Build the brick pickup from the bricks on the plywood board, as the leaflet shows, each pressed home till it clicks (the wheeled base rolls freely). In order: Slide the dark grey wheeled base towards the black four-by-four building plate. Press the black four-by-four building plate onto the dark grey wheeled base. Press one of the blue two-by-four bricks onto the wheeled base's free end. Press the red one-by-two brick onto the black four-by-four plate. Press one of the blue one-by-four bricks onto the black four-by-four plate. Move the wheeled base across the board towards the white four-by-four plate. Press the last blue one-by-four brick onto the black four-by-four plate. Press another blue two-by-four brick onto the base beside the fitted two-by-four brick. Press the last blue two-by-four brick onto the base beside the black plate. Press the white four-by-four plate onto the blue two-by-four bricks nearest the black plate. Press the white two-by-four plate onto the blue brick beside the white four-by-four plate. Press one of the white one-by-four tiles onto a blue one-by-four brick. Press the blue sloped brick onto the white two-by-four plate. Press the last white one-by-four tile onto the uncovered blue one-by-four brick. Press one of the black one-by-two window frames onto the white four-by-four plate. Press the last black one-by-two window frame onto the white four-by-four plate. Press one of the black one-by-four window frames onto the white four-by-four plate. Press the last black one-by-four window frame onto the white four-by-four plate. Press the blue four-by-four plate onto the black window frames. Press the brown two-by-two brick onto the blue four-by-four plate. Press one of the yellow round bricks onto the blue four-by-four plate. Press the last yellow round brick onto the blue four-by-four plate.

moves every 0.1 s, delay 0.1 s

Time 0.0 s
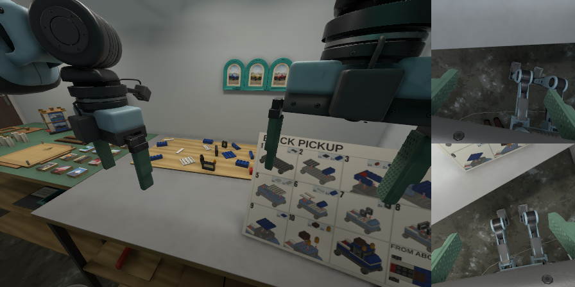C525 R528532290499600500587500451110e581502239 L453546310500600500587500450110e380502288 E530525

hold
E490507
E465524
E432547
E402568
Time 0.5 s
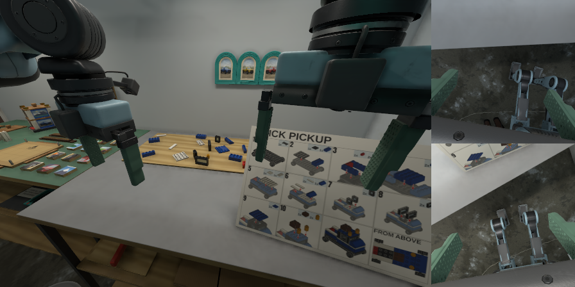C528 R523531293499600500591500458110e580501246 L447545306500600500590500457110e376501279 E525528

E384580
E382581
E398570
E430548
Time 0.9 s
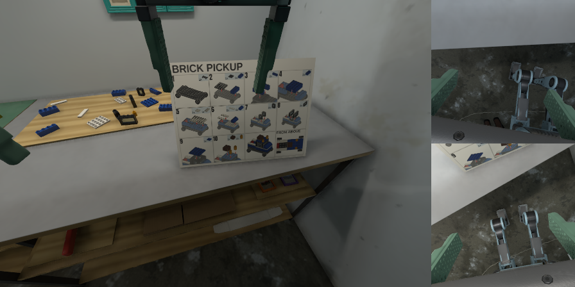C547 R491524300500600500600500505110e562495285 L417539277500600500600500504110e366495219 E498547

hold
hold
hold
hold
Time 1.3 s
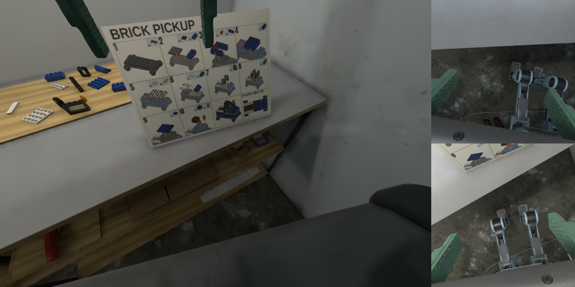C554 R478522300500600500597500522110e551492298 L410537263500600500598500522110e371492198 E487554

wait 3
R500498500 L500498500
R500493499e496503505 L500493500e503490497
R500486499e494502507 L500486499e505480494
R501481500e495495505 L500481499e506475494
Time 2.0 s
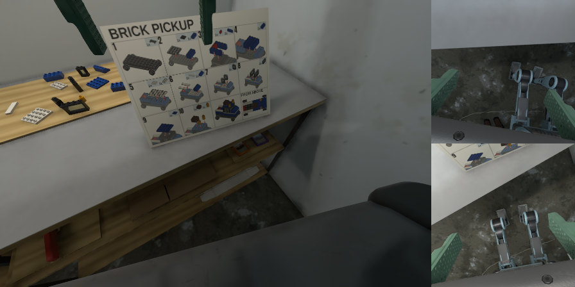C554 R478521300500600500597500523110e551494299 L410536263500600500597500522110e371492197 E487554

R501476500501500500500e494491502 L501477499e506473495
R500474499e493488500 L501474500501500500500e507473496
R499477499e495486499 L500477500e505475496
R500478500e496484499 L499478500e504476497
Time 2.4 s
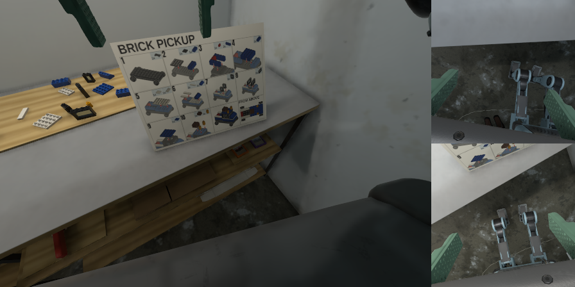C554 R478520302500600500597500523110e547499302 L409535265500600500597500522110e374489197 E487554

R500479500e498483498 L500479500e504476498
R500480500e499482497 L500479500e504476498
R500480500e499481497 L500479500e504477498
R500479500e500480496 L500480500e503478499
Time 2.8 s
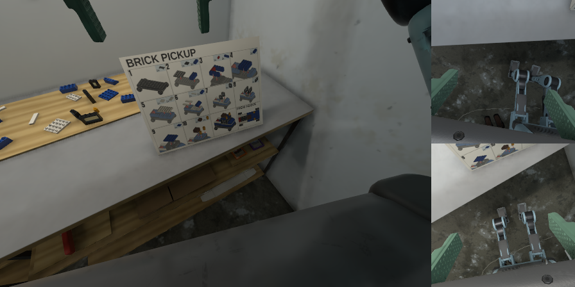C554 R477520304500600500597500523110e546501304 L408534268500600501597500522110e375488198 E487554

R500479500e500479496 L500479500e504477498
R500480500e500480496 L500480500e504477498
R500482500e500481497 L500482500e503478499
R500481500e500481497 L500481501e503477499
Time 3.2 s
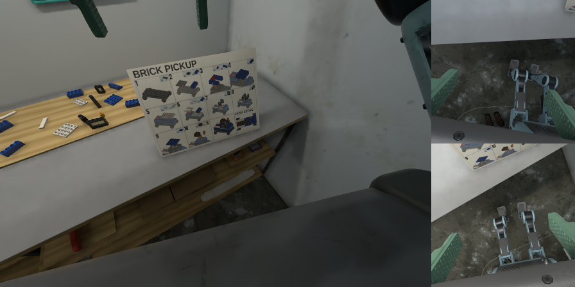C554 R477520307500600500597500523110e545501305 L408534270500600501597500522110e376487200 E487554

R500482501e500481497 L500481501e503476499
R500487501e501483498 L500486500e502477499
R500493502499500500500e502489499 L500493501499500500500e502483501
R499499502 L500499501e501492502
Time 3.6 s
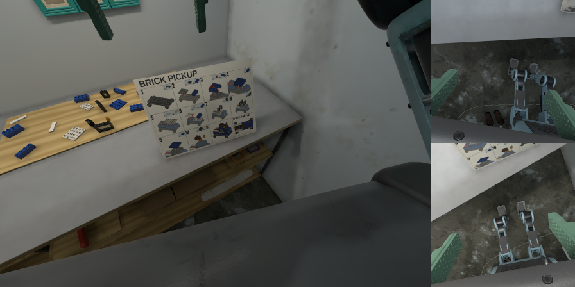C554 R476522310500600500597500523110e544503307 L407537274500600501597500522110e376487203 E487554

hold
hold
hold
hold
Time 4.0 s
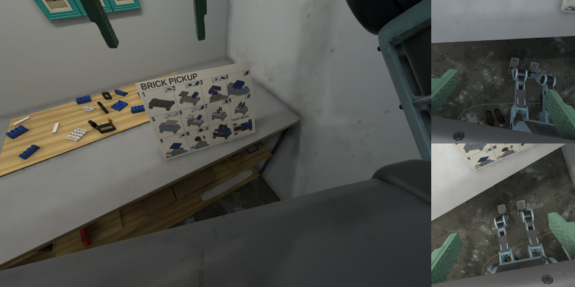C554 R475525312500600499597500523110e544504308 L407539275500600500597500522110e376487205 E487554

B500500499
B502500494
B506500486
L500500501 B509500477
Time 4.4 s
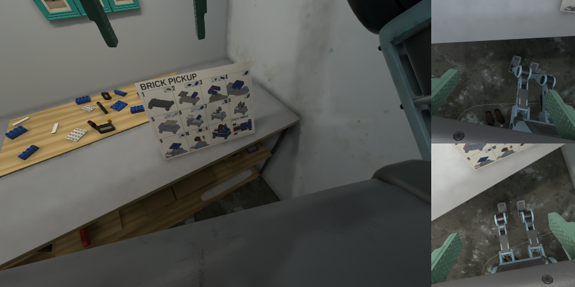C554 R475524312500600500597500523110e545504308 L407539275500600500597500522110e376487205 E487554

B512499468
B515499460
B518499453
B521499446
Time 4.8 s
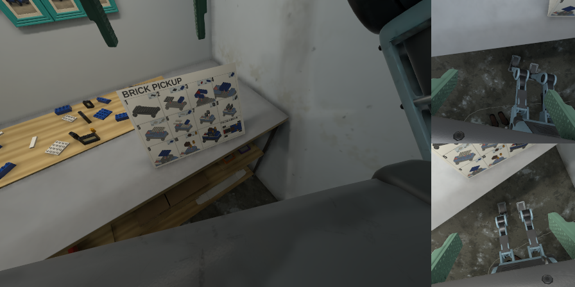C554 R475524312500600500597500523110e544504308 L407539275500600500597500522110e376487205 E487554

B523498439
B525498433
B527498430
B528498426
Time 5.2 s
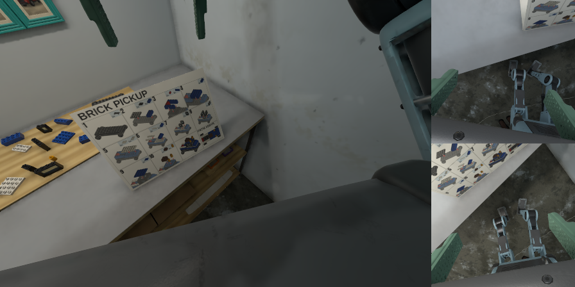C554 R475524312500600500597500523110e545504308 L407539275500600500597500522110e376487205 E487554

B529497423
B530497421
B530497420
B530497420
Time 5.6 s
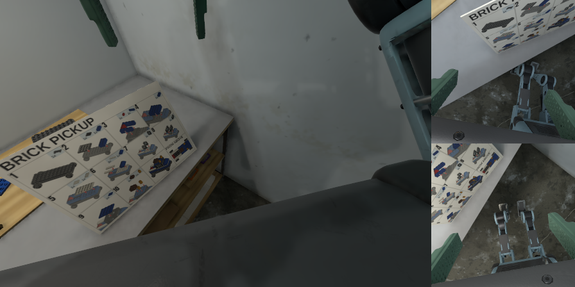C554 R475524312500600500597500523110e545504308 L407539275500600500597500522110e376487205 E487554

B530497422
B529498424
B527498427
B525498432
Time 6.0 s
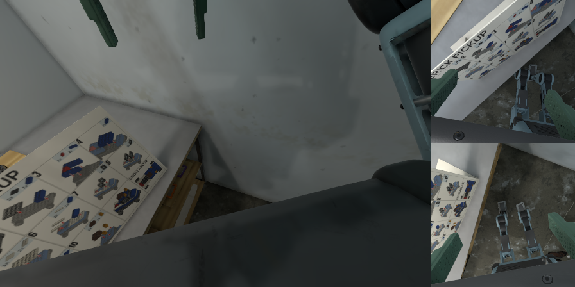C554 R475524312500600500597501523110e544504308 L407539275500600500597500522110e376487204 E487554

B524498436
B522498441
B520499448
B517499455
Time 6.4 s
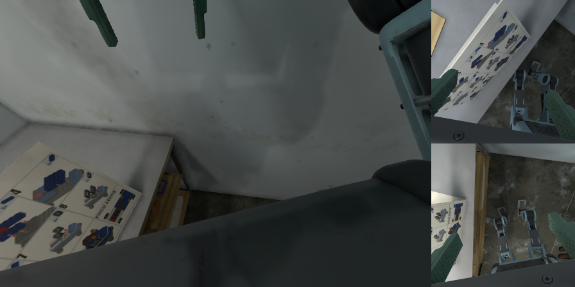C554 R475524312500600500597501523110e544504308 L407539275500600500597500522110e376487204 E487554

B514499463
B511500472
B508500480
B504500489
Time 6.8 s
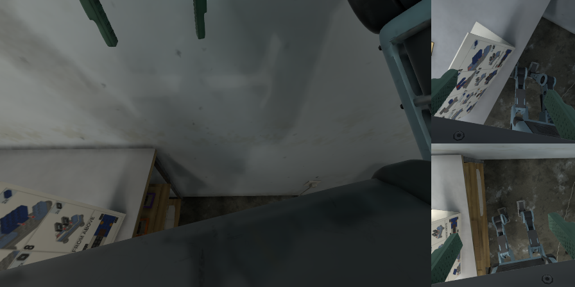C554 R475524312499600499597501523110e544504308 L407539275500600500597500522110e376487204 E487554

hold
hold
hold
hold
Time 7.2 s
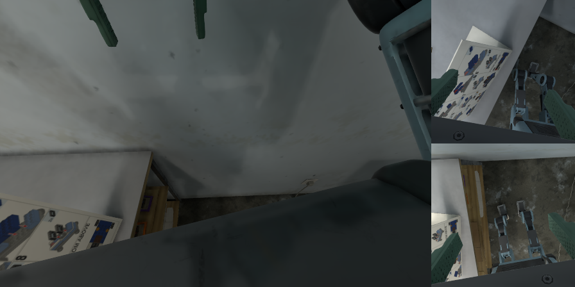C554 R475524312500600500597501523110e544504308 L407539275500600500597500522110e376487205 E487554

hold
E504499
E521493
E550483
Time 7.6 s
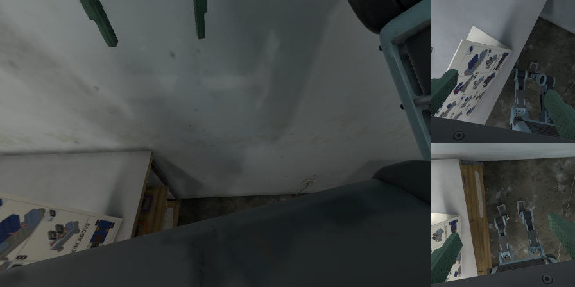C554 R476524312500600500597500522110e544504307 L407539275500600500598500522110e376487205 E487554

E582472
E612462
E634454
E646450
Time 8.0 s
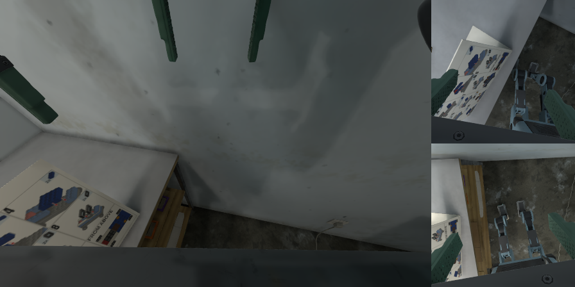C548 R500526313500600500600500493110e564506289 L423540299500600500600500492110e373488240 E505549

E648450
E638453
E619459
E591469
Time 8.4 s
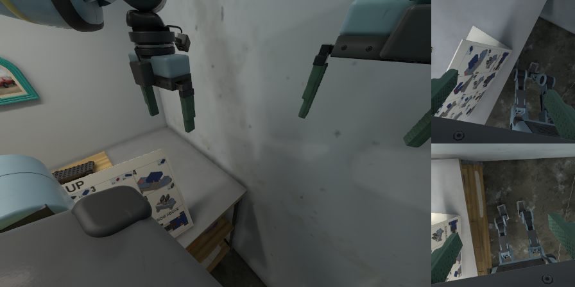C536 R548530293499600500576500435110e585510235 L478545327500600500576500434110e403493310 E541536

E556481
hold
hold
hold
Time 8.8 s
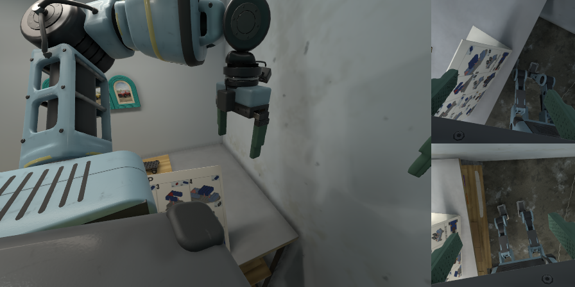C530 R564532274500600500553500415110e582512208 L508547328500600500552500415110e431495334 E559530

hold
hold
hold
L493503507500501500474
L485507515
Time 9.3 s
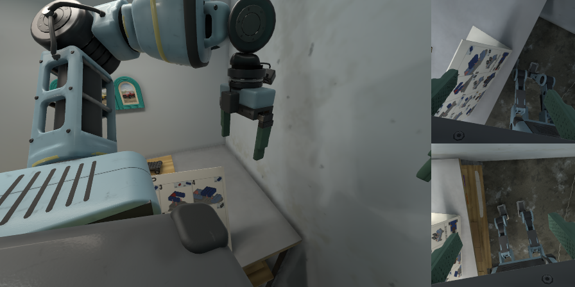C530 R565532273500600500551500414110e582512206 L509547328500600500550500414109e433495335 E560530

L478510522500502500500
L474512527500503500500
L469515531500503500500
L466517533500503500500
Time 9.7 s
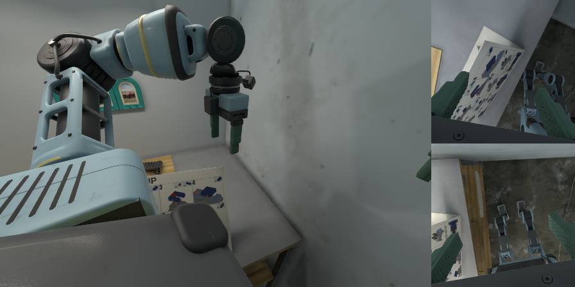C530 R565532273500600500551501414110e582512206 L499552338500600499547499412084e424505340 E560530

L468516531500503501500e475542510
L472514527501503501500e480536505
L474512523501502501500e485537505
L477511521500502501500e486529501
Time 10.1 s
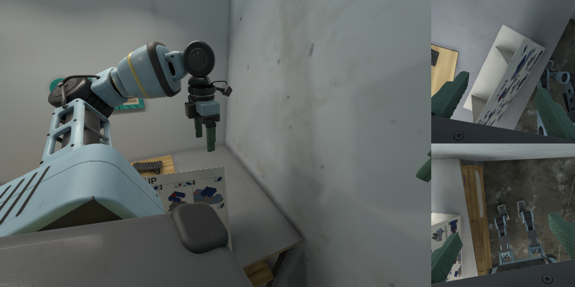C530 R565532273499600500551501414110e582512206 L486559350500600500543499410084e413525345 E560530

L480510519500502500500e484506491
L480510518501502500500e480489482
L477510521501502500500e479483478
L470515527500502501500e479487478
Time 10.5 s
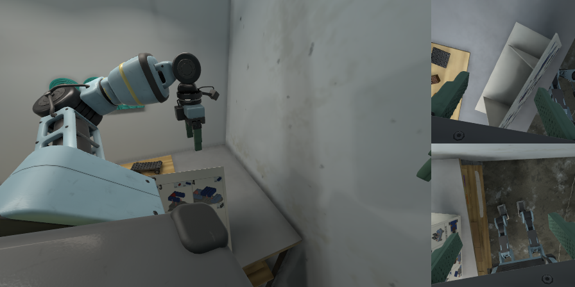C530 R565532273499600500551501414110e582512206 L477563359500600500539500408084e406530342 E560530

L465518532500503500500
L463520533501504500500
L463520533501504500500
L463520532500503500500
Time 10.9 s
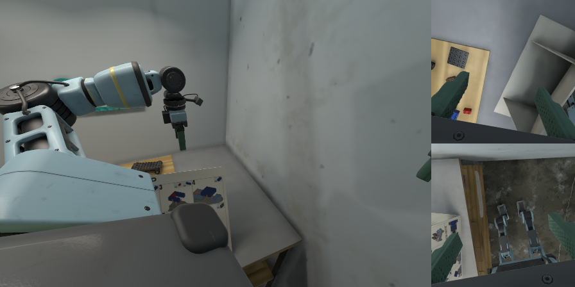C530 R565532273500600500551500414110e582512206 L462572372500600500534500406084e397526333 E560530

L463521532500503501500
L464522532501504501500
L464523531501504500500
L463523531501504500500
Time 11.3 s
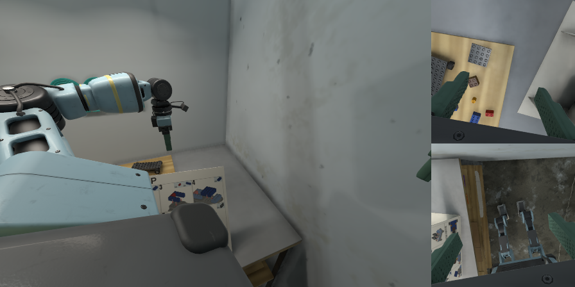C530 R565532273499600500551501414110e582512206 L446581387500600499529499404084e394527329 E560530

L463523531501504500500
L464525530500503500500
L466526529500503501500
L466527529501504501500
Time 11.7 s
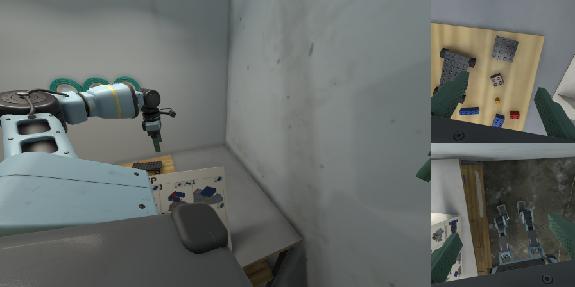C530 R565532273500600500551501414110e582512206 L429592400500600499524499403084e394530331 E560530

L466528528501504500500
L467530527501503500500
L469532527500503500500
L471533525500503500500
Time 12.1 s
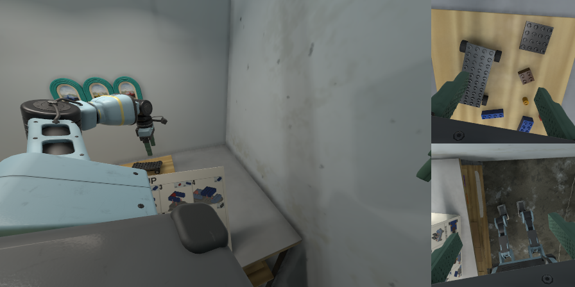C530 R565532273500600500551501414110e582512206 L414605412500600500519500402084e397536337 E560530

L475533521501502500500
L480531517501502500500
L487527512
L493522508
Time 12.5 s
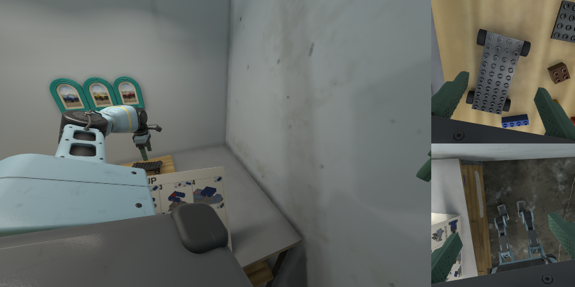C530 R565532273500600500551501414110e582512206 L404618420500600500515500401084e405545345 E560530

L497515504
L499507501
L500501500500501501500
hold
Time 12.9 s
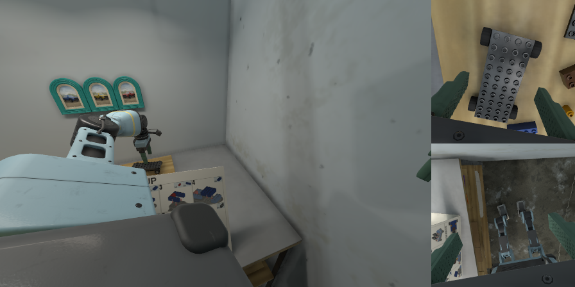C530 R565532273500600500551500414110e582512206 L401624422500600500515500401084e409549348 E560530

L500500500500500500500
hold
hold
L500511500
L500522499500501500500
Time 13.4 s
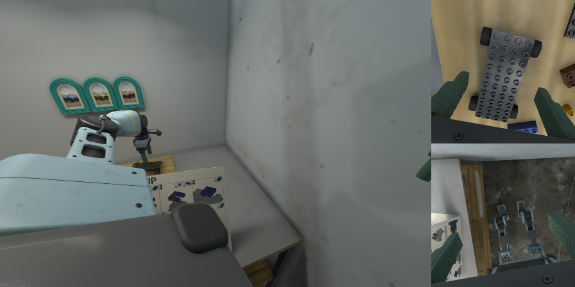C530 R565532273500600500551500414110e582512206 L401625422500600500514500401084e409549348 E560530

L500526500
L500524501
L500520501
L500514500
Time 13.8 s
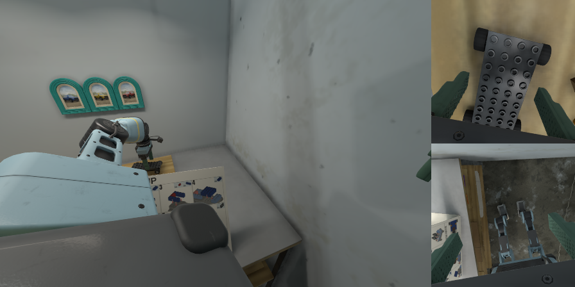C530 R565532273500600500551500414110e582512206 L401636422500600500514500401084e413554350 E560530

L500507500
hold
hold
L500499500500500500468
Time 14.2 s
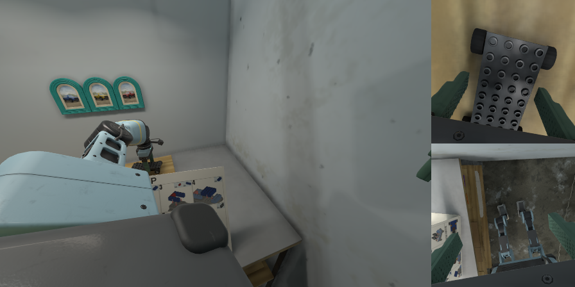C530 R565532273500600500551500414110e582512206 L401639422500600500514500401084e415556351 E560530

L500500500
hold
hold
hold
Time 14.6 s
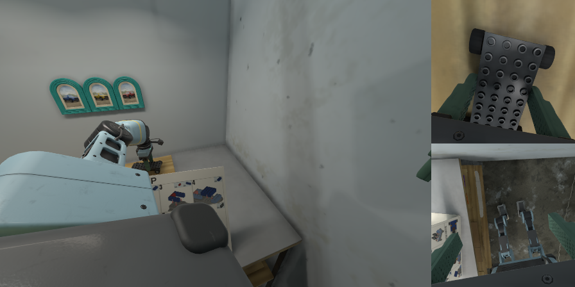C530 R565532273500600500551500414110e582512206 L401638422500600500514500401063e415556351 E560530

hold
hold
L501497499500499500500
L501493497500498500500
L501493495500495500500
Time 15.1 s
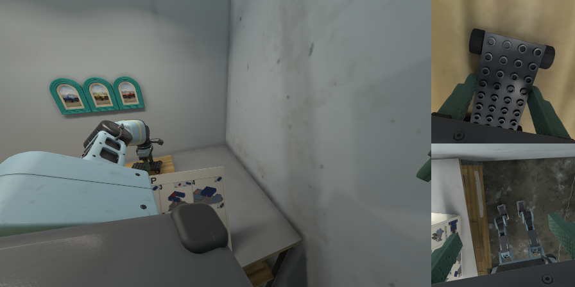C530 R565532273500600500551500414110e582512206 L401638422500600500514500401063e414555351 E560530

L501496493500491500500
L502497490500489500500
L502498489500487500500
L502499489500487500500
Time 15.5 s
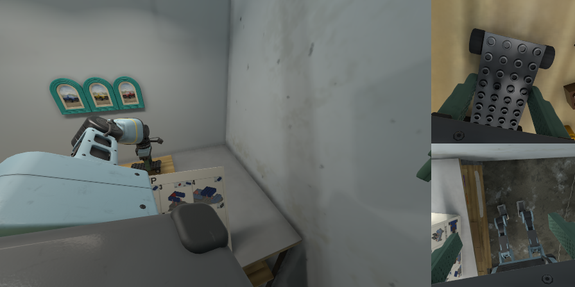C530 R565532273500600500551500414110e582512206 L402636419500600500526500403063e409550348 E560530

L503501489500488500500
L502501490500489500500
L502501493500491500500
L501502495500494500500
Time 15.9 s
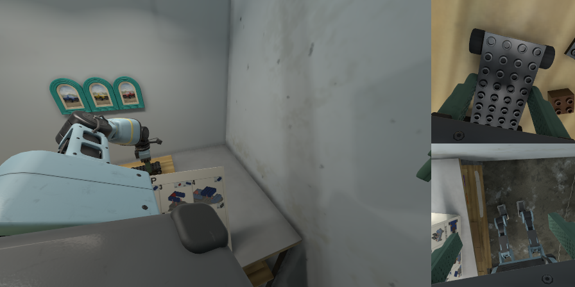C530 R565532273500600500551500414110e582512206 L403636414500600500544500410063e405546345 E560530

L501503497500496500500
L500504498
L500505499
L500504500
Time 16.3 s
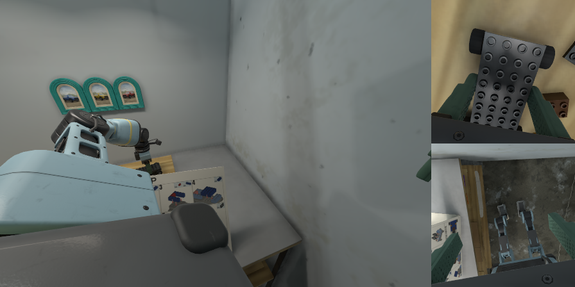C530 R565532273500600500551500414110e582512206 L403638412500600500550500413063e404545344 E560530

L500502500
L501502500500500500500
hold
hold
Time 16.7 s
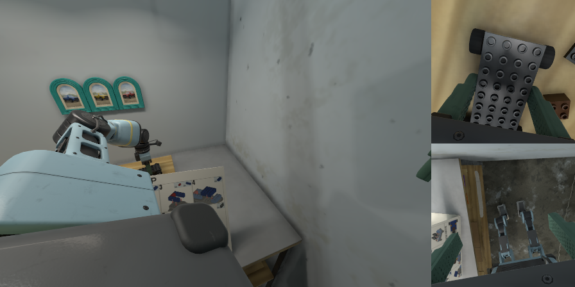C530 R565532273500600500551500414110e582512206 L403638412500600500550500413063e405546345 E560530

hold
L500502500
hold
L500500500
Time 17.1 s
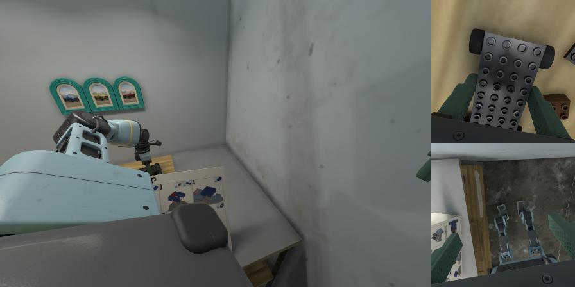C530 R565532273500600500551500414110e582512206 L403638412500600500550500413063e405546345 E560530

hold
hold
hold
hold
hold
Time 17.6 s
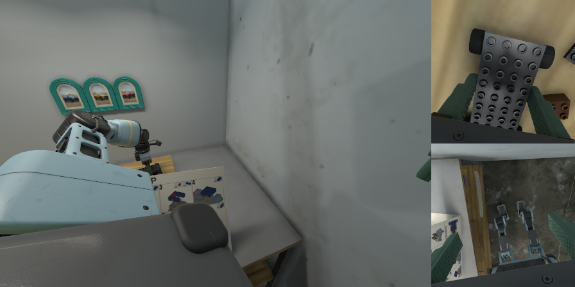C530 R565532273500600500551500414110e582512206 L403638412500600500550500413063e405546345 E560530

hold
hold
L500500500500500500510
L500500500500500500508
hold
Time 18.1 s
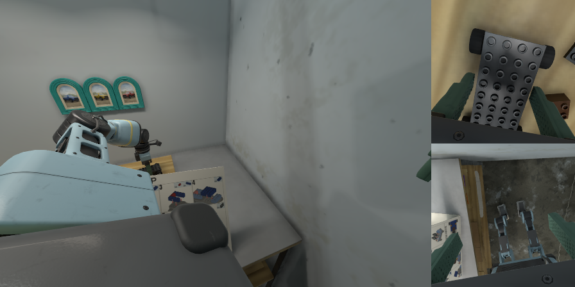C530 R565532273500600500551500414110e582512206 L403638412500600500550500413073e405546345 E560530

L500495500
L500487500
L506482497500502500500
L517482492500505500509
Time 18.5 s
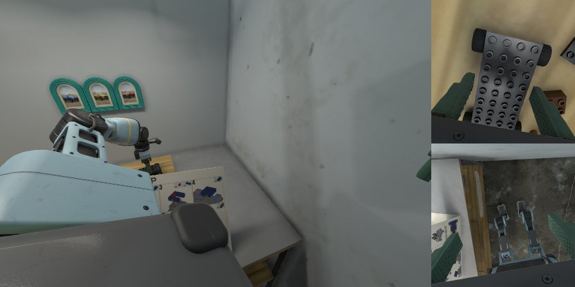C530 R565532273500600500551500414110e582512206 L404635412500600500549500413071e404544344 E560530

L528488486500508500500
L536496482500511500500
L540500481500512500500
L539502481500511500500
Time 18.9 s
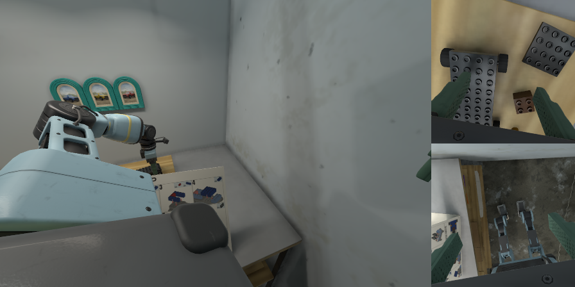C530 R565532273500600500551500414110e582512206 L417631406500600500537500407080e400538340 E560530

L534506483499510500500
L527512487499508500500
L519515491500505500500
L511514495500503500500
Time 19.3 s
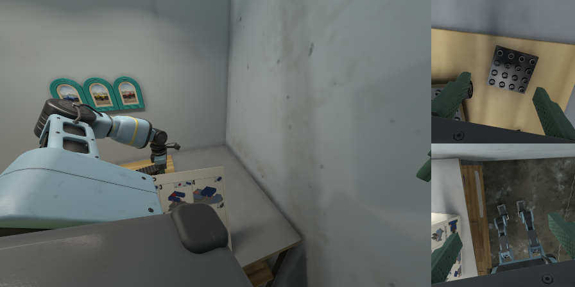C530 R565532273500600500551500414110e582512206 L431634399500600500524500403080e401537340 E560530

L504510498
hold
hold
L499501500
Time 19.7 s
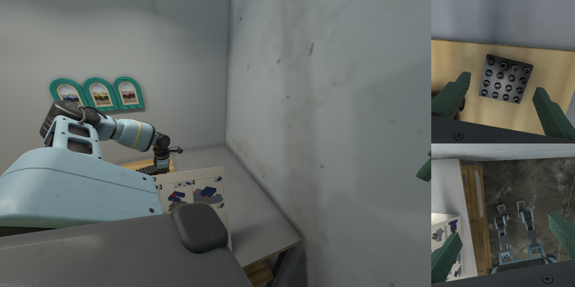C530 R565532273500600500551500414110e582512206 L433638398500600500522500402080e402538342 E560530

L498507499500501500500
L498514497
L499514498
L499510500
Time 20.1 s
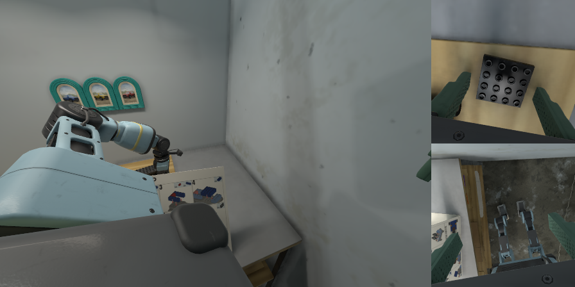C530 R565532273500600500551500414110e582512206 L432641397500600500521500402080e403539342 E560530

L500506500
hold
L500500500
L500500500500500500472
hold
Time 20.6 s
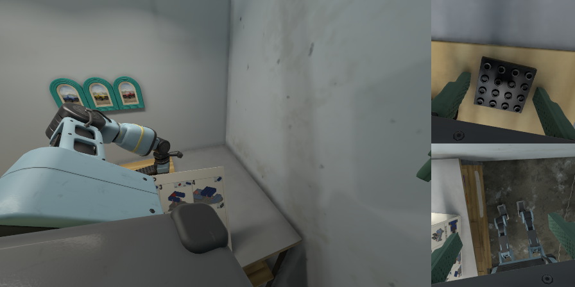C530 R565532273500600500551500414110e582512206 L432644397500600500521500402080e404540343 E560530

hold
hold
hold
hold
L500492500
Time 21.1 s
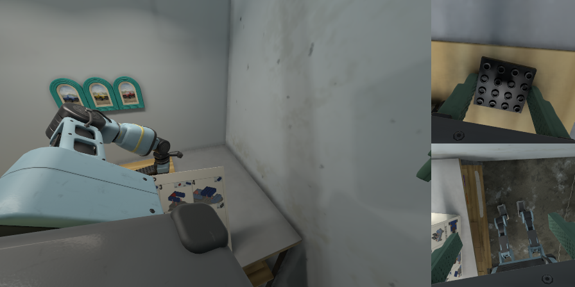C530 R565532273500600500551500414110e582512206 L432644397500600500521500402063e404541343 E560530

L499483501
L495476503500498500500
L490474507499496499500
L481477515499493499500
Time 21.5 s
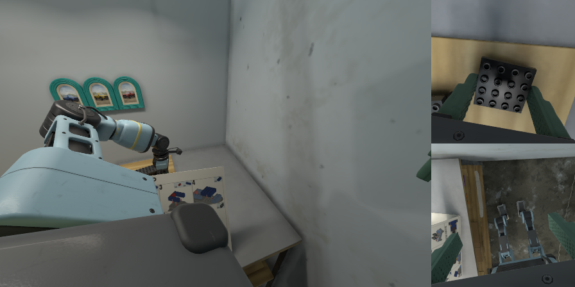C530 R565532273500600500551500414110e582512206 L431637398500600500522500402063e402538341 E560530

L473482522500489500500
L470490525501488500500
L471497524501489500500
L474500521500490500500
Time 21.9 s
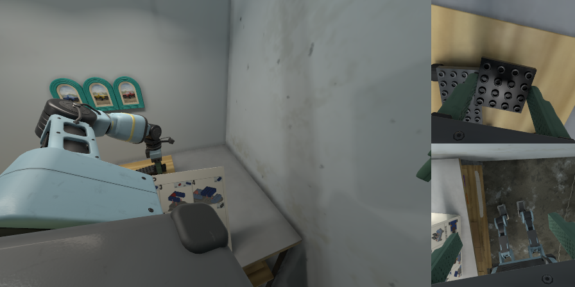C530 R565532273500600500551500414110e582512206 L421629406500600500536500407063e402538341 E560530

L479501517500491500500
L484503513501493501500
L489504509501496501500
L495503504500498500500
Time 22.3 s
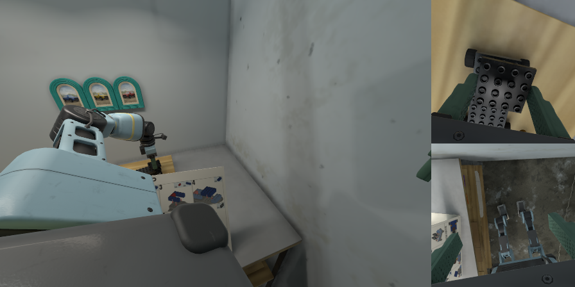C530 R565532273500600500551500414110e582512206 L411630414500600500548500412063e405542344 E560530

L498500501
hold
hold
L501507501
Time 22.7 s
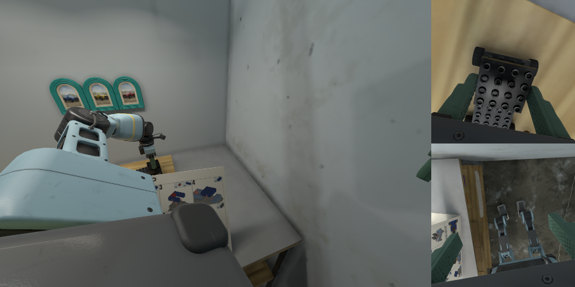C530 R565532273500600500551500414110e582512206 L409630415500600500550500413063e405543345 E560530

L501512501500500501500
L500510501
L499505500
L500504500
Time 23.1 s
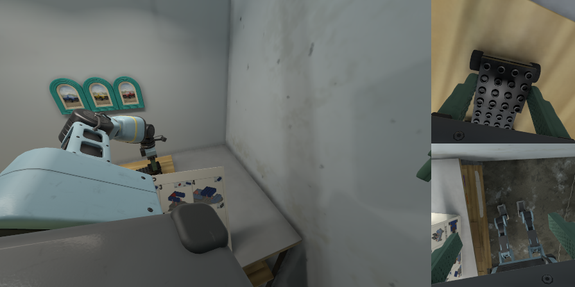C530 R565532273500600500551500414110e582512206 L410634416499600500550500413063e407545346 E560530

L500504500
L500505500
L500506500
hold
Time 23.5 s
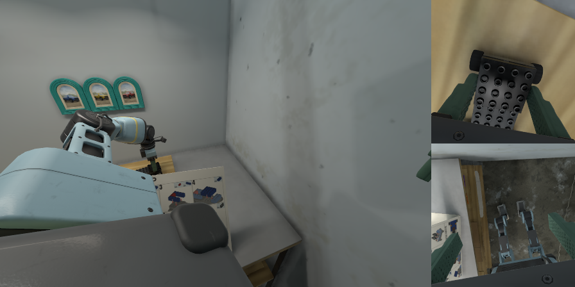C530 R565532273500600500551501414110e582512206 L409635416499600500550500413063e407546347 E560530

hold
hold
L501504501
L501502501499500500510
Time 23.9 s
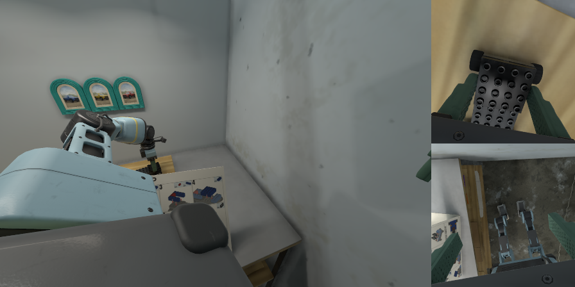C530 R565532273499600500551501414110e582512206 L409635416499600500550500413063e407546347 E560530

L501501500499500500508
hold
hold
L500498500
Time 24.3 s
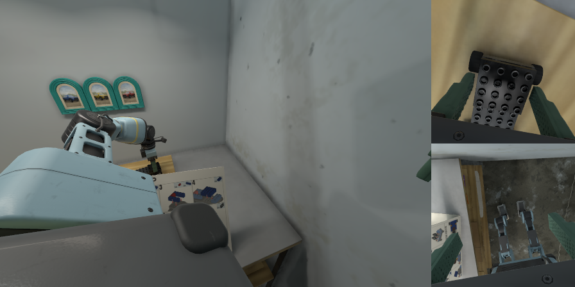C530 R565532273500600500551500414110e582512206 L410636416499600499550500413071e407546346 E560530

L500494500
L500490500
L499491500
L499495500501500500500
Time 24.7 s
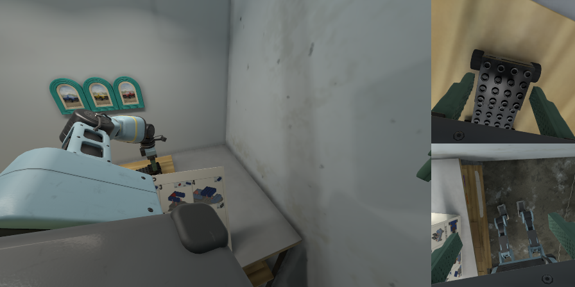C530 R565532273500600500551500414110e582512206 L410633416499600499550500413071e407545346 E560530

hold
hold
hold
L500500500500500500460
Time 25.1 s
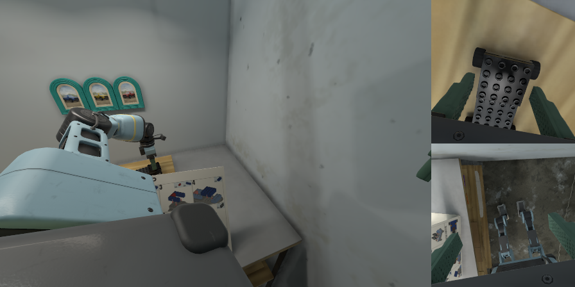C530 R565532273500600500551500414110e582512206 L409632416499600500550501413071e406544345 E560530

L500500500500500500460
L500500500500500500460
L500500500500500500460
L500500500500500500473
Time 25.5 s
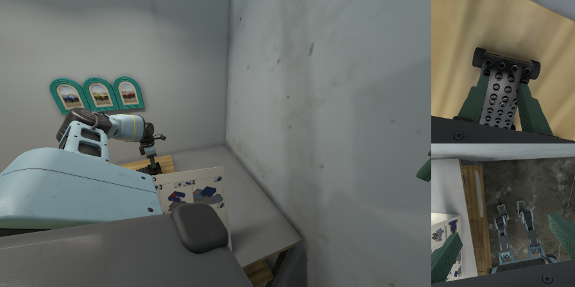C530 R565532273500600500551500414110e582512206 L409632416499600500550501413029e406544345 E560530

hold
hold
hold
L500502500
L500506500
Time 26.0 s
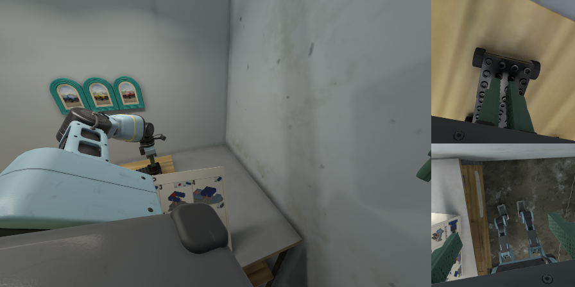C530 R565532273500600500551500414110e582512206 L409632416499600500550501413009e406544345 E560530

L501510500
L500512500499501500500
L500516499
L501519500
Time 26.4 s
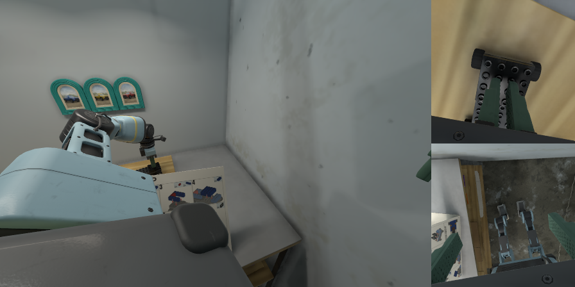C529 R565532273499600501551501414110e582512207 L409633417500600500550500413010e406545347 E560530

L501521500498501501500
L501521500
L502522500
hold
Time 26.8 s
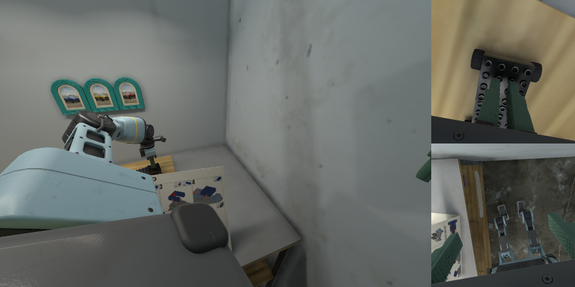C529 R565533273499600501551501414110e582512207 L408634417499600499550500413010e407546348 E560530

hold
hold
hold
L502512500
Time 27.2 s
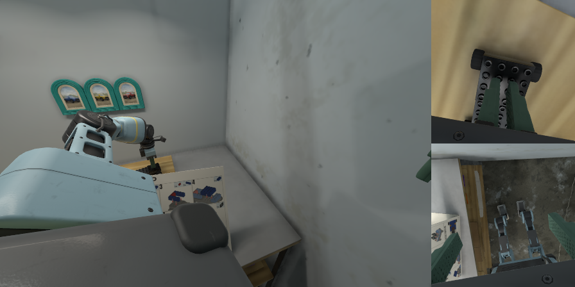C529 R565533273499600501551501414110e582512207 L408634417499600499550500413010e407546348 E560530

L502502500
L500492498499500500500
L496484494500497500540e489492492
L491481488500492500540
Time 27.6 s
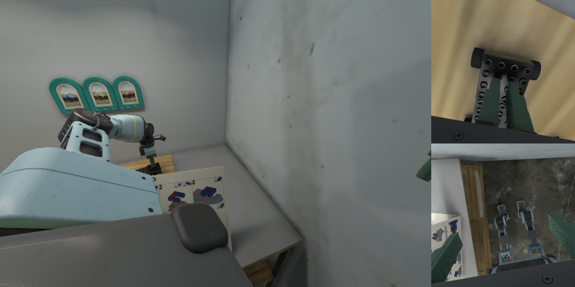C530 R565532273500600500551500414110e582512205 L409632415499600498550499414012e407545345 E560530

L487486484500488500540
L483493482500485500540
L481497479500483500532
L480499478500482500500
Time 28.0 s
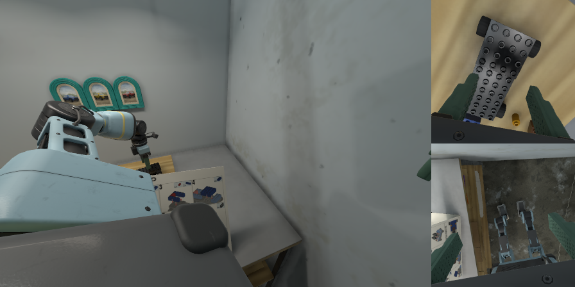C530 R565532273500600500551500414110e582512206 L403626408499600499566499425069e400538340 E560530

L480499477500482500500
L480500477500482500500
L480500478500482500500
L480500478500482500500
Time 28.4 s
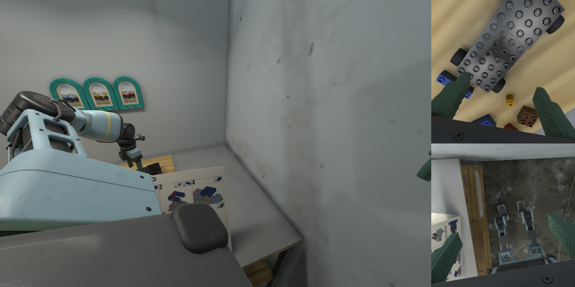C530 R565532273500600500551500414110e582512206 L394626398500600499585500447080e395532333 E560530

L480500478500482500500
L480500477500482500500
L480500478501482500500
L480500478501482500500
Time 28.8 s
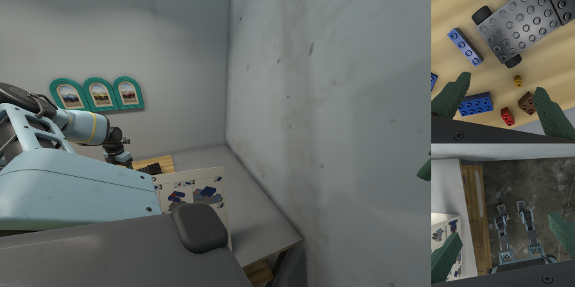C530 R565532273500600500551500414110e582512206 L385626387500600499596500473080e391526326 E560530

L480501478500483499500
L480503478500483499500
L482506479500484500500
L484509482500486500500
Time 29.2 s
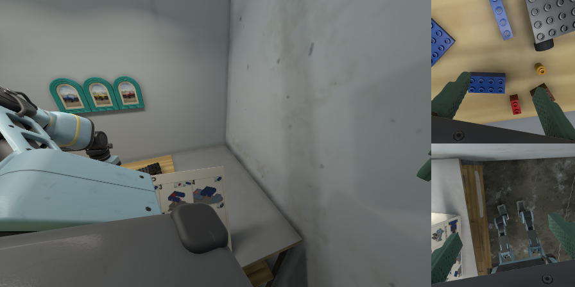C530 R565532273500600500551500414110e582512206 L376627378500600500600500499080e388523319 E560530

L486512486500488500500
L491515490500492500500
L495515495500496500500
L498509498500498501500
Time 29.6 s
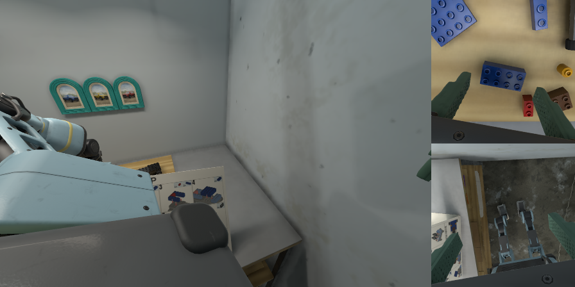C530 R565532273500600500551500414110e582512206 L371633372500600500599499515080e386524317 E560530

hold
hold
hold
L501507499
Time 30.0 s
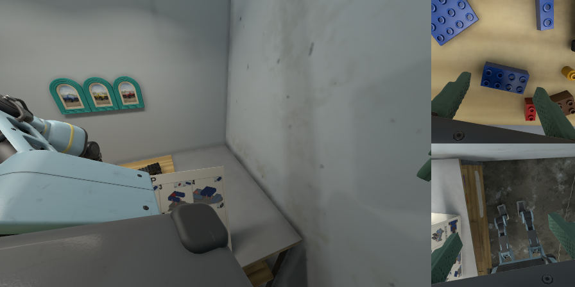C530 R565532273500600500551500414110e582512206 L371634372500600500599500516080e386525318 E560530

L502514499499501499500
L502515500
L501514500
L500511500
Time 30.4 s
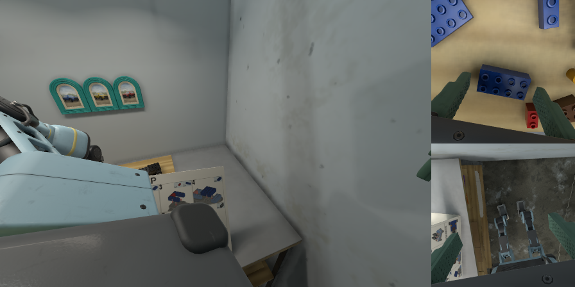C530 R565532273500600500551500414110e582512206 L371639371501600500599499515080e386528319 E560530

L499508500
hold
hold
L500500500500500501472
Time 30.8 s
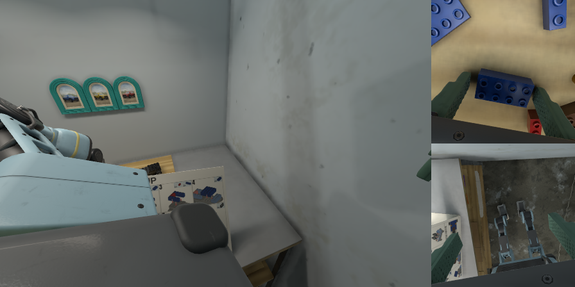C530 R565532273500600500551500414110e582512206 L371642371501600499599500515080e386531320 E560530

hold
L501501500
hold
hold
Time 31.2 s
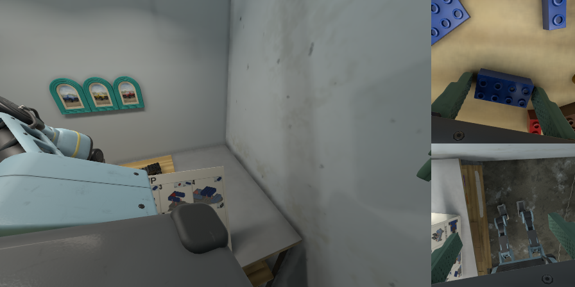C530 R565532273500600500551500414110e582512206 L371642371500600499599500515069e386530321 E560530

hold
hold
hold
L500490501500501500500e501493499
L501481503500503500500e502487496
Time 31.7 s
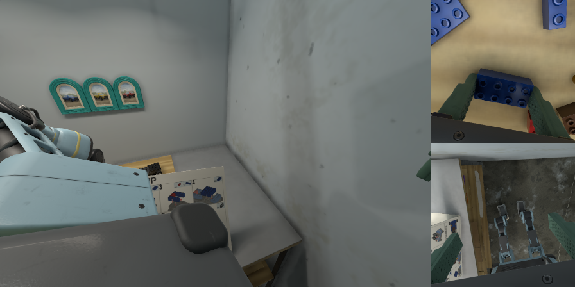C530 R565532273500600500551500414110e582512206 L371642371500600499599500515062e386530321 E560530

L503479506500507500500e501489496
L505482509500511499500e501494498
L506486513500515500500e501498500
L506489515500517500500e501501502
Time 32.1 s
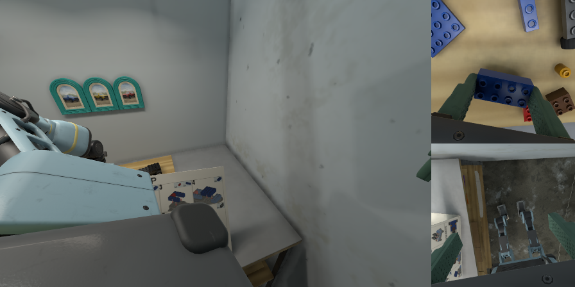C530 R565532273500600500551500414110e582512206 L373633375500600500600500502062e387526320 E560530

L507492515500517500500e501503504
L507494515500518500500
L507496516500518500500
L507497516500517500500
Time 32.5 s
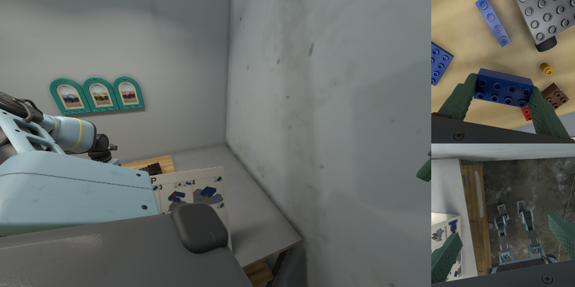C530 R565532273500600500551500414110e582512206 L376630382500600500597500475062e387527321 E560530

L507499515500517500500
L507500515500518500500
L507500515500518500500
L507500515500517500500
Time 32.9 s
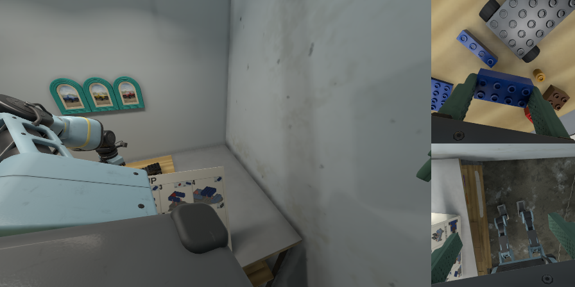C530 R565532273500600500551500414110e582512206 L379630388500600499586499449062e388531324 E560530

L508500516500517500500
L507500515500518500500
L506501515500517500500
L506501514501516500500
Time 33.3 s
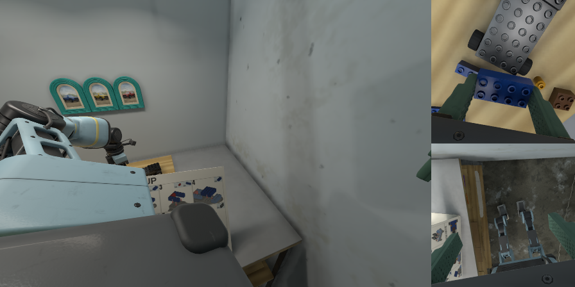C530 R565532273500600500551500414110e582512206 L382630395500600499569499428062e390536328 E560530

L506501512501514500500
L505502510500511501500
L503504508500508501500
L502504506500506500500
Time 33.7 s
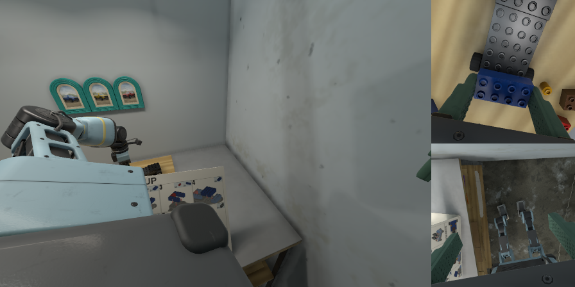C530 R565532273500600500551500414110e582512206 L385630401500600499554500416062e392539332 E560530

L501502503
L500501500500501500500
hold
hold
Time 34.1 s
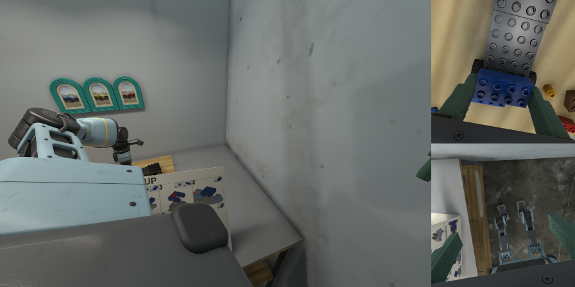C530 R565532273500600500551500414110e582512206 L385631402500600499550500413062e393541333 E560530

L501502500
L502505500
L502505500
L501503500
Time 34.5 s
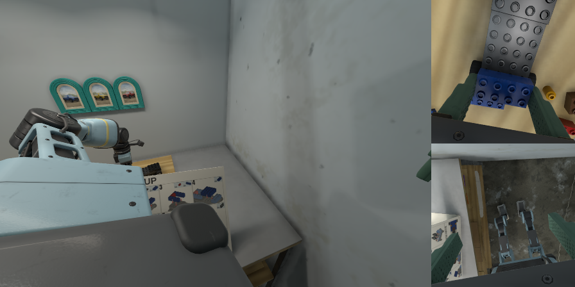C530 R565532273500600500551500414110e582512206 L385633401500600499550500413062e393541334 E560530

L500503500
L500504500
L500505501500501500500
L500508500
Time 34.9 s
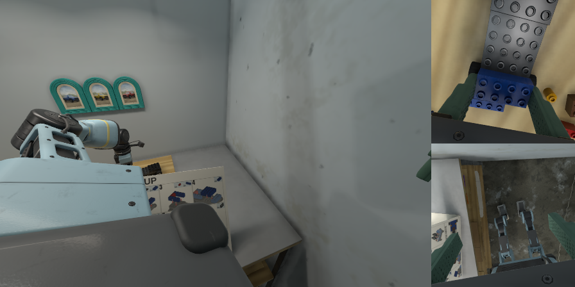C530 R565532273500600500551501414110e582512206 L385634402500600500550500413062e393542334 E560530

L499511500
L500512500
hold
L501510501
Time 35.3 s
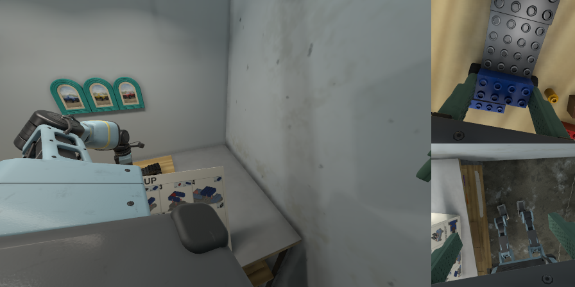C530 R565532273499600500551501414110e582512207 L385635402500600500549500413062e394543335 E560530

hold
hold
L500510500
hold
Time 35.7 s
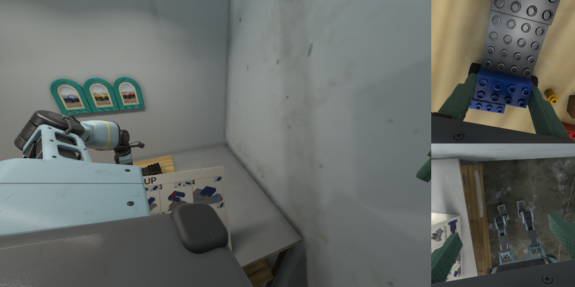C530 R565532273499600500551501414110e582512207 L385635402500600500550500413062e394543335 E560530

hold
hold
L501506501
L501502501499501500510
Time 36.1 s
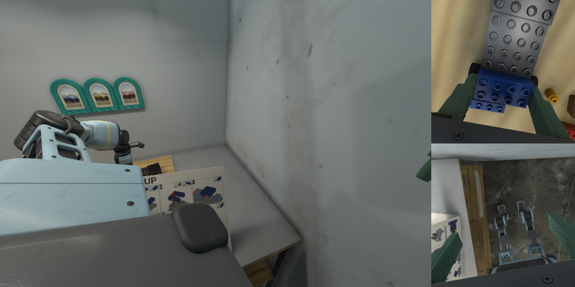C530 R565532273499600500551501414110e582512207 L385635402500600500550500413062e394543335 E560530

L500501500499501500508
hold
hold
L500497500
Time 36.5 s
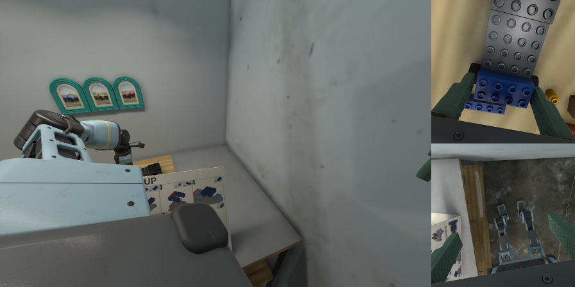C530 R565532273500600500551500414110e582512206 L385635401500600499549499413070e394543335 E560530

L500491500
L500484498
L500479491
L500479482500501500477
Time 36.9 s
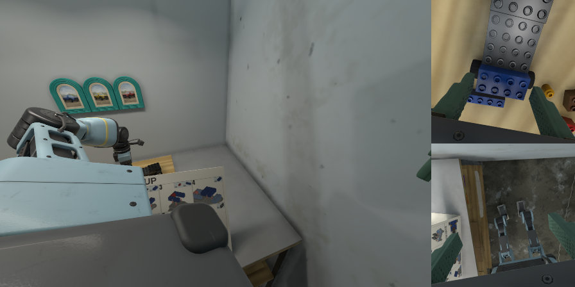C530 R565532273500600500551500414110e582512206 L386630401500600499549499413070e393540333 E560530

L500486470500502500500
L501495460500503500500
L502499455500503500500
L502501454500503500500
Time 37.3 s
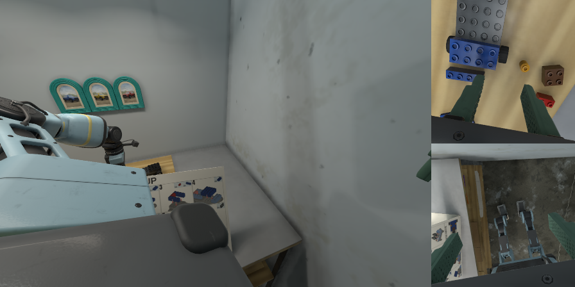C530 R565532273500600500551500414110e582512206 L386625386500600499546500411047e387531322 E560530

L502504457500503500500
L501508460500502500500
L500513468500502499500
L500517477
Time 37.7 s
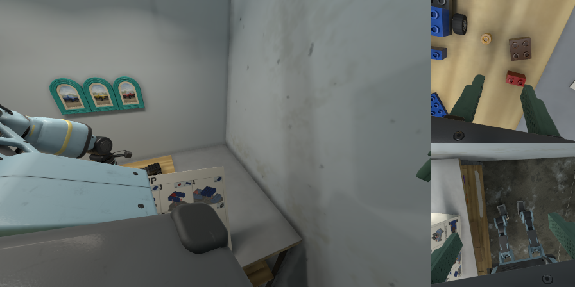C530 R565532273500600500551500414110e582512206 L387627368500600500543500409047e383523309 E560530

L500517487
L501514494
L501508498
L500502500
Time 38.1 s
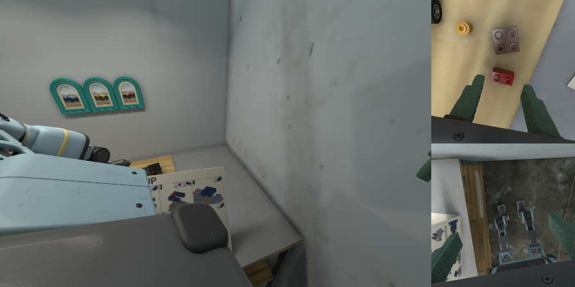C530 R565532273500600500551500414110e582512206 L387634362501600500542500409047e381524307 E560530

L499500500500500501500
hold
hold
L500509501
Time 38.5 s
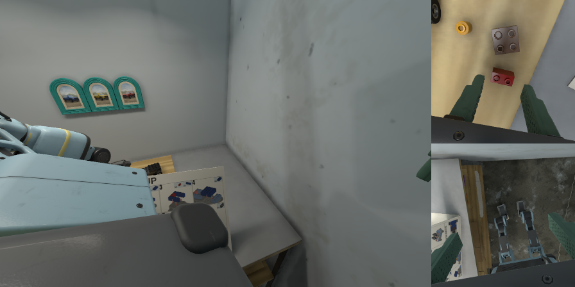C530 R565532273500600500551500414110e582512206 L387634362500600500541500409047e382524308 E560530

L499518501500501499500
L500518501
L500513501500500500500
L500506500
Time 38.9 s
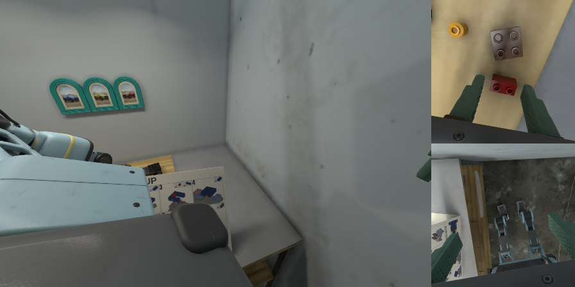C530 R565532273500600500551500414110e582512206 L387641363501600500541500409047e381528310 E560530

L500502500
hold
L500500500500500500473
hold
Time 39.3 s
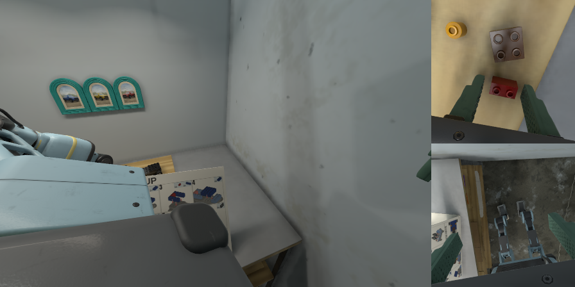C530 R565532273500600500551500414110e582512206 L387642363500600500541500409045e381529311 E560530

L500500500
hold
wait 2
L501490501
L502480503
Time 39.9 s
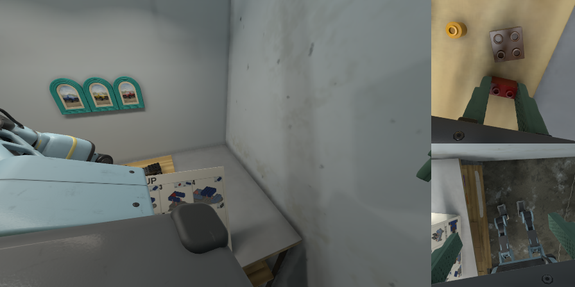C530 R565532273500600500551500414110e582512206 L387642363500600500541500409030e381529311 E560530

L506474511500499500500
L511472521
L516476533500498500500
L521483541500498500500
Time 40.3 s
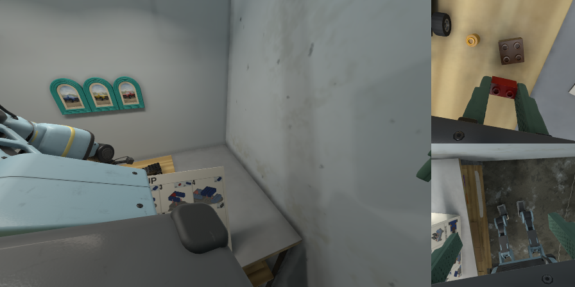C530 R565532273500600500551500414110e582512206 L389631368500600500542500409030e383524311 E560530

L524491545500498500500
L525497547500497500500
L524500548500497500500
L524500548500498500500
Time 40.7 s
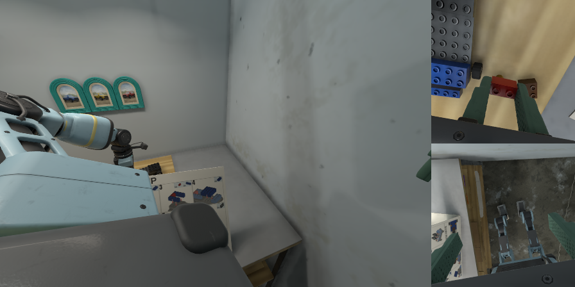C530 R565532273500600500551500414110e582512206 L399626387500600500545500411030e389528324 E560530

L523500546501498500500
L522500542501498500500
L519501537500498500500
L515503530500498500500
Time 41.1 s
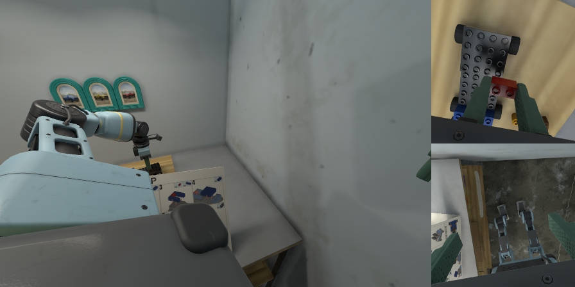C530 R565532273500600500551500414110e582512206 L409626408500600500548500412030e399538338 E560530

L511506522
L507508514
L503505506
hold
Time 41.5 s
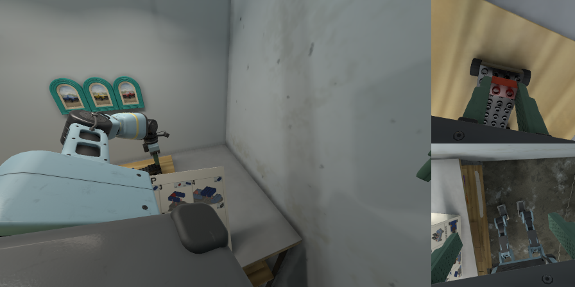C530 R565532273500600500551500414110e582512206 L414628417500600499550499413030e407546346 E560530

L500500500
hold
L500501500
L500503500
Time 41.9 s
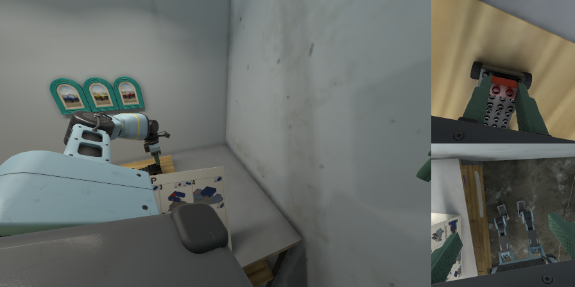C530 R565532273500600500551500414110e582512206 L415629419500600500550500413030e407546347 E560530

L500505501
L500505501500500501500
L500503501
L501503501
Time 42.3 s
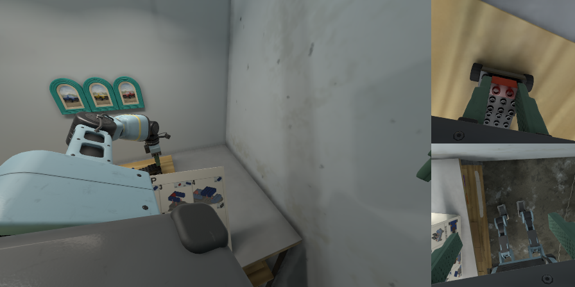C530 R565532273500600500551500414110e582512206 L415631419499600500550500413030e408547347 E560530

L501504501
L500506500
L500507500
hold
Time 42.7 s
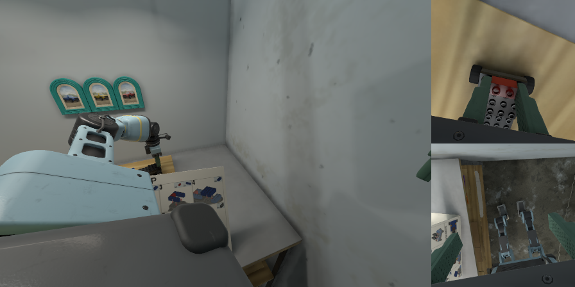C530 R565532273500600500551501414110e582512206 L415633419499600500550500413030e409548348 E560530

hold
hold
L500503500
L500501500500500500510
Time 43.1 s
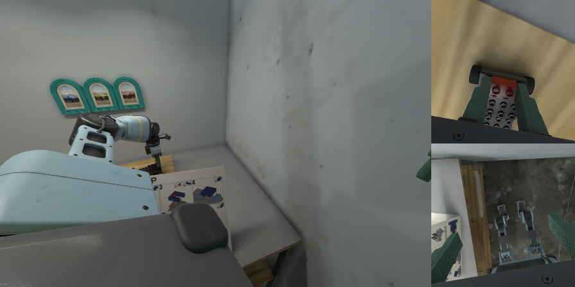C530 R565532273499600500551501414110e582512206 L415633419499600500550500413030e409548348 E560530

L500501500500500500509
hold
hold
L500498500
L500490500
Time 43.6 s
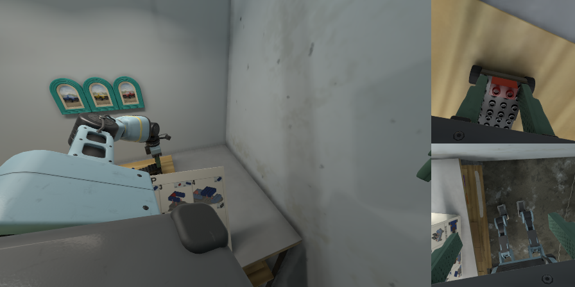C530 R565532273500600500551500414110e582512206 L415633419499600500550500413039e409548348 E560530

L499481499500499500490
L495478497500495500500
L490481495500489500500
L487486494500485500500
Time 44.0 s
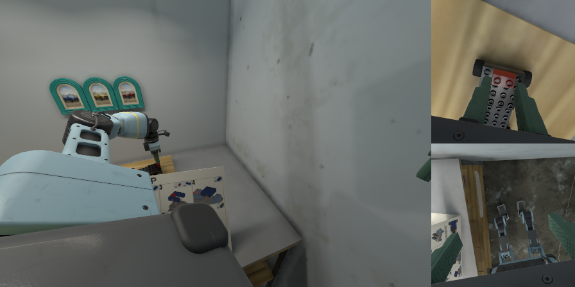C530 R565532273500600500551500414110e582512206 L415627419499600500551500414029e406545346 E560530

L484491493499483500500
L483496492499482499500
L483499492500482499500
L483499492500483500500
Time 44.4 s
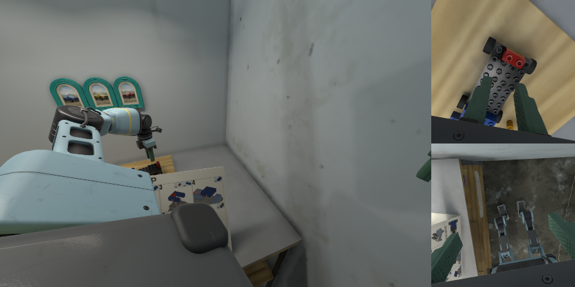C530 R565532273500600500551500414110e582512206 L408622415500600499572500431029e403541343 E560530

L484499492500482500500
L484500492500482500500
L483500492500482500500
L483500493500482500500
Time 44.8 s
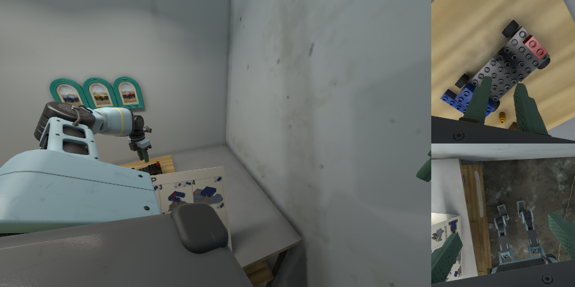C530 R565532273500600500551500414110e582512206 L401621412500600499587500450029e400538340 E560530

L483500493500483500500
L484500492500483500500
L484499492500482500500
L483500492500482500500
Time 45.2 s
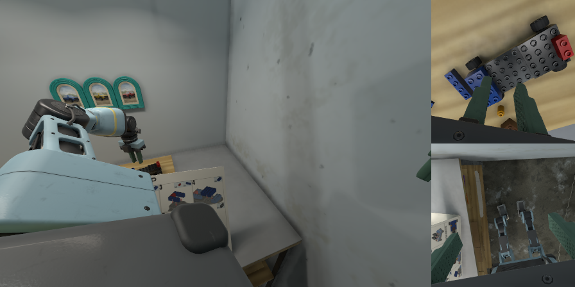C530 R565532273500600500551500414110e582512206 L393621408500600500598500479029e398536337 E560530

L483500493500482500500
L483500492500482500500
L484500492500483500500
L484500492500483500500
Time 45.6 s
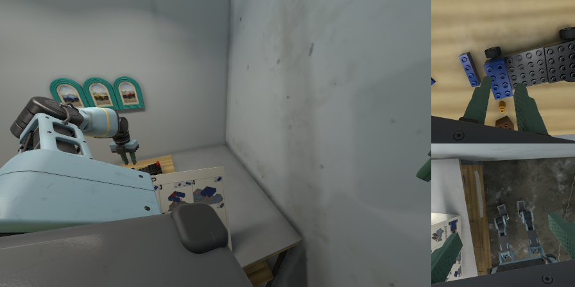C530 R565532273500600500551500414110e582512206 L385621405500600500600500507029e396535335 E560530

L484501493500482500500
L484503493500483500500
L485506493500484500500
L486508494500486500500
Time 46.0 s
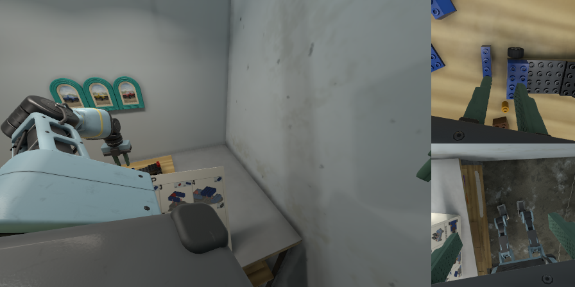C530 R565532273500600500551500414110e582512206 L378622401500600500594500534029e394534333 E560530

L489509495500488500500
L493511496500491500500
L495511498500495500500
L497507499500498500500
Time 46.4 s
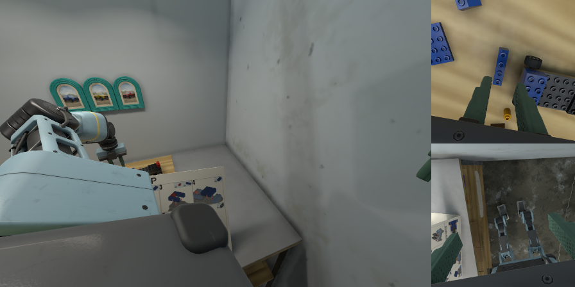C530 R565532273500600500551500414110e582512206 L373626399500600500586500551029e394536333 E560530

hold
hold
hold
L500511500
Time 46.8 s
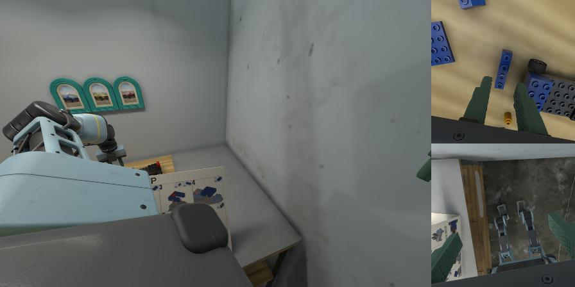C530 R565532273500600500551500414110e582512206 L372628399500600500585500552029e394537334 E560530

L500522500
L500527501
L499525501
L500520500
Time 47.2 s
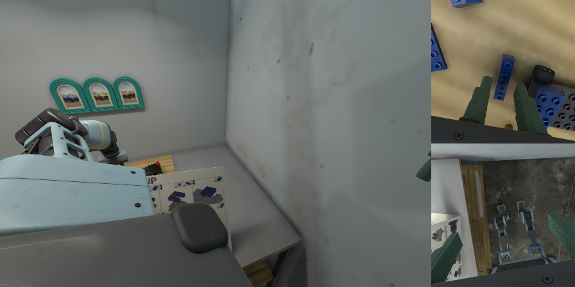C530 R565532273500600500551500414110e582512206 L372637399500600500585500552029e395542336 E560530

L500513499
L500506500
L500502500
hold
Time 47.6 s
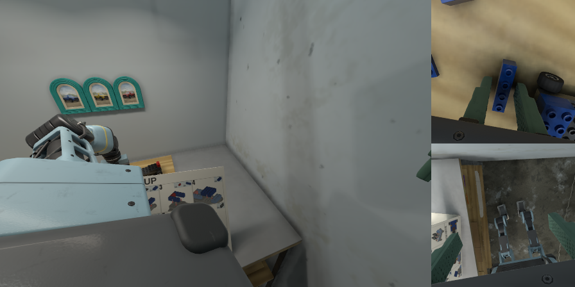C530 R565532273500600500551500414110e582512206 L372642399500600500585500552029e396546338 E560530

L500500500500500500478
hold
hold
hold
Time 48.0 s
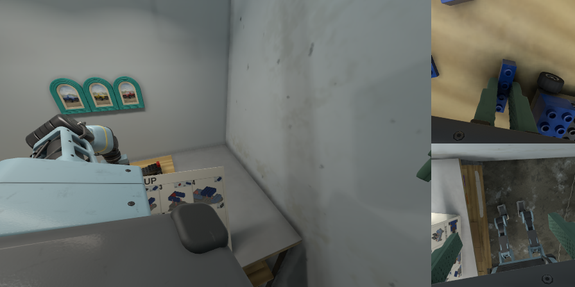C530 R565532273500600500551500414110e582512206 L372642399500600500585500552015e396546338 E560530

hold
hold
L500490500
L500479500
L501468500500501500500
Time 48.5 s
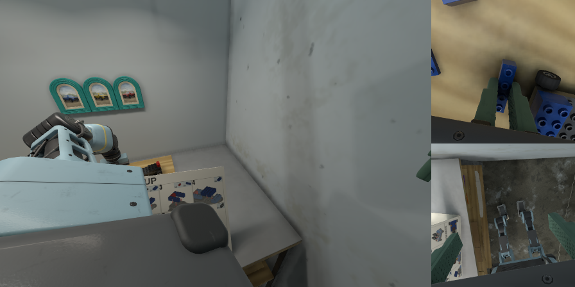C530 R565532273500600500551500414110e582512206 L372639399500600500585500552014e396545337 E560530

L505464500500505500500
L509471502500511500500
L514481504500516500500
L516488505500518500500
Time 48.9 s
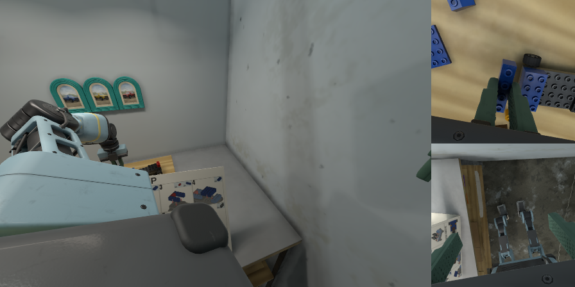C530 R565532273500600500551500414110e582512206 L375626400500600500591500542014e394536333 E560530

L517492505500518500500
L516495505499518500500
L516497505500519500500
L517499505500519500500
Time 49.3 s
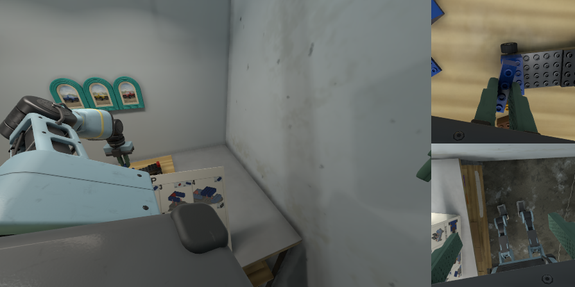C530 R565532273500600500551500414110e582512206 L381623401500600499598501518014e394534333 E560530

L516500505500518500500
L516500505500518500500
L517500505500518500500
L517500504500518500500
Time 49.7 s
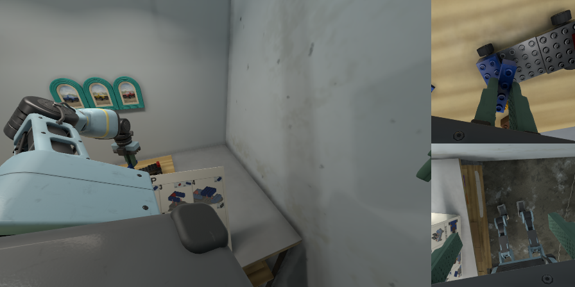C530 R565532273500600500551500414110e582512206 L390622404500600500599500486014e395534334 E560530

L517500504500519500500
L516500505500519500500
L516501505500518500500
L516501505500518500500
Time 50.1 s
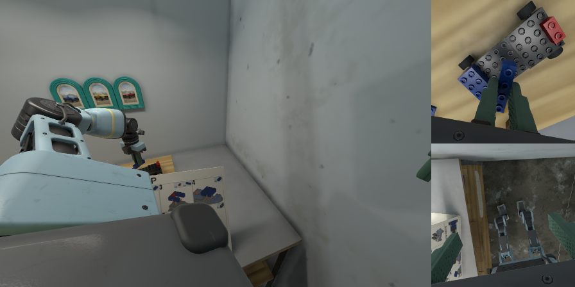C530 R565532273500600500551500414110e582512206 L396622406500600500592500461014e396535335 E560530

L516500505500519500500
L517500505500519500500
L516500504500518500500
L516500504500517500500
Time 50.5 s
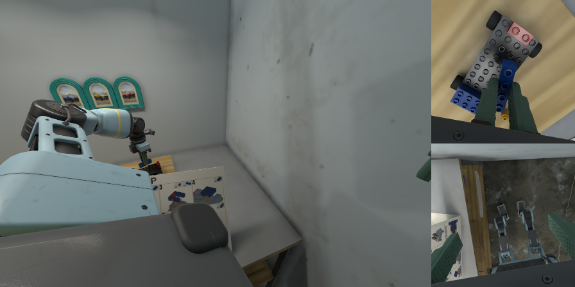C530 R565532273500600500551500414110e582512206 L404622408500600500575500434014e397537337 E560530

L515501505500517500500
L513502504500515500500
L510503503500512500500
L508505502500510500500
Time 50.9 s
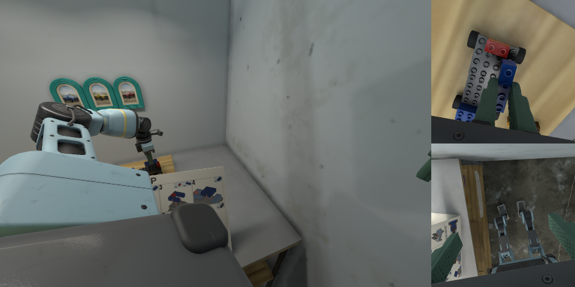C530 R565532273500600500551500414110e582512206 L410623410500600500557500418014e399538339 E560530

L506506502500507500500
L503504501
hold
L500500500500500500500
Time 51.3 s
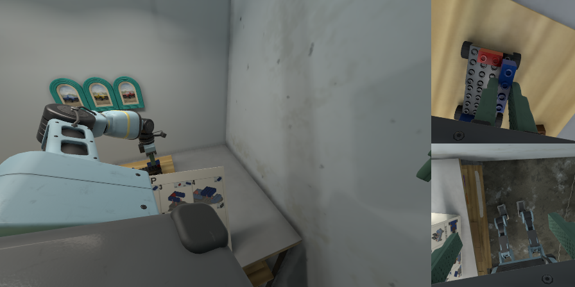C530 R565532273500600500551500414110e582512206 L413625411500600500550500413014e400540340 E560530

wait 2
L500504499
L501509499
L501510499
L500508500
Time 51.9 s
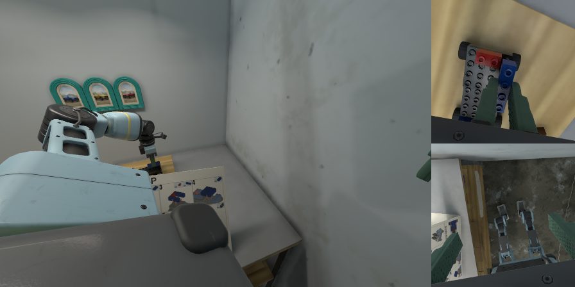C530 R565532273500600500551500414110e582512206 L413627410500600500550500413014e400540341 E560530

L499508501
L499509501
L500506501
hold
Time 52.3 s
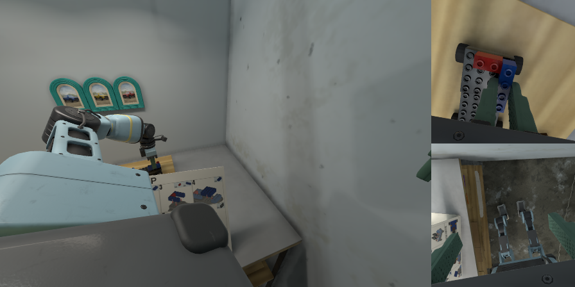C530 R565532273500600500551500414110e582512206 L413631410500600500550500413014e401542342 E560530

hold
hold
L500502500
L500504500
L500506500
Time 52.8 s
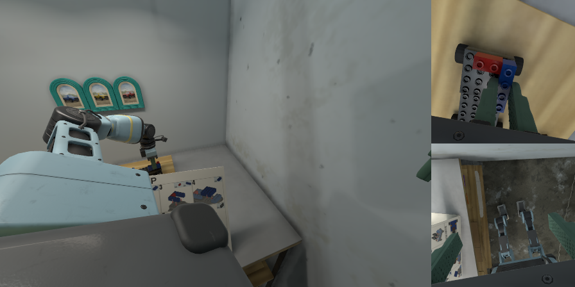C530 R565532273500600500551500414110e582512206 L413631411500600500550500413014e402542342 E560530

L500509500499501500500
L500509500
hold
hold
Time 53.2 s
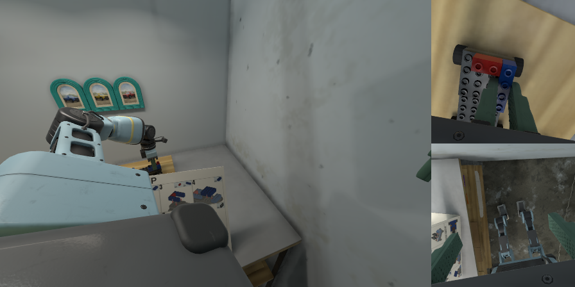C530 R565532273499600500551501414110e582512206 L413633411500600499549500413014e402543343 E560530

L500504500
L500501500500500500510
L500501500500500500509
hold
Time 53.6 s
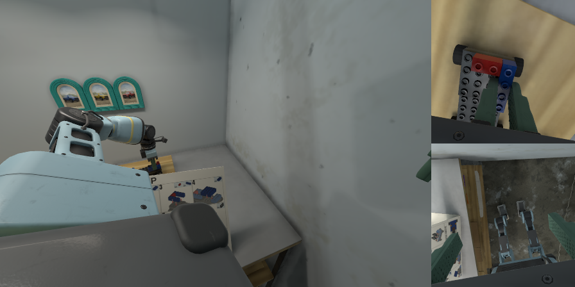C530 R565532273499600500551501414110e582512206 L413632411500600499549500413014e402543343 E560530

hold
L500498500
L500491500
L498484500
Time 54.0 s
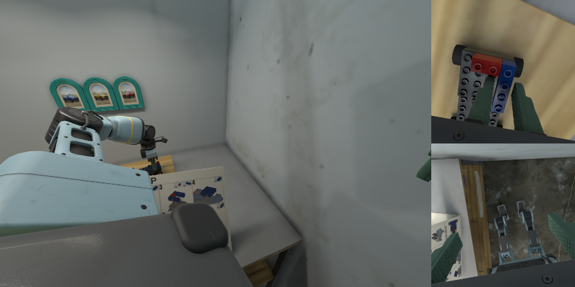C530 R565532273500600500551500414110e582512206 L413633411500600499549499413023e402543342 E560530

L490482499
L481485498500500500540
L475492498500500500540
L475499498500500500540
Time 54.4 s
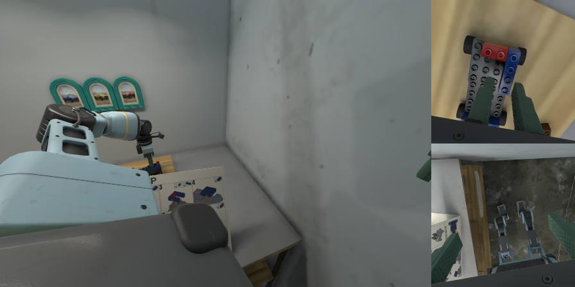C530 R565532273500600500551500414110e582512206 L408626410500600500549500413029e400540340 E560530

L480503498500499500540
L486505499500499500527
L493504500
hold
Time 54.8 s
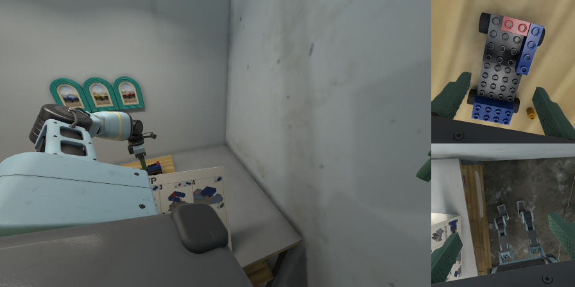C530 R565532273500600500551500414110e582512206 L399626409500600499550500414085e398540339 E560530

hold
hold
L500510499
L500519500
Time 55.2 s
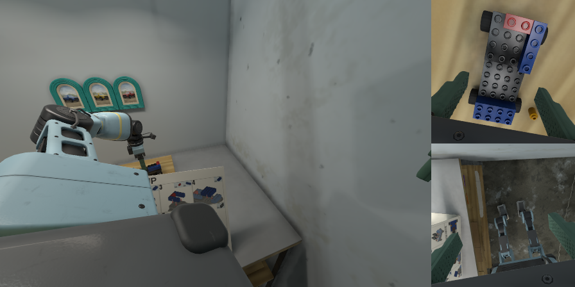C530 R565532273500600500551500414110e582512206 L399627410500600500550500414084e399540339 E560530

L501522501501500500500
L500521500
L500516500
L500511500
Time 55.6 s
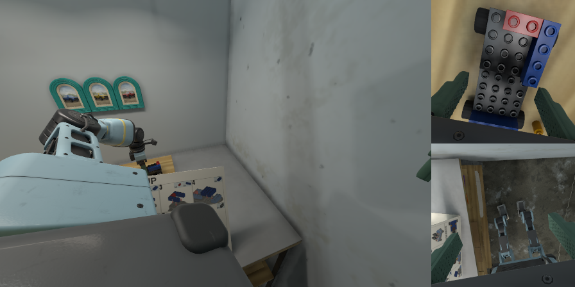C530 R565532273500600500551500414110e582512206 L399636409500600500550500414084e400544341 E560530

L500506500
hold
hold
L500500500500501500468
hold
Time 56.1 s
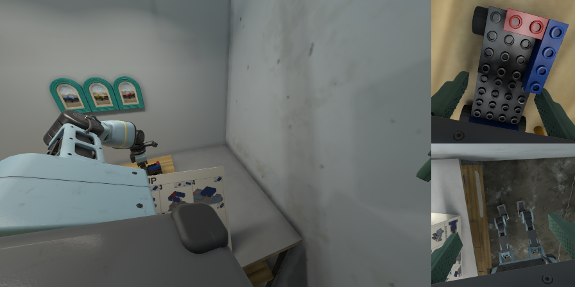C530 R565532273500600500551500414110e582512206 L399639409500600500550500414084e401545342 E560530

hold
hold
hold
hold
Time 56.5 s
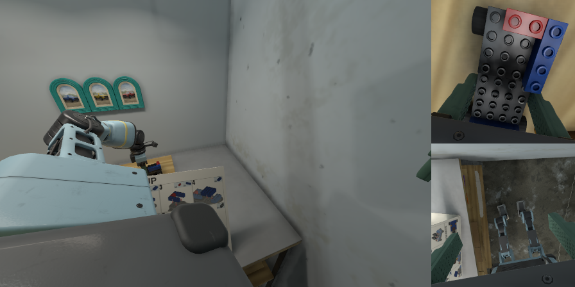C530 R565532273500600500551500414110e582512206 L399639409500600500550500413063e401545342 E560530

L500493500
L499486498500499500500
L493480492500498500500
L487479484500497500500
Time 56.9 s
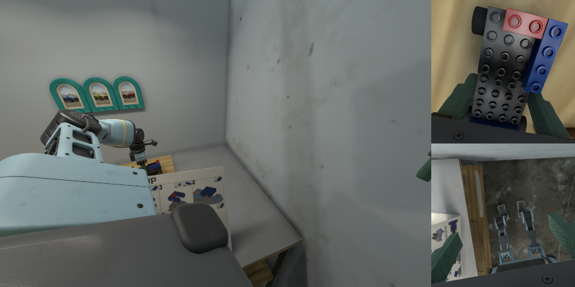C530 R565532273500600500551500414110e582512206 L399636409500600500550500413063e400543341 E560530

L479484475500495500500
L472492467500493500500
L468497463499493499500
L467499461499492499500
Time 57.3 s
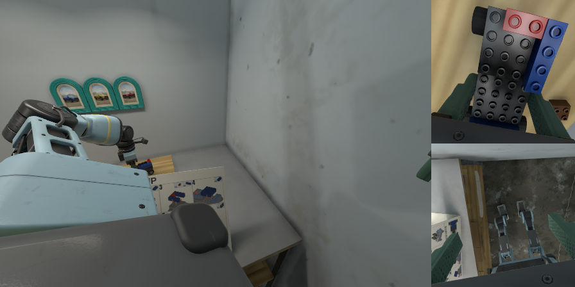C530 R565532273499600500551500414110e582512206 L390629399499600500556501417063e393535331 E560530

L467500460500492500500
L467500460500492500500
L469501463500493500500
L472504467500494500500
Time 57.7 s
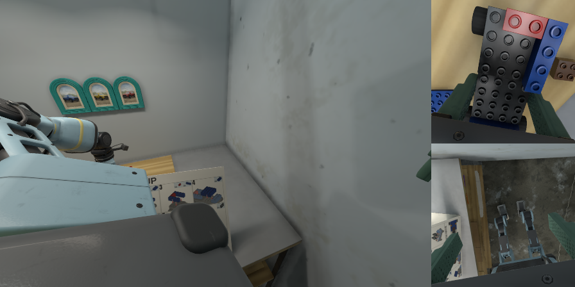C530 R565532273499600500551500414110e582512206 L375629381500600500566500425063e385529318 E560530

L478511475499495500500
L486516483499496500500
L493516492
L498513498
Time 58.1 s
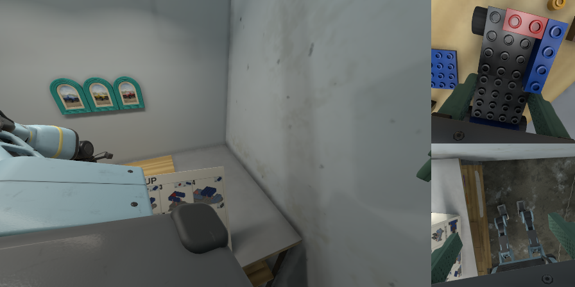C530 R565532273500600500551500414110e582512206 L366634370500600500572499430063e381530311 E560530

L500509500
L500506500
L500503501
L500502500
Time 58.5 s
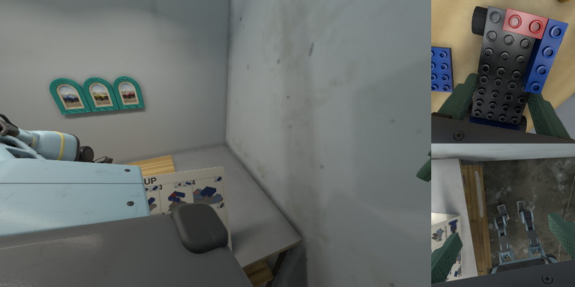C530 R565532273500600500551500414110e582512206 L365638369500600500572500431063e381533312 E560530

hold
hold
hold
hold
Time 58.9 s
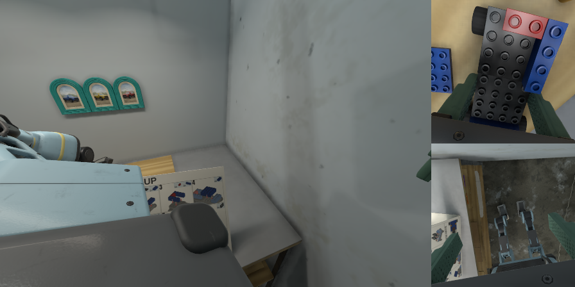C530 R565532273500600500551500414110e582512206 L365638369500600500572500431063e380533312 E560530

L500502500500500500510
L500502500500500500508
hold
hold
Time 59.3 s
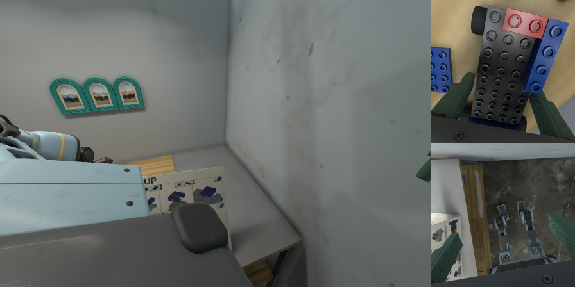C530 R565532273500600500551500414110e582512206 L365639369500600500572500431071e380533312 E560530

L500498500
L500490500
L500480500
L500471500
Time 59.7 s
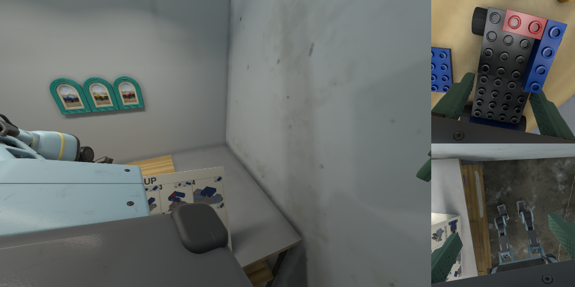C530 R565532273500600500551500414110e582512206 L365637369500600500572500431071e381532311 E560530

L501465500
L502458500
L502453501
L504451501
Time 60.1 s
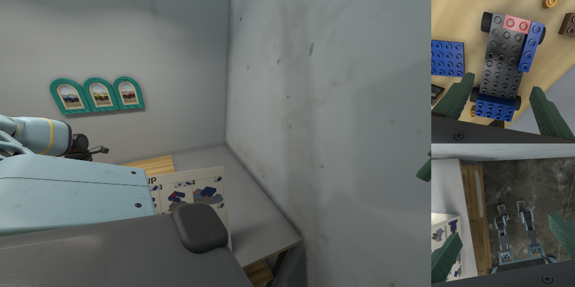C530 R565532273500600500551500414110e582512206 L366622369500600500572500431071e381523307 E560530

L506451501
L509451502500499500500
L513453504
L519459506500498499500
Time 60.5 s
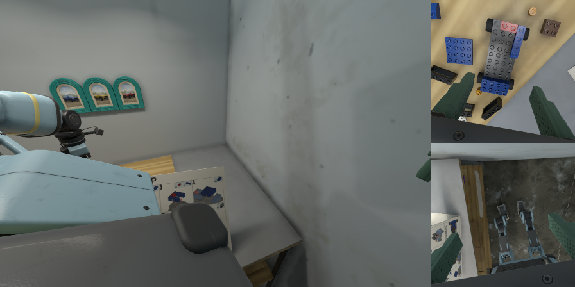C530 R565532273500600500551500414110e582512206 L368600370499600500573501431071e384513301 E560530

L525468508500498499500e513481501
L528482509500498500500
L528495509500497500500
L523502508
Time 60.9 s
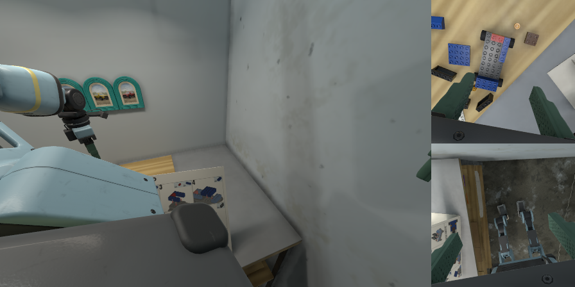C530 R565532273500600500551500414110e582512206 L378586373499600500575501433071e390504301 E560530

L516504505500499499500
L508503503
hold
L500500500500500500500
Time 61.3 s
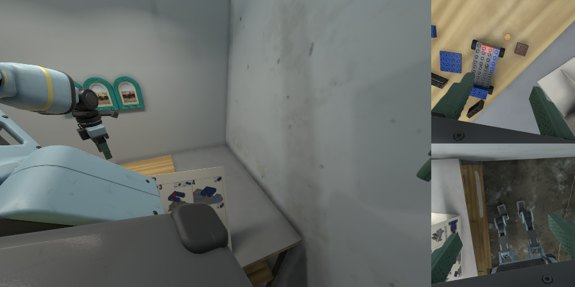C530 R565532273500600500551500414110e582512206 L385587375500600500576500435071e391503303 E560530

hold
B499500500
B492502503
B479505509
B465508514
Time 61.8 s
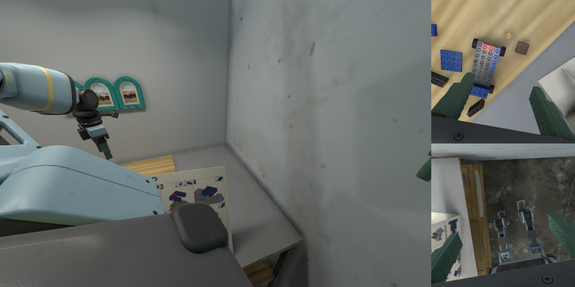C530 R565533273499600500551501414110e582512205 L385586375500600500576500435071e391503303 E560530

B454511518
B446513521
B444513522
B447512521
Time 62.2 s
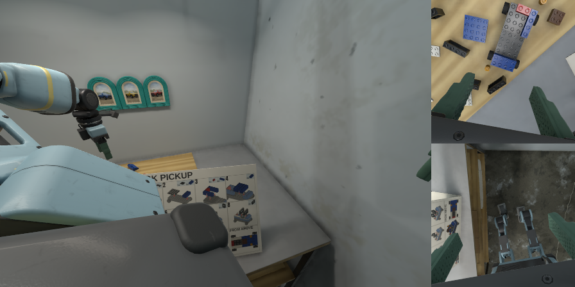C530 R565532273499600500551500414110e585512206 L385587375500600500576500435071e395503305 E560530

B455510519
B465508515
B478505509
B491503504
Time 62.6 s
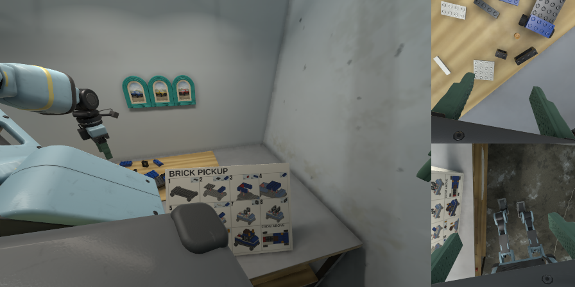C530 R565532273500600500551500414110e584512206 L386587376501600500576500435071e394503304 E560530

B492503504
B480507508
B465513514
B454517519
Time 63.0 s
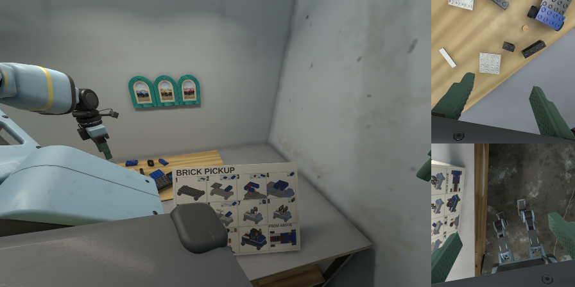C530 R565533273499600500551501414110e581512205 L385586375499600500576501435071e391503303 E560530

B447519522
B446520522
B450518521
B458515517
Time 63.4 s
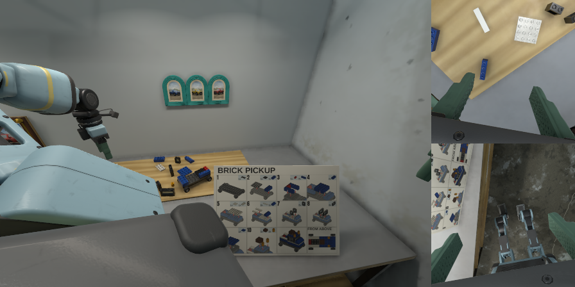C530 R565532273500600500551500414110e585512206 L385587375500600500576500435071e395503304 E560530

B469511513
B483506507
hold
hold
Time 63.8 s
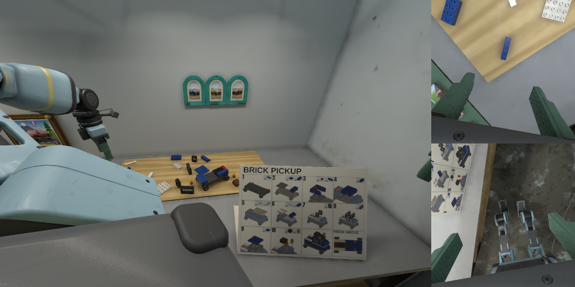C530 R565532273500600500551500414110e583512206 L386587376501600500576500435071e393503304 E560530

hold
hold
hold
hold
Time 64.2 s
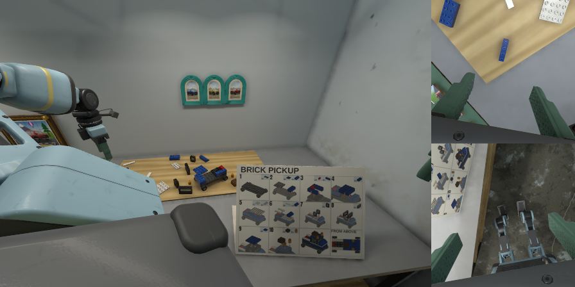C530 R565532273499600500551500414110e582512206 L385587375500600500576500435071e391503303 E560530

hold
hold
hold
hold
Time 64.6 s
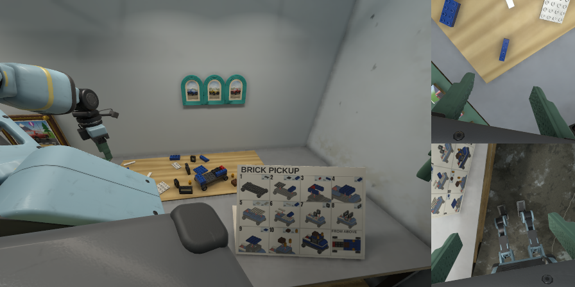C530 R565532273499600500551500414110e582512206 L385587375500600500576500435071e391503303 E560530

R500502500 L500501500
R501508501e502508501 L500506500e496512498
R502515501500500501500e504516502 L500513500499500501500e494523496
R501520500e505521502 L500519500e495529497
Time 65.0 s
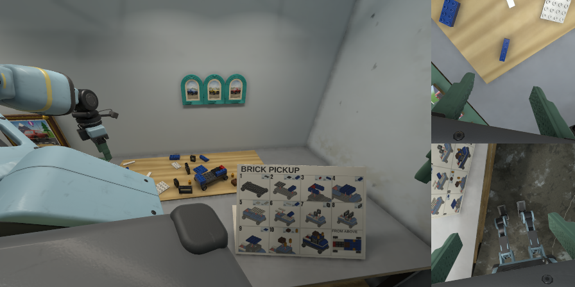C530 R565533273499600500551501414110e582512206 L385587375500600500576500435071e390503303 E560530

R500523500e505522501 L500523500e496530497
R500525500e505523501 L500524499e497529497
R500522500e504521501 L500522500e498526498
R500518500e503519502 L500519500e499523498
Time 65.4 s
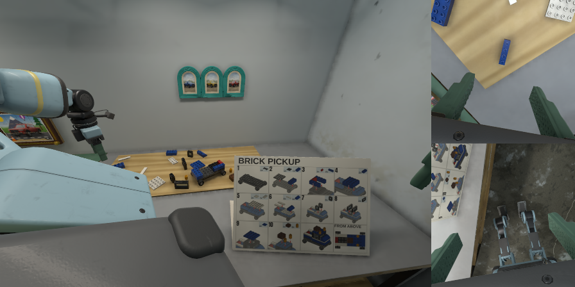C530 R562534271499600500551501414110e581512204 L382587373499600499576500435071e385506300 E560530

R500517500e502518502 L500518500e500522498
R499519500e502519501 L499519500e500523498
R500520499e503520501 L499521500e500524498
R500520499e503521501 L500521500e499524498
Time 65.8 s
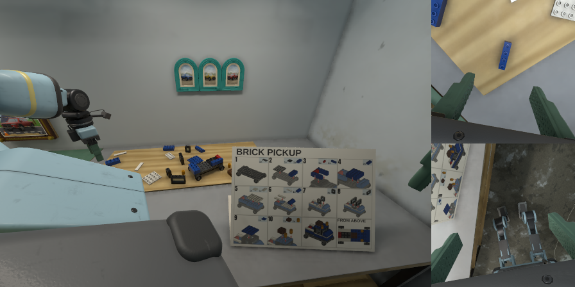C530 R560533270499600500551501414110e580512204 L379586372499600499576500435071e383509298 E560530

R500520500e503520502 L501521500e499523498
R499519500e502519502 L500519500e499522498
R499518500e503519502 L500519500e499523498
R500517499e502518502 L500518500500500499500e499522498
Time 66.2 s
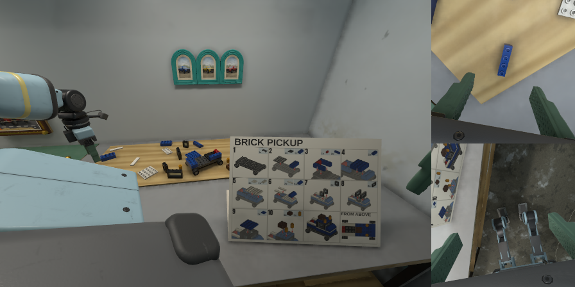C530 R557533268499600500551501414110e580511203 L377586371499600499576500435071e380509296 E560530

R500513499500500499500e501515502 L500514500e500520497
R499506500e499508501 L499508499e499515497
R499501500
hold
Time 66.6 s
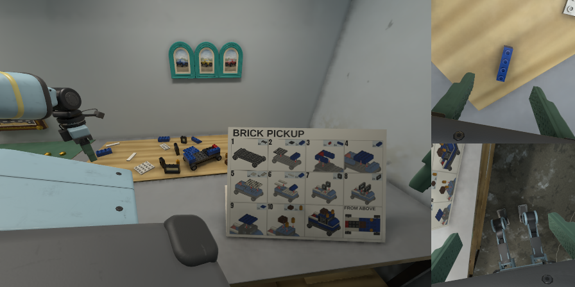C530 R555530267500600500551500414110e579511202 L375585369500600500576500435071e378511294 E560530

hold
hold
hold
L498504499501499500500
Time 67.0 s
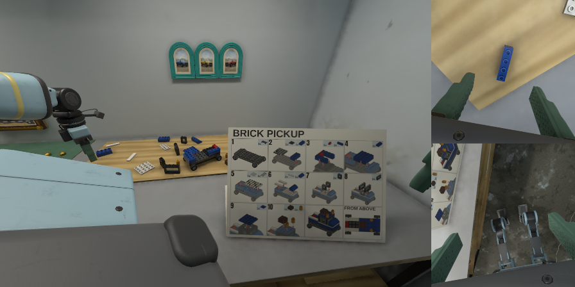C530 R555530267500600500551500414110e579511202 L376585370500600500576500435071e378511294 E560530

L496508498
L497514499
L498520500500500500461
L499520500
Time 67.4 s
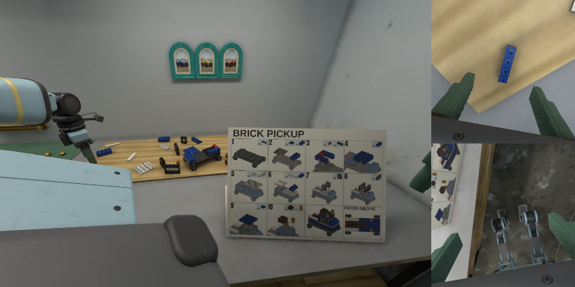C530 R555530267500600500551500414110e579511202 L374590369500600501577500436071e377513294 E560530

L500515499
L500507500
L500502500
hold
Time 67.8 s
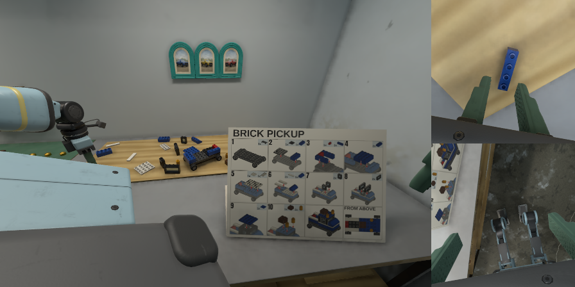C530 R555530267500600500551500414110e579511202 L374595369500600501577500436032e376515295 E560530

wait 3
L503508502
L507516505501501501500
L506519504
L502518501
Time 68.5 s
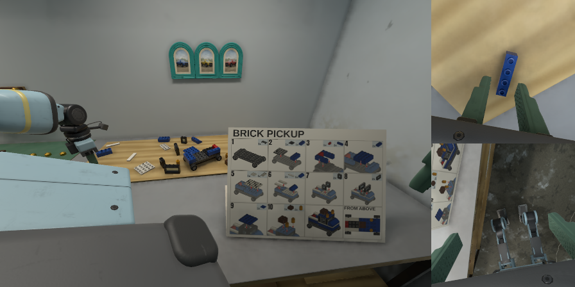C530 R555530267500600500551500414110e579511202 L375597370500600501576501436032e376516297 E560530

L501515500
L500511500
L500505500
hold
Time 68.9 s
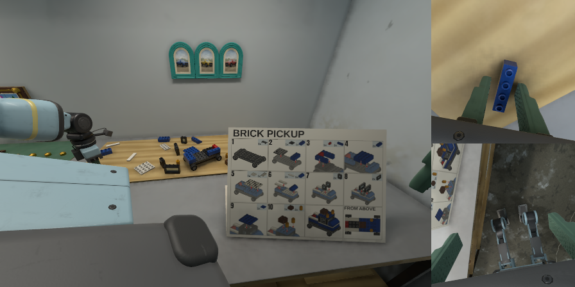C530 R555530267500600500551500414110e579511202 L377605370499600502576502435032e376519298 E560530

L500500500
L500500500500500500475
hold
L500501500
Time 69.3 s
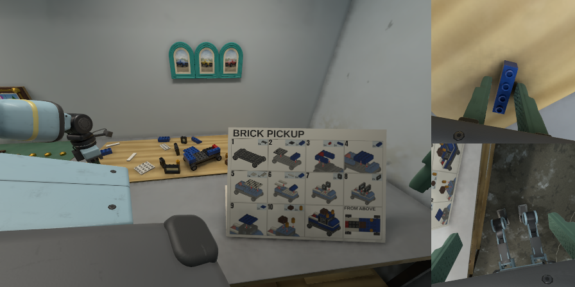C530 R555530267500600500551500414110e579511202 L377605370499600502576502435022e376519298 E560530

hold
hold
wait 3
L501491500
L503480501
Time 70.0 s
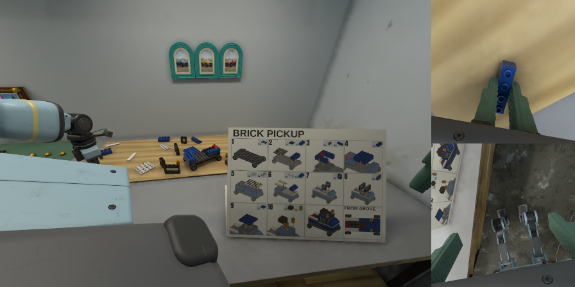C530 R555530267500600500551500414110e579511202 L377605370499600502576502435014e376519298 E560530

L510472503500501500500
L519469506500502500500
L530470509500503500500
L540474512500503499500
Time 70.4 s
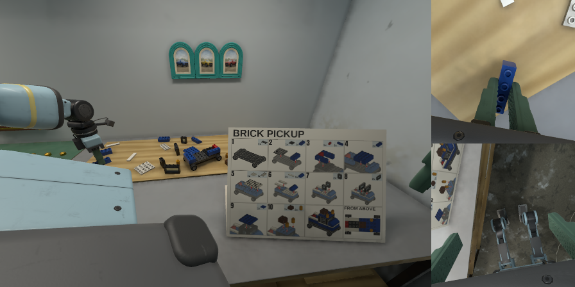C530 R555530267500600500551500414110e579511202 L383592372499600502575502433014e378514297 E560530

L546481515499503499500
L549488516499504500500
L550495516500504500500
L550498516500504500500
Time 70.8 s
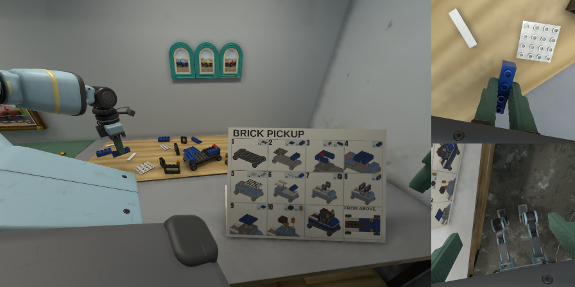C530 R555530267500600500551500414110e579511202 L400585378499600501571501430014e383509305 E560530

L550500516500504499500
L550500516500504499500
L550500516500504500500
L551500516500504500500
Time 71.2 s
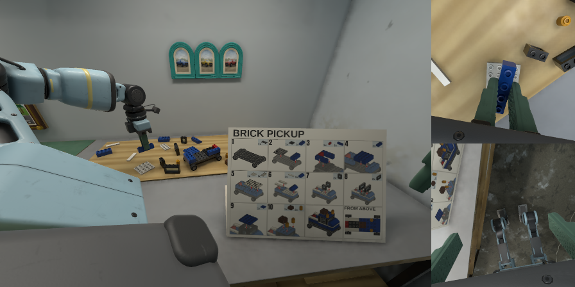C530 R555530267500600500551500414110e579511202 L425585386500600501567501425014e389510317 E560530

R500500500 L551500516500504499500
L550500516500503499500
L550500516501503500500
L549500515501504500500
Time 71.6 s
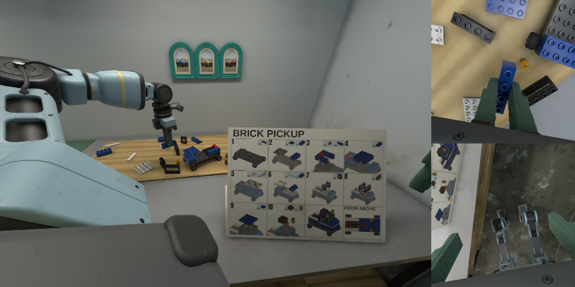C530 R555530267500600500551500414110e579511202 L445585392500600500563500422014e399515331 E560530

L541500512500504500500
L533500510500503500500e517531523
L530500509500502499500
L526500508500502499500e518524517
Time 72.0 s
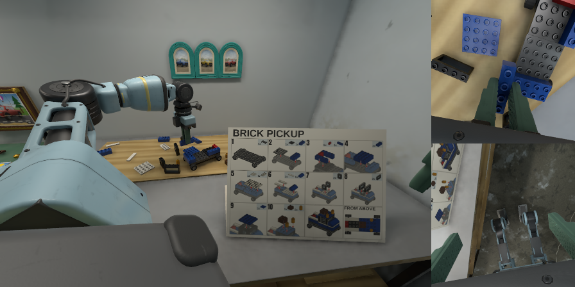C530 R555530267500600500551500414110e579511202 L465585398500600501558501419014e408526344 E560530

L522500507e517509511
L521499506501502500500e518493507
L521499506e521481505
L521499506500502499500e523477503
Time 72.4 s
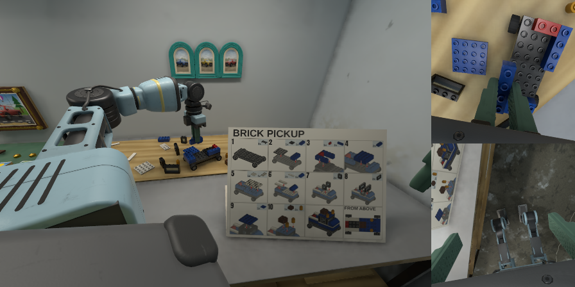C530 R555530267500600500551500414110e579511202 L473585401500600501557501418014e416531349 E560530

L525500508500502499500e529479504
L530502509500503500500
L527506507
L518509505500501499500
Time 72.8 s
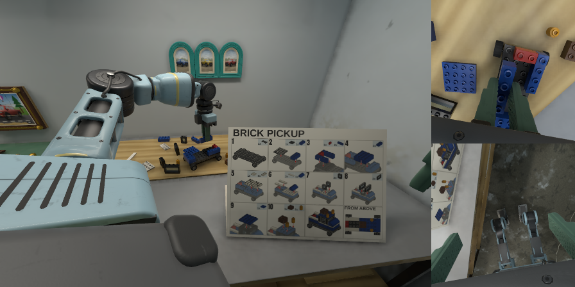C530 R555530267500600500551500414110e579511202 L486585405499600500554500416014e429521351 E560530

L508507503
L502503501
hold
hold
L495503501
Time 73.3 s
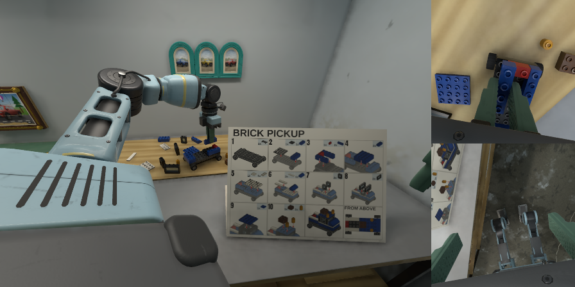C530 R555530267500600500551500414110e579511202 L489587406501600500554500416014e434521352 E560530

L491505501501499501500
L493506501
L497506501
L499508500
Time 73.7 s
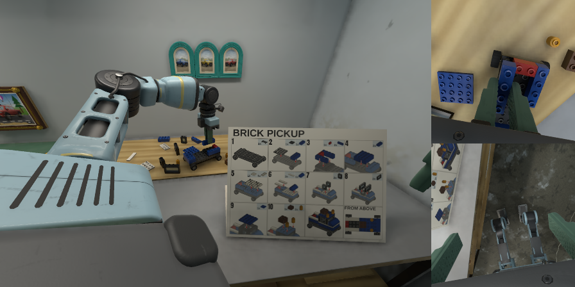C530 R555530267500600500551500414110e579511202 L487589406500600501554501416014e432522352 E560530

L500508499
L500509499
L500509500
L500506500
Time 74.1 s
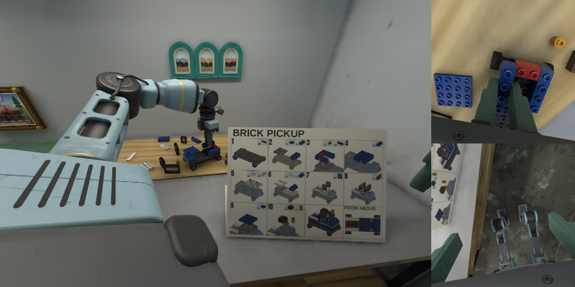C530 R555530267500600500551500414110e579511202 L486593406500600501554501416014e432523353 E560530

hold
hold
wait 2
L501500500
L501501500
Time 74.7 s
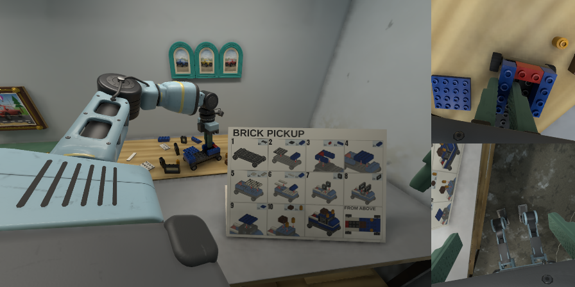C530 R555530267500600500551500414110e579511202 L486594406500600501554501416014e432524353 E560530

L500503500
L500505500
L500506500
L500509499
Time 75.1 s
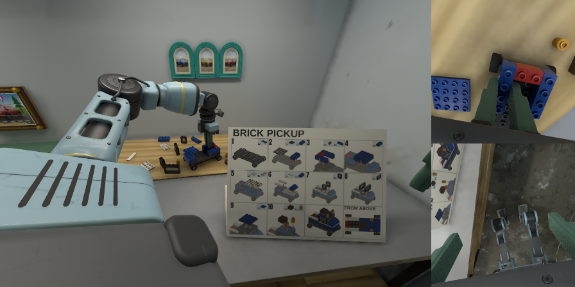C530 R555530267500600500551500414110e579511203 L487595406500600501554501416014e432524353 E560530

L499511499499500501500
hold
hold
hold
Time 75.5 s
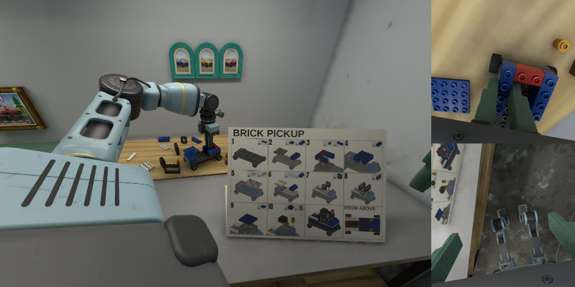C530 R555530267500600500551501414110e579511203 L487596406500600502554502416014e433524353 E560530

hold
L499505499
L499501499499500501510
L499501499499500501508
L500501499499500500500
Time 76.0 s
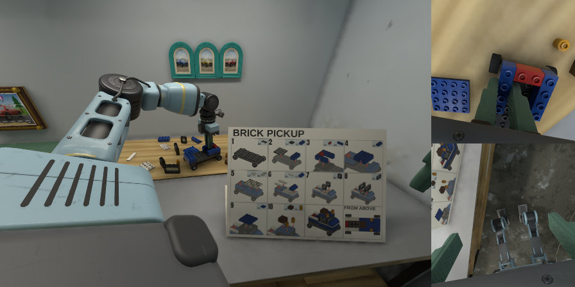C530 R555530267500600500551500414110e579511202 L487596406499600501554502416018e433524353 E560530

hold
L500498500
L500489500
L498480501500499500540
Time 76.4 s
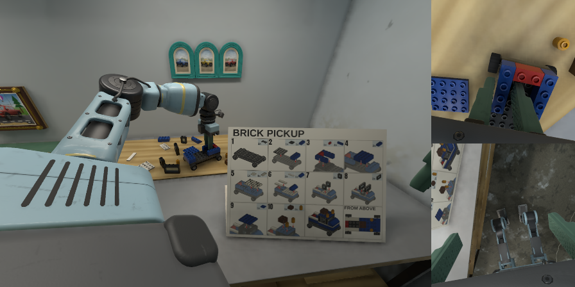C530 R555530267500600500551500414110e579511202 L486596406499600501554501416022e433524353 E560530

L491476505500496499540
L482477509501492498540
L474485514502488498540
L470493517502486498526
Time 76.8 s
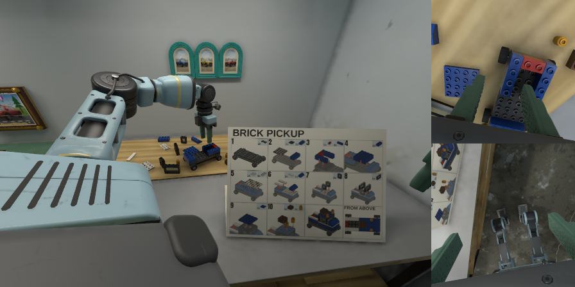C530 R555530267500600500551501414110e579511202 L483586408501600501560501420054e429523352 E560530

L468499518502486498500e482510497
L467500518503485497500e481511497
L467500518503485497500
L467500518503485498500
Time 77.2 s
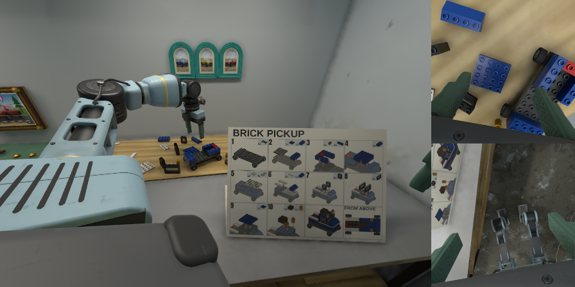C530 R555530267500600500551501414110e579511202 L469584416504600506576500435080e421527350 E560530

L467500518503485499500
L467500518503485499500
L468500518503485498500
L468500518503486498500
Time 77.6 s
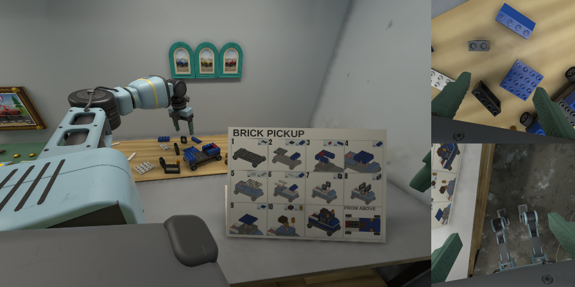C530 R555530267500600500551501414110e579511202 L454584424505599511589500454080e415532349 E560530

L467499518503486499500e497500498
L467500518504485499500
L467501519504485499500
L468503519503485500500
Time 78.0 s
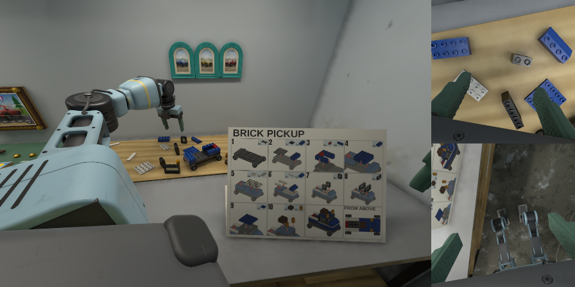C530 R555530267500600500551501414110e579511202 L440584432505598517597500475080e413534349 E560530

L469507518503486500500
L471511517504487500500
L475517515503488500500
L480520512503491500500
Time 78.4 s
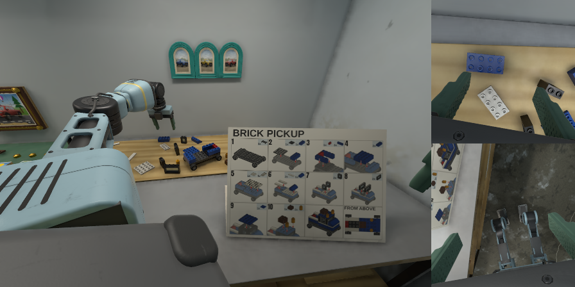C530 R555530267500600500551500414110e579511202 L426587439501597523600500497080e416537350 E560530

L488520508502495500500
L495516505501497500500
L498509502
hold
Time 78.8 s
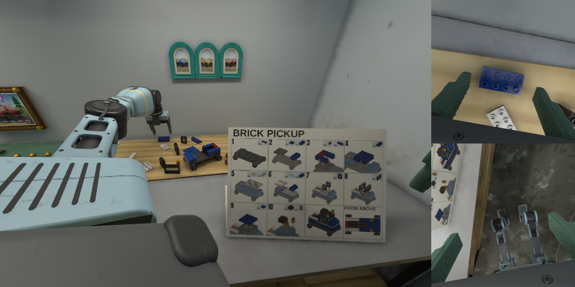C530 R555530267500600500551500414110e579511202 L420596443499597525600499507080e419540352 E560530

hold
hold
L501507500
L501514499500500501500
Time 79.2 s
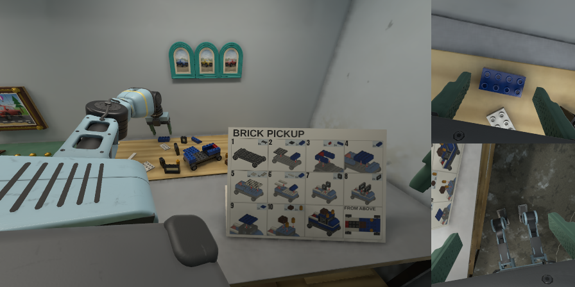C530 R555530267500600500551500414110e579511202 L419596443499597525600500507080e419540352 E560530

L500517499
L500515500
L500512500
L500508500
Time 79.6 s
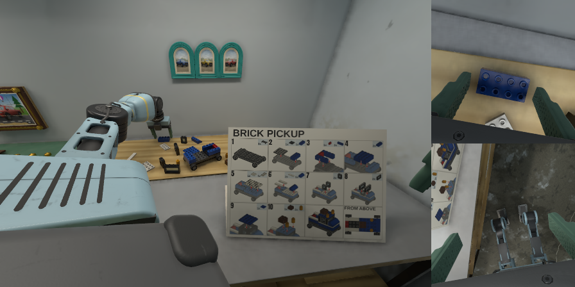C530 R555530267500600500551500414110e579511202 L420603443498597525600500507080e418543352 E560530

L501505500
hold
hold
L499499500500500500472
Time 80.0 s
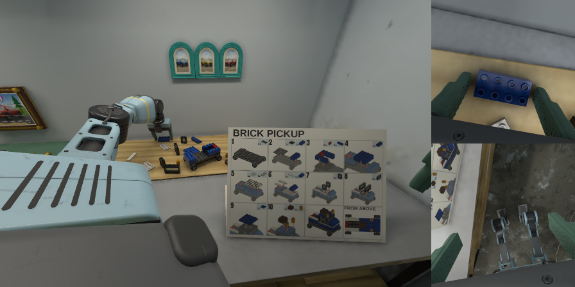C530 R555530267500600500551500414110e579511202 L420605443498597525600500507080e418543352 E560530

L499500500
hold
hold
hold
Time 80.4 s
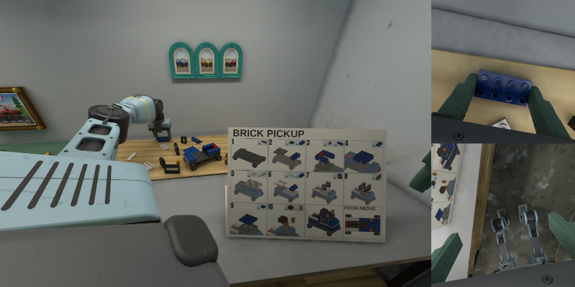C530 R555530267500600500551500414110e579511202 L420605443498597526600500507063e418543352 E560530

hold
L501491499500501500500
L501481498
L502481497500501500500e494496497
L502488495500502500500e491496495
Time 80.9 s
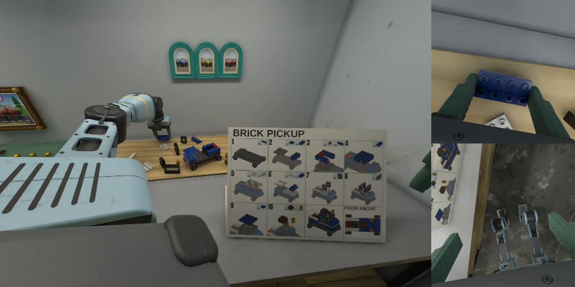C530 R555530267500600500551500414110e579511202 L420601442498597526600500506062e417543351 E560530

L504491495500503500500e492495497
L506491495500503500500
L504491495500503500500
L504490495500503500500
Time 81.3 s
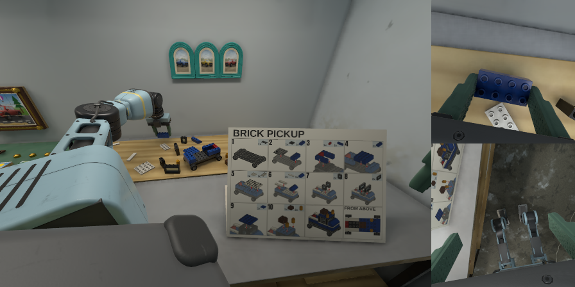C530 R555530267500600500551500414110e579511202 L422597441499597526600500502062e414540350 E560530

L505491496500502500500
L511488491500506500500
L520484481500511500500
L525482474500515500500
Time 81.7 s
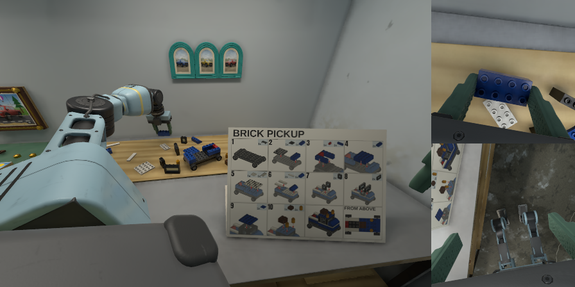C530 R555530267500600500551500414110e579511202 L425592438501597526600501496062e411535348 E560530

L529487470500517500500
L532493469499518500500
L532498468499518500500
L532500468499518499500e493486489
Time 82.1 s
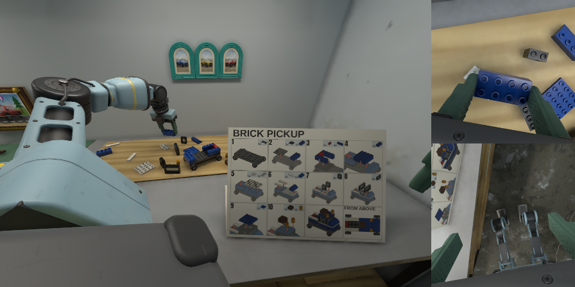C530 R555530267500600500551500414110e579511202 L438587425507597525596501471062e405524341 E560530

L533500468500519500500
L533500469500519500500
L533500469499518500500
L532500469499518500500
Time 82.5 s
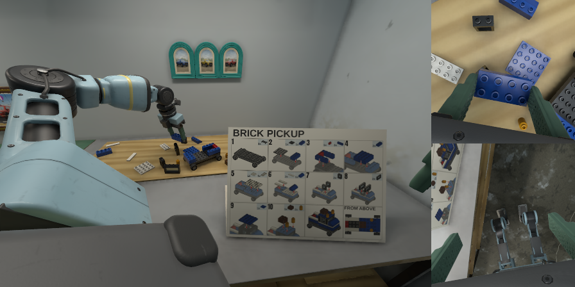C530 R555530267500600500551500414110e579511202 L452586411513597522584501445062e402519336 E560530

L531500469500518500500
L529500471500517500500
L525502475499515500500
L520504480499512500500
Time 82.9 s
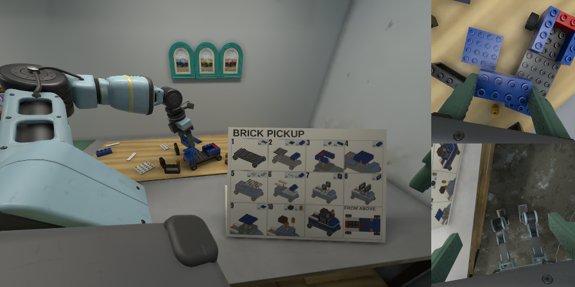C530 R555530267500600500551500414110e579511202 L466586397518597517566501425062e401518335 E560530

L515507486500508499500
L509509491500504499500
L504506496500502500500
hold
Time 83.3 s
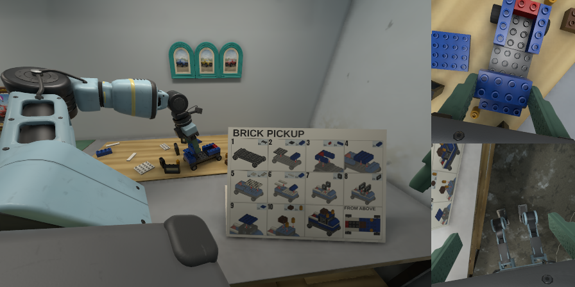C530 R555530267500600500551500414110e579511202 L473589390521597514555500417062e401519336 E560530

hold
L502504500499500500500
L504508499
L503509499
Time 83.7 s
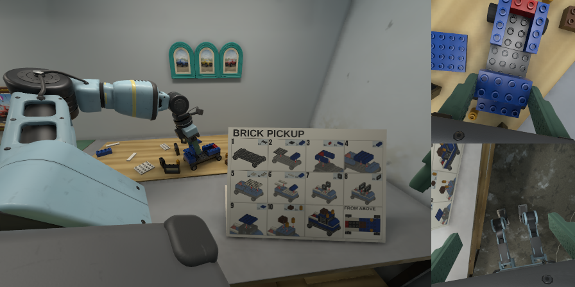C530 R555530267500600500551500414110e579511202 L474590390521597514555500416062e402520337 E560530

L500508500
L499508500
L499509499
hold
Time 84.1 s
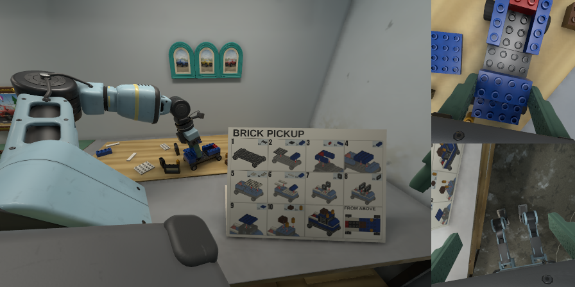C530 R555530267500600500551500414110e579511202 L474594390521597513555499416062e402521338 E560530

L500502500
hold
hold
L500501500
L500504500
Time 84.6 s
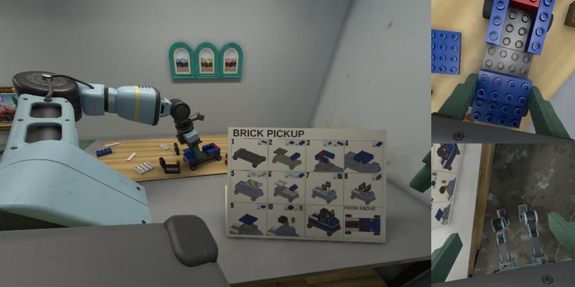C530 R555530267500600500551500414110e579511202 L474596389521597513555500416062e402521338 E560530

L500507500
L500510500499500501500
L500515500498500501500
L499518500
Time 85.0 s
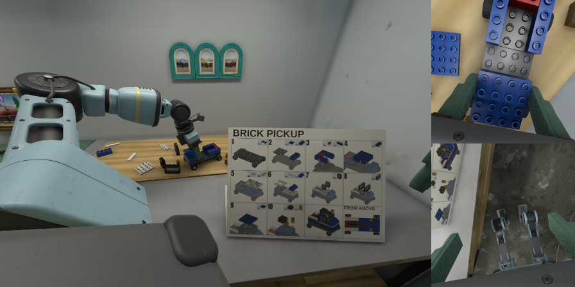C530 R555530267500600500551501414110e579511203 L474597390522597514554500416062e402522339 E560530

L499516500
L499516499498500502500
hold
hold
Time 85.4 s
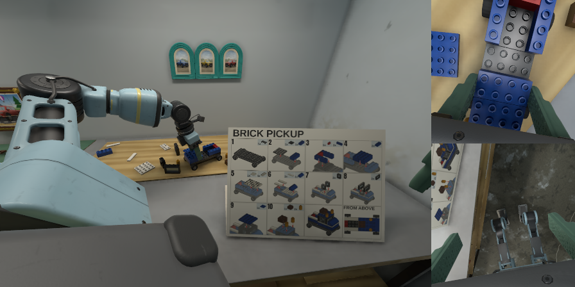C529 R555530267500600501551501414110e579511203 L475597390522597513554499416062e403523339 E560530

hold
L498509499
L498502499498500502510
L499501500498500502508
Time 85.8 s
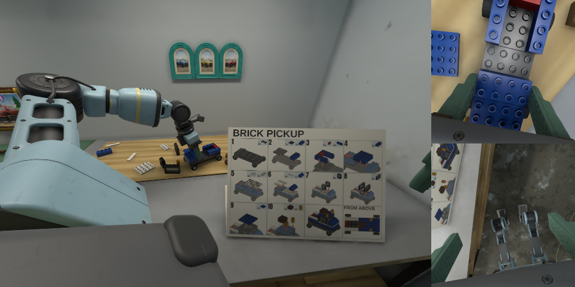C530 R555530267500600500551501414110e579511203 L474597390521597513554499416063e402522339 E560530

hold
L500499499
L500497499
L500489500
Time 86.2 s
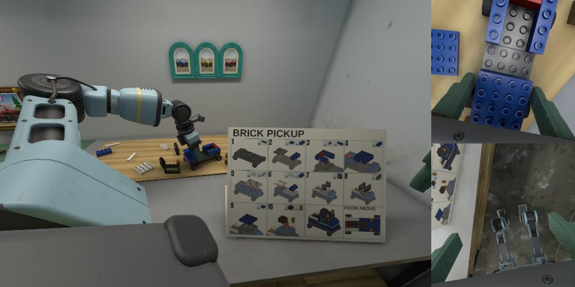C530 R555530267500600500551500414110e579511202 L474597389520597512554499416070e403523339 E560530

L498481500500499500500
L489475501500496500500
L478475503500492500509
L467484506500487500500
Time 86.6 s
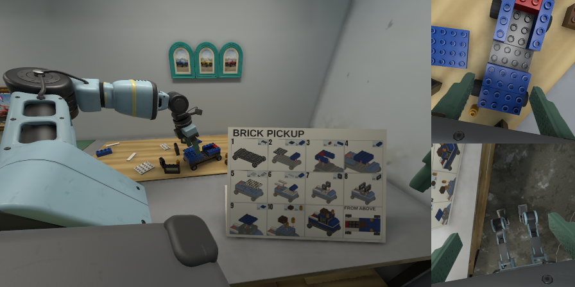C530 R555530267500600500551500414110e579511202 L471588390520597513558499419070e401519336 E560530

L460493507499484500500
L457498507499483500500
L455500508500482501500
L456500508500482501500
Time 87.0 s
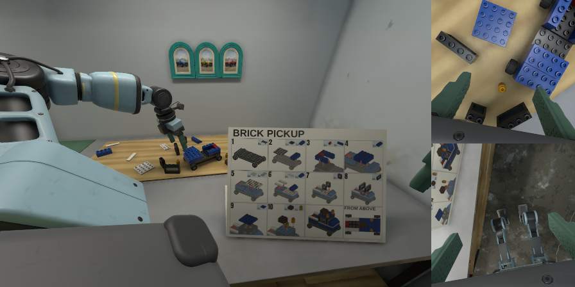C530 R555530267500600500551500414110e579511202 L453585393516597516576499435079e396513328 E560530

L456500507499483501500
L456500507499483501500
L456500507499482500500
L456500507499482500500
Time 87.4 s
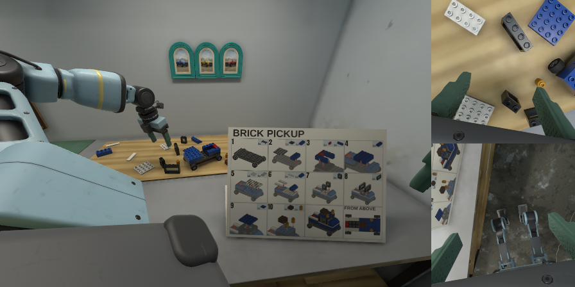C530 R555530267500600500551501414110e579511202 L436585396511598518589499455079e393510321 E560530

L456500507499483501500
L456500507499483501500
L456500507499483500500
L456500506499483500500
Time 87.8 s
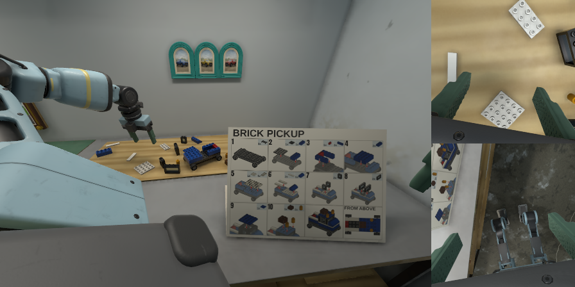C530 R555530267500600500551501414110e579511202 L416585399505598519598499480079e391509318 E560530

L456500506500482501500
L457500506500482501500e501500502
L457500507499483500500e501503505
L457500507499483500500
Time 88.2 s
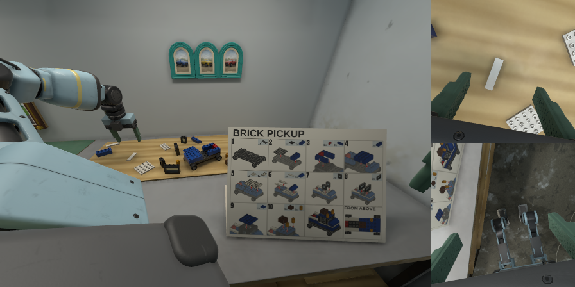C530 R555530267500600500551501414110e579511202 L394585402499598518599499511079e390510317 E560530

L456501506499483500500
L456501506499483500500
L457501506499483500500
L458505506499483500500
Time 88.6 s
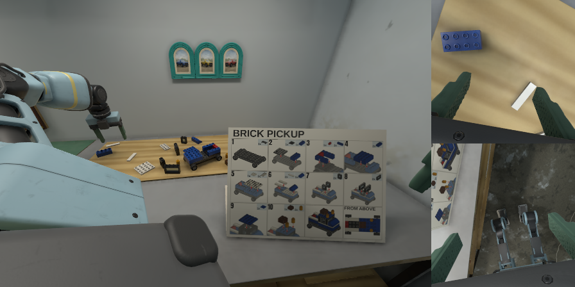C530 R555531267500600500551501414110e579511202 L375586405495599516593499537079e389514321 E560530

L461511506500484500500
L466517505500486500500
L473520504499489500500
L484520503500494500500
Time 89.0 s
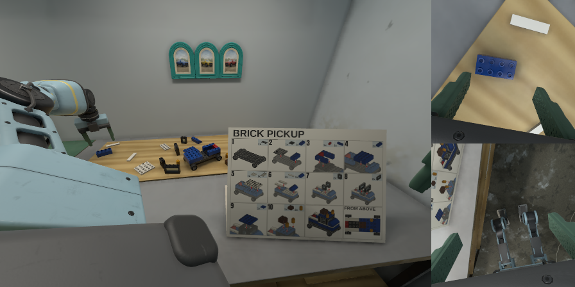C530 R555531267500600500551501414110e579511202 L359591407492599513582499557079e390524328 E560530

L493517501500497501500
L497509500
hold
hold
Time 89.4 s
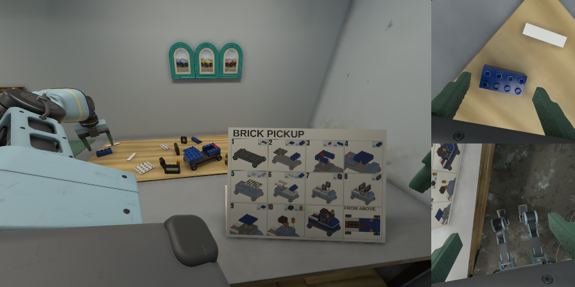C530 R555531267500600500551500414110e579511202 L355597408491599512580500561079e391530331 E560530

hold
L501507500500501500500
L502514499
L502516500
L500514500
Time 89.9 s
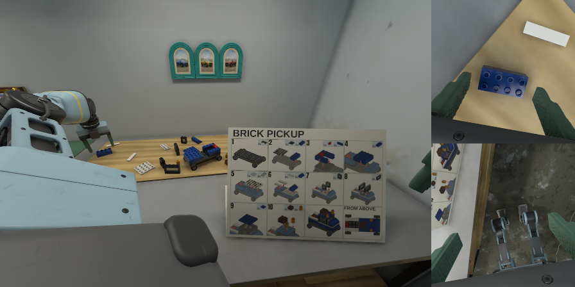C530 R555531267500600500551500414110e579511202 L356599408491599513580500560079e390531331 E560530

L500511500
L500508500
hold
hold
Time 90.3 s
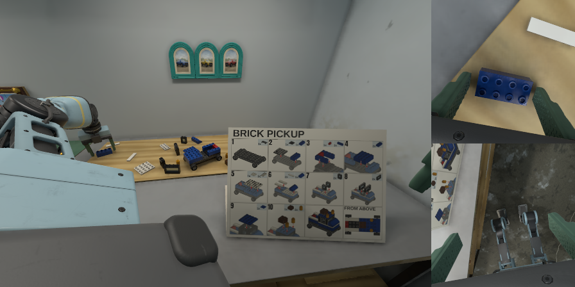C530 R555531267500600500551500414110e579511202 L356605408491599513580500560079e390533331 E560530

L500500500500500501473
hold
hold
hold
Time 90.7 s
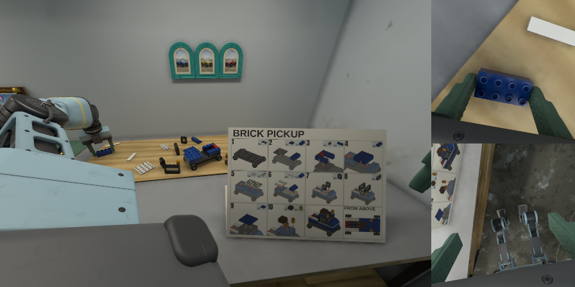C530 R555531267500600500551500414110e579511202 L356606408490599513580500560063e390533331 E560530

hold
hold
L501490500500501500500
L503478499500502500500
L511470498500504500500e501478493
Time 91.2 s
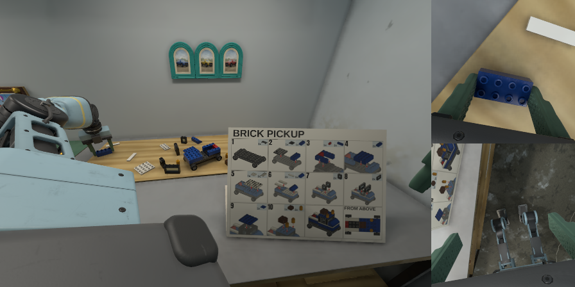C530 R555531267500600500551500414110e579511202 L356604408490599513581500559062e390532331 E560530

L522468498500508499500e501473490
L535470497500513500500
L544474496500516500500
L549482495500518500500
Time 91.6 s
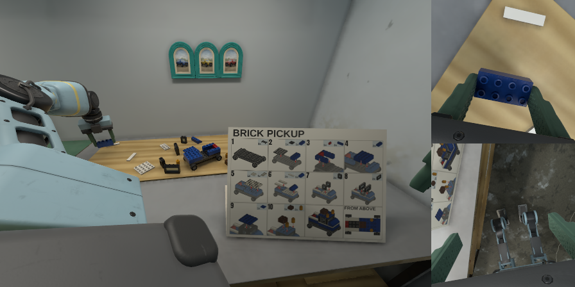C530 R555530267500600500551500414110e579511202 L365591407492599514587501549062e390520326 E560530

L550489495500519499500
L550495495499519499500
L549499495499519500500
L549500495500519500500
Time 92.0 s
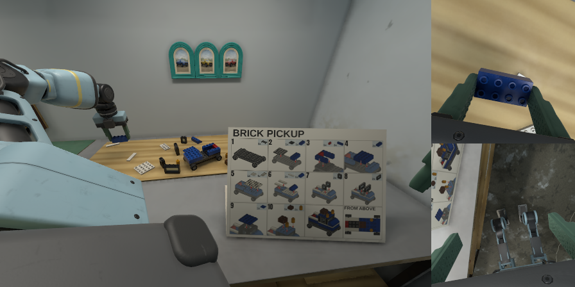C530 R555530267500600500551500414110e579511202 L387585404496599515597500523062e391512321 E560530

L550500495500518499500
L550500495500518499500
L550501495500519500500
L549501495500519500500
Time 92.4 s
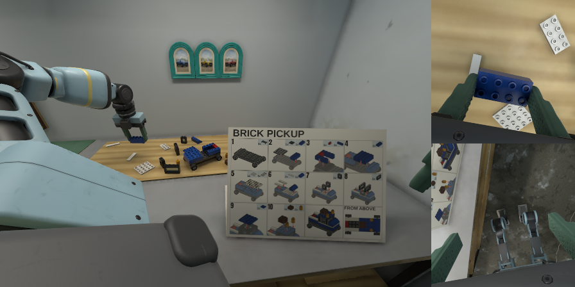C530 R555530267500600500551500414110e579511202 L407585402500599516600500498062e392510321 E560530

L549501495500518500500
L550500495500518500500e509500510
L550500494500519500500
L549500494499518499500
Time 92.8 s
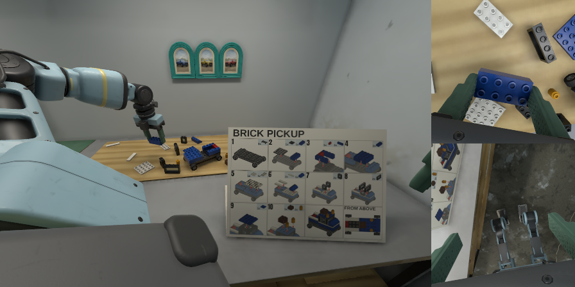C530 R555530267500600500551500414110e579511202 L432585400505599515594501466062e396510325 E560530

L549500495499518499500
L549500495500519500500
L549500494500519500500
L548500494500518500500
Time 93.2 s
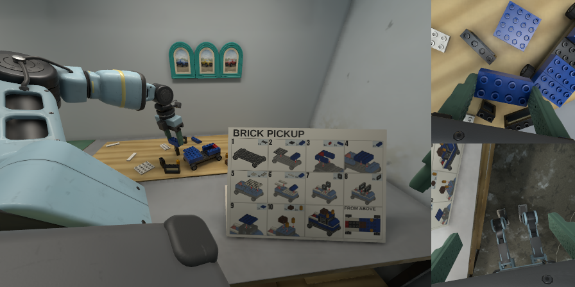C530 R555530267500600500551500414110e579511202 L454585397509599512580500440062e400513332 E560530

L546501494500517500500
L540502495500515499500
L533503496500512499500
L524506498500508500500
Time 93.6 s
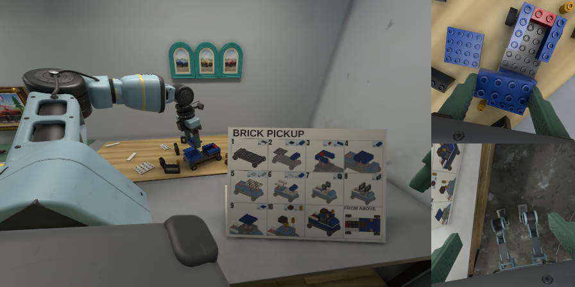C530 R555530267500600500551500414110e579511202 L472585395511599510564500423062e407521341 E560530

L515509499500506500500
L507506499
hold
hold
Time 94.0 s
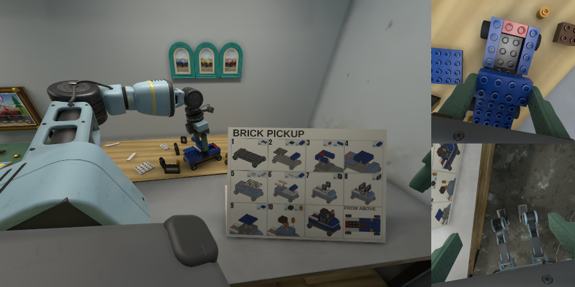C530 R555530267500600500551500414110e579511202 L481588394513599508554500416062e411526345 E560530

L500500500
L500501500
L499505500
L498509500
L498509500
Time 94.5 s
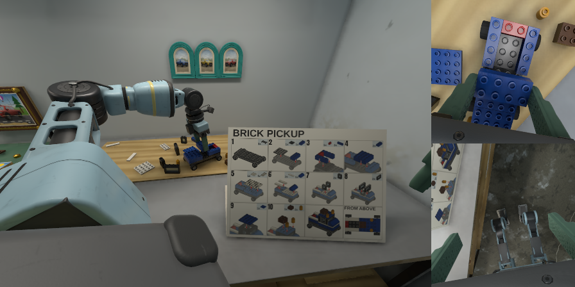C530 R555530267500600500551500414110e579511202 L481588394513599508554500416062e410527345 E560530

L500506500
L501504501
L501503501
L501505501
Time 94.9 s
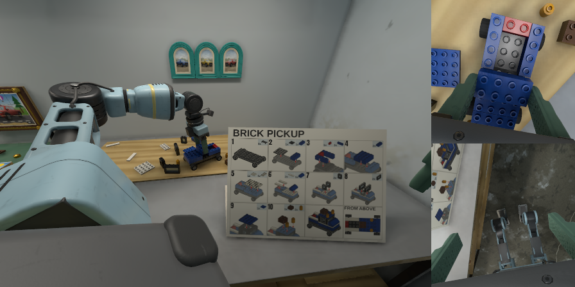C530 R555530267500600500551500414110e579511202 L481592394513599508554500416062e410528346 E560530

L501507500
L500508500
L500507500
hold
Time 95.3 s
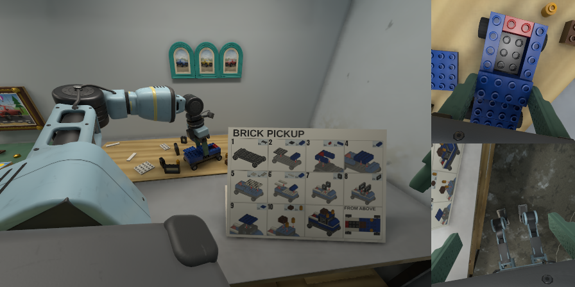C530 R555530267500600500551500414110e579511202 L481595394513599508554500416062e411529346 E560530

hold
hold
L500501500
L500502500
L500503500
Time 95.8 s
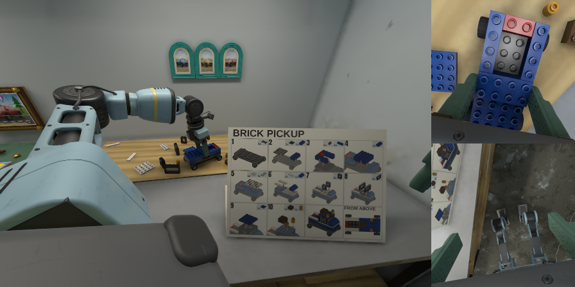C530 R555530267500600500551500414110e579511202 L481596394513599508554500416062e411529346 E560530

L500504500
L500507500499500500500
L499511500
L499515500498500501500
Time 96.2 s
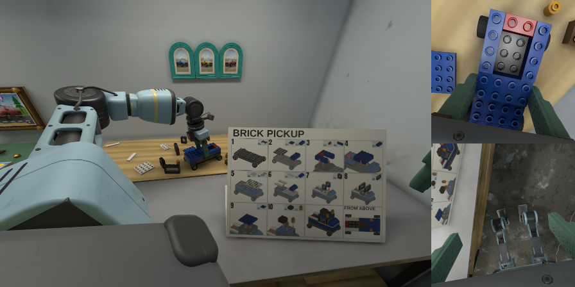C530 R555530267500600500551501414110e579511203 L481597394514599508554499416062e411530347 E560530

L499519500498500502500
hold
hold
hold
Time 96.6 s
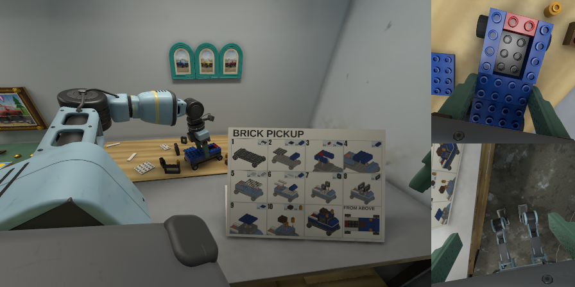C530 R555530267500600501551501414110e579511203 L481598395514599508554499416062e411531348 E560530

hold
L498509499
L498503499498500502510
L499501499498500502508
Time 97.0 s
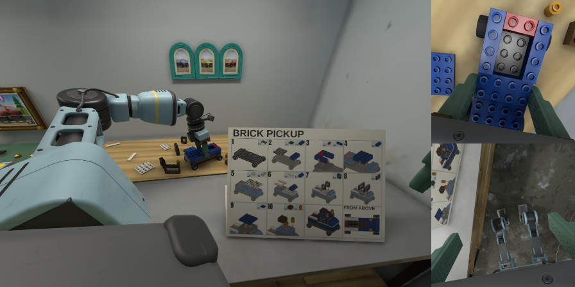C530 R555530267500600500551501414110e579511203 L481598395514599508554499416062e411531347 E560530

L499501499499500501500
hold
L500497500
L500490500
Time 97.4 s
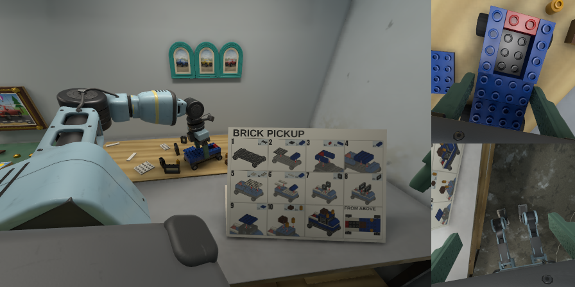C530 R555530267500600500551500414110e579511202 L481598394512599507554499416070e411531347 E560530

L498482500
L491475498500499500500
L481475495499497501510
L467483492499495502500
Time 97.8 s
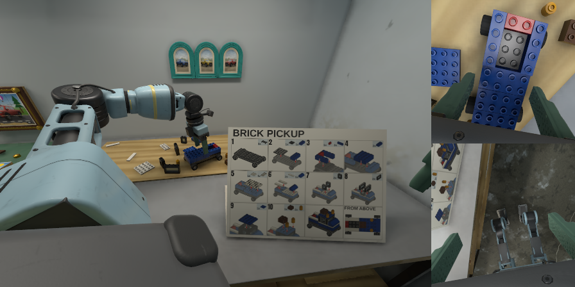C530 R555530267500600500551500414110e579511202 L479591394512599507555499416070e410527345 E560530

L455492490499494503500
L449497489498493503500e479471470
L449500488498492502500
L449500488498492503500
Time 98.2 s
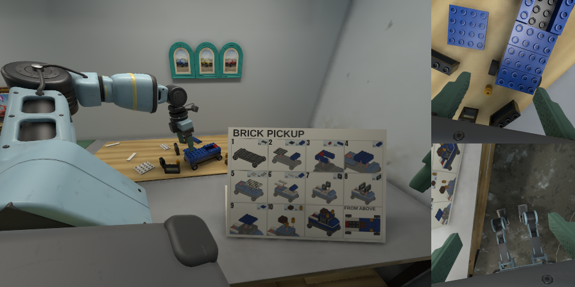C530 R555530267500600500551500414110e579511202 L461586390508600506562499422080e402515334 E560530

L450501488498493503500
L450503489498493503500
L450506489498493503500
L453512490498493503500
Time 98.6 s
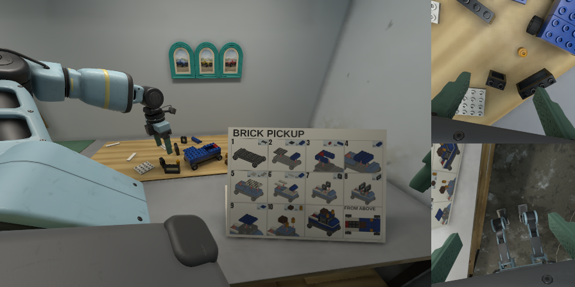C530 R555530267499600500551501414110e579511202 L439586384504600504571500430080e394509322 E560530

L459518491498494502500
L469522493498495502500
L478523495
L488521498500498501500
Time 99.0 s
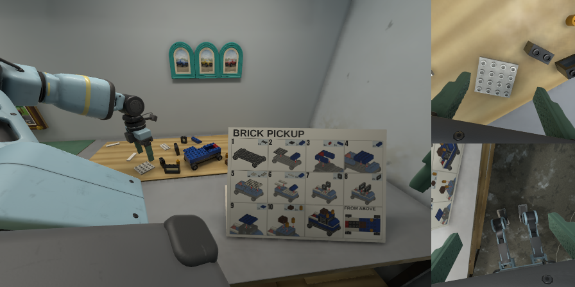C530 R555530267500600500551501414110e579511202 L421594380501600501577500437080e389508315 E560530

L495516499
L498509499
L500502500
hold
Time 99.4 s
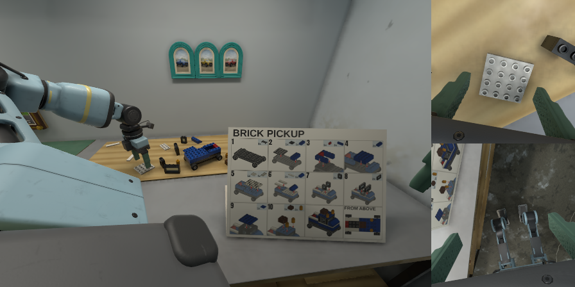C530 R555530267500600500551500414110e579511202 L418601379500600501578500438080e389510316 E560530

hold
L501508499499501500500
L501515498
L501514499
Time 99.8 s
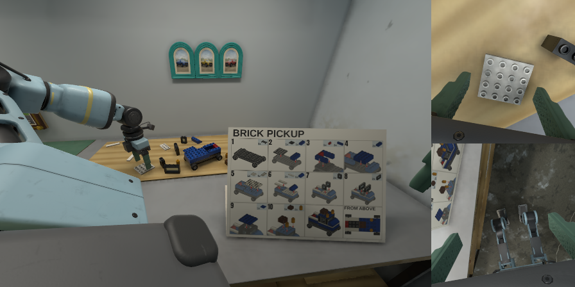C530 R555530267500600500551500414110e579511202 L418603379500600500578500437080e389511317 E560530

L501510499
L500506500
hold
hold
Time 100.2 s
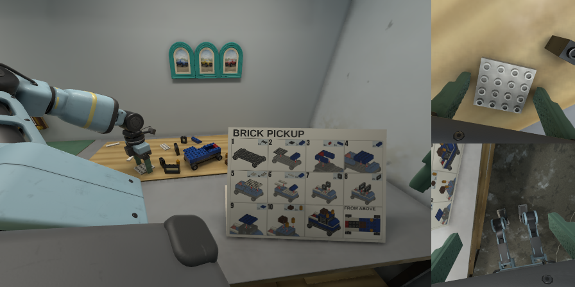C530 R555530267500600500551500414110e579511202 L418607379500600500578500437080e389512319 E560530

L500500500500500500472
hold
hold
hold
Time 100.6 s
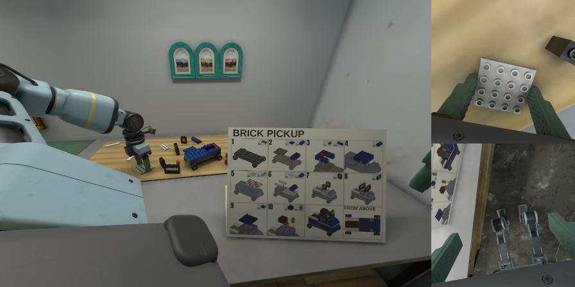C530 R555530267500600500551500414110e579511202 L418607379500600500578500437063e389512319 E560530

hold
hold
L500489499
L501478500
L508470501500501500500
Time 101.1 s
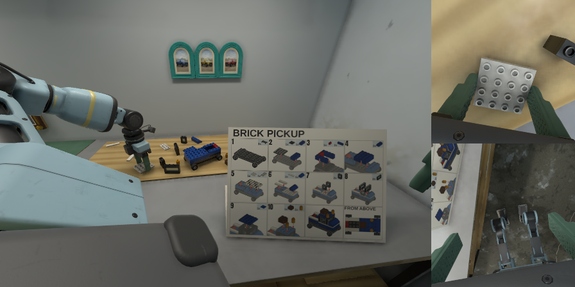C530 R555530267500600500551500414110e579511202 L418604379500600500578500437063e389511318 E560530

L518467503500503500500
L531469507500505500500
L543476509500506500500
L550485511499507500500
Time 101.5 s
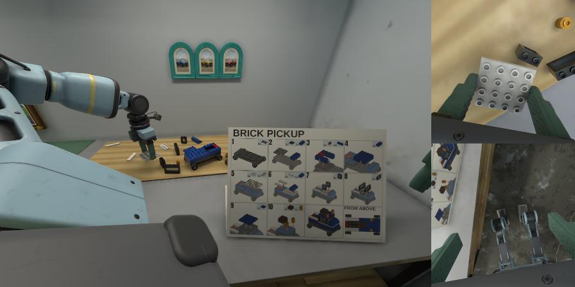C530 R555530267500600500551500414110e579511203 L428590381500600500574500433063e391508317 E560530

L552493512500508500500
L553498512500508499500
L553500511500508499500
L552500512500508500500
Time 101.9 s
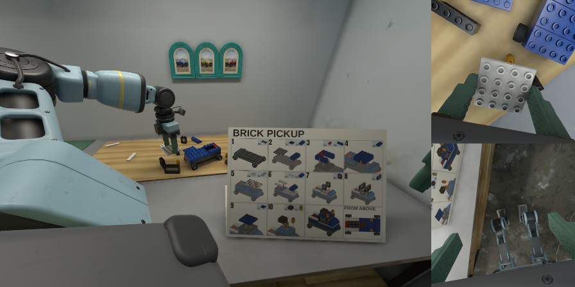C530 R555530267500600500551500414110e579511202 L451587386500600500566500425063e399511330 E560530

L551500511500508500500
L544501510500507499500
L537502508501505499500
L526505505501504499500
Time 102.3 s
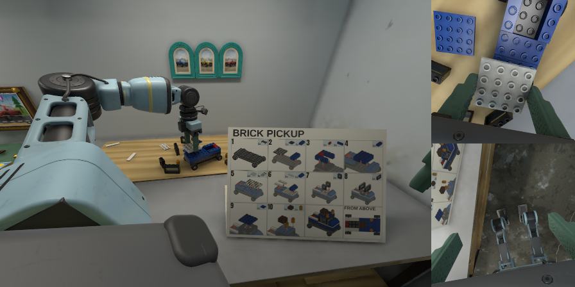C530 R555530267500600500551500414110e579511202 L472587391500600499557499418063e410522343 E560530

L516507503
L508504502500501500500
L503501501
hold
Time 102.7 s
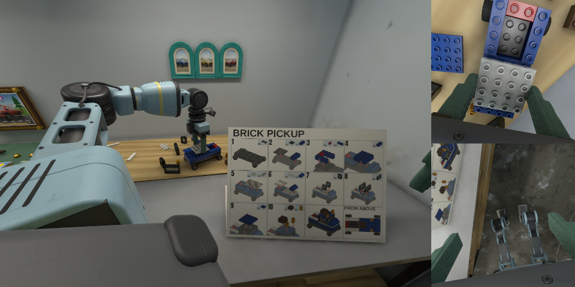C530 R555530267500600500551500414110e579511202 L478590392500600500555500416063e415528348 E560530

L500500500
L500501500
L499505500
L498508500501501500500
L499507500
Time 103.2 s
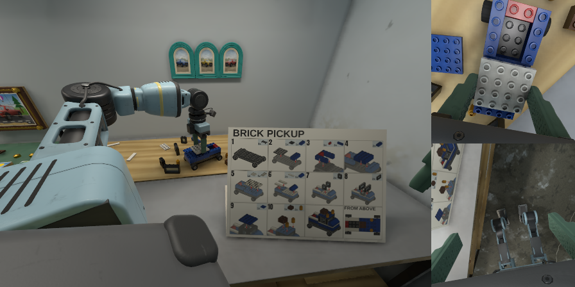C530 R555530267500600500551500414110e579511202 L478591392500600500555500416063e415528348 E560530

L500505500
L501503501
hold
L501501501
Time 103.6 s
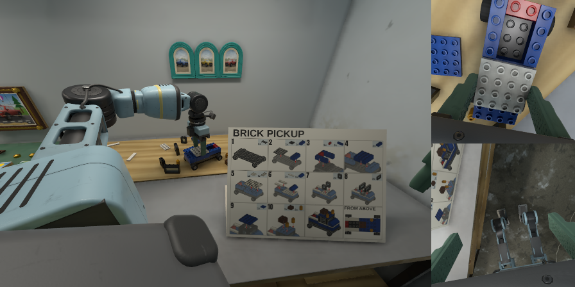C530 R555530267500600500551500414110e579511202 L478593392500600501554501416063e415529348 E560530

L500503500
L500505500
L500507500499500500500
L500508500
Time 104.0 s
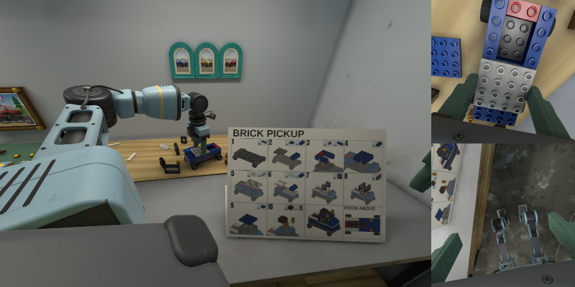C530 R555530267500600500551501414110e579511203 L478593393500600501554501416063e415530349 E560530

hold
hold
hold
L499504499
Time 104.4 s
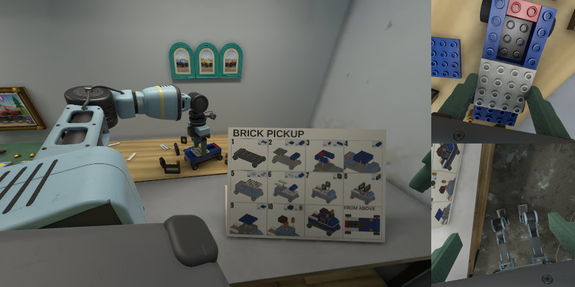C530 R555530267500600500551501414110e579511203 L478593393501600500554500416063e415530349 E560530

L499501499500500501510
L500501500500500501508
L500500500
hold
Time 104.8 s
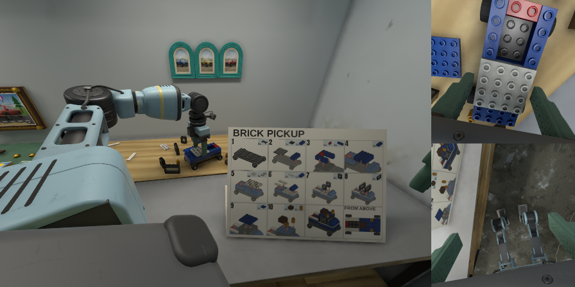C530 R555530267500600500551500414110e579511202 L478594392500600500554500416071e415530348 E560530

L500498500
L500494500
L500490500
L500491500
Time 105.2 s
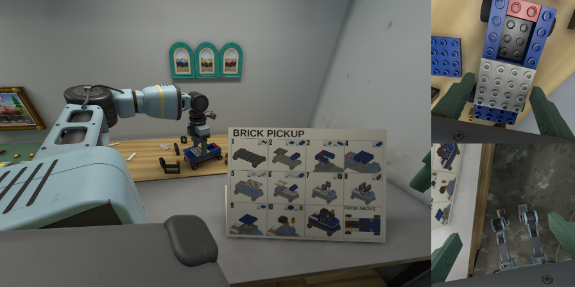C530 R555530267500600500551500414110e579511202 L478593393500600500554500416071e415529348 E560530

L500495500500500499500
hold
hold
hold
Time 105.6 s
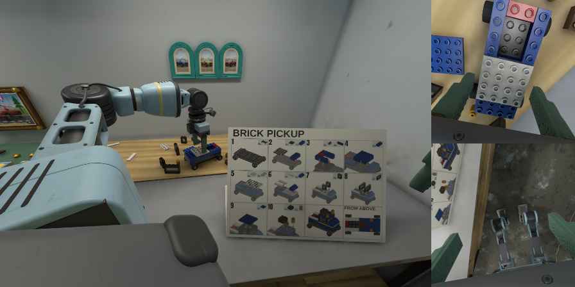C530 R555530267500600500551500414110e579511202 L478590393501600501554500416071e415528348 E560530

L500500500500500500460
L500500500500500500460
L500500500500500500460
L500500500500500500460
L500500500500500500467
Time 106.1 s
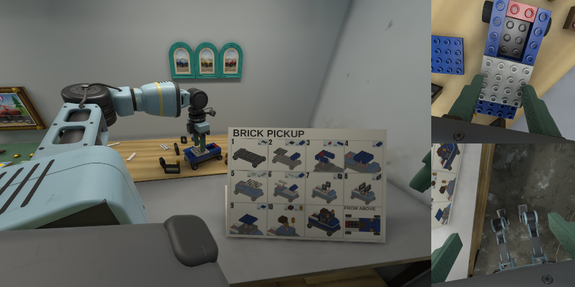C530 R555530267500600500551500414110e579511202 L478590393501600501554500416042e415528348 E560530

hold
hold
hold
L500502500
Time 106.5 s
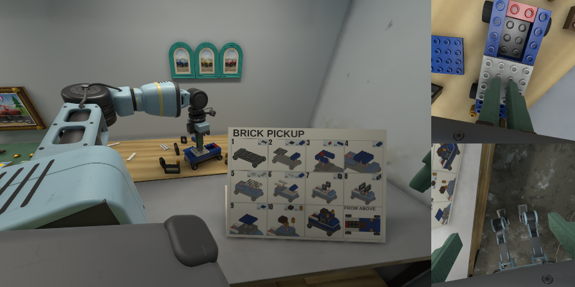C530 R555530267500600500551500414110e579511202 L478590393501600501554500416009e415528348 E560530

L500506500
L500510500
L500514500499500501500
L499518499e502504502
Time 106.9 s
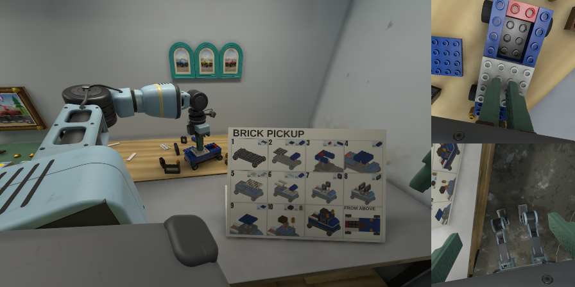C530 R555530267500600500551501414110e579511203 L478591393501600501554500416009e415529348 E560530

L499522499
L499525499498500501500
L499527499497500502500
L498527499
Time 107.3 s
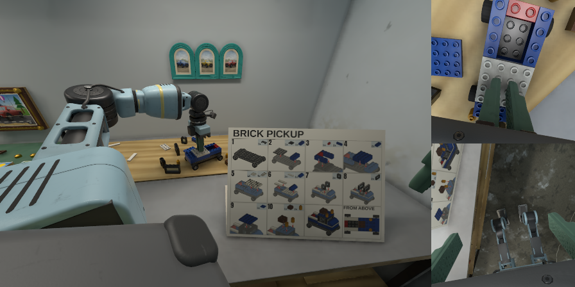C529 R555530267500600501551501414110e579511203 L479592394500600501554501416009e416529349 E560530

L498527499
hold
hold
hold
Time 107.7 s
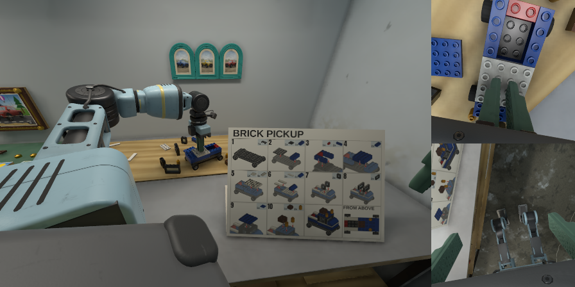C529 R555530267500600501551501414110e579511203 L479592394500600501554501416009e416529350 E560530

L498528498
L498529498497500501500
hold
L498530498
L498530498497500500500
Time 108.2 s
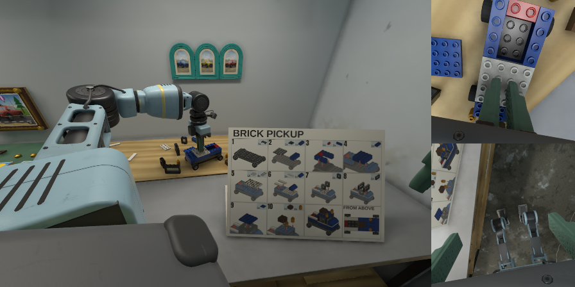C529 R555530267500600501551501414110e579511203 L479592394500600501554501416009e416530350 E560530

hold
hold
L498530499499500501500
L498530499498500502500
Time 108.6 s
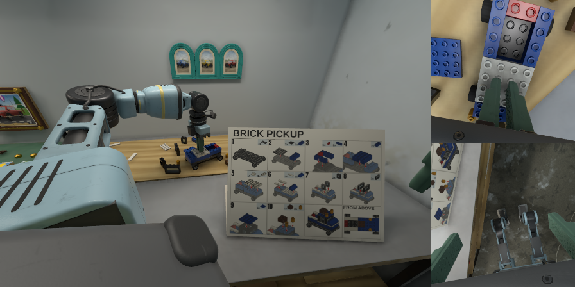C529 R555530267500600501551501414110e579511203 L479592394501600500554500416009e416530350 E560530

L498530498497500503500
L498530498496500502500
L498530498496500501500
hold
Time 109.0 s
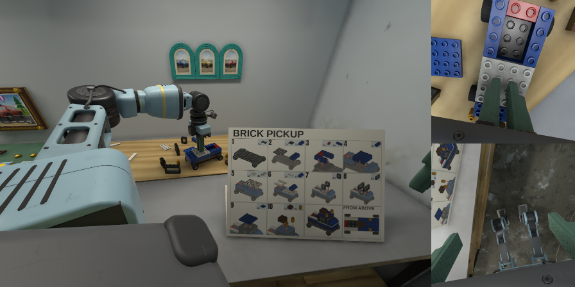C529 R555530267500600501551501414110e579511203 L479592394500600500554500416009e417530350 E560530

L498530498498500501500
hold
hold
L497516497
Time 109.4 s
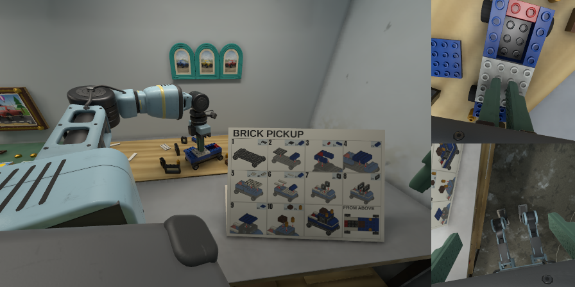C529 R555530267500600501551501414110e579511203 L479592394500600500554500416009e416530350 E560530

L497502498
L497492500
L493483503500500500540
L482481509500498499540
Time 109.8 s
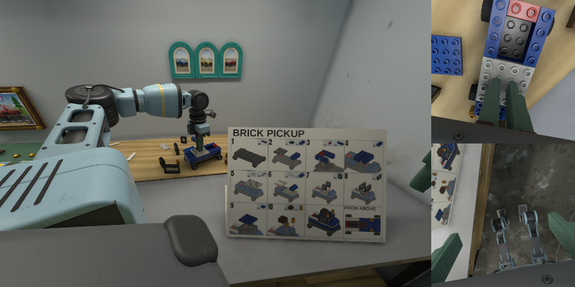C530 R555530267500600500551500414110e579511202 L477591393499600498554499416009e416529348 E560530

L471485517500496499540e490495494
L462493524500496500540e490493493
L457498527501496500540e490495493
L455500528501495500500e492497494
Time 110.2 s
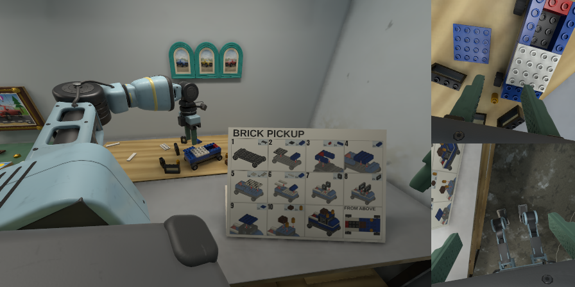C530 R555530267500600500551501414110e579511202 L466585400500600498558498418054e412527346 E560530

L454500528501494500500
L455502528501495500500
L456506527501495501500
L459514526501495501500
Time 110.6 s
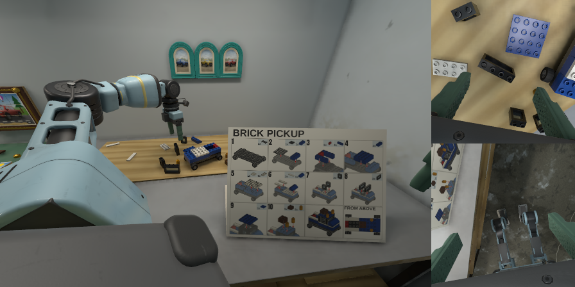C530 R555530267500600500551501414110e579511202 L446585412501600499564499423080e409527344 E560530

L463521523501496500500
L471525518501497500500
L480526513500498501500
L489523507500499501500
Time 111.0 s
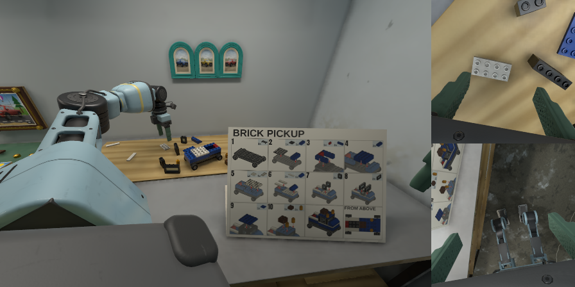C530 R555530267500600500551500414110e579511202 L430593422501600500569499427080e410534347 E560530

L496518504
L499509502
hold
L500500500
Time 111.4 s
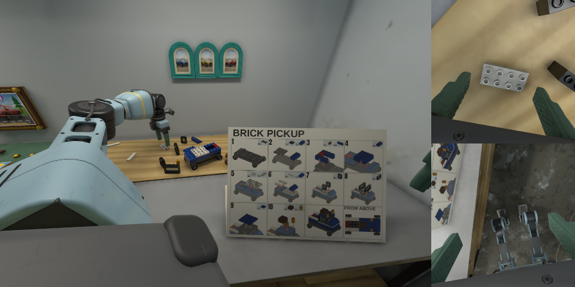C530 R555530267500600500551500414110e579511202 L427600424500600500569500428080e411539349 E560530

hold
L500501500
L501508499
L501515499
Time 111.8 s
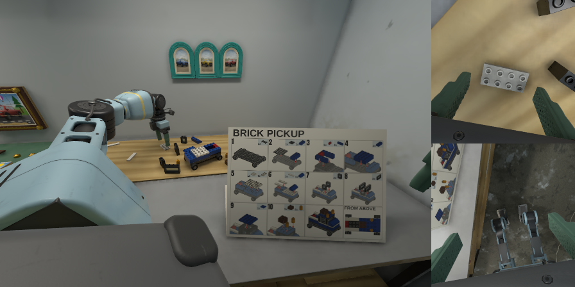C530 R555530267500600500551500414110e579511202 L426600424500600500569500428080e411539349 E560530

L501515500
L501512500
hold
L500502500
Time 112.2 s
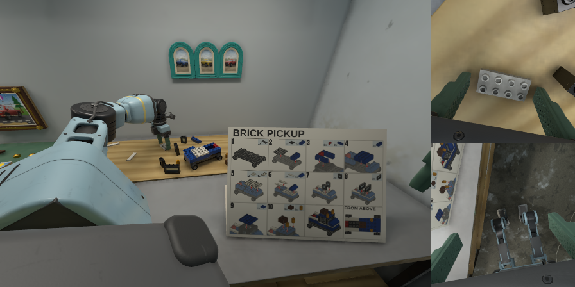C530 R555530267500600500551500414110e579511202 L427606424500600500569500428080e411541349 E560530

hold
L500500500500500500472
L500500500
hold
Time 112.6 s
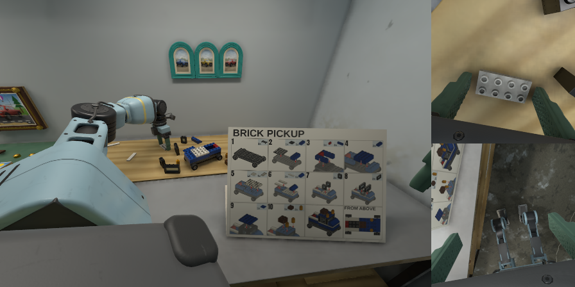C530 R555530267500600500551500414110e579511202 L427607424500600500569500428071e411541349 E560530

L500501500
hold
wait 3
L500491500
L501481499
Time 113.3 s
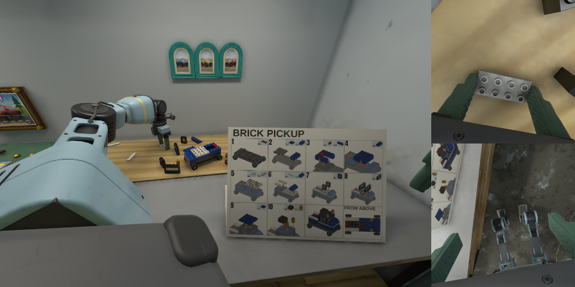C530 R555530267500600500551500414110e579511202 L427607424500600500569500428063e411541349 E560530

L505471495500501500500
L510467490
L520469482500503500500
L528474475500504500500
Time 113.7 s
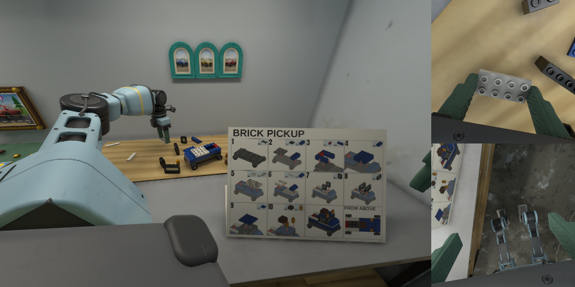C530 R555530267500600500551500414110e579511202 L430594421500600500568500427063e410534347 E560530

L533482469500504500500e492472487
L537490466499505500500
L538496466499505500500
L538500467499505499500
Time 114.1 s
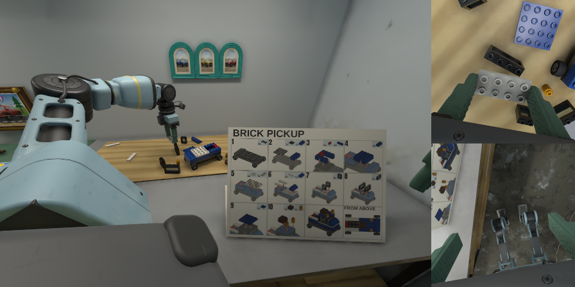C530 R555530267500600500551500414110e579511203 L445587407499600500563501422063e406523341 E560530

L538501467500505499500
L535500469500505500500
L530501473499504500500
L525503478499503500500
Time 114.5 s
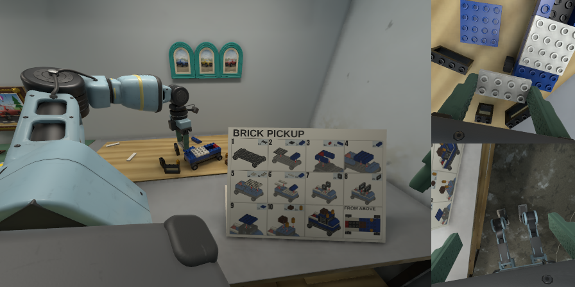C530 R555530267500600500551500414110e579511203 L461587393500600500557501418063e406520340 E560530

L518506485
L511507490500502499500
L506505495
hold
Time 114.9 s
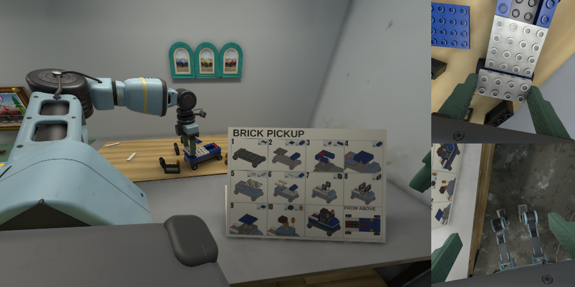C530 R555530267500600500551500414110e579511202 L468589386500600500554500416063e407520341 E560530

hold
hold
L498504499
L497507497499499501500
L498507498
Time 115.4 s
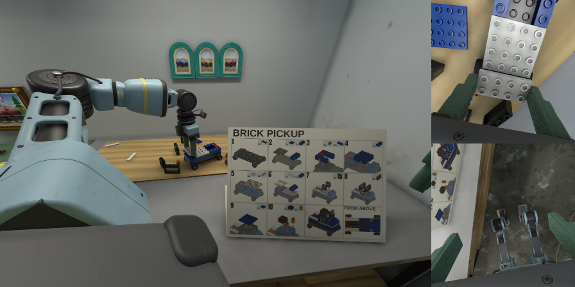C530 R555530267500600500551500414110e579511202 L468590386500600500554500416063e407521341 E560530

L499505500500500500500
L500503501
L501501501
L501502500
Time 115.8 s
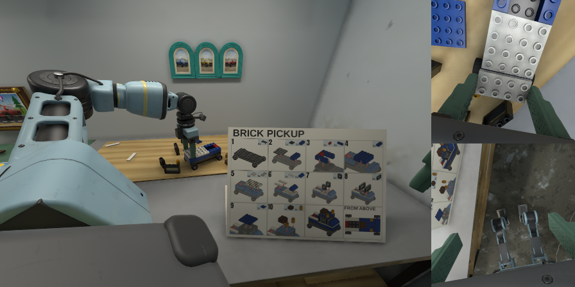C530 R555530267500600500551500414110e579511202 L468592386500600499554500416063e407521341 E560530

L500503500
L500506500
L500510500499500501500
L499514499
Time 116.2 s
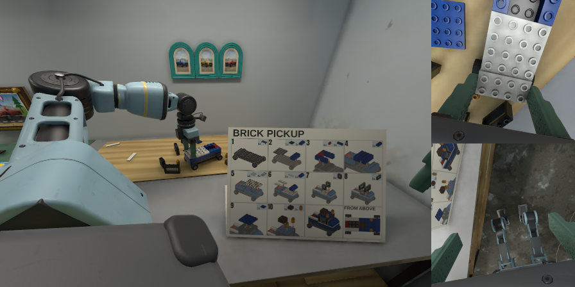C530 R555530267500600500551501414110e579511203 L468593386501600500554499416063e407521341 E560530

L499516500
L499515500
hold
hold
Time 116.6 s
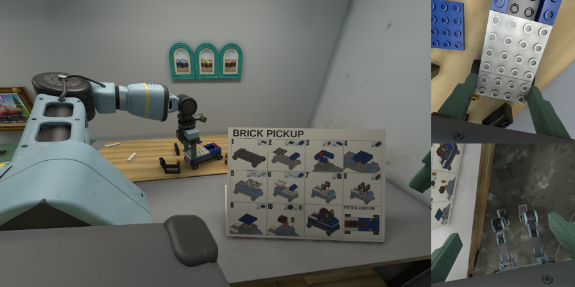C530 R555530267500600500551501414110e579511203 L468594387500600500555500416063e407522342 E560530

hold
L499507499
L499502499498500501510
L499501499499500501508
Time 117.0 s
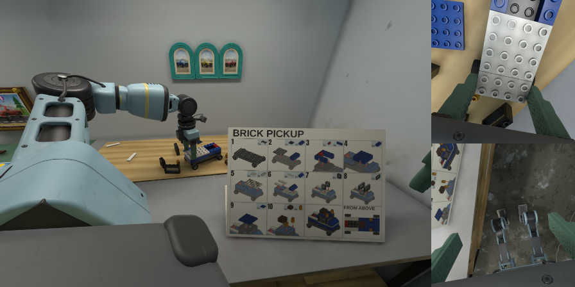C530 R555530267500600500551501414110e579511203 L468594386500600500555500416063e407522342 E560530

hold
hold
L500497500
L500490500
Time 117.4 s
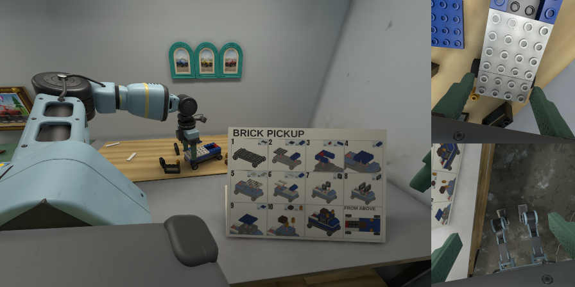C530 R555530267500600500551500414110e579511203 L468594386499600499555500416071e407522342 E560530

L497481501500499500461
L486478503500495500500
L473480505500490499500
L462488507500486499500
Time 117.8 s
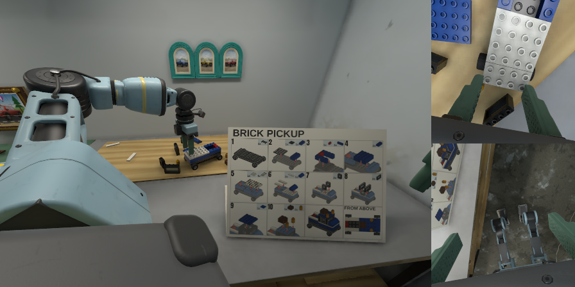C530 R555530267500600500551500414110e579511202 L465587386499600499557500418042e406519339 E560530

L455496509500484500500e487483480
L452500509500483500500
L452500509500483500500
L452499510501482500500
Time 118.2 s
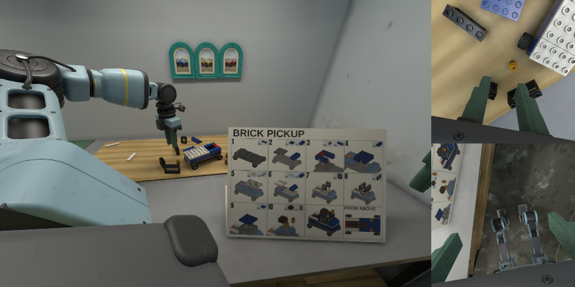C530 R555530267499600500551501414110e579511202 L446585390500600499575499434032e400512331 E560530

L451500510501482500500
L452500509500483500500
L452501509500483500500
L452504509500483501500
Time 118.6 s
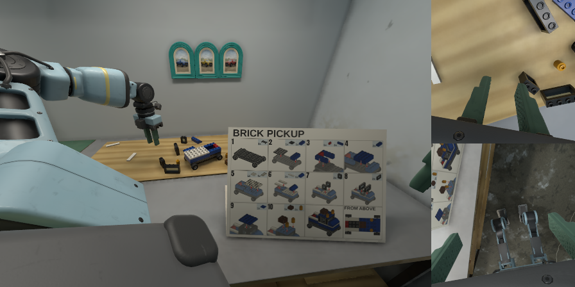C530 R555530267500600500551501414110e579511202 L425584394501600499590499456032e395510325 E560530

L452509510501483501500
L456516509501483500500
L459522508500485500500
L469525507500489501500
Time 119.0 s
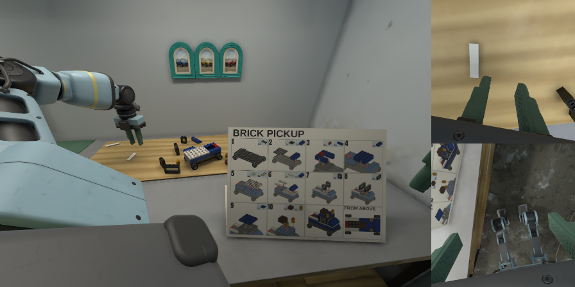C530 R555530267500600500551501414110e579511202 L404589398501600500598499482032e392513324 E560530

L479526505500492501500
L489522502
L495517501501498500500
L498509501
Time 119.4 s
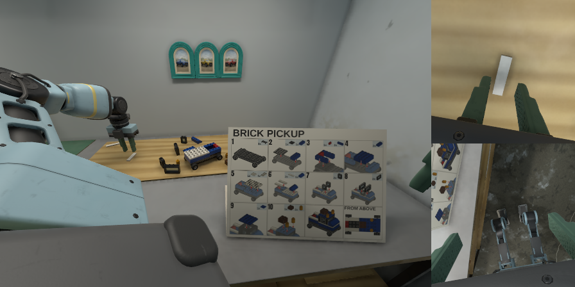C530 R555530267500600500551500414110e579511202 L394599400500600500600500494032e392519327 E560530

L500503500
hold
hold
L500506499500501500500
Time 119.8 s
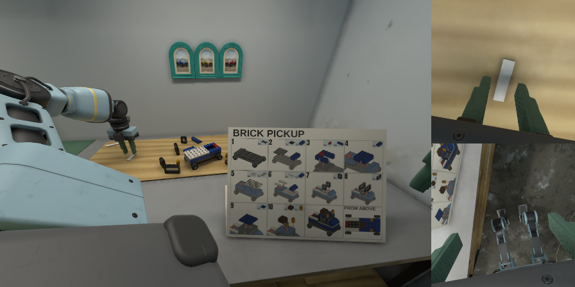C530 R555530267500600500551500414110e579511202 L393602400500600501600500495032e391520327 E560530

L501513499
L501513499
L500509500
L500505500
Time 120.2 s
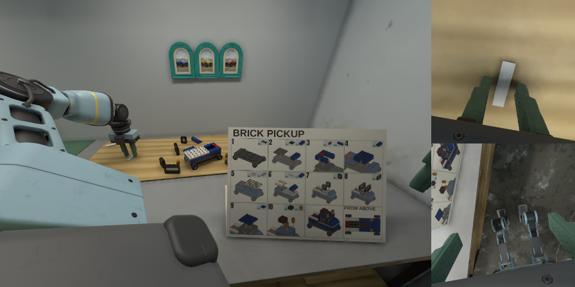C530 R555530267500600500551500414110e579511202 L394606400500600501600500494032e391521328 E560530

hold
hold
L500500500500500500475
hold
hold
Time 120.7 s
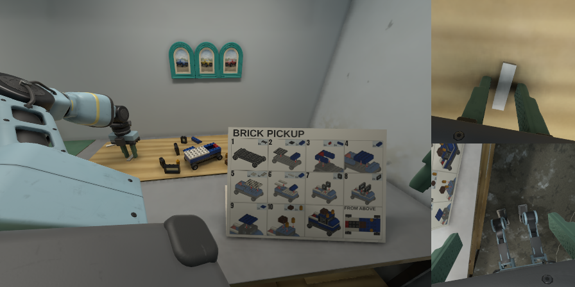C530 R555530267500600500551500414110e579511202 L394607400500600501600500494032e391522328 E560530

hold
hold
hold
L501491500
L503480500500501500500
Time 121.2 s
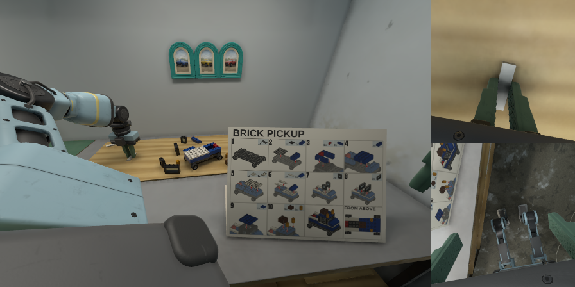C530 R555530267500600500551500414110e579511202 L394607400500600501600500494015e391522328 E560530

L509473499500503500500
L517470498499505500500
L529471498499507500500
L539474499500510500500e509484499
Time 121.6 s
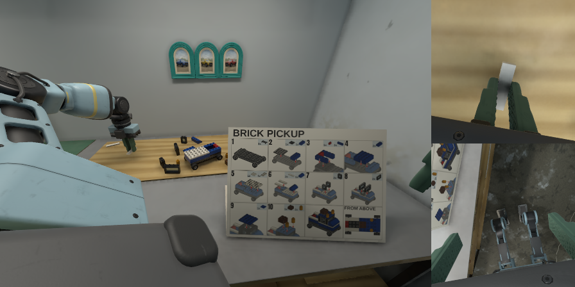C530 R555530267500600500551500414110e579511202 L398596400500600500599500490015e392517326 E560530

L545480499500512500500e510488503
L548486498500513500500
L550493498500513500500
L551498498500513500500
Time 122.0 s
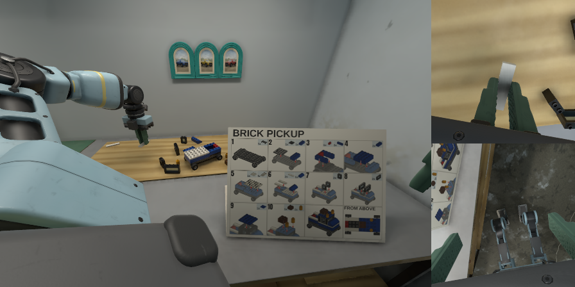C530 R555530267500600500551500414110e579511202 L417587399500600500596500473015e396512327 E560530

L551500499500513500500
L551500499500513500500
L552500498499514499500
L551500498499514499500
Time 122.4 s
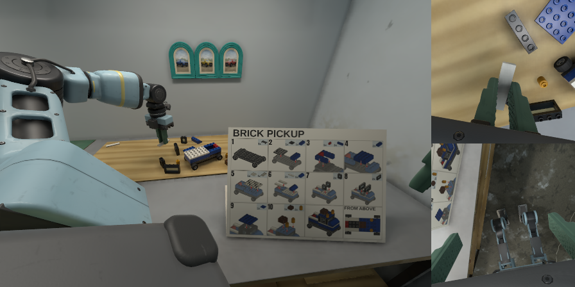C530 R555530267500600500551500414110e579511202 L437586398499600500590501456015e401514333 E560530

L551501498500513500500
L550501498500513500500
L546500499500512500500
L541500499500511499500
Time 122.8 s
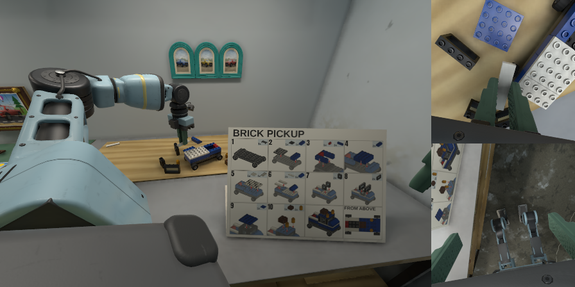C530 R555530267500600500551500414110e579511202 L462586397499600500577500437015e409521342 E560530

L538500499500510499500e521508513
L537499499501510499500e526494510
L537499498501510500500e530483506
L536500498500509500500e532483505
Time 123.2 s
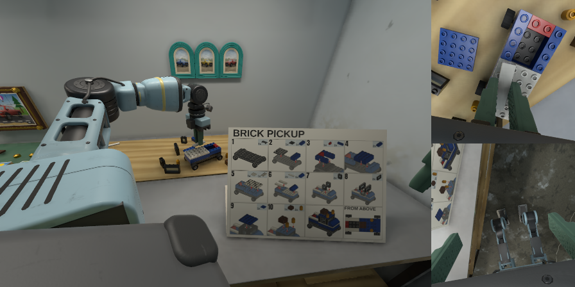C530 R555530267500600500551500414110e579511202 L479586397500600500566500425015e419524349 E560530

L534502499500509499500e531488505
L527506499500507499500
L517508499500504499500
L508506500500502499500
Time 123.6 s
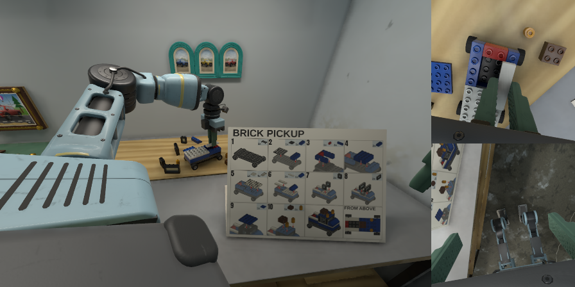C530 R555530267500600500551500414110e579511202 L493587397499600500556500417015e432518351 E560530

L502503500
hold
L500500500
hold
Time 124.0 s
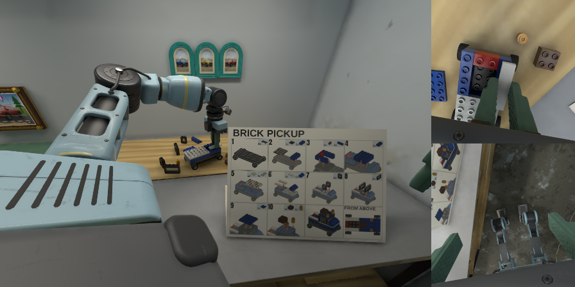C530 R555530267500600500551500414110e579511202 L495589396500600500555500416015e434519351 E560530

L499501501
L497504502500500501500
L497505502
L498504501
hold
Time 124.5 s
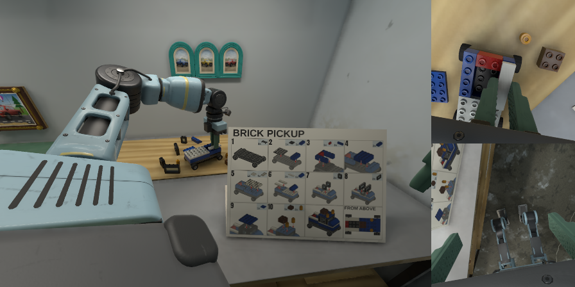C530 R555530267500600500551500414110e579511202 L494591397500600500555500416015e434519351 E560530

L500501499
hold
hold
L500500500500500499500
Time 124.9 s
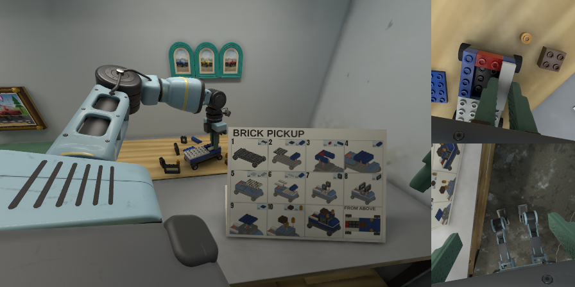C530 R555530267500600500551500414110e579511202 L494591397499600500555500416015e434519352 E560530

hold
L500502500
L500504500
L500507500
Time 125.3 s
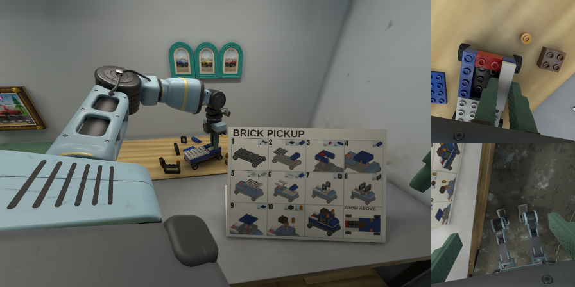C530 R555530267500600500551500414110e579511202 L494592397500600500555500416015e434520352 E560530

L500509500
hold
hold
hold
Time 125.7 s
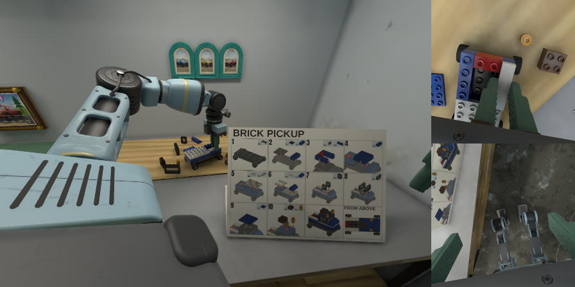C530 R555530267500600500551501414110e579511203 L494593397501600501555500416015e434520352 E560530

hold
L499503499
L499501499499500501510
L499500499499500501508
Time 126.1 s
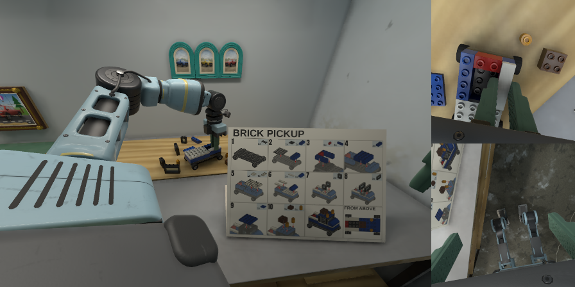C530 R555530267500600500551500414110e579511202 L494592397501600500555500416015e434520352 E560530

hold
hold
L500499500
L500492501500498500500
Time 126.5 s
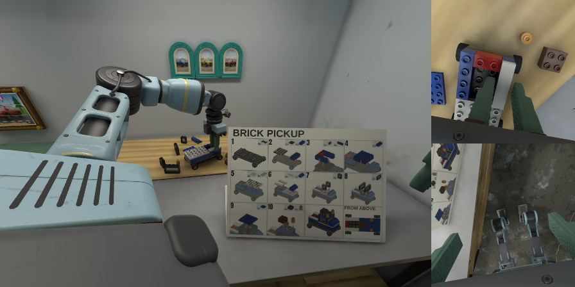C530 R555530267500600500551500414110e579511202 L494592397500600500555500416023e434520352 E560530

L499485502500496500540
L498485503499492500540
L497489505499488500540
L496492507499485501540
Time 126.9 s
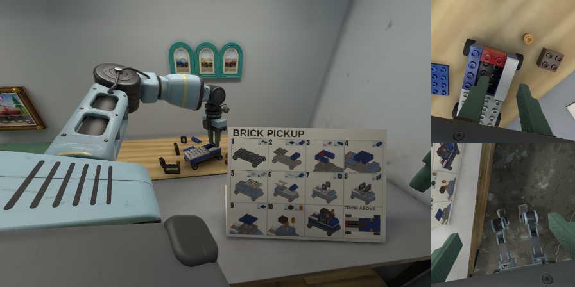C530 R555530267500600500551500414110e579511202 L493587398500600499562499422044e434518351 E560530

L495494507499484501529
L495496508499483501500
L495497508499483501500
L495498507499483501500
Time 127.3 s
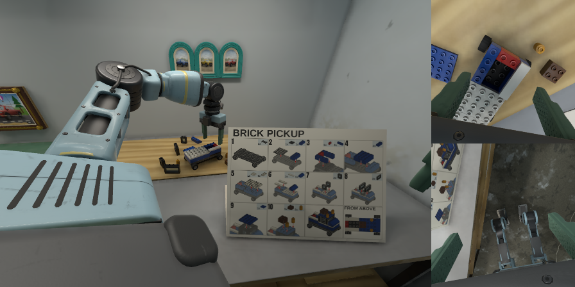C530 R555530267500600500551500414110e579511202 L491585401499600497580499440080e436517351 E560530

L495498507499483501500
L495499507499483500500
L495499508499483500500
L495500508499483500500
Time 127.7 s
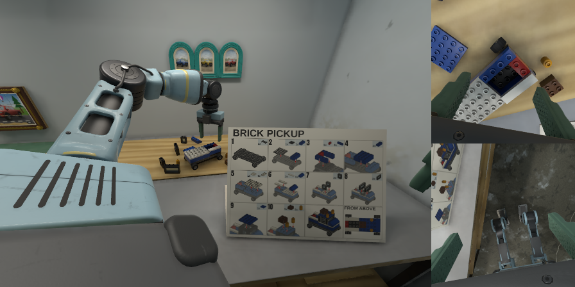C530 R555530267500600500551500414110e579511202 L489584404499600495593499463080e437517351 E560530

L496500507499483500500
L496500507498483500500
L496500508498483500500
L496500508499483500500
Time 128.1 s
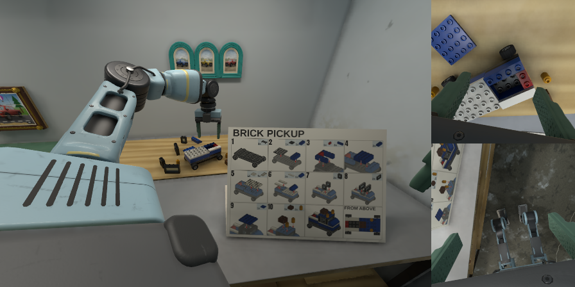C530 R555530267500600500551500414110e579511202 L487584408500600493599499489080e439518352 E560530

L496500508499483500500
L495500507499483500500e505498500
L496500507499483500500
L496499508498483500500
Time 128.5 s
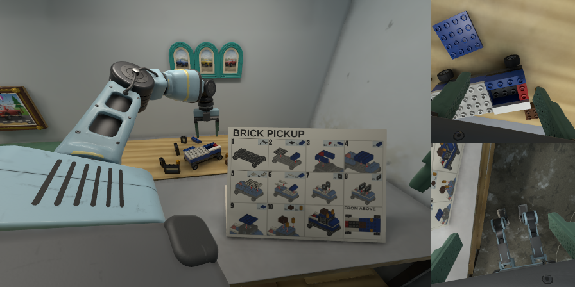C530 R555530267500600500551500414110e579511202 L485584411502600492599499512080e441518352 E560530

L495500508498483500500
L496500508499483499500
L496500508499483499500
L496500508499483499500
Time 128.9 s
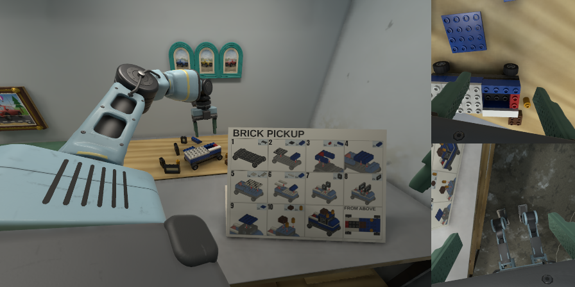C530 R555530267500600500551500414110e579511202 L483584415505599490591499541080e443519353 E560530

L496500508499483499500
L495500508499483499500
L496500507499483499500
L496500508499483499500
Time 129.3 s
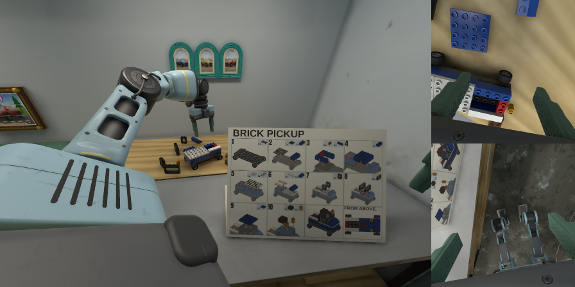C530 R555530267500600500551500414110e579511202 L481584418509599490579499561080e444521354 E560530

L496500508499483499500
L496500508499483499500
L496500508499483499500
L495501509499483499500
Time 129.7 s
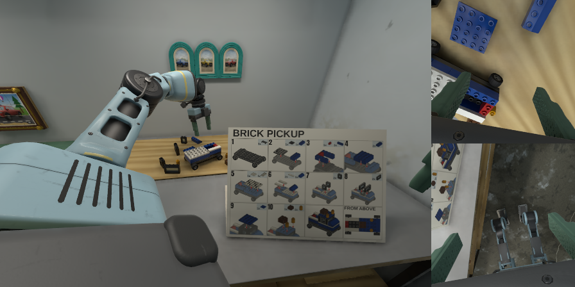C530 R555530267500600500551500414110e579511202 L479584422513599492557499582080e445523354 E560530

L496501509499483499500
L496501508499483498500
L496500508500483498500e495506503
L495501509500482499500e494508502
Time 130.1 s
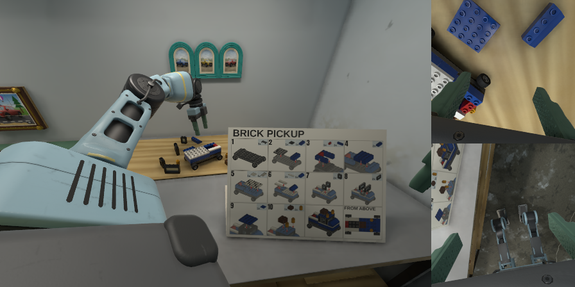C530 R555530267500600500551500414110e579511202 L477584426517598494534500594080e445525355 E560530

L495502509500483499500
L496502509500483499500
L496501509500483498500
L496502509500483498500
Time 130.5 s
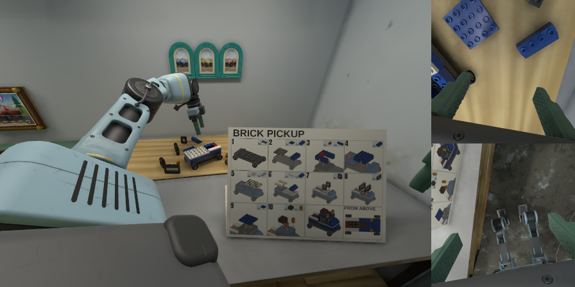C530 R555530267500600500551500414110e579511202 L475585430519598499507499600080e444527356 E560530

L495503509500483499500
L495504509500483499500
L495504509500483498500
L495504509500483498500
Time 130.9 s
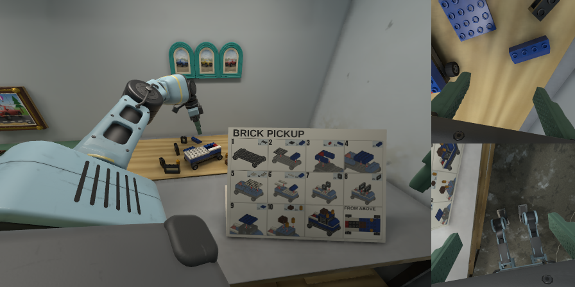C530 R555530267500600500551500414110e579511202 L473586433521598505481499598080e443529356 E560530

L495505509500483499500
L495506509500483499500
L495507509501483499500
L495508509501483499500
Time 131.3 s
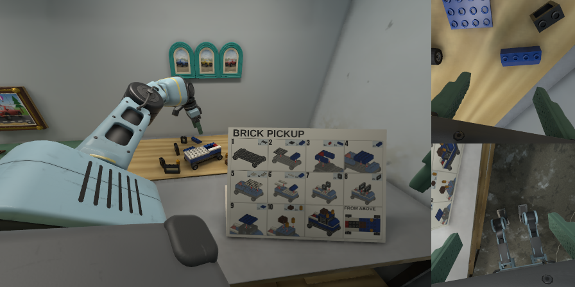C530 R555530267500600500551500414110e579511202 L470588437521597511455500589080e443530356 E560530

L496508509501484498500
L496510508500486499500
L496511506500489499500
L498512504501492499500
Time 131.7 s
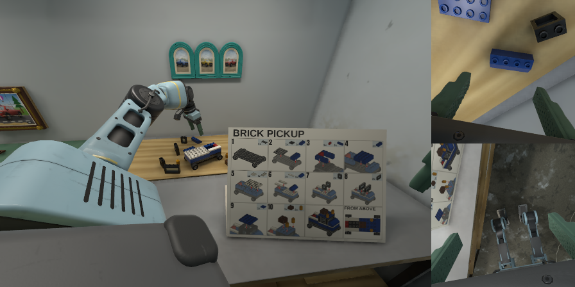C530 R555530267500600500551500414110e579511202 L468592441520597516437500578080e443532357 E560530

L499511503501495500500
L499507502
L500502501500499500500
hold
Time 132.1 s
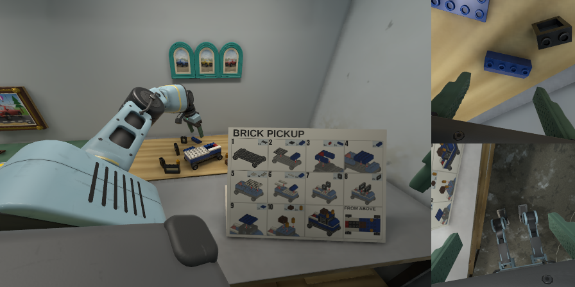C530 R555530267500600500551500414110e579511202 L468596442519596518431500572080e443533357 E560530

L500500499
hold
hold
L497508500
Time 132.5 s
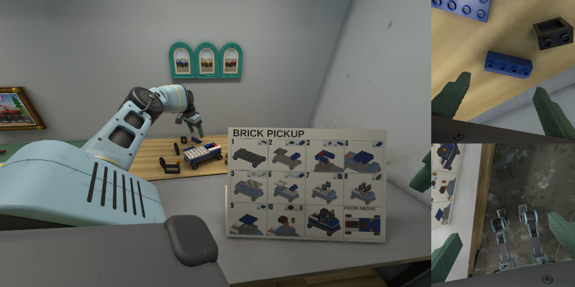C530 R555530267500600500551500414110e579511202 L468596442519596518431500572080e442533357 E560530

L495515499
L496518500
L499516500
L501513500
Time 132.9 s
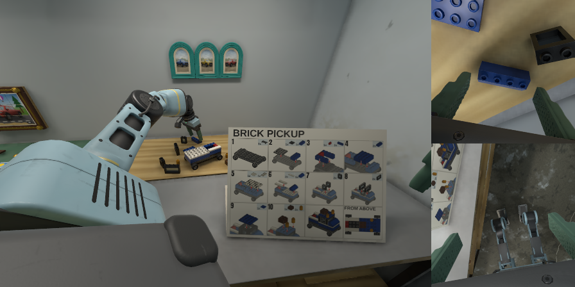C530 R555530267500600500551500414110e579511202 L466603442519597518431500572080e441535357 E560530

L501509500
L500505500
hold
hold
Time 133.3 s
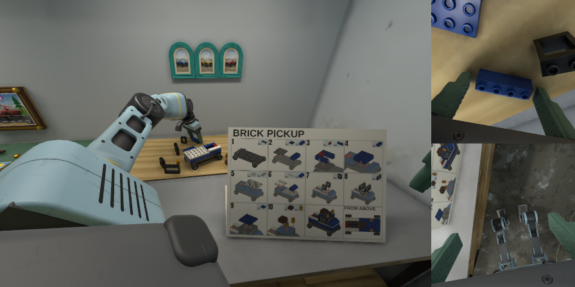C530 R555530267500600500551500414110e579511202 L466606442519596518431500572080e442537357 E560530

L500500500500500500472
hold
hold
hold
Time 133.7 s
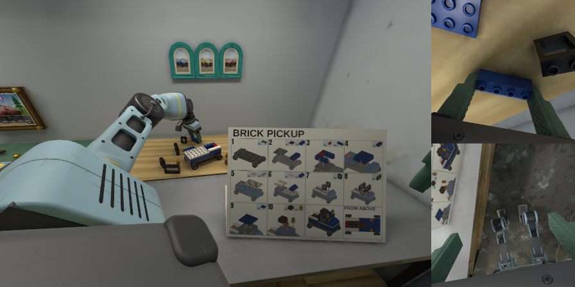C530 R555530267500600500551500414110e579511202 L466606442519596518431500572063e442537357 E560530

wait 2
L500490499500501500500
L500480498500503500500
L500477495500508500500
L500480492500513501500
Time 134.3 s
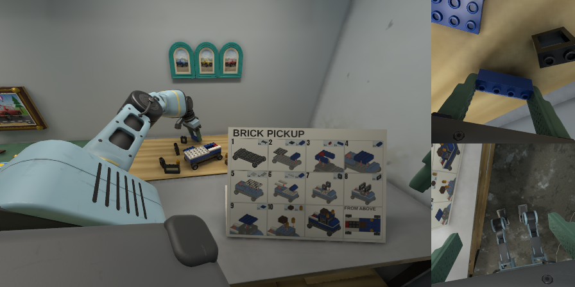C530 R555530267500600500551500414110e579511202 L467602441519596518432500574063e440535357 E560530

L501483490500516501500
L501486489500518500500
L500488488499519500500
L501490488499518500500
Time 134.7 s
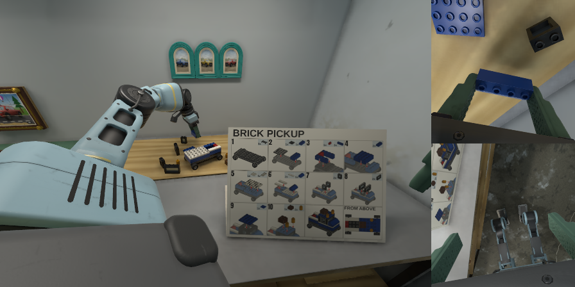C530 R555530267500600500551500414110e579511202 L467595438522597514448499586063e436531356 E560530

L501491489500518500500
L501492488500519500500
L501493488500519500500
L501494489500519500500
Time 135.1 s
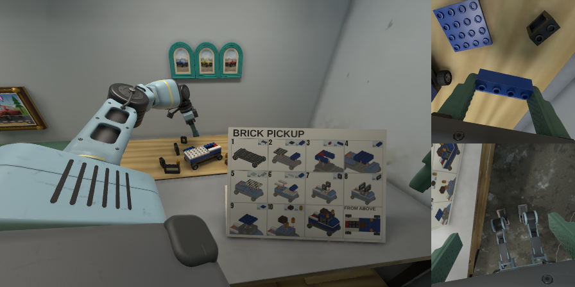C530 R555530267500600500551500414110e579511202 L468590432525597506478500598063e433530355 E560530

L501495488500518500500
L501496488500518500500
L500496488500519500500
L500497488500519500500
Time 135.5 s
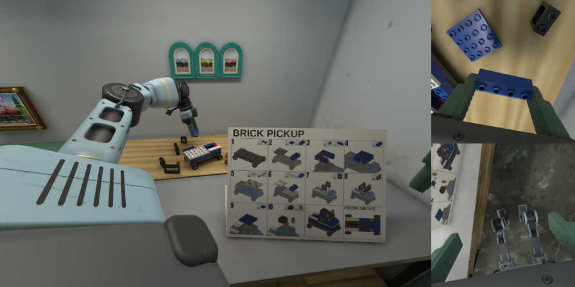C530 R555530267500600500551500414110e579511202 L468587427526597499507499600063e431530354 E560530

L500497488500519500500
L500497489500518500500
L500498489500518501500
L500498489500519501500
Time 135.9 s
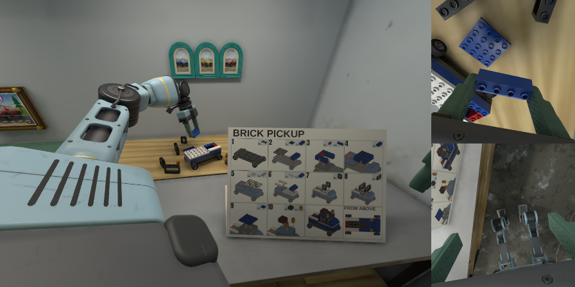C530 R555530267500600500551500414110e579511202 L468586422525597491536499593063e429530354 E560530

L500498488500519500500
L500499488500518500500
L500499489499518500500
L500499489499519500500
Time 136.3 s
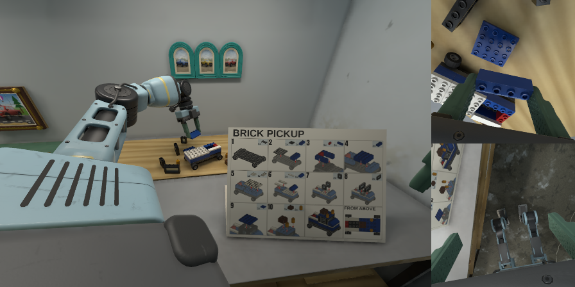C530 R555530267500600500551500414110e579511202 L468585417521597485561499579063e428530353 E560530

L500500489500519500500
L500500488500519500500
L500500489500518500500
L499500489500518500500
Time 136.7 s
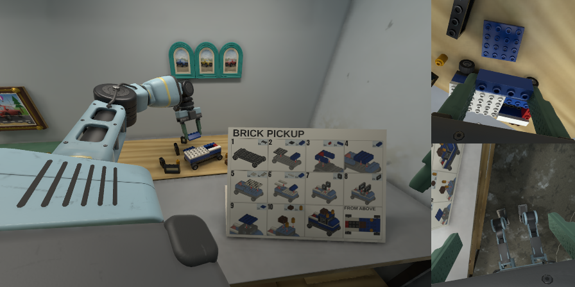C530 R555530267500600500551500414110e579511202 L468585412515597479581500558063e428530353 E560530

L499500489500519500500
L499500489500519500500
L500500489500518501500
L500500489500518501500
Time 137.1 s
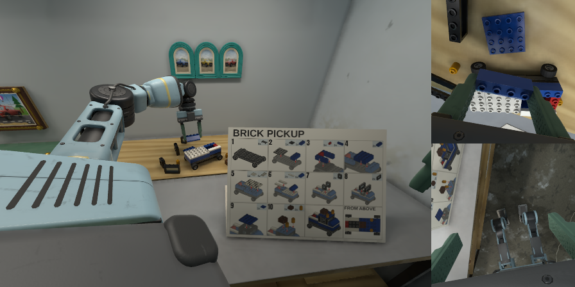C530 R555530267500600500551500414110e579511202 L468585407510597476593499536063e426530353 E560530

L499500490500519500500
L499500490500519500500
L499500490500518500500
L499500490500518500500
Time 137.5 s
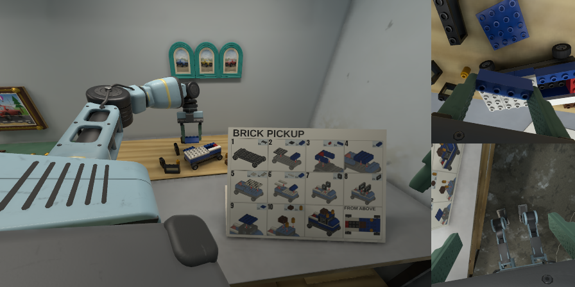C530 R555530267500600500551500414110e579511202 L468585402501597474600500504063e424530352 E560530

L499500490500519500500
L499501490500519500500
L500501490500518500500
L500500490499518501500
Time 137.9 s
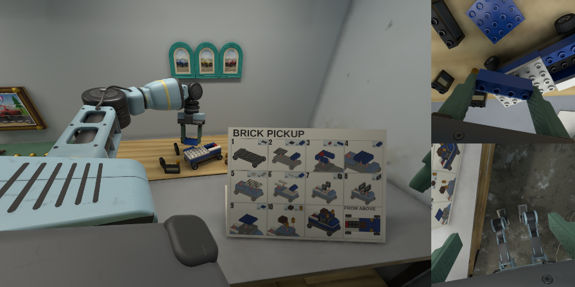C530 R555530267500600500551500414110e579511202 L468585398494597475597500475063e422532352 E560530

L499500490499519501500
L499500490500519500500
L499500490500518500500
L499501491500518500500
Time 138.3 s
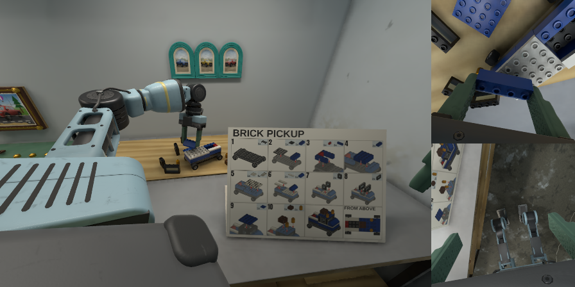C530 R555530267500600500551500414110e579511202 L468585393487597478586500448063e420533351 E560530

L500501491500518500500e495500498
L500502491500517500500e495496497
L500503493500515500500e497493497
L499504494500513500500e497493497
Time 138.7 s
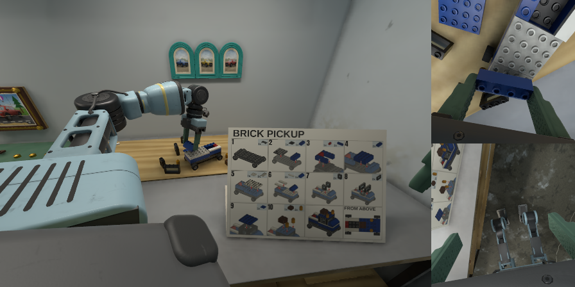C530 R555531267500600500551500414110e579511202 L468586389481597483568500427063e418534351 E560530

L500504496500509500500e498495498
L500505497500506500500e499497499
L500504498500503500500e499498499
L500501499500501500500
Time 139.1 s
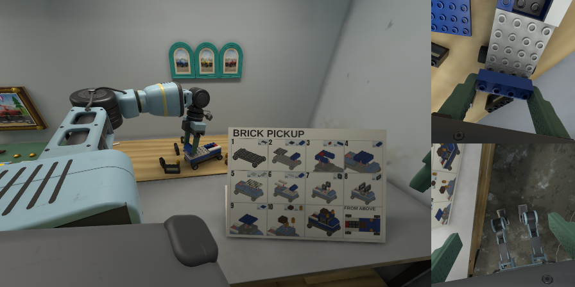C530 R555530267500600500551500414110e579511202 L467588387479597485556500417063e417531350 E560530

hold
hold
L501502500500500501500
L501505499500501501500
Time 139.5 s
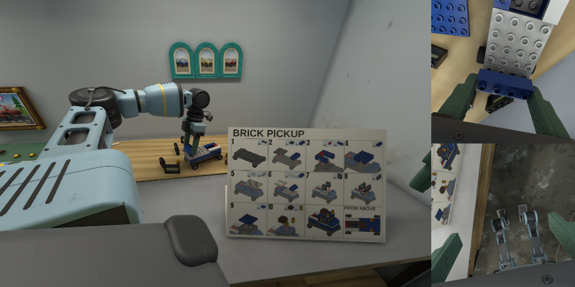C530 R555530267500600500551500414110e579511202 L468588387478597486555500417063e417531350 E560530

L501505499
L501504500
L500503500
L500503500
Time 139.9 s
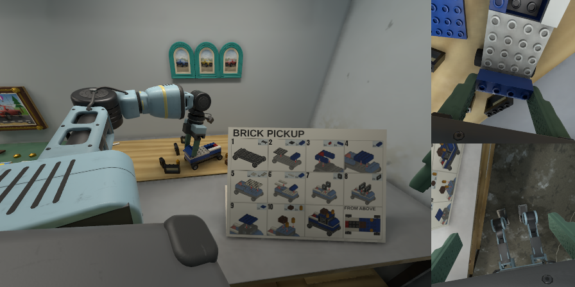C530 R555530267500600500551500414110e579511202 L468590386478596486555500416063e417531350 E560530

L500506500
L499509500499500500500
L499513500
L499516500499500501500
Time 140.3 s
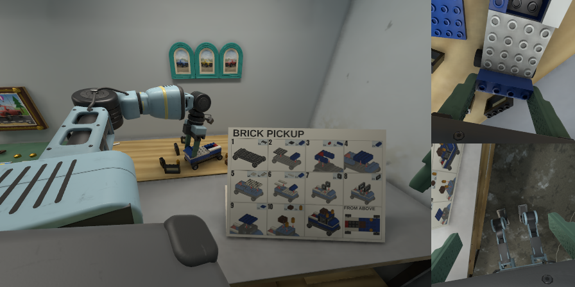C530 R555530267500600500551501414110e579511203 L468591387478596485555500416063e418532351 E560530

hold
hold
L498514499
hold
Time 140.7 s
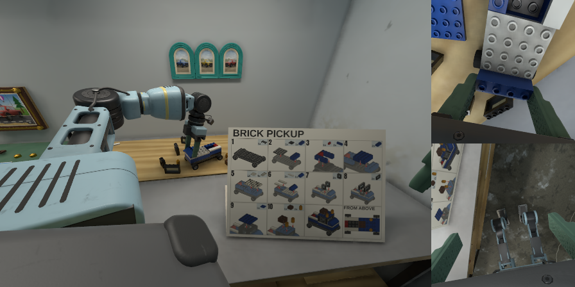C530 R555530267500600500551501414110e579511203 L468592387477596485555500416063e418531351 E560530

hold
hold
hold
L499507499
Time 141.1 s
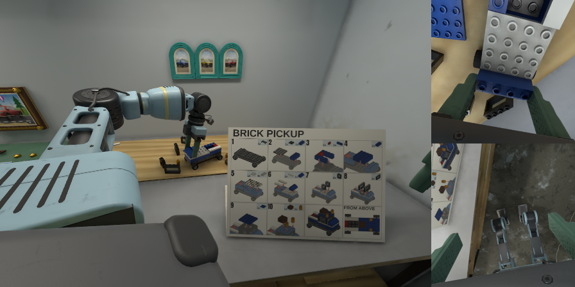C530 R555530267500600500551501414110e579511203 L468592387477596485555500416063e418532351 E560530

L499502499499500500510
L499501499499500500508
hold
hold
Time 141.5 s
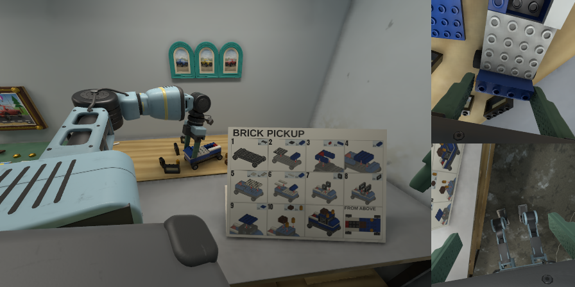C530 R555530267500600500551500414110e579511202 L468592386477596485555500416071e417532350 E560530

L500497500
L500489500
L499480501e502482496
L493474503501497499500e498475492
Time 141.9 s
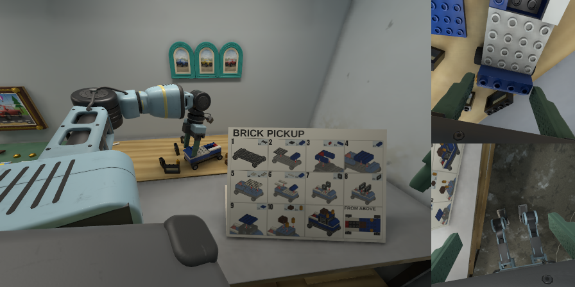C530 R555530267500600500551500414110e579511202 L467590386477596484555499416071e417531350 E560530

L485473505502493498511e491475488
L476482508503490496500e483485487
L470492511504488495500e479492486
L469498512504488495500
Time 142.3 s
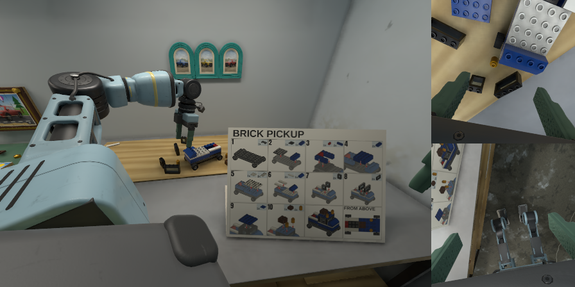C530 R555531267500600500551501414110e579511202 L460580389483598486564500423082e413522345 E560530

L469500512504488496500
L470500512504488496500
L469500512505487496500
L468500512505487497500
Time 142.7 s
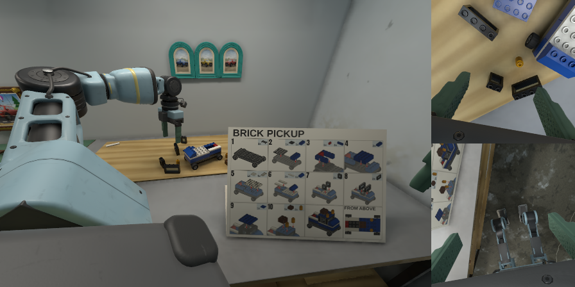C530 R555530267500600500551501414110e579511202 L446579394493599490577499437082e405519339 E560530

L469500512505488497500
L469500513506488497500
L469500513506487497500
L469500512505487497500
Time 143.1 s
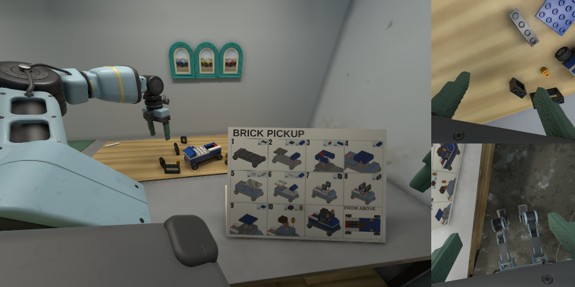C530 R555530267500600500551501414110e579511202 L432579400499600497588500453082e399517333 E560530

L468500512505488498500
L468499513506488499500
L469500513507487498500
L468500513507487498500
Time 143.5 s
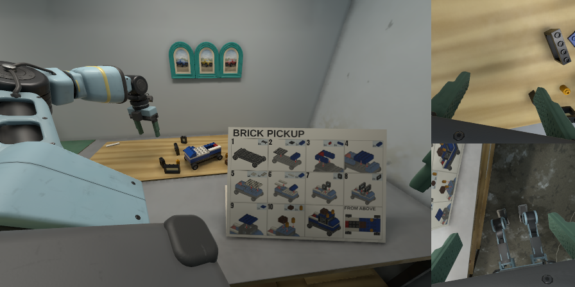C530 R555530267500600500551501414110e579511202 L418579406502600506596500471082e395516329 E560530

L468499513506488499500
L468499513506488500500
L468500512506487500500
L468500512506487499500e498500497
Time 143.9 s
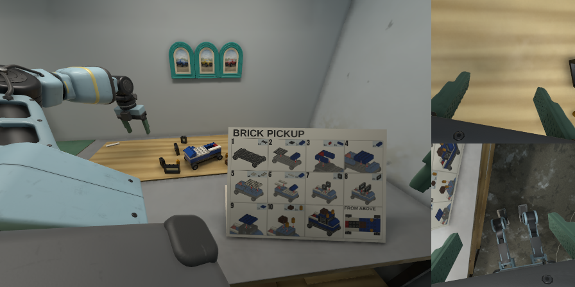C530 R555530267500600500551500414110e579511202 L404579411502599516599500490082e392517326 E560530

L467499513506487500500
L467499513506488501500
L467500513507488501500
L467501512507487501500
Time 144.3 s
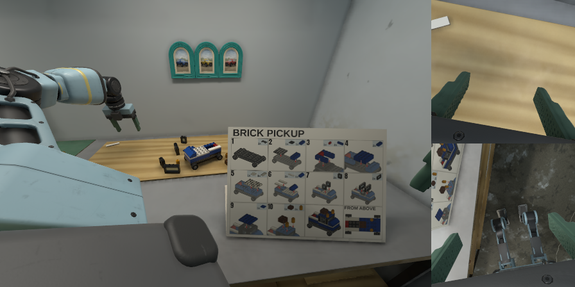C530 R555530267500600500551500414110e579511202 L389579417498597525600500509082e391518326 E560530

L467502512506487501500
L467504512506488502500
L467507512506488502500
L466510512506487502500
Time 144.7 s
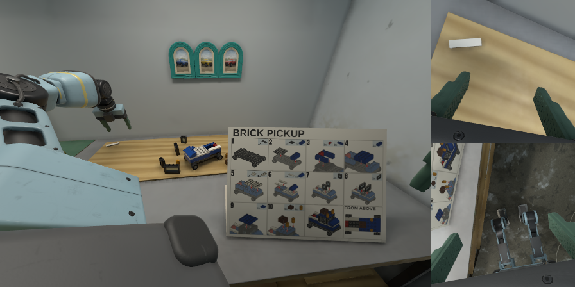C530 R555530267500600500551501414110e579511202 L374580422490594533596500528082e391521327 E560530

L466513513506487502500
L467518512506488503500
L469523511505488503500
L474526509504490503500
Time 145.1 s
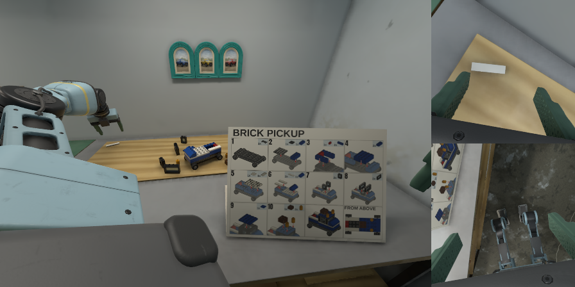C530 R555530267500600500551501414110e579511202 L360587428480590539589500546082e392528332 E560530

L481528507503493502500
L489525504502496501500
L495519502501498501500
L498510500
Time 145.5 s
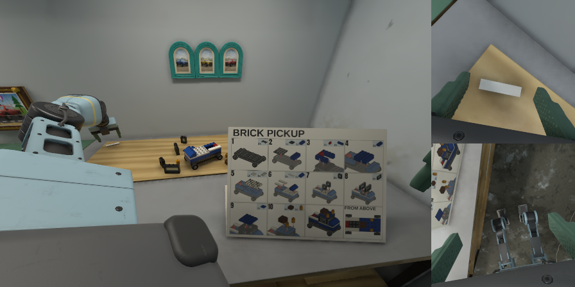C530 R555530267500600500551500414110e579511202 L352598430475588540584499554082e395538337 E560530

hold
hold
hold
L501508501500501500500
L502514501500502500500
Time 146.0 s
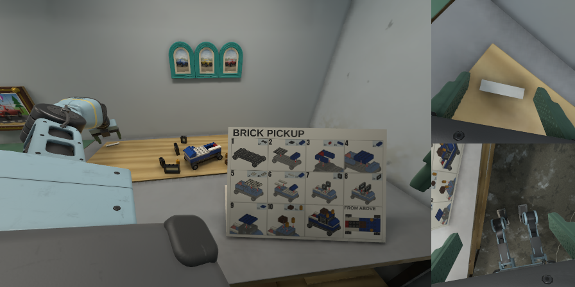C530 R555530267500600500551500414110e579511202 L352600430474588540584500554082e395539337 E560530

L502514502
L501510501
L500505500
hold
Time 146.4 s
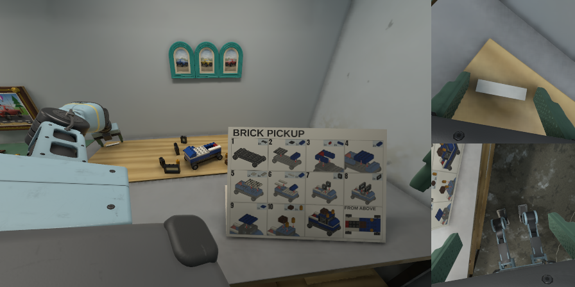C530 R555530267500600500551500414110e579511202 L353605431475588541585500553082e396542338 E560530

hold
L500500500500500500470
hold
L500501500
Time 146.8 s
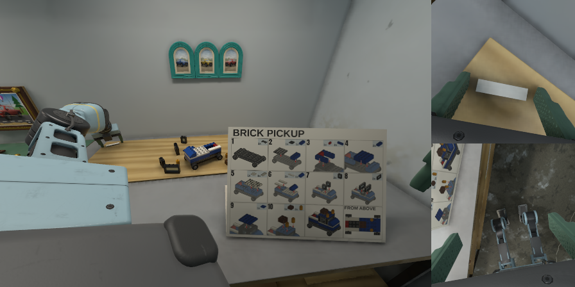C530 R555530267500600500551500414110e579511202 L353606431475588541585500553078e396542338 E560530

hold
hold
hold
L502495498
L505490496
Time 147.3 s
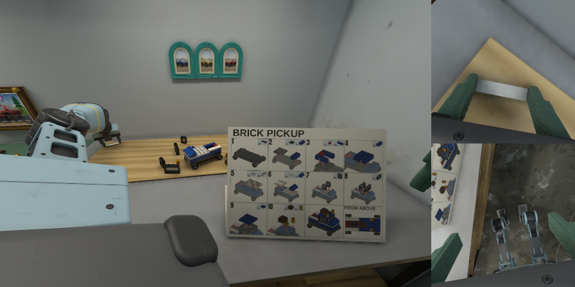C530 R555530267500600500551500414110e579511202 L353606431475588541585500553063e395542338 E560530

L512489490
L521493485e490465483
L528496479e493460480
L534499475500500500500e496461480
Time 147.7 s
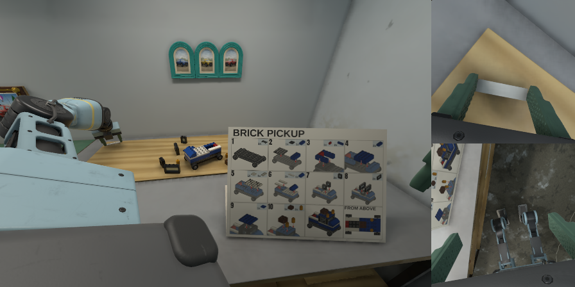C530 R555530267500600500551500414110e579511202 L358602427475588541585500553063e392532332 E560530

L538500473
L539500471
L541501469
L541501469
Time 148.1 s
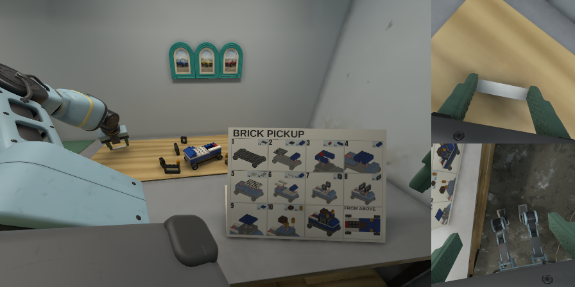C530 R555530267500600500551500414110e579511202 L374602414474587541585500553063e392515325 E560530

L538501472500501500500
L534501474
L528503478
L523505483
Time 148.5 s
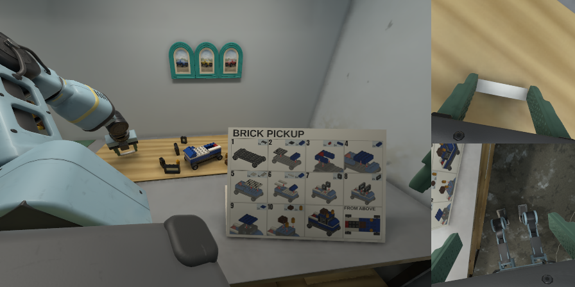C530 R555530267500600500551500414110e579511202 L390602401475587541585500553063e400501322 E560530

L515507489
L507508494
L503508498
L500506500
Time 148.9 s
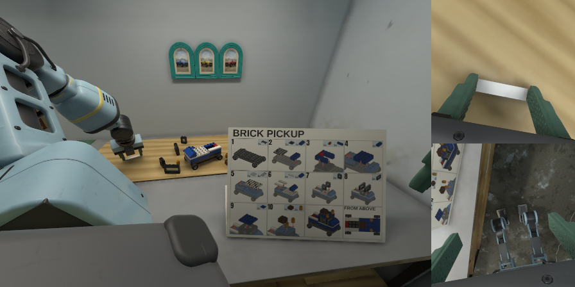C530 R555530267500600500551500414110e579511202 L397605396475588541585499553063e403498322 E560530

hold
hold
L500500500
hold
L500500500500500500510
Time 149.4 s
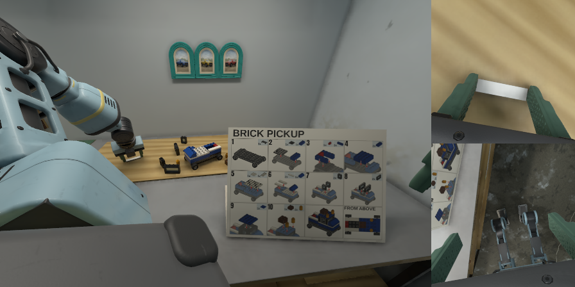C530 R555530267500600500551500414110e579511202 L398606396475588541585499553063e403499323 E560530

L500500500500500500508
hold
hold
L500499500
L500494500500501500500
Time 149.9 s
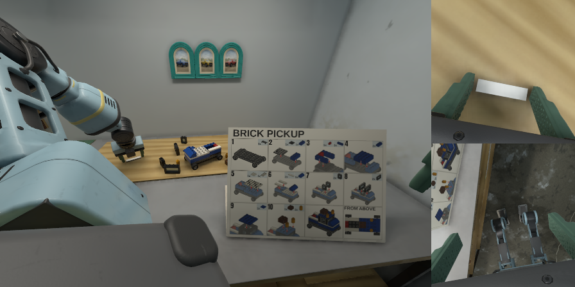C530 R555530267500600500551500414110e579511202 L398606396475588541585499553071e403499323 E560530

L500488500499502500461
L501489500498505499500
L501494500497509499500
L501498500497512499500
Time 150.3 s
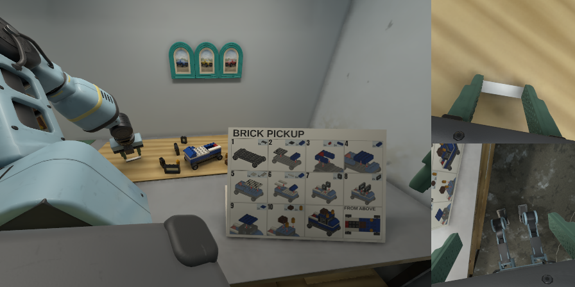C530 R555530267500600500551500414110e579511202 L398602396477588541587500549043e403497320 E560530

L501499500496513498500
L501498500496513498500
L501499500496514499500
L501500499495514499500
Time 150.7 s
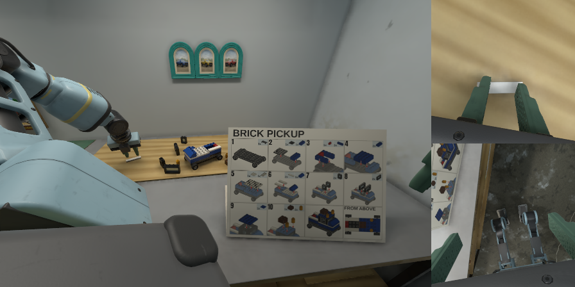C530 R555530267500600500551500414110e579511202 L398601396487591539595499532032e396501316 E560530

L502500499495514499500
L501499500496514500500
L500500500496514500500
L500500499495513500500
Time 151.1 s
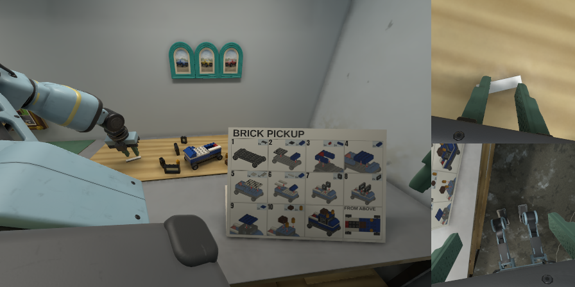C530 R555530267500600500551500414110e579511202 L399601396496594535599500511032e389507313 E560530

L501500499495513500500
L501500500496514500500
L500500500496514501500
L500500499496514501500
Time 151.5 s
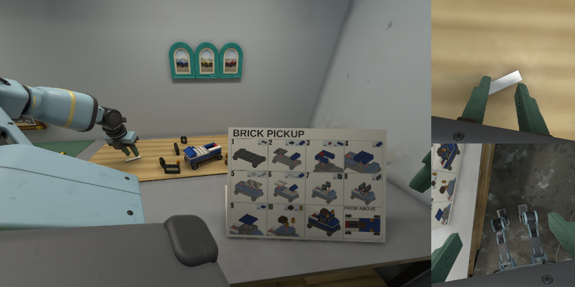C530 R555530267500600500551500414110e579511202 L399601396503596529599500490032e384513312 E560530

L501501499496514501500
L500501499495513501500
L500500500495513502500
L500500500496513502500
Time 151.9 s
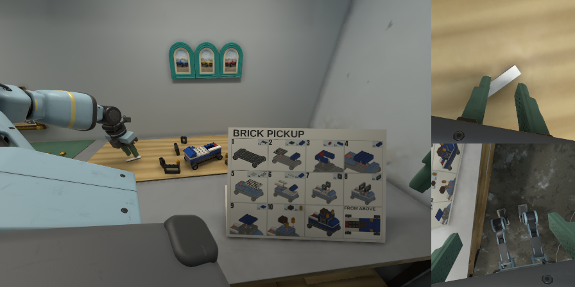C530 R555530267500600500551500414110e579511202 L399601395507597521595500469032e383517313 E560530

L500501499496514502500
L500501499496514502500
L500500500497513502500
L499500500497513502500
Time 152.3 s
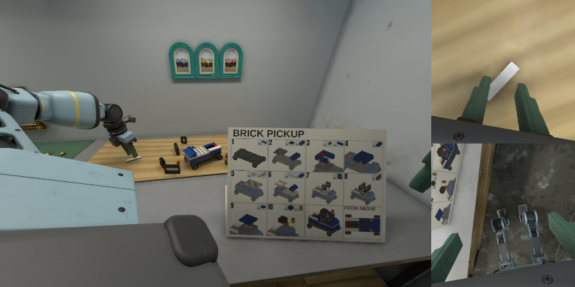C530 R555530267500600500551500414110e579511202 L399601395508599513586500449032e383520316 E560530

L499501499496514503500
L499501499497514503500
L500501500497513503500
L499500500497513503500
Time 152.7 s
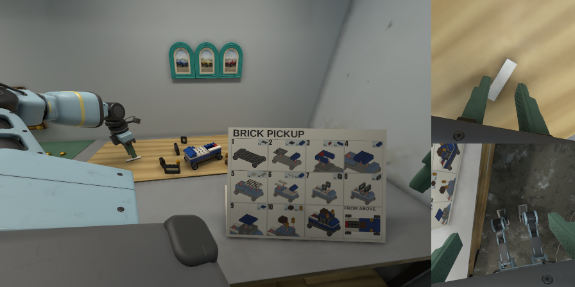C530 R555530267500600500551500414110e579511202 L399601395506600507574500432032e384522318 E560530

L499500500497512504500
L499501500498511503500
L499501500499509502500
L499501500499507502500
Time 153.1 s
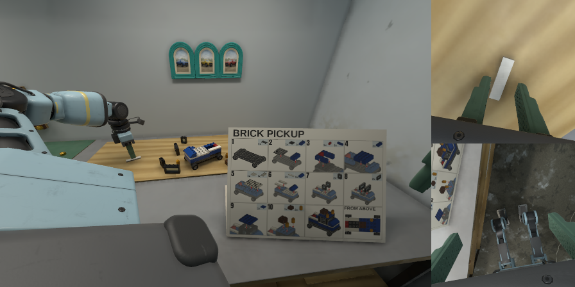C530 R555530267500600500551500414110e579511202 L399602395502600502560500420032e385523321 E560530

L500501500499505502500
hold
hold
L500506501
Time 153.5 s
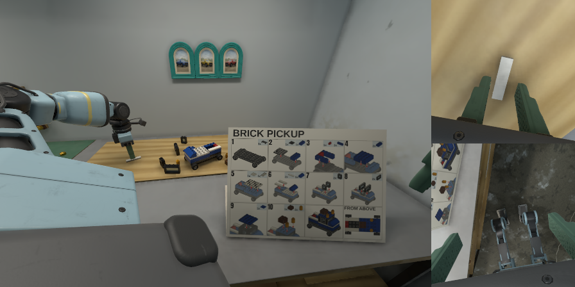C530 R555530267500600500551500414110e579511202 L398602395500600501553500415032e386523322 E560530

L500512502500501500500
L500513502
L500509501
L500504501
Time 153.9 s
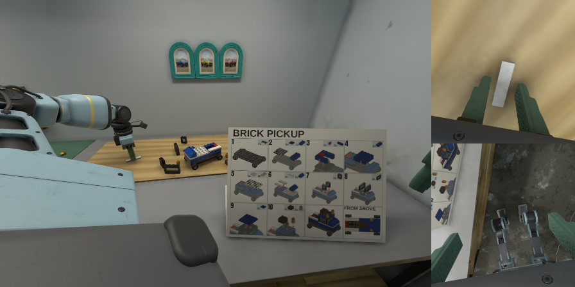C530 R555530267500600500551500414110e579511202 L399606396500600500552500415032e386525323 E560530

hold
hold
L500500499500500500475
hold
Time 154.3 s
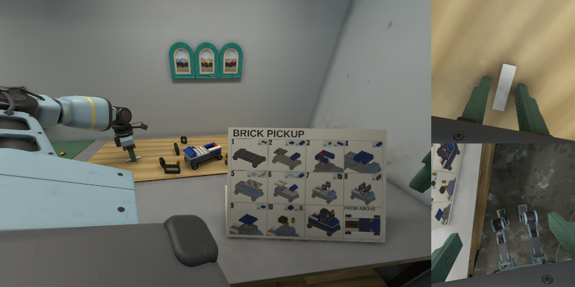C530 R555530267500600500551500414110e579511202 L399607396500600501552500415032e386525324 E560530

L500501500
hold
hold
hold
L500491500
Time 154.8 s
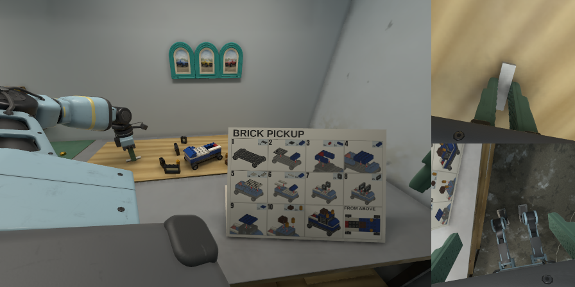C530 R555530267500600500551500414110e579511202 L399607396500600501553500415015e386525324 E560530

L502480500
L509471501
L517468502
L529468503
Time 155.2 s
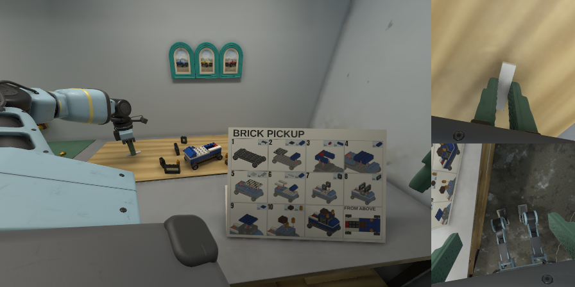C530 R555530267500600500551500414110e579511202 L400599396500600501553501415015e386523322 E560530

L538470504499499500500
L545476505
L549483506
L551489507
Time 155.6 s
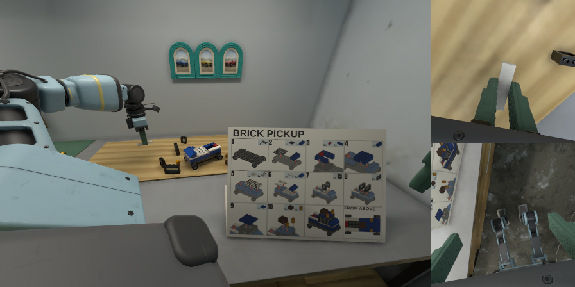C530 R555530267500600500551500414110e579511202 L419586398499600500553500415015e390519326 E560530

L551494507
L552497506
L553499506500499499500
L552500507
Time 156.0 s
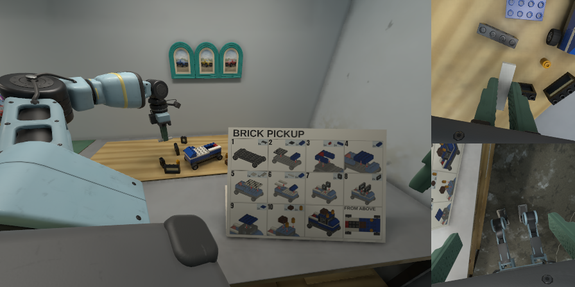C530 R555530267500600500551500414110e579511202 L439583401500600500553500415015e398522335 E560530

L550501507e524532527
L545501505e523546526
L538501504e527555525
L534501505500500500500e536562522
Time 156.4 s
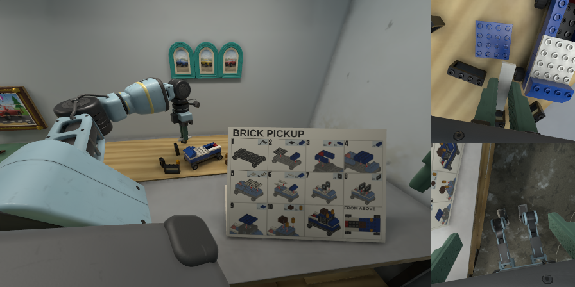C530 R555530267500600500551500414110e579511202 L463583404500600500554500416015e408536346 E560530

L535503505e545555519
L538502504500499500500e545534514
L537504504e536512510
L533509504e527501507
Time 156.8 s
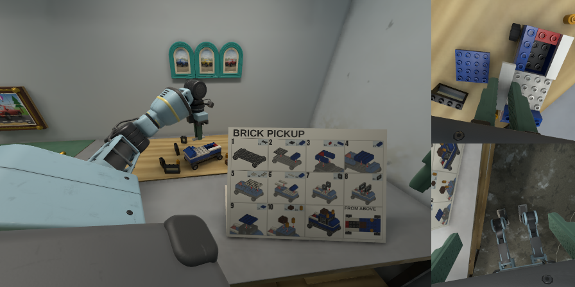C530 R555530267500600500551500414110e579511202 L477583405501600500555500416015e426558355 E560530

L524512503500500500500e518501504
L513514502e507499502
L506511501e499498500
L501505500
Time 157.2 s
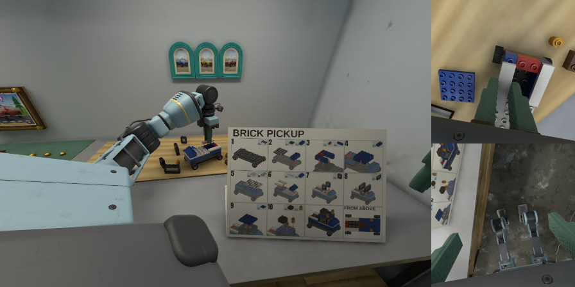C530 R555530267500600500551500414110e579511202 L488589407500600500555500416015e434559357 E560530

L500501500
hold
hold
L501500500
L503501501501501500500
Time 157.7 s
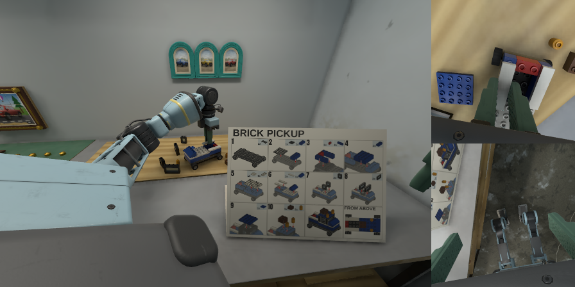C530 R555530267500600500551500414110e579511202 L488589407500600500555500416015e434558357 E560530

L503503501
L502503501
L500502500
L500501500
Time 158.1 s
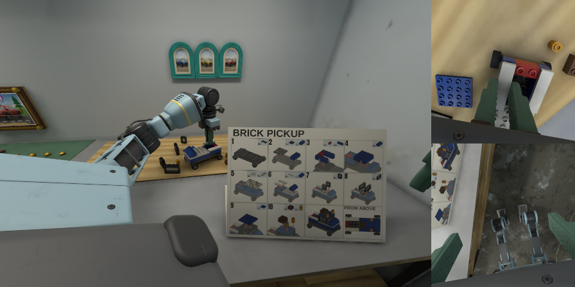C530 R555530267500600500551500414110e579511202 L489590407500600501554501416015e435559357 E560530

hold
hold
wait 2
L499501499
L499502499
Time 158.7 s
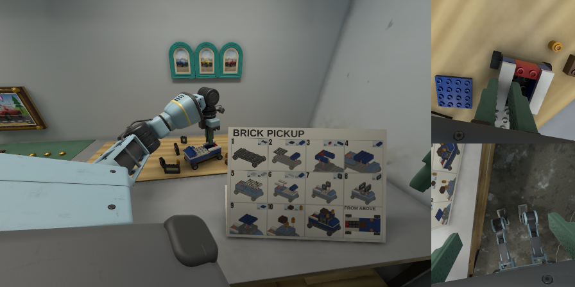C530 R555530267500600500551500414110e579511202 L489590407500600501554501416015e435559357 E560530

L500503500
L500505500
L500508500499500501500
L500508500
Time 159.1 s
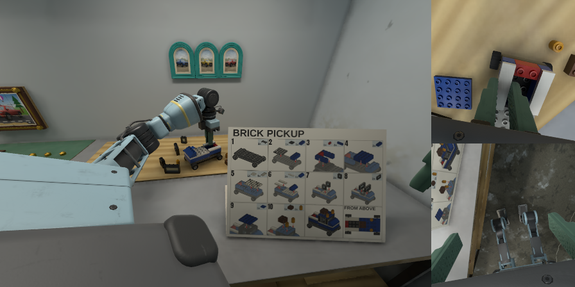C530 R555530267500600500551501414110e579511203 L489591407500600501554501416015e434559357 E560530

hold
hold
hold
hold
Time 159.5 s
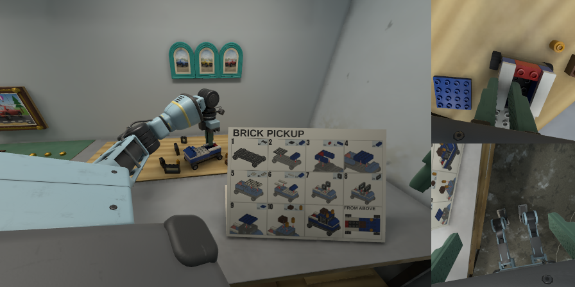C530 R555530267500600500551501414110e579511203 L489592407500600501554501416015e434559357 E560530

hold
L500507500
L500508500
L500509500
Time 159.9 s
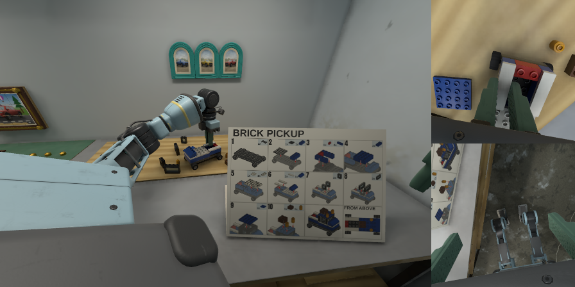C530 R555530267500600500551501414110e579511203 L489592407500600501554501416015e434559357 E560530

hold
hold
L500510501499500500500
L500510501500500500500
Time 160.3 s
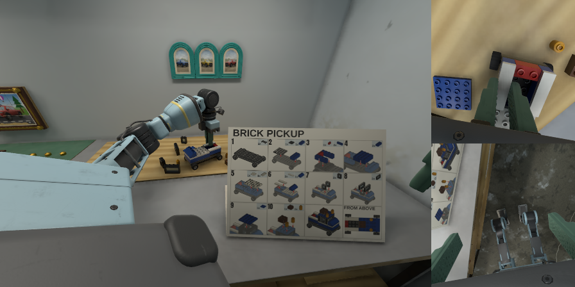C530 R555530267500600500551501414110e579511203 L489592407500600501554501416015e434559357 E560530

L500510501500500501500
hold
L500510500499500502500
hold
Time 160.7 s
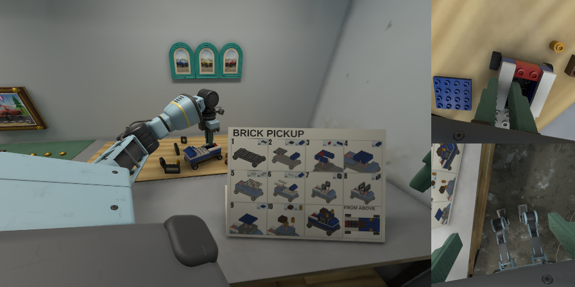C530 R555530267500600500551501414110e579511203 L489592407501600501554501416015e434559357 E560530

L500510500498501501500
hold
L500509501499500501500
L500509501500500501500
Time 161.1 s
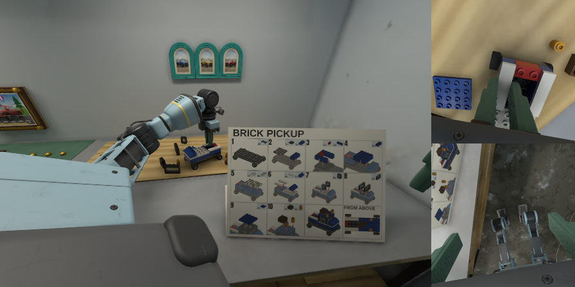C530 R555530267500600500551501414110e579511203 L489592407500600501554500416015e434559357 E560530

hold
hold
hold
L500505501
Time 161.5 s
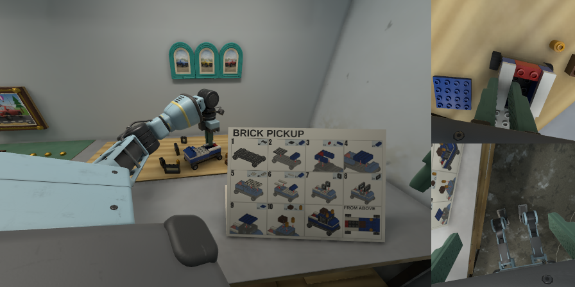C530 R555530267500600500551501414110e579511203 L489592407500600501554501416015e434559357 E560530

L500501500499500501510
L500501500499500501508
hold
hold
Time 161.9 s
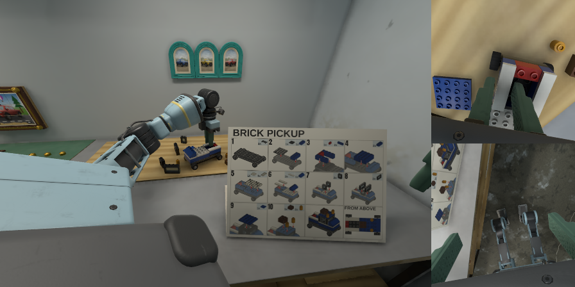C530 R555530267500600500551500414110e579511202 L489592407500600500554500416023e435559357 E560530

L500498500
L498490501
L495481503501498499525
L488481509501493499500
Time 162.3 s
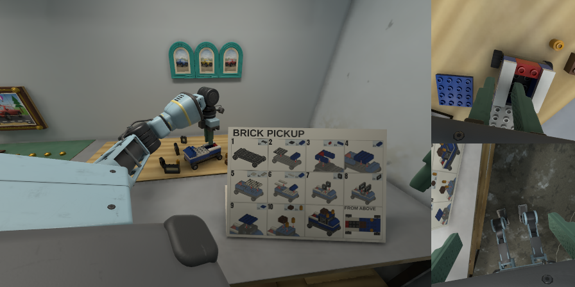C530 R555530267500600500551500414110e579511202 L488589407500600500554500416023e435559357 E560530

L480486516501488499500
L474493520501486499500
L470498522501484498500
L470500523501483498500
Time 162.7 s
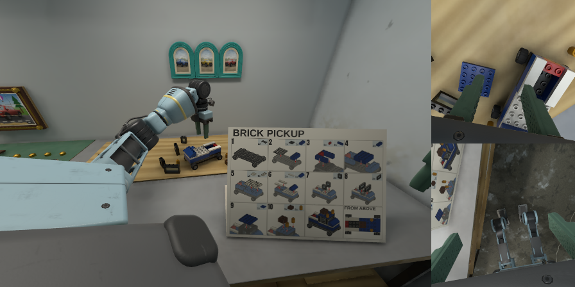C530 R555530267500600500551500414110e579511202 L479584415501600502569500428048e434556357 E560530

L470500523502483499500
L470500523502484499500
L469501523502484499500
L470503523502484499500
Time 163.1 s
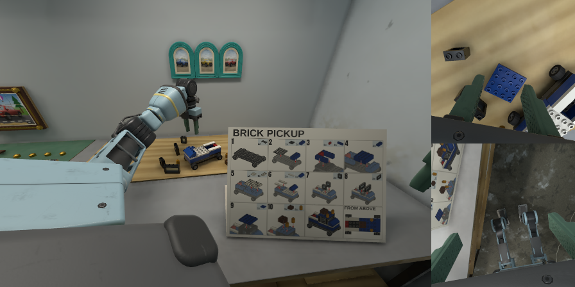C530 R555530267500600500551500414110e579511202 L465584425503600505585500448048e432554357 E560530

L472505522502484499500
L476510519502486500500
L480515516502489500500
L487517511501493500500
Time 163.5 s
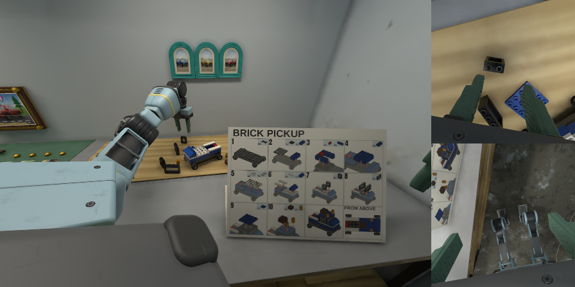C530 R555530267500600500551500414110e579511202 L453587434503600508595500468048e434552357 E560530

L493515506501496500500
L497509502
hold
hold
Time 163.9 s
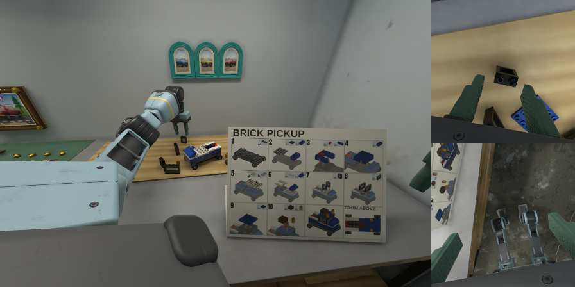C530 R555530267500600500551500414110e579511202 L450592437503600509596500473048e435553357 E560530

hold
L502506502500501501500
L504512503501502501500
L504514502
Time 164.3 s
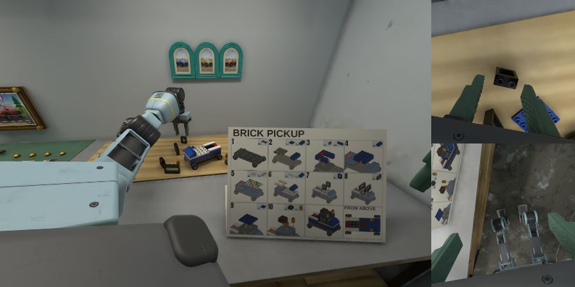C530 R555530267500600500551500414110e579511202 L451594437502600509596501472048e435554357 E560530

L501513500
L500511500
L500507501
L500504500
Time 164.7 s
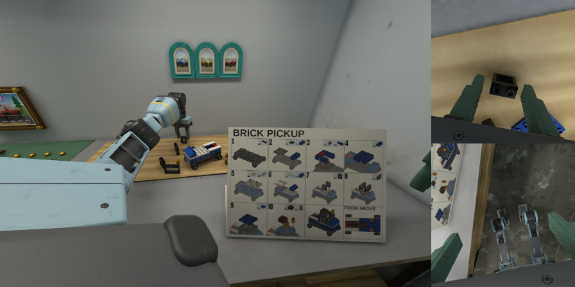C530 R555530267500600500551500414110e579511202 L452599437502599510596501472048e435556357 E560530

hold
hold
L500500500500500500472
hold
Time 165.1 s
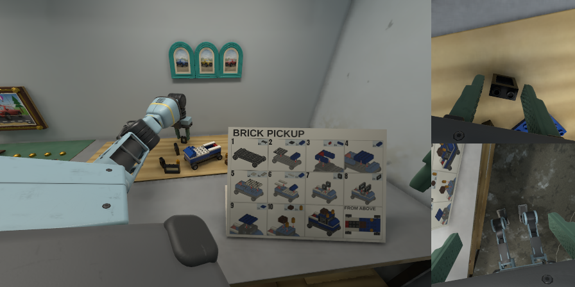C530 R555530267500600500551500414110e579511202 L451600437502599510596501472047e435557357 E560530

hold
hold
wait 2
L500491499
L502480497500499500500
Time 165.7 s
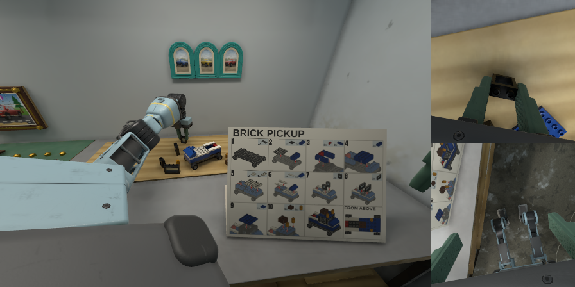C530 R555530267500600500551500414110e579511202 L451600437502599510596501472031e435557357 E560530

L505472492500495500500e491491498
L509470485500492500500
L515472476500488500500
L520476469499484500500
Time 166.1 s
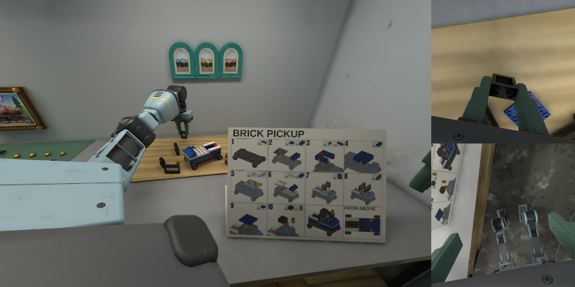C530 R555530267500600500551500414110e579511202 L454589434501599511598501478031e431554356 E560530

L521482466499483500500
L522487465499483499500
L522493465499482499500
L522497465499482499500
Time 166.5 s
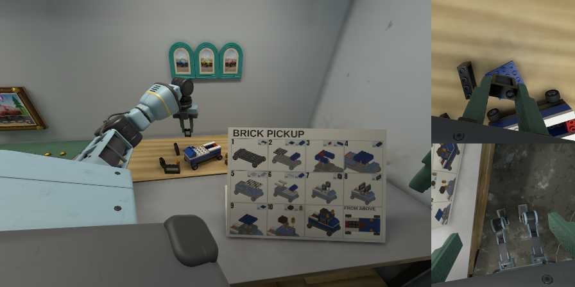C530 R555530267500600500551500414110e579511202 L463581419499599511600501503031e421552354 E560530

L522499465500482499500
L522500466500482500500
L521501467499483500500
L520501469499484499500
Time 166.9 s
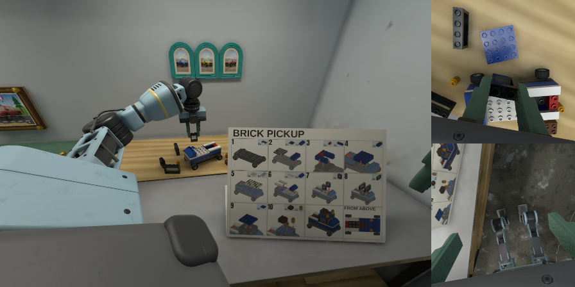C530 R555530267500600500551500414110e579511202 L471580405497599511596500527031e417549352 E560530

L518502473500486499500
L515503477500488499500
L511505483499491500500
L507507489499494500500
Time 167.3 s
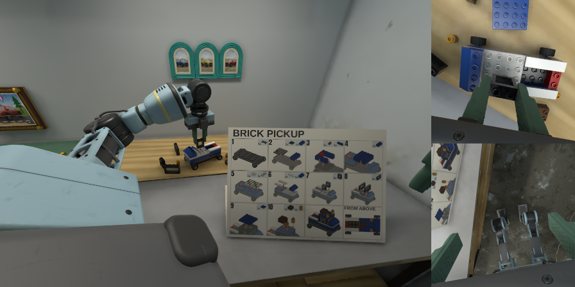C530 R555530267500600500551500414110e579511202 L480581391495599509586499550031e417550352 E560530

L503506495
hold
hold
hold
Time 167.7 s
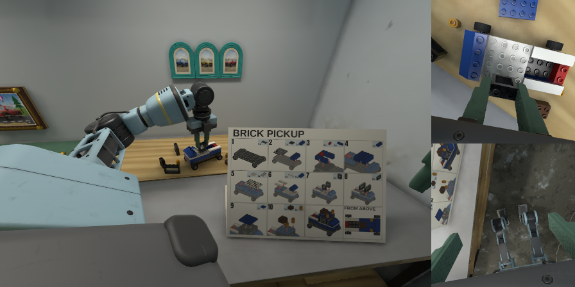C530 R555530267500600500551500414110e579511202 L482583388495600508584500555031e417550352 E560530

L501502500
L501505500
L500505500
L499503501
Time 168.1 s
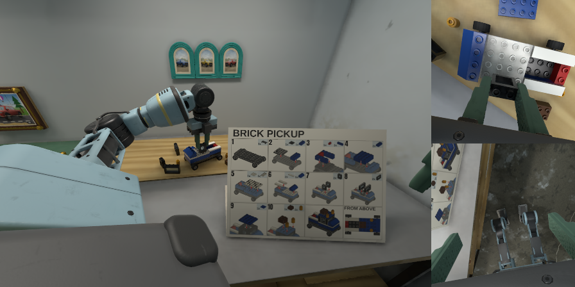C530 R555530267500600500551500414110e579511202 L482585388495600508584500555031e417550352 E560530

L499503501
L499504501
L500505501
L500507500
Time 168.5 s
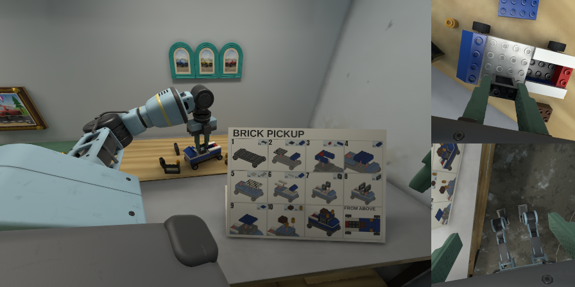C530 R555530267500600500551500414110e579511202 L482586388495600508584499555031e416550352 E560530

hold
hold
hold
hold
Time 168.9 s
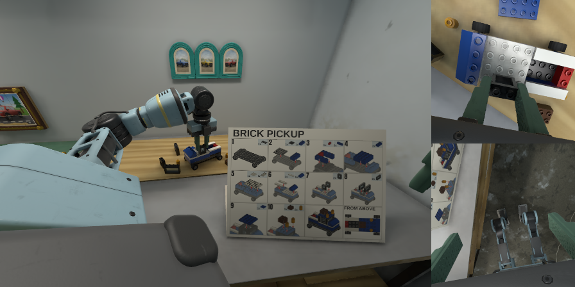C530 R555530267500600500551501414110e579511203 L482586388495600508584499555031e416550352 E560530

hold
L500503501
L500501501499500501510
L500501500499500501508
L500501500500500500500
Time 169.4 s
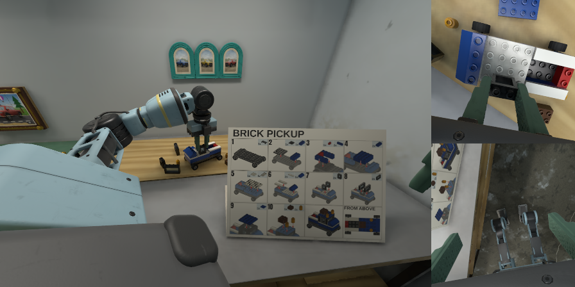C530 R555530267500600500551501414110e579511203 L482586388495600508584500555031e417550352 E560530

hold
L500498500
L500490500
L499481500500501500500
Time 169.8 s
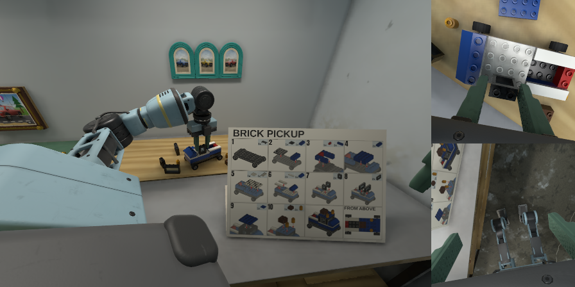C530 R555530267500600500551500414110e579511202 L482587388495600508584500555039e417550352 E560530

L495477499500505500500
L491479498499509500506
L487484498499513500500
L484490499499516499500
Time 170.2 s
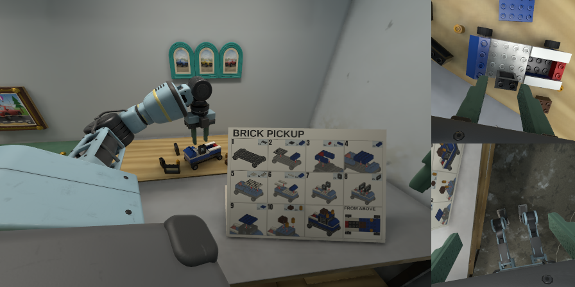C530 R555530267500600500551500414110e579511202 L480577388495600508587500549045e417549352 E560530

L483495498499517499500e479480489
L482498498499517500500e480483488
L483499498499517500500
L483499498499517499500
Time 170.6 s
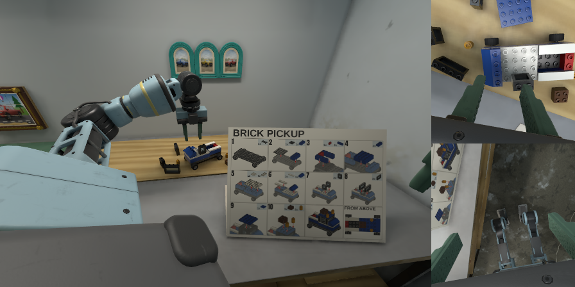C530 R555530267500600500551500414110e579511202 L472575387498600507597500525045e408541347 E560530

L482500498499517500500
L482500498499517500500
L483500498499517500500
L483500498499517500500
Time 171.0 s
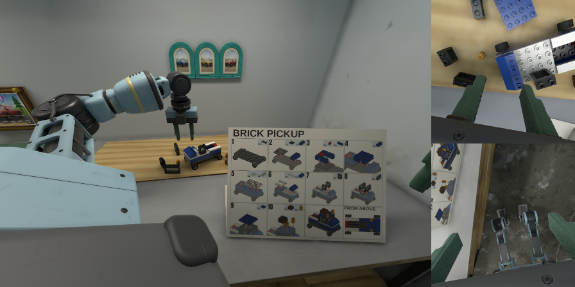C530 R555530267500600500551500414110e579511202 L464575386500600506600500499045e401534341 E560530

L483500498499517500500
L482501499499517500500
L482502498499517500500
L482504498499517501500
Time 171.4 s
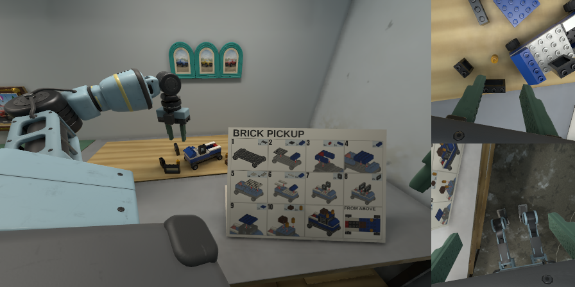C530 R555530267500600500551500414110e579511202 L457575385501600504596500472045e395531336 E560530

L482505498499517501500
L482506498499517500500
L483509498499517501500
L483511498500517501500
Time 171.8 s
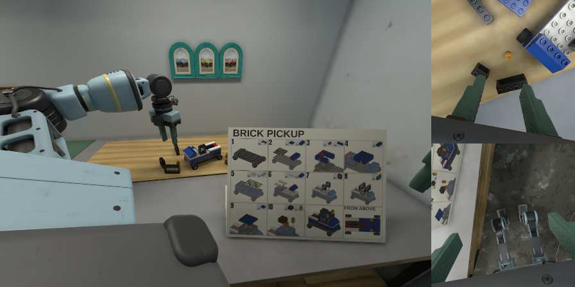C530 R555530267500600500551500414110e579511202 L448577384502600502585500448045e391528331 E560530

L483514499500516501500
L483516498499515501500
L485519499499513501500
L489522499500511500500
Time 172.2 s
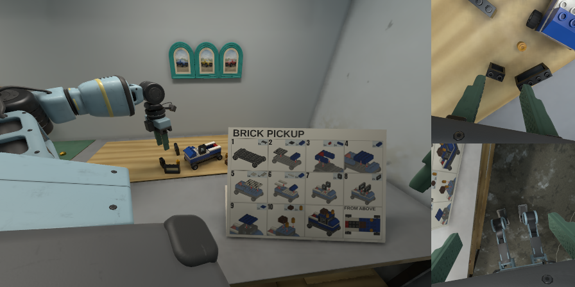C530 R555530267500600500551500414110e579511202 L442582384501600501572500431045e388528326 E560530

L493521500500507500500
L496516500500504501500
L498509500
L500503500500500500500
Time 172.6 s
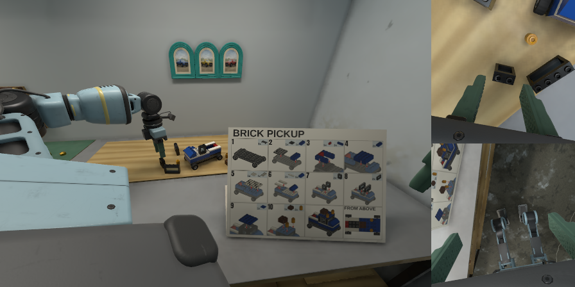C530 R555530267500600500551500414110e579511202 L437592383500600501561500421045e386528325 E560530

hold
hold
hold
L500507500
L501514499e500505502
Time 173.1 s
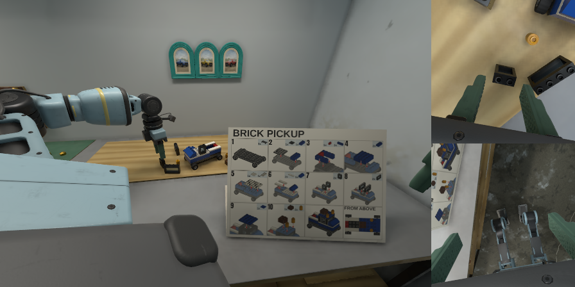C530 R555530267500600500551500414110e579511202 L437593383500600501561500421045e386528325 E560530

L501516499
L500515500
L499511500
L500507500
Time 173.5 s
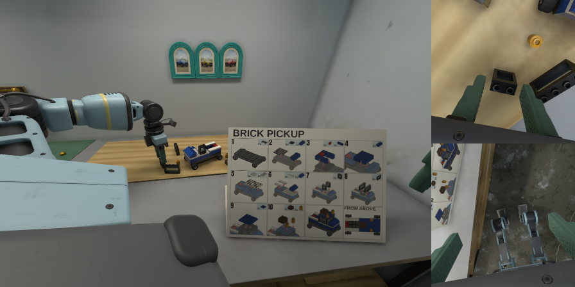C530 R555530267500600500551500414110e579511202 L438599383500600500561500421045e386530326 E560530

L500504500
hold
hold
L500500500500500500475
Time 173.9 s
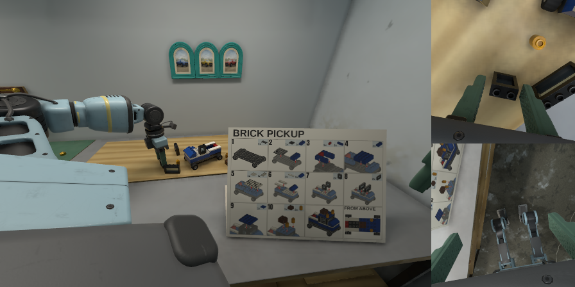C530 R555530267500600500551500414110e579511202 L438601383500600500561500421045e387530326 E560530

hold
hold
hold
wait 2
L501490500
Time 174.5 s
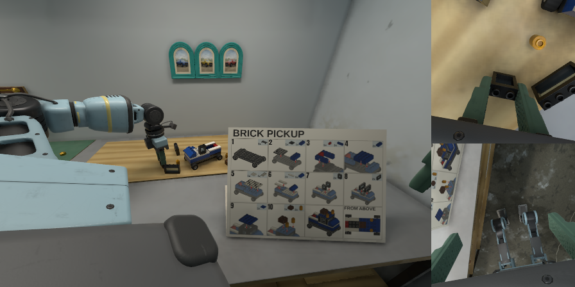C530 R555530267500600500551500414110e579511202 L437601383500600500561500421031e387530326 E560530

L502479500500498500500
L505471501500494500500
L509467503500490500500
L513470505499485500500e507502509
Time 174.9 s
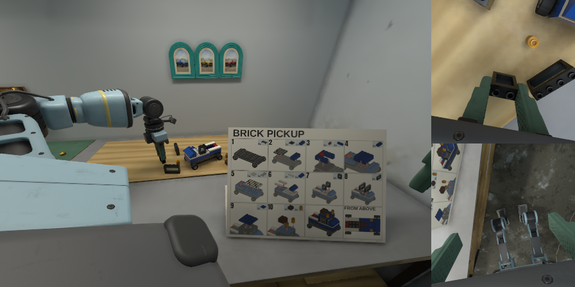C530 R555530267500600500551500414110e579511202 L438595383500600501563500422031e387529326 E560530

L515476506499482500500
L517482506500482500500
L517486506500482500500
L516489506500482500500
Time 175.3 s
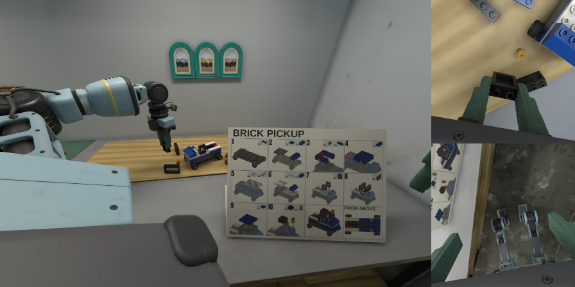C530 R555530267500600500551500414110e579511202 L444583386500600500579500439031e391529330 E560530

L516491507500481500500
L516494507500481500500
L516496506500482500500
L517498506500482500500e512511513
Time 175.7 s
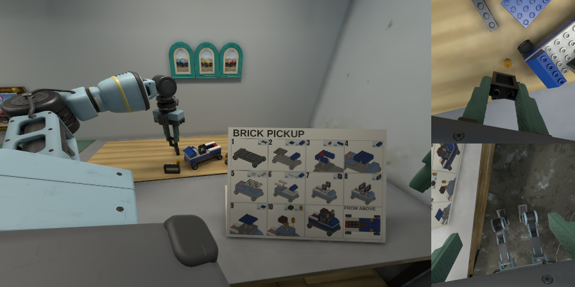C530 R555530267500600500551500414110e579511202 L452578389500600500595500467031e396531336 E560530

L517499507500481500500e513512513
L516500507500481499500e513511512
L516501506500482500500
L516500506500482500500
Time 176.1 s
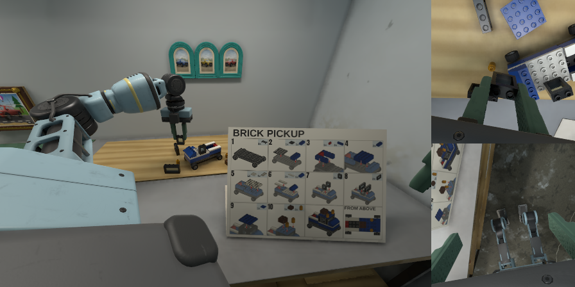C530 R555530267500600500551500414110e579511202 L460577392500600500600500496031e402536342 E560530

L516500506500482500500
L516500506500482500500
L516501506500482500500
L516502506500482500500
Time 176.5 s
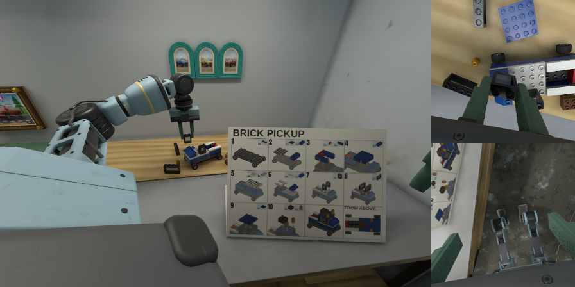C530 R555530267500600500551500414110e579511202 L467577394500600500597500523031e409542347 E560530

L515503506500483500500
L514506506500485500500
L511509504500488500500
L507512503501492500500
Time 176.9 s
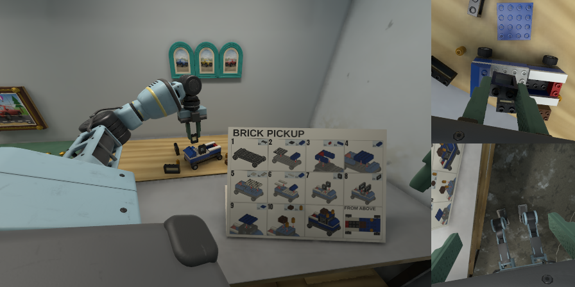C530 R555530267500600500551500414110e579511202 L473578397500600500588500548031e416548352 E560530

L503513502501496500500
L501509500
hold
hold
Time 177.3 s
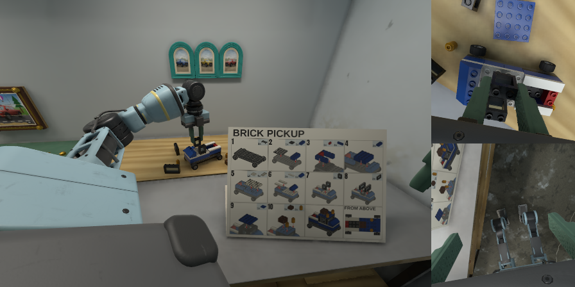C530 R555530267500600500551500414110e579511202 L476583398500600501584500555031e417549352 E560530

hold
L500502500499500500500
L500504500499500501500
L500504501
L500503501
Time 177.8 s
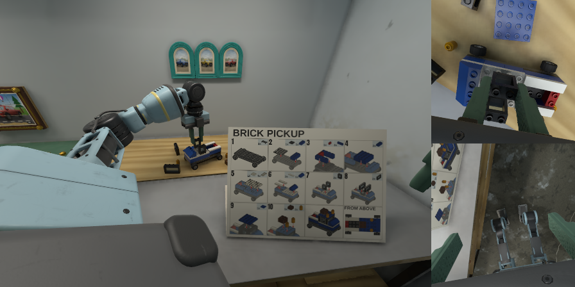C530 R555530267500600500551500414110e579511202 L476584398500600500584500555031e417550352 E560530

L499503501
L499504501
L500506500
L500508499
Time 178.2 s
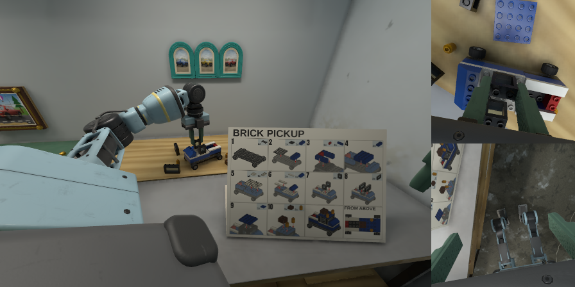C530 R555530267500600500551500414110e579511202 L475585398499600500584501554031e417550352 E560530

hold
hold
hold
hold
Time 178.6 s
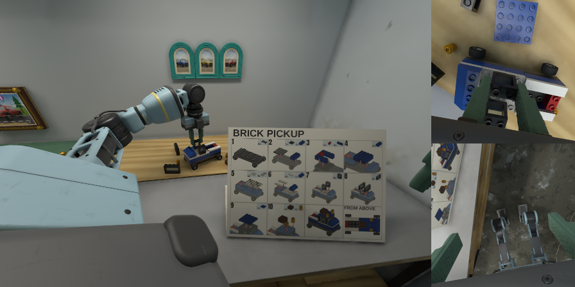C530 R555530267500600500551501414110e579511203 L475585398499600500584500555031e416549352 E560530

hold
hold
hold
hold
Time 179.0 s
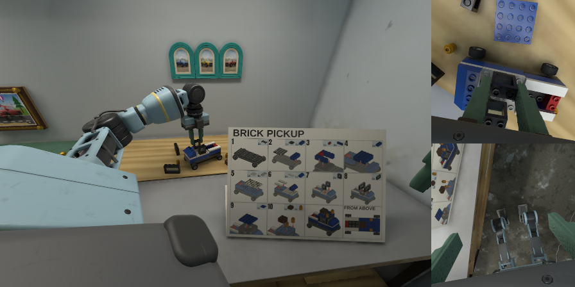C530 R555530267500600500551501414110e579511203 L475585398499600500584500555031e416549352 E560530

L501504500
L501501500
L501499500
L501498499
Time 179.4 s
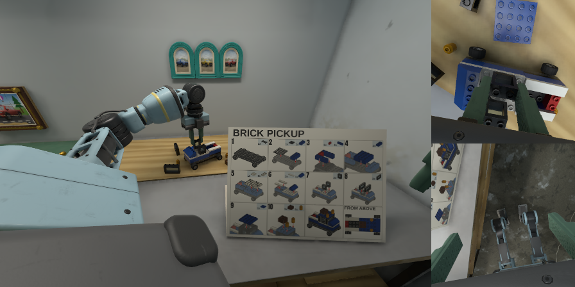C530 R555530267500600500551500414110e579511202 L475585398499600500584501555031e417549352 E560530

hold
L500499500
hold
hold
hold
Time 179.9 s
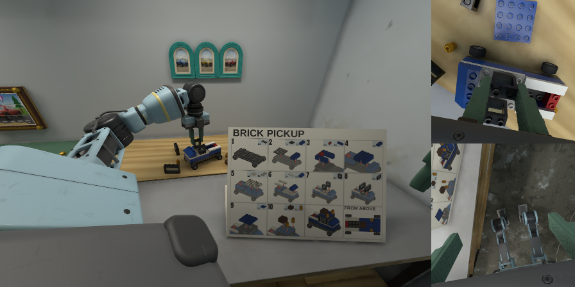C530 R555530267500600500551500414110e579511202 L475585398499600500584501554031e417550352 E560530

L500501499
L500502500
L500504501
L500506500
L500507499
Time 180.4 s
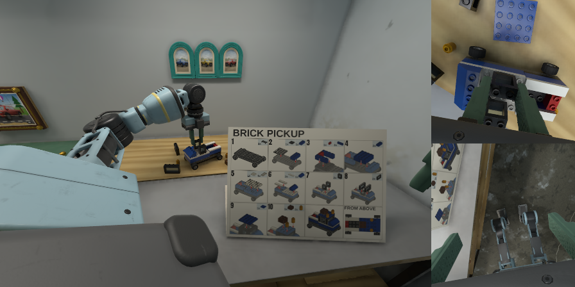C530 R555530267500600500551500414110e579511202 L475586398499600500584501554031e417550352 E560530

hold
hold
hold
L501502500
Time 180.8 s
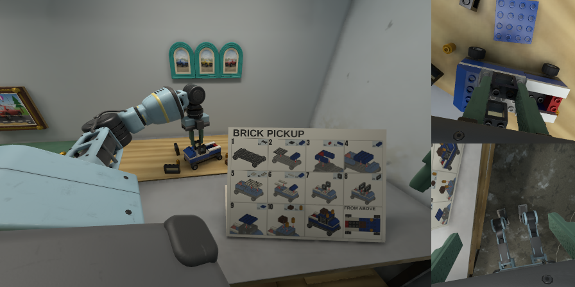C530 R555530267500600500551500414110e579511203 L475586398499600500584500555031e416549352 E560530

L501501500499500500510
L500501500499500500508
L500500500
hold
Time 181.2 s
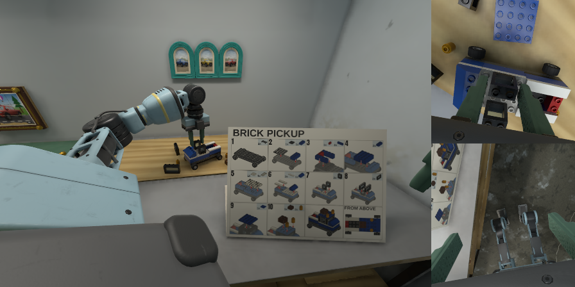C530 R555530267500600500551500414110e579511202 L475587398499600499584501555039e416549352 E560530

L500498500
L500489500
L499480498500501500500
L493478492500505500500
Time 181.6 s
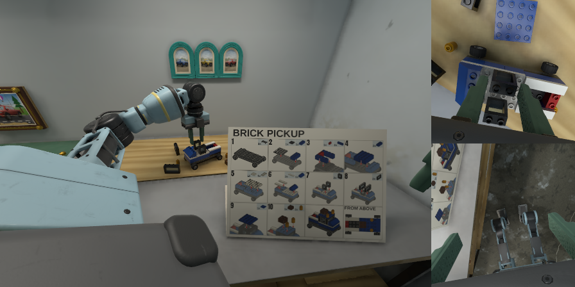C530 R555530267500600500551500414110e579511202 L475583398499600499584501554039e417550352 E560530

L486481486500510500540
L478488480501514500540
L475495476501517500536e463465476
L473500474500518500500e465469473
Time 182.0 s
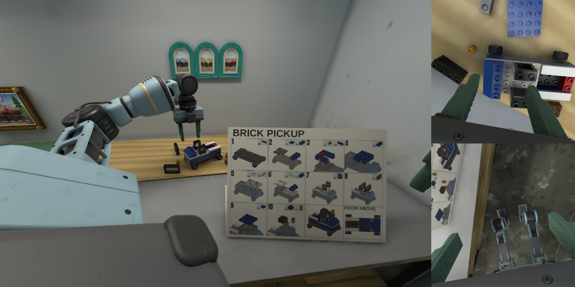C530 R555530267500600500551500414110e579511202 L468577391499600501592501539065e410542348 E560530

L474504474500518499500
L474511474500518499500
L475518475499517500500
L480524481499513500500
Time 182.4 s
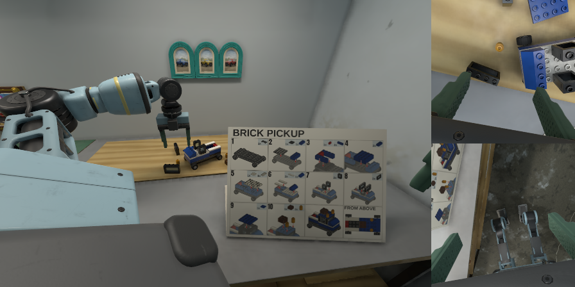C530 R555530267499600500551500414110e579511202 L456580379500600501599500513080e395530335 E560530

L486527487500509500500
L492524493500505500500
L497518497500502500500
L499510500
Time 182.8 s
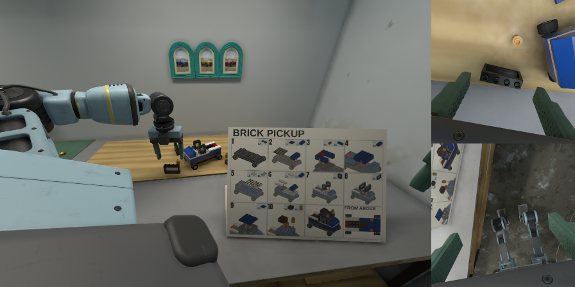C530 R555530267500600500551500414110e579511202 L451591374500600500600500500080e389527328 E560530

hold
hold
hold
L501507499500501500500
L501515498
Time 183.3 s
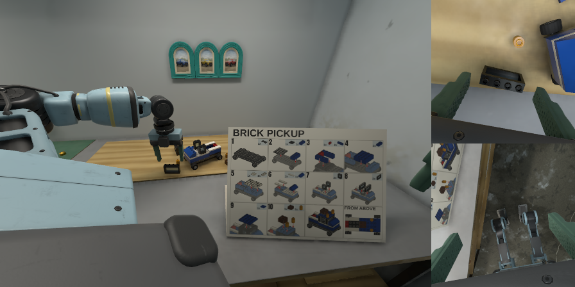C530 R555530267500600500551500414110e579511202 L451592374500600501600500500080e389527328 E560530

L500516499
L500514500
L500511500
L500508500
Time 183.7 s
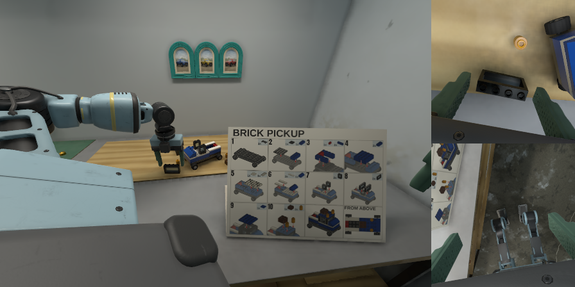C530 R555530267500600500551500414110e579511202 L451599373500600501600500499080e389527328 E560530

L500504500
L500501500500501500500
hold
L500500500500500500472
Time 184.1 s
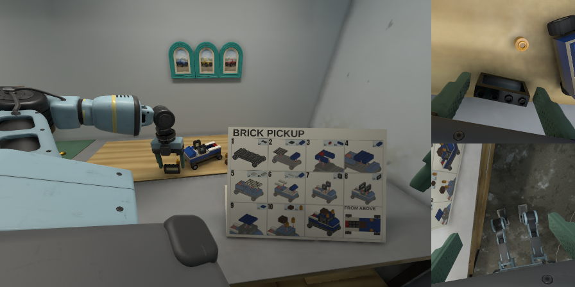C530 R555530267500600500551500414110e579511202 L451601373500600501600500499080e390527329 E560530

hold
hold
hold
hold
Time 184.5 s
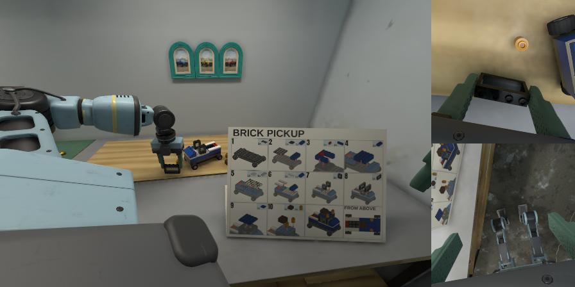C530 R555530267500600500551500414110e579511202 L451601373500600501600500499063e390527329 E560530

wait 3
L500491500e499503500
L501480501
L503470502500503500500
L506464503499506500500
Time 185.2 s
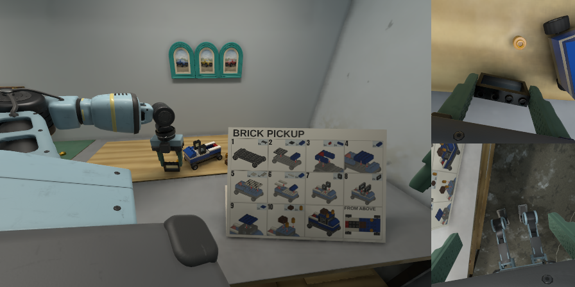C530 R555530267500600500551500414110e579511202 L451597374501600501600499499063e389528328 E560530

L512461507499510500500
L517462511500514501500
L520469514500517501500e518513522
L521477515500518500500e521518524
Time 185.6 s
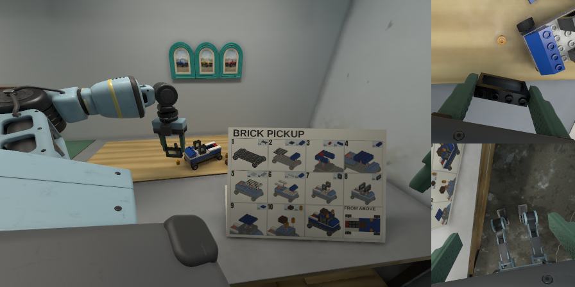C530 R555530267500600500551500414110e579511202 L456580377500600500599500484063e393529332 E560530

L522485515500518500500
L521491515500518500500
L521496515500517500500
L521499515501517500500
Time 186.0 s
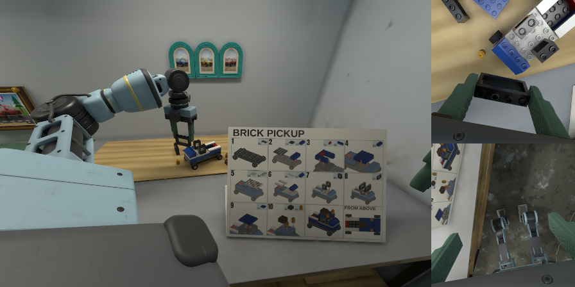C530 R555530267500600500551500414110e579511202 L466572384500600500590500457063e403537343 E560530

L521501515501518501500
L520501514500518501500
L518502512500515500500e525516513
Re500499499 L516501511500513500500e519504508
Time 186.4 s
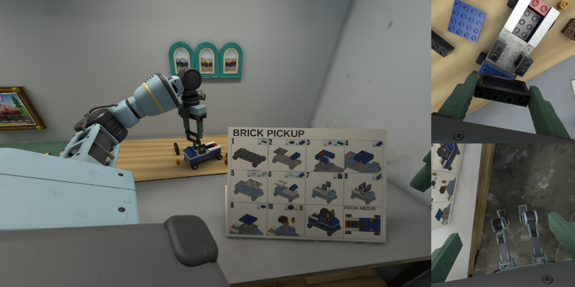C530 R555530267500600500551500414110e579511202 L475572390499600500575500434063e416547351 E560530

L515501510500512500500e517500507
L516500511501513500500e518500507
L513502509501511500500
L509505506500508500500
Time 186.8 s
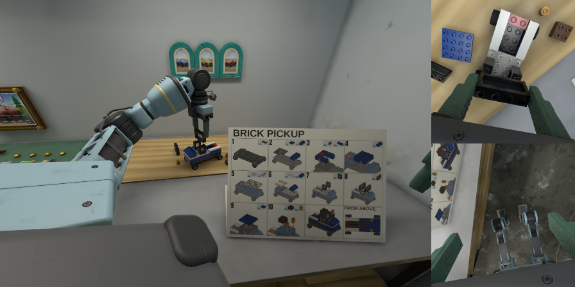C530 R555530267500600500551500414110e579511202 L482572395499600501561501421063e424549355 E560530

L505505504500505499500
L502503502
hold
hold
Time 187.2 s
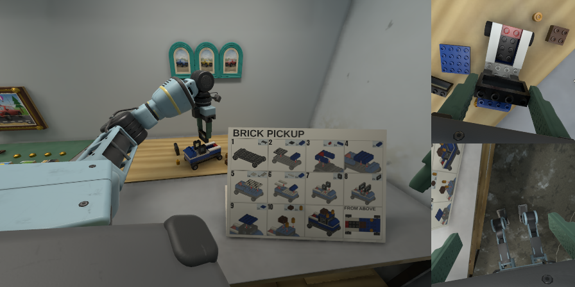C530 R555530267500600500551500414110e579511202 L484574397500600501554501416063e426550355 E560530

L501504501
L503508502499500501500
L502509502
L501509501
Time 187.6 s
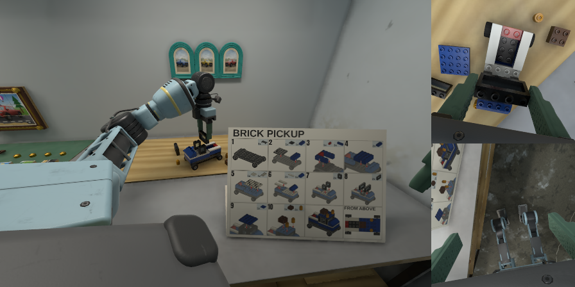C530 R555530267500600500551500414110e579511202 L485576397500600500555500416063e427550355 E560530

L499511499
L499512499
L499512500
L499512500
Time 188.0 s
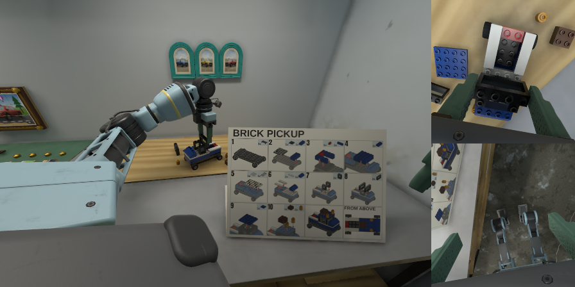C530 R555530267500600500551500414110e579511202 L485581397499600500555500416063e425551355 E560530

L500510500500500499500
L500506500
hold
L499501500501500500500
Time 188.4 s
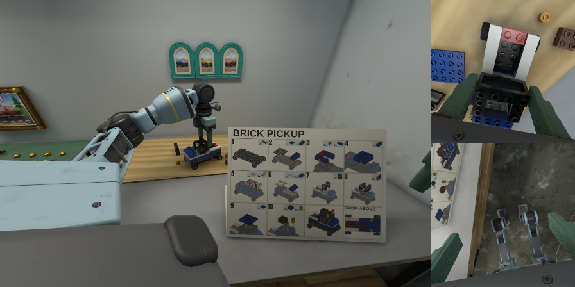C530 R555530267500600500551500414110e579511202 L485585397500600500555500416063e424551354 E560530

hold
hold
hold
L501499499500500499500
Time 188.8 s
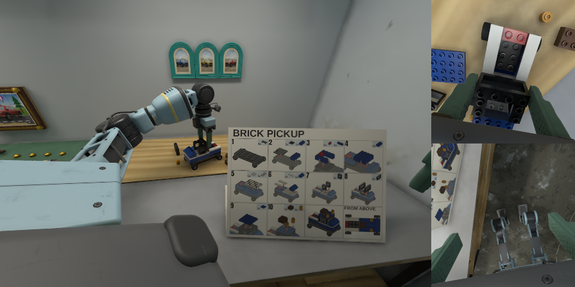C530 R555530267500600500551500414110e579511202 L484585397500600501555501416063e423551354 E560530

L501500499
hold
L500503500
L500506500
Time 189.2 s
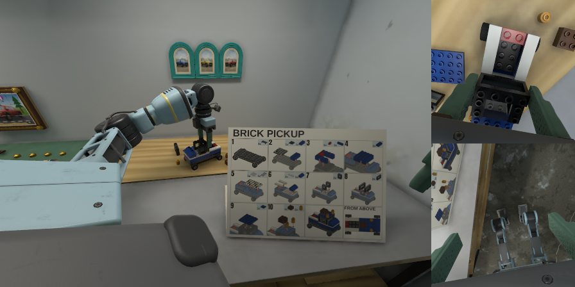C530 R555530267500600500551500414110e579511202 L485585397501600501555500416063e423551354 E560530

L500508500499500500500
L500509500
L500507500499500501500
L500506500
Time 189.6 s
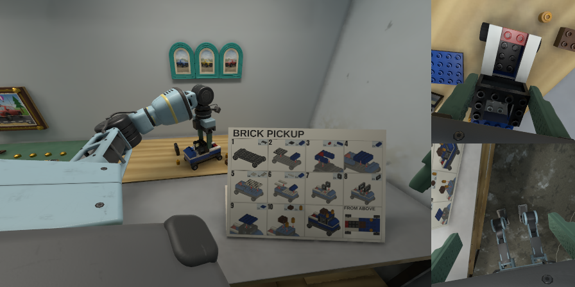C530 R555530267500600500551501414110e579511203 L485587397501600500555500416063e422551354 E560530

hold
hold
L500503500
L500501500499500500510
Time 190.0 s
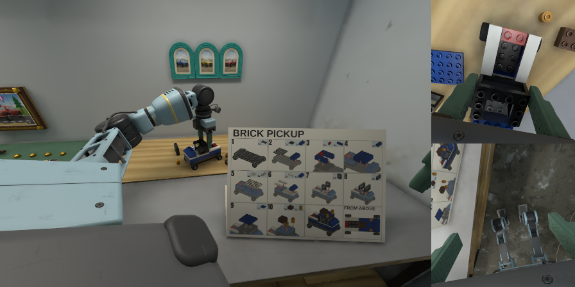C530 R555530267500600500551501414110e579511203 L485587397501600500555500416063e423551354 E560530

L500500500499500500508
hold
L501500500500500500500
L501498500
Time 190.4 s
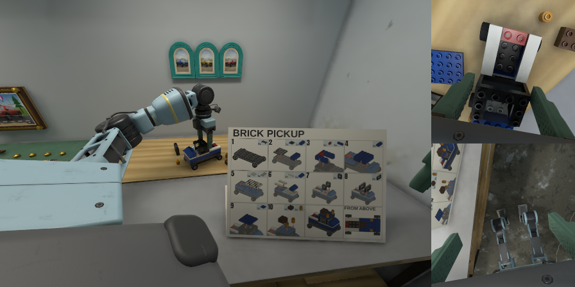C530 R555530267500600500551500414110e579511202 L485587397501600500555499416071e423551354 E560530

L500490500
L498481500
L489477503500501500500
L478478508500503500509
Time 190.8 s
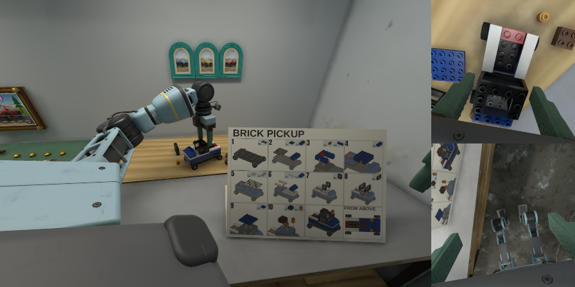C530 R555530267500600500551500414110e579511202 L485582397501600500555500416071e424551354 E560530

L465487513500504500500
L456496516500505500500
L451502518500506500500
L452505518501507500500
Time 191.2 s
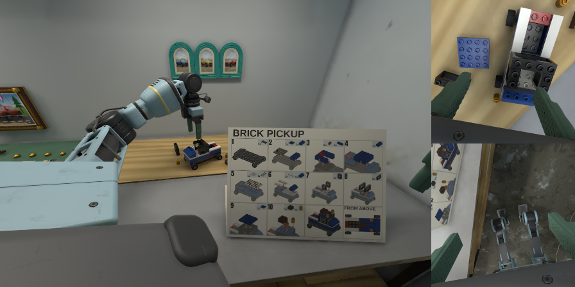C530 R555530267500600500551500414110e579511202 L470576402501600500550500413080e417548352 E560530

L456513516501506500500
L461520515501505500500
L471525512
L481526507500502501500
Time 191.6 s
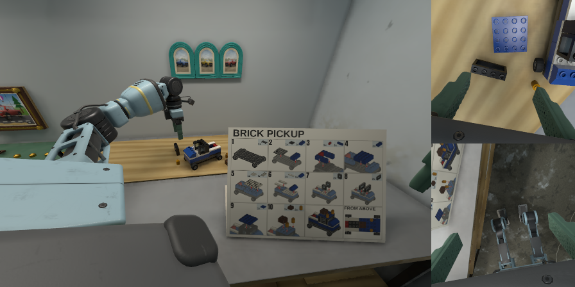C530 R555530267500600500551501414110e579511202 L451582410501600500541500409080e408544347 E560530

L490522504
L496517502
L498509501e499503500
L500503500
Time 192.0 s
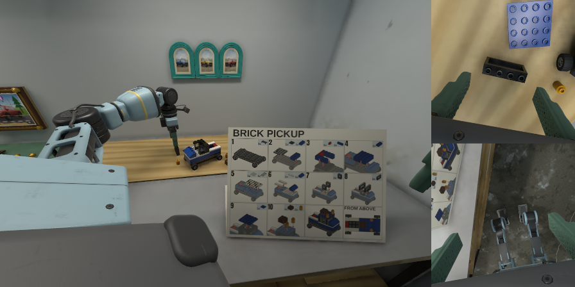C530 R555530267500600500551500414110e579511202 L445592412500600500540500408080e405543345 E560530

hold
hold
L501506500501501500500
L502513500
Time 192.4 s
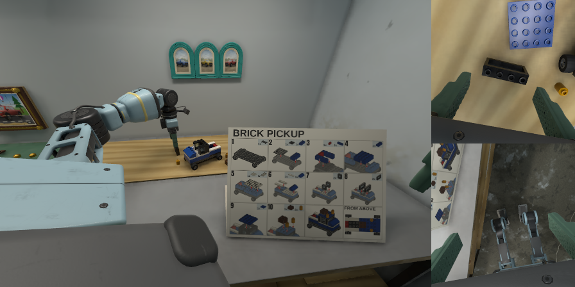C530 R555530267500600500551500414110e579511202 L445592412500600500540500408080e405543345 E560530

L502516500
L501515500
L500511500
L500508500
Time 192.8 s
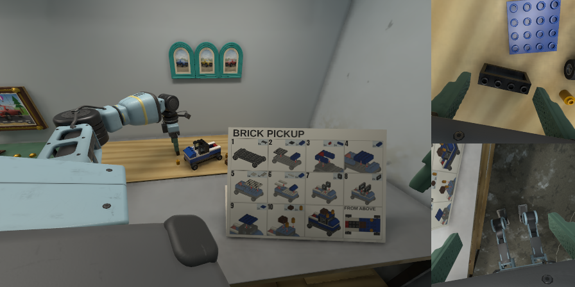C530 R555530267500600500551500414110e579511202 L446599412500600501539501408080e405543345 E560530

L500504500
hold
hold
L500500500500500500472
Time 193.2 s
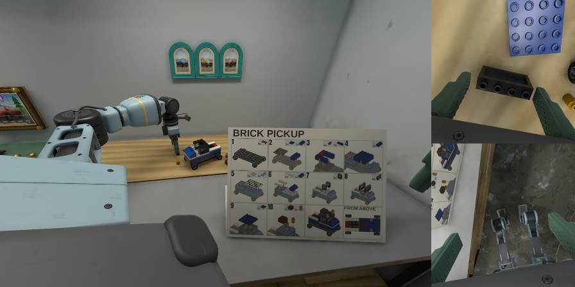C530 R555530267500600500551500414110e579511202 L446601412500600501539501408080e405544345 E560530

hold
L500501500
hold
hold
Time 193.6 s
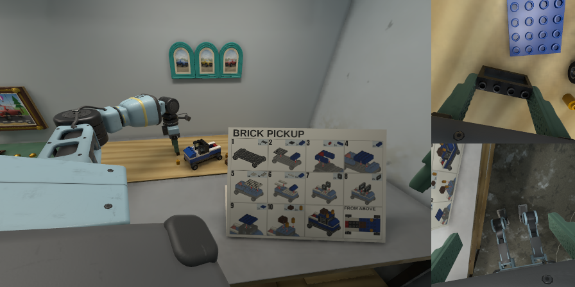C530 R555530267500600500551500414110e579511202 L446601412500600501539501408063e405544345 E560530

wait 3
L500491500
L501481499
L502472498
L505466496500499500500
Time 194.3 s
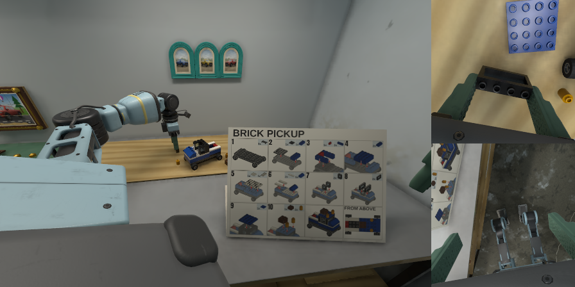C530 R555530267500600500551500414110e579511202 L446595411500600501539501408063e405543345 E560530

L510461491499498500500
L515460486499497500500
L522464481500496500500
L528472476500495500500
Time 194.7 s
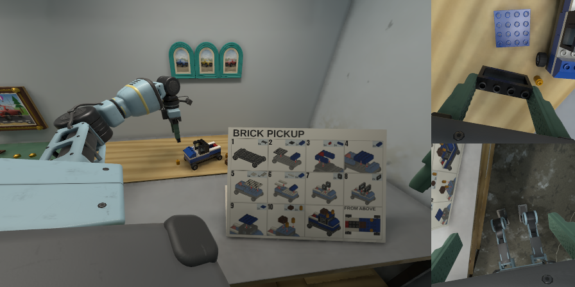C530 R555530267500600500551500414110e579511202 L450580408500600501541501409063e406543346 E560530

L532484473499494500500
L533495473499493500500
L530501476500494500500
L524502479499495500500
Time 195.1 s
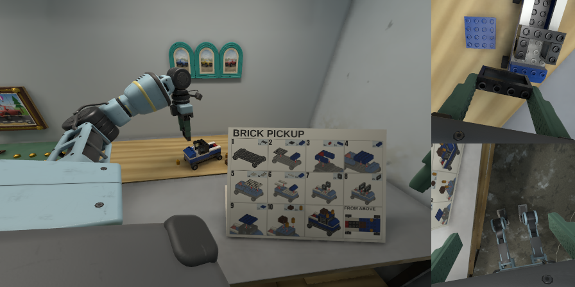C530 R555530267500600500551500414110e579511202 L465572395500600501551501414063e409544348 E560530

L518504485499497499500
L512506490500498499500
L506504495
hold
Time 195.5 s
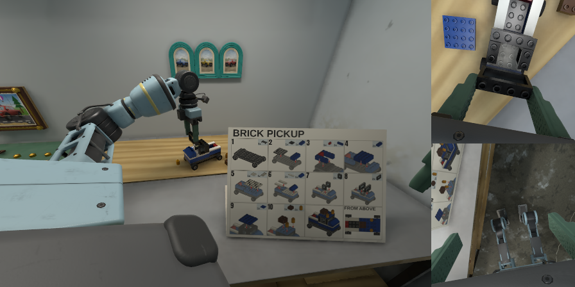C530 R555530267500600500551500414110e579511202 L472574389500600501555501416063e411545349 E560530

hold
hold
L499504500
L499508499
L499510499
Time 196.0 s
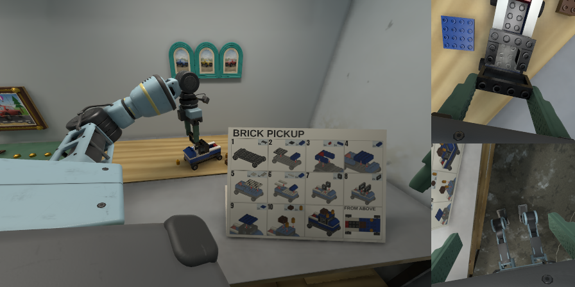C530 R555530267500600500551500414110e579511202 L472575389501600501555500416063e410545349 E560530

L500510501
L501511501
L502512501
L502510501
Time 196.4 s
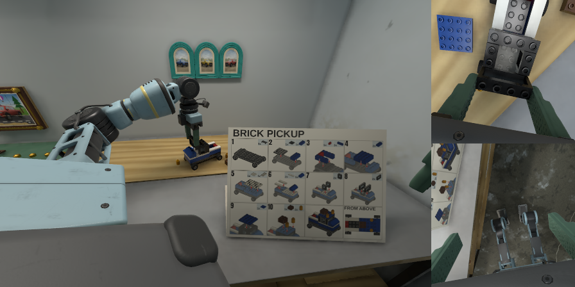C530 R555530267500600500551500414110e579511202 L472579389501600501555500416063e409544348 E560530

L501508501
L500507500
L500506500500500501500
L500504500
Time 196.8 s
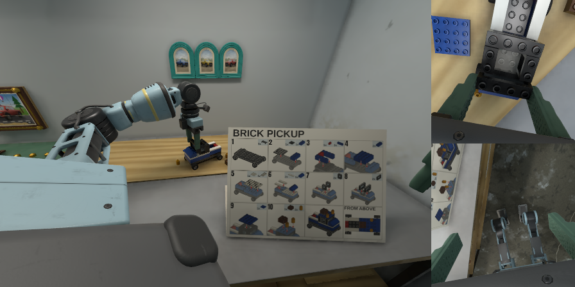C530 R555530267500600500551500414110e579511202 L473583389501600501554500416063e409544347 E560530

hold
hold
hold
L500501500499500500500
L500502500
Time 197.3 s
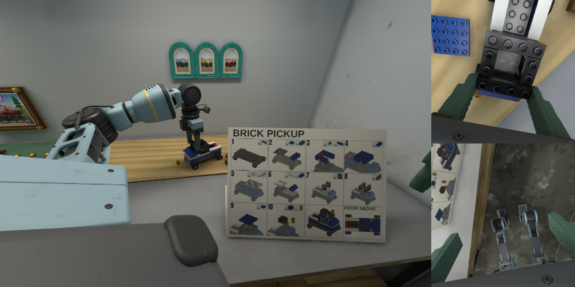C530 R555530267500600500551500414110e579511202 L473584389500600501554501416063e409544348 E560530

L500503500
L500504500
L500506500
L500509500499500501500
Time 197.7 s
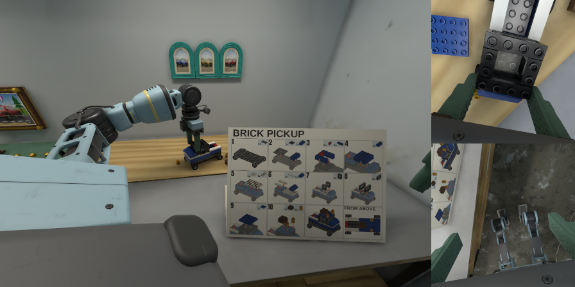C530 R555530267500600500551500414110e579511202 L473586389500600500554500416063e409544348 E560530

hold
L500507500
hold
hold
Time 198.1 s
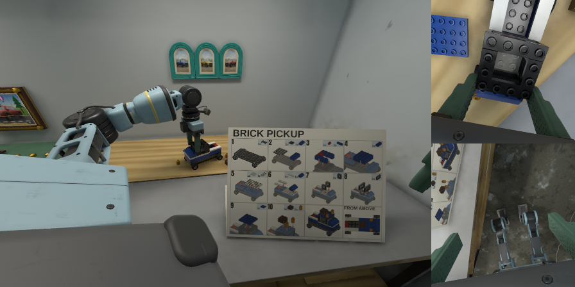C530 R555530267500600500551501414110e579511203 L473586389499600500555500416063e409544348 E560530

hold
hold
L500504500
L500501500
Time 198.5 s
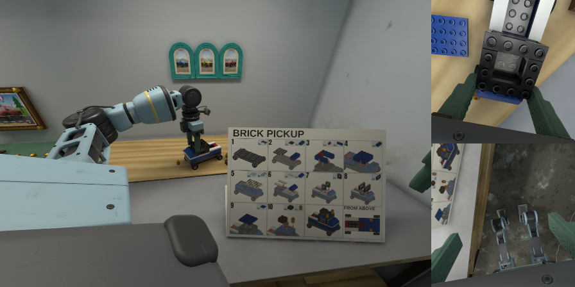C530 R555530267500600500551501414110e579511203 L473586389499600500555500416063e409544348 E560530

L500499500
L500498500500500500500
hold
hold
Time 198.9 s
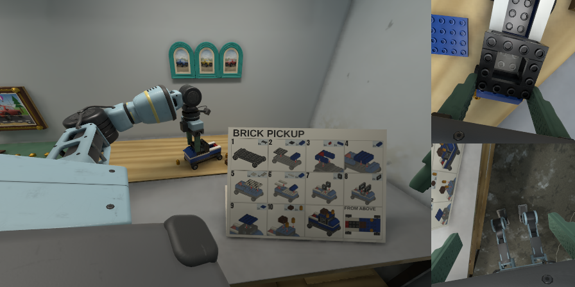C530 R555530267500600500551500414110e579511202 L473586389499600499554500416063e409544348 E560530

hold
hold
L500503500
L500507500
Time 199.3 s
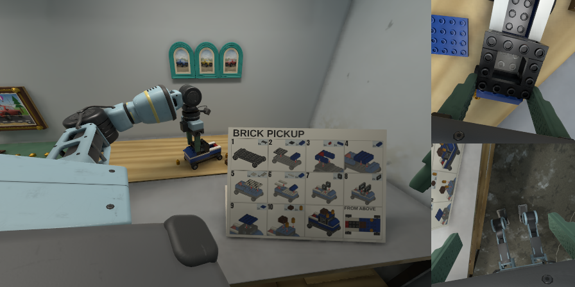C530 R555530267500600500551500414110e579511202 L473586389499600500554500416063e409544348 E560530

L500508500500500500500
L500510500
L500511500499500500500
hold
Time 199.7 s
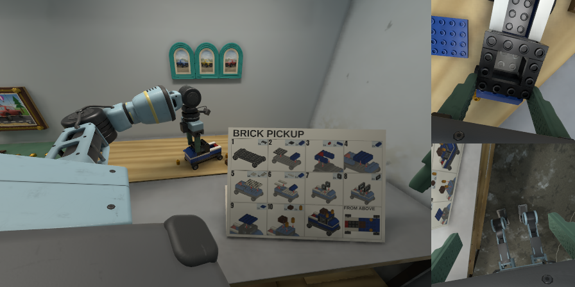C530 R555530267500600500551501414110e579511203 L473587390500600501555501416063e408544348 E560530

L500511500500500500500
L500511500500500501500
hold
L500511500499500502500
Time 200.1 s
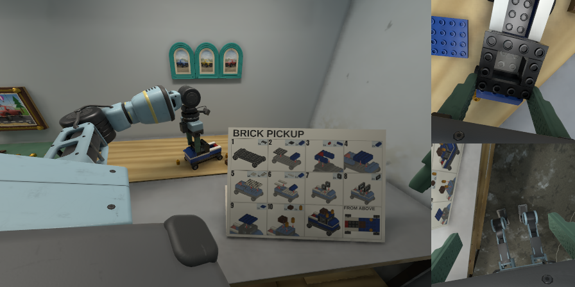C530 R555530267500600500551501414110e579511203 L473587390501600501555500416063e408544348 E560530

hold
L500511500498500502500
hold
L500510500499500501500
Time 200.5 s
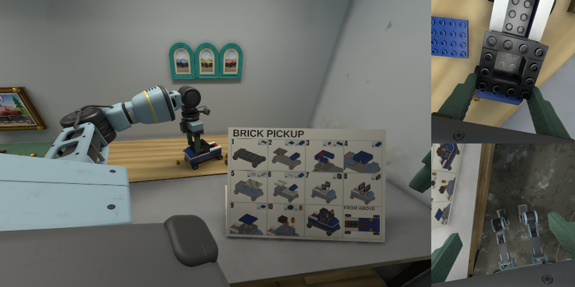C530 R555530267500600500551501414110e579511203 L473587390501600501555501416063e408544348 E560530

hold
hold
L500506500
L500502499499500501510
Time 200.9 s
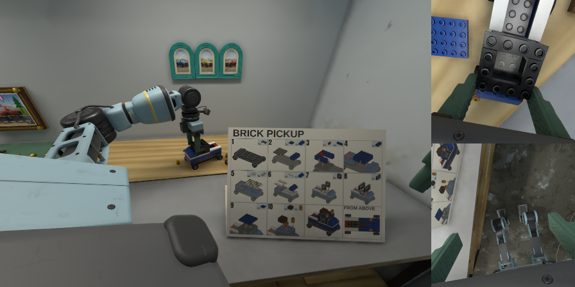C530 R555530267500600500551501414110e579511203 L473587390501600501555501416063e408544348 E560530

L500501499499500501508
L500500500
hold
L500498500
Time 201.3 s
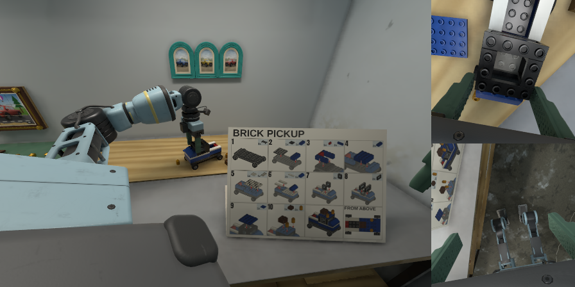C530 R555530267500600500551500414110e579511202 L473587389500600500555500416071e408544347 E560530

L500489500
L500480500
L502483501
L503492502
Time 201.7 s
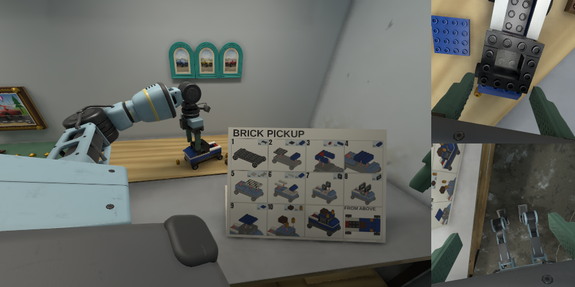C530 R555530267500600500551500414110e579511202 L473582389500600500555500416071e409544348 E560530

L503498502
hold
hold
L500500500500500500460
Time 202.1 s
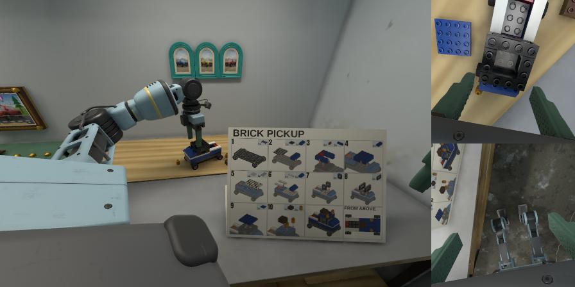C530 R555530267500600500551500414110e579511202 L474580390500600500555500416071e411545349 E560530

L500500500499500500460
L500500500499500500460
L500500500500500500460
L500500500501500500472
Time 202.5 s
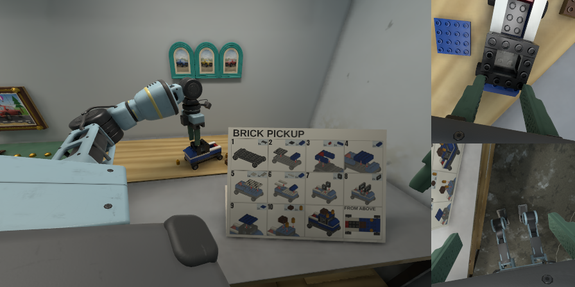C530 R555530267500600500551500414110e579511202 L474580390500600499555500416038e412545349 E560530

hold
hold
hold
L500501500
L500504500
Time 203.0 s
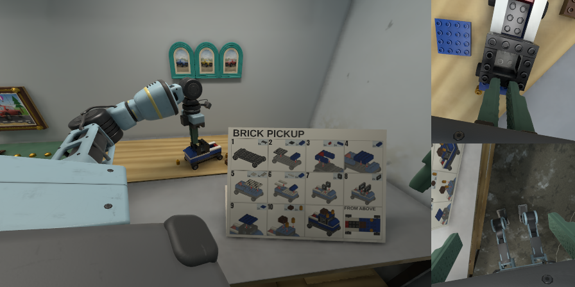C530 R555530267500600500551500414110e579511202 L474580390500600500555500416010e411545349 E560530

L500507500
L499511500499500500500
L499513500499500501500
L500512501
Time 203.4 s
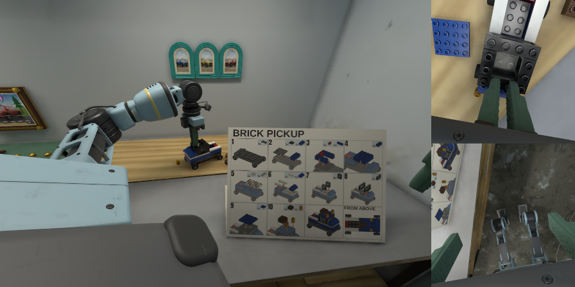C530 R555530267500600500551501414110e579511203 L474582390500600500555500416010e411545349 E560530

hold
hold
hold
hold
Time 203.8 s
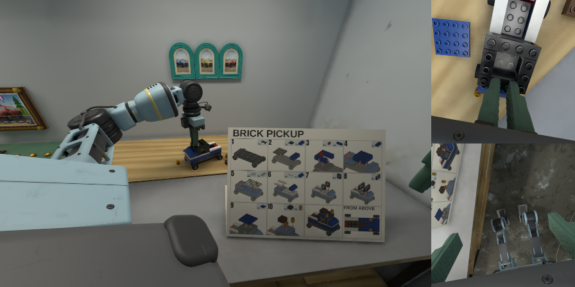C530 R555530267500600500551501414110e579511203 L474582390500600500555500416010e411545349 E560530

L500514501
L500515501
L500516500
L500517501498500501500
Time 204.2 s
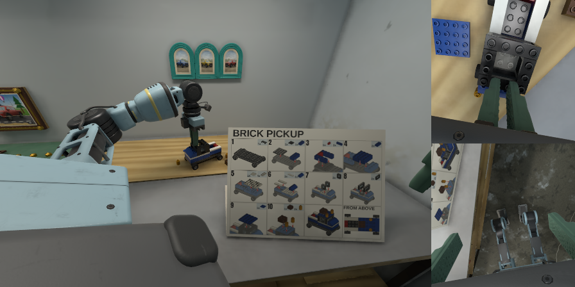C529 R555530267500600501551501414110e579511203 L474582391500600500555500416010e411545350 E560530

L500517501498500500500
hold
L500517501499500501500
L500517501500500502500
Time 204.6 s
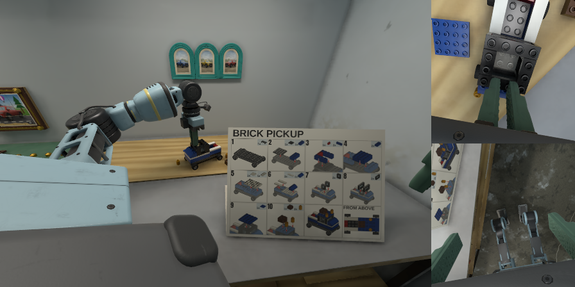C529 R555530267500600501551501414110e579511203 L474582391501600500555500416010e410545349 E560530

L500517501499500503500
L500518501497500503500
L501517501497500502500
L501517501497500501500
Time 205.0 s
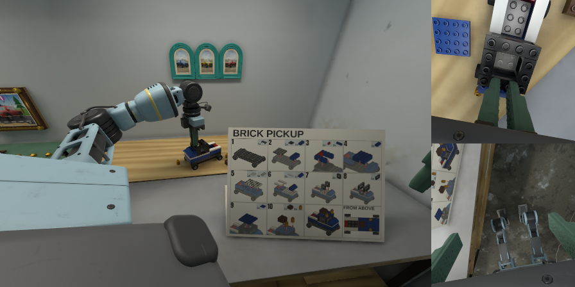C529 R555530267500600501551501414110e579511203 L474582390499600500555500416010e411545350 E560530

L501517501498500500500
hold
L500518501499500501500
hold
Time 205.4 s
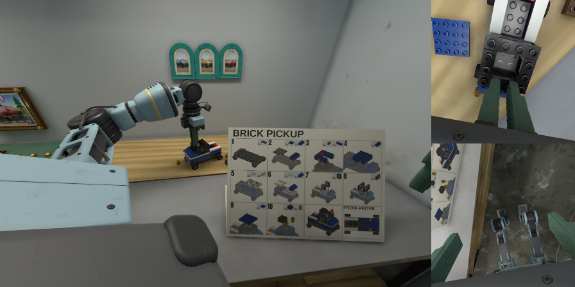C529 R555530267500600501551501414110e579511203 L474582391500600500555500416010e411545350 E560530

hold
hold
L500509501
L500502501
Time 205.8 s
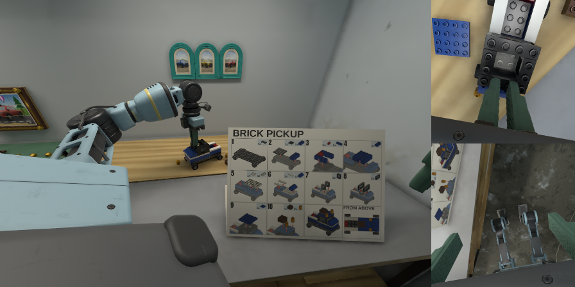C529 R555530267500600501551501414110e579511203 L474582390500600500555500416010e411545350 E560530

L500495502499503500500
L498489503500505500540
L497488505500509500540
L498492507500512500540
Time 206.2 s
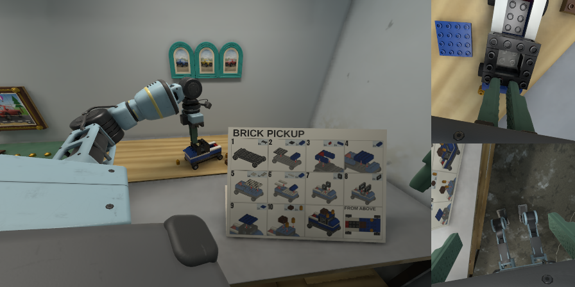C530 R555530267500600500551500414110e579511202 L473579391499600499550500413017e412546349 E560530

L497496509500515500540
L496497510500517500540
L496498510500518500527
L496499510501518500500
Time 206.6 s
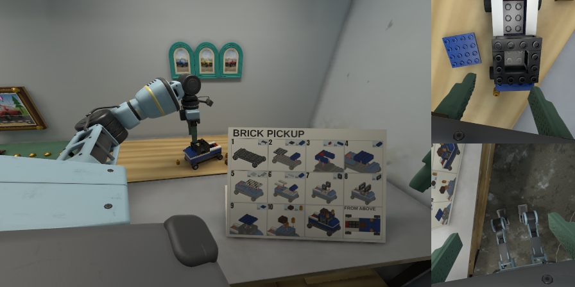C530 R555530267500600500551500414110e579510202 L472577395499600499527499404074e414547350 E560530

L495500511501517500500
L495501511500517500500
L496501511500518500500
L496500511500518500500
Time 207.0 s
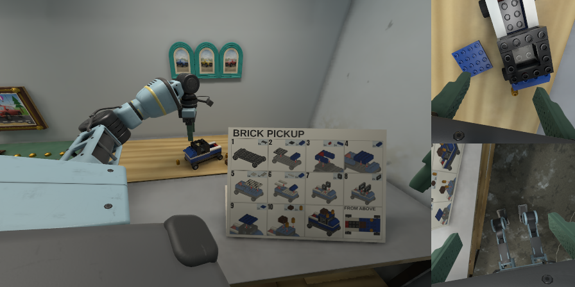C530 R555530267500600500551500414110e579511202 L470577400499600500501500400080e415547351 E560530

L496500510500518499500
L496501510501518499500
L496503511501518500500
L496505511500518500500
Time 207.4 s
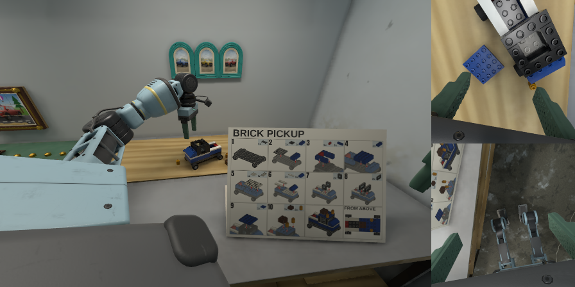C530 R555530267500600500551500414110e579511202 L468577404500600500473500404080e417548352 E560530

L496507511500518500500
L496509511500517500500
L495512510501517500500
L495515510501518500500
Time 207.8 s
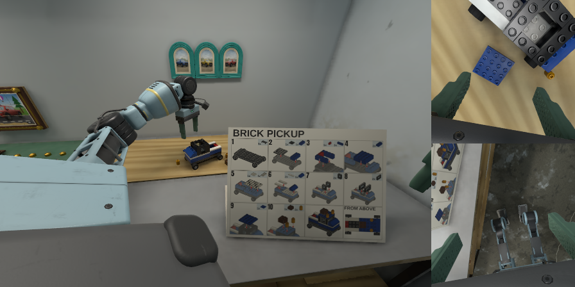C530 R555530267500600500551500414110e579511202 L466580409500600500448500415080e419549353 E560530

L496520511500517500500
L497525510500516499500
L498529507500512500500
L498529505501507500500
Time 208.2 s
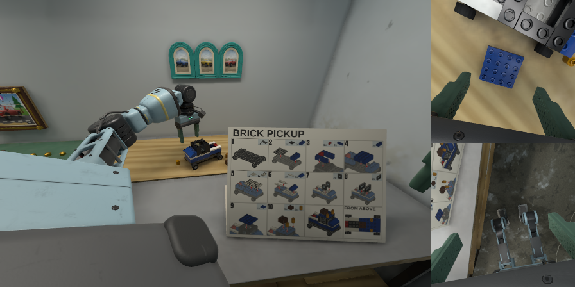C530 R555530267500600500551500414110e579511202 L464590414500600500428500431080e419550353 E560530

L499525503
L499518501
L501510500500500500500
hold
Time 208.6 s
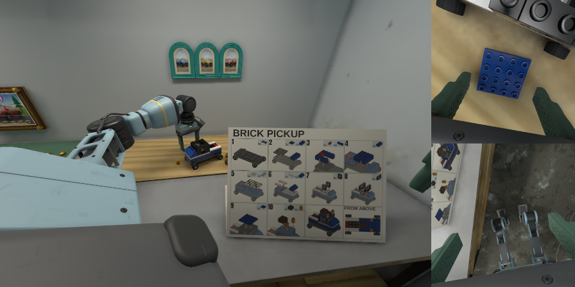C530 R555530267500600500551500414110e579511202 L464600414500600500425500434080e418551352 E560530

hold
hold
hold
L501507499500501500500
L503514499
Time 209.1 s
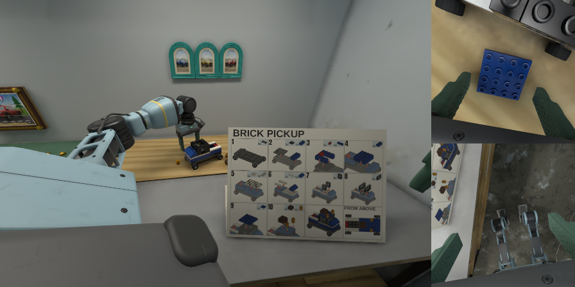C530 R555530267500600500551500414110e579511202 L464601415500600501425501434080e418551352 E560530

L502514499
L501511500
hold
hold
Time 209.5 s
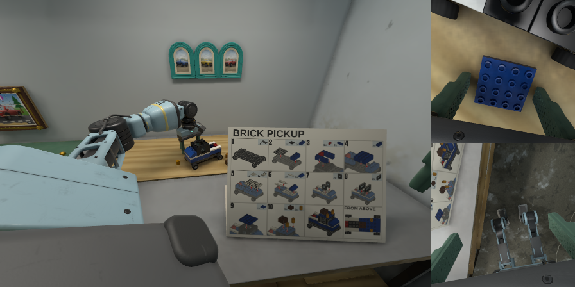C530 R555530267500600500551500414110e579511202 L465606414500600500425500434080e418552352 E560530

hold
L500500500500501500472
L500501500
hold
hold
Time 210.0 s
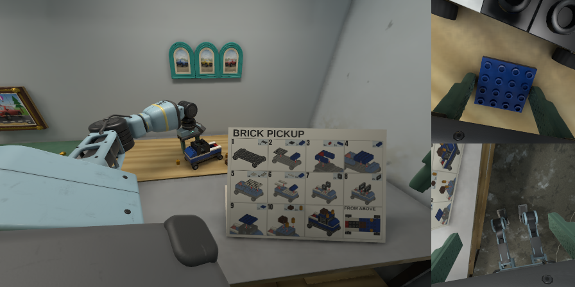C530 R555530267500600500551500414110e579511202 L465606414500600500424500435063e418552352 E560530

hold
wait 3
L500492500
L500482500
L500473500
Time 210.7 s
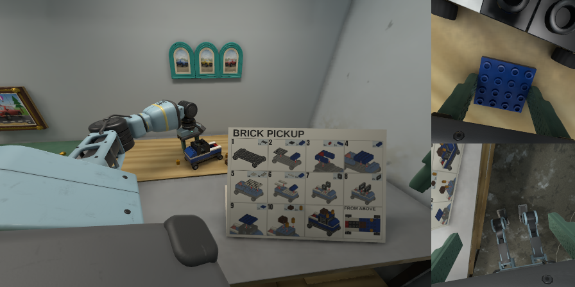C530 R555530267500600500551500414110e579511202 L465605414500600500424500435063e418552352 E560530

L500468499
L499462499
L501458497
L508462488500502500500e505496503
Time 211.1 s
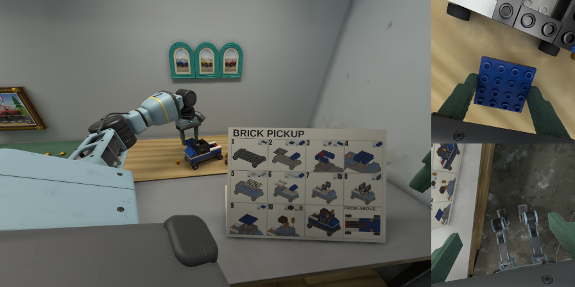C530 R555530267500600500551500414110e579511202 L465591414500600501424501435063e419551353 E560530

L515471478500504500500e500494501
L519484471500505501500e495496498
L521495468499506500500
L519500471499506500500
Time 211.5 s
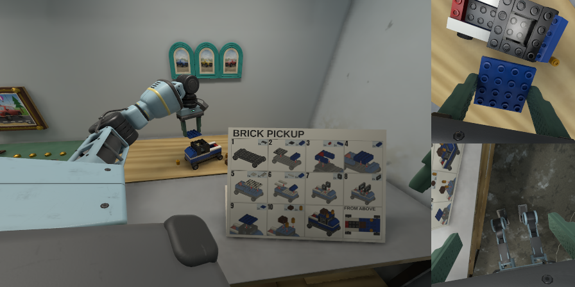C530 R555530267500600500551500414110e579511202 L471578406500600502421501439063e420549353 E560530

L516502477500505500500
L513504483500503500500
L509505488499502500500
L504503494
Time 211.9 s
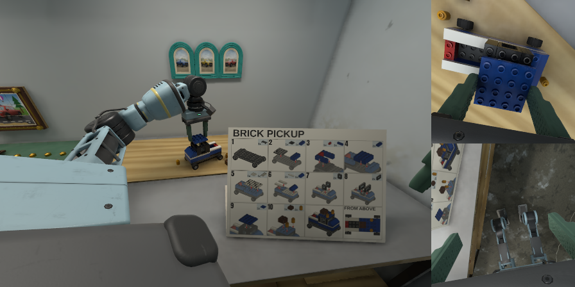C530 R555530267500600500551500414110e579511202 L478578395500600501417500445063e418549352 E560530

L501501498
hold
hold
L500502502500500499500
L501503502500501499500
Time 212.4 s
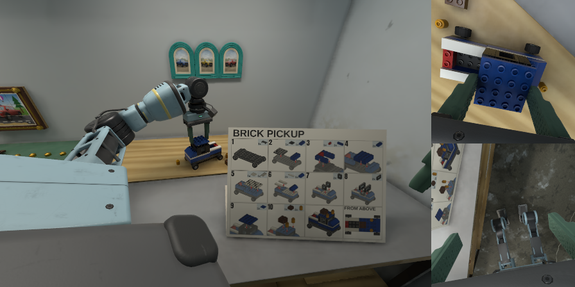C530 R555530267500600500551500414110e579511202 L479579393500600501416500446063e418549352 E560530

L501503501
L500503501
L500504500
L500504500
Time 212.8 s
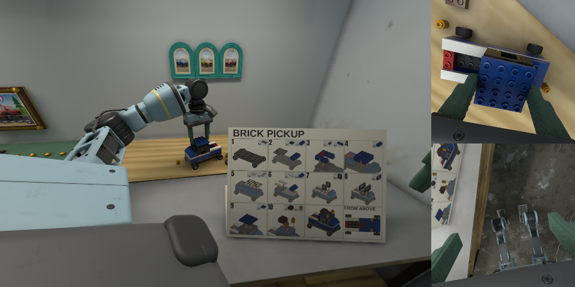C530 R555530267500600500551500414110e579511202 L479581394501600500416501446063e417549352 E560530

L500507500
L500511500
L500516501499500501500
L500519501
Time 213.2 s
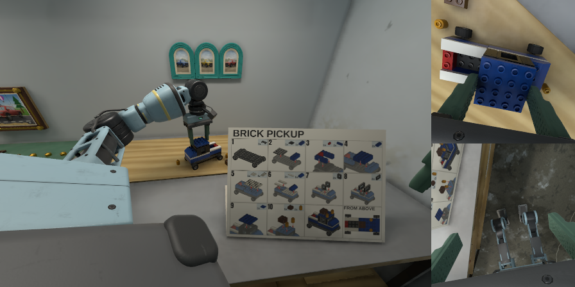C530 R555530267500600500551501414110e579511203 L479581394501600501416501446063e417549352 E560530

L500517501
hold
hold
hold
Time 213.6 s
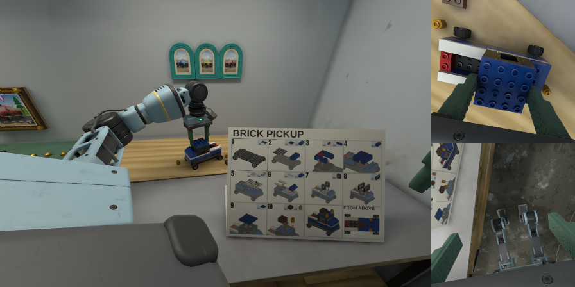C529 R555531267500600501551501414110e579511203 L479583394501600500416501446063e417549353 E560530

hold
hold
L501508501
L501503501499500501510
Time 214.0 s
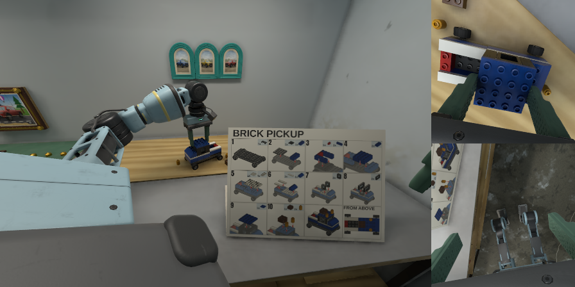C529 R555531267500600500551501414110e579511203 L479583394501600500416501446063e417549353 E560530

L500501501499500501508
hold
hold
L500498499
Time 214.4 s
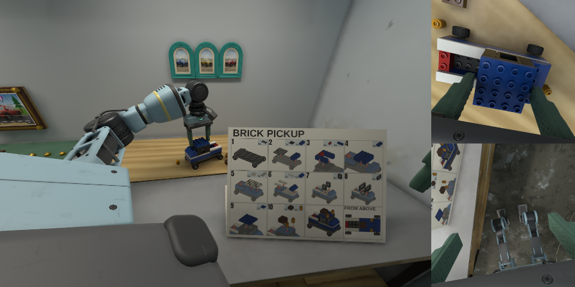C530 R555530267500600500551500414110e579511202 L479583394500600500416500446071e417549352 E560530

L501491499
L503484499500500500477
L514485497
L526489495
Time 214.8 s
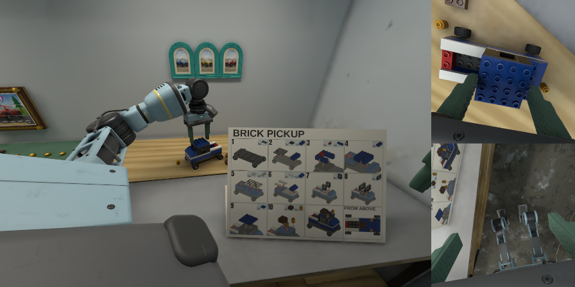C530 R555530267500600500551500414110e579511202 L480579393500600500416500446057e419550353 E560530

L537495494e533507510
L543500493e535502509
L545508492e533500507
L542516492e527503504
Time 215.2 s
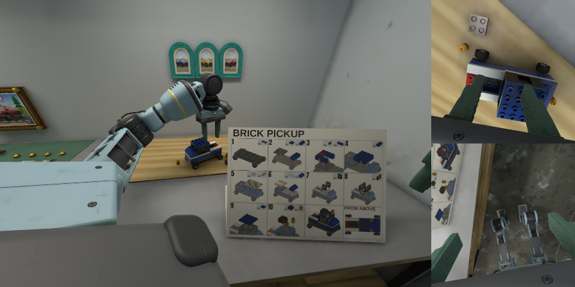C530 R555530267500600500551500414110e579511202 L495576391500600500416500446048e432552357 E560530

L534525494
L525532496
L516532498
L509528499
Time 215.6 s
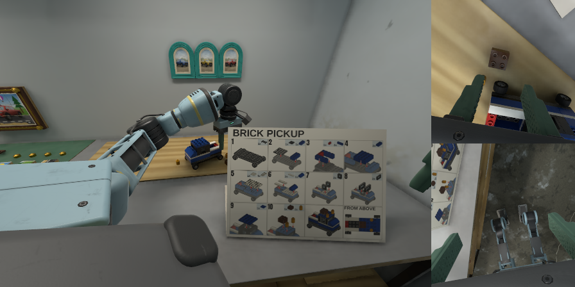C530 R555530267500600500551500414110e579510202 L510586388500600500416500446048e443555358 E560530

L504522500501500499500
L502516500
L500508500
L500503500
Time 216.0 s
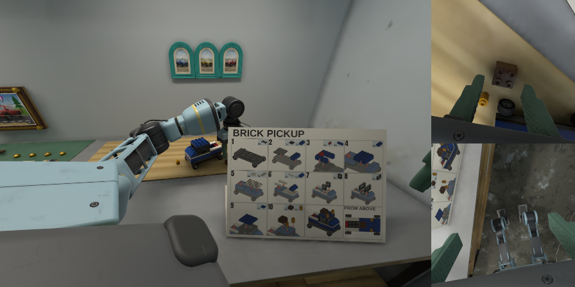C530 R555530267500600500551500414110e579510202 L513596388500600500416501446048e443558358 E560530

hold
hold
L499508499
L499516498500500501500
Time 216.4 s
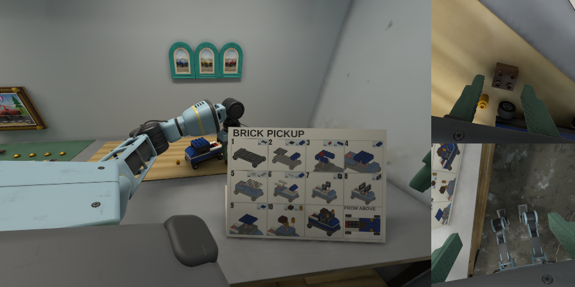C530 R555530267500600500551500414110e579510202 L513597388501600501416501446048e442559358 E560530

L500517499
L500513500
hold
L500501500
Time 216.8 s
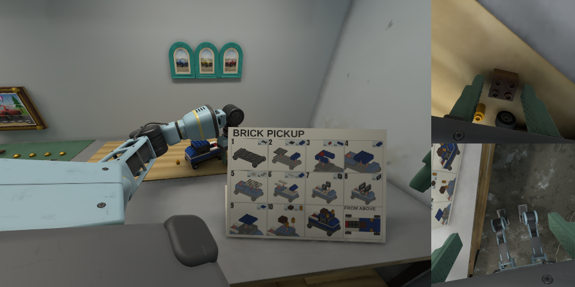C530 R555530267500600500551500414110e579511202 L512604387500600500416500446048e442560357 E560530

hold
L500500500500500500472
L500501500
hold
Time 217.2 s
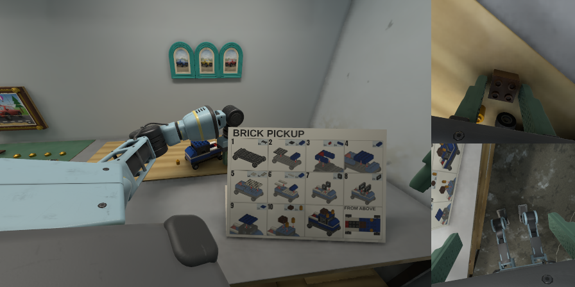C530 R555530267500600500551500414110e579511202 L512604387500600501416500446034e442561358 E560530

hold
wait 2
L500492500
L500482500
L498472500
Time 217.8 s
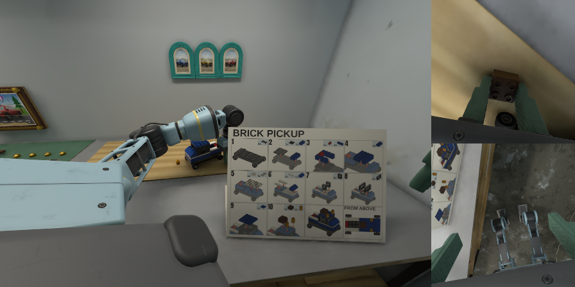C530 R555530267500600500551500414110e579511202 L512604387500600500416500446030e442560358 E560530

L495467501
L491462502
L485459504e496484501
L476461506
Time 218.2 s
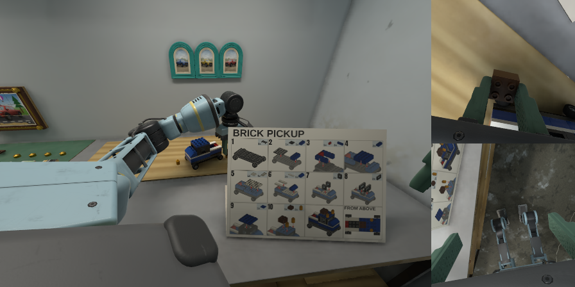C530 R555530267500600500551500414110e579511202 L510589388500600501416500446030e442557358 E560530

L469467508
L464481510
L461492511
L465499510
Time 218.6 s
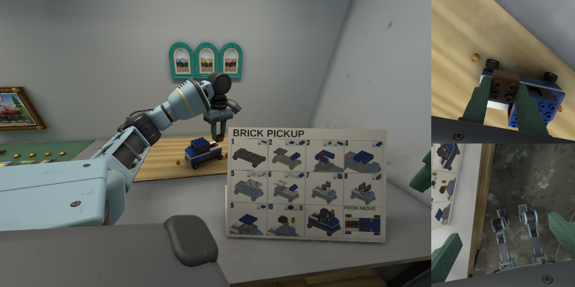C530 R555530267500600500551500414110e579511202 L497575391500600501416500446030e435551357 E560530

L471501508
L479503506
L486505504
L493503502
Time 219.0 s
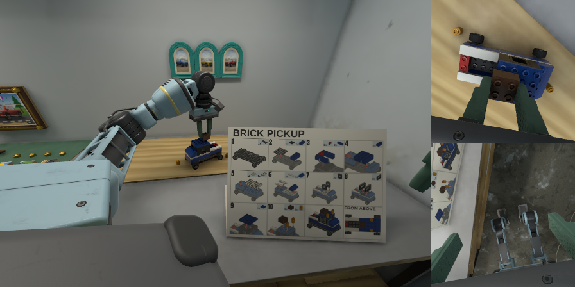C530 R555530267500600500551500414110e579511202 L484575395500600501416500446030e425549355 E560530

hold
L500500500
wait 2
L502502501500500499500
L503503502
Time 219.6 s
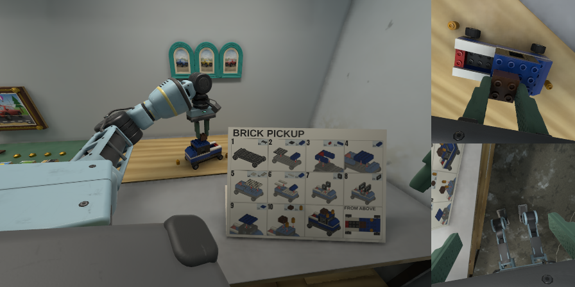C530 R555530267500600500551500414110e579510202 L482576396499600501416500446030e423549354 E560530

L501504501
L500504501
L500503500
L500503500
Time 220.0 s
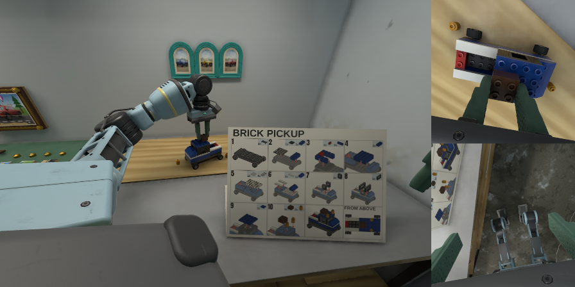C530 R555530267500600500551500414110e579510202 L483577396500600501416501446030e423549354 E560530

L500506500
L500509500500501501500
L500509500
hold
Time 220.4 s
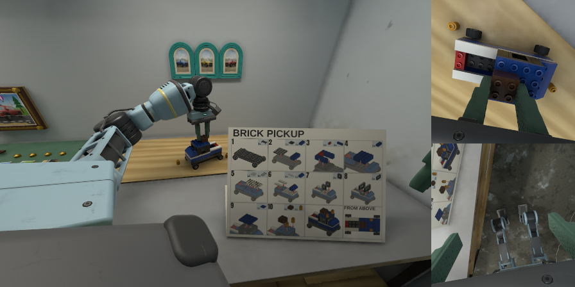C530 R555530267500600500551501414110e579511203 L483579396500600501415501447030e423550354 E560530

hold
L501504500
L501502500500500500510
L500501500500500500509
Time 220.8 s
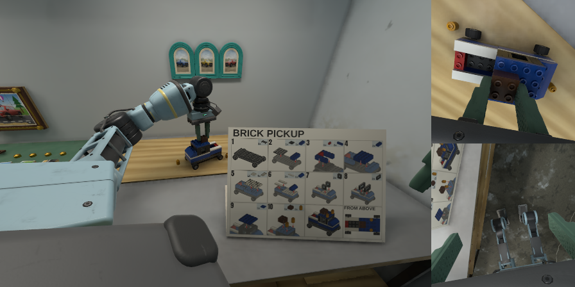C530 R555530267500600500551500414110e579511202 L483579396500600501415500447030e423550354 E560530

L500501500
hold
L500498500
L500490500
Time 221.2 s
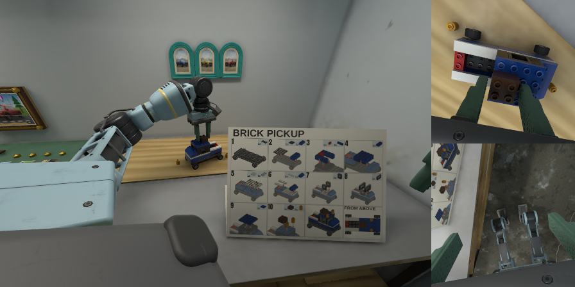C530 R555530267500600500551500414110e579511202 L483579396500600501415500447039e423550354 E560530

L499481500500499500493
L495481498500494500500
L489486496499488500500
L485491496499484500500
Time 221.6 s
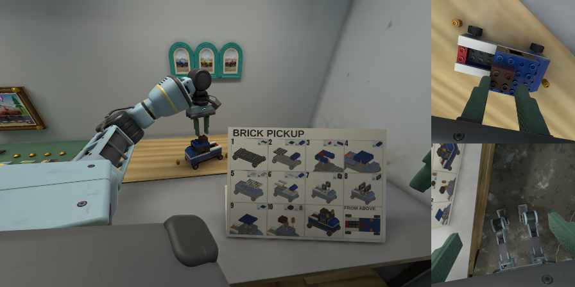C530 R555530267500600500551500414110e579510202 L481572396500600501419500441032e424549355 E560530

L484495496500482500500
L484498495500482500500
L484500495500482500500
L484500495500482500500
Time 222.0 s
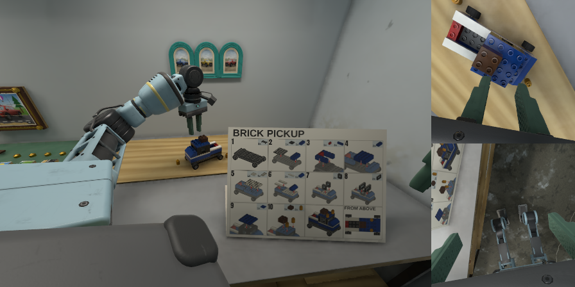C530 R555530267500600500551500414110e579510202 L474570394500600501438500422032e418547352 E560530

L483500495500482500500
L483501495500482500500
L484503495500482500500
L484506495499481500500e483497491
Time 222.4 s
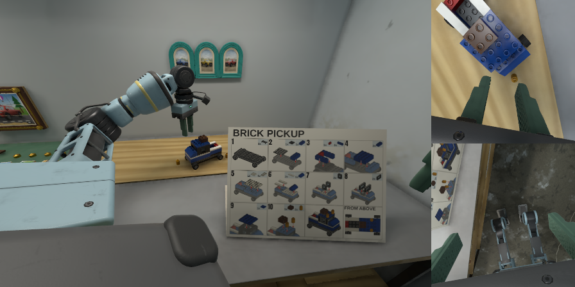C530 R555530267500600500551500414110e579511202 L468570392500600501459501409032e410545348 E560530

L484509495499482500500
L484514496500482500500
L483520496500482500500
L484527496500482500500
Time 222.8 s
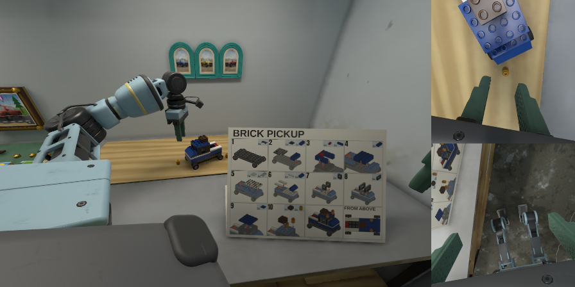C530 R555531267500600500551500414110e579511202 L460576389500600500490500400032e402543344 E560530

L486534496500484500500
L489536497500488500500
L493533499500492500500
L497526500500496500500
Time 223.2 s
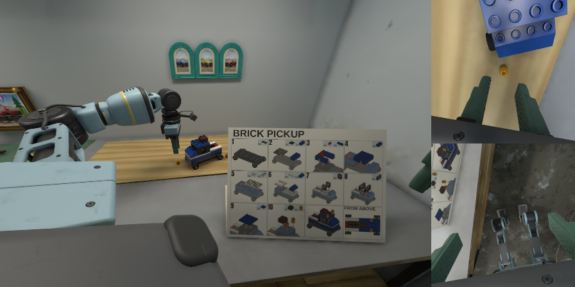C530 R555531267500600500551500414110e579511202 L454591388500600500512500401032e395540338 E560530

L498519500e497504498
L499510500e498504499
hold
L501500500500500500500
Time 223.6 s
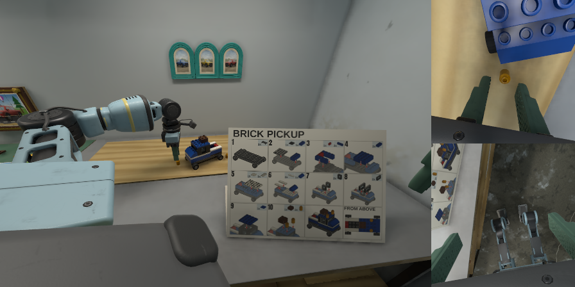C530 R555531267500600500551500414110e579511202 L453598388500600500514500401032e394541337 E560530

hold
L500501500
L500509499
L501516499
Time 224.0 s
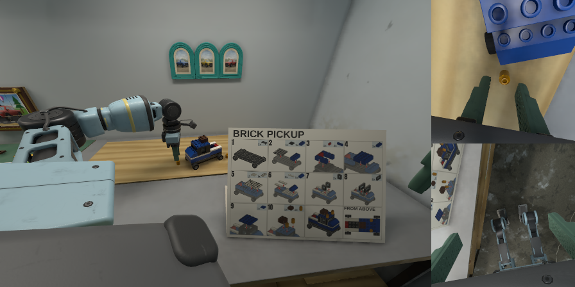C530 R555531267500600500551500414110e579511202 L453599388500600500514500401032e394541337 E560530

L502516499
L501513500
L500507500
hold
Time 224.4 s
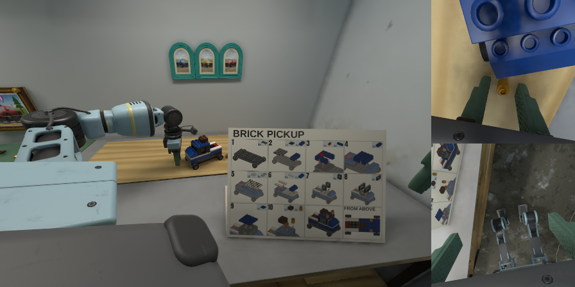C530 R555531267500600500551500414110e579511202 L454605387500600500514500401032e395541337 E560530

hold
L500500500500500500475
hold
hold
hold
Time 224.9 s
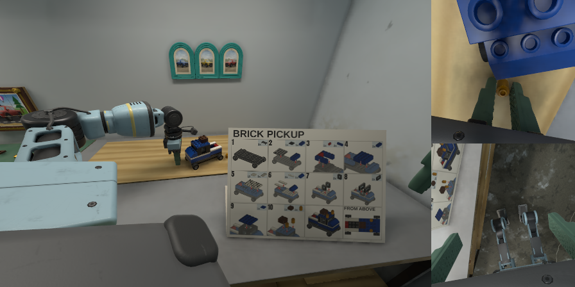C530 R555531267500600500551500414110e579511202 L454605387500600500514500401019e395541337 E560530

hold
hold
L500491500
L500481500
L501472499500499500500
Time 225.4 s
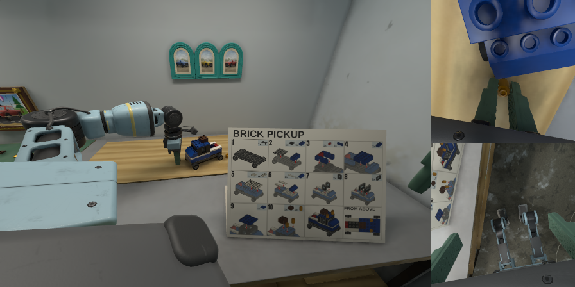C530 R555531267500600500551500414110e579511202 L454604387500600500514500401014e395541337 E560530

L504465499500498500500
L509459499500495500500
L514457499500493500500e511507510
L521461498500490500500
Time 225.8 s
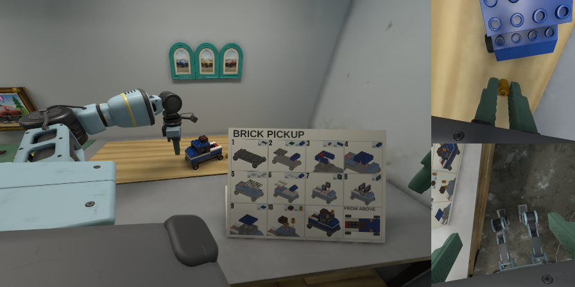C530 R555531267500600500551500414110e579511202 L456589387500600500518500402014e396541338 E560530

L527469498500486500500
L530483498500485500500
L529495499500485500500
L525500499500487500500
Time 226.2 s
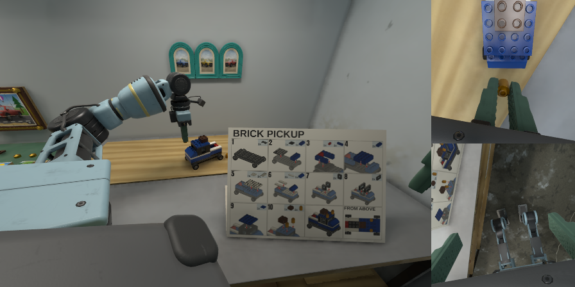C530 R555531267500600500551500414110e579511202 L467575386500600501536501407014e405544345 E560530

L521502499500490500500
L516504499500492500500
L511505499500494500500
L506503500
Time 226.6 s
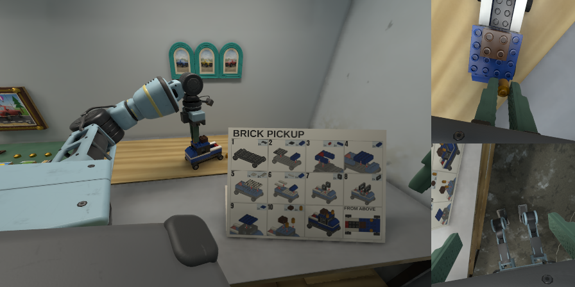C530 R555531267500600500551500414110e579511202 L476575386500600501552501414014e412546350 E560530

hold
hold
hold
L500502499
L499504498
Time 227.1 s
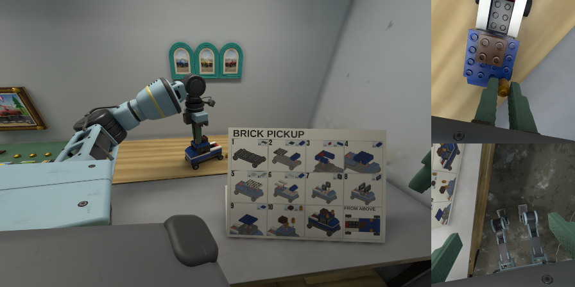C530 R555531267500600500551500414110e579511202 L478576386500600501554501416014e413546350 E560530

L499503499
L500501500
hold
hold
L500502500
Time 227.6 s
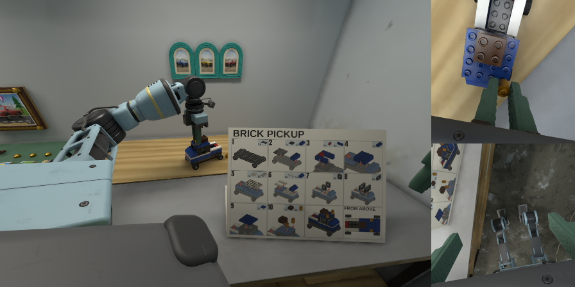C530 R555531267500600500551500414110e579511202 L478577385500600501553501415014e413546350 E560530

L501503501
L502504502
L502504502
L501505501
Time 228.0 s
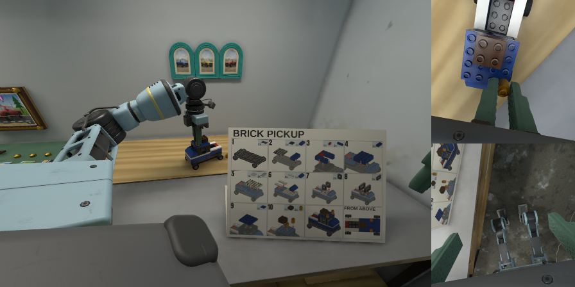C530 R555531267500600500551500414110e579511202 L478578386500600501553501415014e413546350 E560530

L500507500
hold
hold
L500505500
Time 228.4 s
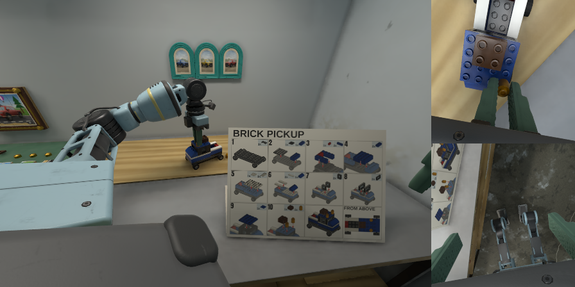C530 R555531267500600500551501414110e579511202 L478579386500600501553501416014e413547350 E560530

hold
hold
hold
L500503500
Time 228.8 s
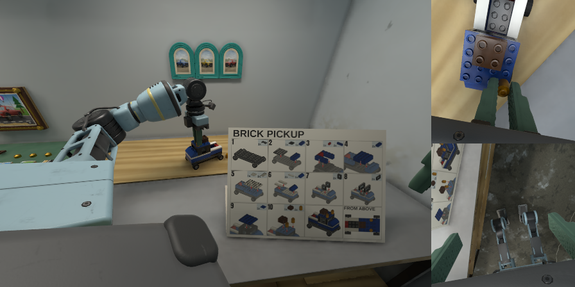C530 R555531267500600500551501414110e579511202 L478579386500600501554501416014e413546350 E560530

L500501500499500500510
L500501500500500500509
hold
hold
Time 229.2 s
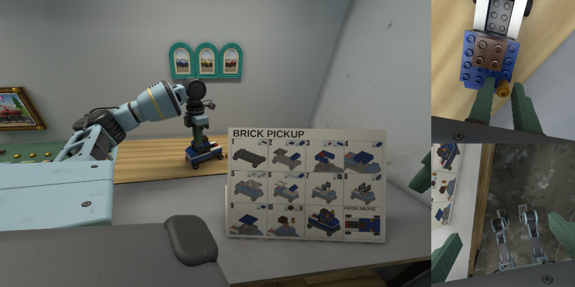C530 R555531267500600500551500414110e579511202 L478579386500600501553501415024e413546350 E560530

L500498500
L500491500
L502483501499499500500
L510481504499497500500
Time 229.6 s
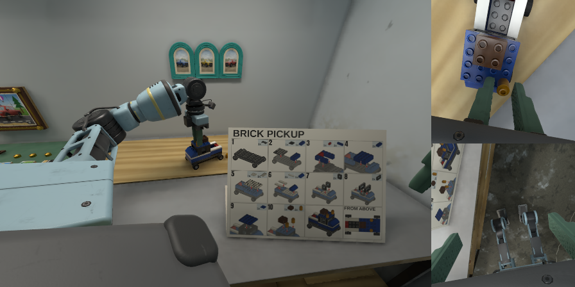C530 R555531267500600500551500414110e579511202 L478578386500600501553501416023e413546350 E560530

L521484509500494500500
L532490515500490500500e539505515
L539498518500487500500e544500514
L542505520500486500500e546500511
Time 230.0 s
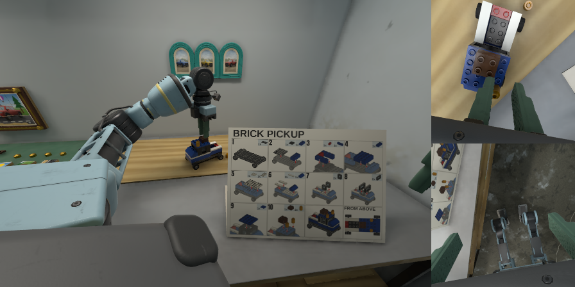C530 R555531267500600500551500414110e579511202 L487571390500600500561500421023e425548355 E560530

L541510519500487500500e545502508
L536519517500489500500e538504505
L529527514501490500500e526506502
L520530510501493500500
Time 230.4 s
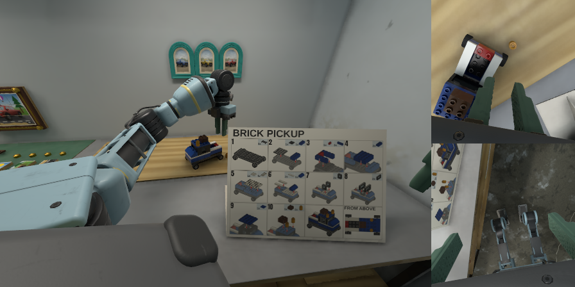C530 R555530267500600500551500414110e579510202 L504575398500600500575500434023e444549359 E560530

L512528506500496500500
L505522504
L502516502
L501508500
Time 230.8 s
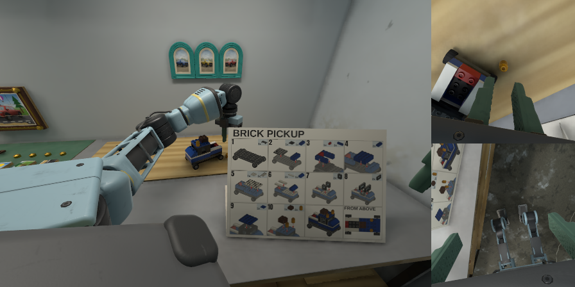C530 R555531267500600500551500414110e579511202 L510587401500600500580500440023e449552359 E560530

L500502500
hold
hold
L500509500
L500518500
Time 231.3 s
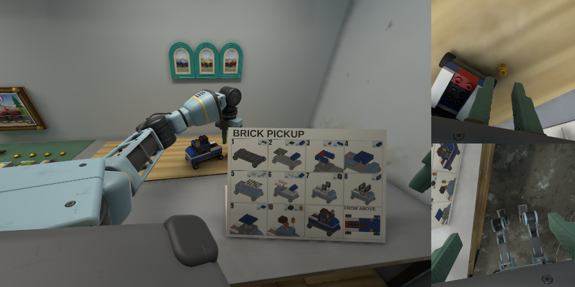C530 R555530267500600500551500414110e579511202 L511589401500600500580500440023e449553359 E560530

L499523500
L499523500
L500521500
L500518500
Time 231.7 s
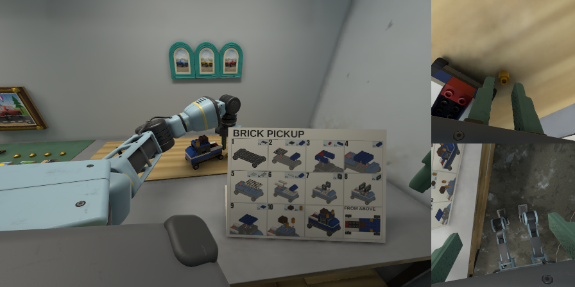C530 R555530267500600500551500414110e579511202 L510598401500600500580500440023e447556358 E560530

L500514500501500500500
L500510500
L500505500
hold
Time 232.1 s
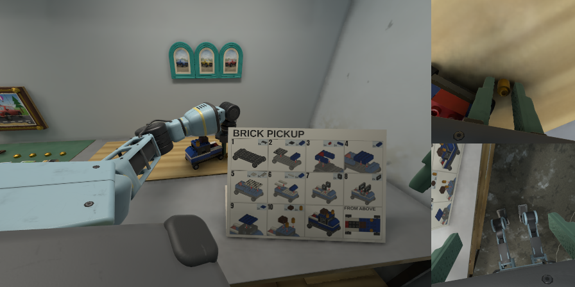C530 R555530267500600500551500414110e579511202 L511604401500600501580500440023e446558358 E560530

L500500500
L500500500500500500484
hold
hold
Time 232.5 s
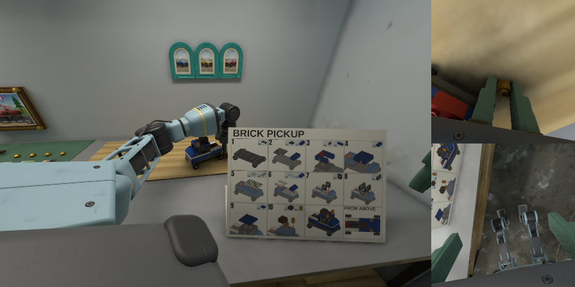C530 R555530267500600500551500414110e579511202 L511605401500600501580500440015e446559358 E560530

hold
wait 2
L500491500
L500480500
L499470499e503488502
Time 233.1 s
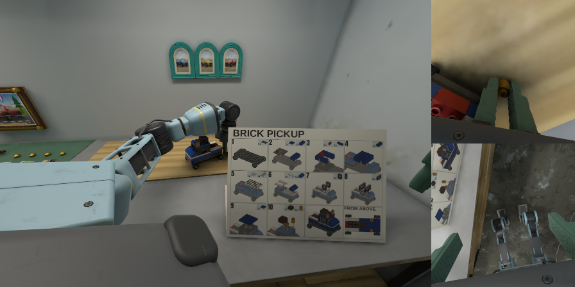C530 R555531267500600500551500414110e579511202 L510602401500600501580500440014e446558358 E560530

L498465499e502487501
L493459499499501500500e499486500
L487455498499504500500
L478457496500506500500
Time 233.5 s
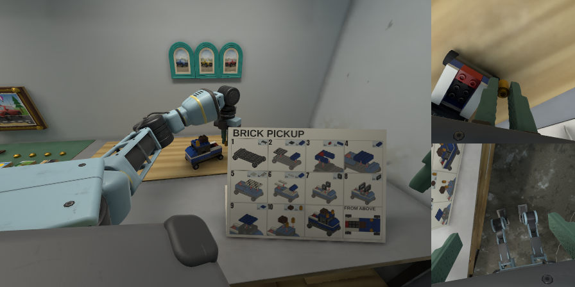C530 R555530267500600500551500414110e579511202 L509588401500600500579500439014e447553359 E560530

L470462495500508500500
L460473495500510500500
L454484494500512500500
L453493493500513500500
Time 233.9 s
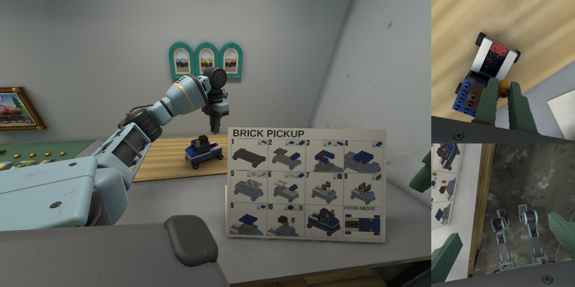C530 R555530267499600500551500414110e579511202 L493571399500600501570501429014e438548358 E560530

L455499494500512501500
L462505495500510501500
L471510496500508500500
L482514498500505500500
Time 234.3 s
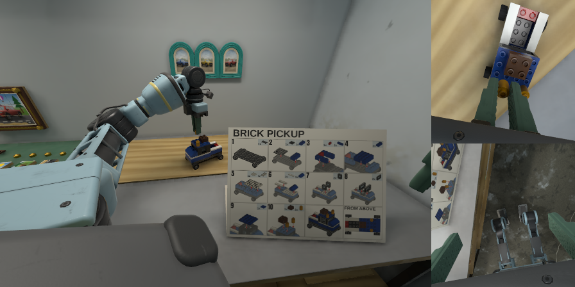C530 R555530267500600500551500414110e579511202 L475571396500600501557501418014e420547353 E560530

L492514500
L498508500
hold
L500500500
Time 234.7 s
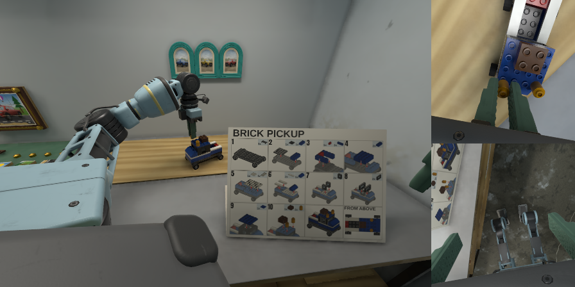C530 R555530267500600500551500414110e579511202 L471576396500600501554501416014e414546350 E560530

hold
L500501500
L500503500
L499504499
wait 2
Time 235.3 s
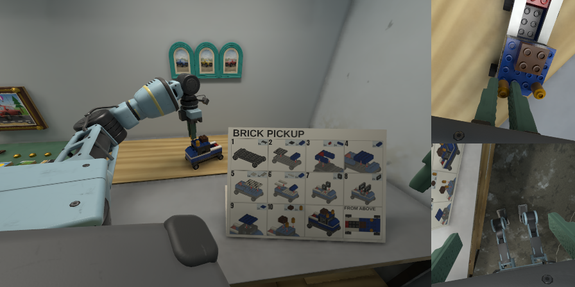C530 R555530267500600500551500414110e579511202 L471577396500600501554501416014e413546350 E560530

hold
L500501501
hold
L501502501
L502503501
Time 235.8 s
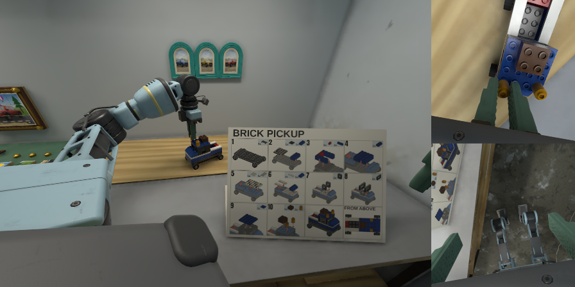C530 R555530267500600500551500414110e579511202 L471577396500600501554501416014e413546350 E560530

L502504501
L501504501
L501505501
L500506500499501500500
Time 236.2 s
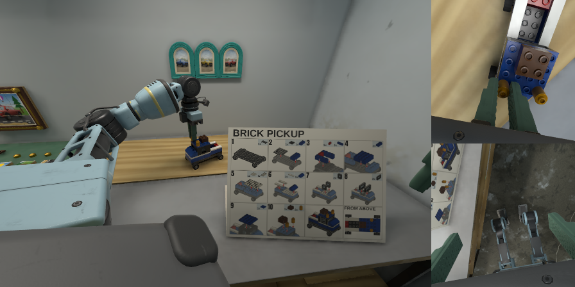C530 R555530267500600500551500414110e579511202 L472579396500600501554501416014e413547350 E560530

hold
hold
hold
L500502500
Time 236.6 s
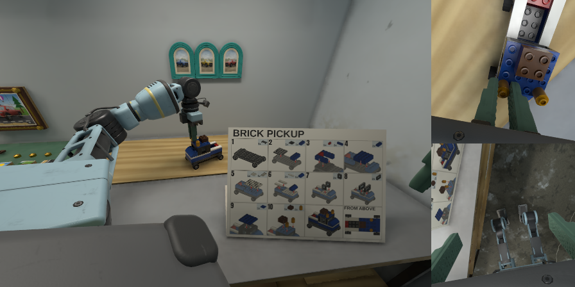C530 R555530267500600500551501414110e579511202 L472579396500600501553501416014e413547350 E560530

L500501500500500500510
L501501500500500500509
hold
L500500500
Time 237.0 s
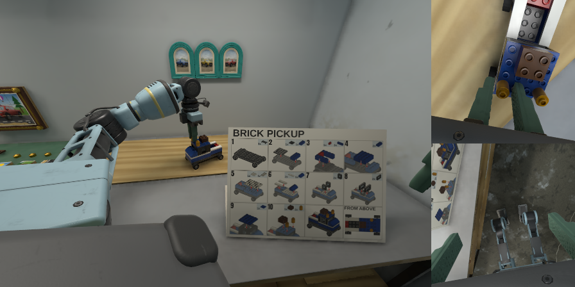C530 R555530267500600500551500414110e579511202 L472580396500600501553501416023e413547350 E560530

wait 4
L500499500
hold
hold
hold
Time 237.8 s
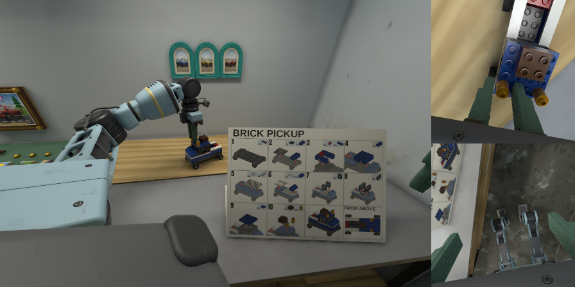C530 R555530267500600500551500414110e579511202 L472579396500600500553501416023e413547350 E560530

hold
hold
hold
L501499500
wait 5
Le501500501
Le501500501
L501500501e501500501
Le501500501
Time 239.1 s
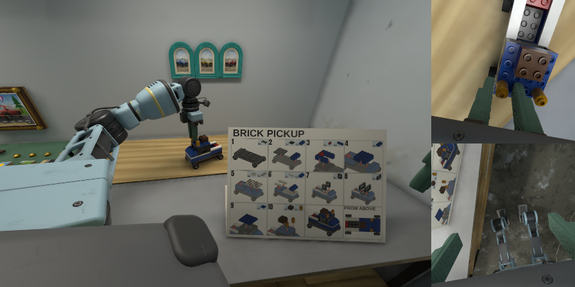C530 R555530267500600500551500414110e579511202 L472579396500600500553501416023e414547350 E560530

L501499500e501500500
Le501500500
L500500500501500501500e500500500
L500500500e500500500
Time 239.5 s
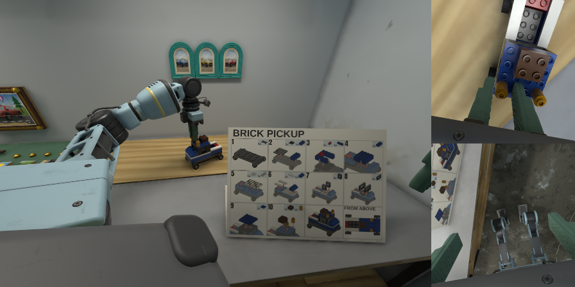C530 R555530267500600500551500414110e579511202 L473579396500600501554501416023e414547351 E560530

L501500500500500500500e501500500
hold
L501494500
L500485500
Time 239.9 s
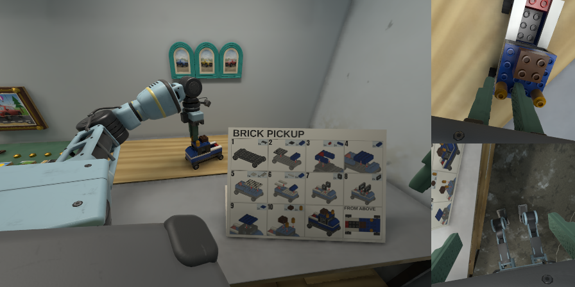C530 R555530267500600500551500414110e579511202 L473579396499600501554501416023e414547351 E560530

L500475499
L500468498
L499461494500500500540
Re500500500 L498456489500500500540
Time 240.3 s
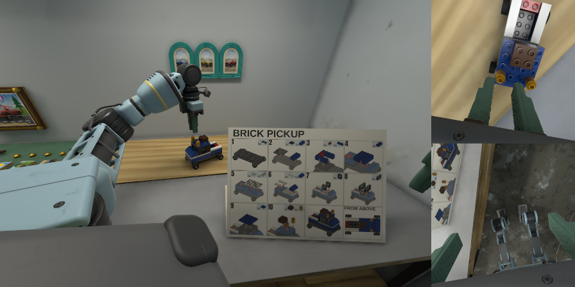C530 R555531267500600500551500414110e579511202 L473567396500600502554502416023e418547352 E560530

L496455479499500501540
L492453467499500502533e478433477
L489450453e468413463
L485453440e460414457
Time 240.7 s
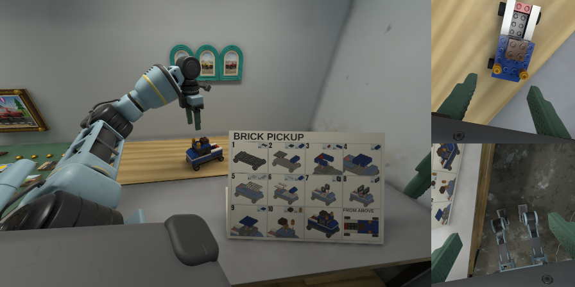C530 R556533267499600500551500414110e580513203 L474562394502600503553502415070e418543352 E560530

L483458431e457431461
Re497501499 L483462425e449403445
L481467427e453387431
Re496503501 L482452434
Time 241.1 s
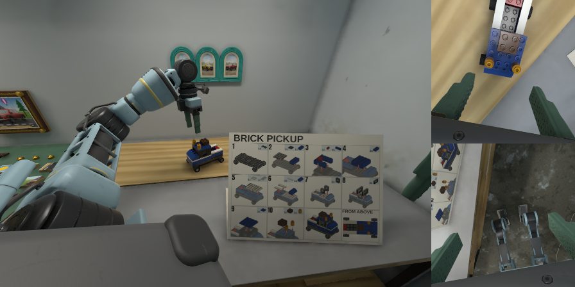C529 R556533267499600500551501414110e580512203 L472567390506600496554494416070e415544351 E560530

hold
L505410442
hold
hold
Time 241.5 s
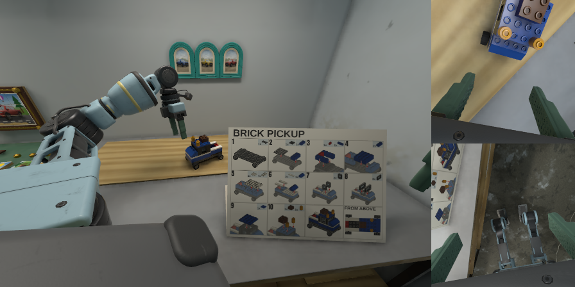C530 R555530267500600500551500414110e579510202 L459569385513599490560484422070e401544342 E560530

hold
hold
hold
hold
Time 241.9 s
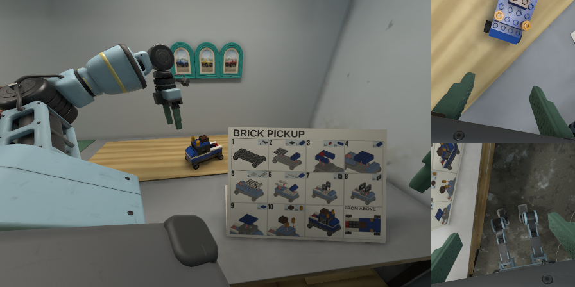C530 R555530267500600500551500414110e579510202 L458557379507600496561493421070e397525335 E560530

hold
hold
hold
hold
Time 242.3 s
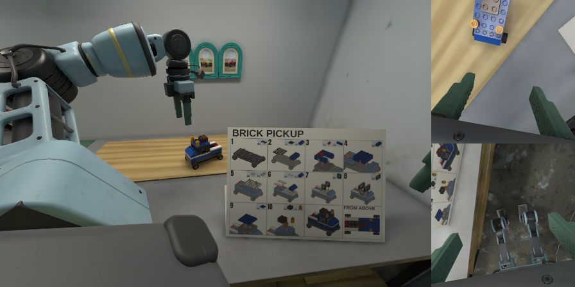C530 R555530267499600500551500414110e578510202 L468549374499600501554501416070e404511334 E560530

hold
hold
hold
hold
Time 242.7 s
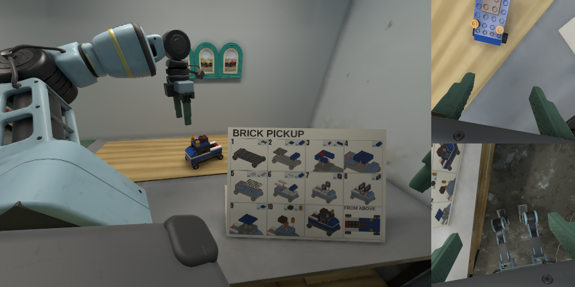C530 R555530267500600500551500414110e579510202 L468550374499600501554501416070e404511334 E560530

hold
hold
hold
hold
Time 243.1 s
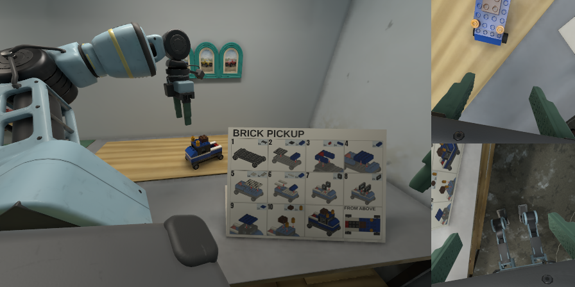C530 R555530267500600500551500414110e579510202 L468550374499600501554501416070e404511334 E560530

hold
hold
hold
hold
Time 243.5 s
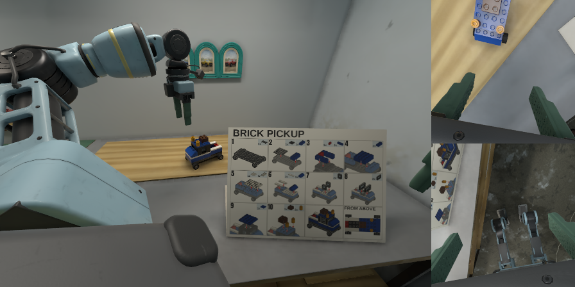C530 R555530267500600500551500414110e579510202 L468550374499600501554501416070e404511334 E560530

done
